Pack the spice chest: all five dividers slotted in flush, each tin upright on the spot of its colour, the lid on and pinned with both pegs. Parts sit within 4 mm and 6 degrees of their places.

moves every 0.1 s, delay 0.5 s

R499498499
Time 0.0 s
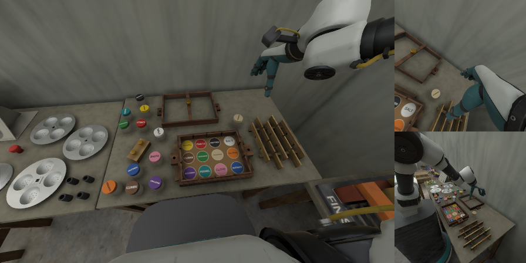C556 R555569350500600500488500599096t515488623i521606624m504606625r487607622l472604602e588483259 E493549

hold
Ri501500500r500489501l500498501
Ri502500500m501500500r500458494l502476507
Ri502500500m502500500r502437467l506446496
Rm502500500r503449447l507439468
Rr502477457l505461455
Rl501489465
Rr500500496l500500486
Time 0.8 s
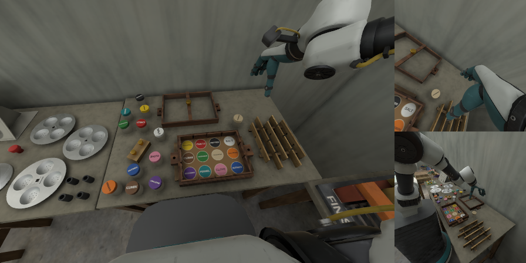C556 R555569350500600500488500599096t515488623i522605624m504606625r487599622l472602603e587483259 E493549

Rr500500498l501500497
Rr500500498l501500498
R501496500501500499500r500500498
R505493502502500499500r500500498
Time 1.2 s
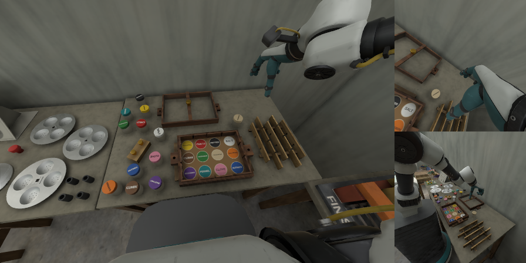C556 R555569350500600500488500599096t515488623i523606624m506606625r490539572l479537570e587483259 E493549

R510490504503500498500r500500498l500500498
R515486506504500498500
R519483507505500497500
R524480508506500496500r500501499l500501499
R529478508506500495500
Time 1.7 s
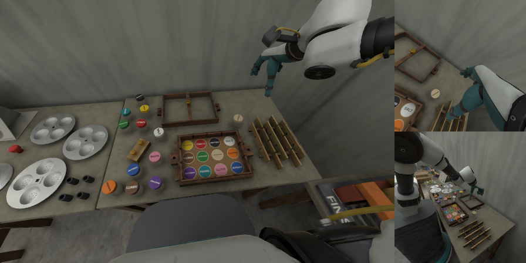C556 R556568350501600500488500599096t515488623i523606624m506606625r490539569l479538562e588483258 E493549

R534476508506500495500
R539475507506500494500
R543476506506501494500
R546478504505501494500
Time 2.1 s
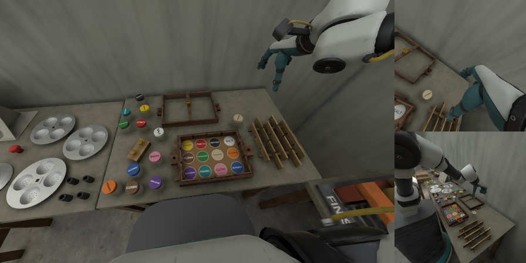C556 R562564353503600506488495599096t515488623i523606624m506606625r490539567l479538560e593486256 E493549

R549481502504501494500
R551485499503501494500
R552490497501501494500
R551496495499500495500
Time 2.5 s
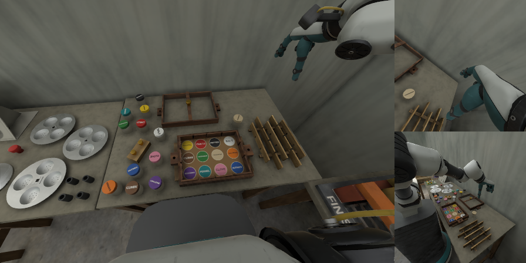C556 R576555356510599513487488598096t515488623i523606624m506606625r490540566l479539559e602493251 E493549

R550502493498499496500
R546508492497497497500
R542515492495496498500
R536521493494494498500
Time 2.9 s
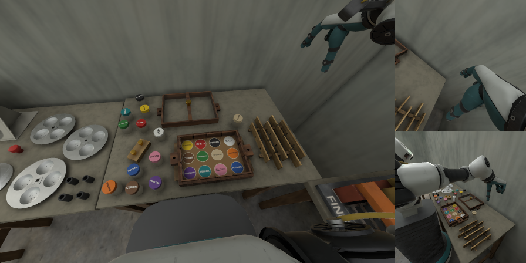C556 R595549357517597518488484598096t515488623i523606624m506606625r490540566l479539559e613506247 E493549

R529526493493492499500
R520531495492489501500
R513534497491487502500e497546519
R506536498491485502500e494541522
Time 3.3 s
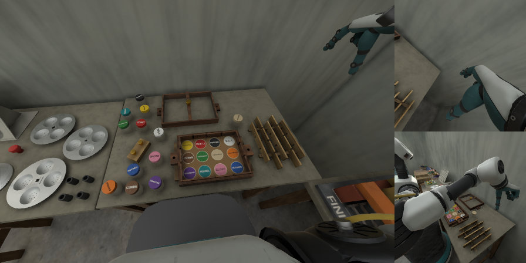C556 R614551355521597516485487598096t515488623i523606624m506606625r490540566l479539559e622525246 E493549

R497536500492483503500e490546527
R491535502493481503500e485542529
R484533504494479504500
R480530506495478504500
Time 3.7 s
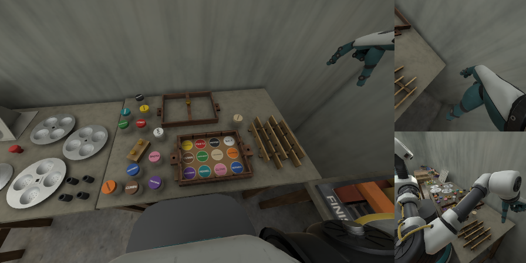C556 R625562353519598509474496596096t515488623i523606624m506606625r490540566l479539559e625546251 E493549

R475527506495478504500
R473524507496478504500
R471520507497479504500
R471517507498480504500
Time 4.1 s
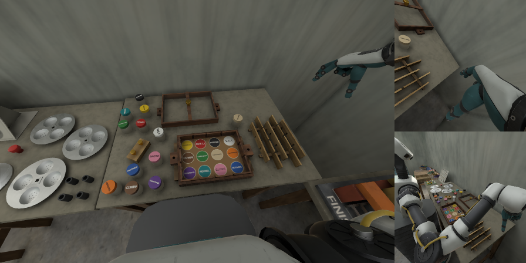C556 R624576353513599503452504588096t515488623i523606624m506606625r490540566l479539559e622561260 E493549

R472513506499481503500
R474510505500483503500
R477507504500485503500
R480505503500488503500
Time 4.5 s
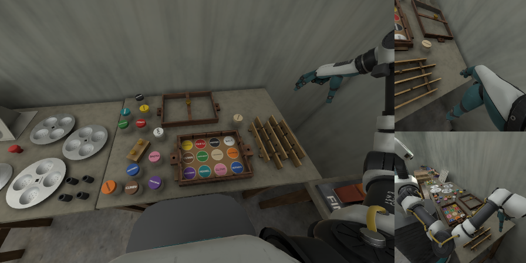C556 R615586356507600500429505570096t515488623i523606624m506606625r490540566l479539559e614573271 E493549

R484503502500490502500
R488501501500493501500
R492500500500496501500
hold
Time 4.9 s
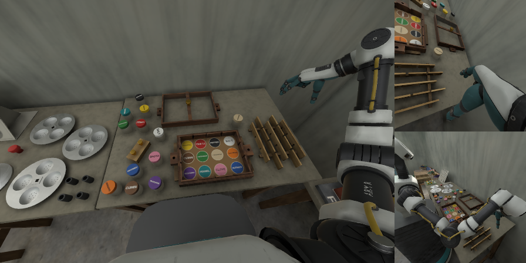C556 R605592358503600500414502551096t515488623i523606624m506606625r490540566l479539559e606579280 E493549

hold
hold
hold
hold
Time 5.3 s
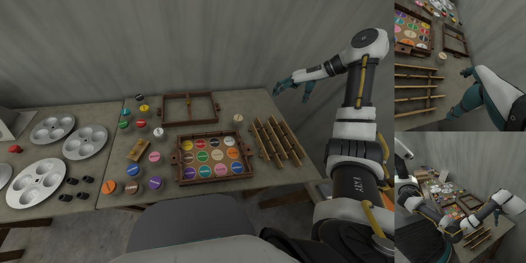C556 R599594360500600500408500540096t515488623i523606624m506606625r490540566l479539559e602580285 E493549

R499497498
R498496497
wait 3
R499507499t500508501i500489501m500492500
R499515499500499499500t500512501i500485501m500488500
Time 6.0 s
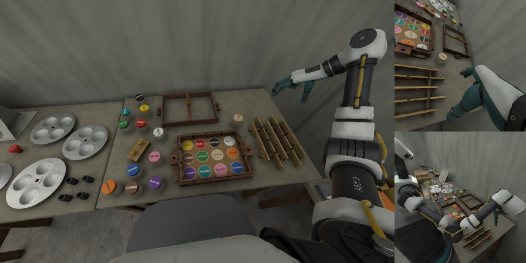C556 R599594360500600500408500540096t515488623i523606624m506606625r490540566l479539559e602581285 E493549

R500519498t500513501i501487500m500488500
R500516498t500512500i501489500m500488500
R499509499501500500500t500513500i500488500m500488500
Rt500512500i500495500m500488500
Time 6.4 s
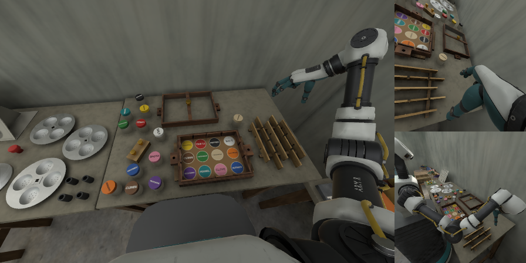C556 R599594359500600500408500540096t515488623i523605624m506606625r490540566l479539559e602581285 E493549

Rt500505500i500495500m500495500
R499498498t500504500m500495500
Rt500507499i500494499m500496499r500500499
Rt500502500i500499500m500498500r500500499
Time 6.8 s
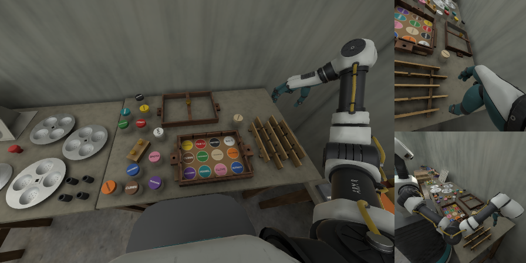C556 R599601359500600500408500539069t515504624i524587625m506590625r490540566l479539559e602583283 E493549

Rt501512499i499494500m500493499l500500499
Rt500498500i500501500m500500501r500500501l501500500
Rm500501500r500500501l500500501
E491501
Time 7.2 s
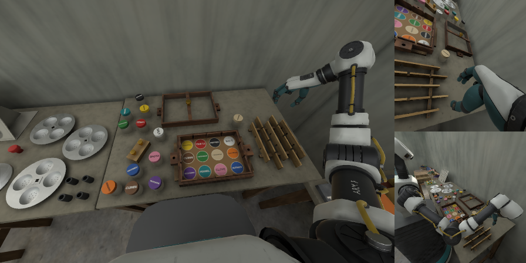C556 R599601359500600500408500539052t515513624i524580625m506581625r490540566l479539559e602584283 E493549

E467503
E434506
E405508
E391509
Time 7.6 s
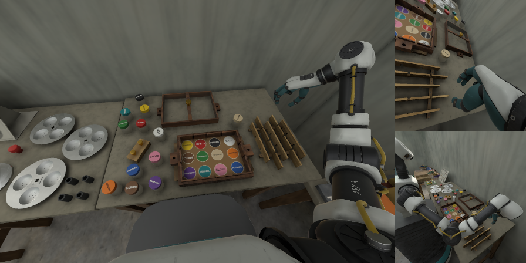C556 R599601359500600500408500539043t515519624i523577625m506577625r490540566l479539559e602584283 E493549

E399508
E428506
hold
hold
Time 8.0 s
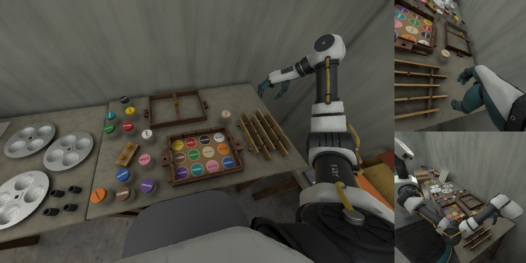C556 R578601373500600500403500525049t515515624i524579625m506579625r490540566l478539560e593583297 E484550

hold
hold
hold
hold
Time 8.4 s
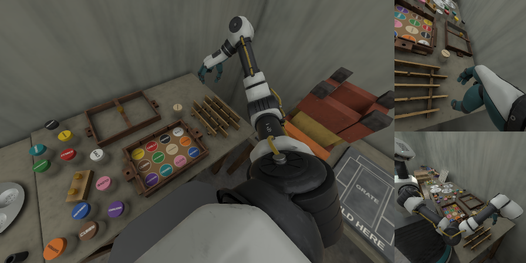C557 R519601393500600500401500486049t515515624i524579625m506579625r490540566l478539560e561583329 E462552

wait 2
R500499499e498497500
Re497495498
Re497492497
Re497491496
Re497490496
R500500498e497488495
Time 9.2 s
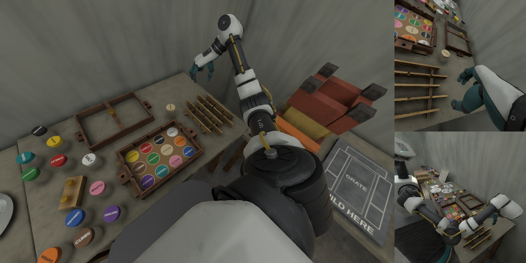C557 R513601393500600500402500483049t515515624i524579625m506579625r490540566l478539560e558583331 E460552

Re496486494
Re495484494
Re495483494
Re495482494
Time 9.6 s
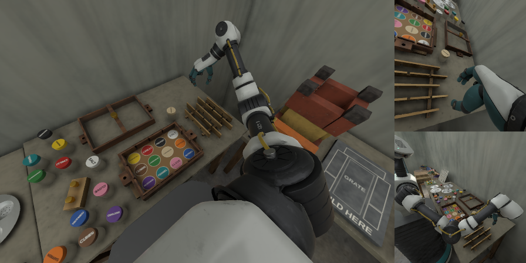C556 R511605395500600500402500483049t515515624i524579625m506579625r490540566l478539560e556586331 E460552

Re494481494
Re494480495
Re494481495
R500498498e494481496
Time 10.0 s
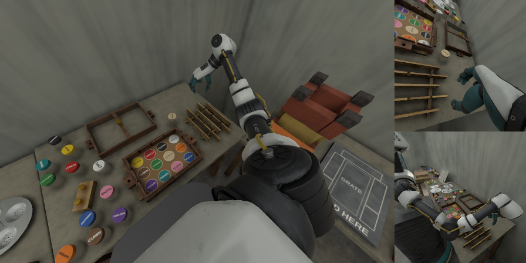C555 R509614397500600500402500483049t515515624i524579625m506579625r490540566l478539560e552589332 E460552

Re494481497
Re494482497
Re494484498
Re495486498
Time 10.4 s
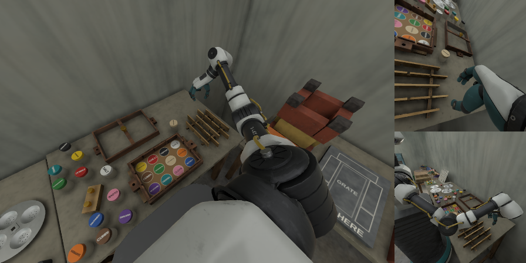C554 R507624400500600500402500482049t515515624i524579625m506579625r490540566l478539560e548593332 E460552

Re496488499
R500497498e497490499
Re498492500
hold
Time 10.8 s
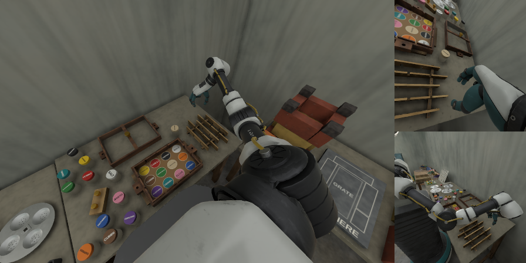C553 R506633401500600500402500482049t515515624i524579625m506579625r490540566l478539560e545595332 E460552

hold
hold
hold
hold
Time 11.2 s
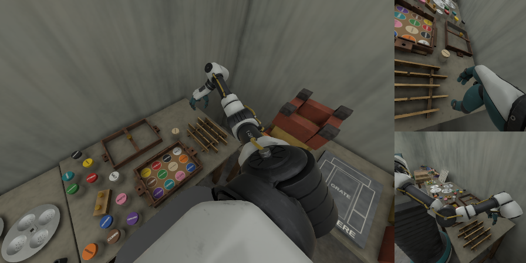C553 R505638402500600500402500482049t515515624i524579625m506579625r490540566l478539560e543595332 E460552

R501502486500494500500t500509500i500492500m500492500
R502508473500489500500t500512500i500488500m500488500
R503514461500483500500t500511500i500489500m500488500
R503515458500482500500t500510500i500490500m500489500
R503516456500480500500i500496500m500495500
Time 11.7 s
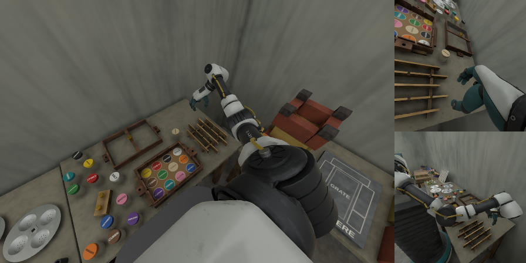C553 R505639402500600500402500482049t515515624i524579625m506579625r490540566l478539560e542595332 E460552

R502517456499480500500t500502500i500496500m500496500
R503516457499480500500i500500501m501500500
R502516459499482500500t501507498i499496499m500495498r500500499l501500499
R502516468500486500500t500502500i500499500m500499500l501500500
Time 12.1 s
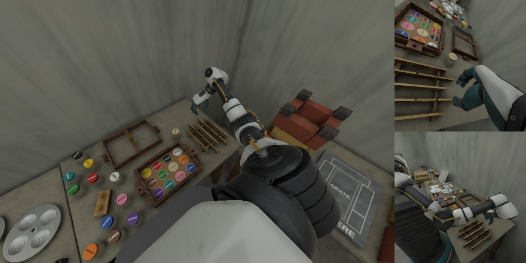C553 R506642394500600500404500471028t515525624i524568625m506568625r490540566l478539560e547599328 E460552

R501515479500491500500t501510497i499494498m499495498r500500498l500500499
R501510490t499498501i500500501m500502501r500500501l500499500
Rt500506498i500497499m500497499r500500499l500500499
Rt499494502i501503501m500502501r500500501l500500501
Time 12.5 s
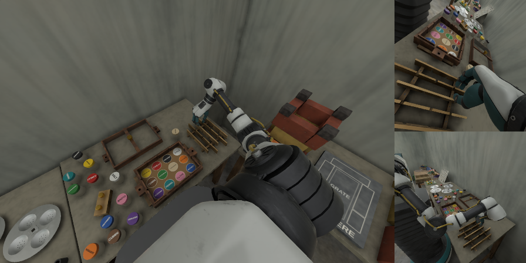C553 R506649379500600500415500447018t515530624i524563625m506562625r490540566l478539560e554605321 E460552

R499498499t500496501m500502501
hold
hold
hold
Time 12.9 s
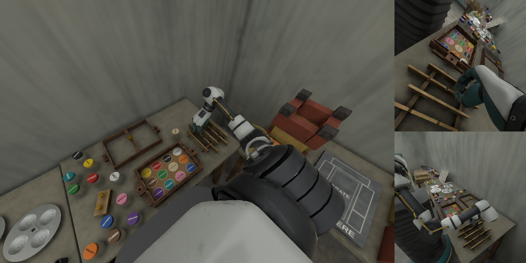C553 R507655370500600500423500436007t516537622i523559625m506559624r490540565l479539559e557608317 E460552

R499510499
R498522499t500504501i500495500m500495500
R498529498
R498524499t500505500i500494500m500495500
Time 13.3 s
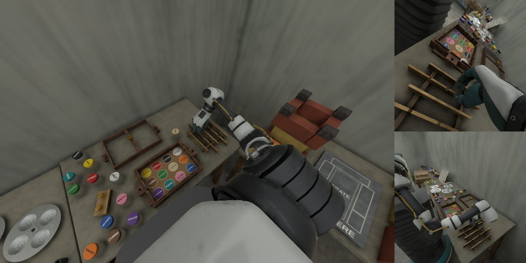C553 R507655370500600500423500436015t515532624i524562625m506561625r490540566l478539560e557608316 E460552

R499514499t500506500i500494500m500495500
R500505499500499500500t500506500i500494500m500495500
Rt500501500i499497500m500499500
Rt501507497i498496498m500497498r500500499l501500499
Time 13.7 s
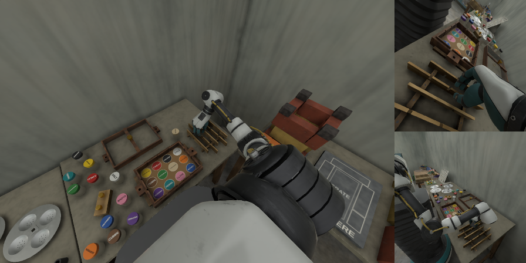C553 R507661370500600500423500436011t515533625i524560626m506559625r490540566l478539560e555610316 E460552

Rt501514494i498493496m500494496r500500497l501500497
R500499499t502519493i498491496m500492496
Rt502517493r500500497l501500497
Rr500500497l501500497
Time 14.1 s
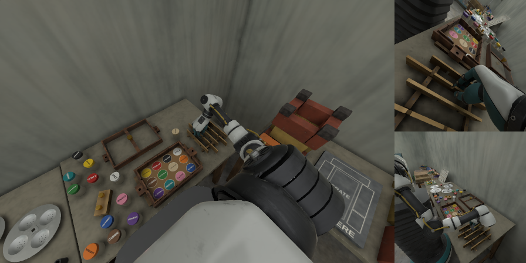C553 R506666370500600500424500436003t515537626i525555627m506555626r490540566l478539560e551612315 E460552

Rt502516494m499492496r500500497
R500491499r500500497l500500498
R500480499r500500497l500500498
R500468499
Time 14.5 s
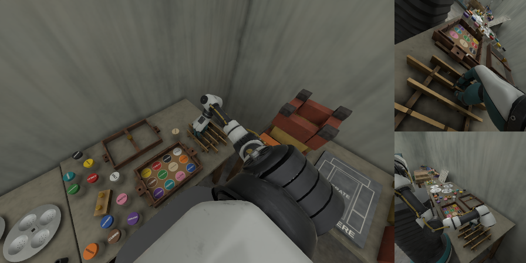C553 R507667370500600500424500435001t515538624i524554626m507554625r490540564l479539557e551612315 E460552

R500461499r500501498l500501498
R500462499
R500468499
R499479499r500501499l500501499
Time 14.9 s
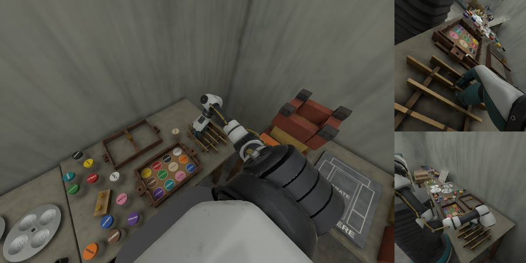C553 R507665370500600500424500435001t515538624i524554626m507554625r490540560l479539554e551612315 E460552

hold
hold
Rr499501499l500501499
hold
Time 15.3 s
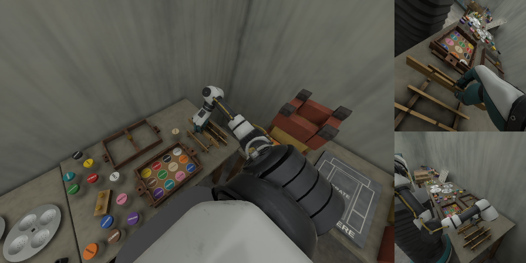C553 R507652370500600500424500435001t515538624i524554626m507554625r490540558l479540552e556608317 E460552

R500498498
Rr500502499
B497502503
B488507512
B474514525
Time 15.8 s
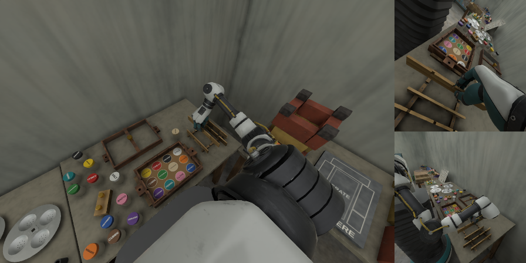C553 R506649370500600500424500435001t515538624i524554626m507554625r490542556l478542551e558606318 E460552

R500496495 B461520537
B451525546
B445528551
B445528552
B449525549
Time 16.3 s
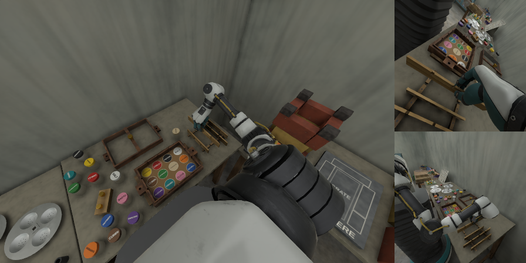C553 R507649369500600499424500435001t515538624i524554626m507554625r490543556l478542551e559606316 E460552

B457521542
B468516531
B481510518
hold
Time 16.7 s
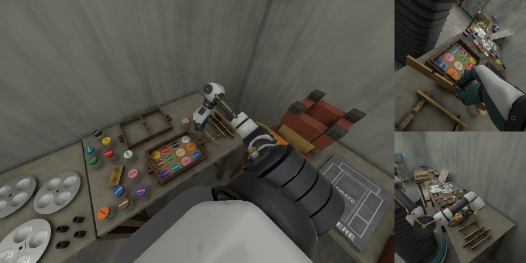C553 R507648369500600500424500435001t515538624i524554626m507554625r490543556l478542551e560606317 E460552

hold
hold
hold
hold
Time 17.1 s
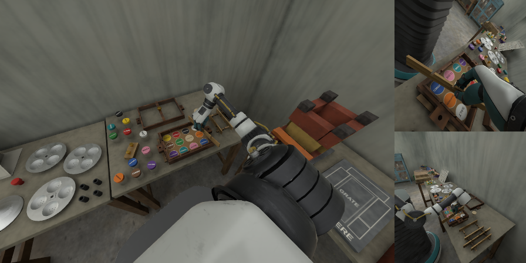C553 R507648371500600500424500435001t515538624i524554626m507554625r490543556l478542551e558606320 E460552

hold
hold
hold
hold
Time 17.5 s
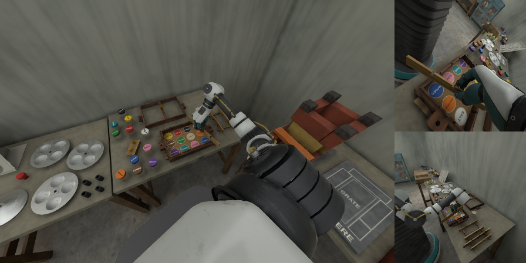C553 R507649370500600499424500435001t515538624i524554626m507554625r490543556l478542551e558606318 E460552

R497499498500508500500
R495498496500516500500
R493498495500523500500
R493498495500526500500
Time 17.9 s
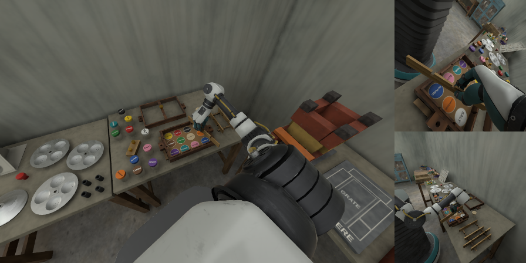C553 R507649370500600500424500435001t515538624i524554626m507554625r490543556l478542551e558606318 E460552

R492498495500528500500
R491498495500528500500
R491498495500528501500
R491499494500528501500
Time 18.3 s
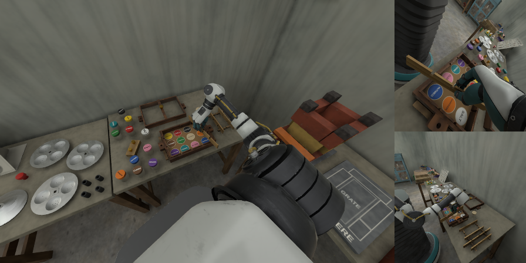C553 R506649369500600500418500443001t515538624i524554626m507554625r490543556l478542551e561606317 E460552

R492499495501528500500
R491499495501528500500
R491498495500528500500
R490498495500528501500
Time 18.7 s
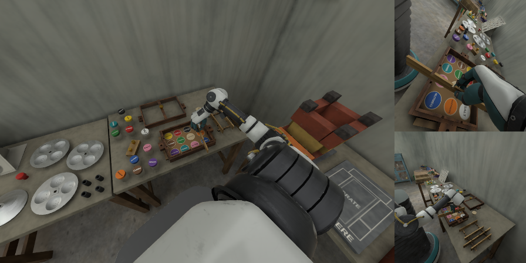C553 R503649368500600499403500474001t515538624i524554626m507554625r490543556l478542551e571603313 E460552

R491499495500528500500
R491499495500528500500t503516494i498492497
R491499495500528500500
R491499495500528500500
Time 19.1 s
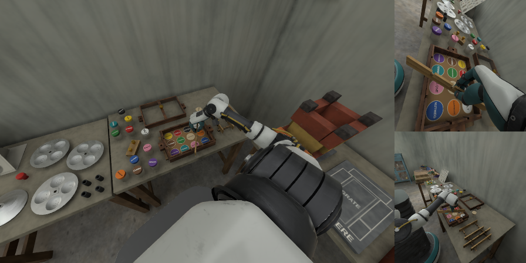C553 R500649366500600500400500510001t515538624i524554626m507554625r490543556l478542551e577603307 E460552

R491499495500528500500
R491499495501528499500
R491500495501527499500
R491503496500526499500
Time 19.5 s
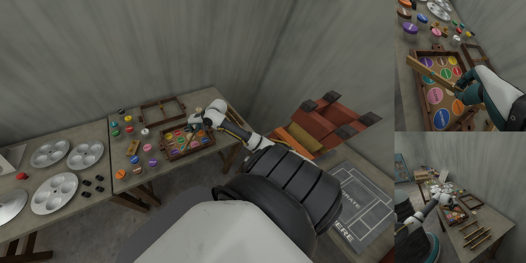C553 R497649365499600500411499545001t515538624i524554626m507554625r490543556l478542551e576610300 E460552

R492508497500521499500
R494511498500515499500
R497509498
R499504499500503500500
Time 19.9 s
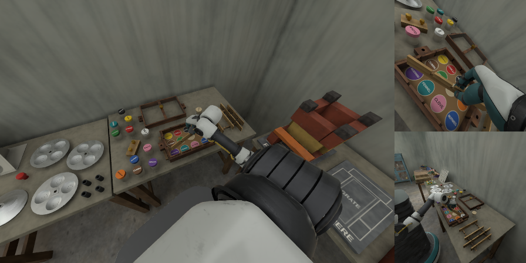C553 R494649363499600500433499574001t516538624i524554626m507554625r490543556l478542551e563622289 E460552

hold
hold
hold
R499498499
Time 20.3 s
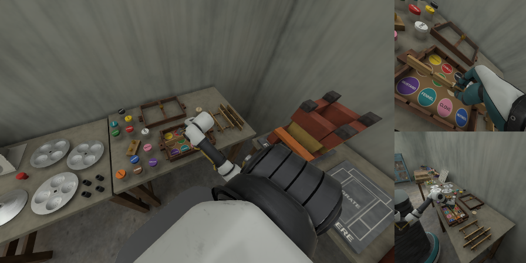C553 R491652362499600500456499590001t516538624i524554626m507554625r490543556l478542551e547630280 E460552

hold
R499498500
hold
hold
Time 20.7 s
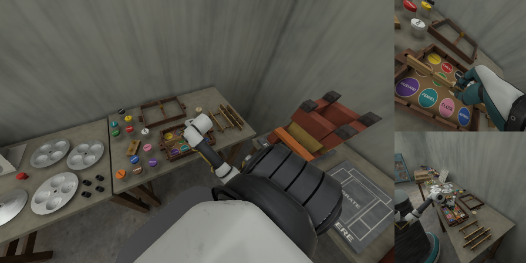C553 R491653362499600500458499591001t516538624i524554626m507554625r490543556l478542551e546631279 E460552

R499499500
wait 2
R499498499501500500500
R499498499503499499500
R499499499505498499500
R498501498504498498500
R499503498
R498502499501498498500
R499501500
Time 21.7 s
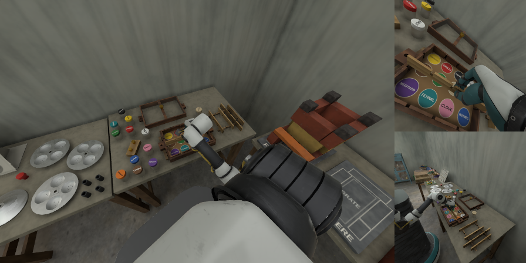C553 R491653362500600501458499591001t516538624i524554626m507554625r490543556l478542551e546631279 E460552

R499500500500500500500
R500500499500503500500
R500499499500505500500
R499500499500505500500
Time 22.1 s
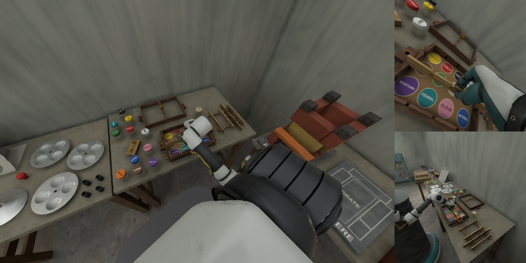C553 R491654362501600505456496590001t516538624i524554626m507554625r490543556l478542551e544631276 E460552

R499502500500501501500
R500504500499497503500
R500504501
R500502502499498502500
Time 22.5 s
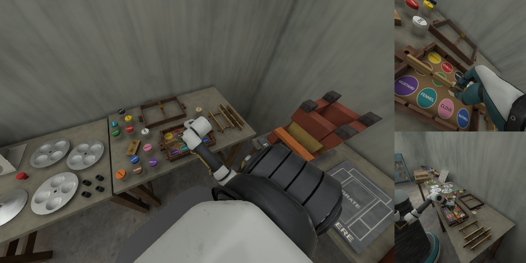C553 R491654362502600506457496590001t516538624i524554626m507554625r490543556l478542551e544631276 E460552

R500501500
R500500496500500501500
R500500496500500501500
R499500499
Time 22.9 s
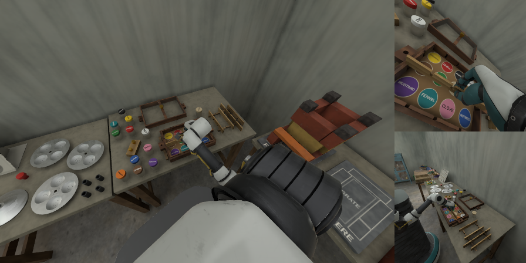C553 R491656363500600505458496590001t516538624i524554626m507554625r490543556l478542551e544631275 E460552

R499500503
R498501502
R497501498
R498502497
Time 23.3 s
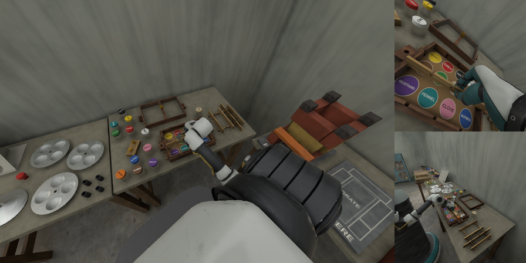C553 R491657362498600504457496590001t516538624i524554626m507554625r490543556l478542551e547631276 E460552

R500502499499500501500
R502502501
R500503500
R498504499
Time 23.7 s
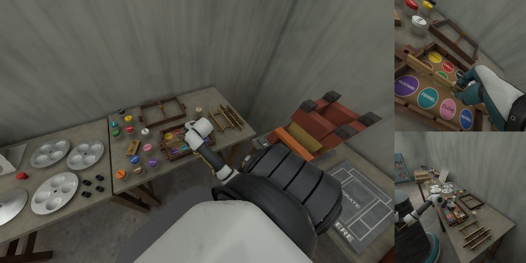C553 R491657363498600504457496590001t516538624i524554626m507554625r490543556l478542551e547631276 E460552

R498505499
R499505500
R500505500
R500506500
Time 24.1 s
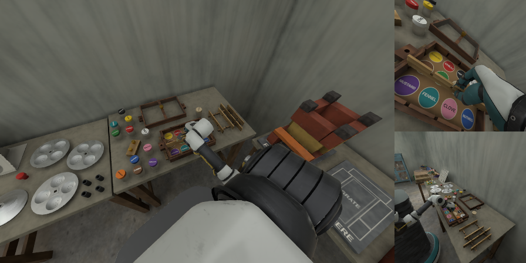C553 R491659363497600503457496590001t516538624i524554626m507554625r490543556l478542551e548631276 E460552

R499505500
R499505499
R499505499
R499504500
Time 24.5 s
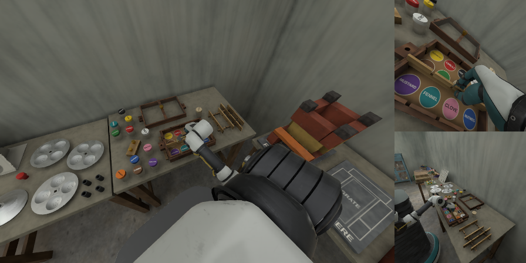C553 R491661363497600503457496590001t516538624i524554626m507554625r490543556l478542551e547631275 E460552

R499502500
hold
hold
Rt501509497i499496498m499496498
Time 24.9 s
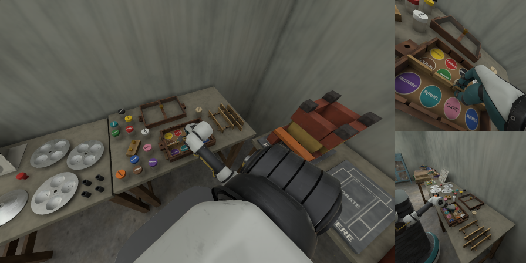C553 R491663363497600503457496590001t516538624i524554626m507554625r490543556l478542551e547631275 E460552

Rt500501500i500499500m500499500
Rt500498500i500502500m500502500
Rt500496500i500504500m500504500
Rt500491500i500512500m500510500r500499502l500499501
Rt500491500i500510500m500509500r500498504l500498504
Rt500495500i500506500r500496505l501497504
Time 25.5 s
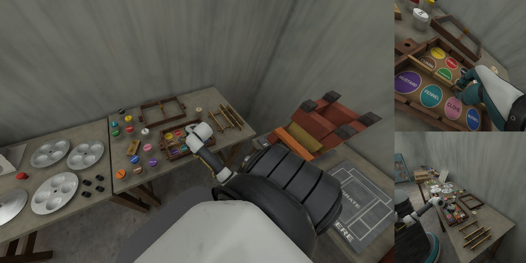C553 R491664363497600503457496590001t516538624i524554626m507554625r490543556l478542551e547631274 E460552

Rt499499500i499500500r500498506l501499505
R500491500r500500504
R501475500500501500500m499500500r500501503l500500502
R508465506500506500500t500503500i500498500m499499500r500500503l500500503
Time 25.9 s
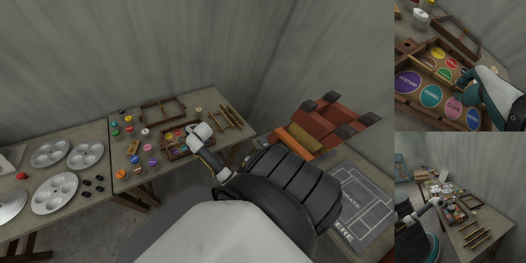C553 R491664363497600503457496590011t516533624i524560626m507559625r490543556l478542551e547631274 E460552

R522470515500515500500t501509498i500495499m499497499r500500501l500500502
R537483525500524499500t500503499i500497499m500499499r500500502l501500502
R547493532499531499500t500508498i500495499m500496499r500500499l501500499
R551497535499533499500t500499500i500499500m500500501r500500501l500500501
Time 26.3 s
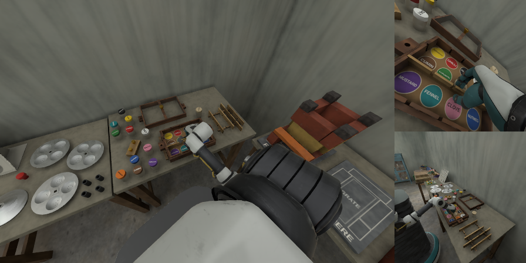C553 R491664363497600503457496590022t515528624i524565626m507565625r490540563l479540556e547631274 E460552

R551498536499534500500t500505499i500497500m500498500r500500499l500500499
R552499536500534500500t500496502i500502501m500500501r500500501l500500501
R551499535500534500500
R551498535499534499500i500503500
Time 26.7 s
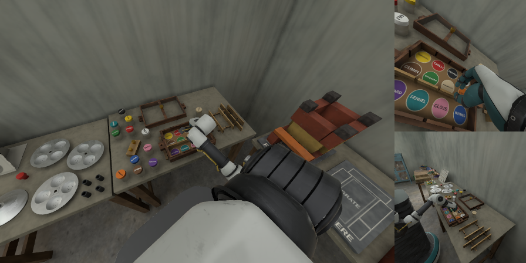C553 R499654368498600503472496596013t516534623i523561625m506563624r490540565l478539559e554628281 E460552

R551498535499534499500
R552498536499534499500
R552499536500534500500
R551498535500534500500
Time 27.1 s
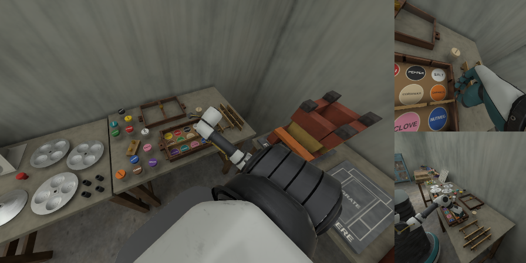C553 R518654381499600502515498599009t515536623i523559625m506562625r490540565l479539559e563621292 E460552

R550498534500533500500
R544500530499529500500
R532505522499521500500
R518507512500513500500
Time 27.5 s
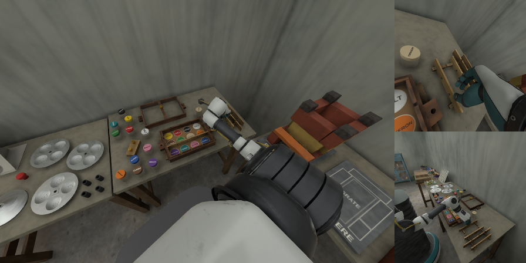C553 R538654394500600501556499583015t515532625i523562625m506562625r490540566l479539560e564615303 E460552

hold
R501500500
hold
hold
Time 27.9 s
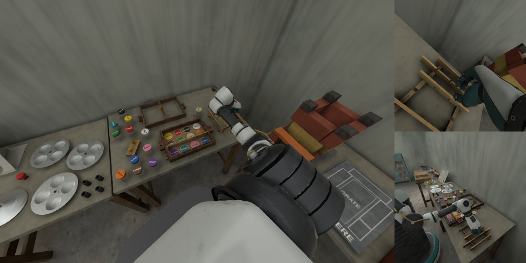C553 R557654407500600501585500552015t515532625i523562625m506562625r490540566l479539560e557609315 E460552

hold
R498511498500500499500
R497522496t500507500i500496500m500495500
R497529496
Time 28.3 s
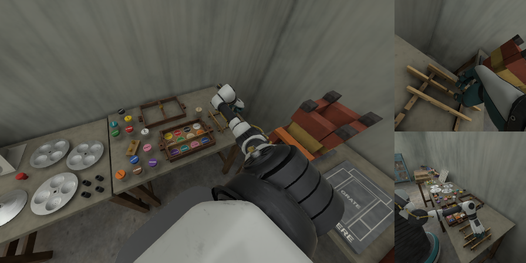C553 R562656410499600500591500542015t515532625i523562625m506562625r490540566l479539560e553608319 E460552

R498523498t500507499i500496500m500495499
R499514498500500500500t500506499i500495500m500495500
Rt500502500m500499500
Rt500503499i500499499m500499499
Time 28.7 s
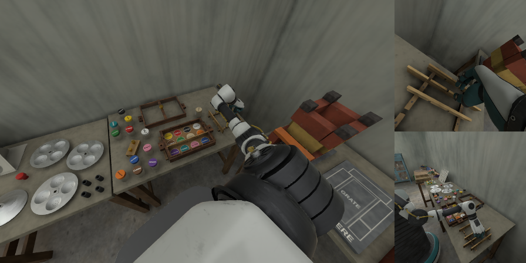C553 R562657411500600501591500542015t515532625i523562625m506562625r490540566l479539560e552608319 E460552

Rt501510496i499497498m500496497r500500499l500500499
Rt502516493i498494497m500493496r500500497l501500497
R500498499t502517493i498492497m499492496
Rr500500497
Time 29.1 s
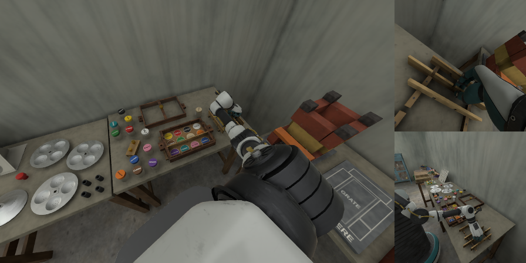C553 R561666410500600500591500542004t515539625i524557626m506557626r490540566l479539560e548610318 E460552

Rr500500497l500500498
Rt502515494l500500498
Rr500500497l500500498
Rr500500497l500501498
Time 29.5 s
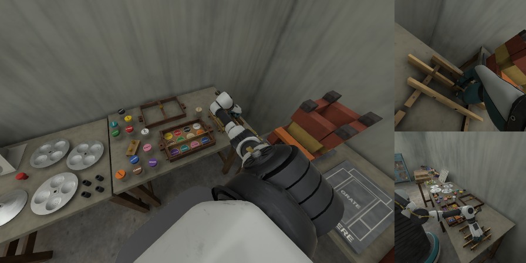C553 R561667410500600500591500542002t515540624i524557625m506557625r490540565l479539558e548610318 E460552

R500497498
Rm500492496r500501498l500501498
hold
hold
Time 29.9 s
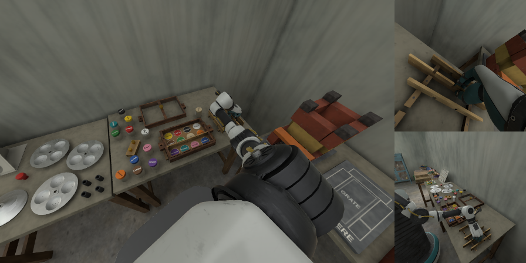C553 R561667410500600500591500542001t515541624i523557625m505557625r490540561l479539555e548610318 E460552

R500480499r499501499l500501499
R499462499
R494450496500497500500
R486454492499492500500r500501499l500500499
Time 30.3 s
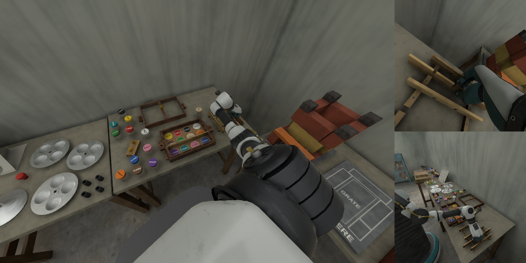C553 R561667410500600500591500542001t515541624i523557625m506557625r490540558l479540553e548610318 E460552

R472469486499483500500
R460485481500477500500
R453496478500473500500
R451498477500472501500
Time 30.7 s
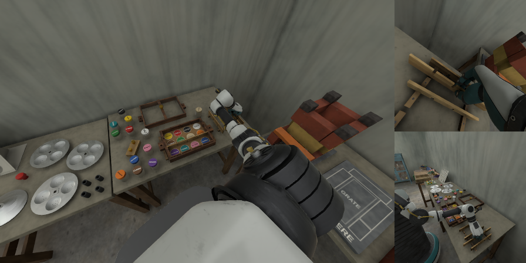C553 R561661410500600500591500542001t515541624i523557625m506556625r490542557l478541552e551609318 E460552

R451499478499471501500
R452499478499471501500
R452499478500472500500
R452498478500472500500
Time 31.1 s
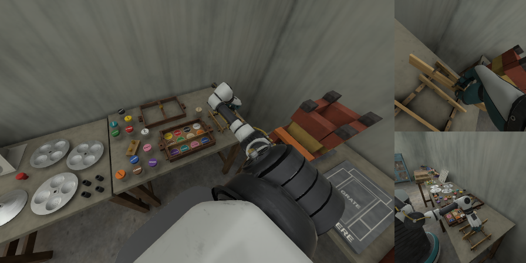C553 R552649406501600500582500557001t515541624i523557625m506556625r490542556l478542551e557610314 E460552

R451499478500472501500
R452498478500472501500
R452499478500472501500
R452498478500472500500
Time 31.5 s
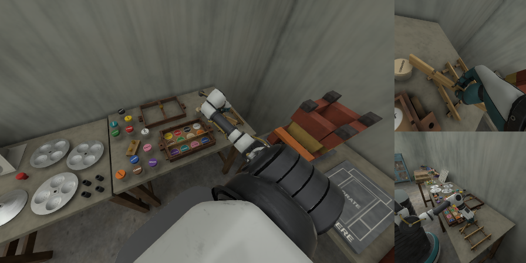C553 R534649398500600499555500583001t515541624i523557625m506556625r490542556l478542551e558615307 E460552

R451499478499472500500
R452498479499472500500
R454498479500473501500t501515494r500501500
R457500480500475501500
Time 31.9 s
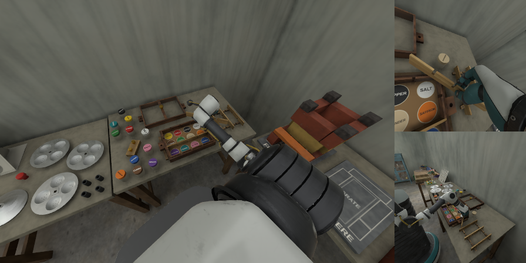C553 R516649390500600500522500598001t515541624i523557625m506556625r490542556l478542551e553621300 E460552

R467506485500481501500
R479512490500488500500
R491511495
R498505498500498500500
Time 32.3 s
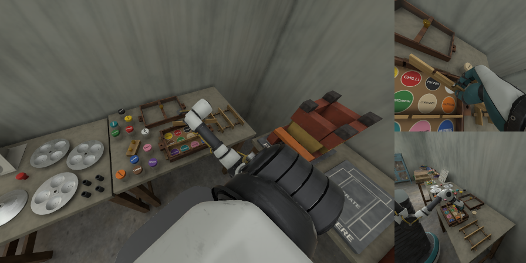C553 R498649382501600499486501599001t515541624i523557625m506556625r490542556l478542551e544626295 E460552

hold
R500498499
hold
hold
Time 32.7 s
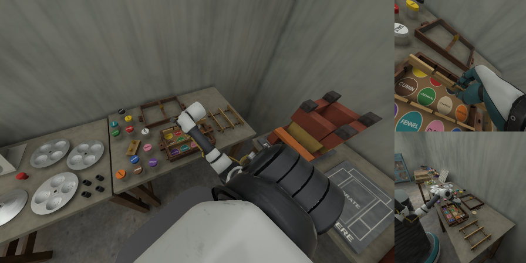C553 R485651377501600499460501592001t515541624i523557625m506556625r490543556l478541551e536628291 E460552

hold
hold
R499499500
hold
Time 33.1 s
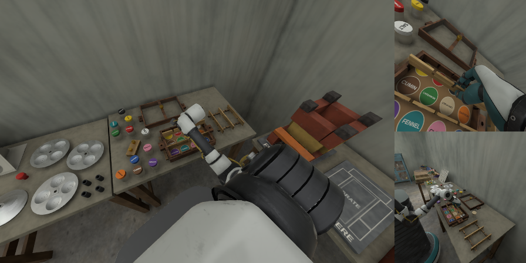C553 R485653376501600499459501591001t515541624i523557625m506556625r490543556l478541551e535629290 E460552

hold
hold
R500499498
R500500497503498501500
R500501496506497501500
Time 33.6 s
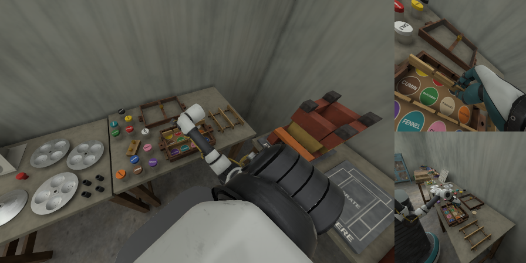C553 R485653376501600499459501591001t515541624i523557625m506556625r490543556l478541551e535629290 E460552

R500502496506497500500
R499503497504498499500
R499501499502498499500
R499501499500497499500
R500500499500500500500t501514495i499492497
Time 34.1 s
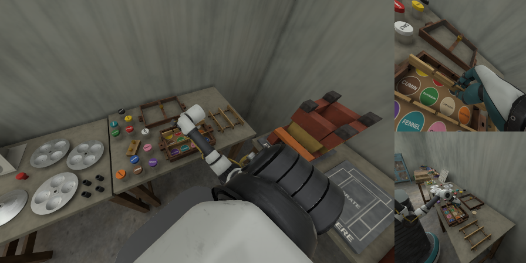C553 R484653376500600501458499591001t515541624i523557625m506556625r490543556l478541551e536629290 E460552

R500500499500504500500
R500500499500506500500
R499500499500505500500
R499501499499501501500
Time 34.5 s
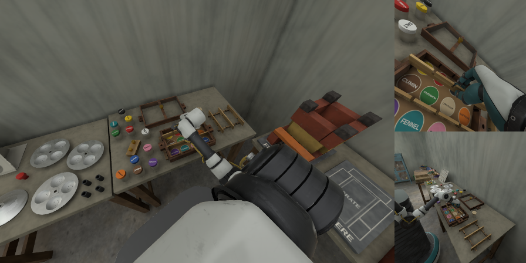C553 R484655376501600506455495589001t515541624i523557625m506556625r490543556l478541551e536630287 E460552

R500503500499497502500
R501503501499496503500
R501503502
R500501499
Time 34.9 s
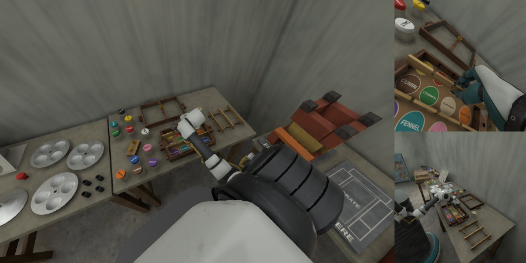C553 R485655376501600506458495591001t515540624i524556625m506556625r490543556l478541551e536630286 E460552

R500500496500500501500
R500499495
R500500499
R499500503
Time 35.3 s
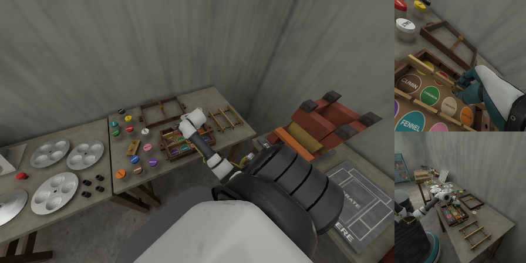C553 R485657376498600504456495590001t515540624i524556625m506556625r490543556l478541551e537630287 E460552

R498501501
R497500498
R498501497500500501500
R501502499499500501500
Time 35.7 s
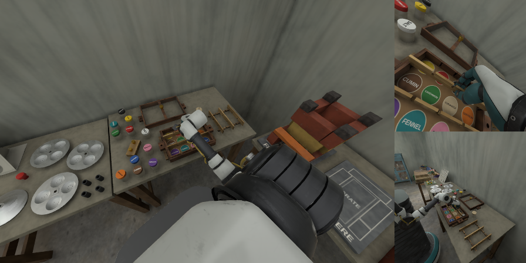C553 R485657375497600504456495590001t515540624i524556625m506556624r490543556l478541551e539630286 E460552

R502502500
R500503500
R498504499
R499505499
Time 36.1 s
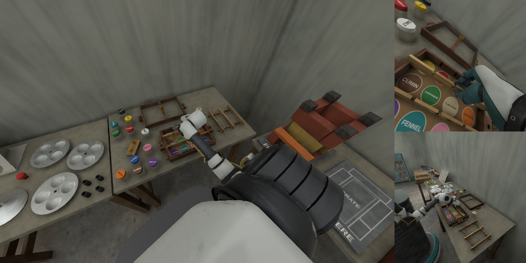C553 R484658376497600504456495590001t515540624i524556625m506556624r490543556l478541551e538630286 E460552

R500504499
R500505499
R500505499
R499505499
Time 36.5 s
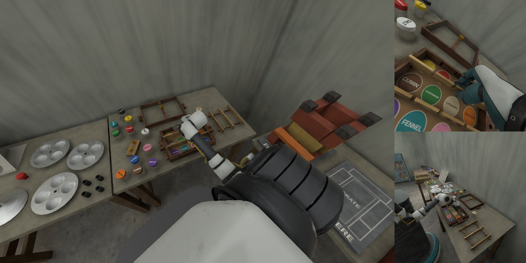C553 R485660376496600503456495590001t515540624i524556625m506556624r490543556l478541551e539630287 E460552

R499505499
R499505499
R500504499
hold
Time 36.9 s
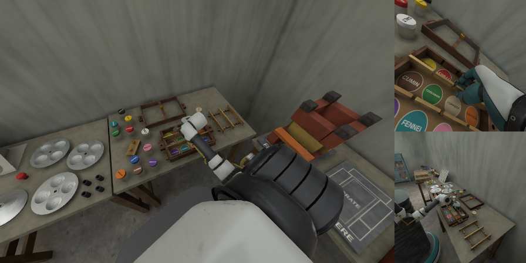C553 R485662376496600503456495590001t515540624i524556625m506556624r490543556l478541551e539630286 E460552

R500500499
hold
hold
Rt501508497i499496498m500496498
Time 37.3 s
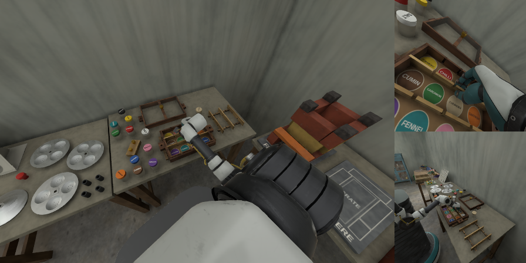C553 R484665376496600503456495590001t515540624i524556625m506556624r490543556l478541551e539630285 E460552

Rt500501500i500499500m500499500
Rt500498500i500502500m500502500
Rt500496500i500504500m500504500
Rt500491500i500508500m500508500r500499502l500499501
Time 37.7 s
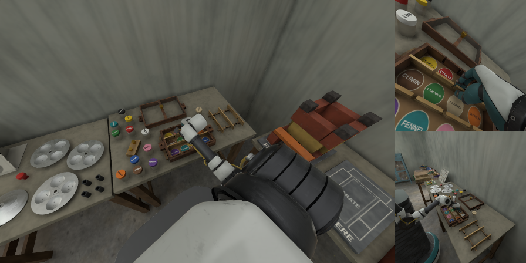C553 R484665376496600503456495590001t515540624i524556625m506556624r490543556l478541551e539630285 E460552

Rt500491500i500508500m500508500r500498503l500499504
Ri500504500m500504500r500497505l500499503
Rr500499506l501499505
R500490499r500499505l501500503
R500474500r500500504l500500503
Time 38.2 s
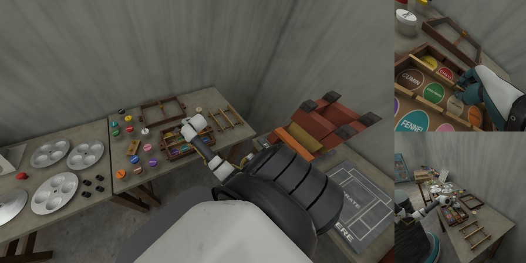C553 R485665376496600503456495590006t515538624i524558625m506558625r490543556l478541551e539630285 E460552

R508465504500504501500t500503500i500497501m500497501r500500503l501499503
R523469511500512501500
R539482518499521501500t500502500i500501500m501500500
R550491523498526502500t501507499i500497499m500497499r500500499
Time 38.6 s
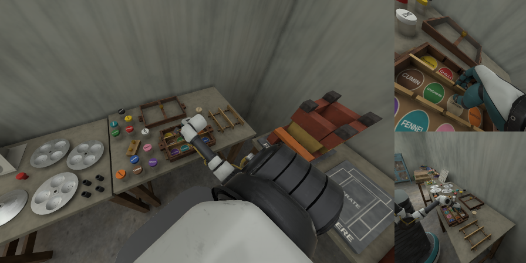C553 R485665376496600503456495590021t515529624i524565625m506565625r490540561l478540555e539630285 E460552

R555496526498529503500t500501500i500499500m500499500r500499500
R556498527499530503500r500499500
R555499526499531502500r500500501
R555498526500531502500
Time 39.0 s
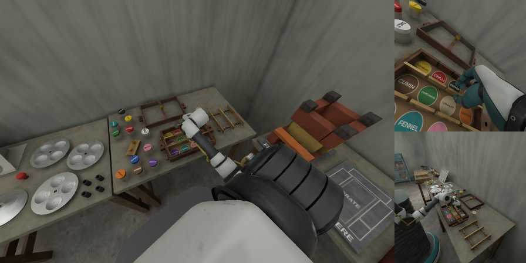C553 R488655378495600503462495592017t515531624i524563626m506563625r490540566l479539559e543629289 E460552

R555498526500530502500t500499500
R556499526500530503500
R556499526500530503500
R556499526501530503500
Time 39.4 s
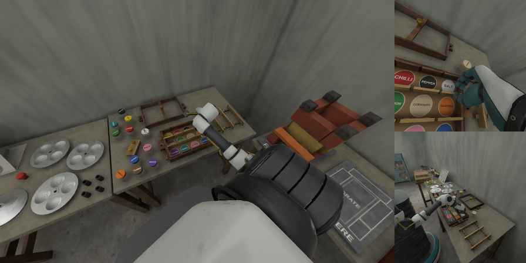C553 R507654387493600503496497600013t515534624i524562625m506561625r490540566l479539559e556622295 E460552

R555498526501530502500
R555498526501530502500
R554497526502530502500
R554498525502530502500
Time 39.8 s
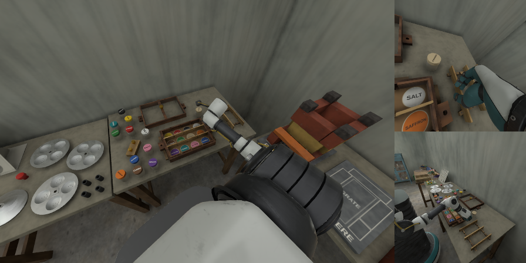C553 R528654397491599506535498594015t515532624i524562626m506561625r490540567l479539559e566615302 E460552

R547500521502526501500
R534505515501519501500
R519507508501511500500
hold
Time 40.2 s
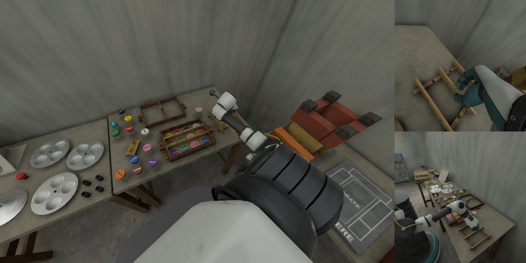C553 R549654407490599510568500573015t515532624i524562626m506561625r490540567l479539559e569608308 E460552

R501500500
hold
hold
hold
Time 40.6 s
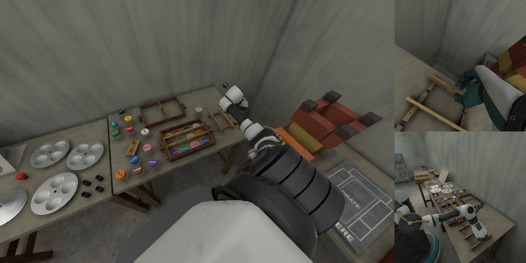C553 R568654416492599515589501546015t515532624i524562626m506561625r490540567l479539559e564605316 E460552

R498510497500501500500
R498521496t500504500i500494500m500495500
R498527496
R499522498t500504500i500494500m500495500
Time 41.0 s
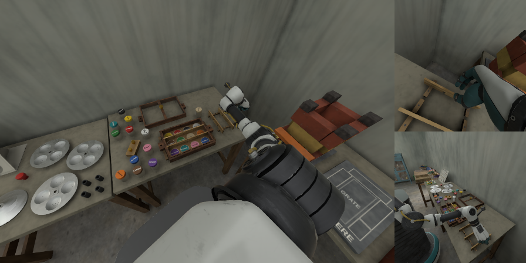C553 R570656417493598516591500542015t515532624i524562626m506561625r490540567l479539559e561605317 E460552

R499514498t500504500i500494500m500495500
Rt500504500i500494500m500495500
Rt499500500i500498499m500499499
Rt500506498i498495498m500497498r500500498
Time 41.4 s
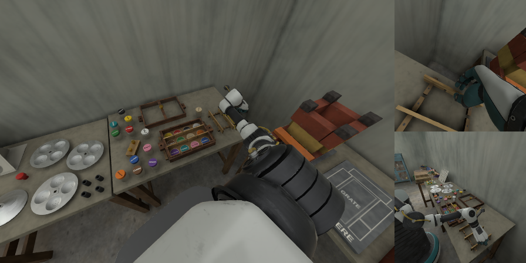C553 R569661416493599516591500541011t515534624i524559626m506559626r490540567l479539559e559607317 E460552

Rt501513495i498493496m499494496r500500497l500500498
Rt502517493i498491496m499492496r500500497
Rt502516494r500500497l501500497
Ri497489496m500491496r500500497
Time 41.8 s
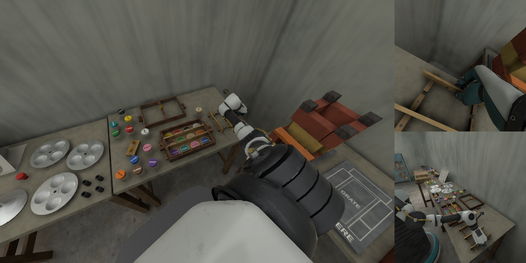C553 R569667416493598516591500541003t515536625i525555627m506555626r490540567l479539559e556608317 E460552

Rr500500497l501501497
Rr500500497
R499494499
R499479499r500500497l500500498
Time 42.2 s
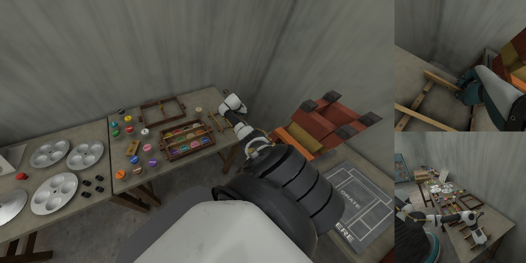C553 R569667416493599516591500541001t515538624i524554626m506555625r490540564l479539558e556608316 E460552

R499462499500499500500
R495453498500494500500
R491456498500487500500i498490496m499492496r499501499l500501499
R484470498500479500500
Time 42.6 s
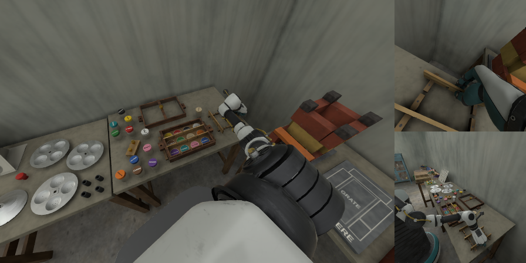C553 R569667416493598516591500541001t515538624i524554626m507554625r491540560l479540554e556608316 E460552

R481484498500474500500
R478495498500472500500r500501499l500501499
R478497499500472500500
R478498499500472500500
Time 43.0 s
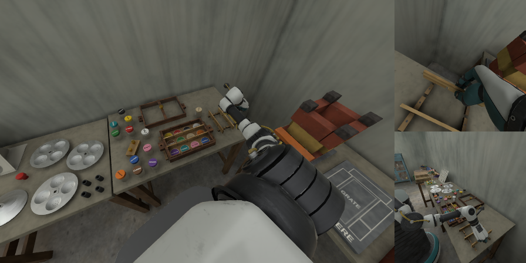C553 R568654416492598516589500545001t515538624i523554626m507554625r491540558l479540553e562606316 E460552

R479498499500472500500r500502499
R478498499500471501500
R478498499500472501500
R478497499500472500500
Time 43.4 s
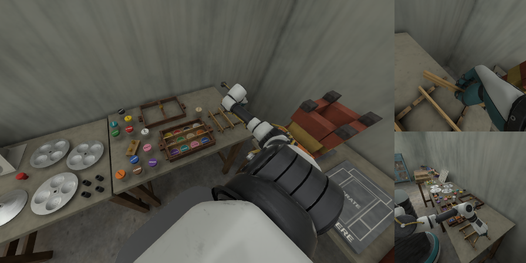C553 R561649416488599512570500572001t515538624i524554626m506554625r490541557l478541552e572601313 E460552

R478498497500472500500
R478498496500471500500
R477498495500471500500
R478498494500472500500
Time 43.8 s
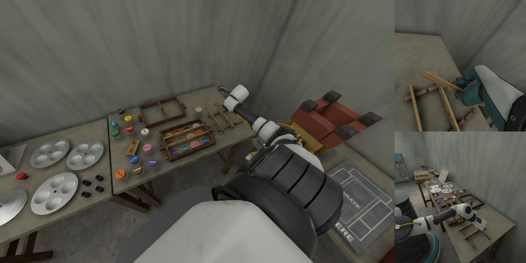C553 R553649415484599507539500592001t515538624i524554626m506554625r490543556l478541551e577598312 E460552

R477498492500472500500
R478498490500472500500
R477498488500471500500
R477498487500471500500
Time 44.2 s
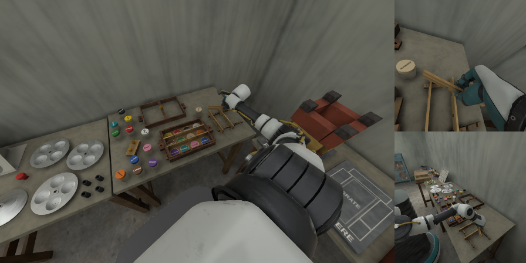C553 R544649414483599500503500600001t515538624i524554626m506554625r490543556l478541551e579596312 E460552

R477498485500471500500
R477498484500472500500
R477498482500472500500
R477498480500471500500
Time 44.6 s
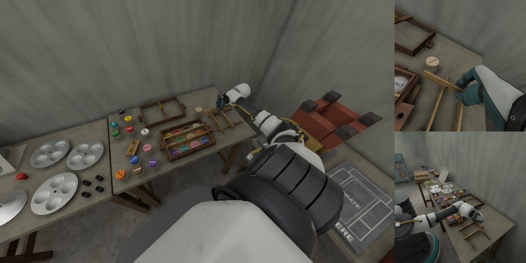C553 R536649411484599494467501594001t515538624i524554626m506554625r490543556l478541551e578595314 E460552

R477498478500471500500
R477498476500472500500
R476498474500472500500
R476498473500472500500
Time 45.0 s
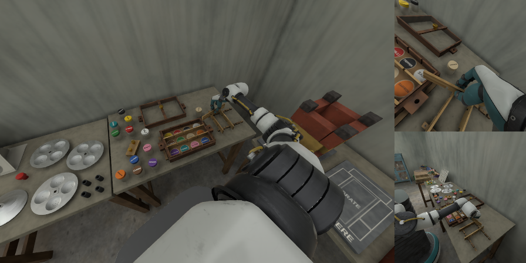C553 R528649406488599489435501576001t515538624i524554626m506554625r490543556l478541551e575595317 E460552

R477498474500472500500
R477498474499471499500
R477498473499471499500
R476498473500471500500
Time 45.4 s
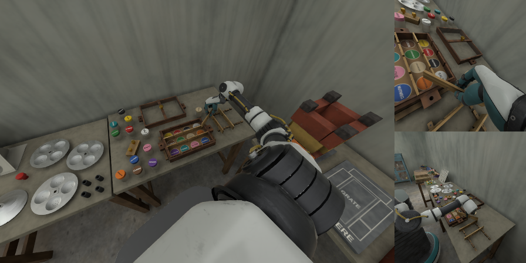C553 R519649398493599485412501547001t515538624i524554626m506554625r490543556l478541551e570597319 E460552

R477498473500472500500
R477498473500472500500
R478500474500474499500
R482506479500479500500
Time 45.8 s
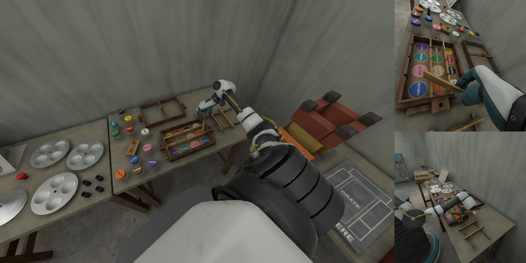C553 R511649388499599483401501511001t515538624i524554626m506554625r490543556l478541551e562601321 E460552

R488512486499486500500
R495511492499493500500
hold
hold
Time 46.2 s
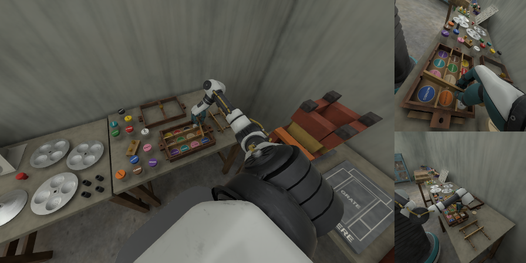C553 R503649379505599484403501475001t515538624i524554626m506554625r490543556l478541551e552605322 E460552

hold
hold
R499498499501500500500
R500498499502501502500
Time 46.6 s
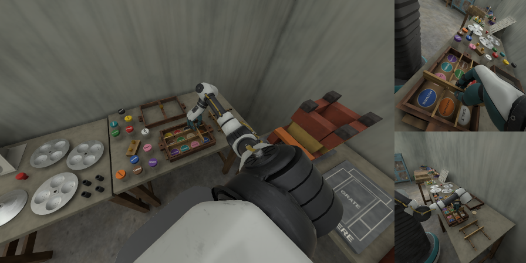C553 R499653374508598485409501458001t515538624i524554626m506554625r490543556l478541551e544608321 E460552

R500499498504501504500
R501501497504501504500
R500502497504500502500
R500502498502498501500
R499501498501496500500
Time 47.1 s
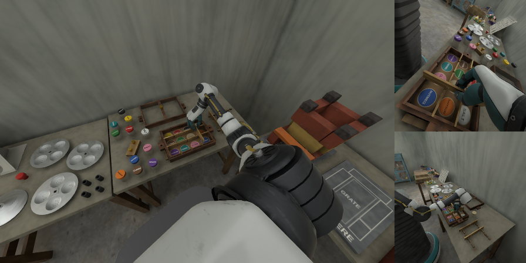C553 R499653374508599485409501459001t515538624i524554626m506554625r490543556l478541551e544608321 E460552

R499500499500499500500
R499499499500503500500t503515495
R501499499500506500500
R501499498500506500500
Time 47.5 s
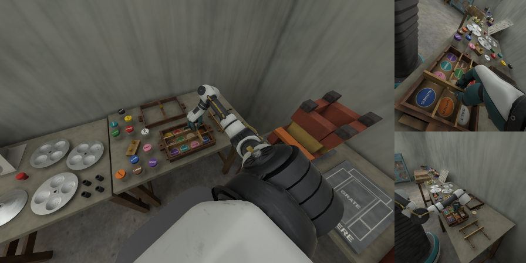C553 R499654374504599490409500459001t515538624i524554626m506554625r490543556l478541551e548609319 E460552

R501500499499502499500
R499502499497497499500
R497502500496496499500
R495501500497498499500
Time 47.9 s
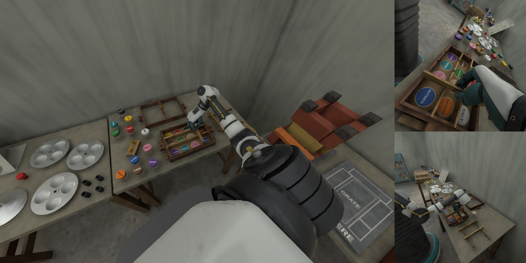C553 R499655374504599490409499459001t515538624i524554626m506554625r490543556l478541551e548609319 E460552

R499499500
R503499499499500499500
R505499498
R501499498
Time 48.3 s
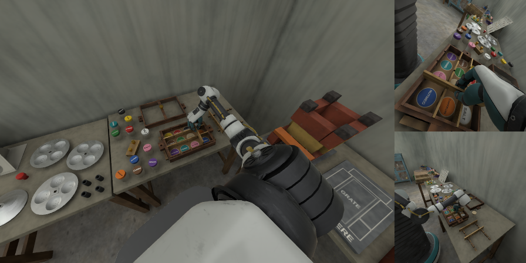C553 R499656374505599488408499460001t515538624i524554626m506554625r490543556l478541551e547609319 E460552

R497499499
R496500499
R499501500
R502502499
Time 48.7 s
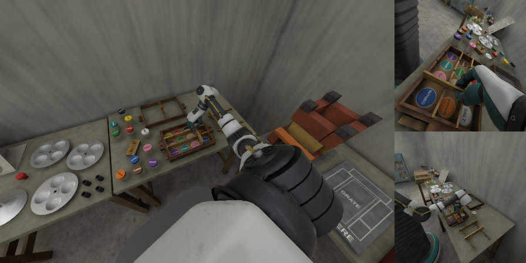C553 R499656374506599485409499460001t515538624i524554626m506554625r490543556l478541551e544609320 E460552

R502501497
R501501496500500499500
R500501499499500499500
R499502501
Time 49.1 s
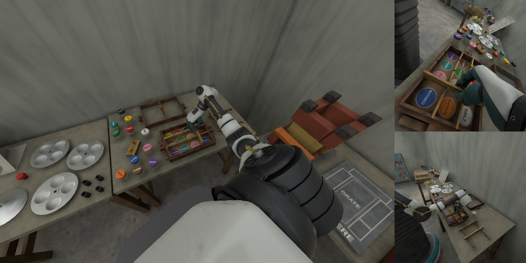C553 R498657374506599485408499460001t516538624i524554626m506554625r490543556l478541551e544609320 E460552

R499503500
R500503498
R502503497
hold
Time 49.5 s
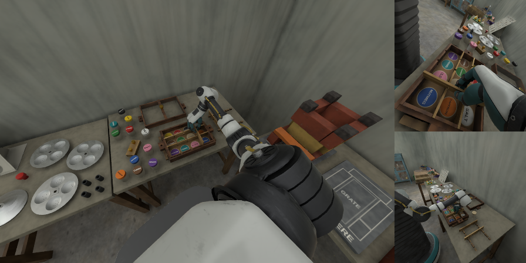C553 R499658374507599485408500460001t516538624i524554626m506554625r490543556l478541551e544609320 E460552

R500500499
R498499501
R498500501
R500501499
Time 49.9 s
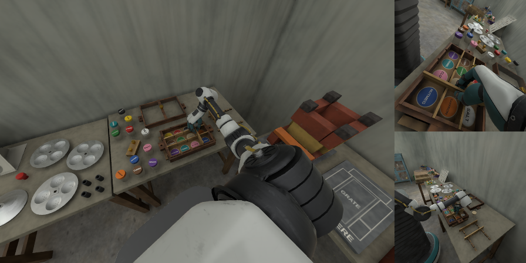C553 R499660374507598484409499460001t516538624i524554626m506554625r490543556l478541551e542609320 E460552

R501501498
R501503498
R500504499
R500505499
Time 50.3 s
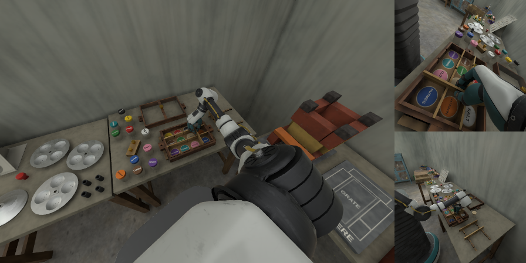C553 R499660374507598484408500460001t516538624i524554626m506554625r490543556l478541551e542610320 E460552

R500504499
R500504499
R500503499
hold
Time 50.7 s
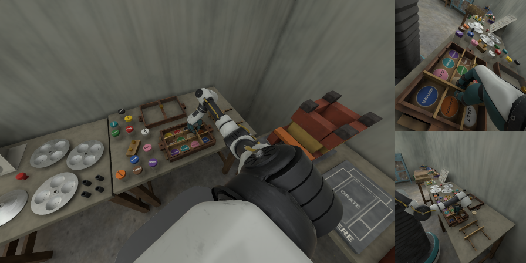C553 R499662374507598484409500460001t516538624i524554626m506554625r490543556l478541551e542610320 E460552

hold
hold
Rt501509497i499494498m499495498
Rt500502500i500499500m500499500
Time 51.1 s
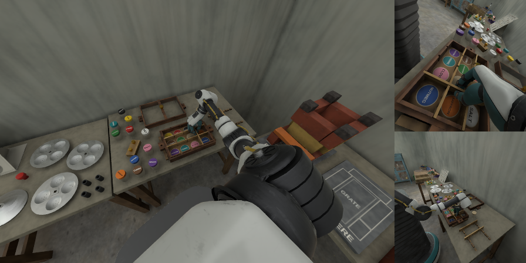C553 R499664374507598484408499460001t516538624i524554626m506554625r490543556l478541551e540610320 E460552

Rt500498500i500502500m500502500
Rt500496500i500504500m500504500
R500499498t500492499i500511500m500508499r500499501l500499501
Rt500491500i499510499m500509499r500497503l501498503
Rt500495500i499506499m500506500r500498506l500498505
Rl500499503
R500492499500501500500r500500503l500500502
R501476500500503500500r500500502l501500502
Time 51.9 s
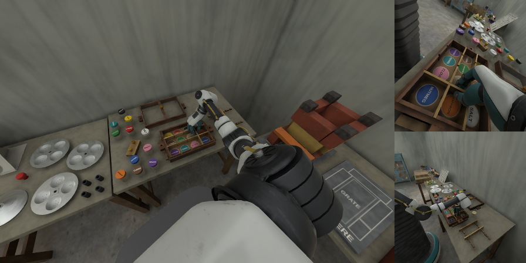C553 R499664374507598484408500460006t516536624i524556626m506557626r490543556l478541551e540610320 E460552

R504465502501508500500t500501500m500499500r500500504l501500504
R508469504501518500500t500506499i500498500m500497499r500500503l501500503
R512481506501527501500t499500500i500501500m500499500r500500502l500500502
R514491507501532501500t500506499i500497500m500497499l500500499
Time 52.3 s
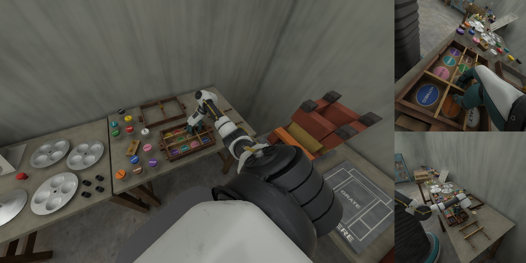C553 R499665374507598484408500460022t515528624i523565625m506565625r490540561l478539555e540610320 E460552

R514495508502533500500t500499500i501500500m500500501r500500501l500500501
R513498507502533500500t500506499i500497499m500497499r500500499l500500499
R512498508502533500500t500498501i500499500m500501500r500500501l500500501
R512498507502533500500t500505499i499497500m500497499r500500499l500500499
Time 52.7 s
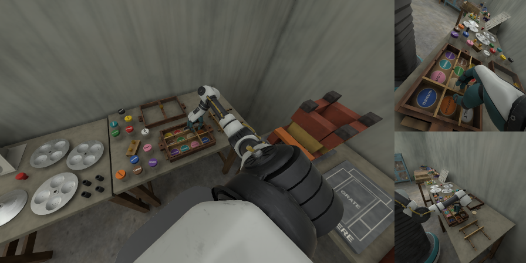C553 R500655375505599484405500469019t516530624i523565625m506564625r490540565l479539559e548609319 E460552

R512498508502533499500t500498501i500500501m500500501r500500501l500500501
R513499508502533499500t500502500i500499500m500499500
R513499508502533499500t500497501i501500500m500501501
R512499508502533499500
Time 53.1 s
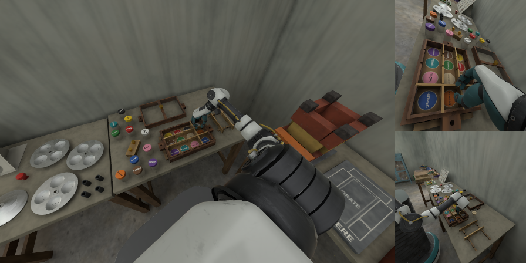C553 R505653378499599485401500511015t515533623i524563625m506562625r490540566l479539559e565605315 E460552

R512498508502533499500
R512499508501533499500
R512499508501533498500
R511499508501533498500
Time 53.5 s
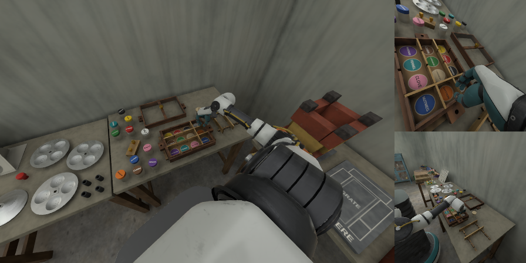C553 R509653382494599489414500551012t515534624i523562625m506561625r490540566l478539559e577601309 E460552

R511499508501533498500
R512499508500533498500
R512499509500534498500
R511498509500533497500
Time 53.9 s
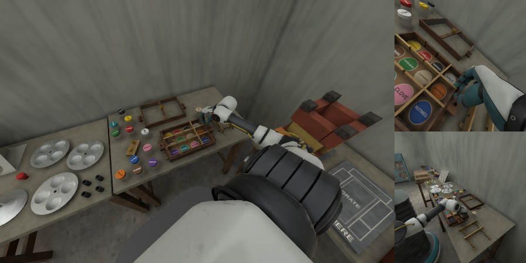C553 R514653386492599495443500582014t515532624i524561625m506561626r490540566l478539560e581601304 E460552

R511499509500533497500
R511499508499533497500
R512499508499533498500
R512499509499532498500
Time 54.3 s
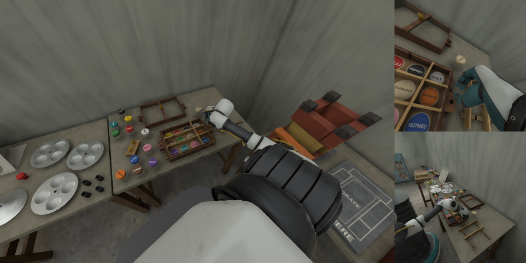C553 R519653389492600499482500598014t515532624i524561625m506561626r490540566l478539560e576609300 E460552

R512499509499533498500
R511499509499533498500
R511498508499533498500
R511499508499532498500
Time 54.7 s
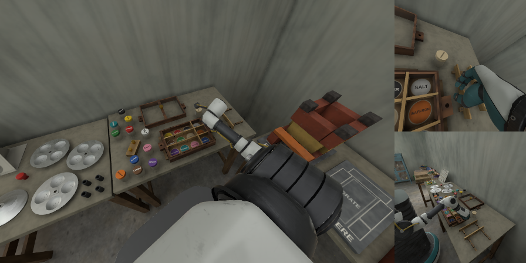C553 R524653393495600501525500597014t515532624i524561625m506561626r490540566l478539560e564617300 E460552

R511500508498530498500
R508504506498523498500
R506506504499516499500
hold
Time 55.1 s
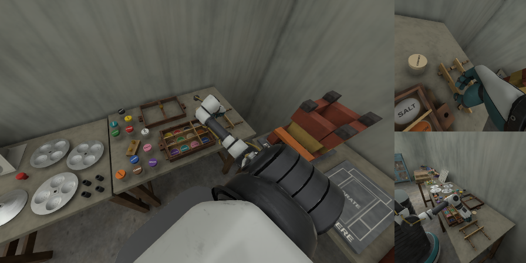C553 R529654396497600502563501577014t515532624i524561625m506561626r490540566l478539560e551619305 E460552

hold
hold
R500498498500500500500
hold
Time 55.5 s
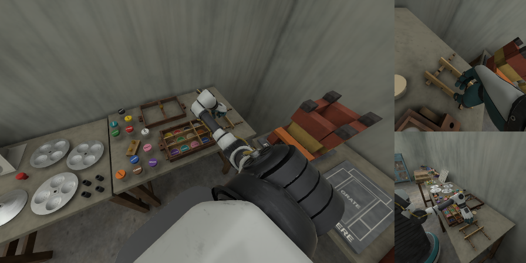C553 R533654399500600500588500548014t515532624i524561625m506561626r490540566l478539560e540617312 E460552

hold
hold
R499510499
R498522499501501500500t500505500i500496500m500494500
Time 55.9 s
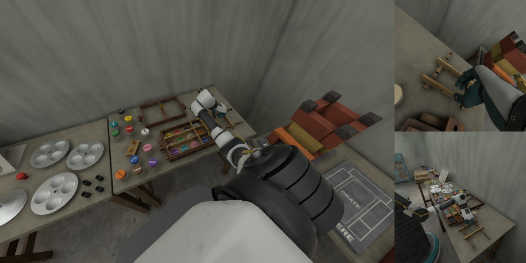C553 R534656400500600500591500542014t515532624i524561625m506561626r490540566l478539560e538616313 E460552

R498529498
R499524498i500495500m500494499
R499514498t500504500i500495500m500494499
Rt499500500i500495500m500499500
Rt500499500i499495500
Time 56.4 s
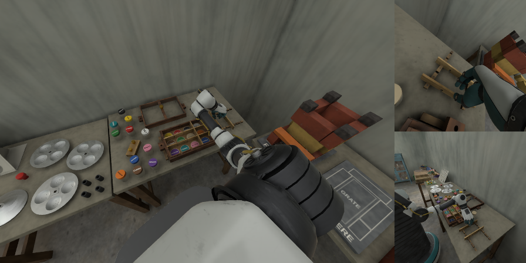C553 R534658400500600500591500542014t515532624i524561625m506561626r490540566l478539560e538616313 E460552

R500498499t500505498i499498499m500497498
Rt501512496i498496498m499494497r500500498l501500498
Rt502518494i498493497m499491496r500500497
Rt502518494i498492497l501500497
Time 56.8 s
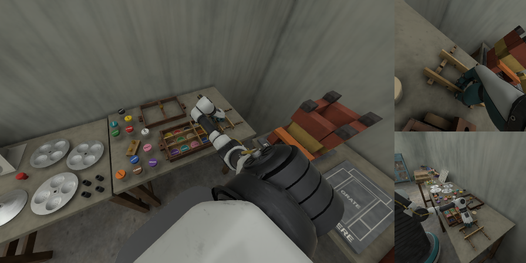C553 R533667399500600500591500541004t515536625i524555626m506555626r490540566l478539560e535618311 E460552

Rr500500497
Rt502516494r500500497l501500497
Ri498492496m500491495
Rr500500497l500500498
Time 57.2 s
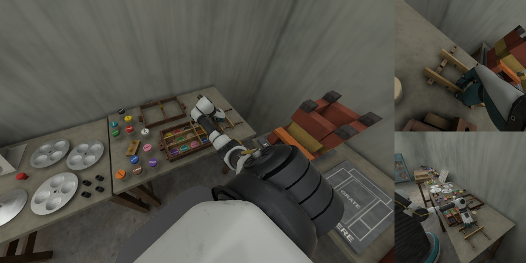C553 R533667400500600500591500541002t515538624i524554626m506554625r490540565l479539559e535618311 E460552

Rl500500498
R500497499r499500497l500500498
hold
Ri499492497r500501498l500501498
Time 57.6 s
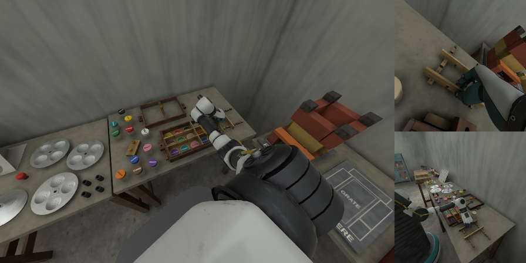C553 R533667400500600500591500541001t515539624i524555626m506555625r491540562l479539555e535618311 E460552

hold
hold
R500480499m498491496r499501499l500501499
R499462498500499500500
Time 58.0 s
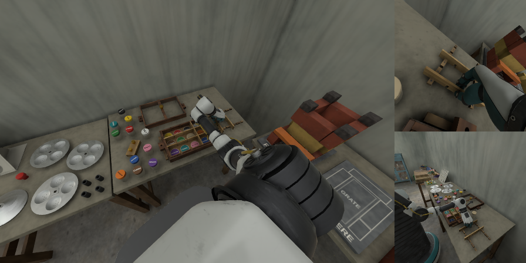C553 R533667400500600500591500541001t515538624i523554625m507554625r490540559l479539553e535618311 E460552

R495451496500494500500
R490457492499487499500r500502499l500501500
R485470490500479500500
R482485488500474500500
R480495486500472500500
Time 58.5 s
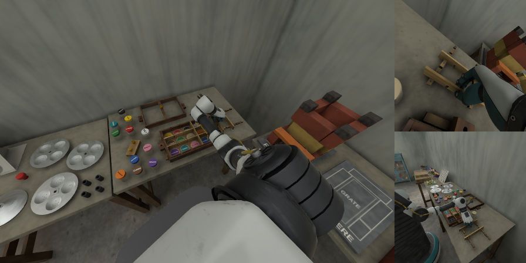C553 R533663400500600500591500541001t515538624i524554625m506554625r490541557l478541551e535618311 E460552

R480498486500472500500
R479498487500472500500
R479499487500472500500
R479499487499472500500
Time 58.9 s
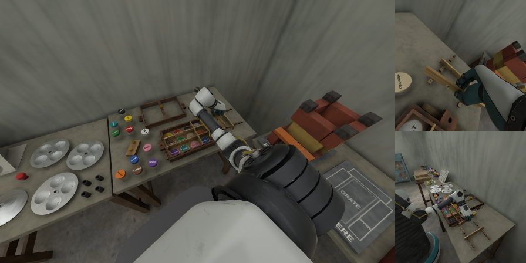C553 R529649397500600500582500558001t515538624i524555625m506554625r490543556l478542551e540618311 E460552

R480499486499471500500
R480498487500471501500
R480498487500472501500
R480498487500472501500
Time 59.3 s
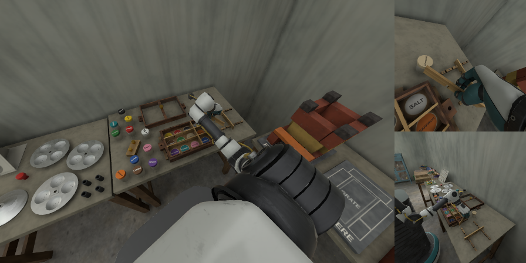C553 R522649393501600500556499583001t515538624i524555625m506554625r490543556l478542551e546621304 E460552

R479498487500472500500
R479498487500472500500
R479499487500472500500t500515494
R479499487500472501500
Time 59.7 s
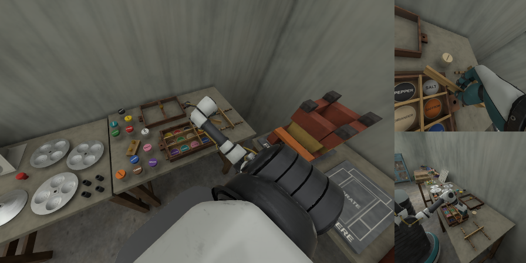C553 R514649388500600500521500598001t515538624i524555625m506554625r490543556l478542551e551622299 E460552

R479499487500472501500
R480498487499472500500
R480498487500472500500
R479498487500471500500
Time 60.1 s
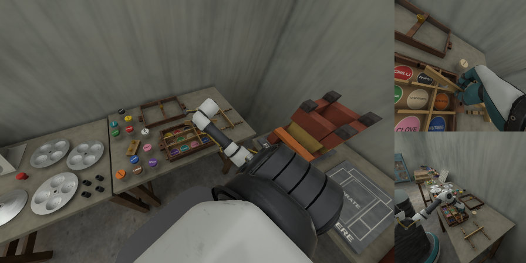C553 R507649384501600500485500599001t515538624i524555625m506554625r490543556l478542551e556622297 E460552

R479498487500472501500
R479498488499472501500
R479498487499472500500
R479499487500472500500
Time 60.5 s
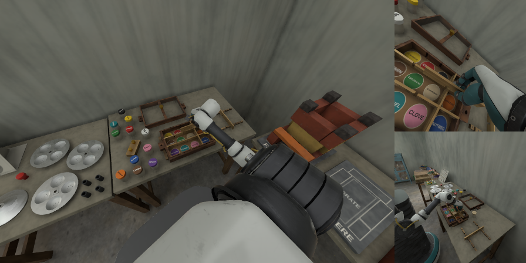C553 R499649379501600499450501587001t515538624i524554625m506554625r490543556l478542551e559621297 E460552

R479498487500471500500
R479499487500471500500
R479498487500472500500
R479499487500472500500
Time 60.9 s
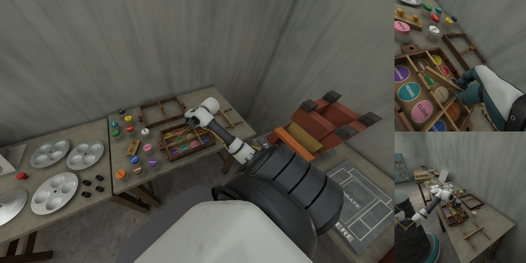C553 R491649374501600499422501563001t515538624i524554625m506554625r490543556l478542551e559620299 E460552

R479498487500472500500
R480498487500472500500
R480498487500472500500
R480499487500471500500
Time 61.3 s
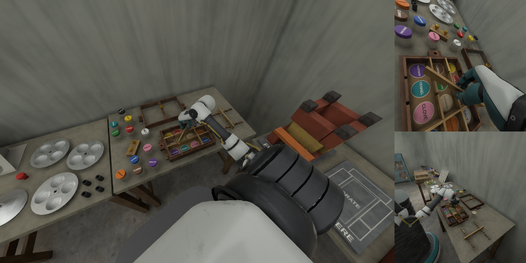C553 R484649370501600500405501530001t515538624i524554625m506554625r490543556l478542551e554620302 E460552

R480500487500473500500
R484506490500479500500
R489512492499485500500
R495510496
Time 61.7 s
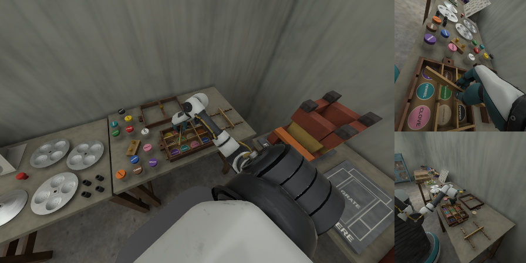C553 R476649365501600500400501494001t515538624i524554625m506554625r490543556l478542551e544621305 E460552

R499504497500497500500
hold
hold
hold
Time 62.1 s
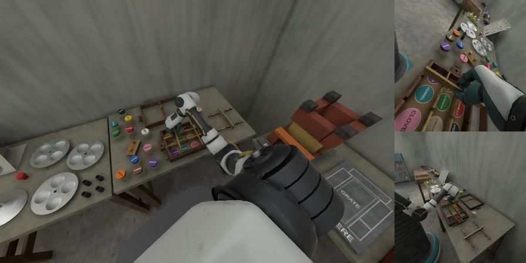C553 R470651361501600500407501463001t515538624i524554625m506554625r490543556l478542551e531621307 E460552

hold
R500499499501500501500
R500499498504500504500
R501500497506499505500
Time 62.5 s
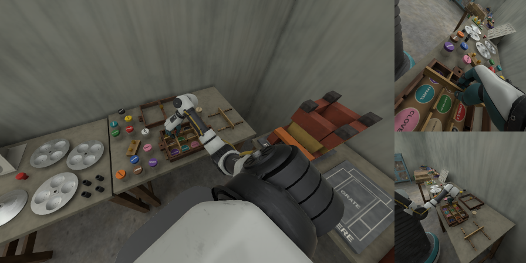C553 R469653360501600500409501458001t515538624i524554625m506554625r490543556l478542551e529621307 E460552

R501501497505499504500
R500502498503498502500m500490495
R499502499502496501500
R499501499501497500500
R499500499500501500500
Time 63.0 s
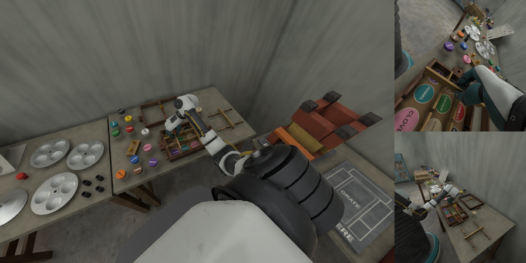C553 R469653360498600503409500458001t515538624i524554625m506554625r490543556l478542551e530621306 E460552

R500499499500506500500
R500499498500507500500
R500499499499505500500
R500501499497499499500
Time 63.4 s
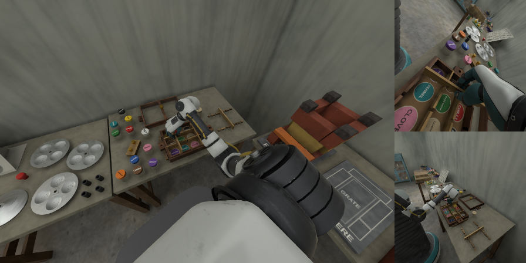C553 R469655360495600507411499455001t515538624i524554625m507554625r490543556l478542551e532622305 E460552

R498502500496496498500
R497502500
R497500500498499499500
R502499499
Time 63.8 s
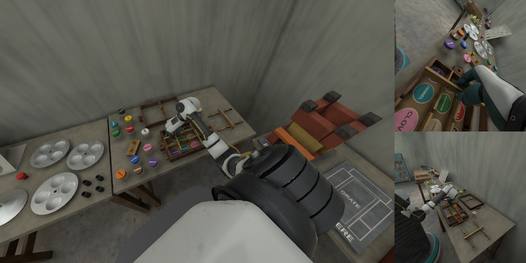C553 R469655360496600507408499461001t515538624i524554625m507554625r490543556l478542551e533623304 E460552

R505499499499500499500
R504500499
R499500499
R495500498
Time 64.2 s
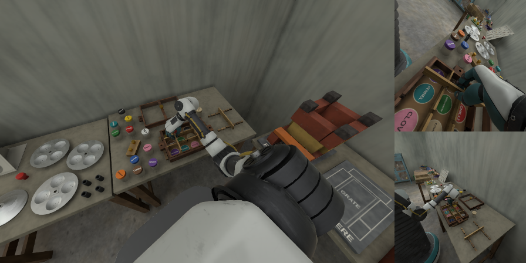C553 R469656360497600503409499458001t515538624i524554625m507554625r490543556l478542551e530622305 E460552

R496500499t501516495i498493498
R500501500
R502501499
R502502497
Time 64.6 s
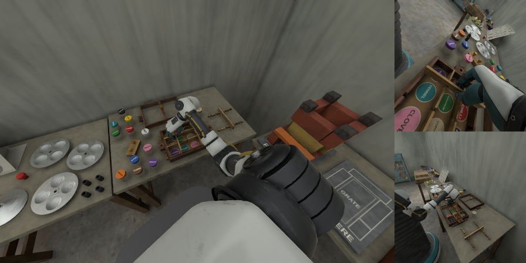C553 R470657361498600501409499458001t515538624i524554625m507553625r490543556l478542551e531621306 E460552

R500502497499500500500
R499502500
R499502501
R500503500
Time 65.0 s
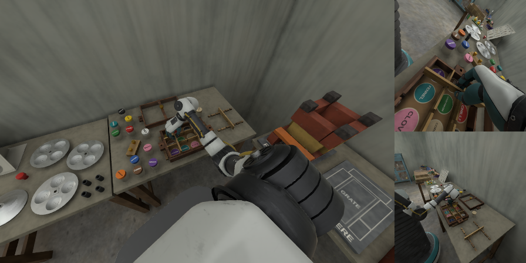C553 R469657361498600501409499458001t515538624i524554625m507553625r490543556l478542551e530621306 E460552

R501503498
R503503497
R502503498
R500499499500500500500
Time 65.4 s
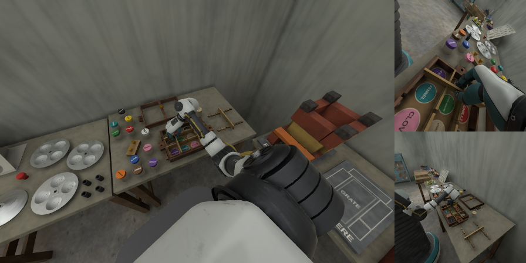C553 R469659361498600500409499458001t515538625i524554626m507553625r490543556l478542551e530622306 E460552

hold
hold
R500499499
hold
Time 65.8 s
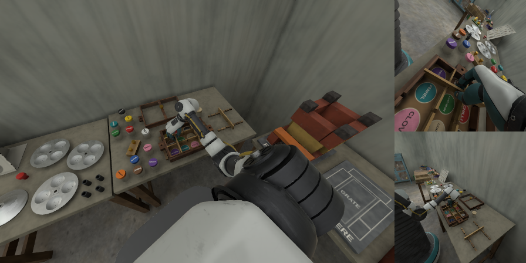C553 R469659361498600501409498458001t515538624i523554625m507553625r490543556l478542551e530622306 E460552

hold
R500498499
R500493499
R500487499
R500483499
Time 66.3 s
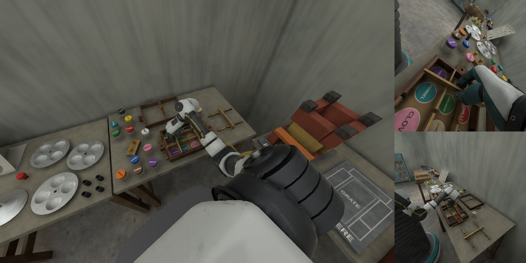C553 R469659361498600501409498458001t515538625i523554625m507553625r490543556l478542551e530622306 E460552

R500483499499500499500
R499488499
hold
hold
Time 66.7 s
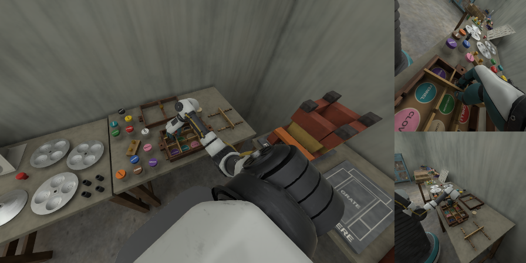C553 R469659360498600501409498458001t515538625i523554625m507553625r490543556l478542551e530622306 E460552

hold
hold
hold
hold
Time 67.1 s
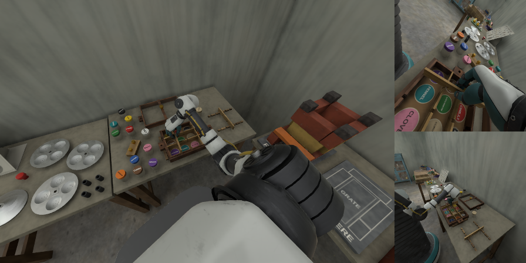C553 R469653361499600500409499458001t515538625i523554625m507553625r490543556l478542551e530621307 E460552

Rt502517494i499494497m498491495
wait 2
R499498498502500500500
R499498497504501500500
R499499496505502500500
R500500497504502500500
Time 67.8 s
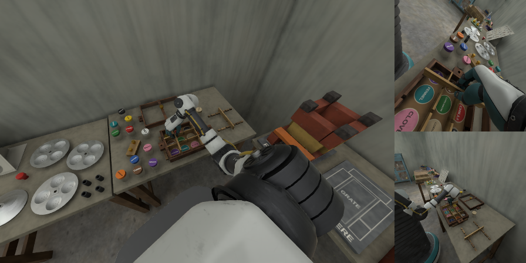C553 R469653360499600500409499458001t515538625i524554625m506553625r490543556l478542551e530621307 E460552

R500502498503499500500
R500502499502496500500
R500502499
R500500499500501500500t501516494m500492496
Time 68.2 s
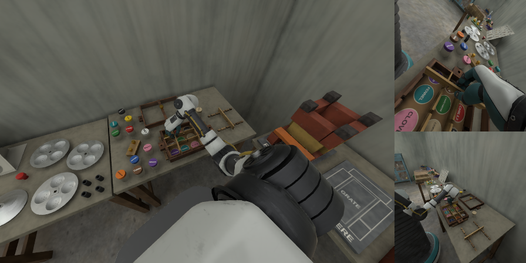C553 R469653360499600503409500458001t515538625i524554625m506553625r490543556l478542551e530621306 E460552

R500499499500505500500
R500498499500507501500
R500499499499505500500
R500501499497499499500
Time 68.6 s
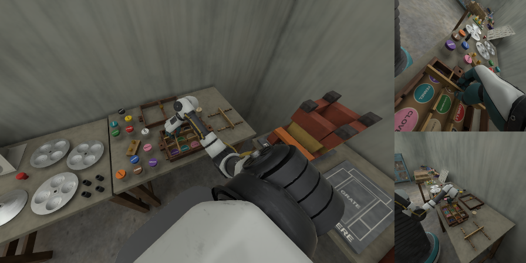C553 R469654360499600506410501457001t516538625i524555625m506553625r490543556l478542551e530622305 E460552

R498502500496496498500
R496502500
R497501499498499499500
R501500499
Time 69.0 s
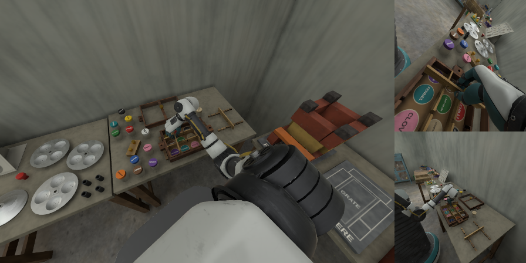C553 R469655360498600506407501462001t516538625i524554625m506553625r490543556l478542551e531623304 E460552

R505500499499500499500
R503500499
R499500499
R495501499t500516494
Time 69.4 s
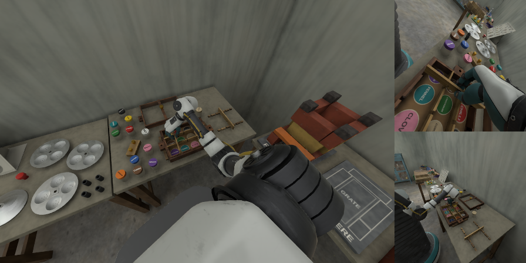C553 R468656360500600502409501459001t516538625i524554625m506553625r490543556l478542551e529622305 E460552

R497502499
R500503500
R502504499
R499498499
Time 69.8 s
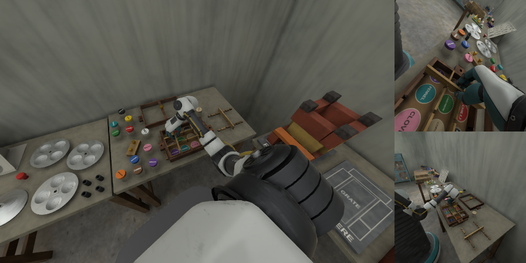C553 R469656360501600500409501459001t516538624i524554625m506553625r490543556l478542551e529621306 E460552

R498498499
hold
hold
hold
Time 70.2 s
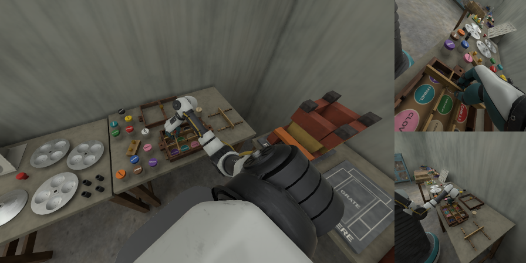C553 R468656361501600500409501459001t516538624i524554625m506553625r490543556l478542551e528621306 E460552

hold
R501493498
R502488498499500500500
R502488499
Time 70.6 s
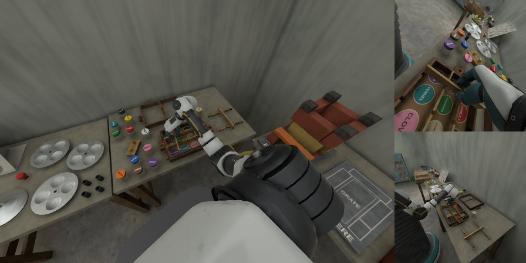C553 R468656360501600500409501459001t516538624i524554625m506553625r490543556l478542551e528621306 E460552

R501493499499500500500
hold
Rt499516494
hold
hold
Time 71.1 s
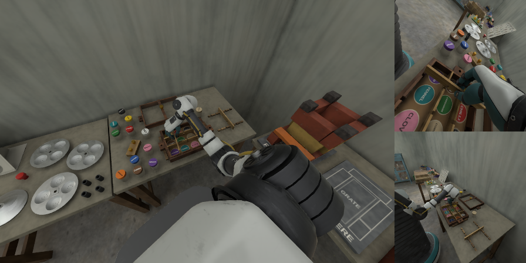C553 R469654360501600500409501459001t516538624i524554625m506553625r490543556l478542551e528621306 E460552

R500498499501498501500
R500499498504494502500
R500501498506493503500
R500502498505495503500
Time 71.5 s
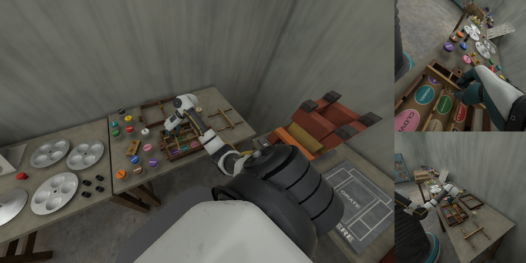C553 R469653360501600499409501459001t516538624i524554625m506553625r490543556l478542551e528621307 E460552

R500502498503497502500
R500501498502496501500
R499501499
R499500499500501500500
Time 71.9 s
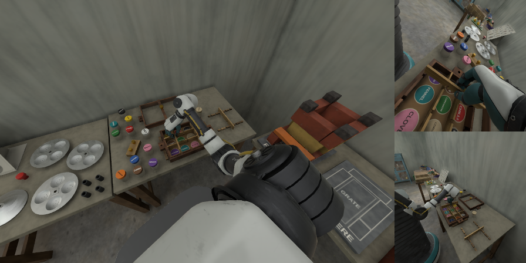C553 R469653360500600501410500457001t515538624i524554625m506553625r490543556l478542551e529621307 E460552

R499499499500505500500
R500499499500507500500
R500500499499504500500
R500502499497499499500
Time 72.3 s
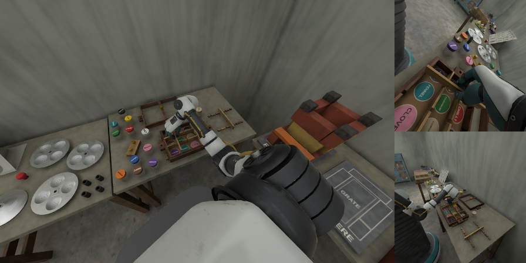C553 R469654360497600506413500451001t515538624i524554625m506553625r490543556l478542551e529621306 E460552

R499502499496496498500
R497501499
R497500499498499499500
R501500499
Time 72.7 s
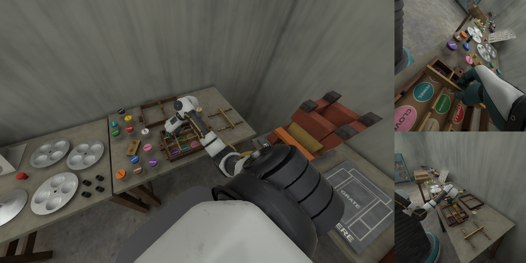C553 R469655360497600506411500455001t515538624i524554625m506553625r490543556l478542551e530622305 E460552

R505499499499500499500
R504500499
R499500499
R495500499
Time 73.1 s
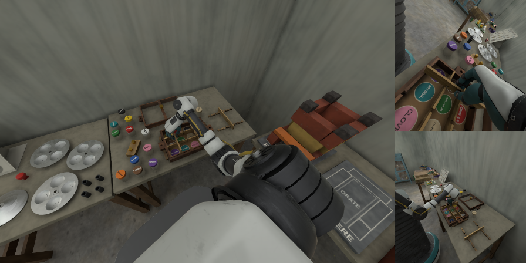C553 R468656360499600502412500453001t515538624i524554625m506554625r490543556l478542551e528621307 E460552

R496500500
R500501500
R502501498
R502502496
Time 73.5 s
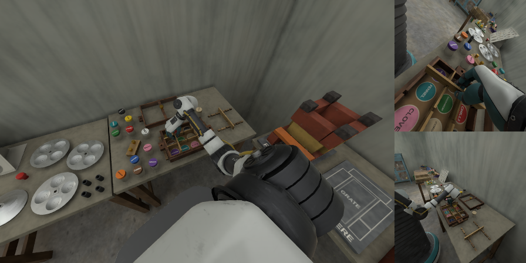C553 R469657360500600500412500453001t515538624i524555625m506553625r490543556l478542551e528621307 E460552

R500502497499500500500
R499502500
R499502501
R499503499
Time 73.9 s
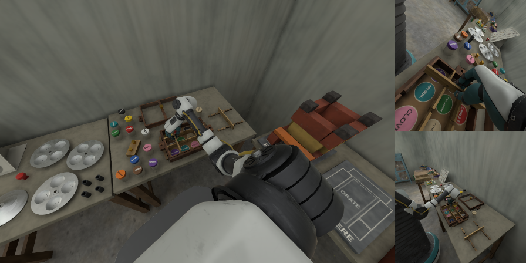C553 R468657361500600500412500453001t515538624i524555625m506553625r490543556l478542551e527621307 E460552

R501503498
R502502497
R501500498
R498500499
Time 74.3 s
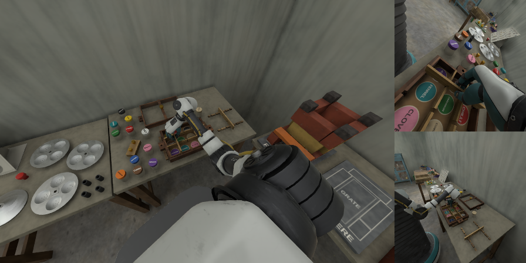C553 R469659360500600499412500453001t515538624i524555625m506553625r490543556l478542551e527621307 E460552

R497500501
R498500500
R500501498
R501502498
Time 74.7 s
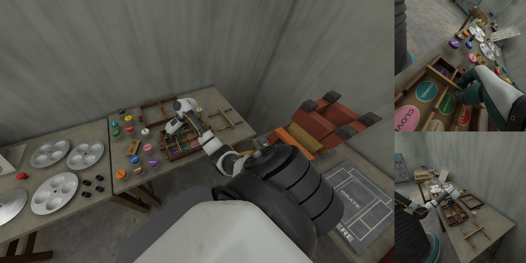C553 R469660360500600499412499453001t515538624i524555625m506553625r490543556l478542551e527621307 E460552

R501504498
R500504499
R500504499
R500504499
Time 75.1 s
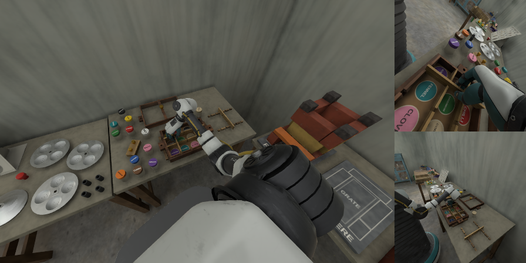C553 R468661361500600499412500453001t515538624i524555625m506553625r490543556l478542551e526621307 E460552

R500504499
R499503499
hold
hold
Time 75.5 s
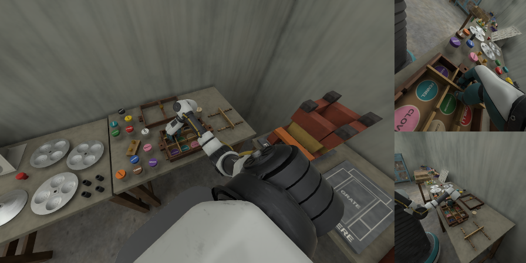C553 R469663360500600499412499453001t515538624i524555625m506553625r490543556l478542551e527621306 E460552

R500499498t499515494i499495498m499493497
Rt499507498i499498500m500497499
Rt500499500i500501500m500501500
Rt500497500i500503500m500503500
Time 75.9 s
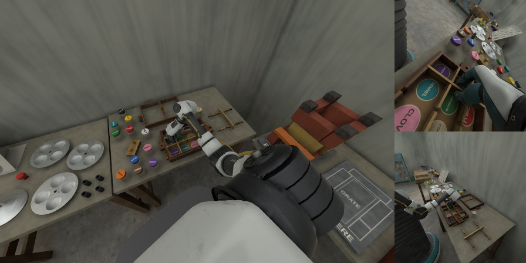C553 R469665360500600499412499453001t515538624i524555625m506553625r490543556l478542551e526621306 E460552

Rt500496500i500505500m500504500
Rt500492500i500509500m500510500r500499502l500499501
Ri500507500r500498506l501498505
Rt500496500r500499504l500499504
Rr500497504l501498504
Rr500498504l501498503
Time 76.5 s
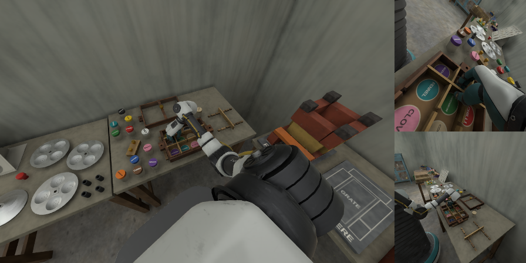C553 R469665360500600499412499453005t515536625i524556625m506555625r490543556l478542551e526621306 E460552

Rl501499503
R500485500
R502468500500502500500t500503500i500498500m500498500r500501502l500501502
R509463505500510500500t500505499i500499500
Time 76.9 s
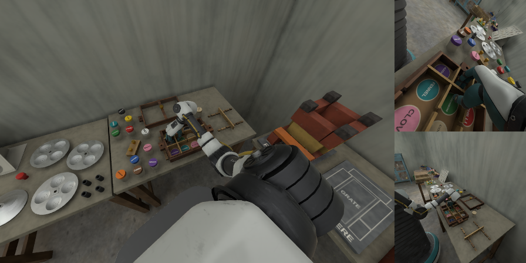C553 R469665360500600499412499453021t515529625i524564625m506564625r490541560l478540555e526621306 E460552

R519473510500521500500t500502500m500499500
R527486515500529500500t500504499i499498500m500498500
R530493517500533500500t500500501i500499500m500499500
R530497517500534500500t500504499i500498499m500498499
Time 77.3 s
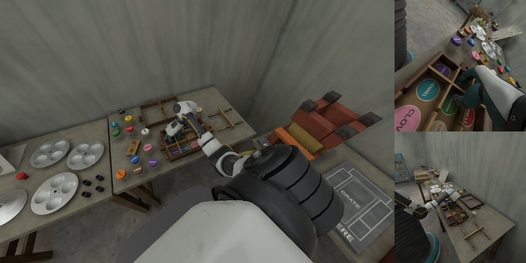C553 R469664360500600499412499453021t515529625i524565625m506565625r490539564l479539558e526621306 E460552

R530499516500534500500t500499500i500499500m500499500
R530499517500534500500
R530498517500534500500
R529498517500534500500
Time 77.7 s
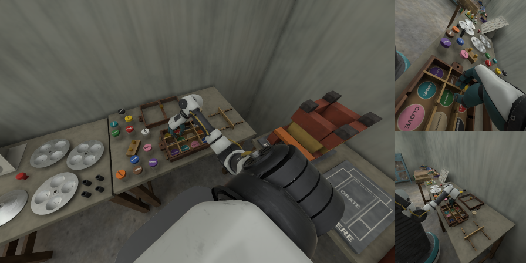C553 R475654364500600500404500474016t515532624i524563625m506563625r490540566l479539559e538620307 E460552

R530499517501534500500
R530499517501534499500
R530499518500534499500
R529498518500534500500
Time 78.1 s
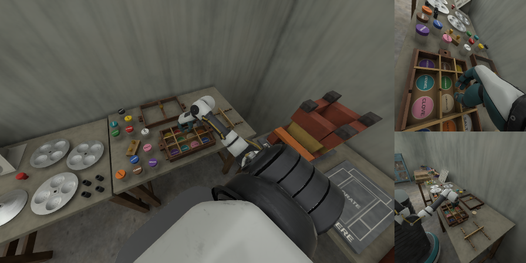C553 R486653371500600499402500517013t515533624i524561625m506561625r490540566l479539559e555618305 E460552

R529499518500535500500
R529499517500534500500
R530499517500534499500
R530499517500534499500
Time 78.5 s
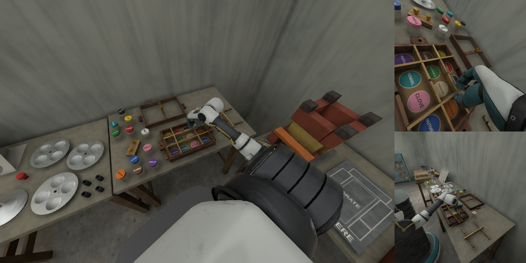C553 R497653378500600500418500558014t515532624i523561625m506561625r490540566l479539559e566615302 E460552

R530499518500534499500
R529499518500535499500
R529499518500534499500
R529499517500534500500
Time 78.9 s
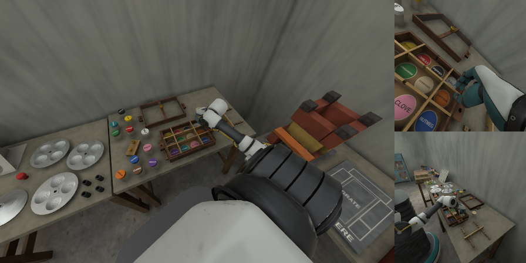C553 R508653385499600500451500587014t515532624i523561625m506561625r490540566l479539559e570614300 E460552

R529498518501534500500
R529498518500534499500
R529499518500534499500
R529499517500534499500
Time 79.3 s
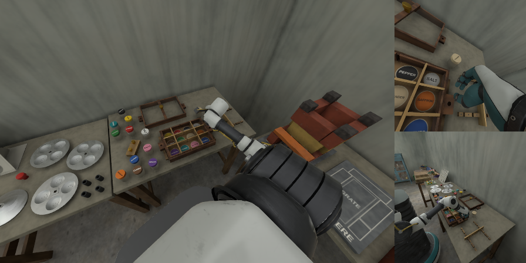C553 R520653392500600500494500600014t515532624i523561625m506561625r490540566l479539559e568614301 E460552

R530499517500534499500
R530498517500534499500
R529498517500533500500
R524501514500528500500
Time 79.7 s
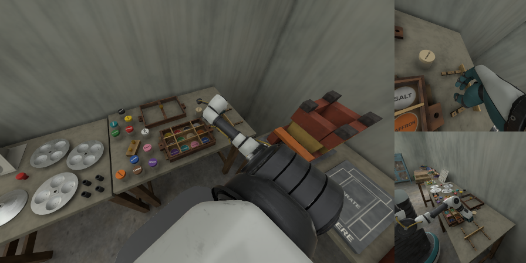C553 R532653398500600500537500593014t515532624i523561625m506561625r490540566l479539559e562615305 E460552

R518506510500521499500
R510507505500512499500
hold
R501499499501501500500
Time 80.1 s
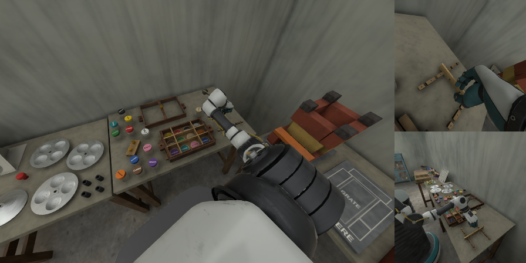C553 R543653405500600500574500568014t515532624i523561625m506561625r490540566l479539559e553613312 E460552

hold
hold
hold
hold
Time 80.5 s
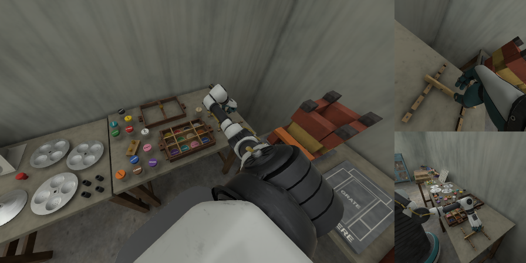C553 R551655410500600499590500543014t515532624i523561625m506561625r490540566l479539559e545610319 E460552

R498510499
R498521498500501500500t500504500i500496500m500495500
R498528497
R499523498t500504500i500495500m500495500
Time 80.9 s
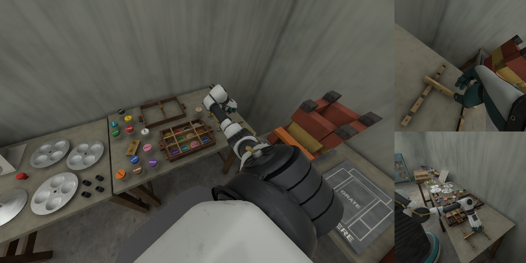C553 R551656410500600500591500542014t515532624i523561625m506561625r490540566l479539559e545610319 E460552

R499514499t500504500i500495500m500495500
Rt500504500i500495500m500495500
Rt500499500i500495500m500500499
R500498498t501504498i500498499m500498498
Rt501511496i499496498m500495497r500500498l500500498
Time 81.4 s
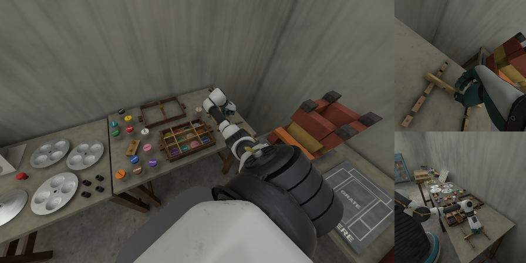C553 R551662410500600500591500541008t515535624i524559625m506558625r490540566l479539559e542611319 E460552

Rt502518494i498493497m499492497r500500497
Ri498492497l501500497
Ri498492496m499492496r500500497
Ri498491496r500500497l501501498
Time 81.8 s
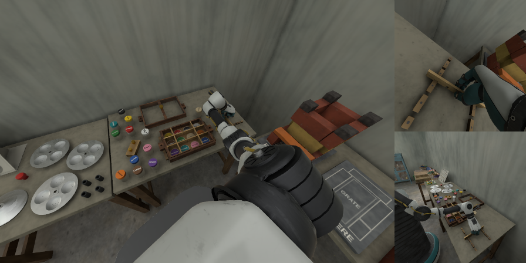C553 R550666410500600500591500541004t515536625i524555626m506555626r490540566l479539559e540611319 E460552

Rl501500498
Ri498492497r500500497l500500498
hold
Rr500501497l500500498
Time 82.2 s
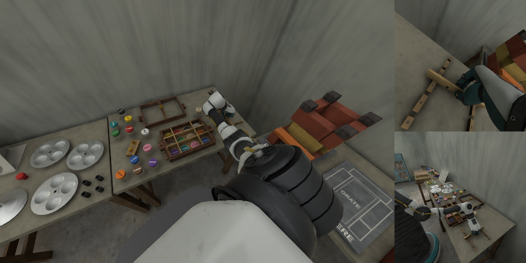C553 R550666410500600500591500541001t515538624i524555626m506555625r490540563l479539557e541611319 E460552

hold
hold
R501478499r499501499l500501499
R499460498
R493449494
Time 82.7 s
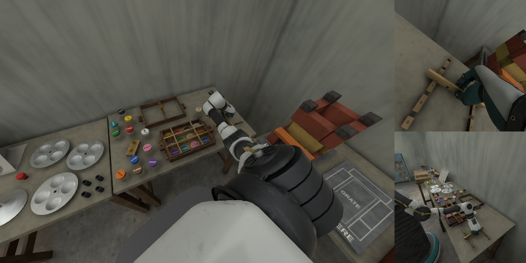C553 R550666410500600500591500541001t515538624i524554625m506554625r490540559l479540554e541611319 E460552

R482456487r500501499l500501499
R467470478
R454486470
R447497464
R444499464
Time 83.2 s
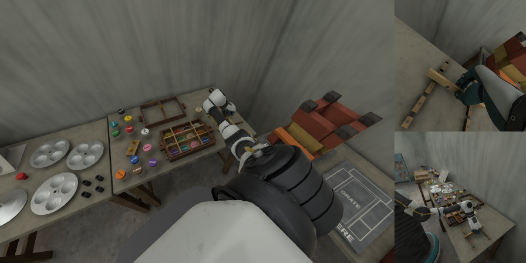C553 R551660410500600500591500541001t515538624i524555625m506554625r490541557l478541552e543610319 E460552

R444499464
R445499464
R445498464
R445498464
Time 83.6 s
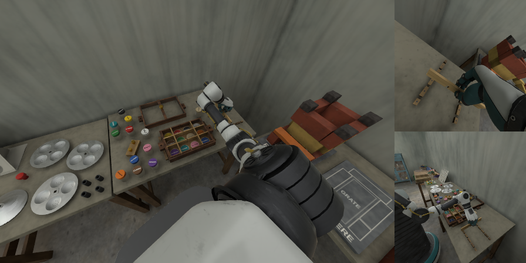C553 R540648403500600500591500541001t515538624i524555625m506554625r490542556l478542551e542613316 E460552

R445498464499500501500
R445499464
R447499465
R450500467
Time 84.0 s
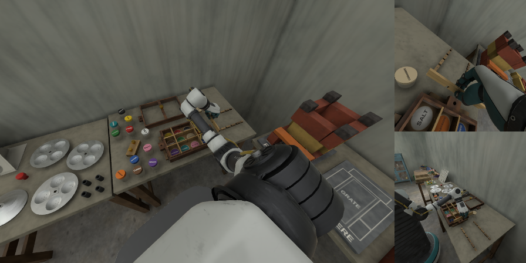C553 R520649390500600500591500541001t515538624i524555625m506554625r490542556l478542551e529620308 E460552

R462506475
R477512484
R491512493
hold
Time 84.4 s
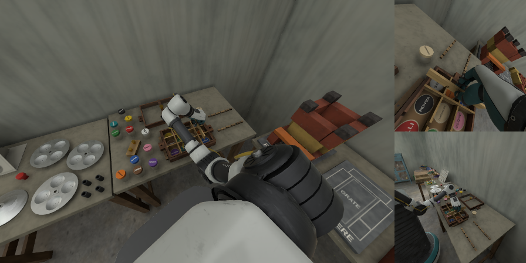C553 R499648377499600500591501541001t515538624i524555625m506554625r490542556l478542551e512623298 E460552

hold
hold
hold
R500498498501500500500
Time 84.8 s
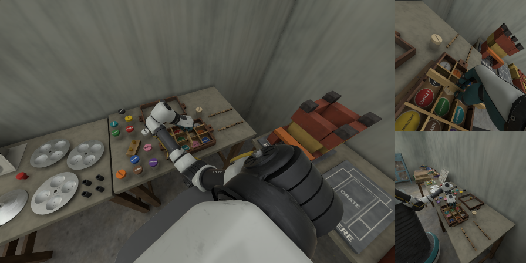C553 R484651368500600500591501541001t515538624i524555625m506554625r490542556l478542551e501623290 E460552

R500498498503499500500
R501499498505498500500
R501501498505498500500
R500503497504498500500
R499502498503497501500
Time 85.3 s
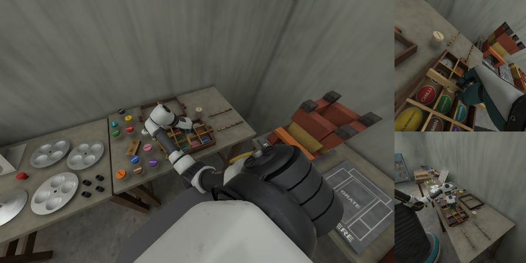C553 R483653367499600499591501541001t515538624i524555625m506554625r490542556l478542551e500623289 E460552

R500501498501496500500
R500500499500499500500t501515494i498491496m500493497r500501500
R500500499500504500500
R500499499500507500500
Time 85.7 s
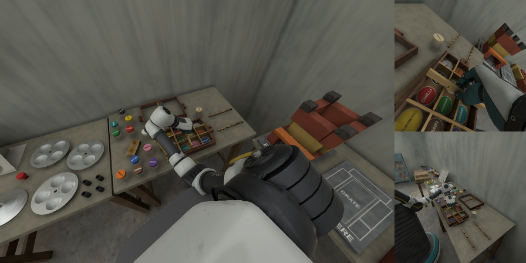C553 R484653367499600504590499543001t515538624i524555625m506554625r490542556l478542551e501624287 E460552

R500499499500506500500
R500500499498502499500
R499502499497497499500
R498502500497496499500
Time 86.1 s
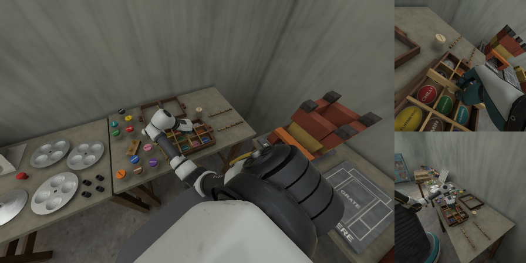C553 R484654367499600506589498546001t515538624i524555625m506554625r490542556l478542551e502625285 E460552

R497501500497497499500
R499500500
R503500499499500499500
hold
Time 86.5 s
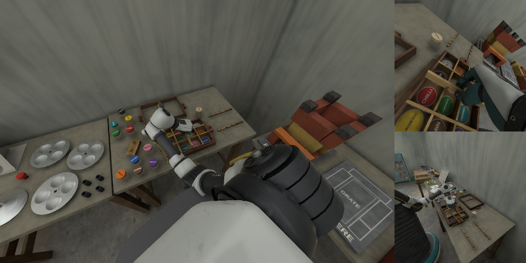C553 R484655367499600505592498540001t515538624i524554625m507555625r490543556l478542551e501624287 E460552

R501500498
R497501498
hold
R499503500
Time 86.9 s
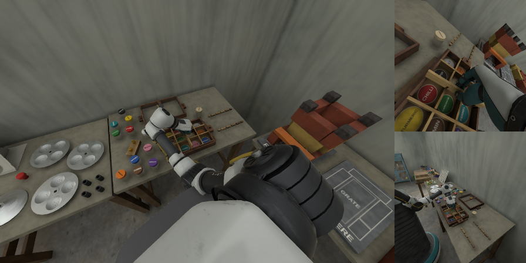C553 R483656367501600501590499543001t515538624i524554625m507554625r490543556l478542551e500623288 E460552

R501504500
R501505498499500500500
R499498499500500500500
hold
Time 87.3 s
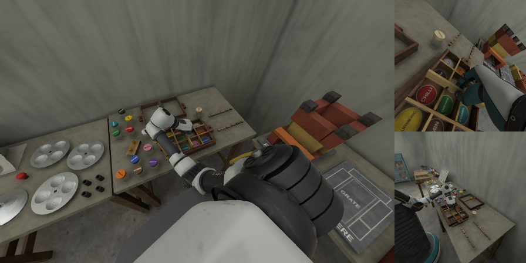C553 R484656367501600501590498543001t515538624i524554625m507554625r490543556l478542551e501623288 E460552

hold
hold
hold
hold
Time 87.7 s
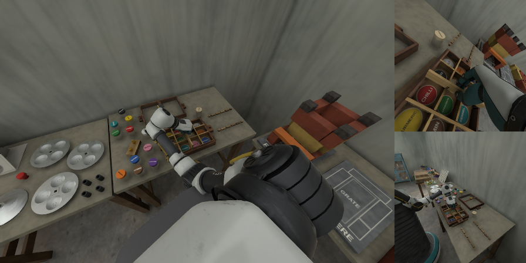C553 R484656368501600501590498543001t514538624i523554625m507554625r490543556l478542551e501623289 E460552

R500492498499500500500
R500487498
R500487498499500499500
hold
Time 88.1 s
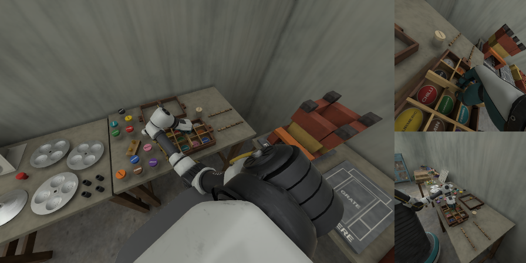C553 R483656367501600501590498543001t514538624i523554625m507554625r490543556l478542551e500623288 E460552

hold
Rt503516494i498493497m499492496
hold
hold
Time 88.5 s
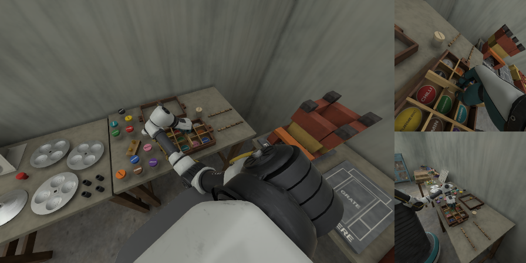C553 R483653367501600500590499543001t514538624i523554625m507555625r490543556l478542551e500623289 E460552

R500499499502501500500
R500500498506504500500
R500501498508506500500
R500502497506504501500
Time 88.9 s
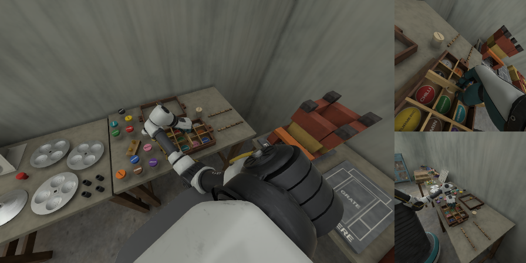C553 R484653367502600500590498543001t515538624i523554625m506554625r490543556l478542551e500623289 E460552

R500502498504500501500
R500502498502496501500
R500501499501497500500
R500500499500501500500
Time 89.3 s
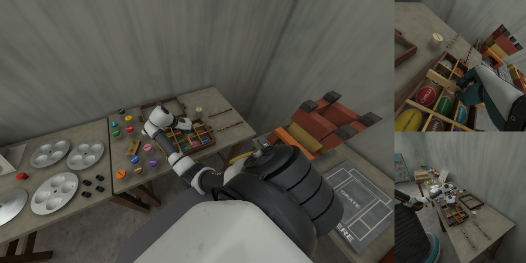C553 R484653367502600504591496540001t515538624i523554625m506554625r490543556l478542551e500623288 E460552

R500499499500506500500
R500498499500507500500
R500499499499504500500
R500501499497499499500
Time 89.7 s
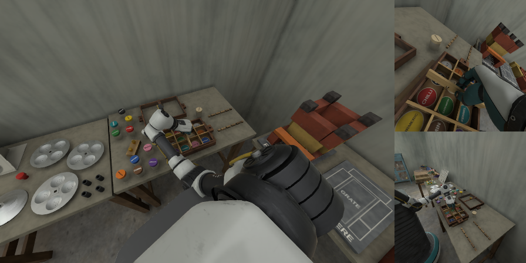C553 R483654367501600509591495541001t515538624i523554625m506554625r490543556l478542551e500624286 E460552

R499502500496496498500
R497502500
R498500500498499499500
R501499499
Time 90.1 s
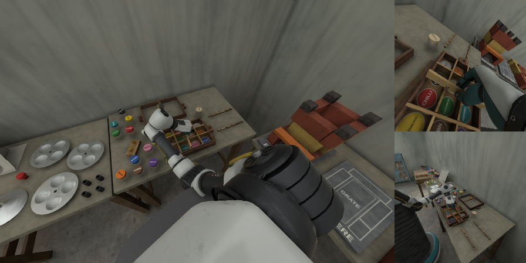C553 R484655367502600508594495535001t515538624i523554625m506554625r490543556l478542551e500624287 E460552

R504500499499500499500
hold
R499501498
R496501498
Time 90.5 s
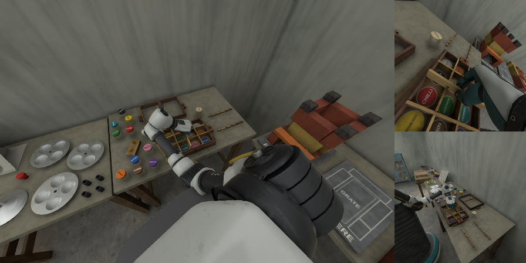C553 R483656367503600504592495538001t515538624i523554625m506554625r490543556l478542551e499623288 E460552

R497502499
R500503500
R501505499
R499498499
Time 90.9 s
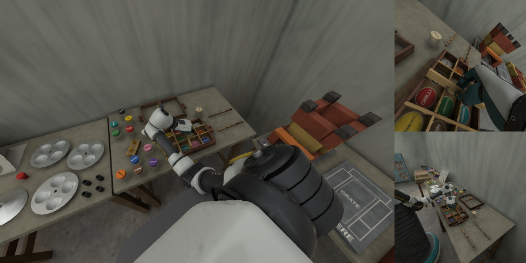C553 R484656367504600503592495538001t515538624i523554625m506554625r490543556l478542551e500623289 E460552

hold
hold
hold
hold
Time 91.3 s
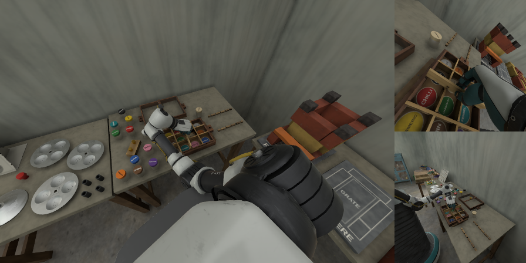C553 R483656368504600503592495538001t515538624i523554625m506554625r490543556l478542551e499623289 E460552

hold
R500493498
R500488498499500499500
R500488498
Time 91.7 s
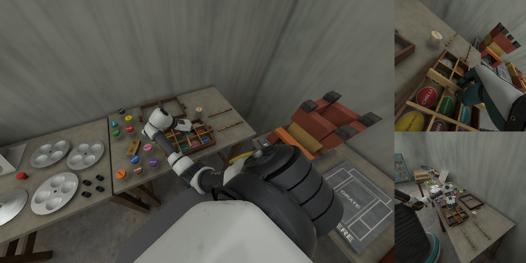C553 R483656367504600503592495538001t515538624i523554625m506554625r490543556l478542551e499623289 E460552

hold
hold
hold
hold
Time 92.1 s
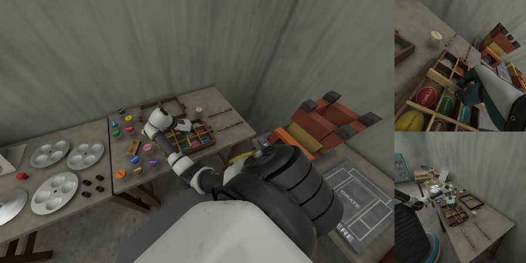C553 R483655367504600503592495538001t515538624i523554625m506554625r490543556l478542551e499623289 E460552

R501498498502499501500
R501499498505496502500
R501500497506494502500t501516494i499493498
R501502497505496502500
R501502498503497501500
R500502499502496501500
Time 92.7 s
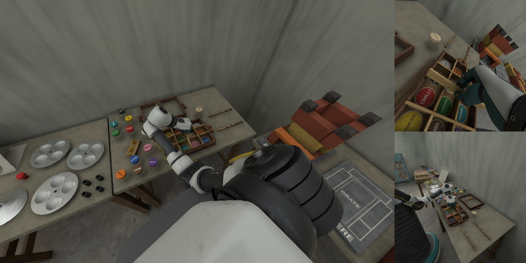C553 R483653367505600502592494538001t515538624i523554625m506554625r490543556l478542551e499622289 E460552

R500501499501497500500
R500500499501501500500
R500499499500506500500
R500498499500507500500
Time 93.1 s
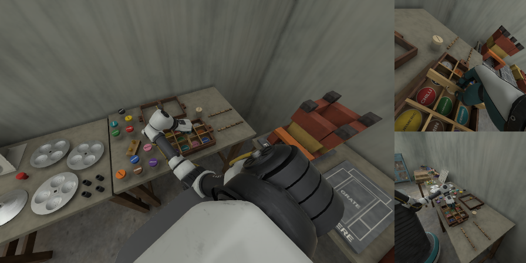C553 R484654367502600509590494543001t515538624i523555625m506554625r490543556l478542551e500624285 E460552

R500499499499504500500
R500501499497499499500
R499502499496496498500
R497501500496497498500
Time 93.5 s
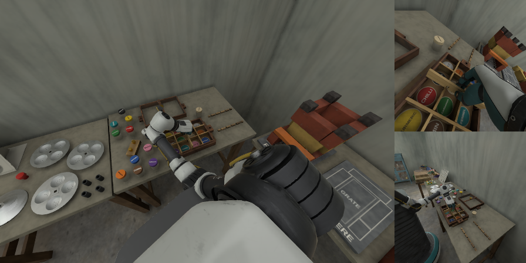C553 R484655367502599510590494544001t515538624i523555625m506554625r490543556l478542551e501625284 E460552

R497500500
R500499499
R504500499
R504500499499500500500
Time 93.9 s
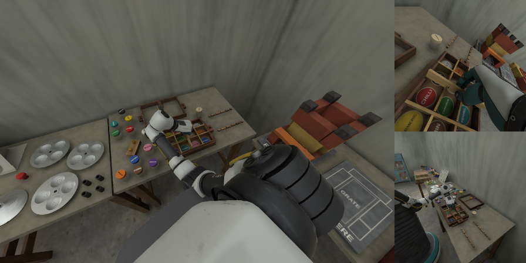C553 R484656367503600507591494541001t515538624i523554625m506554625r490543556l478542551e501624285 E460552

R500499499
R496499499
R497500499
R500501500
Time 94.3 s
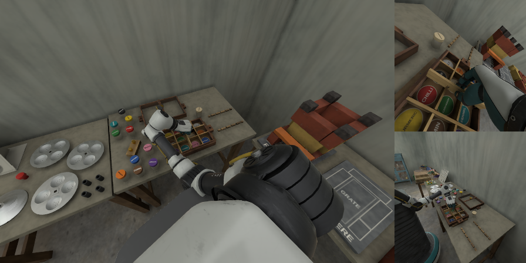C553 R484656367504600505590494543001t515538624i523554625m506554625r490543556l478542551e500624286 E460552

R502502498
R502502496
R500502497500500499500
R499501500
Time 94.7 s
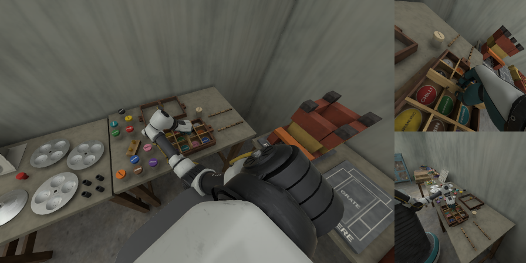C553 R483657367504600504590495543001t515538624i523555625m506554625r490543556l478542551e500624287 E460552

R499503501499500499500
R500503500
R501503498
R503502496
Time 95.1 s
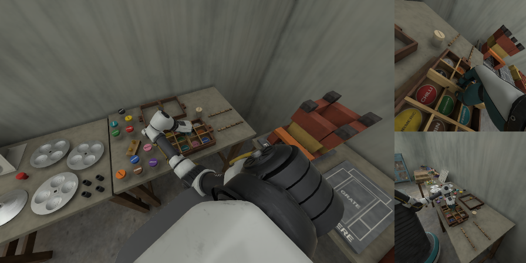C553 R484658367504600504590495543001t515538624i523555625m506554625r490543556l478542551e501624286 E460552

R501501498
R499501499
R497501501
R499500500
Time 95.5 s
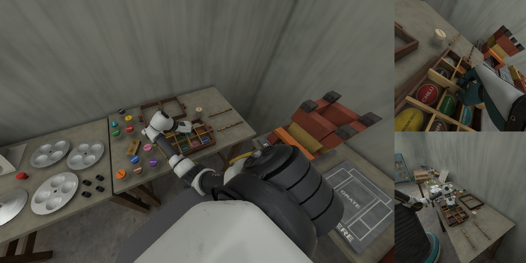C553 R484660367505600503590494543001t515538624i523554625m506554625r490543556l478542551e500624287 E460552

R501501498
R502502497
R501504498
R500505499
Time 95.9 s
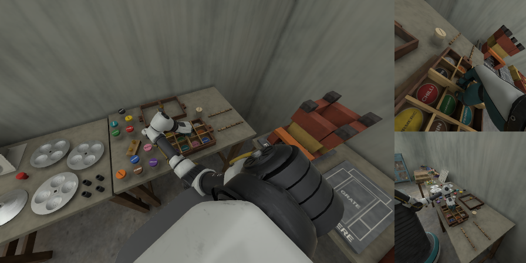C553 R484660367505600503590494543001t515538624i523554625m506554625r490543556l478542551e501624287 E460552

R500505499
R500504499
R500504499
R500503499
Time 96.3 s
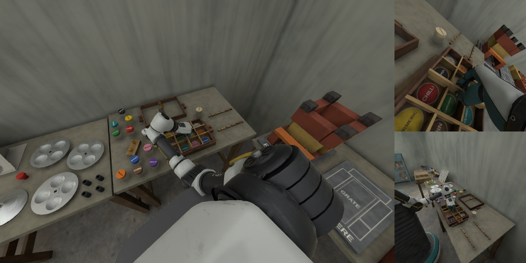C553 R484661367505600503590494543001t515538624i523554625m506554625r490543556l478542551e501624287 E460552

hold
hold
R500501498501500501500
R500502498502500501500
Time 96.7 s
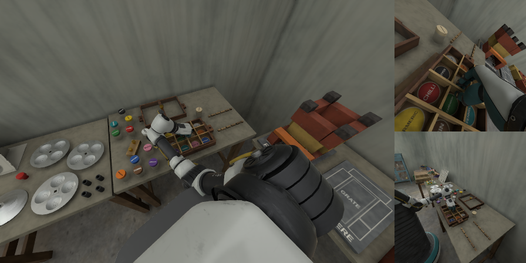C553 R484664367505600503590494543001t515538624i523554625m506554625r490543556l478542551e501624287 E460552

R500502498
hold
hold
R500499499t501515495i499492497
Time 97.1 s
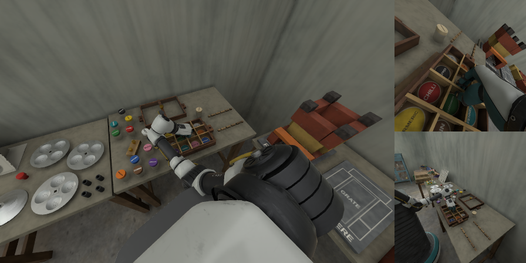C553 R484665367505600503590494543001t515538624i523554625m506554625r490543556l478542551e501624287 E460552

hold
hold
hold
R500498499
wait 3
Rt501511496i499495498m500495497
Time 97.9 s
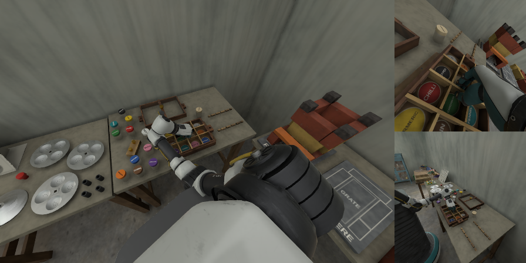C553 R484665367504600505590494543001t515538624i524554625m506554625r490543556l478542551e501624286 E460552

Rt500503499i500499499m500498499
Rt500499500i500501500m500501500
Rt500497500i500503500m500503500
Rt500495500i500506500m500506500
Rt500491500i500510500m500510500r500500503l500500503
Rt500494500i500507500m500508500r500499504l500499503
Rm500504500r500498507l501498506
Rl501499503
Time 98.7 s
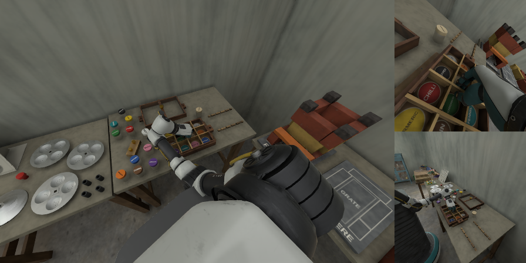C553 R484664367504600505590494543003t515537624i524555625m507555625r490543556l478542551e501624286 E460552

Rr500500503l500500503
R500495499r500500502l500500502
R500480498r500500502
R501464500t500493500i499508500m500508500
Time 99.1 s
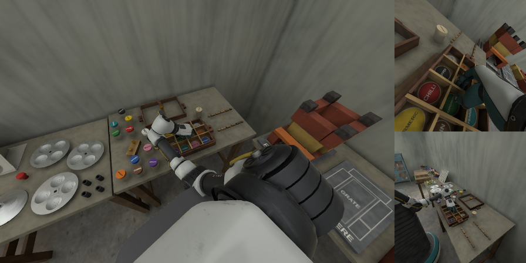C553 R484665367504600505590494543020t515529624i524564625m507564625r490543559l478541553e501624286 E460552

R503457506500496501500t500485500i499516500m500516500r500499501l500500501
R507462516500490501500r500499501
R514476534499480501500l501499501
R520490549499472500500
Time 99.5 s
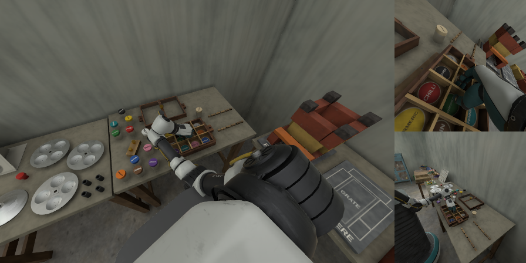C553 R484664367504600505590494543021t515528624i524564625m507565625r490541564l478540558e501624286 E460552

R525497558499467500500
R525499560499466501500
R525498559499466501500
R524498559498466501500
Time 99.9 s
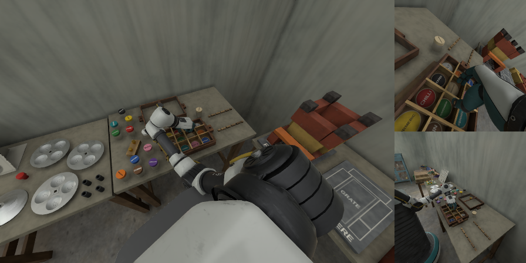C553 R485651370503600505588495547046t515517624i523578625m507578625r490540566l478540559e501624289 E460552

R524497559499466500500
R522499556499468500500
R518503543500475500500
R512506529500483501500
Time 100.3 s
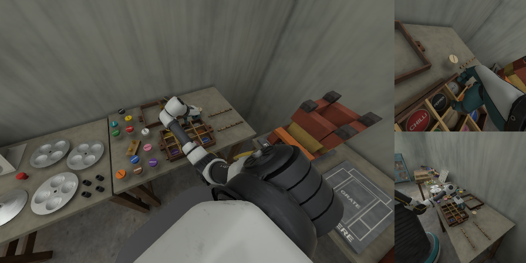C553 R493649390501600503563497577052t515513624i523580625m507581625r490540566l479539560e514623300 E460552

R506505513500491501500
hold
hold
R500498498
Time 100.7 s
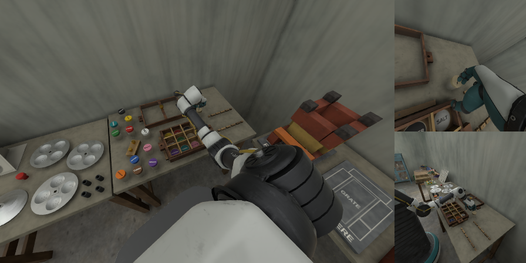C553 R502649411500600500525500597052t515513624i523580625m507581625r490540566l479539560e526616314 E460552

hold
hold
R499509499
R498519500501501499500t500506500i500495500m500495500
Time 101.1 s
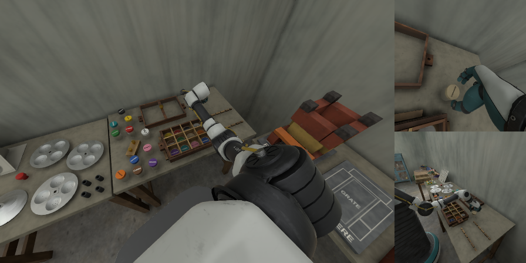C553 R505651419499600499509501600052t515513624i523580625m507581625r490540566l479539560e529611319 E460552

R498524499
R498519499m500495500
R499511499t500504500i500496500m500495500
R500504499i500496500m500495500
Rt500499500i500496500m500501500
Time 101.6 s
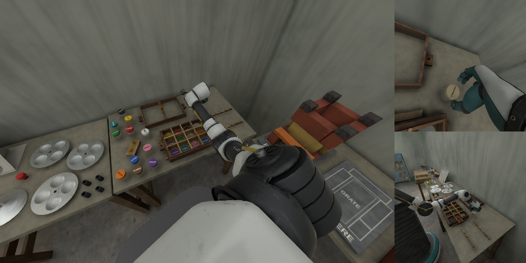C553 R505652420499600500509500600052t515513624i523580625m507581625r490540566l479539560e529612319 E460552

Rt501506499i500498500m500498499r500500499l500500499
R500499498t501515497i500495499m500494498r500500497l500500498
Rt502521495i499492498m499491497l501500497
Rr500500497
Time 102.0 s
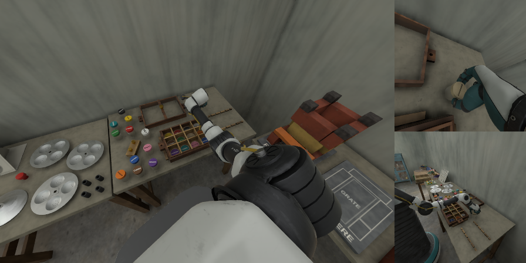C553 R504660420500600500510500599041t515519624i523575625m507575625r490540566l479539560e526612318 E460552

Rt501520496i499490498m499490498r500500497l501501497
Rt501519496m500490498r500500497
R500488499r500500497l500500498
R500471499r500500497l500500498
R500454498500499500500
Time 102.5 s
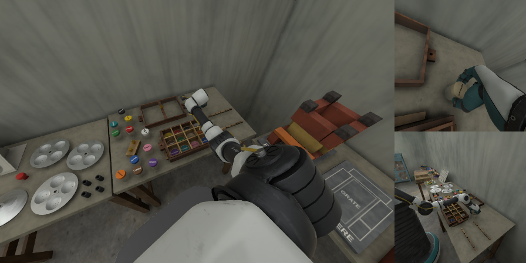C553 R504660420500600500510500599038t515520624i524573625m506573625r490540564l479539558e526612318 E460552

R499446494500497500500r500501498l500501498
R497454485500490500500
R493471473500480500500
R490487462499472500500r499501499l500501499
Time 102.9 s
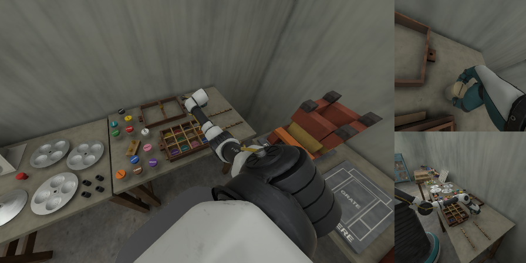C553 R504660420500600500510500599038t515521624i524573625m506573625r490540560l479540555e526612318 E460552

R489495457500468500500
R489497455500467500500
R488499455500466500500r500501499l500501499
R488498455499466501500
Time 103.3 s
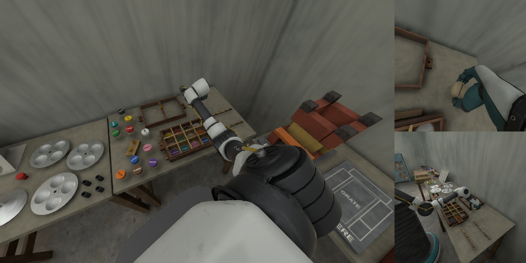C553 R504643418500600501506499600038t515521624i524573625m506573625r491540558l479540552e531611319 E460552

R488498455499466501500
R488498455499467501500
R488499456500467501500
R488500457500467501500
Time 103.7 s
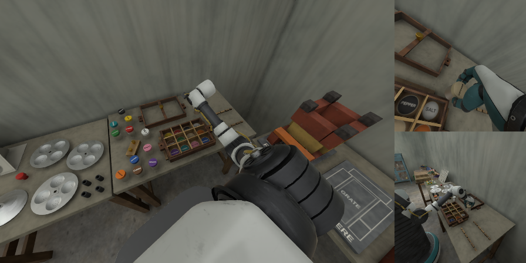C553 R500640404501600501468499595038t515521624i524573625m506573625r490541557l478541551e544616312 E460552

R489502459499469500500
R491509467499475500500
R494518479499485500500
R496520490499493501500
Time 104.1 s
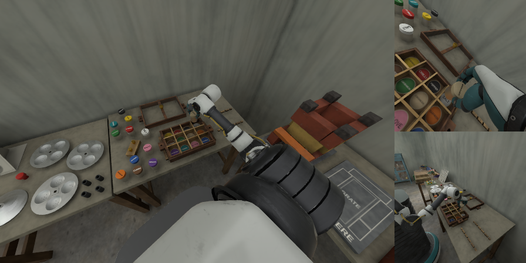C553 R496640387500600501431500572038t515521624i524573625m506573625r490542556l478542551e558614308 E460552

R498512497
hold
hold
hold
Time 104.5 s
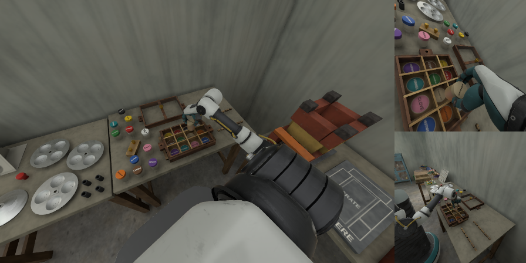C553 R492641373500600501409500540038t515521624i524573625m506573625r490542556l478542551e566612306 E460552

hold
hold
R499499499
R499499500t500519496r500501500
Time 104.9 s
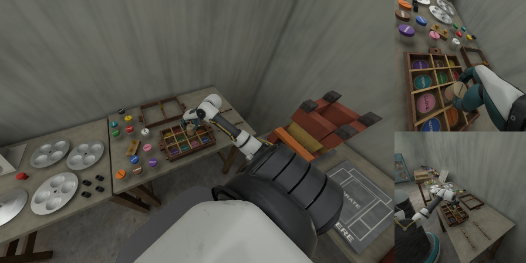C553 R491647370500600500406500535038t515521624i524573625m506573625r490542556l478542551e565614304 E460552

R498499500
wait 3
R500512500
R500524500
R500529500
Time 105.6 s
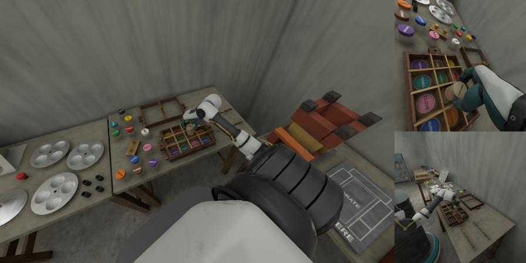C553 R491647370499600500406500535038t515521624i524573625m506573625r490543556l478542551e564614304 E460552

R500523499t501515497i499493499m500493498
R500513499t500505499i500498499m500497499
Rt500499500i500501500m500501500
Rt500497500i500503500m500503500
Rt500495500i500505500m500505500
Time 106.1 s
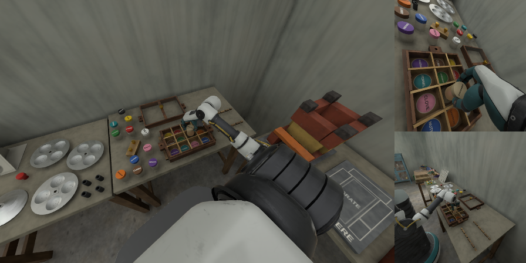C553 R491651371500600500406500535038t514521624i524573625m506573625r490543556l478542551e563616303 E460552

Rt500494500i500506500m500506500r500499502l500498503
Ri500504500r500498506l500499503
Rt501498500m500502500r500499504l501498506
Rr500499503l500499504
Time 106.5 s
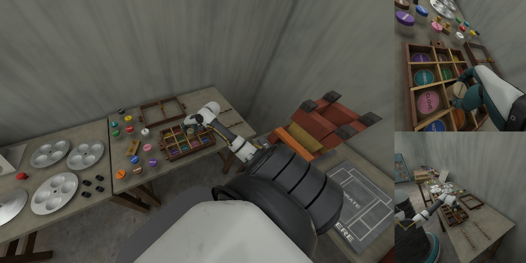C553 R491658371499600500406500535040t514519624i524574625m506574625r490543556l478542551e561618300 E460552

Rr500500502l500500503
Rl500500502
Rr500500502
Rr500500502
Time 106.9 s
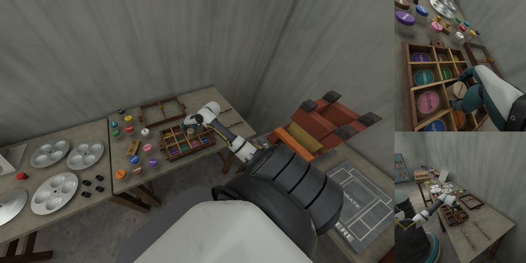C553 R491658371500600500406500535052t514514624i524580625m506580625r490542559l478541553e561618300 E460552

Rr500500502l501500501
R499490499r500500502
R498475499
R490468500501499500500r500499501l500499501
R474473500501497500500
R458485500500496500500
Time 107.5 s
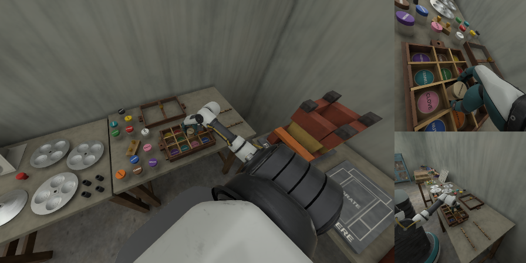C553 R491658371500600500406500535052t515513624i524580625m506580625r490541564l478540558e561618300 E460552

R445493500500494500500
R440497500500494500500
R438498499500493500500
R439498499500493500500
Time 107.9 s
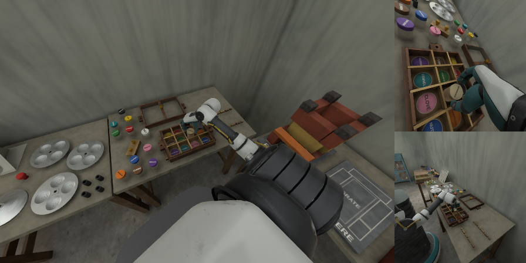C553 R490651371500600500406500534052t515513624i524580625m506580625r490541565l479540559e562617302 E460552

R440498499501493500500
R440498499501494499500
R440498499501494499500
R440497499501493500500
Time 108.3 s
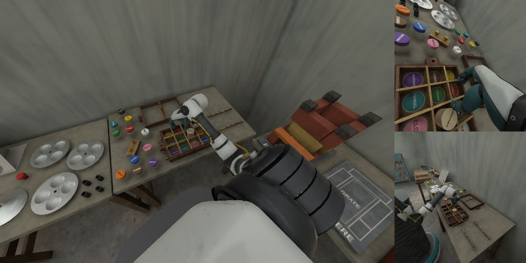C553 R472648371499600500404499528052t515513624i524580625m506580625r490540566l479539560e537623303 E460552

R442498499501493500500
R451500499501495500500
R464504499501496500500
R479505498
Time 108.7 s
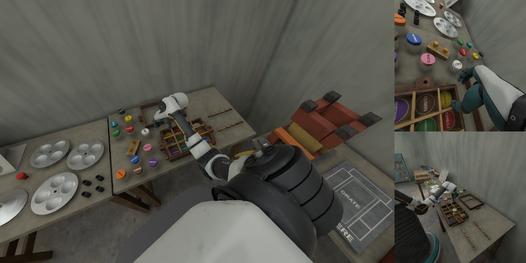C553 R450648371500600500402500520052t515513624i524580625m506580625r490540566l479539560e512621303 E460552

R491503499
R498499499500500501500
hold
hold
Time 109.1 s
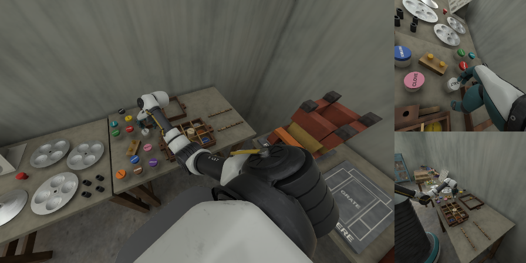C553 R429648372501600500401501511052t515513624i524580625m506580625r490540566l479539560e493611305 E460552

R500499498
hold
hold
hold
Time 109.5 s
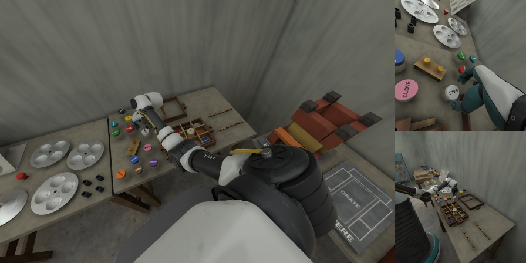C553 R423650372500600501400500509052t515513624i524580625m506580625r490540566l479539560e490608305 E460552

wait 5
R500510499
R499521499t500505500i500495500m500495500
R499527499
R499522499t500505500i500495500m500495500
R499513499t500504500i500495500m500495500
Rt500504500m500495500
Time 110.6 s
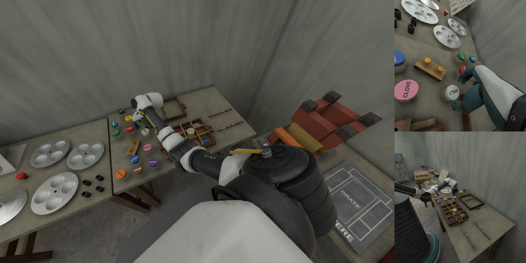C553 R423650372500600500400500509052t515513624i524580625m506580625r490540566l479539560e490608305 E460552

Rt500499500i500496500m500495500
Rt500506499i499498500m500498499l500500499
Rt501515497i499495499m500495498r500500497l501500498
Rt501522495i499493498m500493497l501500497
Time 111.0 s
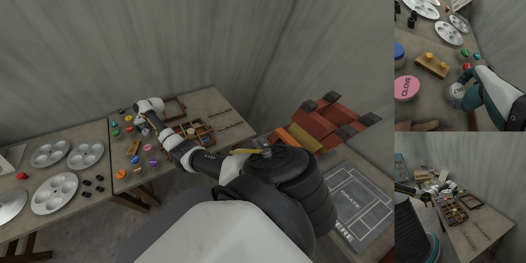C553 R423659372500600500400500509043t515518624i524575625m506576625r490540566l479539560e490608305 E460552

Rt501520496i499492498r500500497
Rt501520496i499490498m500490497r500500497l501500497
Rr500500497
R500488499r500500497l500500498
R500471499r500500497l500500498
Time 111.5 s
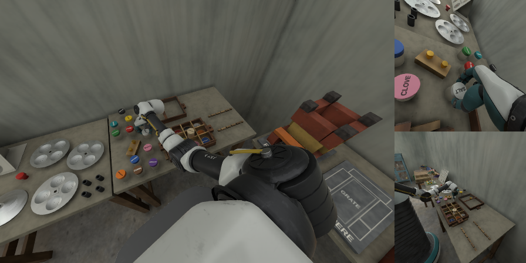C553 R423660372500600500400500509039t515519624i524572625m506573625r490540565l479539559e490608305 E460552

R501455499500501500500
R504447499r500501498l500501498
R516455502500502500500
R534471508500503500500
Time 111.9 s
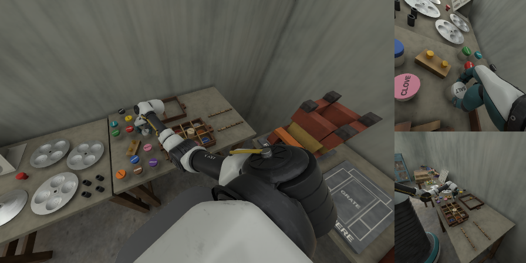C553 R423660372500600500400500509037t515521624i524573625m506573625r491540561l480539555e490608305 E460552

R550488512500505499500r499501499l500501499
R558496514500505499500
R559498514499506500500
R560498514499506500500r500501499l500501499
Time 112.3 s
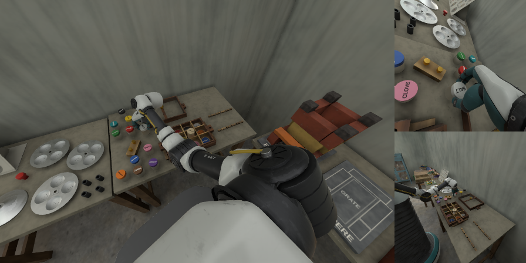C553 R423647372500600500401500510037t515521624i524572625m506573625r491540558l479539553e490608305 E460552

R559498514500506500500
R559498514500505500500
R559498514500505500500t502520495r500502499
R560498514500506500500
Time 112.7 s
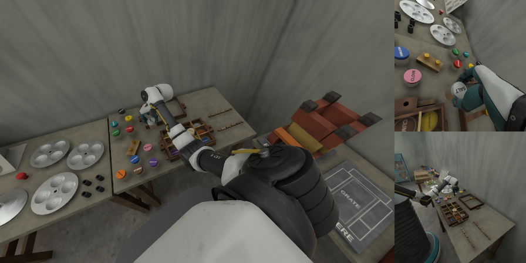C553 R439640376500600501401500515037t515521624i524572625m506573625r490541557l479541552e500613308 E460552

R559499514500506500500
R559498514500506500500
R557499513500505500500
R554502512500505499500
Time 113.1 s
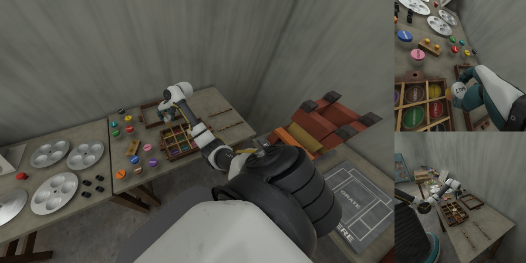C553 R461640381500600500403500523037t515521624i524572625m506573625r490542556l478542551e521617312 E460552

R542509509500504500500
R525517505500503500500
R510519501
hold
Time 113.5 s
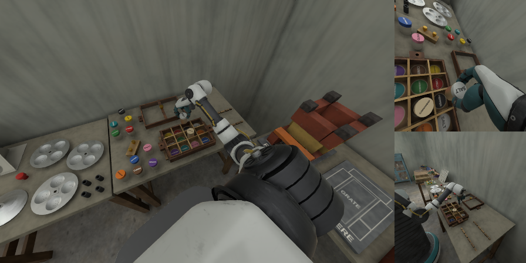C553 R483640387500600500405500530037t515521624i524573625m506573625r490543555l478542551e545613315 E460552

hold
R499499499
hold
hold
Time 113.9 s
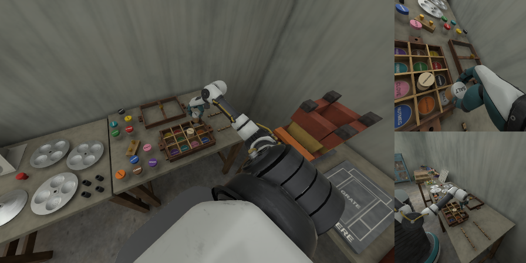C553 R499644391500600500406500535037t515521624i524573625m506573625r490543555l478542551e561607316 E460552

hold
R500511500
R500523500
R501529500
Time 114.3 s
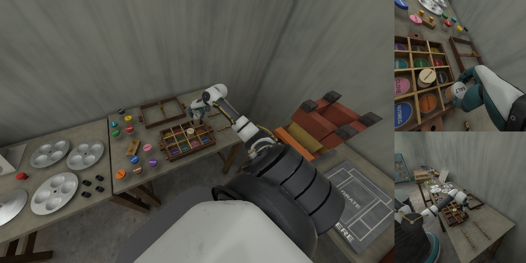C553 R500647391500600500406500535037t515521624i524573625m506573625r490543555l478542551e561607315 E460552

R500523500t502515497i499492499m500492498
R500512499t501505500i500497500m500497500
Rt500499500i500501500m500501500
Rt499497500i500503500m500503500
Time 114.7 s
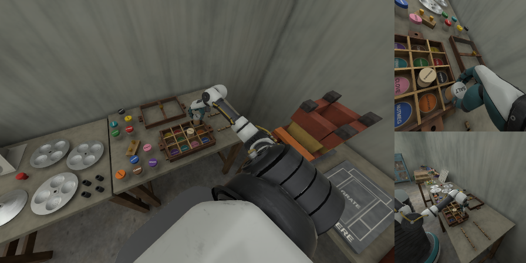C553 R500650391500600500406500535037t515521624i524573625m506573625r490543555l478542551e561608315 E460552

Rt500496500i500505500m500505500
Rt500494500i500507500m500507500r500498504l500499504
Rt500496500i500505500m500505500l500499503
Rm500502500r500498507l501498505
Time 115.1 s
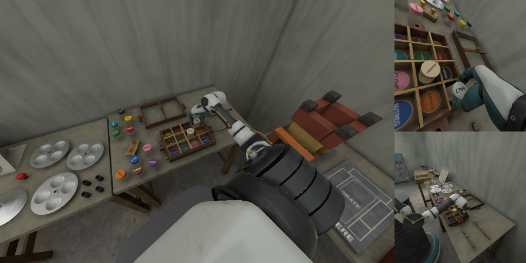C553 R500658392500600500406500535039t516519624i524573625m506573625r490543555l478542551e557611313 E460552

Rr500499504l500500503
Rl500500503
Rr500500502l500500503
Rl500500502
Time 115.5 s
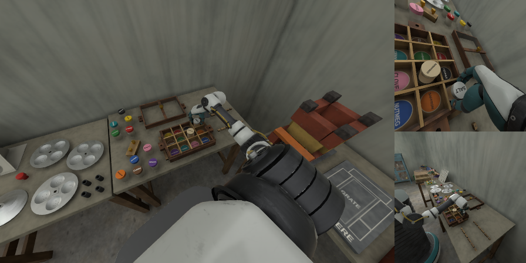C553 R501658392500600500406500535050t515514624i524579625m506579625r490542558l478541553e557611313 E460552

Rr500500502
Rr500500502l501500501
R500491499
R500476499
R505469503499505500500l500499501
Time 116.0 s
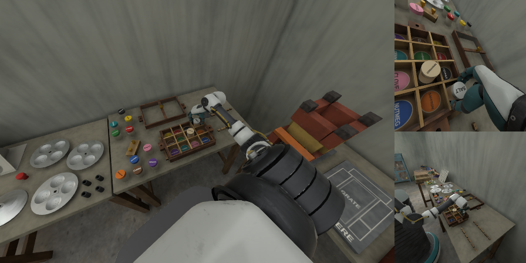C553 R501658392500600500406500535052t515513624i524580625m506580625r490541563l478540558e557611313 E460552

R513473508498514501500
R522485513496522502500
R527493517496527503500
R529497519496529503500
R529499519497530503500
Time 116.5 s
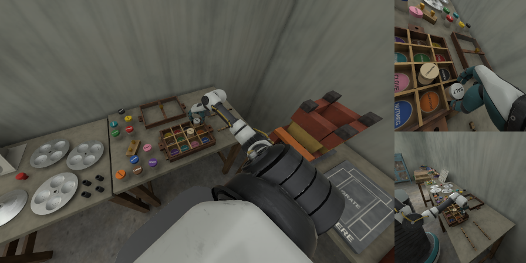C553 R501653392500600500407500536052t515513624i524580625m506580625r490541566l479540559e559610313 E460552

R529499518497530503500
R529499518497530504500
R529498518498530504500
R528498518498530504500
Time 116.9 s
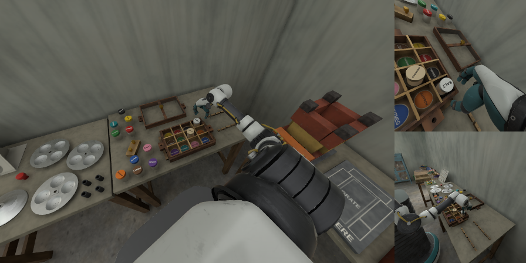C553 R509648397497600496420500560052t515513624i524581625m506580625r490541566l479539560e566605315 E460552

R525498515498527504500
R520498512499521503500
R513499507500514502500
R506499503
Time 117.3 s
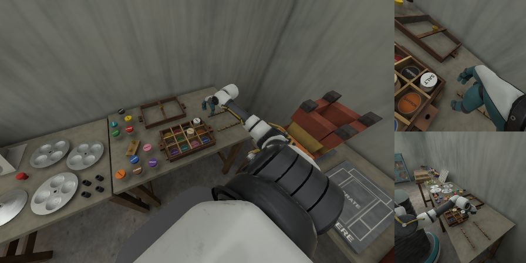C553 R519648404490599494449500586052t515513624i524581625m506580625r490541566l479539560e571602314 E460552

hold
hold
R499498499500500500500
hold
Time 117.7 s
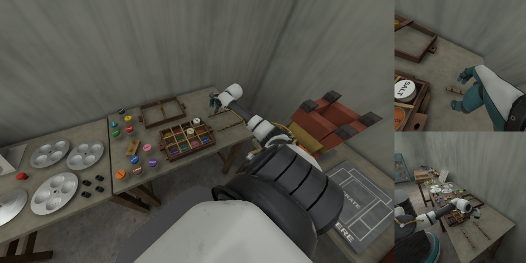C553 R528648410484599496479500598052t515513624i524581625m506580625r490541566l479539560e573601313 E460552

hold
hold
R498498499
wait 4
B504504505
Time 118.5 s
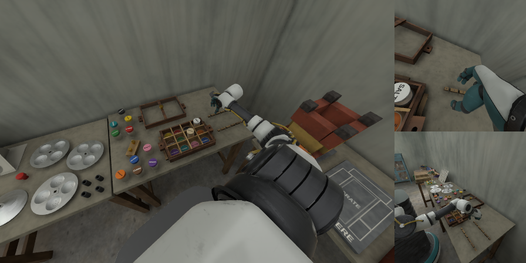C553 R529648411483598497483500599052t515513624i524581625m506580625r490541566l479539560e574601313 E460552

B510512514
B518521525
B525530534
B532538543
B537545551
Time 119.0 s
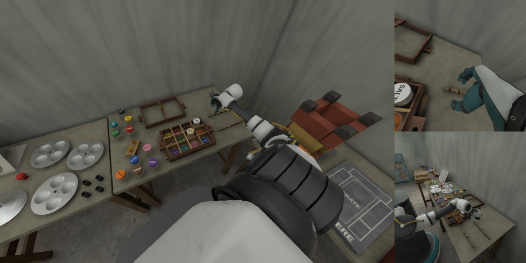C553 R529648411483598497483500599052t515513624i524581625m506580625r490541566l479539560e573601313 E460552

B540548556
B542552560
B544554562
B543554562
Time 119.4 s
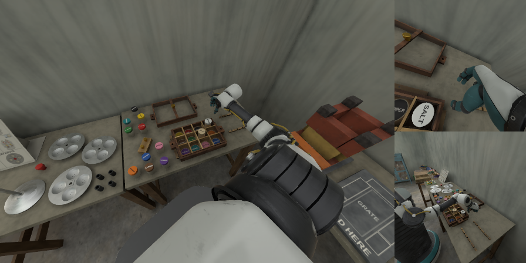C553 R527648411482598497483500598052t515513624i524581625m506580625r490541566l479539560e575601312 E460552

R500498498 B543553561
B540550557
B536544551
B531538544
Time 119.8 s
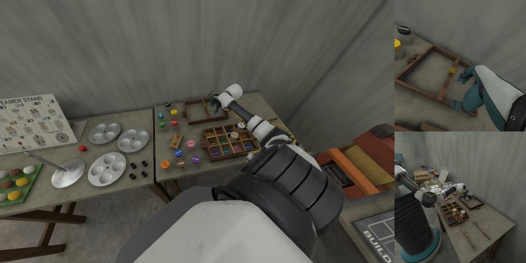C553 R529648410483598497483500598052t515513624i524581625m506580625r490541566l479539560e578601311 E460552

B525530536
B519522526
B511513516
hold
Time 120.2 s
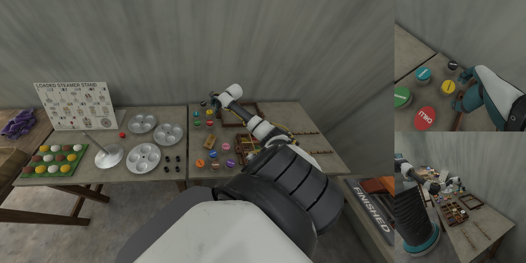C553 R529648410483599497483500598052t515513624i524581625m506580625r490541566l479539560e579601311 E460552

hold
hold
hold
hold
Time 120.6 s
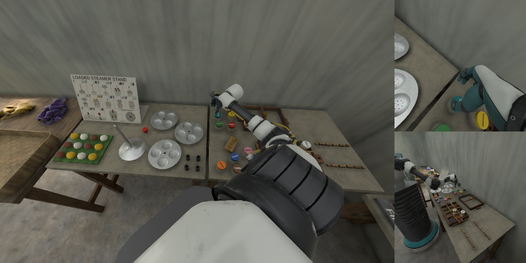C553 R530648411483599497483500599052t515513624i524581625m506580625r490541566l479539560e577600312 E460552

hold
hold
hold
hold
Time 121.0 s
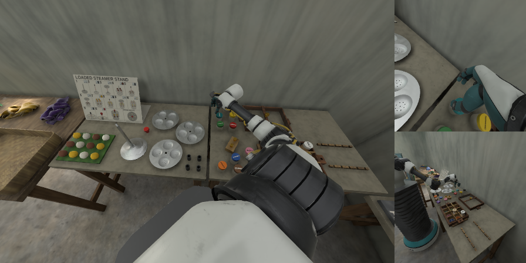C553 R529648411483598497483500599052t515513624i524581625m506580625r490541566l479539560e573600313 E460552

hold
hold
R507498504500509501500
R516498510500518503500
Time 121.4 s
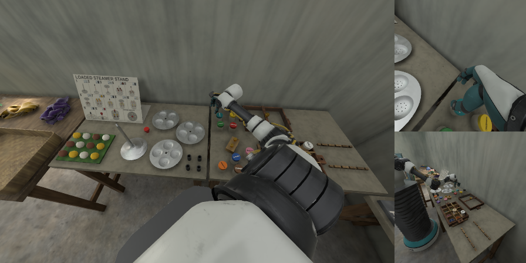C553 R529648411483598497483500598052t515513624i524581625m506580625r490541566l479539560e574601313 E460552

R524499515500526504500
R527498517500529505500
R528498518501531505500
R528498518502531505500
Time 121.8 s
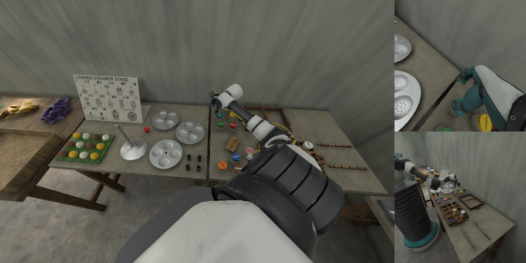C553 R529648411483598497483500599052t515513624i524581625m506580625r490541566l479539560e573601313 E460552

R527498517502531504500
R526499517502531504500
R526498517503530504500
R525499516503529504500
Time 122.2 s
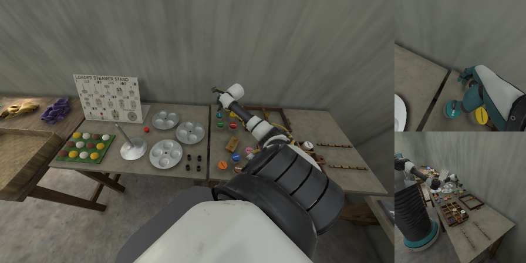C553 R538648417477597504516500599052t515513624i524581625m506580625r490541566l479539560e572601313 E460552

R520502512503523503500
R514506508502517502500
R507505504501509500500
R502501501
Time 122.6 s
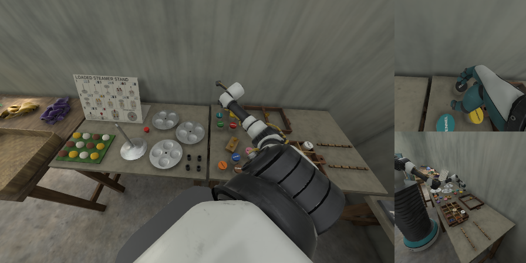C553 R548648425475596516554500584052t515513624i524581625m506580625r490541566l479539560e567603316 E460552

hold
hold
hold
hold
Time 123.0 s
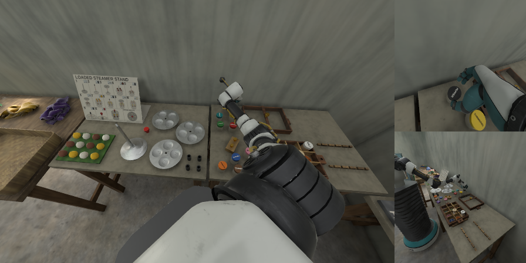C553 R556650430477594525575501566052t515513624i524581625m506580625r490541566l479539560e560604319 E460552

hold
R501497499
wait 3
R498510501501501500500
R496521502t500505500i500495500m500495500
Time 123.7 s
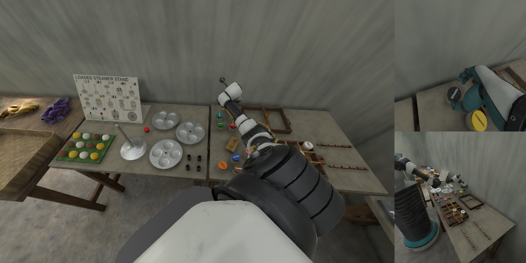C553 R556650430478594526576500565052t515513624i524581625m506580625r490541566l479539560e558604320 E460552

R495528502
R497523500500500500500t500505500i500495500m500495500
R499513499t500504500i500495500m500495500
R500504498t500504500i500495500m500495500
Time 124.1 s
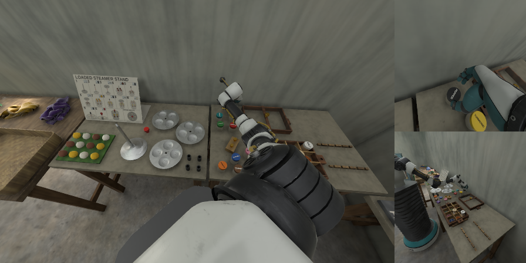C553 R556650430478594526576500565052t515513624i524581625m506580625r490541566l479539560e558604320 E460552

Rt500499500i500495500m500495500
Ri500498500m500501500
Rt500508499i499497499m500497499l500500499
Rt501518497i499495499m500494498r500500497l501500497
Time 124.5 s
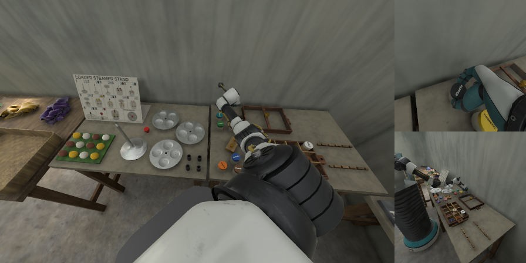C553 R555660431478594526577500564042t515518624i524575625m506575625r490541566l479539560e552606321 E460552

Rt501520496i499493498m500491497
Rt501514498i499494499m500493498r500500497l501501497
Ri499493499r500500497l501500497
R500488499
R500470499r500500497l500500498
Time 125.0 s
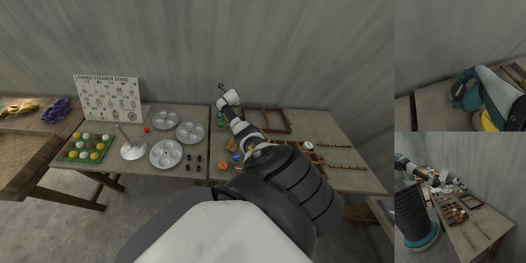C553 R555660431478594526577500564040t515517624i524571625m506573626r490541566l479539560e551606321 E460552

R501453497500502500500
R502445493500504500500t501515497r499500497l500500498
R504454483500511500500t501517496i499492498m500492497l500501498
R506471471500520500500t501519496i499491498m500491497r500501498
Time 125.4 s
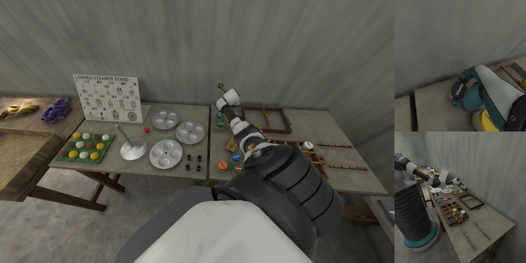C553 R555660431478594526577500564038t515520624i524572625m506572625r490541562l479540556e551606321 E460552

R509488461500528500500t501519496i499490498m499490497l500501499
R510496457500532501500r500501499l500501499
R510498460500531500500r499501499
R508499466499526500500l500501499
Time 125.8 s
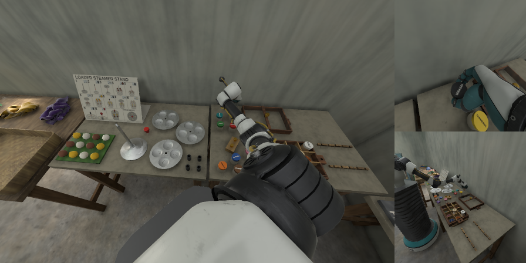C553 R556647430479594527578500562038t515519625i524572626m506572625r490540559l479539554e558604320 E460552

R505499477499517500500
R502499488499509500500r500501499
R501499496500503500500
hold
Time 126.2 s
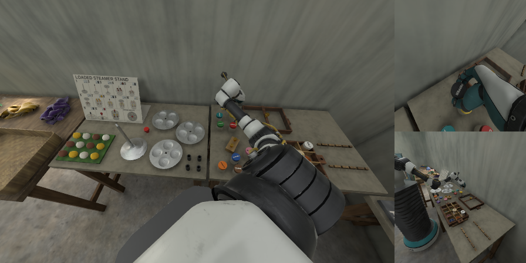C553 R559640419488594533593500536037t515520624i524571625m506572625r490541557l478541552e565604316 E460552

hold
hold
hold
B500500497
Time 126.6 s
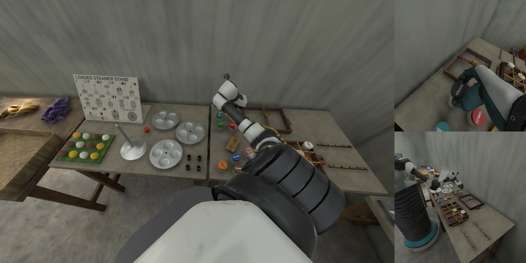C553 R562640409496594534599500511037t515520624i524571625m506572625r490542556l478542551e566606314 E460552

B500500486
B500500471
R500498498 B500500456
B501501444
B501501434
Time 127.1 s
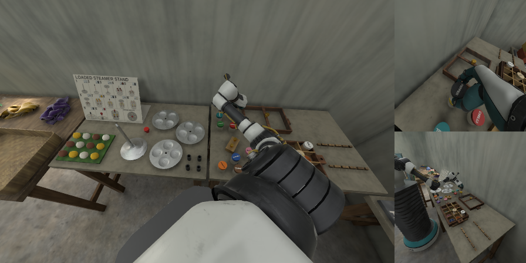C553 R562640409496594534599500511037t515520624i524571625m506572625r490543556l478542551e566606314 E460552

B501501428
B500500424
B500500425
B500501429
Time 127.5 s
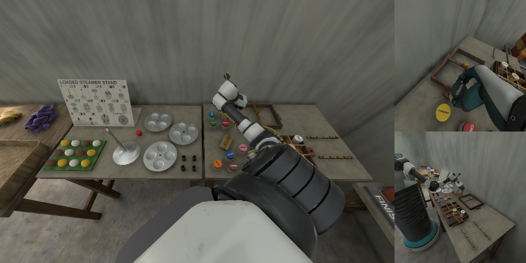C553 R562640409496594534599500511037t515520624i524571625m506572625r490543556l478542551e564606315 E460552

B501501437
B501501446
B501500459
B500500474
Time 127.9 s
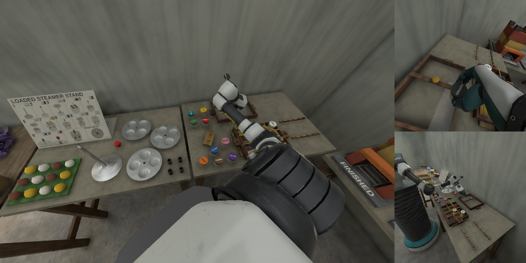C553 R562640409496594534599500511037t515520624i524571625m506572625r490543556l478542551e564606316 E460552

hold
hold
hold
hold
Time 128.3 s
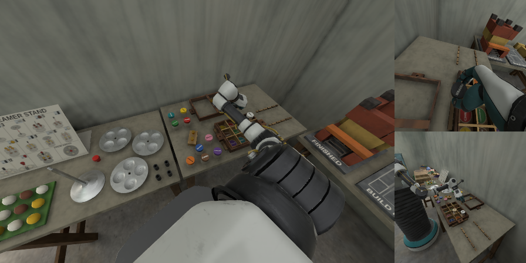C553 R562640409496594534599500511037t515520624i524571625m506572625r490543556l478542551e564606315 E460552

hold
hold
R500498498500501500500
R503498492500505500500
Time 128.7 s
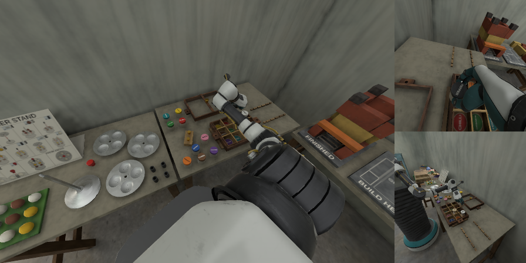C553 R562640409496594534599500511037t515520624i524571625m506572625r490543556l478542551e566606314 E460552

R506499486500510500500
R508502481500514500500
R509507480500515500500
R506515484500511500500
R503518491
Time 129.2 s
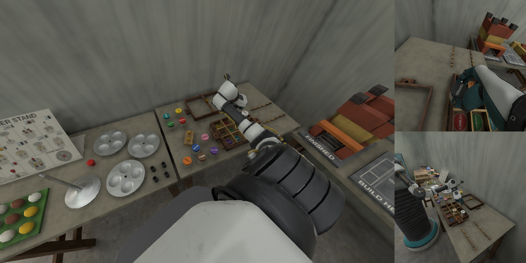C553 R562640409496594534599500511037t515520624i524571625m506572625r490543556l478542551e566606314 E460552

R500514496499502499500
hold
hold
R500497500
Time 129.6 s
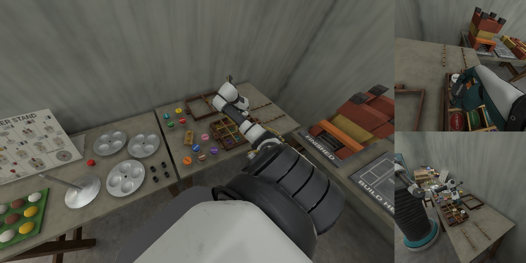C553 R565642404501594535600500495037t515520624i524571625m506572625r490543556l478542551e567606313 E460552

hold
hold
hold
R499511500i498490498m501491498
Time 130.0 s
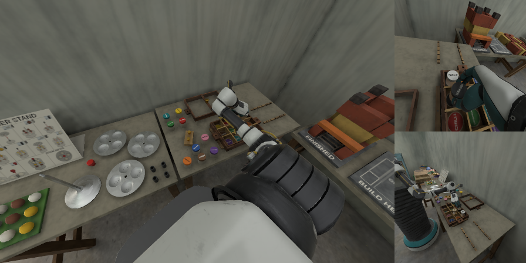C553 R566647401504594534599500490037t515520624i524571625m506572625r490543556l478542551e565609311 E460552

R498523500
R498528499
R499521500t501515497i499493498m500493498
R500512499t500505499i500497499m500498499
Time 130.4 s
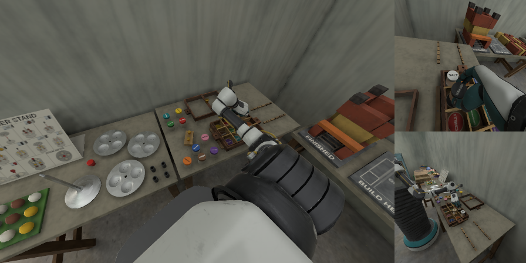C553 R566647402504594534599499490037t515520624i524571625m506572625r490543556l478542551e565609311 E460552

Rt500499500i500501500m500501500
Rt500497500i500503500m500503500
Rt500495500i500505500m500505500
Rt500493500i500509500m500508500r500500503l500498504
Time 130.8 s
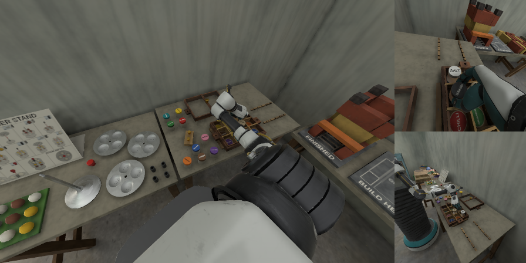C553 R565655402504594534599500490037t515520624i524571625m507572626r490543556l478542551e561611310 E460552

R499498499t500496500i500506500m500505500r500499504l500499503
Rt500499500r500498507l501498506
Rr500499504l501500503
Rr500501504l500500503
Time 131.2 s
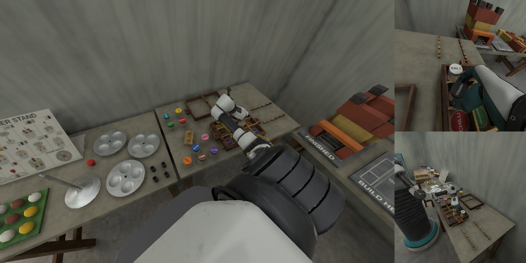C553 R566658402504594534599499490042t515517624i524574625m507575626r490543556l478542551e560612310 E460552

Rr500500502l500500502
Rr500500502
hold
Rr500499501l501500501
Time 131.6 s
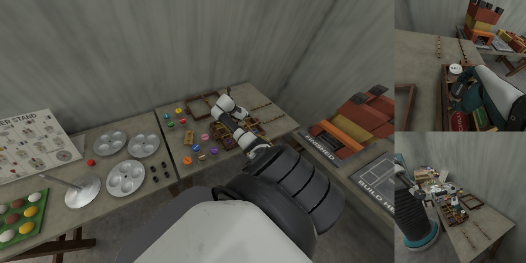C553 R566658402504594534599499490053t515513624i524581625m507581626r490541561l478540556e560612310 E460552

R499490499r500499501
R499475499500499501500
R490467500499495501500r500500501
R475472500498488500500
R458485500496481500500
R447493501496476499500
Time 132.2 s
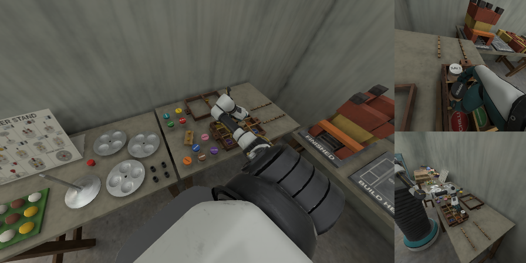C553 R565658402504594534599500490053t515513624i524581625m507581626r490541565l479540559e560612310 E460552

R441497501495473499500
R439498501495472499500
R440498501495472499500
R440498502496472498500
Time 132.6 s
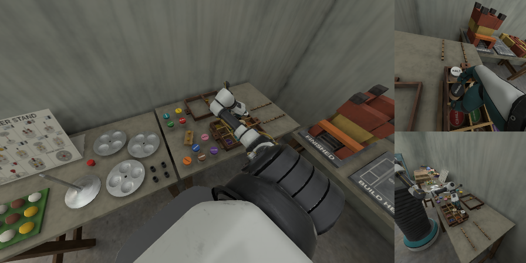C553 R560648402500595532600500499053t515513624i524581625m507581626r490540566l479540559e562610311 E460552

R440498502496472498500
R440498501496472497500
R440497501496472497500
R439498501497472497500
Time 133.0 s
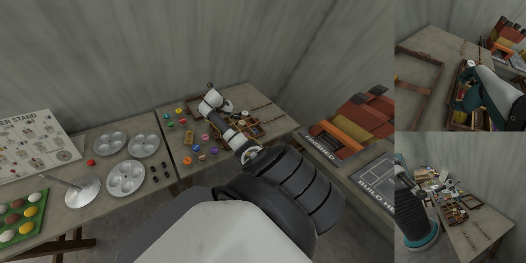C553 R538647402492597524594500533053t515513624i524581625m507581626r490540566l479540559e552616309 E460552

R439498501497472497500
R439498500498472496500
R439497500498472496500
R439498500498472495500
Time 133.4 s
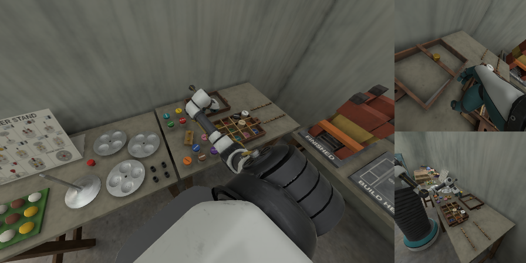C553 R516647403488598514576500565053t515513624i524581625m507581626r490540566l479540559e538620308 E460552

R440497501499472495500
R439498500499472495500
R440497500500473496500
R440497499500473496500
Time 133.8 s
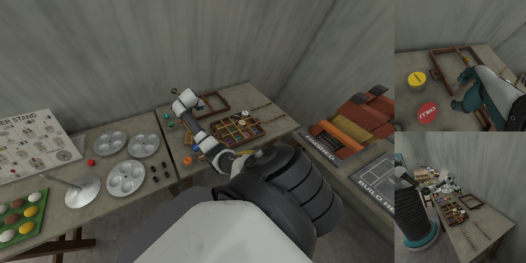C553 R493647404489599506548500588053t515513624i524581625m507581626r490540566l479540559e522619308 E460552

R450500499501477496500
R462504499501483497500
R478506499501490498500
hold
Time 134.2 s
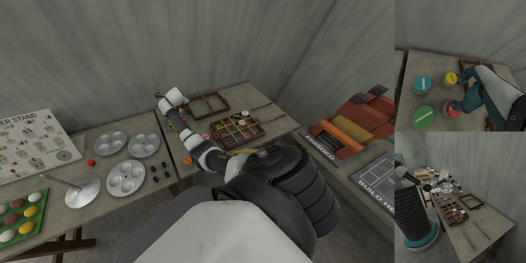C553 R470647404495600500513500599053t515513624i524581625m507581626r490540566l479540559e508615309 E460552

hold
R500498498500500501500
hold
hold
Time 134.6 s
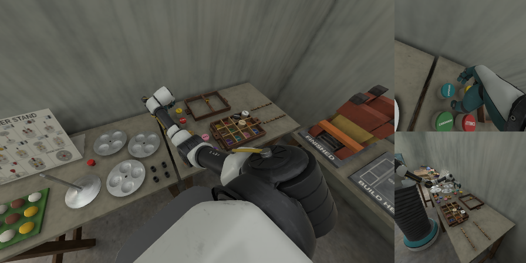C553 R453649404500600500486500599053t515513624i524581625m507581626r490540566l479540559e496609310 E460552

hold
R498511500
R496523500500501499500t500505500i500495500m500494500
R496530499
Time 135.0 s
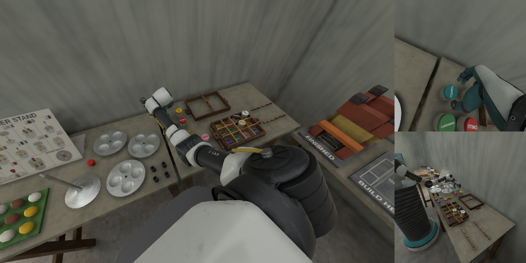C553 R451649404499600500484500599053t515513624i524581625m507581626r490540566l479540559e495608310 E460552

R497525499t500505500i500495500m500494500
R499514499t500504500i500495500m500494500
Rt500504500i500495500m500494500
Rt500499500i500495500m500499500
Rt500503500i500499500m500497499
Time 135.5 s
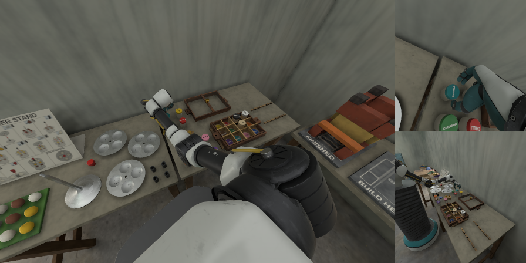C553 R451653405500600500484500599051t515514624i524580625m507579626r490540566l479540559e495607311 E460552

Rt501512498i499496499m500494498r500500498l500500499
Rt502520496i499493498m499491497r500500497l500500497
Rt502522495i499491498m499490496
Ri499490498m499488496r500500497
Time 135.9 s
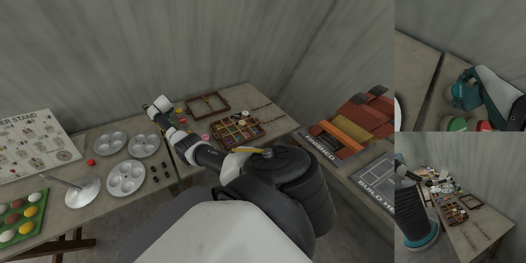C553 R450660405500600500484500599040t515518625i524573625m507573626r490540566l479540559e494607311 E460552

Rr500500497l501501498
R500489498l501501498
R500473499t501521495m500489497r500500497l501501498
R501456499l500500498
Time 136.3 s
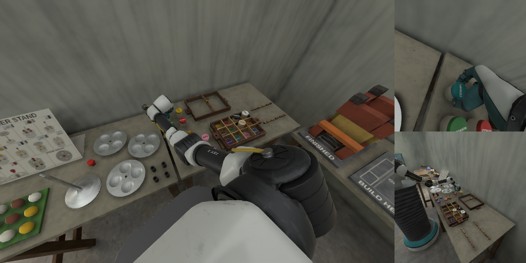C553 R450660405500600500484500599038t515519624i524572625m506572626r490540564l479540557e494607311 E460552

R503447499r500501497l500500498
R514454497500502500500
R530469496500506500500r500501498l500501498
R546486495500509500500
R555494495500511499500
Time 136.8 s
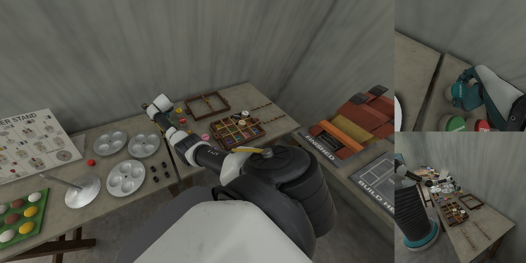C553 R450657405500600500484500599037t515519624i524572625m506571625r490540560l479541554e494607310 E460552

R558497494500511499500r499501499
R558498493499511500500
R552498494500510500500
R541498495500508500500
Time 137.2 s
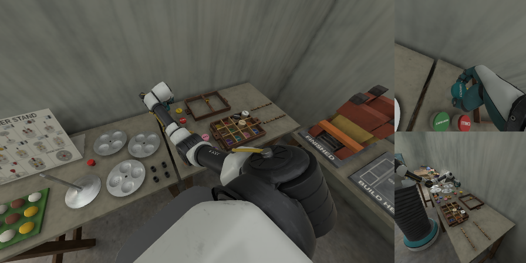C553 R455641404500600500487500599037t515520624i524572625m506572626r490541557l479541552e497608311 E460552

R526498496500505500500
R513498497
hold
hold
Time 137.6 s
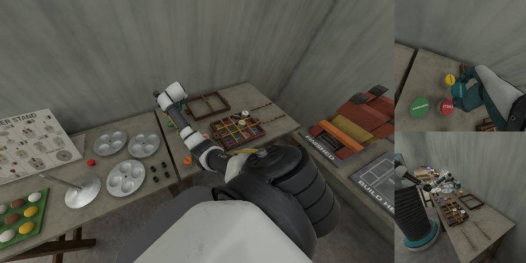C553 R476640402500600500501500600037t515520624i524572625m506572626r490542556l478542551e510616309 E460552

R500498499500500499500
hold
hold
B499500500
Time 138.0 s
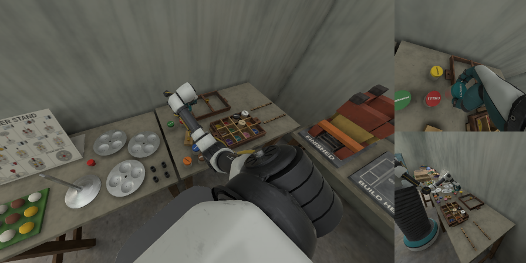C553 R487640401500600500509500600037t515520624i524572625m506572626r490542556l478542551e520619309 E460552

B492499500
B480496500
B465493500
B452491500
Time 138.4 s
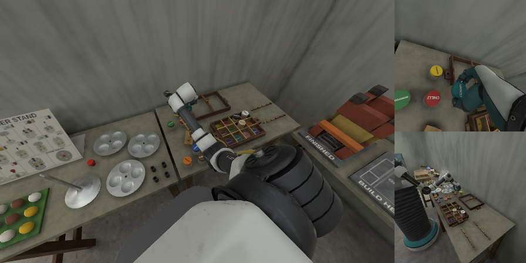C553 R488640401500600500509500600037t515520624i524572625m506572626r490542556l478542551e520618309 E460552

B443489500
R501496497 B438489500
B438489500
B442489500
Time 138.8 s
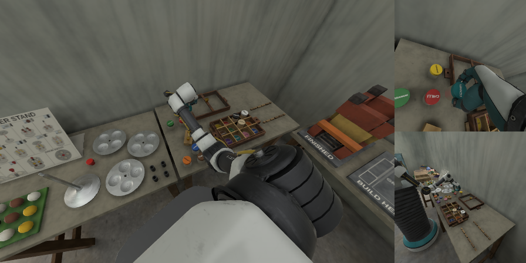C553 R489641401501600500509500600037t515520624i524572625m506572626r490542556l478542551e522618307 E460552

B451490500
Rt500521496i498489498r500501499 B462493500
B476496500
B490498499
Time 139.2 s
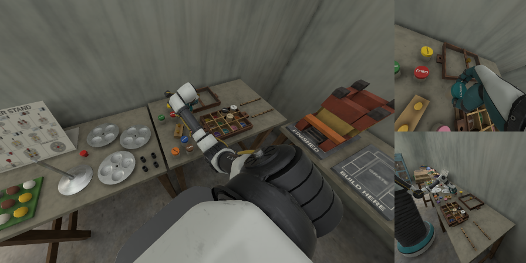C553 R488640401500600500509500600037t515520624i524572625m506572626r490542556l478542551e521619309 E460552

hold
hold
hold
hold
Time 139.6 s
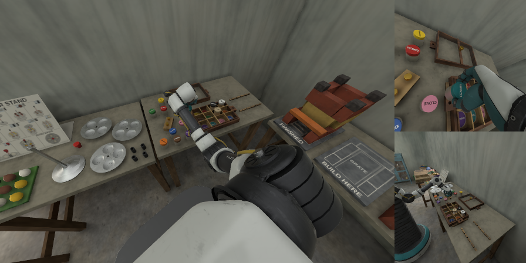C553 R487640402500600500509500600037t515520624i524572625m506572626r490542556l478542551e518618310 E460552

hold
Rt503522495i499490498
hold
hold
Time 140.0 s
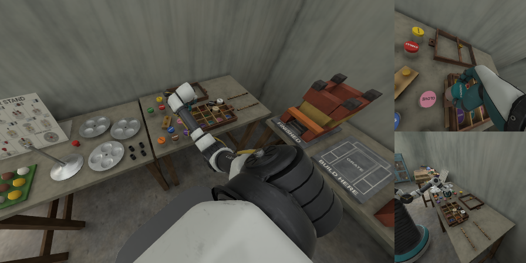C553 R487640402500600500509500600037t513519625i523571625m506571626r490543556l478542551e519618309 E460552

hold
hold
R503498498
R516498497500503500500
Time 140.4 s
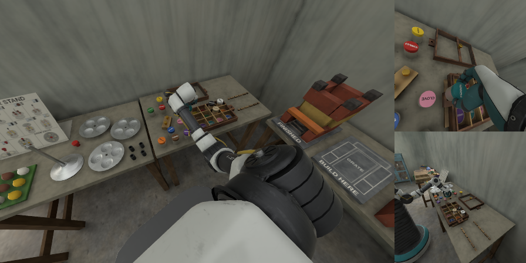C553 R488640401500600500509500600037t513519625i523571625m506571626r490543556l478542551e520618309 E460552

R532498496500507500500
R547498495500510500500
R553497494500511500500
R555498494500511500500
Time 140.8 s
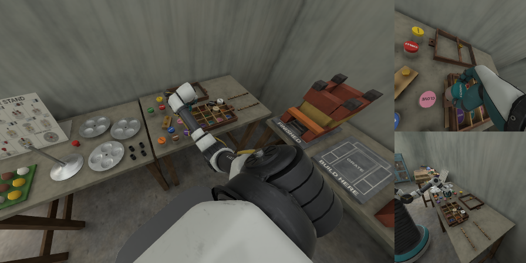C553 R488640401500600500509500600037t514519625i524571625m506571626r490543556l478542551e520618309 E460552

R555498494500511500500
R551502494500510500500
R544505495500509500500
R528513496500506500500
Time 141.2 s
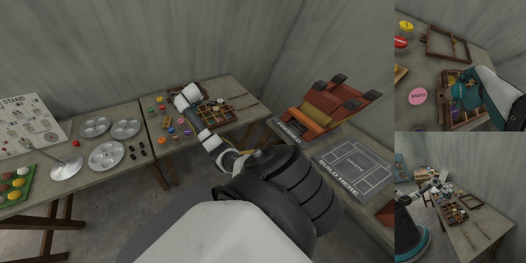C553 R498640401500600500516500599037t514519625i524571625m506571626r490543556l478542551e529619309 E460552

R513518498
R502515498
hold
R499499499
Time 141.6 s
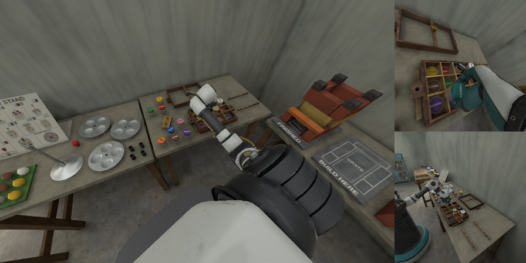C553 R518641399500600500530500595037t514519625i524571625m506571626r490543556l478542551e549617308 E460552

hold
hold
R499511499500501500500
R497524500
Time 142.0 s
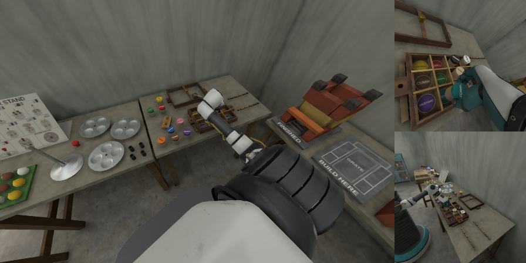C553 R525647398500600500535500594037t514519625i524571625m506571626r490543556l478542551e557616306 E460552

R497530499
R498523499t502516497i499492498m500492498
R499513499t501506499i500497499m500497499
R500504499t500499500i500501500m500501500
Rt500497500i500503500m500503500
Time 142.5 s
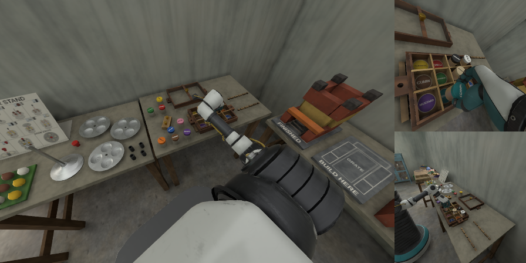C553 R525648398500600500535500594037t514519625i524571625m506571626r490543556l478542551e556617306 E460552

Rt500495500i500505500m500505500
Rt500493500i500509500m500509500r500498504l500499502
Rt501496500i500506500m500506500r500499504l501498505
Rt501499500r500498507l500499504
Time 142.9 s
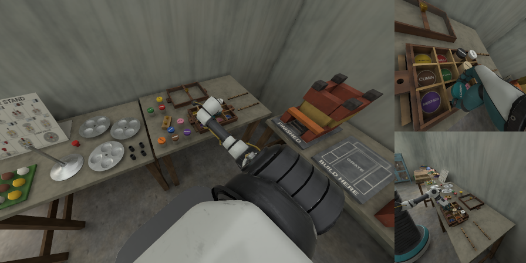C553 R525658398500600499536501593038t514519625i524572625m506572626r490543556l478542551e553620303 E460552

Rt501501500
Rr500500504l501498503
Rt500501500r500500502l501498503
Rr500500502l501499503
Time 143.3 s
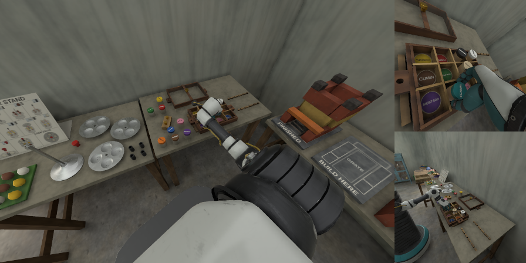C553 R525658398500600500536500593049t514513625i524577625m506577626r490542556l478541551e553620303 E460552

Rr500500502
hold
R499490499
R499475499
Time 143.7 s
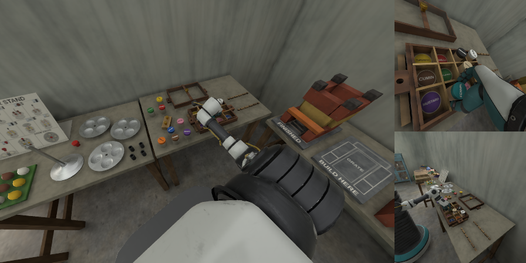C553 R525658398500600500536500593053t515512625i524580625m506581626r490540563l478540556e553620303 E460552

R491467494501495501500
R479472484501487503500
R466485474501479504500
R457493468501474505500
R452497466500472506500
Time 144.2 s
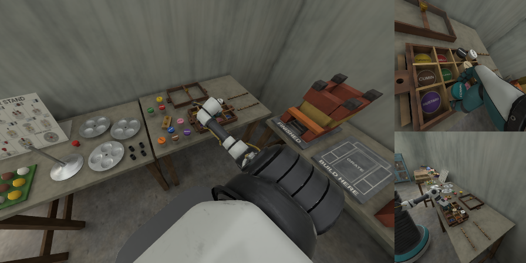C553 R525657398500600500536500593053t515513625i524580625m506581626r490541566l479539559e553619303 E460552

R450499465500471507500
R451499466499471507500
R451499466499471507500
R458501471498475506500
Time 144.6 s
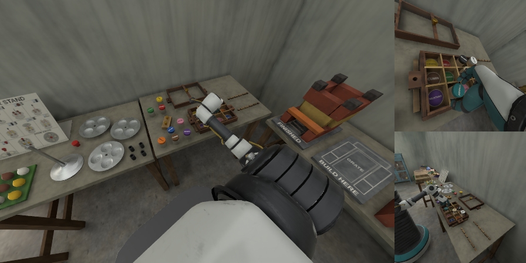C553 R518648393497600501522500597053t515513625i524581625m506581626r490541566l479539559e557619302 E460552

R468505478499481505500
R481506487499489503500
hold
R498501498
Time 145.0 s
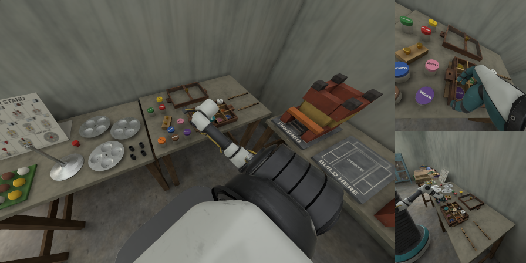C553 R500648381490599498486500599053t515513625i524581625m506581626r490541566l479539559e555623295 E460552

hold
R499499499500500500500
hold
hold
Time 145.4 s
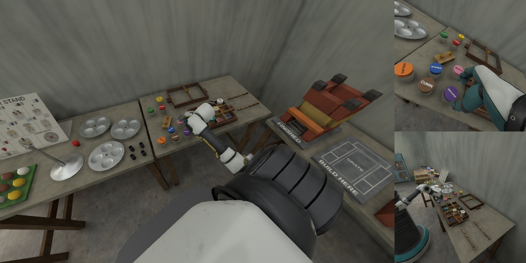C553 R487649372484599494460500592053t515513625i524581625m506581626r490541566l479539559e550626291 E460552

hold
hold
hold
R500499500
hold
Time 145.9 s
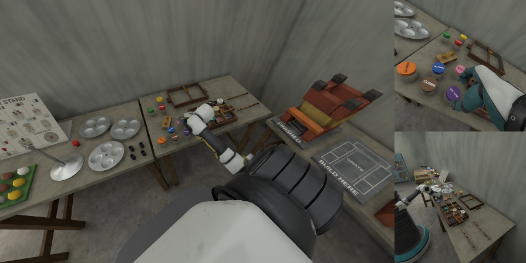C553 R486650372484598493459500591053t515513625i524581625m506581626r490541566l479539559e550626291 E460552

hold
R499499499
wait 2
R498510499500499500500
R497522498t500505500i500495500m500494500
R497528498
R498523499t500505500i500495500m500494500
R499513499t500505500i500495500m500494500
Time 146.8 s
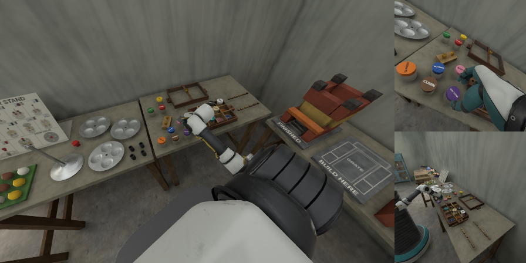C553 R486650372484598493459500591053t515513625i524581625m506581626r490541566l479539559e550626291 E460552

R500505499i500495500m500494500
Rt500499500i500495500m500499500
Rt500504499i500499500m500497499
Rt501512498i499496499m500494498r500500498l500501499
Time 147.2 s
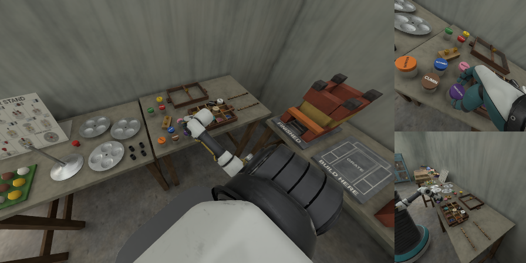C553 R486658372484598493458500591044t515517625i524576625m506575626r490541566l479539559e548627289 E460552

Rt501520496i499493498m500491497r500500497l501500497
Rm500491497
Ri499491498m500490497r500500497l501500497
Rr500500497
R499489500l500500498
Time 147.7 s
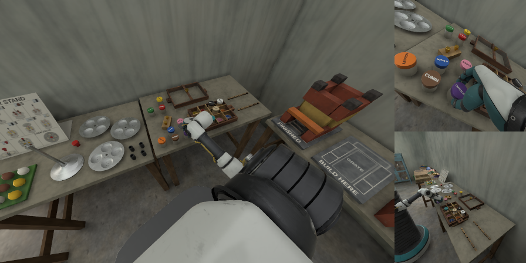C553 R486660372484598493458500591040t515517625i524572626m506572626r490541566l479539559e548628287 E460552

R499474500t501518496r500500497l500500498
R500457501500499500500
R501448501500498500500r500501497l500501498
R506454505500491500500t501520495m500489496
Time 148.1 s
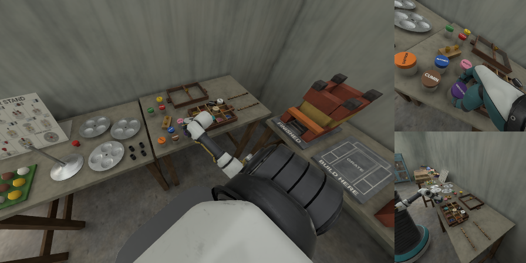C553 R486661371484598493458500591037t515520624i524572625m506572626r490540563l479539556e548628287 E460552

R514469512500482500500t501521495i499490498r500501498
R521485518500474500500l500501499
R525494520499470500500m500489497r500501499
R525498520500469500500
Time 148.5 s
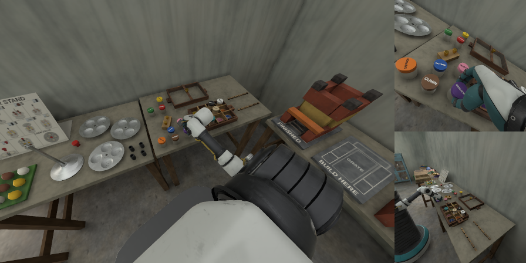C553 R486653372484598493458500591037t515520624i524572625m506572626r490540559l479539553e549627290 E460552

R525498521500469500500
R525498521500469500500r499501499l500501499
R525497522500469501500
R524499521500469501500
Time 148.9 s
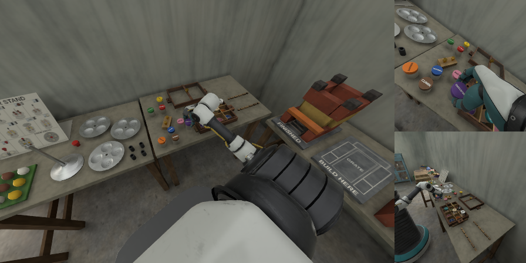C553 R490641376486599490441500581037t515520624i524572625m506571625r490541557l479540552e562616303 E460552

R523503520500470501500
R518509514500475500500
R510517508500484500500
R504518501501493500500
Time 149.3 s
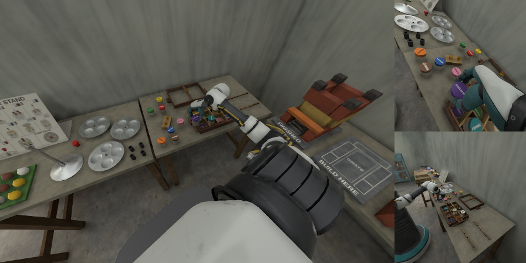C553 R500640383492599485414501552037t515520624i524572625m506572626r490542557l478541551e570602314 E460552

R501511499
hold
hold
R500498499500500499500
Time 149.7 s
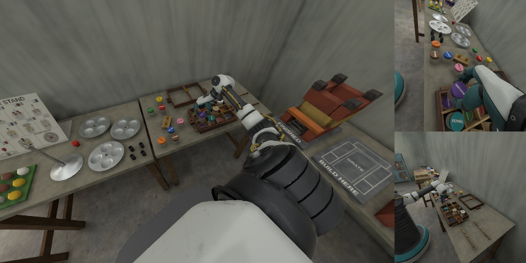C553 R509642391497598482401500516037t515520624i524572625m506572626r490543556l478542551e561599323 E460552

hold
hold
hold
hold
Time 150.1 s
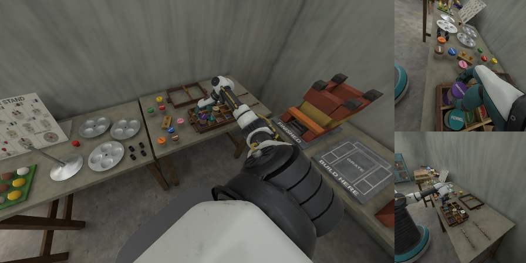C553 R510647391498598483401499510037t515520624i524572625m506572626r490543556l478542551e557600323 E460552

hold
R500497498
hold
hold
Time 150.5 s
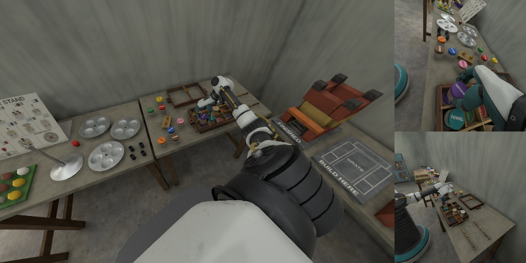C553 R510647391499598482401500510037t515520624i524572625m506572626r490543556l478542551e557600324 E460552

hold
R501511498499500500500
R501523498497500499500
R501529498
R500522499t502516497i499492499m500492498
R500512499t501505499i500497499m500497499
Rt500499500i500501500m500501500
Rt500497500i500503500m500503500
R500498498t500496500i500505500m500505500
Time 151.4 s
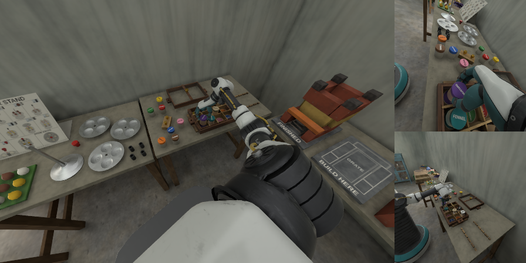C553 R511651391499598481401501510037t515520624i524572625m506572626r490543556l478542551e555601324 E460552

Rt500493500i499508500m500509499r500500503l500498504
Rt500496500i499505500m500506499r500499504l500499503
Rr500498507l501498506
Rl501499503
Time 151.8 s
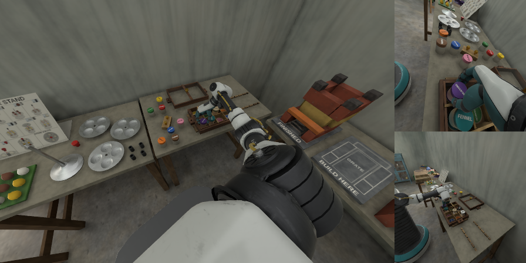C553 R511658391499598480401501510039t515518624i525572625m506572626r490543556l478542551e551603324 E460552

Rr500500503
Rr500500502l500500502
Rr500500502l501499502
Rl500500502
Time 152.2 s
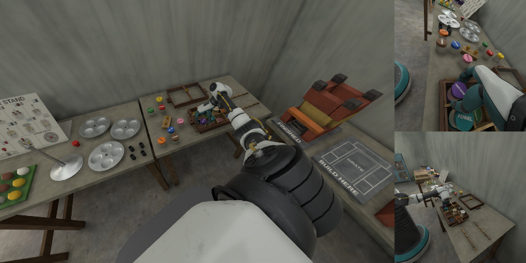C553 R511658391499598480401501510053t515513624i524580625m506580625r490542559l478540553e551603324 E460552

Rr500500502l501500502
R499490498
R499475498
R494467499501505500500r500499500
R484472500503514499500
R474485498504523499500
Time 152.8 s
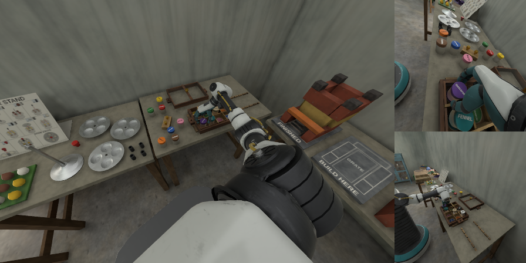C553 R511658391499598480401501510053t515513624i523580625m506581625r490541565l479539558e551603324 E460552

R466493498505528499500
R464497498506530499500
R462498499506530498500
R462498500506531497500
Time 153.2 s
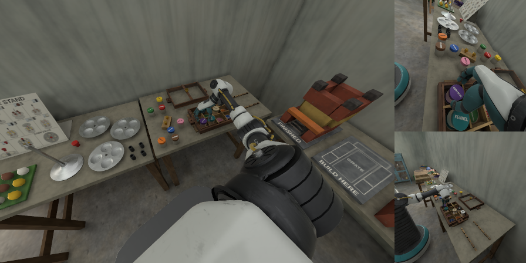C553 R510651391499598480401501512053t515513624i523580625m506581625r490541566l479539560e555601324 E460552

R461498500505531497500
R462499500505531496500
R463499500504530496500
R467500500504527496500
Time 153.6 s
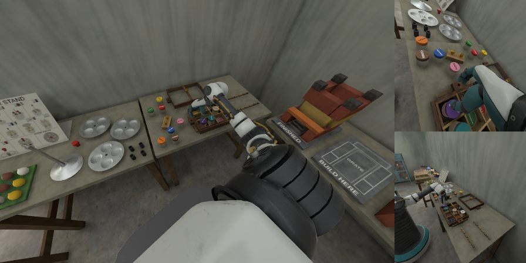C553 R499648392496599487410502543053t515513624i523580625m506581625r490540566l479539560e557607317 E460552

R475504499503520496500
R485506498502512497500
R493504499501506498500
R498501499500502499500
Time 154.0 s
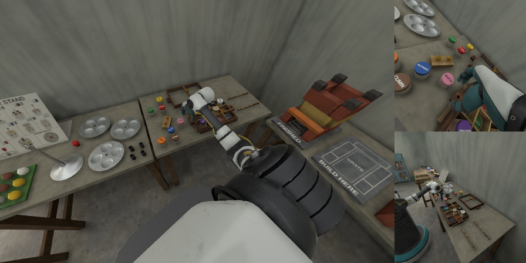C553 R485648393496600496434500575053t515513624i523580625m506581625r490540566l479539560e541618309 E460552

R500499499
hold
hold
R499509499
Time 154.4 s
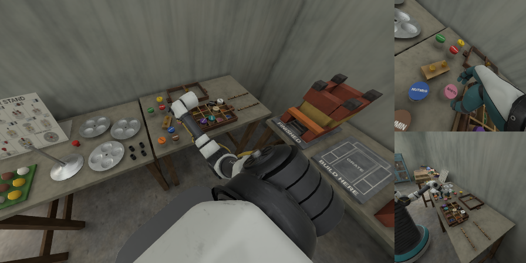C553 R476649393499600500457500590053t515513624i523580625m506581625r490540566l479539560e524622304 E460552

R498521499t500505500i500495500m500495500
R498527499
R498523499t500505500i500495500
R499513499t500504500i500495500m500496500
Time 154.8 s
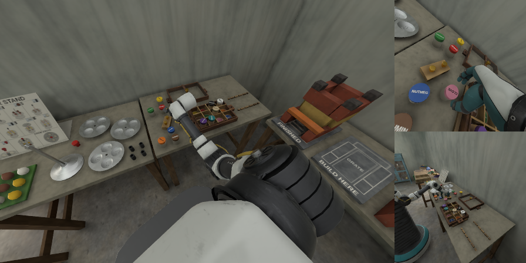C553 R475650393500600500459500591053t515513624i523580625m506581625r490540566l479539560e522622303 E460552

Rt500504500i500495500m500496500
Rt500499500i501500500m500496500
Ri500501500m500499500
Rt500508499i499496499m500498499r500500499l500500499
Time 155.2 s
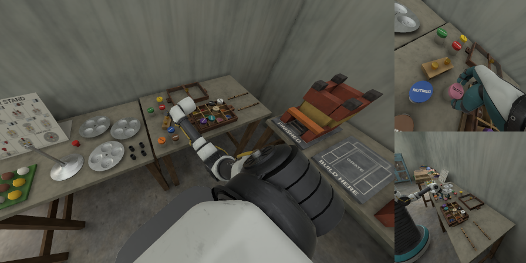C553 R474657393500600500459500591045t515517624i523576625m506577625r490540566l479539560e521623302 E460552

Rt501517497i499492498m500495498r500500497l500500497
Rt501522496i499489498m500491498
Rt501520496m500491498r500500497l501500497
Ri499489498m500490498r500500497l501501497
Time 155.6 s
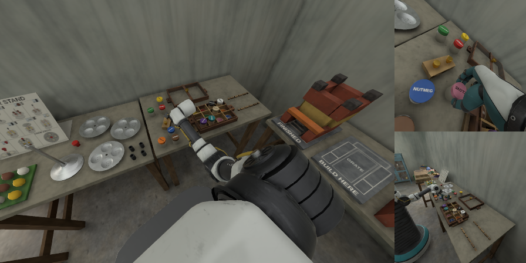C553 R474660393500600500459500591041t515517625i524573626m506573625r490540566l479539560e521623301 E460552

R500489499m500490497
R500473499r500500497l500500498
R501456499r500501497l500500498
R504447499500501500500
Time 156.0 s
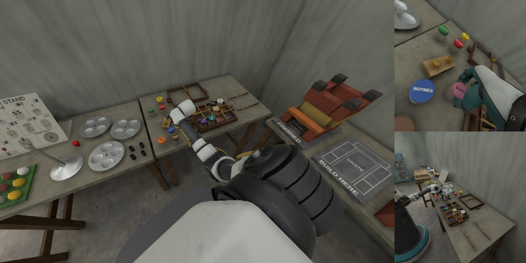C553 R474660393500600500459500591038t515520624i524572625m506573625r490540563l479539557e521623301 E460552

R515454501500505500500
R532470505500511500500t502520495r500501498l500501498
R549487507500517500500
R558495509500520500500
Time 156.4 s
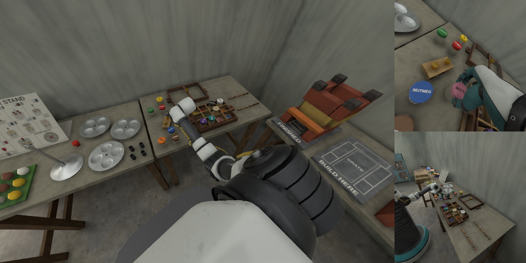C553 R474655393500600500459500591037t515520624i524572625m506572625r490540560l479540554e521623302 E460552

R559497509500520500500r500501499l500501499
R559498509500520500500
R559498509500520500500
R559498509500521500500r499501499
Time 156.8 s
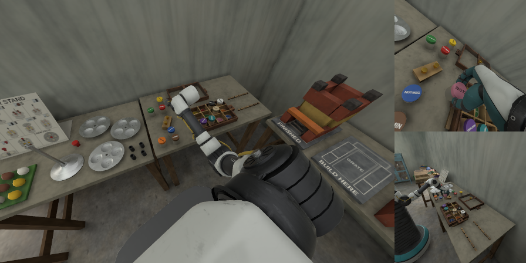C553 R482641395500600500467500594037t515520624i524572625m506572625r490541557l479540552e525621306 E460552

R559498509500521500500
R558499509500520500500
R558500509500520499500
R553502508500518499500
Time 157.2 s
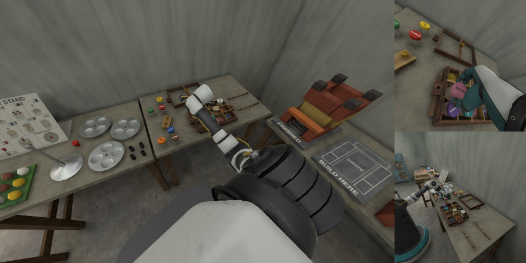C553 R504640398500600500493500600037t515520624i524572625m506572625r490542556l478541551e543619308 E460552

R541508506500514499500
R524517503500508500500
R509519500500504500500
R501512499
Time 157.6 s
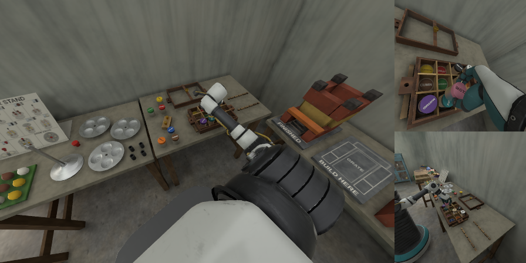C553 R526640402499600500519500598037t515520624i524572625m506572625r490543556l478542551e561612310 E460552

hold
hold
hold
hold
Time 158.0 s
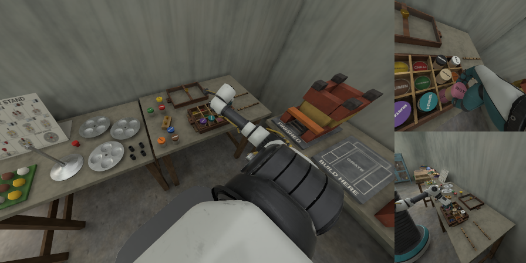C553 R540645404500600500535500594037t515520624i524572625m506572625r490543556l478542551e570606310 E460552

R499511500
R499523500
R498528500
R499521500t502515497i499492498m500493498
R499511500t501505499i499497499m500498499
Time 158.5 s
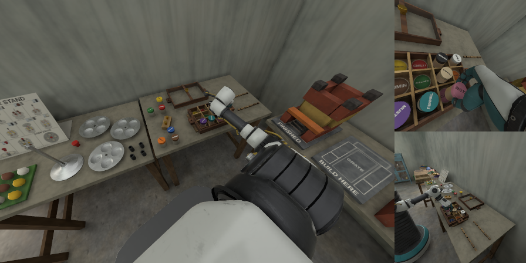C553 R540647404500600500536500593037t515520624i524572625m506572625r490543556l478542551e569607309 E460552

Rt500499500i500501500m500501500
R499499499t499497500i500503500m500503500
Rt500496500i500505500m500505500
Rt500494500i500508500m500508500r500500503l500499504
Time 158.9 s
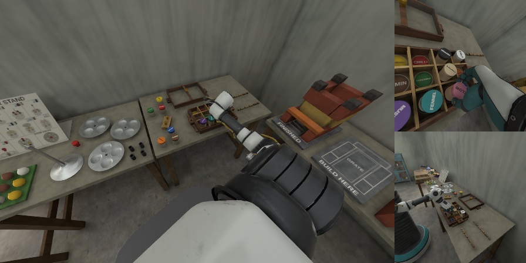C553 R540655405500600500536500593037t515520624i524572625m506572625r490543556l478542551e566611308 E460552

Rt500496500i500506500m500505500r500499503l500499503
Rt500498500i500503500r500498507l501498506
Rr500499503l500500503
Rl500501503
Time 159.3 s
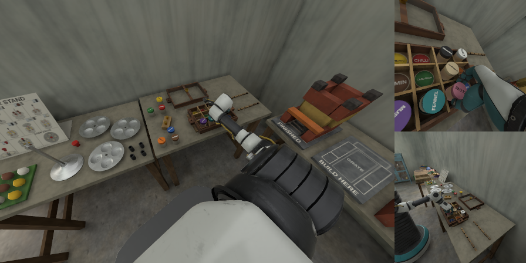C553 R540658405500600500535500593042t515517624i524574625m506575625r490543556l478542551e564612307 E460552

Rt500501500r500500502l500500502
Rl501500502
hold
Rr500500502l501500501
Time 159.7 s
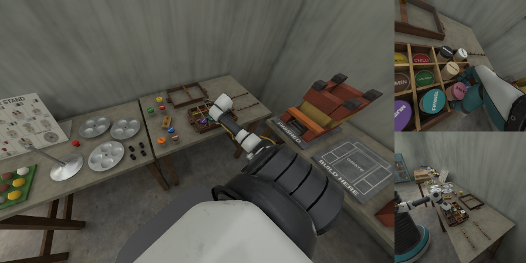C553 R540658405500600500536500593053t515513624i524580625m506580625r490541561l478540555e564612307 E460552

R499490499
R499474498r500500502l500499501
R489467495500501500500
R474474489500504499500r500499501
R457486484499508498500
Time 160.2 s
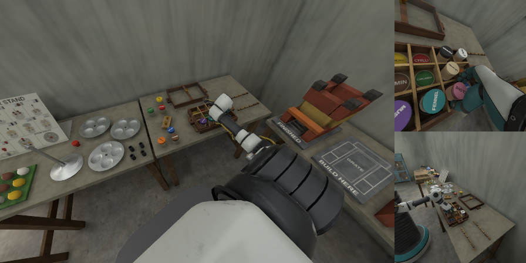C553 R540658405500600500536500593052t515513624i524580625m506580625r490541564l478540558e564612307 E460552

R446494480498510496500l501500500
R440497478498511496500
R439499477498511496500
R441499478498511497500
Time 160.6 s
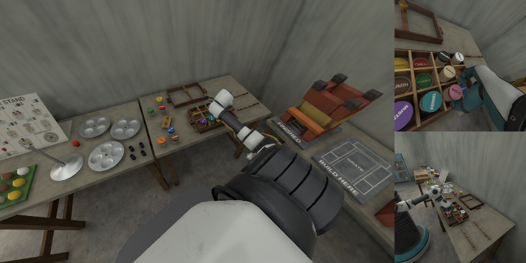C553 R538650404500600500536500593052t515513624i524580625m506580625r490541566l478539559e566610308 E460552

R441498478498511497500
R441498477498511497500
R441498477498511496500
R441499477497511497500
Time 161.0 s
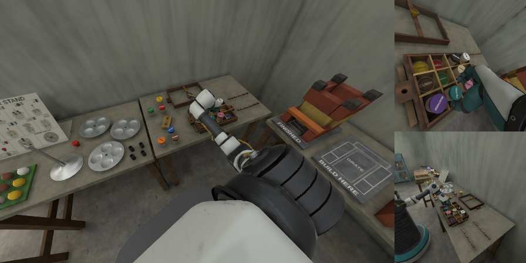C553 R519648397504600498548500588052t515513624i524580625m506580625r490540566l479539559e545619307 E460552

R441499477497511497500
R442498478497511497500
R444498478498511497500
R451500481498510498500
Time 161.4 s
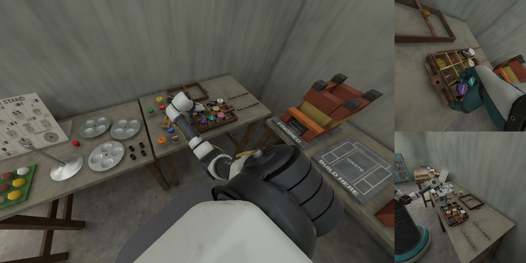C553 R497648389507600495560500580052t515513624i524580625m506580625r490540566l479539559e518622303 E460552

R464505485499507499500
R479506491499504500500
R491504495
hold
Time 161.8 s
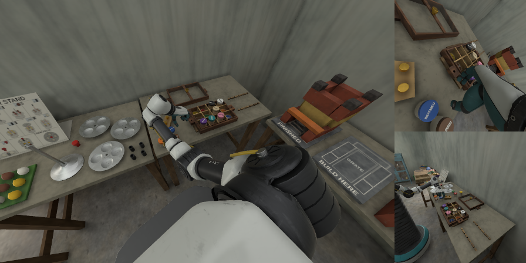C553 R475648380511599490571500570052t515513624i524580625m506580625r490540566l479539559e496616300 E460552

hold
R500498499500500500500
hold
hold
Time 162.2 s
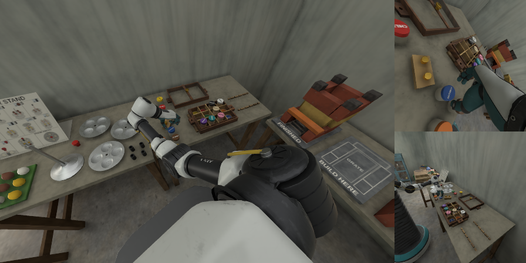C553 R463650376511599487577500564052t515513624i524580625m506580625r490540566l479539559e485608300 E460552

hold
R499510499
R497522499500501500500t500505500i499495500m500495500
R497528498
R498523499t500505500i500495500
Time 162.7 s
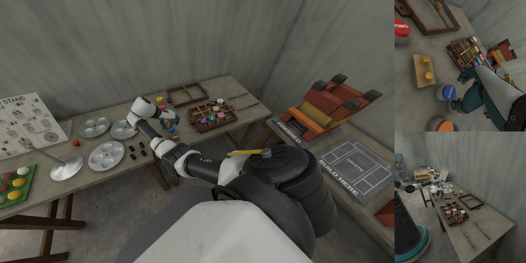C553 R462650376511599487577500564052t515513624i524580625m506580625r490540566l479539559e484608300 E460552

R500513499t500504500i500495500m500496500
R500505499t500504500m500496500
Rt500499500i500501500m500496500
Rt500501500i500499500m501500500
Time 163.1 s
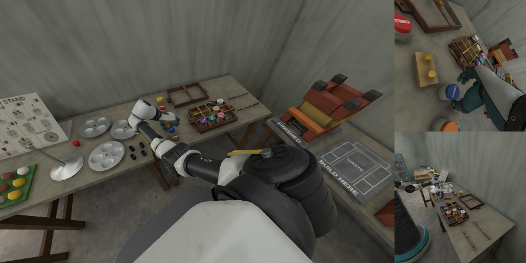C553 R462655376511598487577500563048t515516624i524578625m506578625r490540566l479539559e484607301 E460552

Rt500508498i500496499m500498499r500501499l500500499
Rt501517497i499492499m500494498r500500497l500500497
Rt501521495i499490498m500491497
Rr500500497
Ri499489498m500490498r500500497l501501498
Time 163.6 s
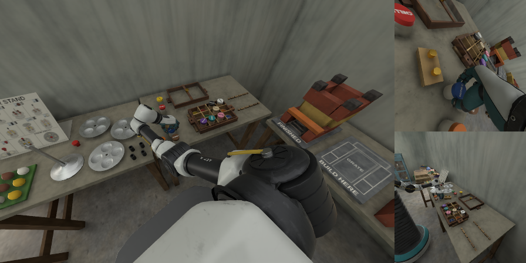C553 R461660376511599487578500563040t515518625i524574625m506573625r490540566l479539559e484607301 E460552

R500488499t502519496l501501498
R500471499r500500497l501501498
R501455499l500500498
R503447500r500501497l500500498
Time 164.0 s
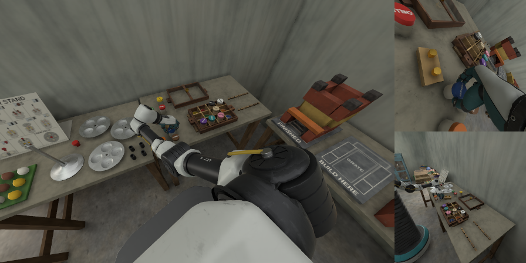C553 R461661376511598487578500563038t515521624i524573625m506573625r490540564l479539557e484607301 E460552

R514454504500499500500
R530470511500497500500r500501498l500501498
R546486516500496499500
R555495519499496499500
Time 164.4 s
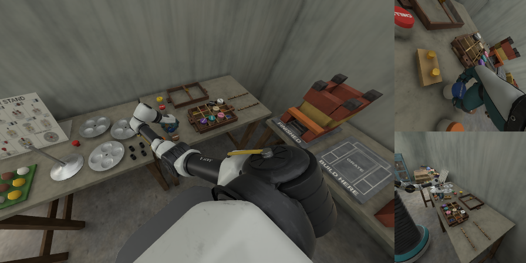C553 R461657376511599487578500563037t515521624i524573625m506572625r490540561l479540555e484607301 E460552

R557497520500496500500r500501499l500501499
R557498521500496500500
R556498520500495500500
R556498520500495499500r499501499
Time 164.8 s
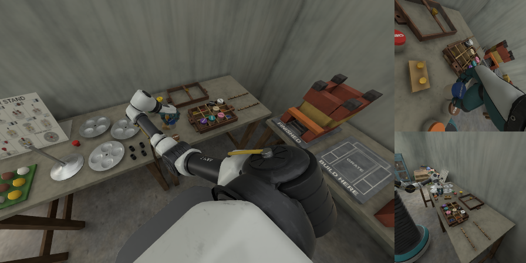C553 R466641378511599487577500564037t515520624i524572625m506572625r490541558l478541552e486608302 E460552

R556497520501495499500
R556498520501496500500
R556497521500496500500
R557498520500496500500
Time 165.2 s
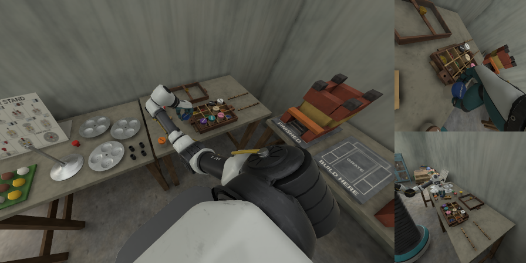C553 R487640385512598487573500568037t515521624i524572625m506572625r490542556l478542551e500614306 E460552

R556497520500495500500
R557498520501495500500
R556497521501495500500
R556498520501496500500
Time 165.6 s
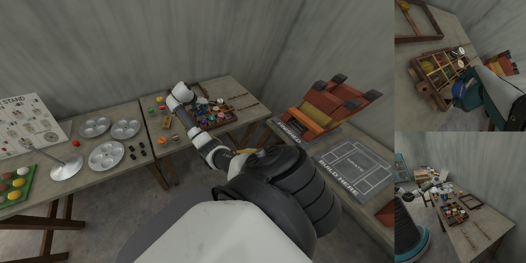C553 R508640394513598488569500573037t515520624i524572625m506572625r489542556l478542551e518616311 E460552

R555499519500496500500
R551501518500496500500
R540508514500497499500
R523517508
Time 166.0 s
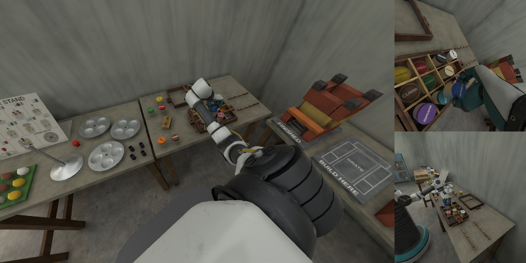C553 R529640402513598488564500577037t515521624i524572625m506572625r489542556l478542551e537614316 E460552

R509519502
R501510499501499500500
hold
R499498498
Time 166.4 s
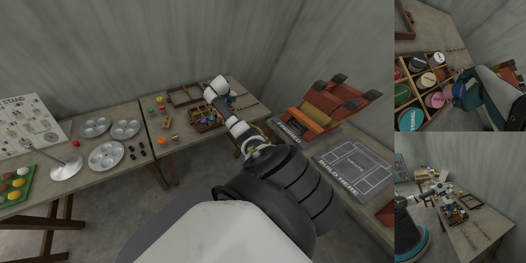C553 R550641409514598489560501580037t515521624i524572625m506572625r489542556l478542551e554607319 E460552

hold
hold
R499512498499501499500
R498524498498501498500
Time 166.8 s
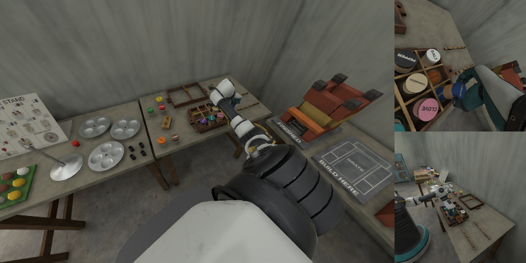C553 R556647412514598489558500581037t515520624i524572625m506572625r489542556l478542551e556607318 E460552

R498530498
R499522499t502515497i499493499m499493498
R500512498t501505499i500498499m500498499
Rt500499500i500501500m500501500
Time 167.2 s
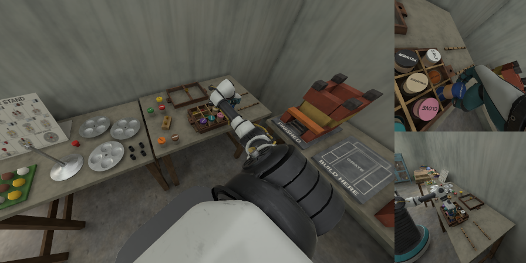C553 R556647412514598490558500582037t515521624i524572625m506572625r489542556l478542551e556607318 E460552

Rt499497500i500503500m501503500
Rt499495500i500505500m500505500
R499498499t499494500i500507500m500507500r500500503l501498503
Ri500504500m500505500r500499503l501497504
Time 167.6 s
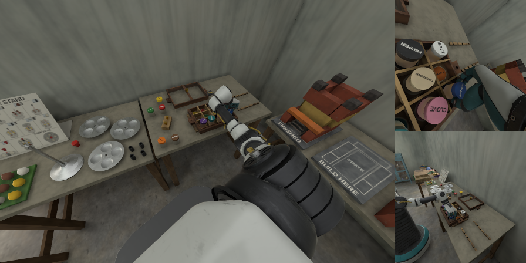C553 R556657411516598488559501581037t516520624i524573625m506572625r489542556l478542551e552609317 E460552

Rt500498500r501498507l500499504
Rr500500504l500499502
Rr500500503l500500502
Ri499500500r500500502
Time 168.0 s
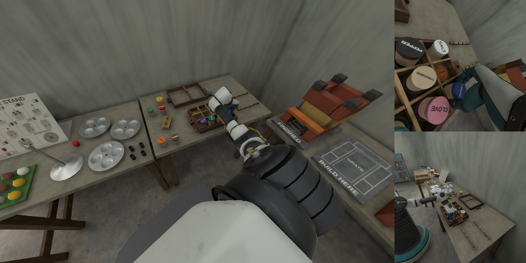C553 R556658411516598488559501581046t515516624i524577625m506577625r489542556l478542551e551610317 E460552

Rr500500502l501500502
Rr500500502
Rr500500502l500500502
R500489498l500500502
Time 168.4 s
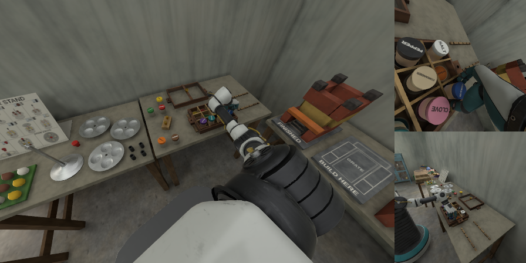C553 R556658411516598488559501581053t515513624i524580625m507580625r490541562l478540556e551610317 E460552

R499474498500499500500r500499501
R493467495500493500500
R483473489500484499500
R473485482499475499500
R468493479499470498500
R465496478499467499500
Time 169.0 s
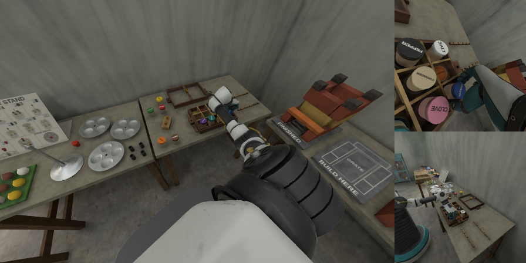C553 R556656411516598488559500581053t515513624i523580625m507581625r490541565l478540559e551610317 E460552

R464499477500466499500
R464498477500466499500
R465499478500467499500
R465498478500467499500
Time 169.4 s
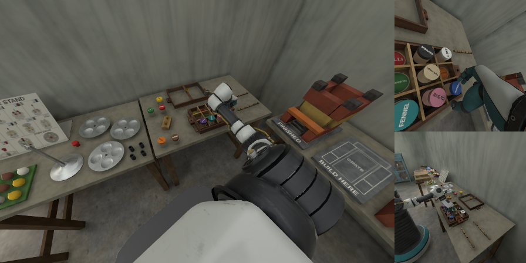C553 R549648407519598491539500592053t515513624i523580625m507581625r490540566l478540559e558609314 E460552

R465499478500467499500
R465499478501467499500
R465499478501467499500
R465499478501467499500
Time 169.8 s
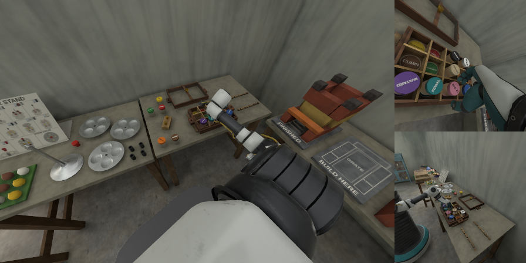C553 R536647400524597501497500600053t515513624i523580625m507581625r490540566l478540559e567611307 E460552

R465498478501467499500
R466499479501467499500
R466499479501467499500
R466499479501467499500
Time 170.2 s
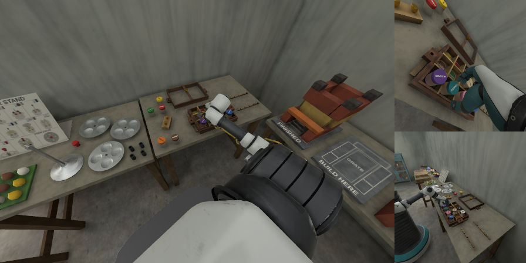C553 R523648392523597512455500589053t515513624i523580625m507581625r490540566l478540559e571611303 E460552

R466498479501467500500
R466498479501467500500
R467499479502467500500
R466498479502466500500
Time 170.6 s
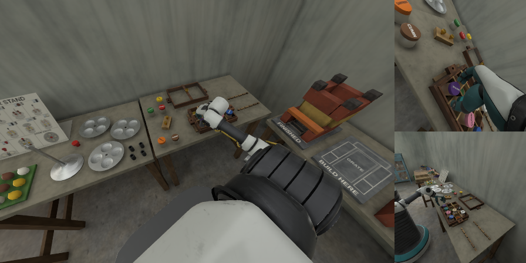C553 R510648385518596522422500562053t515513624i523580625m507581625r490540566l478540559e573612300 E460552

R467498479502466500500
R466498480501467500500
R467499479501467500500
R466499480501467501500
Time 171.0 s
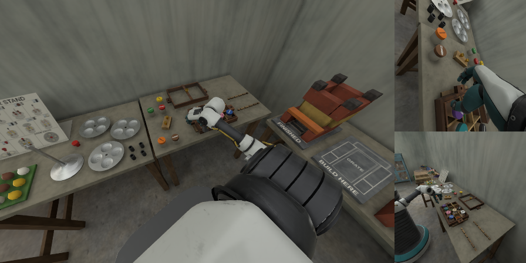C553 R497648377507596529403500524053t515513624i523580625m507581625r490540566l478540559e569614300 E460552

R467499480502467501500
R471501482501471501500
R478505486501477501500
R486506491500486501500
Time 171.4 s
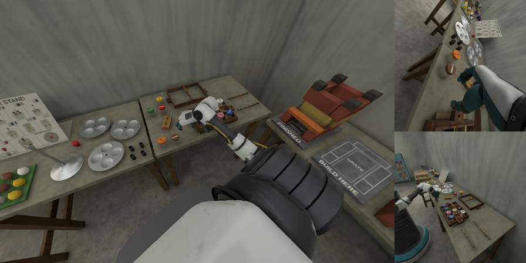C553 R484647370494595531402500481053t515513624i523580625m507581625r490540566l478540559e561617302 E460552

hold
R498499498500498500500
R500498499
hold
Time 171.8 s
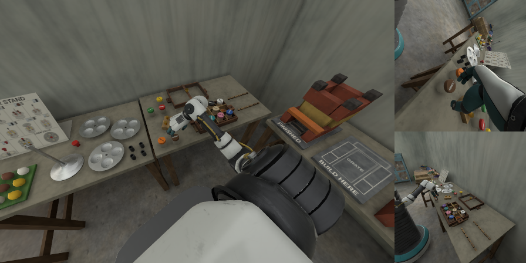C553 R472648363481594528417500444053t515513624i523580625m507581625r490540566l478540559e546621304 E460552

hold
hold
hold
R500499499
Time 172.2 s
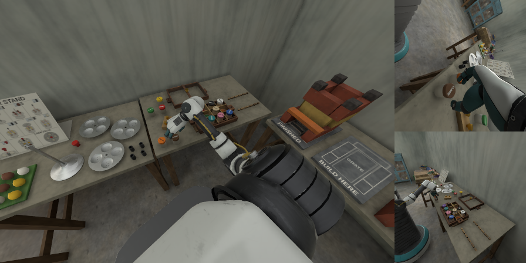C553 R470650361478594526423500436053t515513624i523580625m507581625r490540566l478540559e541622304 E460552

R500500500
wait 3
R498510498500501499500
R497521498t500505500i500495500m500495500
R497527498
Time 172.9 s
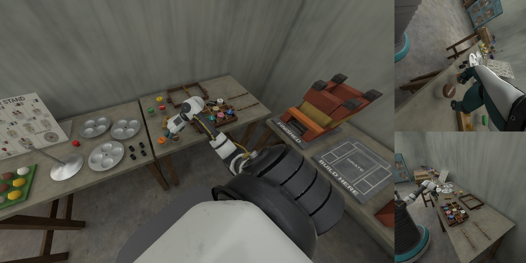C553 R470650361478594526423500436053t515513624i523580625m507581625r490540566l478540559e541622304 E460552

R498523499501500500500t500505500i500495500m500495500
R499514499t500504500i500495500m500495500
Rt500504500m500495500
Rt500499500i501500500m500495500
R500499500t500504500i500499500m500499500
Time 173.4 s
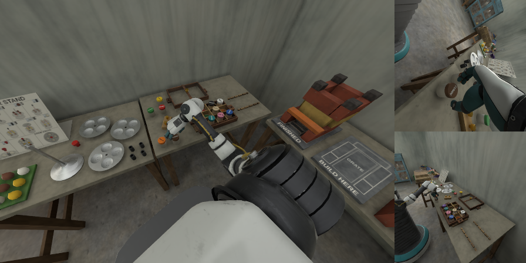C553 R469654361479594526422500437051t515514624i523579625m507580625r490540566l478540559e539623302 E460552

Rt501512498i499495499m500496498r500500498l501500498
Rt501519496i499492498m499493497r500500497
Rt501514497i499494499m500494498r500500497l501500497
Rt501514497i499492499m500492498r500500497
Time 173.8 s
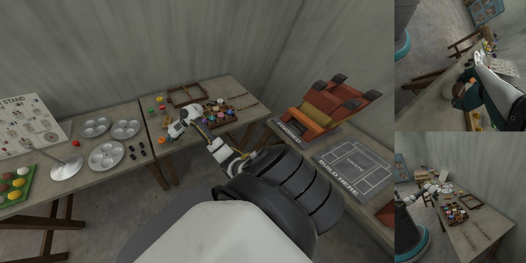C553 R469660361479594527422500437040t515518624i523574625m507573625r490540566l478540559e538624300 E460552

Rr500500497l500500498
R499489499t501515497r500500497l500500498
R499473499t501516497r500500497l500501498
R500457500i499492498r500501497l500501498
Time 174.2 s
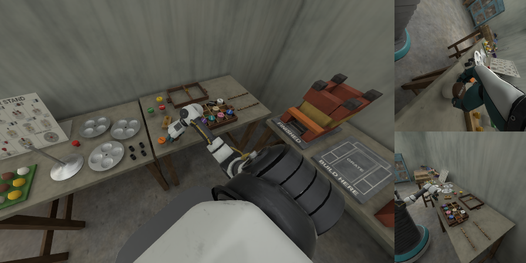C553 R469660362479594527422500437038t515520624i524573625m506573625r490540564l479540557e538624300 E460552

R502448501500501500500t501517497l500501498
R507454508500505500500t501519496i499491498m500491497r500501498l500501498
R516469519500511500500t501520495i499490498m499490497r500501498l500501498
R524485530500516500500
R529494536500519500500r499501499
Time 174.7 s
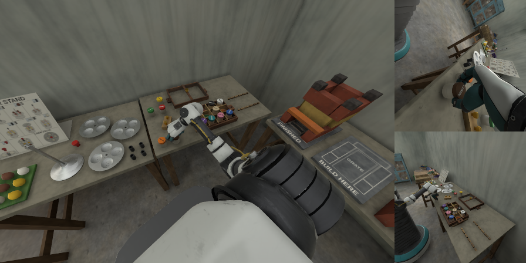C553 R469657362479594527422501437038t515520624i523573625m506572625r490540560l479540554e538624301 E460552

R530497539500520500500r499502499
R530499539500521500500
R530499539500520500500
R530499538500520500500
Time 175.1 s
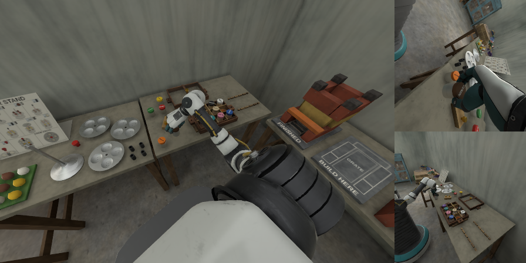C553 R472641365481594528419501442037t515520624i523572625m506572625r490541557l478541552e543619308 E460552

R530498539501520500500
R531498539501521500500
R529500538501520500500
R527502535501518500500
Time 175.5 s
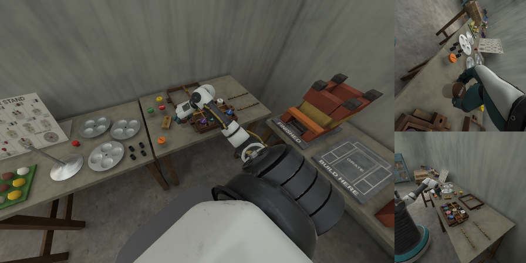C553 R483640379488594532407500464037t515520624i523572625m506572625r490543556l478542551e554613313 E460552

R520509527501514500500
R512517515500509499500
R504518504
R501510500
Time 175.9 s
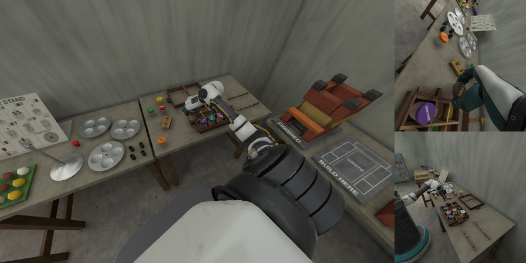C553 R495640395497594534401500490037t515520624i523572625m506572625r490543556l478542551e559607316 E460552

R500502499501500500500
hold
R500498498
hold
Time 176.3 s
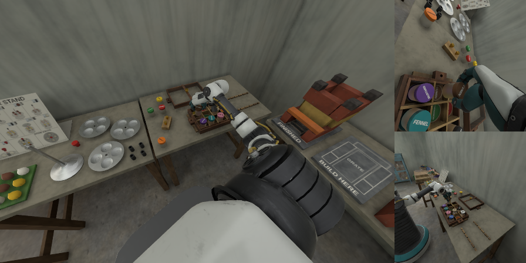C553 R503644405503594533400500509037t515520624i523572625m506572625r490543556l478542551e559606318 E460552

hold
hold
hold
hold
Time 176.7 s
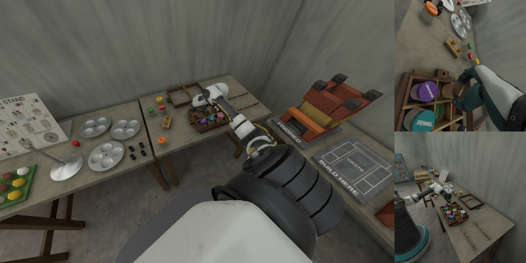C553 R504647406504594534401500510037t515520624i523572625m506572625r490543556l478542551e558607317 E460552

R499497498
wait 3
R500511499
R500524499
R500529498
R500523499t501515497i499492499m500493498
R500512499t500505499i500497499m500498499
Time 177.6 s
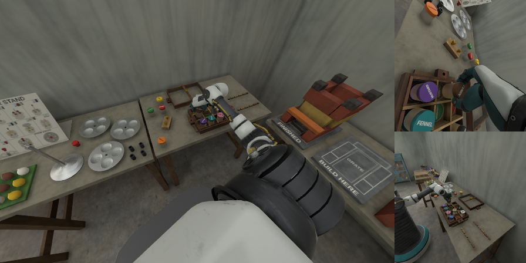C553 R504647406504594534401500510037t515520624i523572625m506572625r490543556l478542551e558607317 E460552

Rt500499500i500501500m500501500
Rt500497500i500503500m500503500
Rt500496500i500506500m500505500
Rt500495500i500509500m500507500r500498504l501498502
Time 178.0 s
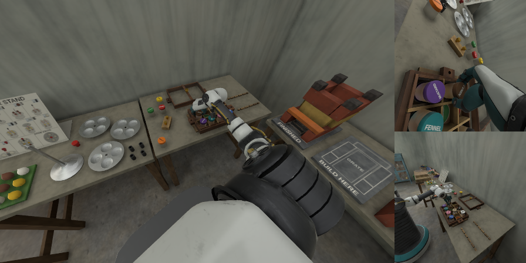C553 R504655406504594534401500510037t515520624i523572625m506572625r490543556l478542551e556609316 E460552

Ri500509500r500499504l500499503
Ri500507500r500498507l501498506
Ri500503500m501501500r500500504
Rt501500500i500499500r500500504l500500502
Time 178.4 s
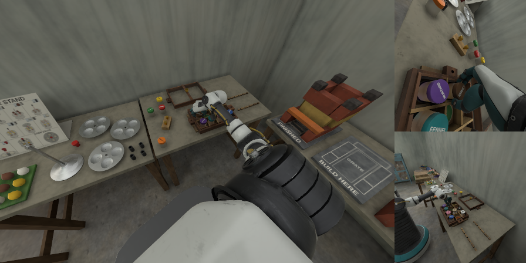C553 R504658406504594534401500510042t515517624i523573625m506574625r490543556l478542551e554610315 E460552

Ri500497500r500500502l500500502
Rr500500502
Rl501499502
Rr500499501
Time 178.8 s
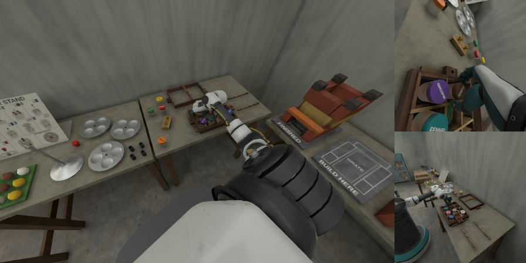C553 R504658406504594534401500510054t515513624i523583625m506580625r490541562l478540556e554610315 E460552

R499490498r500499501
R499474498l500500501
R492466492498502500500
R479473480495505500500
R466485468491509501500
R457494461489512502500
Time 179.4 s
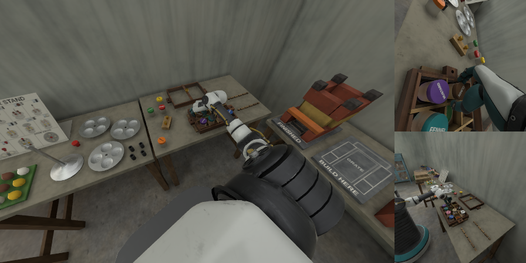C553 R504658406504594534401500510053t515513624i523581625m507580625r490541565l479539559e554610315 E460552

R454497459488513503500
R453498458487513504500
R454498458487513504500
R454498457487513504500
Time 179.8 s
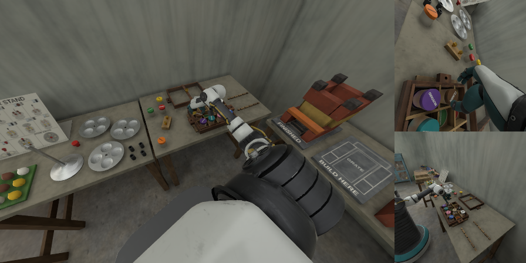C553 R499648401505595530401501514053t515513624i523581625m507580625r490540566l478539560e556609315 E460552

R454499457488513505500
R454499458489512506500
R455499458489512506500
R456499458489512506500
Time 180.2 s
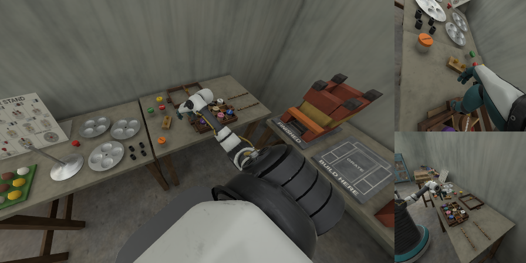C553 R483648386505599514405500530053t515513624i523581625m507580625r490540566l478539560e545618309 E460552

R462501463490511505500
R472505472493508504500
R483506483496505503500
hold
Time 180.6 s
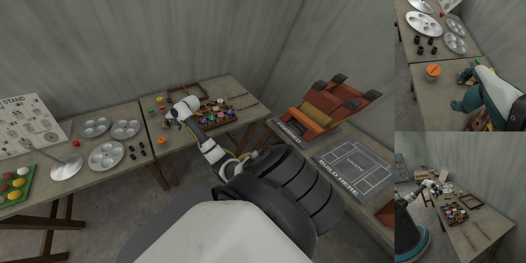C553 R465648370499600498411500546053t515513624i523581625m507580625r490540566l478539560e529625299 E460552

R498500498
hold
hold
hold
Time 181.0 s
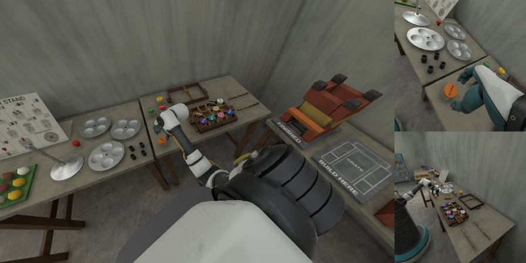C553 R452649357492599487418500557053t515513624i523581625m507580625r490540566l478539560e515628288 E460552

R498510499
R496521499500501500500t500505500i500495500m500495500
R497527499
R498522499
R499514499t500504500i500496500m500496500
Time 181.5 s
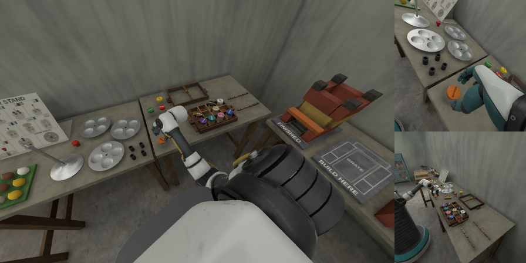C553 R451650356490599486419500558053t515513624i523581625m507580625r490540566l478539560e514628285 E460552

Rt500504500i500496500m500496500
Ri500496500m500496500
Rt499500500i500501500m499500500
Rt500507499i500498500m500497499r500500499l501500499
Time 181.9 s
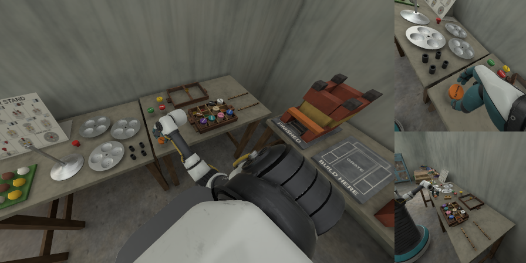C553 R450656356490599486419500559046t515516624i523577625m507577625r490540566l478539560e514629284 E460552

Rt501515497i500494499m500494498r500500497l501500497
Rt502521495i499490498m500491497
Rt501519496m500491497r500500497l501500497
Rt501519496i499490498m500489497r500500497l501501497
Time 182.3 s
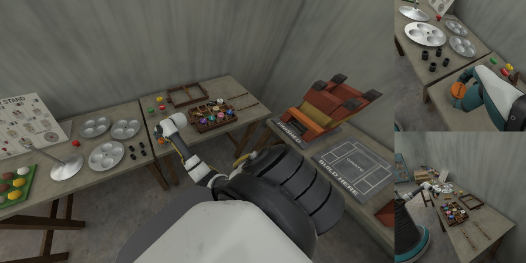C553 R450660357490599486419500559041t515518624i523573625m507574625r490540566l478539560e514629283 E460552

R500488499
R500470499t502519496r500500497l500500498
R501453501r500501497l500500498
R504446502500501500500
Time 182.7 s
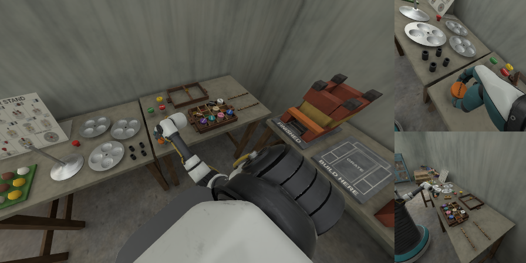C553 R450660356490599486419500559038t515521624i524573625m506573625r490540563l479539557e514629283 E460552

R516455510500506500500
R532472521500512500500r500501498l500501499
R546489531500517500500
R552496535499519500500
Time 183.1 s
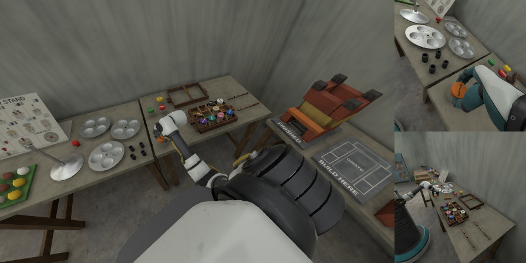C553 R450654356490599486419500559038t515520624i524572625m507573625r490540560l479539554e514629284 E460552

R553498536500520500500r500501499l500501499
R552498536500519500500
R552499535500520500500
R552498536500520499500
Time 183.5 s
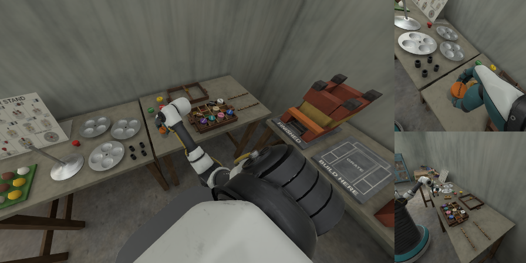C553 R458640362489599487425500566038t515520624i524572625m507573625r490541557l479540552e517627291 E460552

R551498535500520499500
R552498536501519499500
R552498536501520500500
R552499536501520500500
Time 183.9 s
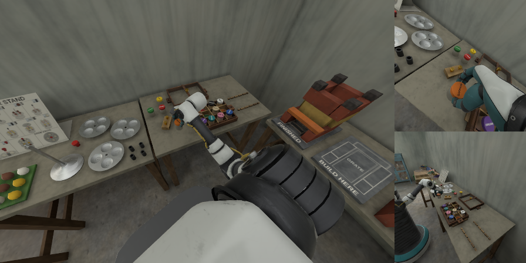C553 R477640376485598490444500583038t515520624i524572625m507573625r490542556l478541551e537625299 E460552

R552499536500520500500
R552499536500520499500
R552498536500520499500
R552498536501520500500
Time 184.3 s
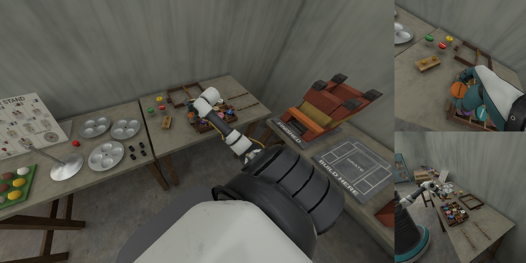C553 R497640390484599494467501595038t515520624i524572625m507573625r490542556l478541551e556617306 E460552

R552498536501520500500
R552498536501520500500t503520495i498490498r499501499
R549499534500519499500
R547501532500518499500
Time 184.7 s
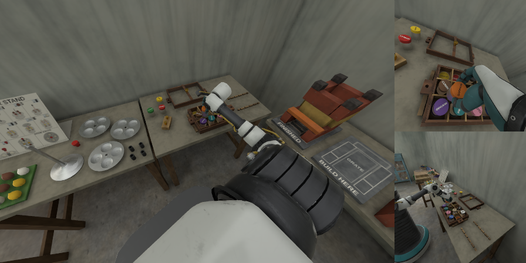C553 R516640404483599498493501600038t515520624i524572625m507573625r490542556l478541551e567607311 E460552

R537508525500514499500
R522518514501509499500
R508520505
hold
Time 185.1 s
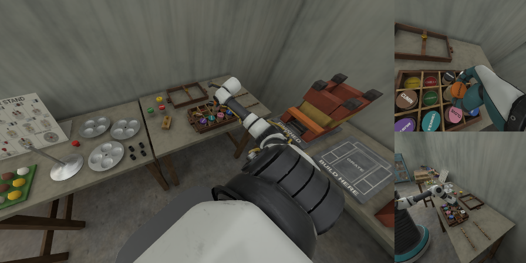C553 R536640418482598503519500598038t516520624i524572625m507573625r490543556l478541551e570601315 E460552

R499502499
hold
hold
R499498498500500500500t501520496
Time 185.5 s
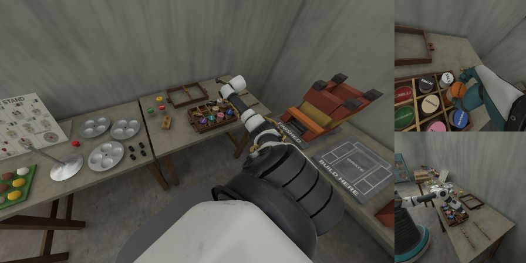C553 R549645427484599505535501594038t517520624i523573625m507573625r490543556l478541551e564600320 E460552

hold
hold
R500511497
R501523496
R501528496
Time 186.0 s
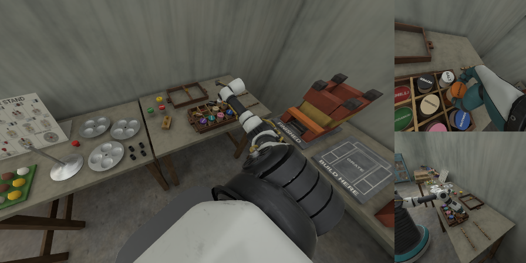C553 R549647427484599506535500594038t516520624i523573625m507573625r490543556l478541551e562601320 E460552

R500521498t500515497i499493499m499493498
R500511499t500505499i500497499m500498499
R500504498500501500500t500499500i500501500m500501500
R500498498t500497500i500503500m501503500
Rt500495500i500505500m500505500
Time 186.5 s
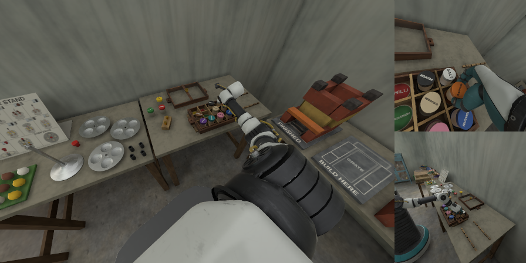C553 R549653426484599506535500594038t516520624i523573625m507572625r490543556l478541551e561603319 E460552

Rt500494500i500507500m500507500r500498504l500499502
Rt499496500i500504500m500505500r500499504l501498505
Rm500502500r500498507l500499504
hold
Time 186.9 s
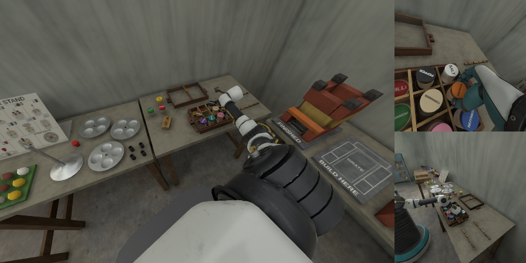C553 R549658426484599506535500594041t516518624i524574625m506574625r490543556l478541551e558605319 E460552

Rr500500503l500500502
Rr500500502
Rr500500502l501500502
Rr500500502
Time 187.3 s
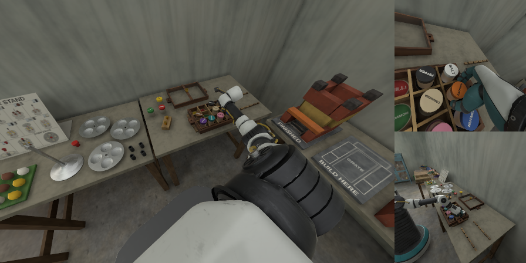C553 R549658426484599506536500593052t516513624i524580625m507581625r490541559l478540554e558605319 E460552

Rr500500502l501500502
R499489499
R499474498500499500500
R490466495500496500500l500499501
R474473487500490499500
R456485481499485498500
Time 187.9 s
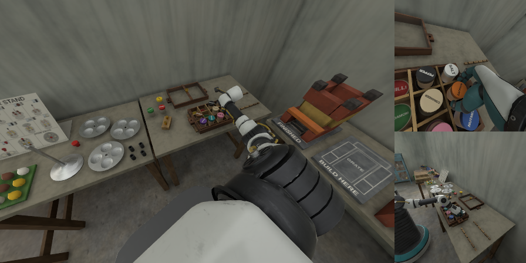C553 R549658426484599506536500593053t515513624i524580625m507580625r490541565l478540558e558605319 E460552

R446494476499482498500
R440496475499480498500
R440498474500479497500
R440498475500479497500
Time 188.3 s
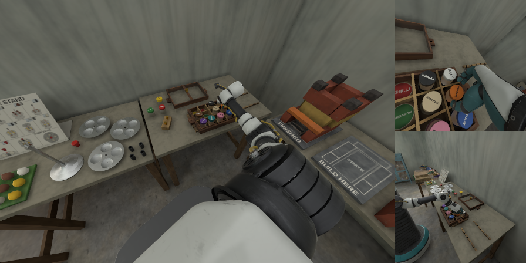C553 R547649425484599505533500594053t515513624i524580625m507580625r490541566l478539559e562603319 E460552

R441498475500479498500
R440498475500479498500
R439498474501479498500
R440498474501479498500
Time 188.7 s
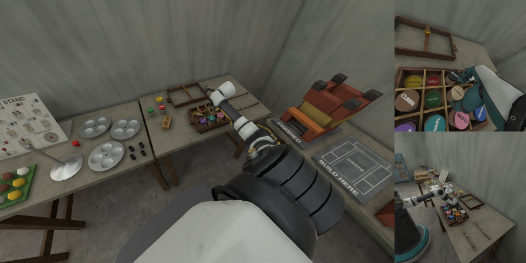C553 R528647417486599501510500599053t515513624i524580625m507580625r490540566l478539560e560607316 E460552

R441498474501480498500
R441498474501480498500
R441498474501480498500
R446498477501481498500
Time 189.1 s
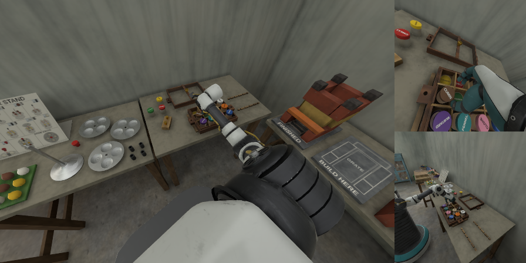C553 R506647408490600498483500598053t515513624i524580625m507580625r490540566l478539560e550613313 E460552

R456498480501485498500
R471498487501490499500
R486498492
R497498497500498500500
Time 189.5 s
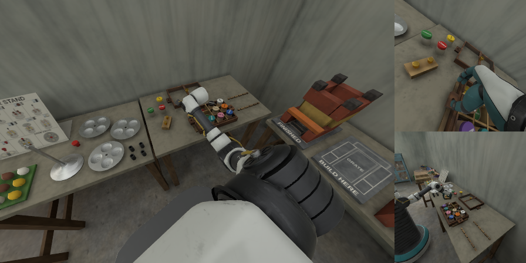C553 R484647399494600497458500591053t515513624i524580625m507580625r490540566l478539560e535619310 E460552

hold
hold
hold
B503494504
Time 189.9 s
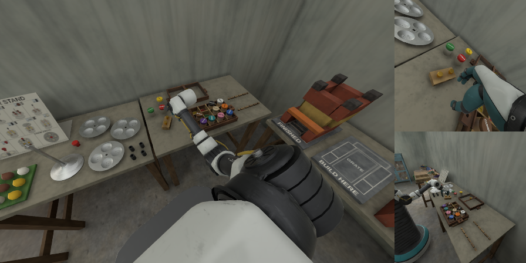C553 R469647393496600498442500581053t515513624i524580625m507580625r490540566l478539560e522620307 E460552

B509483512
B515471520
B521460528
B526451533
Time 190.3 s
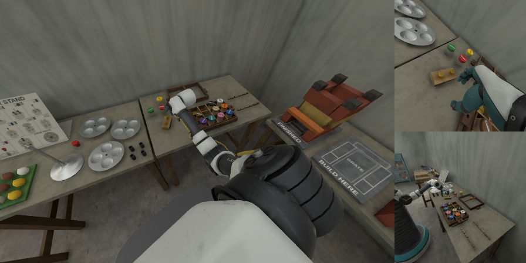C553 R468647392496600498441500581053t515513624i524580625m507580625r490540566l478539560e521620306 E460552

B530445538
B532443540
B532443541
B530445539
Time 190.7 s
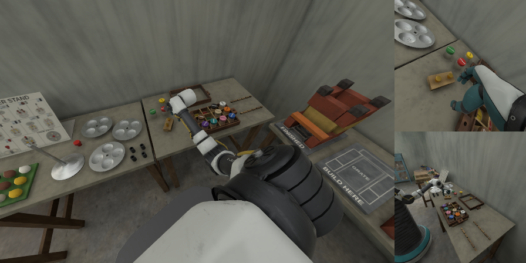C552 R469647393497600498441499581053t515513624i524580625m507580625r490540566l478539560e522620307 E460552

B526452534
B522460529
B517469522
B511480514
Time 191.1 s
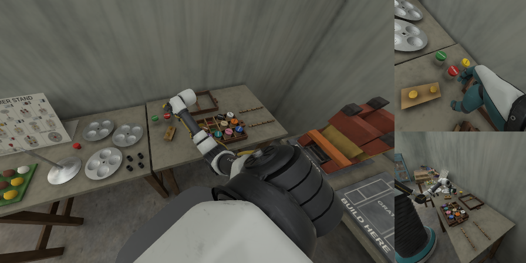C553 R468647392496600497441500581053t515513624i524580625m507580625r490540566l478539560e520620303 E460552

hold
hold
hold
hold
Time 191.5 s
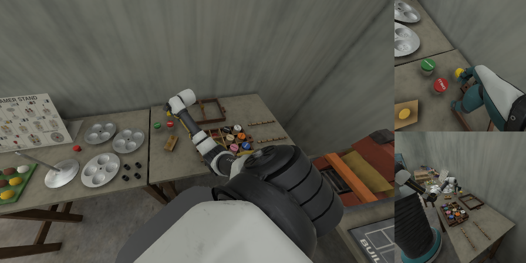C553 R468647391496600497441500581053t515513624i524580625m507580625r490540566l478539560e520620303 E460552

hold
hold
hold
hold
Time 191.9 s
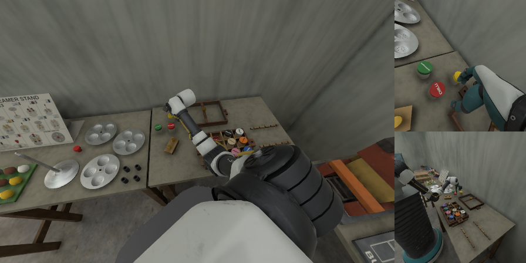C553 R468647391496600498441500581053t515513624i524580625m507580625r490540566l478539560e521621305 E460552

hold
hold
hold
R498498498500499500500
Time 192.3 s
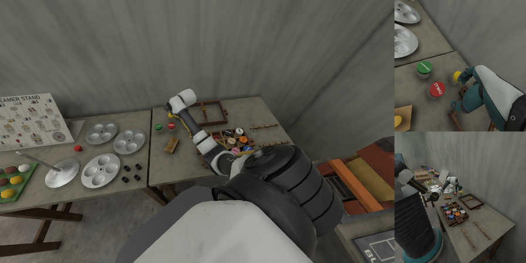C553 R468647392496600497441500581053t515513624i524580625m507580625r490540566l478539560e521620306 E460552

R486498493501495500500
R472498487501491499500
R459499481501487498500
R454499479501485498500
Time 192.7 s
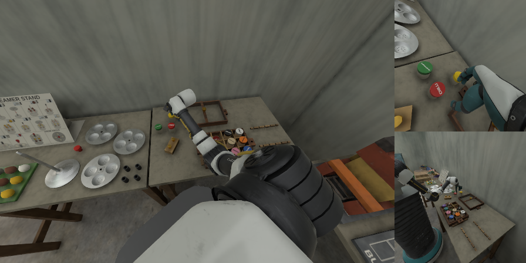C553 R468647392496600498441500581053t515513624i524580625m507580625r490540566l478539560e521620307 E460552

R453498478502484499500
R457499480502485499500
R467503484502489499500
R478506490501493499500
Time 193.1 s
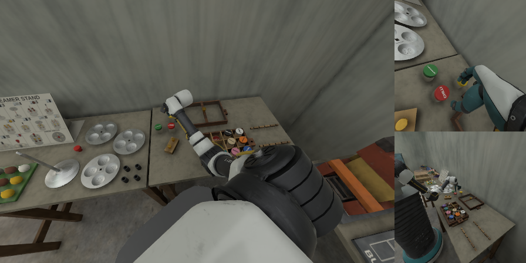C553 R462647389497600498435500576053t515513624i524580625m507580625r490540566l478539560e517620305 E460552

R490505494500496500500
hold
hold
hold
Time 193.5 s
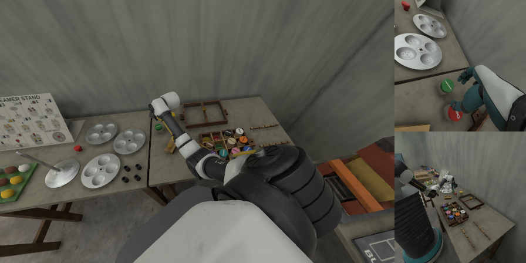C553 R445648382500600499421500562053t515513624i524580625m507580625r490540566l478539560e505618302 E460552

hold
R498510500501501500500
R496522501t500505500i500495500m500496500
R496528501
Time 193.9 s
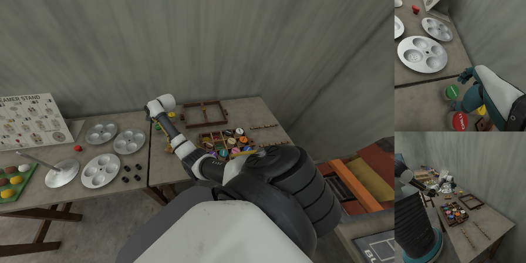C553 R441650381500600500418500558053t515513624i524580625m507580625r490540566l478539560e501617301 E460552

R498523500t500505500i500495500m500496500
R500514499t500504500i500496500m500496500
Rt500504500i500496500m500496500
Rt500504500i500499500m500496500
Rt500499500i500501500m500496500
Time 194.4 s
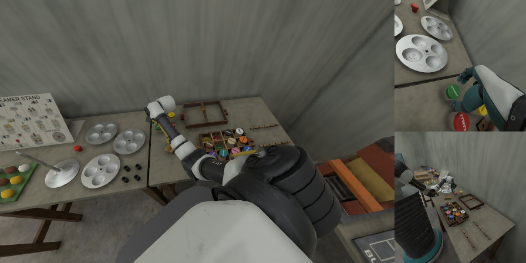C553 R441654381500600500419500558051t515514624i523579625m507580625r490540566l478539560e500618301 E460552

Rt500507499i500497500m500498500r500500499l501500499
Rt501515497i499493499m500495498r500500497l501500497
Rt501522495i499490498m499492497
Rt501514497i499494498m499495498r500500497l501500497
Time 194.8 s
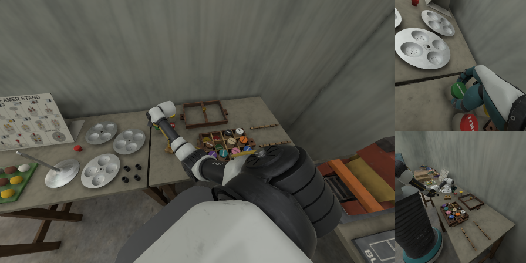C553 R440660381500600500419500558041t515518624i524574625m507574625r490540566l478539560e501618300 E460552

Ri499494499r500500497l501501497
R499488499i499493499m500494499
R499469499r500500497l500500498
R501452498500501500500r500500497l500500498
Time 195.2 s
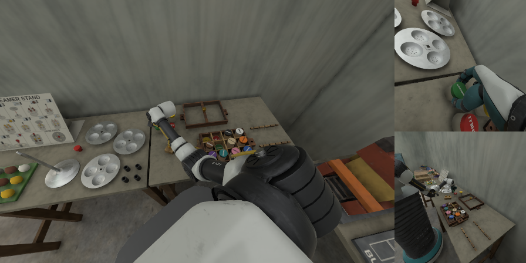C553 R441660381500600500419500558038t515520624i524573625m507573625r490540564l479539558e501618300 E460552

R505445497500503500500t501514498m500493498l500500498
R518454492500509500500t501516497i499491499m500492498r500501497l500501498
R537472487500518500500t502518496i499490498m500491497
R553489481500525499500l500501499
R561497479500528499500r500501499l500501499
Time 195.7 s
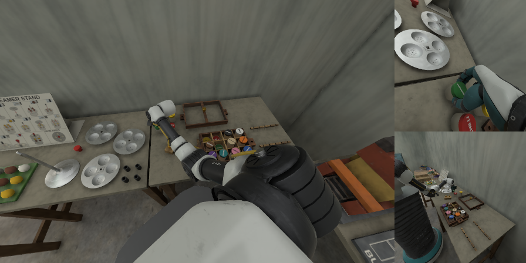C553 R440657381500600500419500558038t515521624i523573625m506573625r490540561l479540554e500618300 E460552

R562498478500529500500t501519496
R562499478500530500500
R561499478500530500500r499501499l500501500
R562499479499530499500
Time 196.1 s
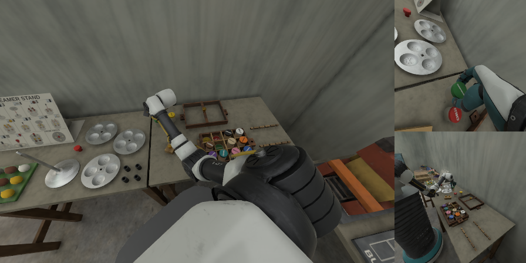C553 R447640379500600501426499567038t515521624i523573626m506573625r490541557l479540552e502619299 E460552

R562499479499530499500
R562499479500530499500
R561499479500530499500
R562499478500530499500
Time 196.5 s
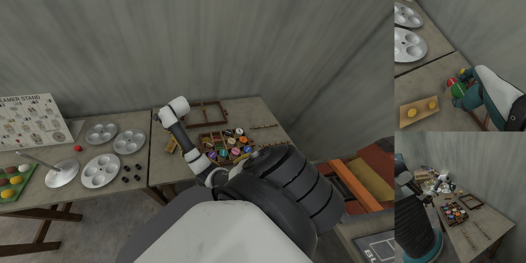C553 R469640372499600501455499589037t515520624i523573625m506573625r490542557l478541551e516628289 E460552

R561499479499530499500
R562499479499530499500
R559500480500529499500
R557502481500528499500
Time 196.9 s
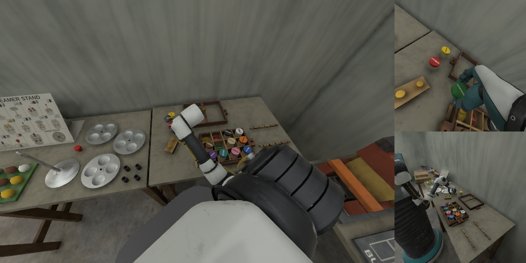C553 R492640364500600501492499600037t515520624i523573625m506573625r489542556l478542551e532631281 E460552

R545508484500522499500
R527517490500513499500
R510520495499506500500
R501513499
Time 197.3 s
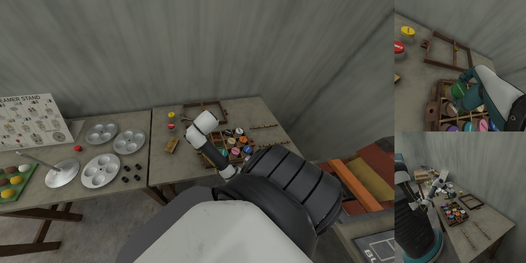C553 R515640356500600500531500595037t515520624i523573625m506573625r489542556l478542551e553629278 E460552

hold
hold
hold
hold
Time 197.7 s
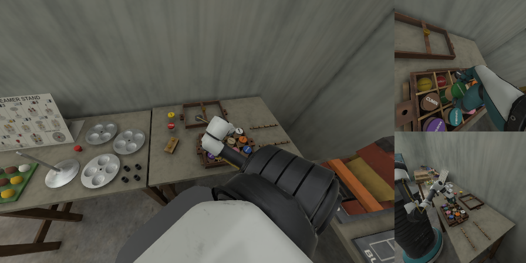C553 R532643350501600501557499582037t515520624i523573625m506573625r489542556l478542551e576618278 E460552

R498499499
R498500499
R497508500
R496516501
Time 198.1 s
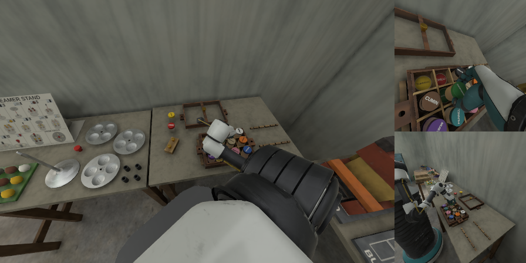C553 R534646350500600500558500581037t515520624i523573625m506573625r489542556l478542551e576619277 E460552

R496522501
R498522500
R499518500
R499514499t501514497i499493498m500494498
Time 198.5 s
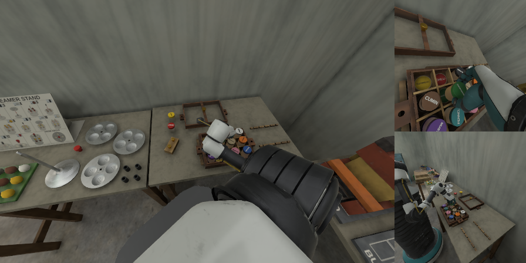C553 R533646350500600500558500581037t515520624i523573625m506573625r489542556l478542551e576619276 E460552

Rt500505499i500498499m500498499
Rt500499500i500501500m500501500
R499499500t500497500i500503500m500503500
Rt500495500i500505500m500505500
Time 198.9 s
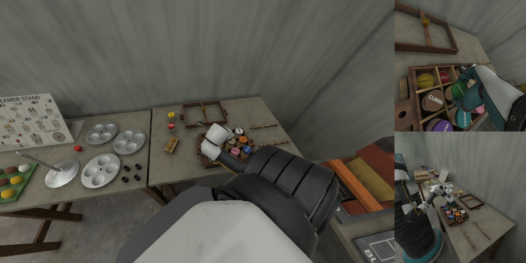C553 R533654350501600500558500581037t515520624i523573625m506573625r489542556l478542551e572622272 E460552

Rt500493500i500507500m500507500r500500503l501498503
Rt500495500i500504500m500504500r500499504l500499503
Rt500498500r501498507l500499504
Rr500500504l500499502
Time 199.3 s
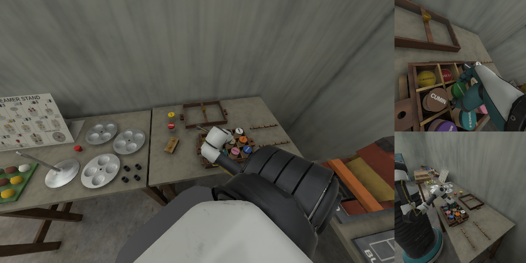C553 R533658350500600500558500581040t515519624i523574625m506574625r489542556l478542551e571623270 E460552

Rr500500504l501498504
Rr500500502l501499504
Rr500500502
Rr500500502
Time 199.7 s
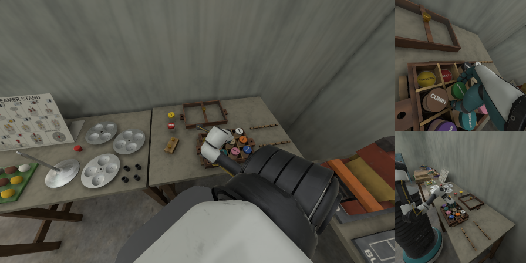C553 R533658350500600500558500581053t515513624i523580625m506580625r490542559l478541553e571623270 E460552

Rr500499501l500500501
Rr500499501
hold
R498499501
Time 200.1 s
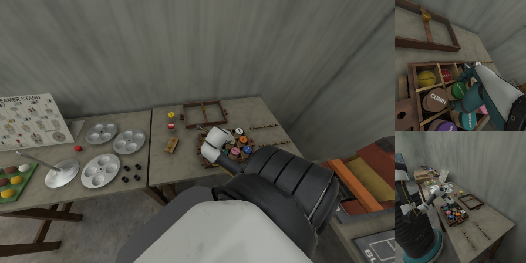C553 R533658350500600500558500581053t515513624i523580625m506580625r490541564l478539558e571623270 E460552

hold
hold
R498499500
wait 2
R498483500
R496469502501499500500
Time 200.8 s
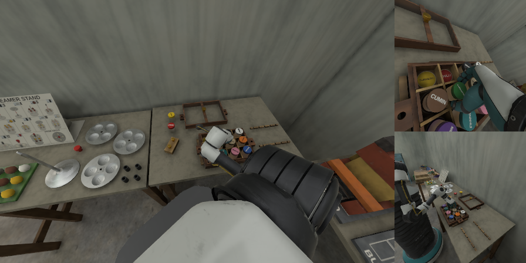C553 R533658351500600500558500581053t515513624i523580625m506580625r490540566l478539559e570623270 E460552

R484467511501496500500
R472479520500492499500
R458490529499488499500
R452496534500486499500
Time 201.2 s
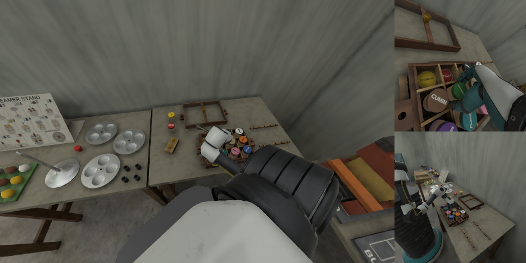C553 R533658351500600500558500581053t515513624i523580625m506580625r490540566l478539559e570623270 E460552

R449499537500485500500
R450499537501485500500
R451499537501485500500
R450499536501485501500
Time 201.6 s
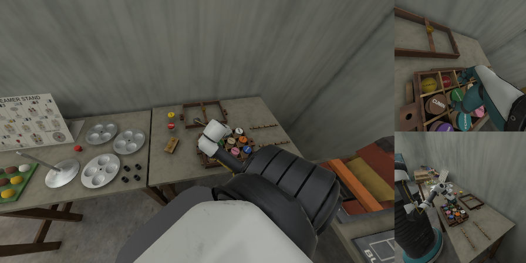C553 R528648354500600501554499584053t515513624i523580625m506580625r490540566l478539559e565625276 E460552

R450499536500485501500
R450498536500485501500
R451498536500485500500
R450499536501485500500
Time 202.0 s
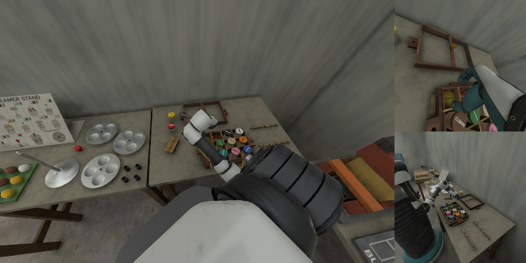C553 R511648367501600500538500593053t515513624i523580625m506580625r490540566l478539559e543630283 E460552

R450499536501485500500
R451499536501485501500
R452498535501486501500
R455499534501486501500
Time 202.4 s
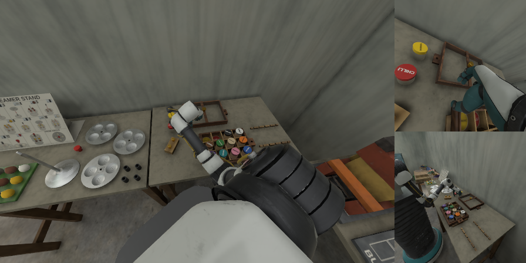C553 R492648381501600500519500598053t515513624i523580625m506580625r490540566l478539559e525628292 E460552

R464503526501489501500
R476506517500493500500
R489506507500497500500
R497502502
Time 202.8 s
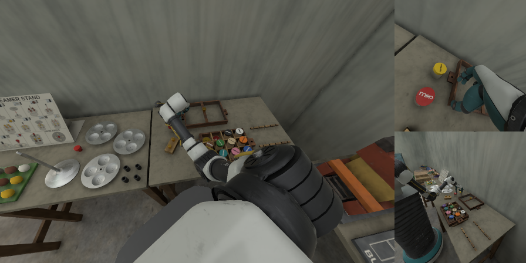C553 R474648395501600500499500600053t515513624i523580625m506580625r490540566l478539559e511620302 E460552

R501500499501500501500
hold
hold
hold
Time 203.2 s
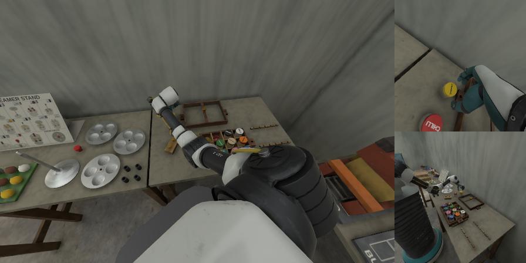C553 R460649406501600500485500599053t515513624i523580625m506580625r490540566l478539559e501611311 E460552

hold
hold
R501498498
hold
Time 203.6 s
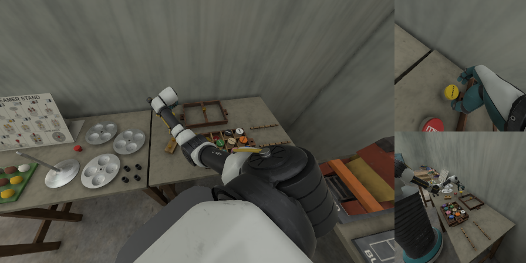C553 R459650407500600500484500599053t515513624i523580625m506580625r490540566l478539559e500610311 E460552

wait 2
R499509499
R498519500499500500500t500505500i500495500m500496500
R498526499
R498521500t500505500i500495500m500496500
R499513499t500504500i500496500m500496500
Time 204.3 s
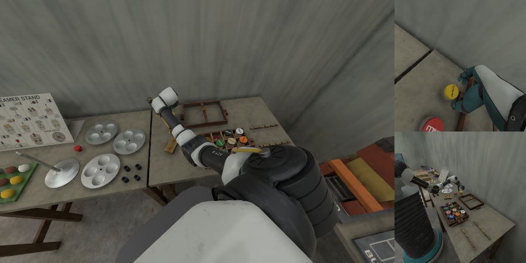C553 R459650407500600501484500599053t515513624i523580625m506580625r490540566l478539559e500610311 E460552

R500504499t500504500i500496500m500496500
Rt500504500i500496500m500496500
Rt501500500i501500500m500501500
Rt501508499i500497500m500497500r500500499l501500499
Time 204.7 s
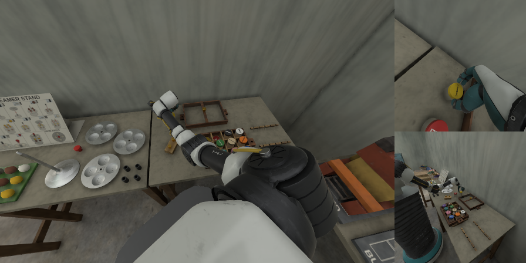C553 R459657407500600499484501599045t515517624i523576625m506577625r490540566l478539559e500610312 E460552

Rt501516497i499493499m500494498r500500497l501500497
Rt501520495i498490498m500491497
Rm500491497r500500497l501500497
Rt501520495i499489497m500490497r500500497l501500498
R500488498i499489498l500500498
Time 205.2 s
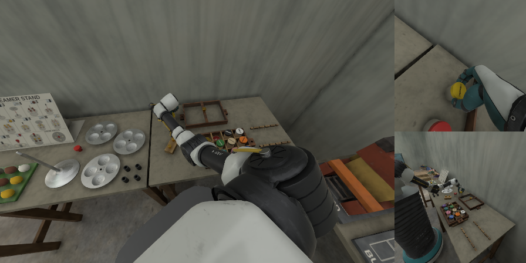C553 R458660407500600500484500599041t515518625i524574625m506574625r490540566l478539559e499609312 E460552

R500470498r500500497l500500498
R501453498l500500498
R505446495501501500500r500501497l500501498
R515456487500504500500
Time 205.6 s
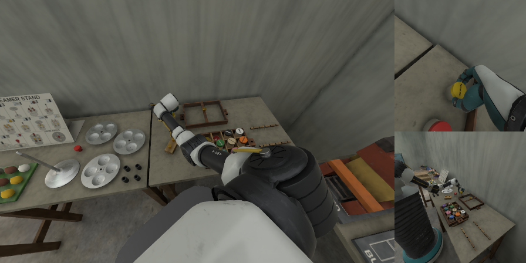C553 R458660407500600500484500599037t515521624i523573625m506573625r490540562l479539556e499609312 E460552

R531473475500508500500
R543489466499511500500t502520496r500501498l500501499
R550496461500513500500
R551498461500513500500
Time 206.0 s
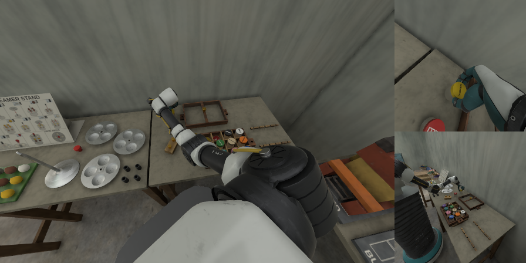C553 R459649407500600500484500599037t514521624i524573625m506573625r490540559l479539554e500610312 E460552

R551499460500513500500r499501499l500501499
R551499460499513500500
R551499460499514500500
R552499460499514499500
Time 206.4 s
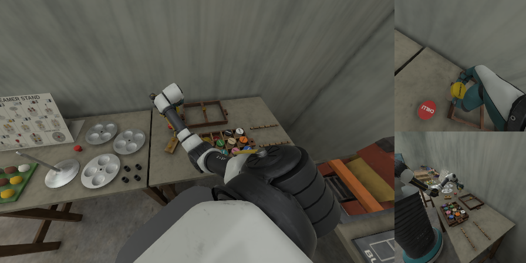C553 R471640398500600500494500600037t514521624i524572625m506573625r490541557l478541552e506616307 E460552

R551499460500513499500
R549501461500513500500
R547503464500512500500
R537509472499510500500
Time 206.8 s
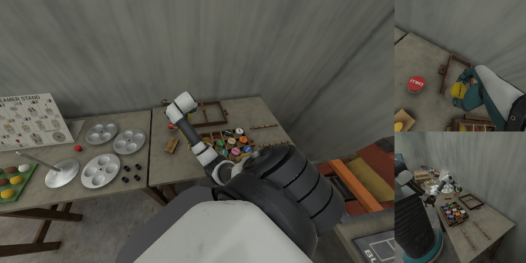C553 R489640383499600500511500599037t514521624i524572625m506573625r490542556l478542551e522625297 E460552

R522518482499506499500
R508520492
R501513497
hold
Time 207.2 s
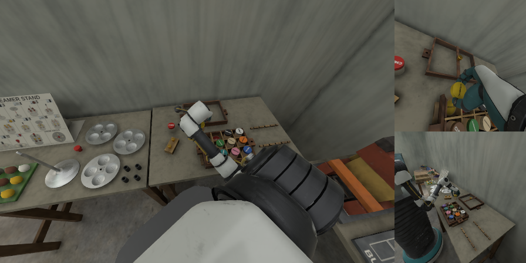C553 R508640369499600501528500596037t514521624i524572625m506573625r490542556l478542551e541629288 E460552

R499499500
hold
hold
hold
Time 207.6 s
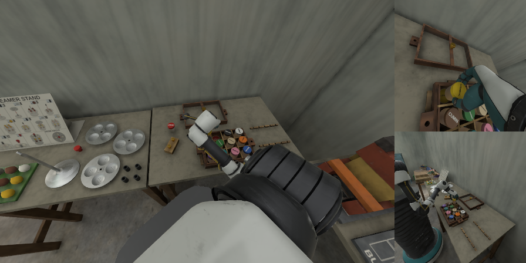C553 R516647363500600500535500594037t514521624i524572625m506573625r490542556l478542551e554628282 E460552

hold
R497499500
Rt503520495r500501500
hold
R499498500
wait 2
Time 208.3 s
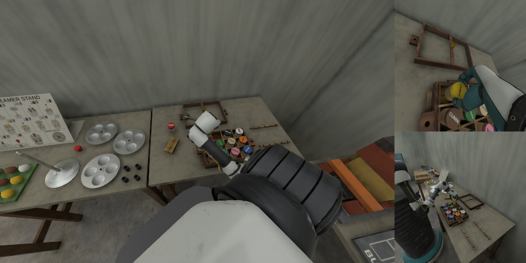C553 R516647363500600500535500594037t514521624i524572625m506573625r490542556l478542551e554628281 E460552

R499511499500501500500
R498523498
R498528498
R499522499t501515497i499491498m500493498
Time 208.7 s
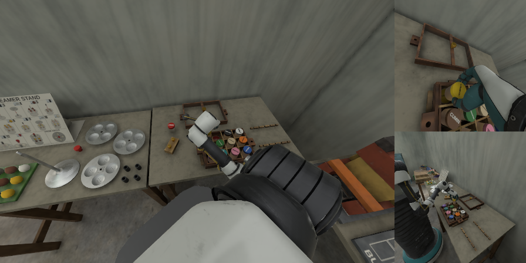C553 R516647363500600500535500594037t515521624i524573625m506573625r490543556l478542551e553628281 E460552

R499512499t500505499i500497499m500498499
Rt500499500i500501500m500501500
Rt500497500i500504500m500503500
Rt500495500i500505500m500505500
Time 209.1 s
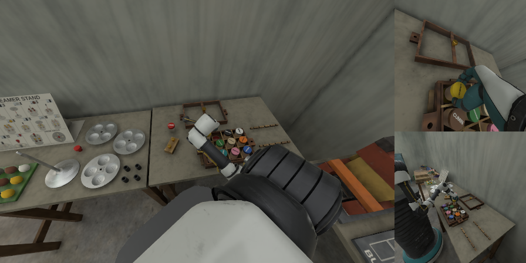C553 R515653363500600499535500594037t515521624i524573625m506573625r490543556l478542551e553629279 E460552

Rt500493500i499507500m500508500r500498504l501498502
Rt500495500i500504500m500505500r500499504l500499503
Rt500498500i500502500r500498507l501498506
Rl500499503
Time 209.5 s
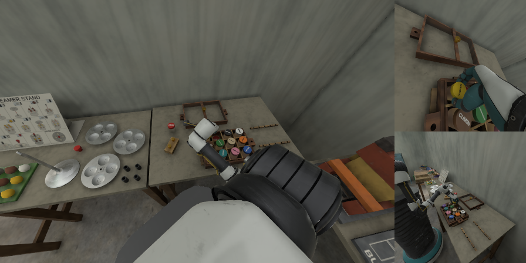C553 R515657363500600500535500594040t515519624i524574625m506574625r490543556l478542551e552630276 E460552

Rr500500503l501498503
Rr500500502l501499503
Rr500500502
Rr500500502
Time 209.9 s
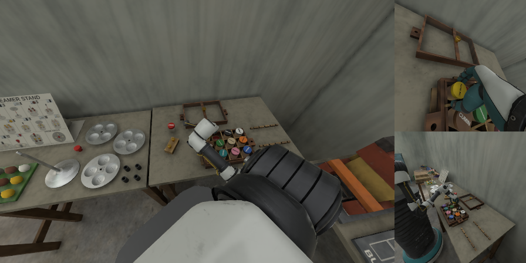C553 R515657363500600500535500594053t515513624i524580625m506581625r490541559l478541553e552630276 E460552

hold
R499490500r500500501
R499476500
R489468504500497500500
R474475509500493500500
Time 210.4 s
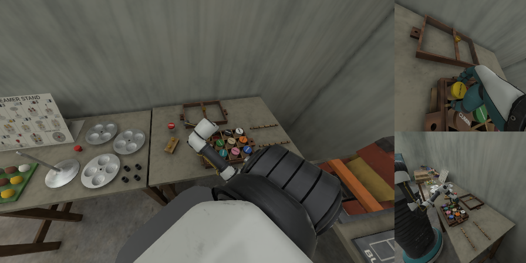C553 R515657363500600500535500594053t515513624i524580625m506581625r490540565l479539559e552630276 E460552

R458485515500489500500
R449494518500486500500
R444497520500485500500
R443499521501484500500
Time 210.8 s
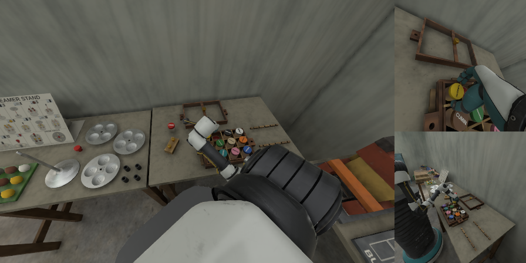C553 R515652363500600500535500594053t515513624i524580625m506581625r490540566l479539559e552629278 E460552

R443499521501484500500
R444499521501484500500
R444498520500485500500
R445498520500485500500
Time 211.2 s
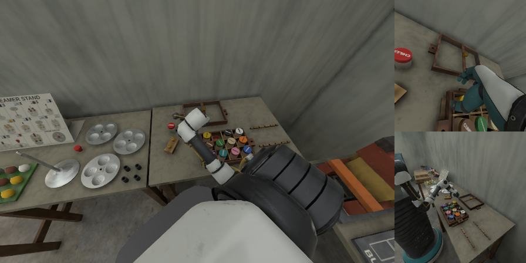C553 R500647369500600500521500598053t515513624i524580625m506581625r490540566l479539559e537631282 E460552

R453500517501487501500
R465505512501490501500
R480506506501494501500
hold
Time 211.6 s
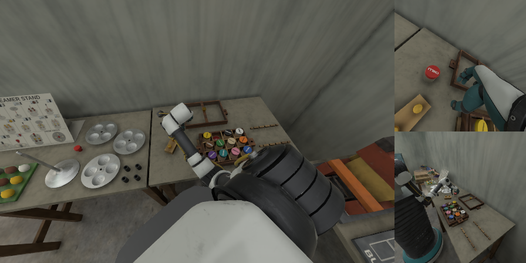C553 R479648377501600500500500600053t515513624i524580625m506581625r490540566l479539559e518629287 E460552

R498500500
hold
hold
hold
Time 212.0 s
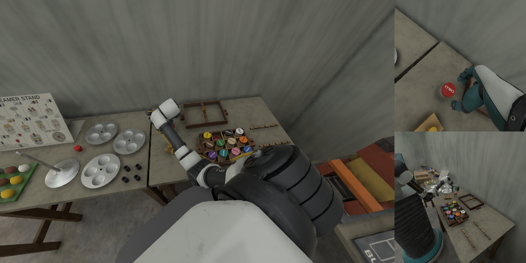C553 R463649383501600500485500599053t515513624i524580625m506581625r490540566l479539559e506624293 E460552

hold
hold
R501497498
R502497498
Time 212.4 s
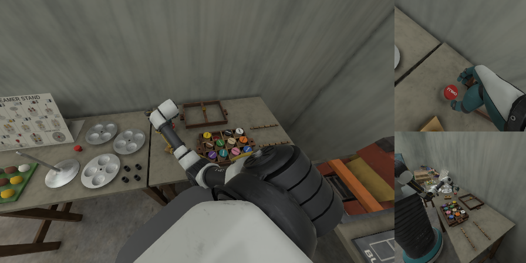C553 R461650384500600500484500599053t515513624i524580625m506581625r490540566l479539559e505623293 E460552

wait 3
R497510499
R495522499t500505500i500495500m500496501
R495528499499500500500
R498524499t500505500i500495500m500495500
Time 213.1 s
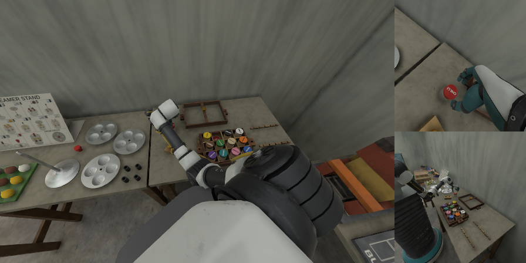C553 R462650384500600500484500599053t515513624i524580625m506581625r490540566l479539559e505623293 E460552

R500514499500500500500t500504500i500495500m500495500
Rt500504500i500495500m500495500
Rt500499500i499500500m500495500
Ri500501500m500498500
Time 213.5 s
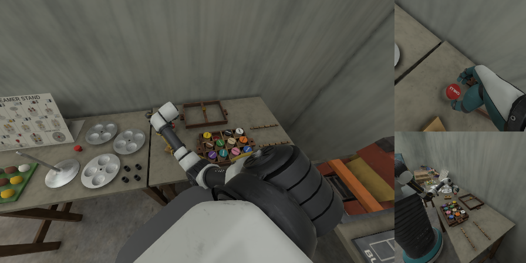C553 R461655384500600500484500599048t515515624i524578625m506579625r490540566l479539559e505623292 E460552

Rt501508499i499496499m500497499r500500499
Rt501517497i499492499m500495498r500500497l500501498
Rt501517497i499492499m500494498l501500497
Rt501514497r500500497l501500497
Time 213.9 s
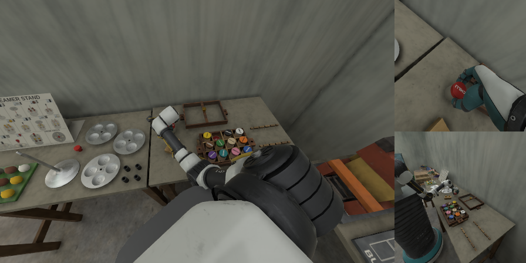C553 R461660384500600500484500599040t515518625i524574626m506574626r490540566l479539559e505624292 E460552

Rt501514497i499492498m500493498r500500497l501500497
R499488498
R499470499r500500497l500500498
R501453499500501500500l500500498
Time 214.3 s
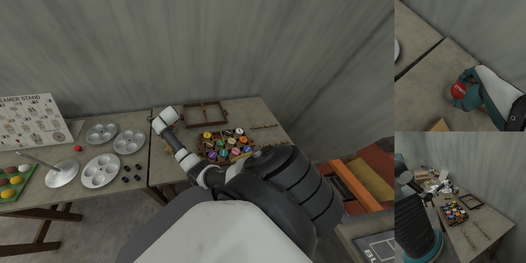C553 R461660384500600500484500599038t515520624i523573625m506573625r490541564l479539558e505624292 E460552

R505446498500502500500r500501497l500501498
R518454494500506500500t501516497i499491499m500492498r500501497
R536471489500511500500t501518496i499490498l500501499
R553488485500516499500t501520495i499489498m500491497r500501498l500501499
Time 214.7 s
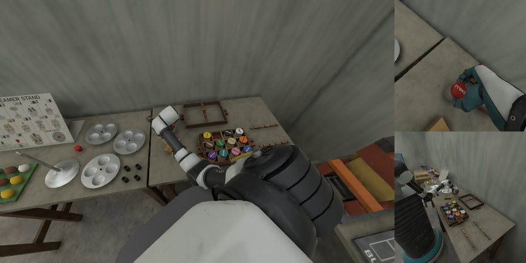C553 R461659384500600499484501599038t515520624i523573625m506572625r490540561l479539555e505624292 E460552

R561496483500519500500
R562498483500520500500r500501499l500501499
R562498483500520500500r499501499
R561498483500520499500
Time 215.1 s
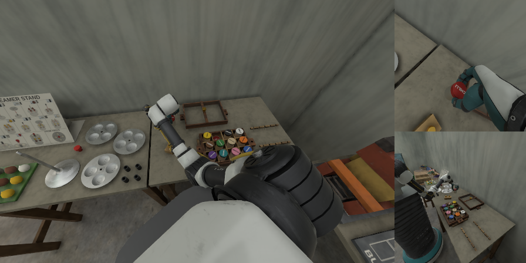C553 R465641383500600500488500599038t515520624i523573625m506572625r490541558l479540552e504622294 E460552

R562498483500520499500
R561499483499520499500
R562499483499520500500
R560500483500519500500
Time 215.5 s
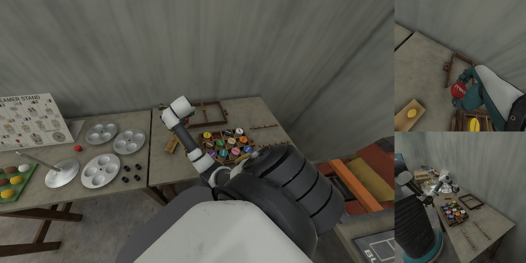C553 R487640377499600500512500599037t515520624i524573625m506572625r490542556l478541551e518627291 E460552

R557501484500518499500
R544508487500515499500
R526517492
R510520496500504500500
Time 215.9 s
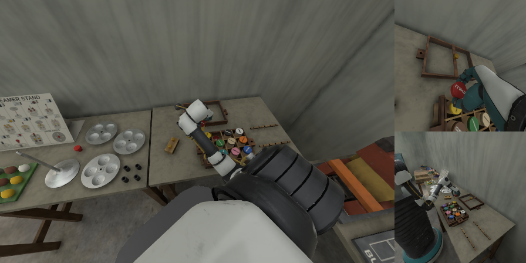C553 R510640371500600500538500593037t515520624i524573625m506572625r489543556l478541551e539629290 E460552

hold
hold
hold
R499499500
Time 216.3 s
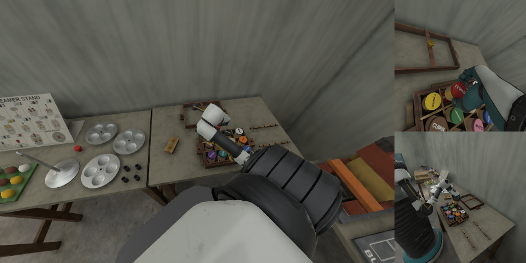C553 R529642366500600500557500582037t515520624i524573625m506572625r489543556l478541551e566620290 E460552

hold
hold
hold
hold
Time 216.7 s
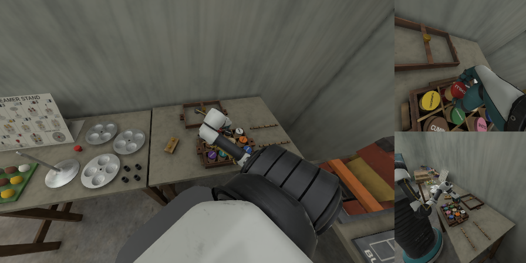C553 R531647365500600500558500581037t515520624i524573625m506572625r489543556l478541551e570619288 E460552

hold
R497499500
hold
hold
R499498500
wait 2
R499512500
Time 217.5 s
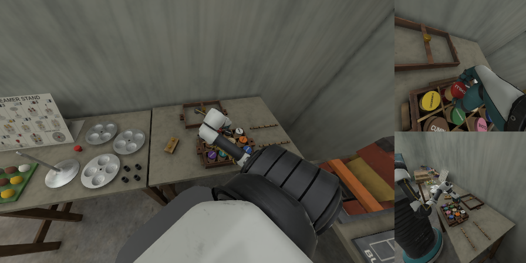C553 R530647365500600500558500581037t515520624i524573625m506572625r489543556l478541551e569620287 E460552

R500525500
R500531499499501500500
R500523499t501515497i499492498m500493498
R499513499500500500500t500505499i500497499m500498499
Rt500499500i500501500m500501500
Rt500497500i500503500m500503500
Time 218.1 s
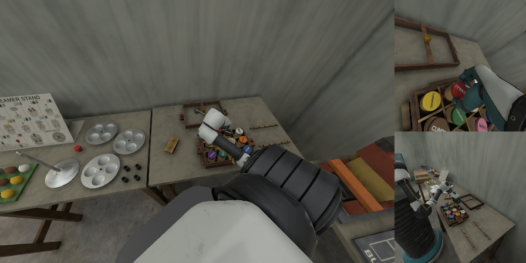C553 R530648366500600500558500581037t515520624i524573625m506572625r489543556l478541551e568620287 E460552

Rt500496500i500505500m500505500
Rt500494500i500507500m500508500r500500503l500500503
Rt500496500i500505500m500505500r500499504l500499503
Rr500498507l501498506
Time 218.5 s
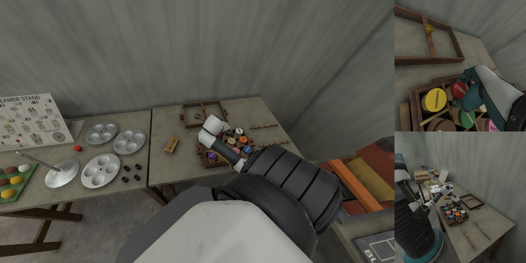C553 R531658365500600499559500581038t515520624i524573625m506572625r489543556l478541551e566623283 E460552

Rr500499504l501499504
Rr500501504l500500503
Rr500500502l500500502
Rr500500502
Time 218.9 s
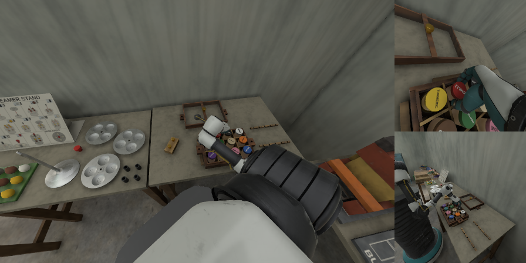C553 R531658365500600500558500581048t515515624i524578625m506578625r489542557l478541551e566623282 E460552

hold
Rr500499501l501500501
R499490500r500499501
R499475500
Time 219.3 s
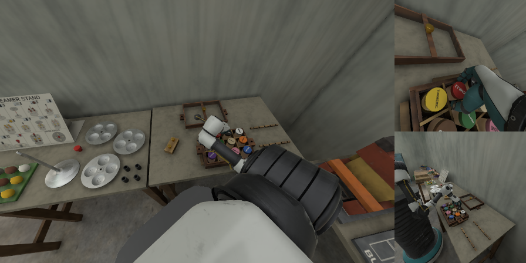C553 R531658365500600500558500581053t515513624i524581625m506580625r490542563l478540557e566623282 E460552

R496466508500499500500t500506500i500495500m500495500r500500501l500499501
R492471521500497500500
R487483536500495500500i500495500m500495500
R483492548500493499500t500501500i500499500m500499500
R481497554500492499500t501507499i499496499m500496499r500500498l501501498
R480498557500492500500t500502500i500498500m500498500r500500499l501500500
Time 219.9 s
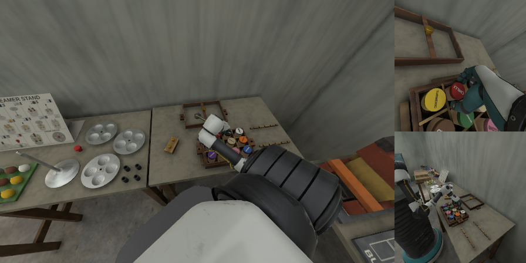C553 R531654366500600500558500581053t515513624i524581625m506580625r490540566l479540559e567622284 E460552

R481499558501492500500t501509499i499495500m500495499r500500498l501500498
R481499557501492500500t500498501i500501501m500501501r500500501l500500501
R481499556501492500500
R481498555501492500500
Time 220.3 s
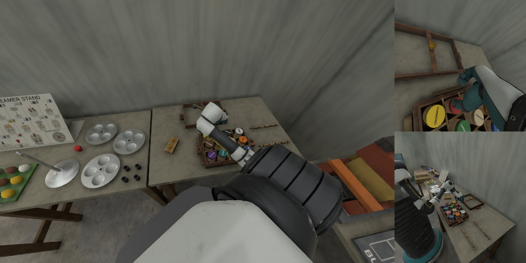C553 R527647377500600500554500584042t515518624i524575625m506575625r490540566l478539560e561621295 E460552

R484499547501493500500m500501500
R488501534501495500500
R493503519501497500500
R497501508
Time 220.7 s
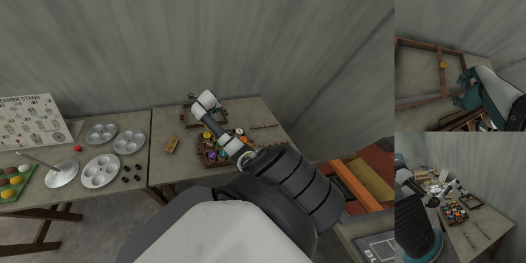C553 R520647398500600499545501589032t516524624i523572625m506571625r490540565l479539559e546619307 E460552

R500499501
hold
hold
hold
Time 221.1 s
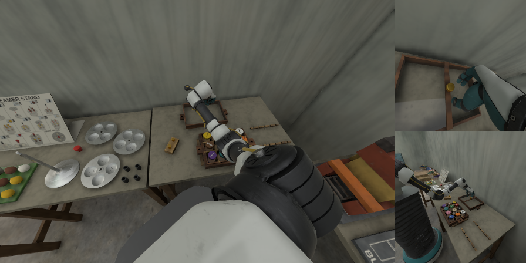C553 R515647417500600499537501593039t515520625i523574626m506574625r490540566l479539560e532612318 E460552

hold
hold
R501498498
hold
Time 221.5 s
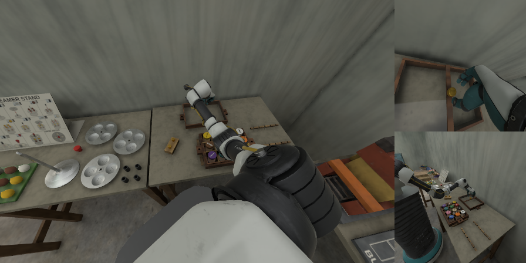C553 R514648419500600499535501594039t515520625i523574626m506574625r490540566l479539560e530611320 E460552

R501498498
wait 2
R499509500501499500500
R498520501t500507500i500493500m500494500
R498527500t500503500i500497500m500498500
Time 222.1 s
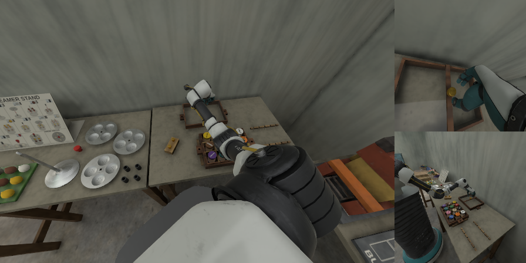C553 R514648419500600500536500593039t515520625i523574626m506574625r490540566l479539560e530611320 E460552

R499523499t500509498i500495499m500496499r500500499l500500499
R500514498t500505500i500494500m500495500r501500500l501500500
Ri500495500r500500501
Rt500497500i500495500m500496500r500500501
R500498499t500501500i500498500
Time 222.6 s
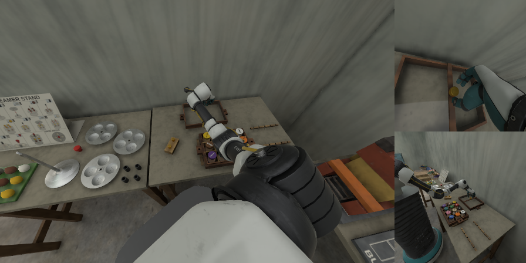C553 R514653420500600500535500594033t515523625i523571626m506571626r490540566l479539560e530611319 E460552

Rt500509498i500496499m500496499r500500498l500500499
Rt501517496i499493498m500493498r500500497l500500497
Rt502521494i499491497m500492497
Rt502518494i499490497r500500497l501500497
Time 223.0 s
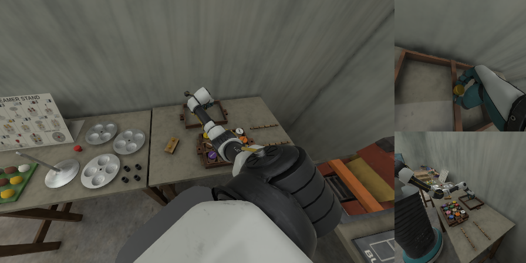C553 R514659419500600500535500594023t515527625i523565626m506566625r490540566l479539560e529612318 E460552

Rt502519494i499489497m499493497r500500497
Rr500500497l501500498
Rr500500497l500500498
Rm500496498l500500498
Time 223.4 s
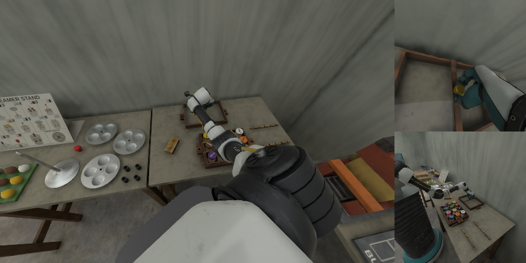C553 R514659420500600500535500594018t515530624i524563625m506562624r490540564l479539558e529612318 E460552

Rr500501497l500500498
hold
Rr500501498l500501498
hold
Rr499501499
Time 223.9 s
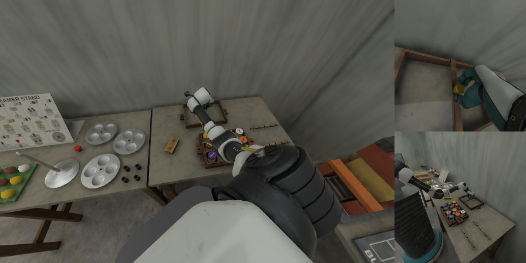C553 R514659420500600501535499594015t516531624i525563625m505560624r490540560l479539554e529612318 E460552

hold
Rr499501499l500501499
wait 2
R500482499
R500465499
R500449500t501517494i497487496r500501499
R499446497i497489496m500496498
R497455490500495500500
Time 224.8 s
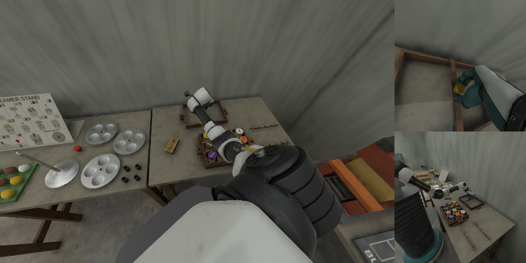C553 R514659420500600501535499594015t516531624i525563625m506560624r490542556l478541551e529612318 E460552

R495468482500490500500
R492485475499485500500
R491492472499484500500t503516495i498487496
R492496475499485500500
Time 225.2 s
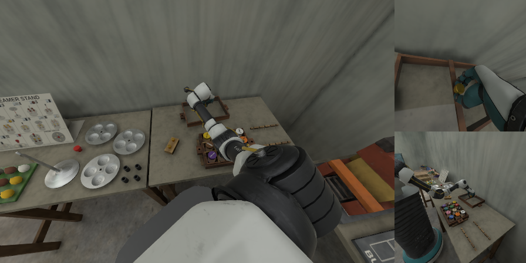C553 R514649419500600500535500594015t514532624i525563626m506560624r490542556l478541551e530611319 E460552

R494497480500489500500
R497497489500493500500i497486496
hold
hold
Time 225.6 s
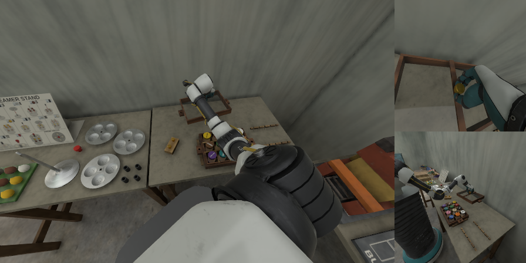C553 R512637414500600500525500597015t514533623i524564625m505561624r490543556l478541551e536612318 E460552

Ri498487496
hold
B498502498
B492508491
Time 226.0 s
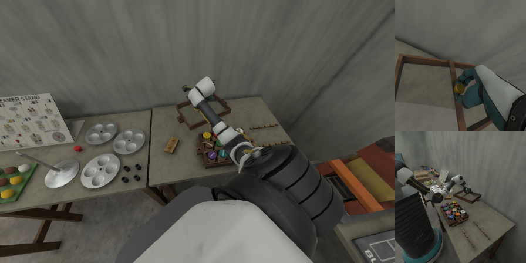C553 R509637407500600500509500600015t515532624i524564625m506561624r490543556l478541551e541615314 E460552

B484517482
B476527473
B469535465
B464540460
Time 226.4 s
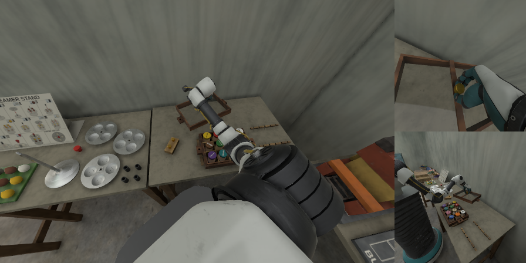C553 R510637407500600499509501600015t515532624i524564626m505560624r490543556l478541551e542615314 E460552

R499496497 B461542457
B462542457
B464540459
B469535464
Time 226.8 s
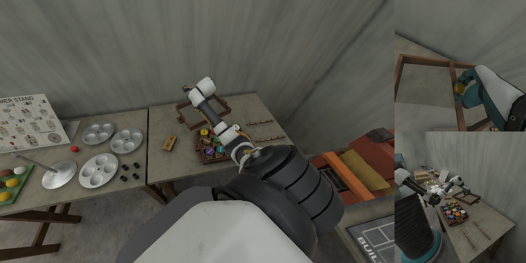C553 R509638405500600499509501600015t515532624i524564626m506561624r490543556l478541551e542615311 E460552

B474529470
B482520479
B491511489
hold
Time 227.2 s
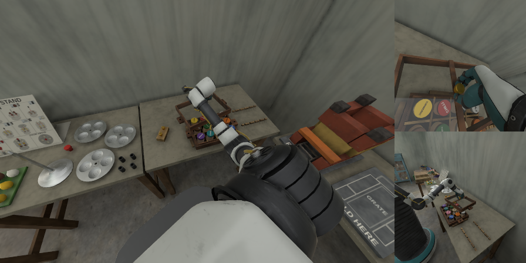C553 R509637407500600500509500600015t515532624i524564626m505561624r490543556l478541551e542615315 E460552

hold
hold
hold
hold
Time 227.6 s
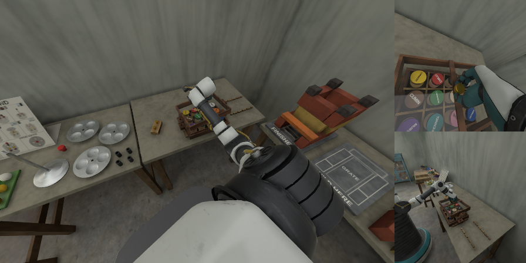C553 R510637408500600500509500600015t515532624i524564626m506560624r490543556l478541551e542615316 E460552

Rt504516495i497486495
hold
hold
R500498499
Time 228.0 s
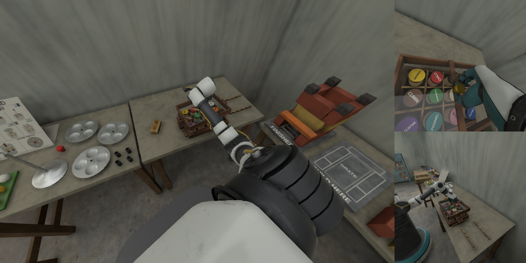C553 R510638407500600499509501600015t515532624i524564626m506561624r490543556l478541551e542614313 E460552

R501502497
R502506495501501500500
R502509496m501497499
R501509497
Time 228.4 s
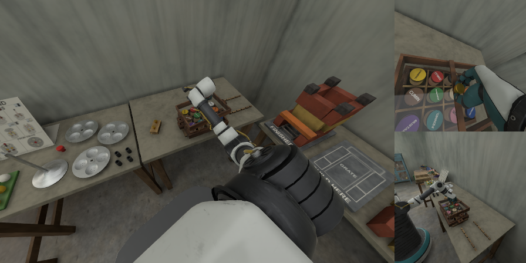C553 R510637407500600500509500600015t515532624i524564625m505560624r490543556l478541551e542615314 E460552

R500506499
hold
hold
hold
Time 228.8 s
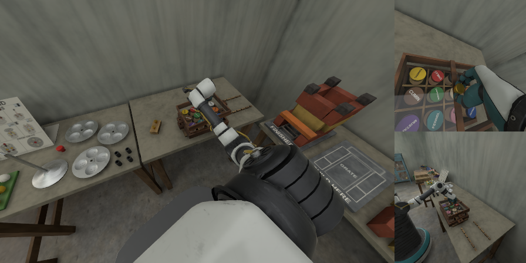C553 R510639406500600500509500600015t516532624i524564625m505560624r490543556l478541551e543615313 E460552

R500496498
Rt502515495m500499499
hold
hold
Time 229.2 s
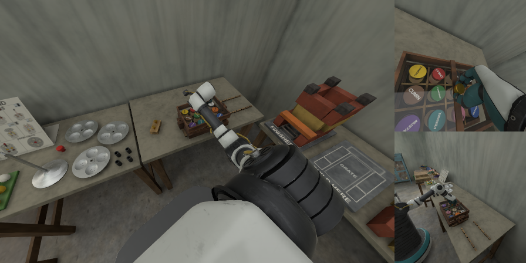C553 R510643406500600500509500600015t516532624i524564625m507559624r490543556l478541551e542616312 E460552

R501497499499500501500
R502499500499500503500t504516495i498485495m500496499
R504500502498501504500
R505501502498501504500
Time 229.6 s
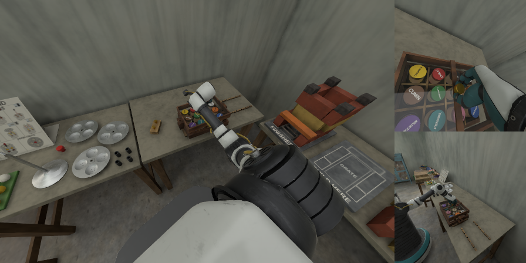C553 R510642406500600500509500600015t516532624i523564625m507560624r490543556l478541551e543616312 E460552

R503501502497500503500
R502502502497500502500t503515496i497487496m500499499
R500502501t503514496
R500502500t503513496i498488496m500500499
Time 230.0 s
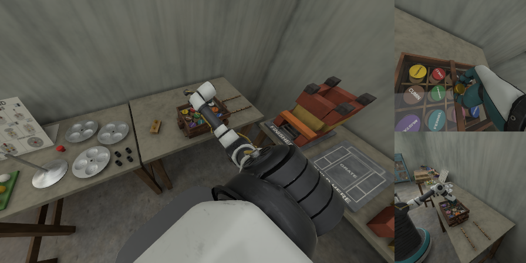C553 R510643406499600499509501600015t515532624i524564625m507560624r490543556l478541551e544616312 E460552

R500502499t503512496i499488496
R500501498
R500499497t502515495i498487495m500497499
R499498495t502517495i497486495
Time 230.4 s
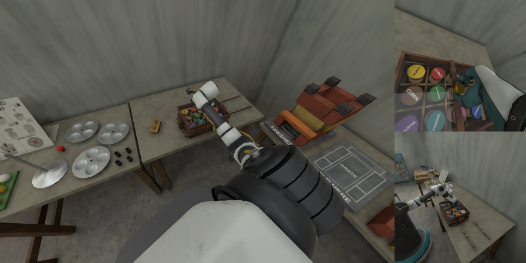C553 R511645407494600495510505599015t515532624i524564625m507559624r490543556l478541551e545614314 E460552

R498498494i497485495m500496499
R497498493t503518494
R498498494501500500500
R499499495502500500500t503517495i498487496
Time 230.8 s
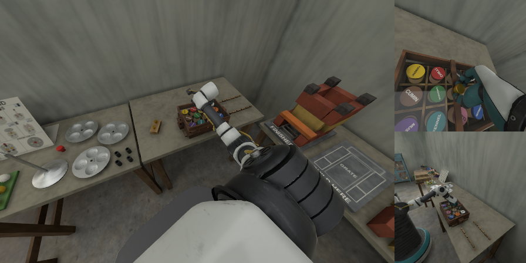C553 R512646408494600495510506599016t516531624i524563625m507561624r490543556l478541551e545614314 E460552

R499500496503500500500
R499501497503500499500
R499500498t503514495i499487496
R500501498502500499500t503513496i499488497m500498499
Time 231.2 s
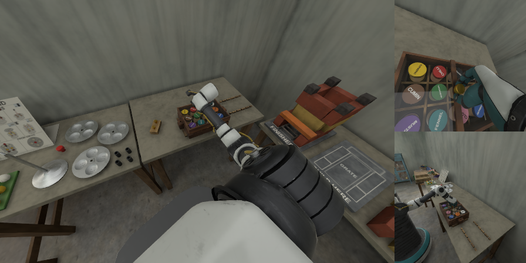C553 R511647406494600495510506599015t515531624i523563625m507560625r490543556l478541551e545615312 E460552

R500501499t503512497i499489497
R500501499502500499500
R500499499t502511497m500499500
R500499498t502510497i498491497m499500500
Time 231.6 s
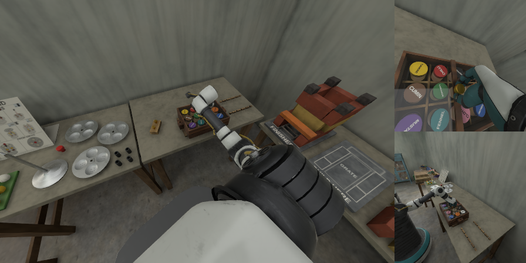C553 R511648406495600498510502599015t515532624i523564625m507560625r490543556l478541551e545617310 E460552

Rt502509498
Rt502508498i499492498
Rt502509498
Rt502510497i499491497m500498498
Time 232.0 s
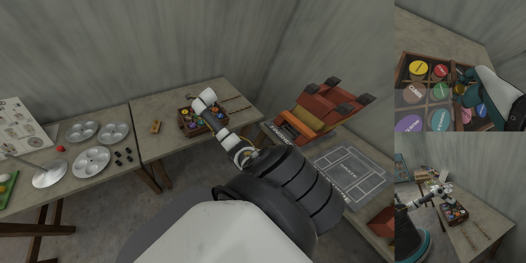C553 R511650406496600500510500599016t516531624i524563626m507560625r490543556l478541551e545617309 E460552

hold
R500497499m500498499
hold
hold
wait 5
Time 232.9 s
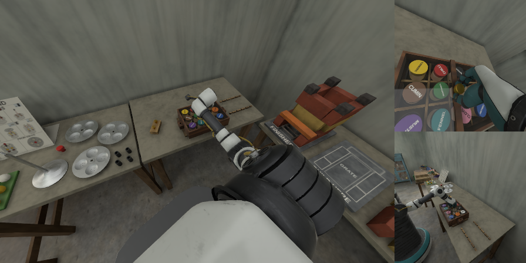C553 R511650406496600501510500599016t516531624i524564625m506560624r490543556l478541551e545618309 E460552

R500498498t501508498i498493498m501500500
Rt500503499i499497499m501500500
Rt500499500i500501500m500501500
R500498499t500497500i500503500m499503500
Rt500495500i500505500m499505500
Rt500489500i500510500m500513500r500499502l501498502
Rm500511500r500498506l500498505
Rt500494500i500504500m500507500r500499504
Rr500499507
Rl500501503
R499497498t500505500i500495500m500496500r500499505l501500504
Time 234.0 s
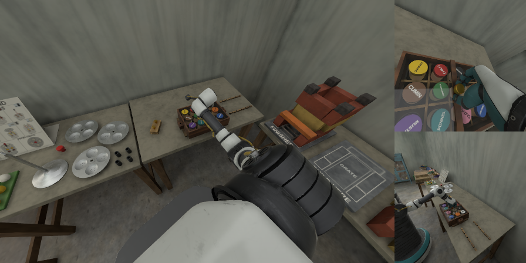C553 R511650406496600501510500599023t515528624i524567625m506564625r490543556l478541551e545618309 E460552

R498487498i500495500
R495475498500498500500m500496500r500500501
R480475497500494500500m500499500
R461484494500489500500t500508498i499496499m500497499r500501498l500500499
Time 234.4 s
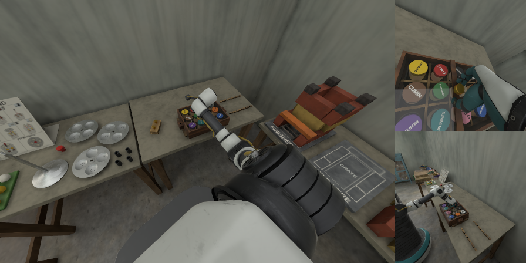C553 R511650406496600501510500599040t515519624i524574625m506574625r490541561l478539555e545618309 E460552

R445494491500485499500t500501500i500498500m501500500r500500499l501500500
R439497490500482499500t500508498i499495499m500496499r500500498l500500499
R438498490500481499500t500499500i500500501m500500501r500500501l500500501
R439498490500482499500t500497501i500502500
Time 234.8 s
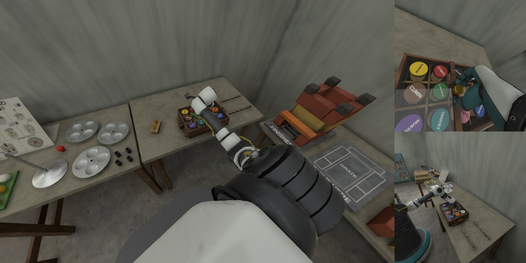C553 R510646406496600501510500600031t515524624i524570625m506570625r490540566l479539559e545617310 E460552

R439498490500482499500
R439498490501482500500
R439498490501482500500
R439498490501482500500
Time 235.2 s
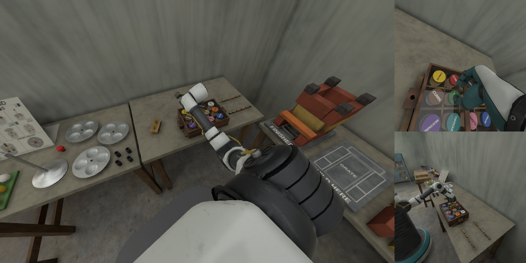C553 R493642403497600500492500600025t515528623i523566625m506569624r490540565l479539559e531618310 E460552

R439498490500482499500
R439499490500482499500
R445505491501484500500
R453512492501486500500
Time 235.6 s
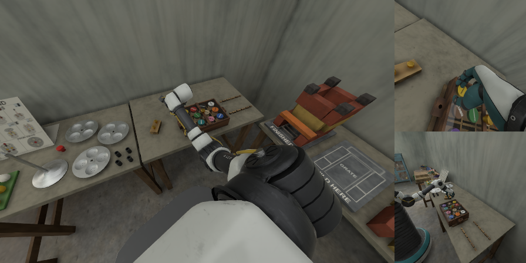C553 R470642400498600499469500595028t515525624i523568625m506569625r490540566l478539560e514617309 E460552

R471521494501491500500
R487524496
R498518498
R501508499
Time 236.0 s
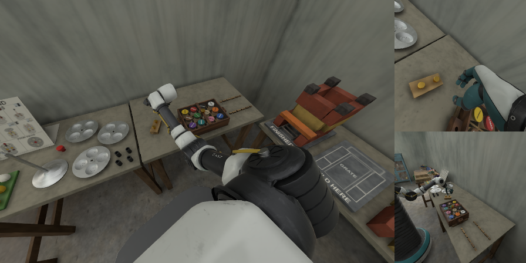C553 R448643397500600499447501585028t515525624i524568625m506569625r490540566l478539560e498611309 E460552

hold
hold
hold
R497507498
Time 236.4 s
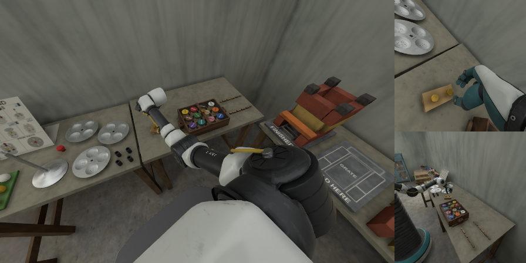C553 R435650395501600500436500577028t515525624i524568625m506569625r490540566l478539560e492607309 E460552

R496517498t500505500i500495500m500495500
R496522498i500491500
R498519499t500505500i500496500m500495500
R499511499t500504500i500496500m500495500
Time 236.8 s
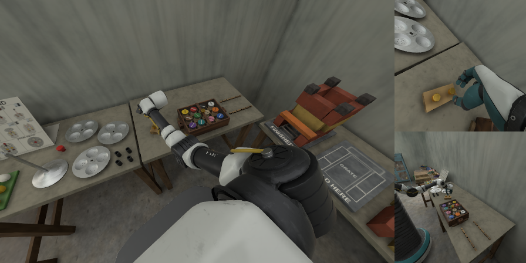C553 R435652395500600500437500577028t515525624i524568625m506569625r490540566l478539560e491607309 E460552

Rt500504500i500498500m500496500
Rt500502500i500499500m500499500
Rt500508497i499497499m500497498r500500498l501500499
Rt501514495i499494498m500494497r500500497l501500497
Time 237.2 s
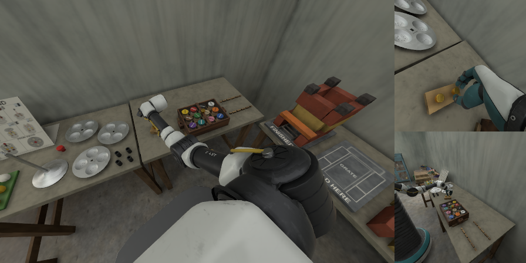C553 R434659395500600500437500577019t515529624i524562625m506564625r490540566l478539560e491606309 E460552

Rt501515495i499492498m500493497
Rt501514495i499491497m500492497r500500497l501500497
Rr500500497
Rt501514495l500500498
R500489498r500500497l500500498
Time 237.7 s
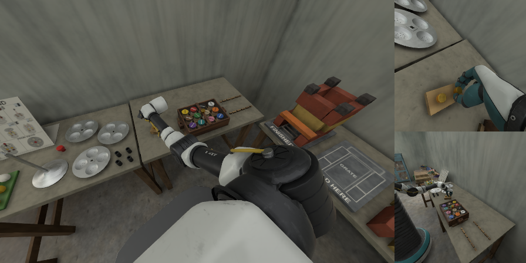C553 R434661395500600500437500577014t515532624i524561625m506561625r490540566l479539559e491606309 E460552

R500472499
R502455500r500501497l500501498
R506447501500501500500
R519454503499503500500
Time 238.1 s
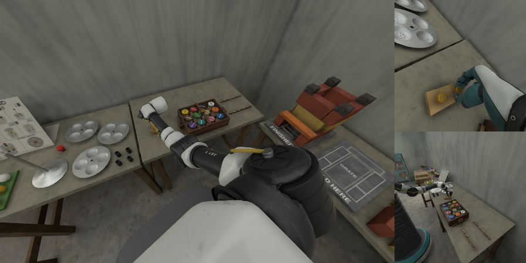C553 R434661395500600500437500577012t515533624i524560625m507560625r490540562l479539556e491606309 E460552

R536468507499505500500r500501498l500501498
R551482511500507500500
R558489513500508500500
R558491513500508500500r499502499l500501500
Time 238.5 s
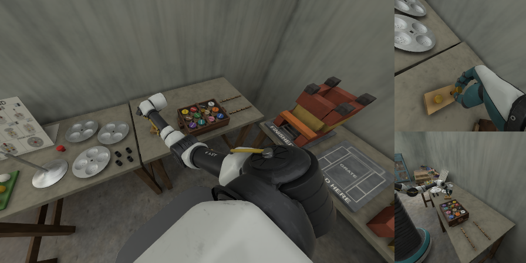C553 R434653395500600500437500577012t515533623i524560625m507560625r490540559l479540554e491606309 E460552

R558492513500508500500
R557492513500508500500
R558492513500508500500
R558491513500508500500
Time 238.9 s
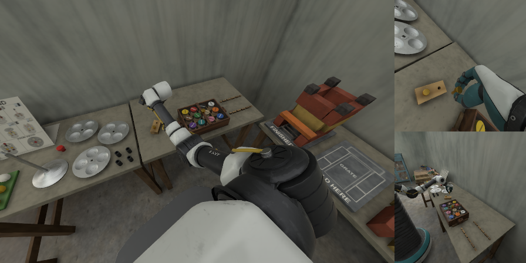C553 R445640398500600500441500581012t515533623i524560625m507560625r490542556l478541551e498609311 E460552

R559491513500508499500
R558491513499508499500
R558492512499508499500
R558493513500508500500
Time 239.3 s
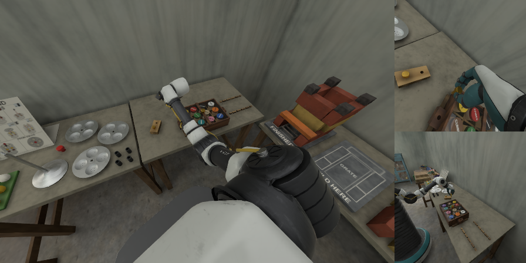C553 R467638403499600500450500587012t515533623i524560625m507560625r490543556l478542551e513613314 E460552

R558495513500508500500
R558499513500508500500
R558504512500508500500
R558509512500508500500
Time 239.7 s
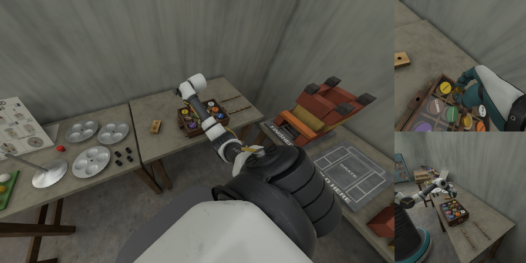C553 R489635409500600500459500591012t515533623i524560625m507560625r490543556l478542551e531612318 E460552

R558511512501508500500
R557511513501508500500
R555511512501507499500
R547511510500506499500
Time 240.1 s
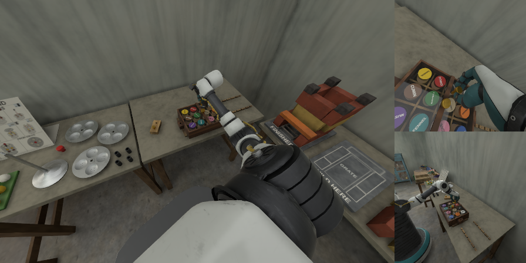C553 R510634414500600499469501595012t515533623i524560625m507560625r490543556l478542551e549607320 E460552

R533512506500505500500
R519510503
hold
hold
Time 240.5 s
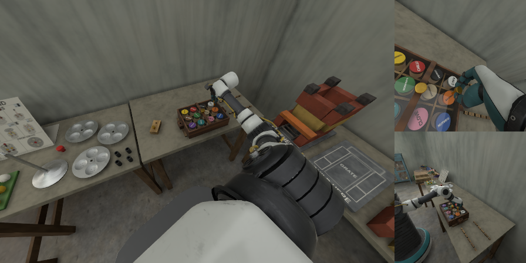C553 R532638419500600500479500598012t515533623i524560625m507560625r490543556l478542551e564601319 E460552

R499498499
hold
Rt502514496
hold
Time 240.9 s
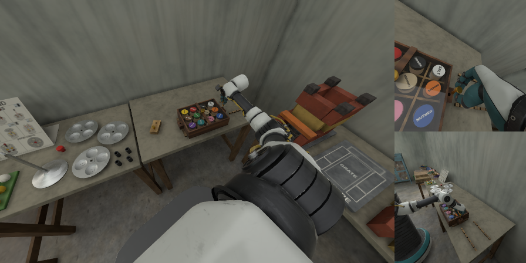C553 R546643422499600499486500599012t515533623i524560625m507560625r490543556l478542551e569597319 E460552

hold
hold
R499500499
R499502500
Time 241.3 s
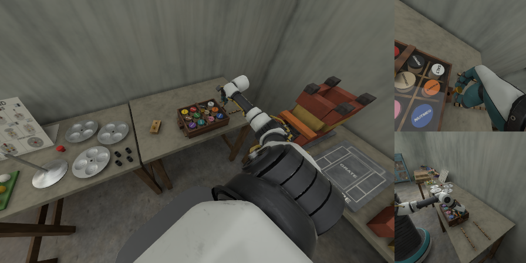C553 R547644422500600500486500599012t515533623i524560625m507560625r490543556l478542551e569597319 E460552

R500504500
R500504499
R500504498
R499504498
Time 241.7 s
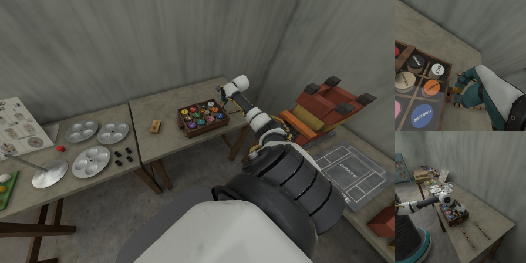C553 R546644422500600500486500599012t516533624i524560625m507560625r490543556l478542551e569597319 E460552

R500505499
R500505499
R500505499
R499504498
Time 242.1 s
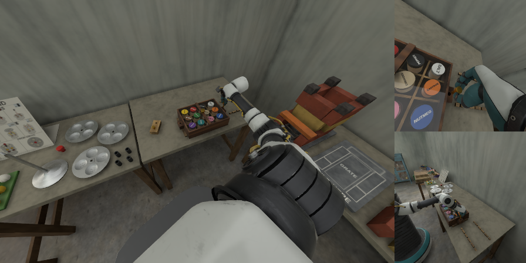C553 R546646423500600500486500599012t516533624i524560625m507560625r490543556l478542551e567598319 E460552

R499504498
R499504498
R499504499
R499503499
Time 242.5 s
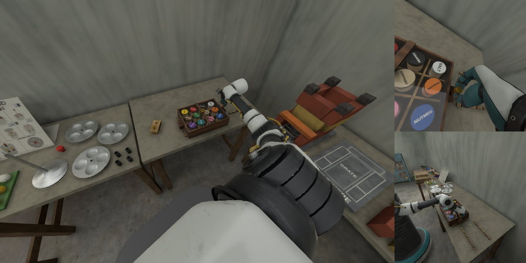C553 R547649423500600500486500599012t516533624i524560625m507560625r490543556l478542551e566599319 E460552

R499503499
R500504498
R500504498
R500504498
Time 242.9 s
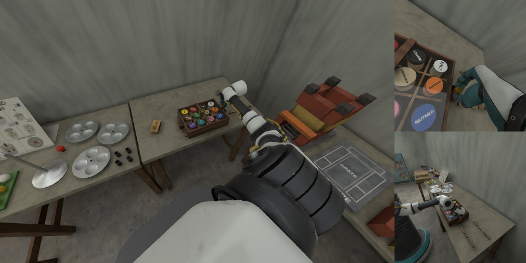C553 R546651423500600500486500599012t516533624i524560625m507560625r490543556l478542551e565600319 E460552

R499504499
R499503499
R499503499
R500503498
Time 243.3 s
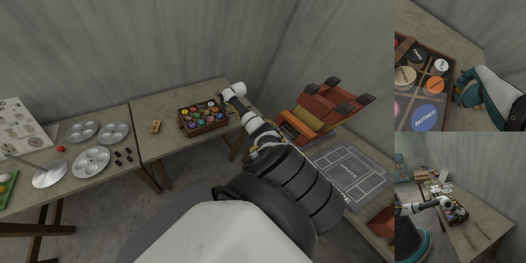C553 R546653423500600500486500599012t516533624i524560625m507560625r490543556l478542551e564601319 E460552

R500504498
R500503499
R499501499
hold
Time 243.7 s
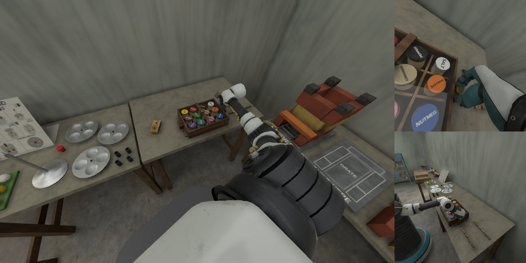C553 R546655423500600500486500599012t516533624i524560625m507560625r490543556l478542551e563602319 E460552

hold
Rt501508498i499496499m500497499
Rt500499500i500499500m500499500
Rt500498500i500502500m500502500
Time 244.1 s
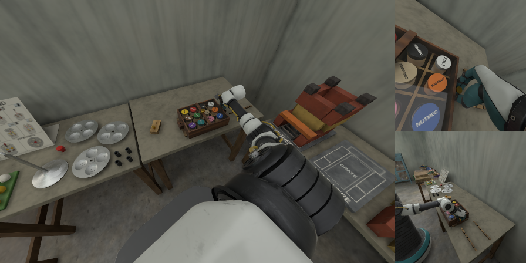C553 R546657423500600500486500599012t516533624i524560625m507560625r490543556l478542551e562603319 E460552

Rt500496500i500504500m500504500
hold
hold
hold
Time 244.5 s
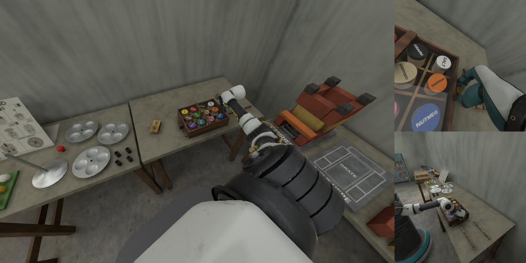C553 R546657423500600500486500599013t516533624i524560625m507560625r490543556l478542551e562603319 E460552

hold
R500489498i500501500
R500471498
R496458498t500495500i500505500m500504500r500499502l500500502
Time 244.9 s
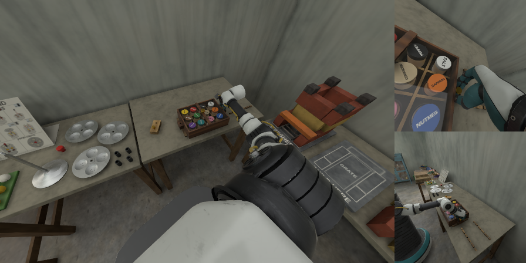C553 R546657423500600500486500599019t516529624i524563625m507564625r490543556l478542551e562603319 E460552

R490457495500498499500t500496500r500498506l501498505
R475469490500495500500m500504500r500499504l501497505
R458484484500491500500t500499500r500498506l501498505
R445494480500489500500r500499505l500500502
R438498478500488500500r500498503l500500502
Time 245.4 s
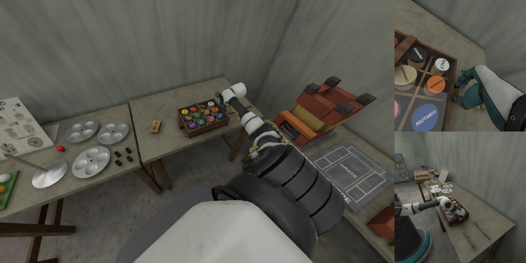C553 R546652423500600500486500599021t516528624i524564625m507564625r490543556l478542551e564602319 E460552

R438498478500488500500r500500502l500500502
R438499477500488500500
R439498478500488500500
R440498478500487500500
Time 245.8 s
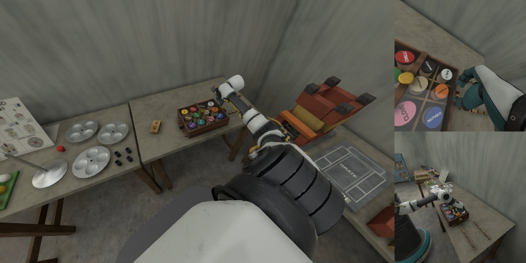C553 R536642419500600500478500598029t516525624i524569625m507569625r490541563l479539557e567599319 E460552

R440498478500487500500
R439499477500488500500
R439498477500488500500
R439498478500488500500
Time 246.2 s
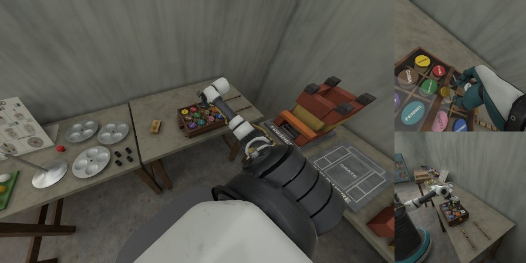C553 R513642411500600500463500593029t515525624i524569625m507569625r490540566l478539559e556608317 E460552

R440498478500488500500
R439498478500488500500
R440498477500488500500
R440498477500487500500
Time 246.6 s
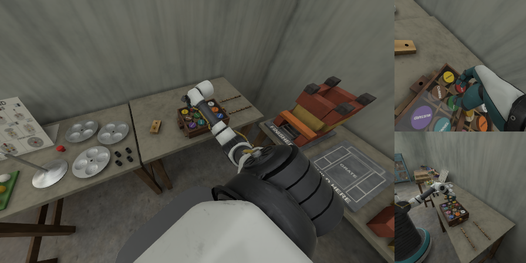C553 R490642403500600500449500586029t515525624i524569625m507569625r490540566l478539559e540615314 E460552

R440499477500488501500
R440498478500488501500
R443502479500489500500
R449509481500489500500
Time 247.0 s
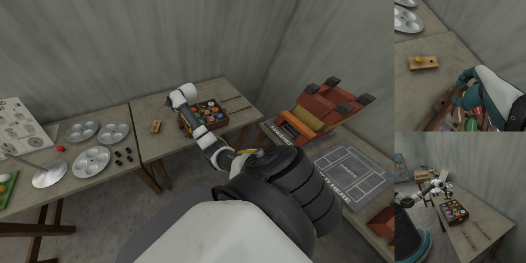C553 R468642395501600500436501577029t515525624i524569625m507569625r490540566l478539559e521618310 E460552

R462518485500492500500
R480524491
R494522496
R500513498
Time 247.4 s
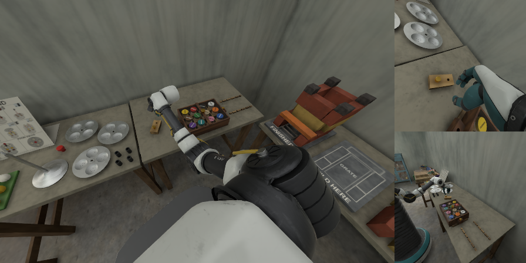C553 R445642388500600500425500566029t515525624i524569625m507569625r490540566l478539559e503615306 E460552

hold
hold
hold
hold
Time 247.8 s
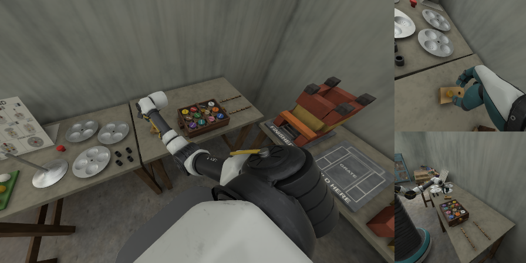C553 R433650383501600499419501559029t515525624i524569625m507569625r490540566l478539559e494612304 E460552

R500508499
R501517498501499500500t500505500i500495500m500495500
R501523498t500509500i500491500
R500519498t499506500i500496500m500495500
R500511499i500495500m500495500
Rt500503500m500495500
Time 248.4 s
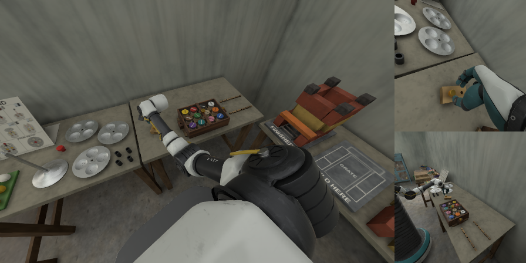C553 R433652383500600500419500559029t515525624i524569625m507569625r490540566l478539559e494613303 E460552

Rt501504499i499497499m499498499
R500498498t501511497i499496498m499497498r500500497l501500498
Rt502516495i499493498m499495497
Ri499493498r500500497l501501497
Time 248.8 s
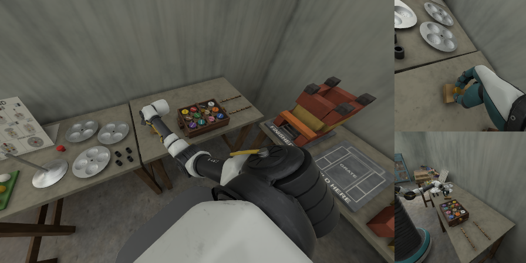C553 R433660383500600500419500558017t515532624i524562625m507564625r490540566l478539559e494613302 E460552

Rt500509497i499494498m500496498r500500497
Rl501500498
Rr500500497l500500498
R500488499i499495499m500496499l500500498
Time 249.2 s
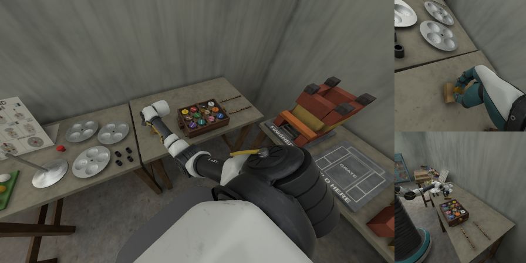C553 R433661383500600500419500558013t515533624i524561625m506561625r490540564l479540558e494613302 E460552

R500470499r500501497l500500498
R503454500500501501500
R509447500500502501500i499494498r500501498l500501498
R524457503500504500500t501510497m500495498r500501498l500501498
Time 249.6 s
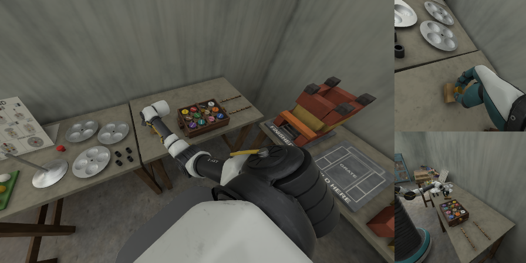C553 R433661383500600500419500558012t515534624i524560625m506561624r490540561l479540555e494613302 E460552

R542474506500507499500t501512497i499493498m500494498
R557490509500509499500t501513496i498492498r500501499l500501499
R563497510500511500500t501514495i498492497m500493497r500501499
R563499510500511500500t501515495i498491497m500492497
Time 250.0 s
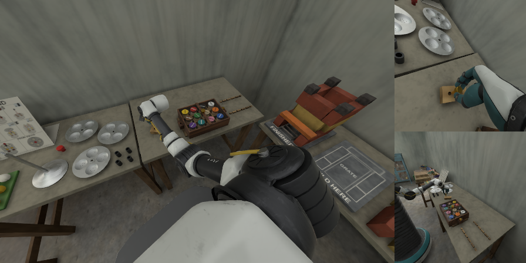C553 R433650383500600500419499559012t515534624i524560625m506561625r490541558l478540553e494613302 E460552

R561499510499511500500r499501499
R551501508500508500500
R537504506500506500500
R521506502
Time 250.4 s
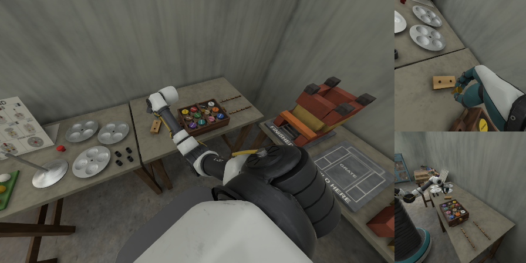C553 R450641386500600501425499566012t515534624i524560625m506561625r490542556l478542551e503616304 E460552

R508503500500502499500
R502500499
hold
R500498499500500500500
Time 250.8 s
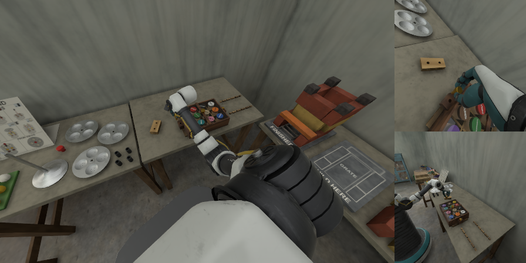C553 R471642390500600501434499575011t515534624i524560625m506561625r490543556l478542551e522620306 E460552

hold
hold
hold
hold
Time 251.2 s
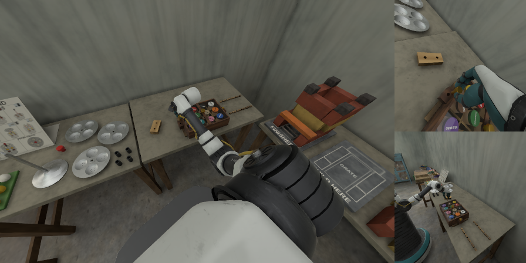C553 R474644390500600500436500576011t515534624i524560625m506561625r489543556l478542551e527621306 E460552

R500500498
R500503498
R500505499
R500505499
R500504499
R500505498
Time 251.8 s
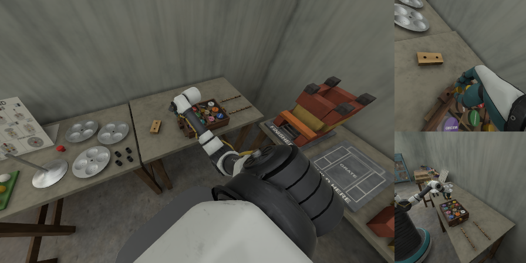C553 R474644390500600500435500576011t515534624i524560625m506561625r489543556l478542551e527621306 E460552

R500505498
R500505499
R500504499
R500504499
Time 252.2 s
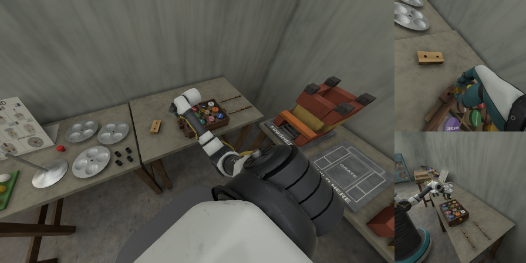C553 R474646390500600500435500576011t515534624i524560625m506561625r489543556l478542551e527621306 E460552

R500504498
R500505499
R500504499
R499504499
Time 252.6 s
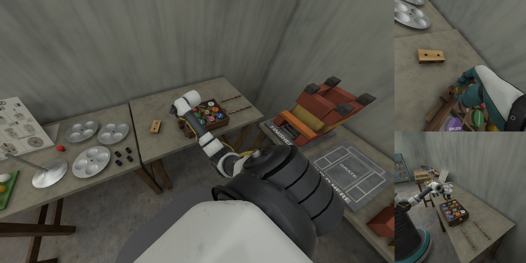C553 R474648390500600500435500576011t515534624i524560625m506561625r489543556l478542551e527622305 E460552

R499504499
R500504499
R500504499
R500504499
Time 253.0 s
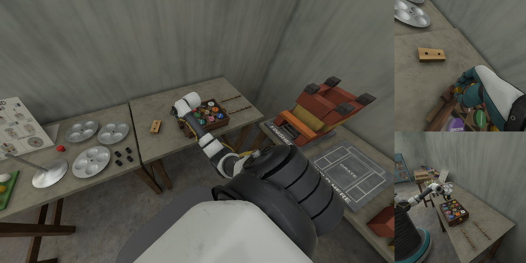C553 R475651390500600500435500576011t515534624i524560625m506561625r489543556l478542551e527622304 E460552

R500504498
R500504498
R500504499
R499504499
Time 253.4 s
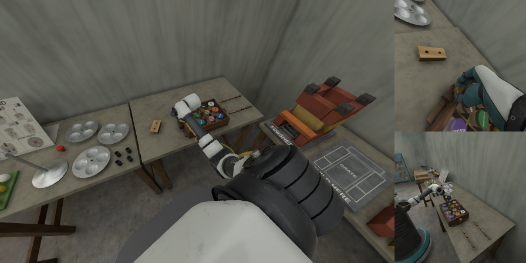C553 R474653390500600500435500576011t515534624i524560625m506561625r489543556l478542551e527622304 E460552

R499504499
R500504499
R500502499
hold
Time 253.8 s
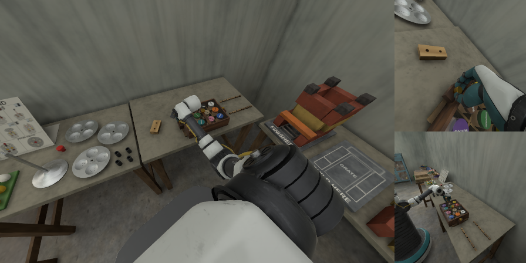C553 R475655390500600500435500576011t515534624i524560625m506561625r489543556l478542551e527623303 E460552

hold
hold
Rt501512497i499493498m500495498
Rt500504499i500498499m500498499
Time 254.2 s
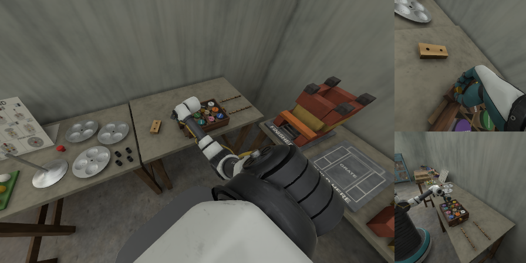C553 R474657390500600500435500576011t515534624i524560625m506560625r489543556l478542551e527623303 E460552

Rt500499500i500501500m500501500
Rt500497500i500503500m500503500
Rt500496500i500504500m500504500
hold
Ri500502500
Rt500498500
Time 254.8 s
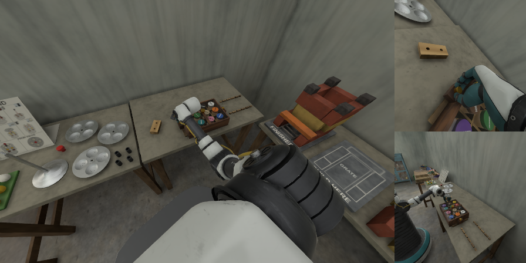C553 R474657391500600500435500576012t514533624i524560625m506561625r489543556l478542551e527623303 E460552

R500496499t500498500
R500482499
R501465498t499492500i500507500m500506500r500499502l500499501
R502449494t500481500i500519500m500518500r500499504l501498503
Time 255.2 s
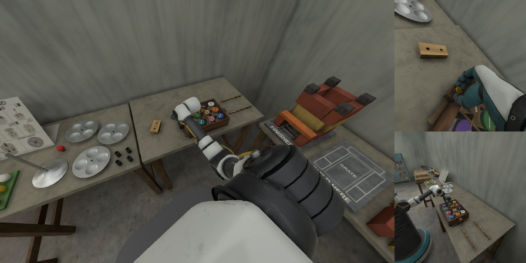C553 R474657390500600500435500576019t515530624i524563625m506565625r489543556l478542551e527623303 E460552

R504444488t500471500i500529500m500525500r501497504l501498506
R508445480t501468499i500533499m500532500r500500505l501499503
R511451474t501477499i499523499m500525500r500499503l500500502
R512460474t500487499l500500502
R509470479i500503499r500500502
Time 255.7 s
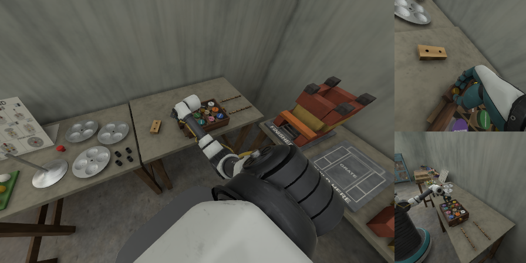C553 R475652390500600500435500576024t515527624i524565625m506566625r489543556l478542551e527622304 E460552

R505483487r500500502
Rr500500502l501500502
Rr500500502
Rr500500502
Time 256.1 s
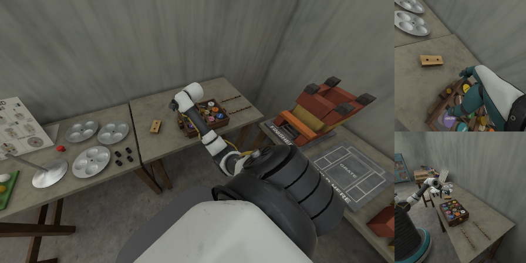C553 R477633384500600501436499576095t515493624i524603625m506601626r490541562l478540556e531621306 E460552

Rl500499501
hold
hold
hold
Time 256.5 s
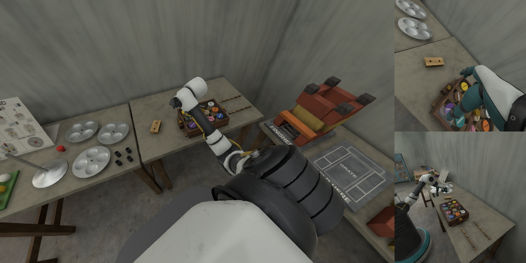C553 R480625379500600501435500576096t515488623i524606624m506606626r490540564l478540558e534621307 E460552

hold
hold
hold
hold
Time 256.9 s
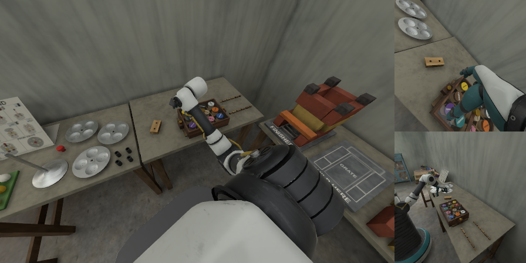C553 R480625379500600500435500576096t515488623i524606624m506606626r490540566l478539560e534621307 E460552

hold
hold
hold
hold
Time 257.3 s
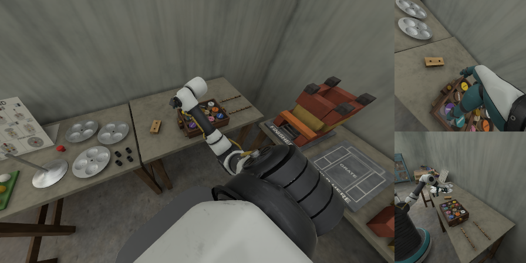C553 R480625379500600500435500576096t515488623i524606624m506606626r490540566l478539560e534621307 E460552

hold
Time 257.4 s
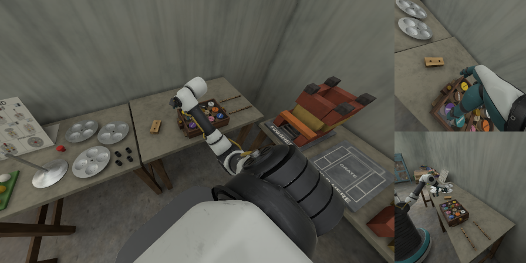C553 R480625379500600500435500576096t515488623i524606624m506606626r490540566l478539560e534621307 E460552

hold
hold
hold
hold
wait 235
done
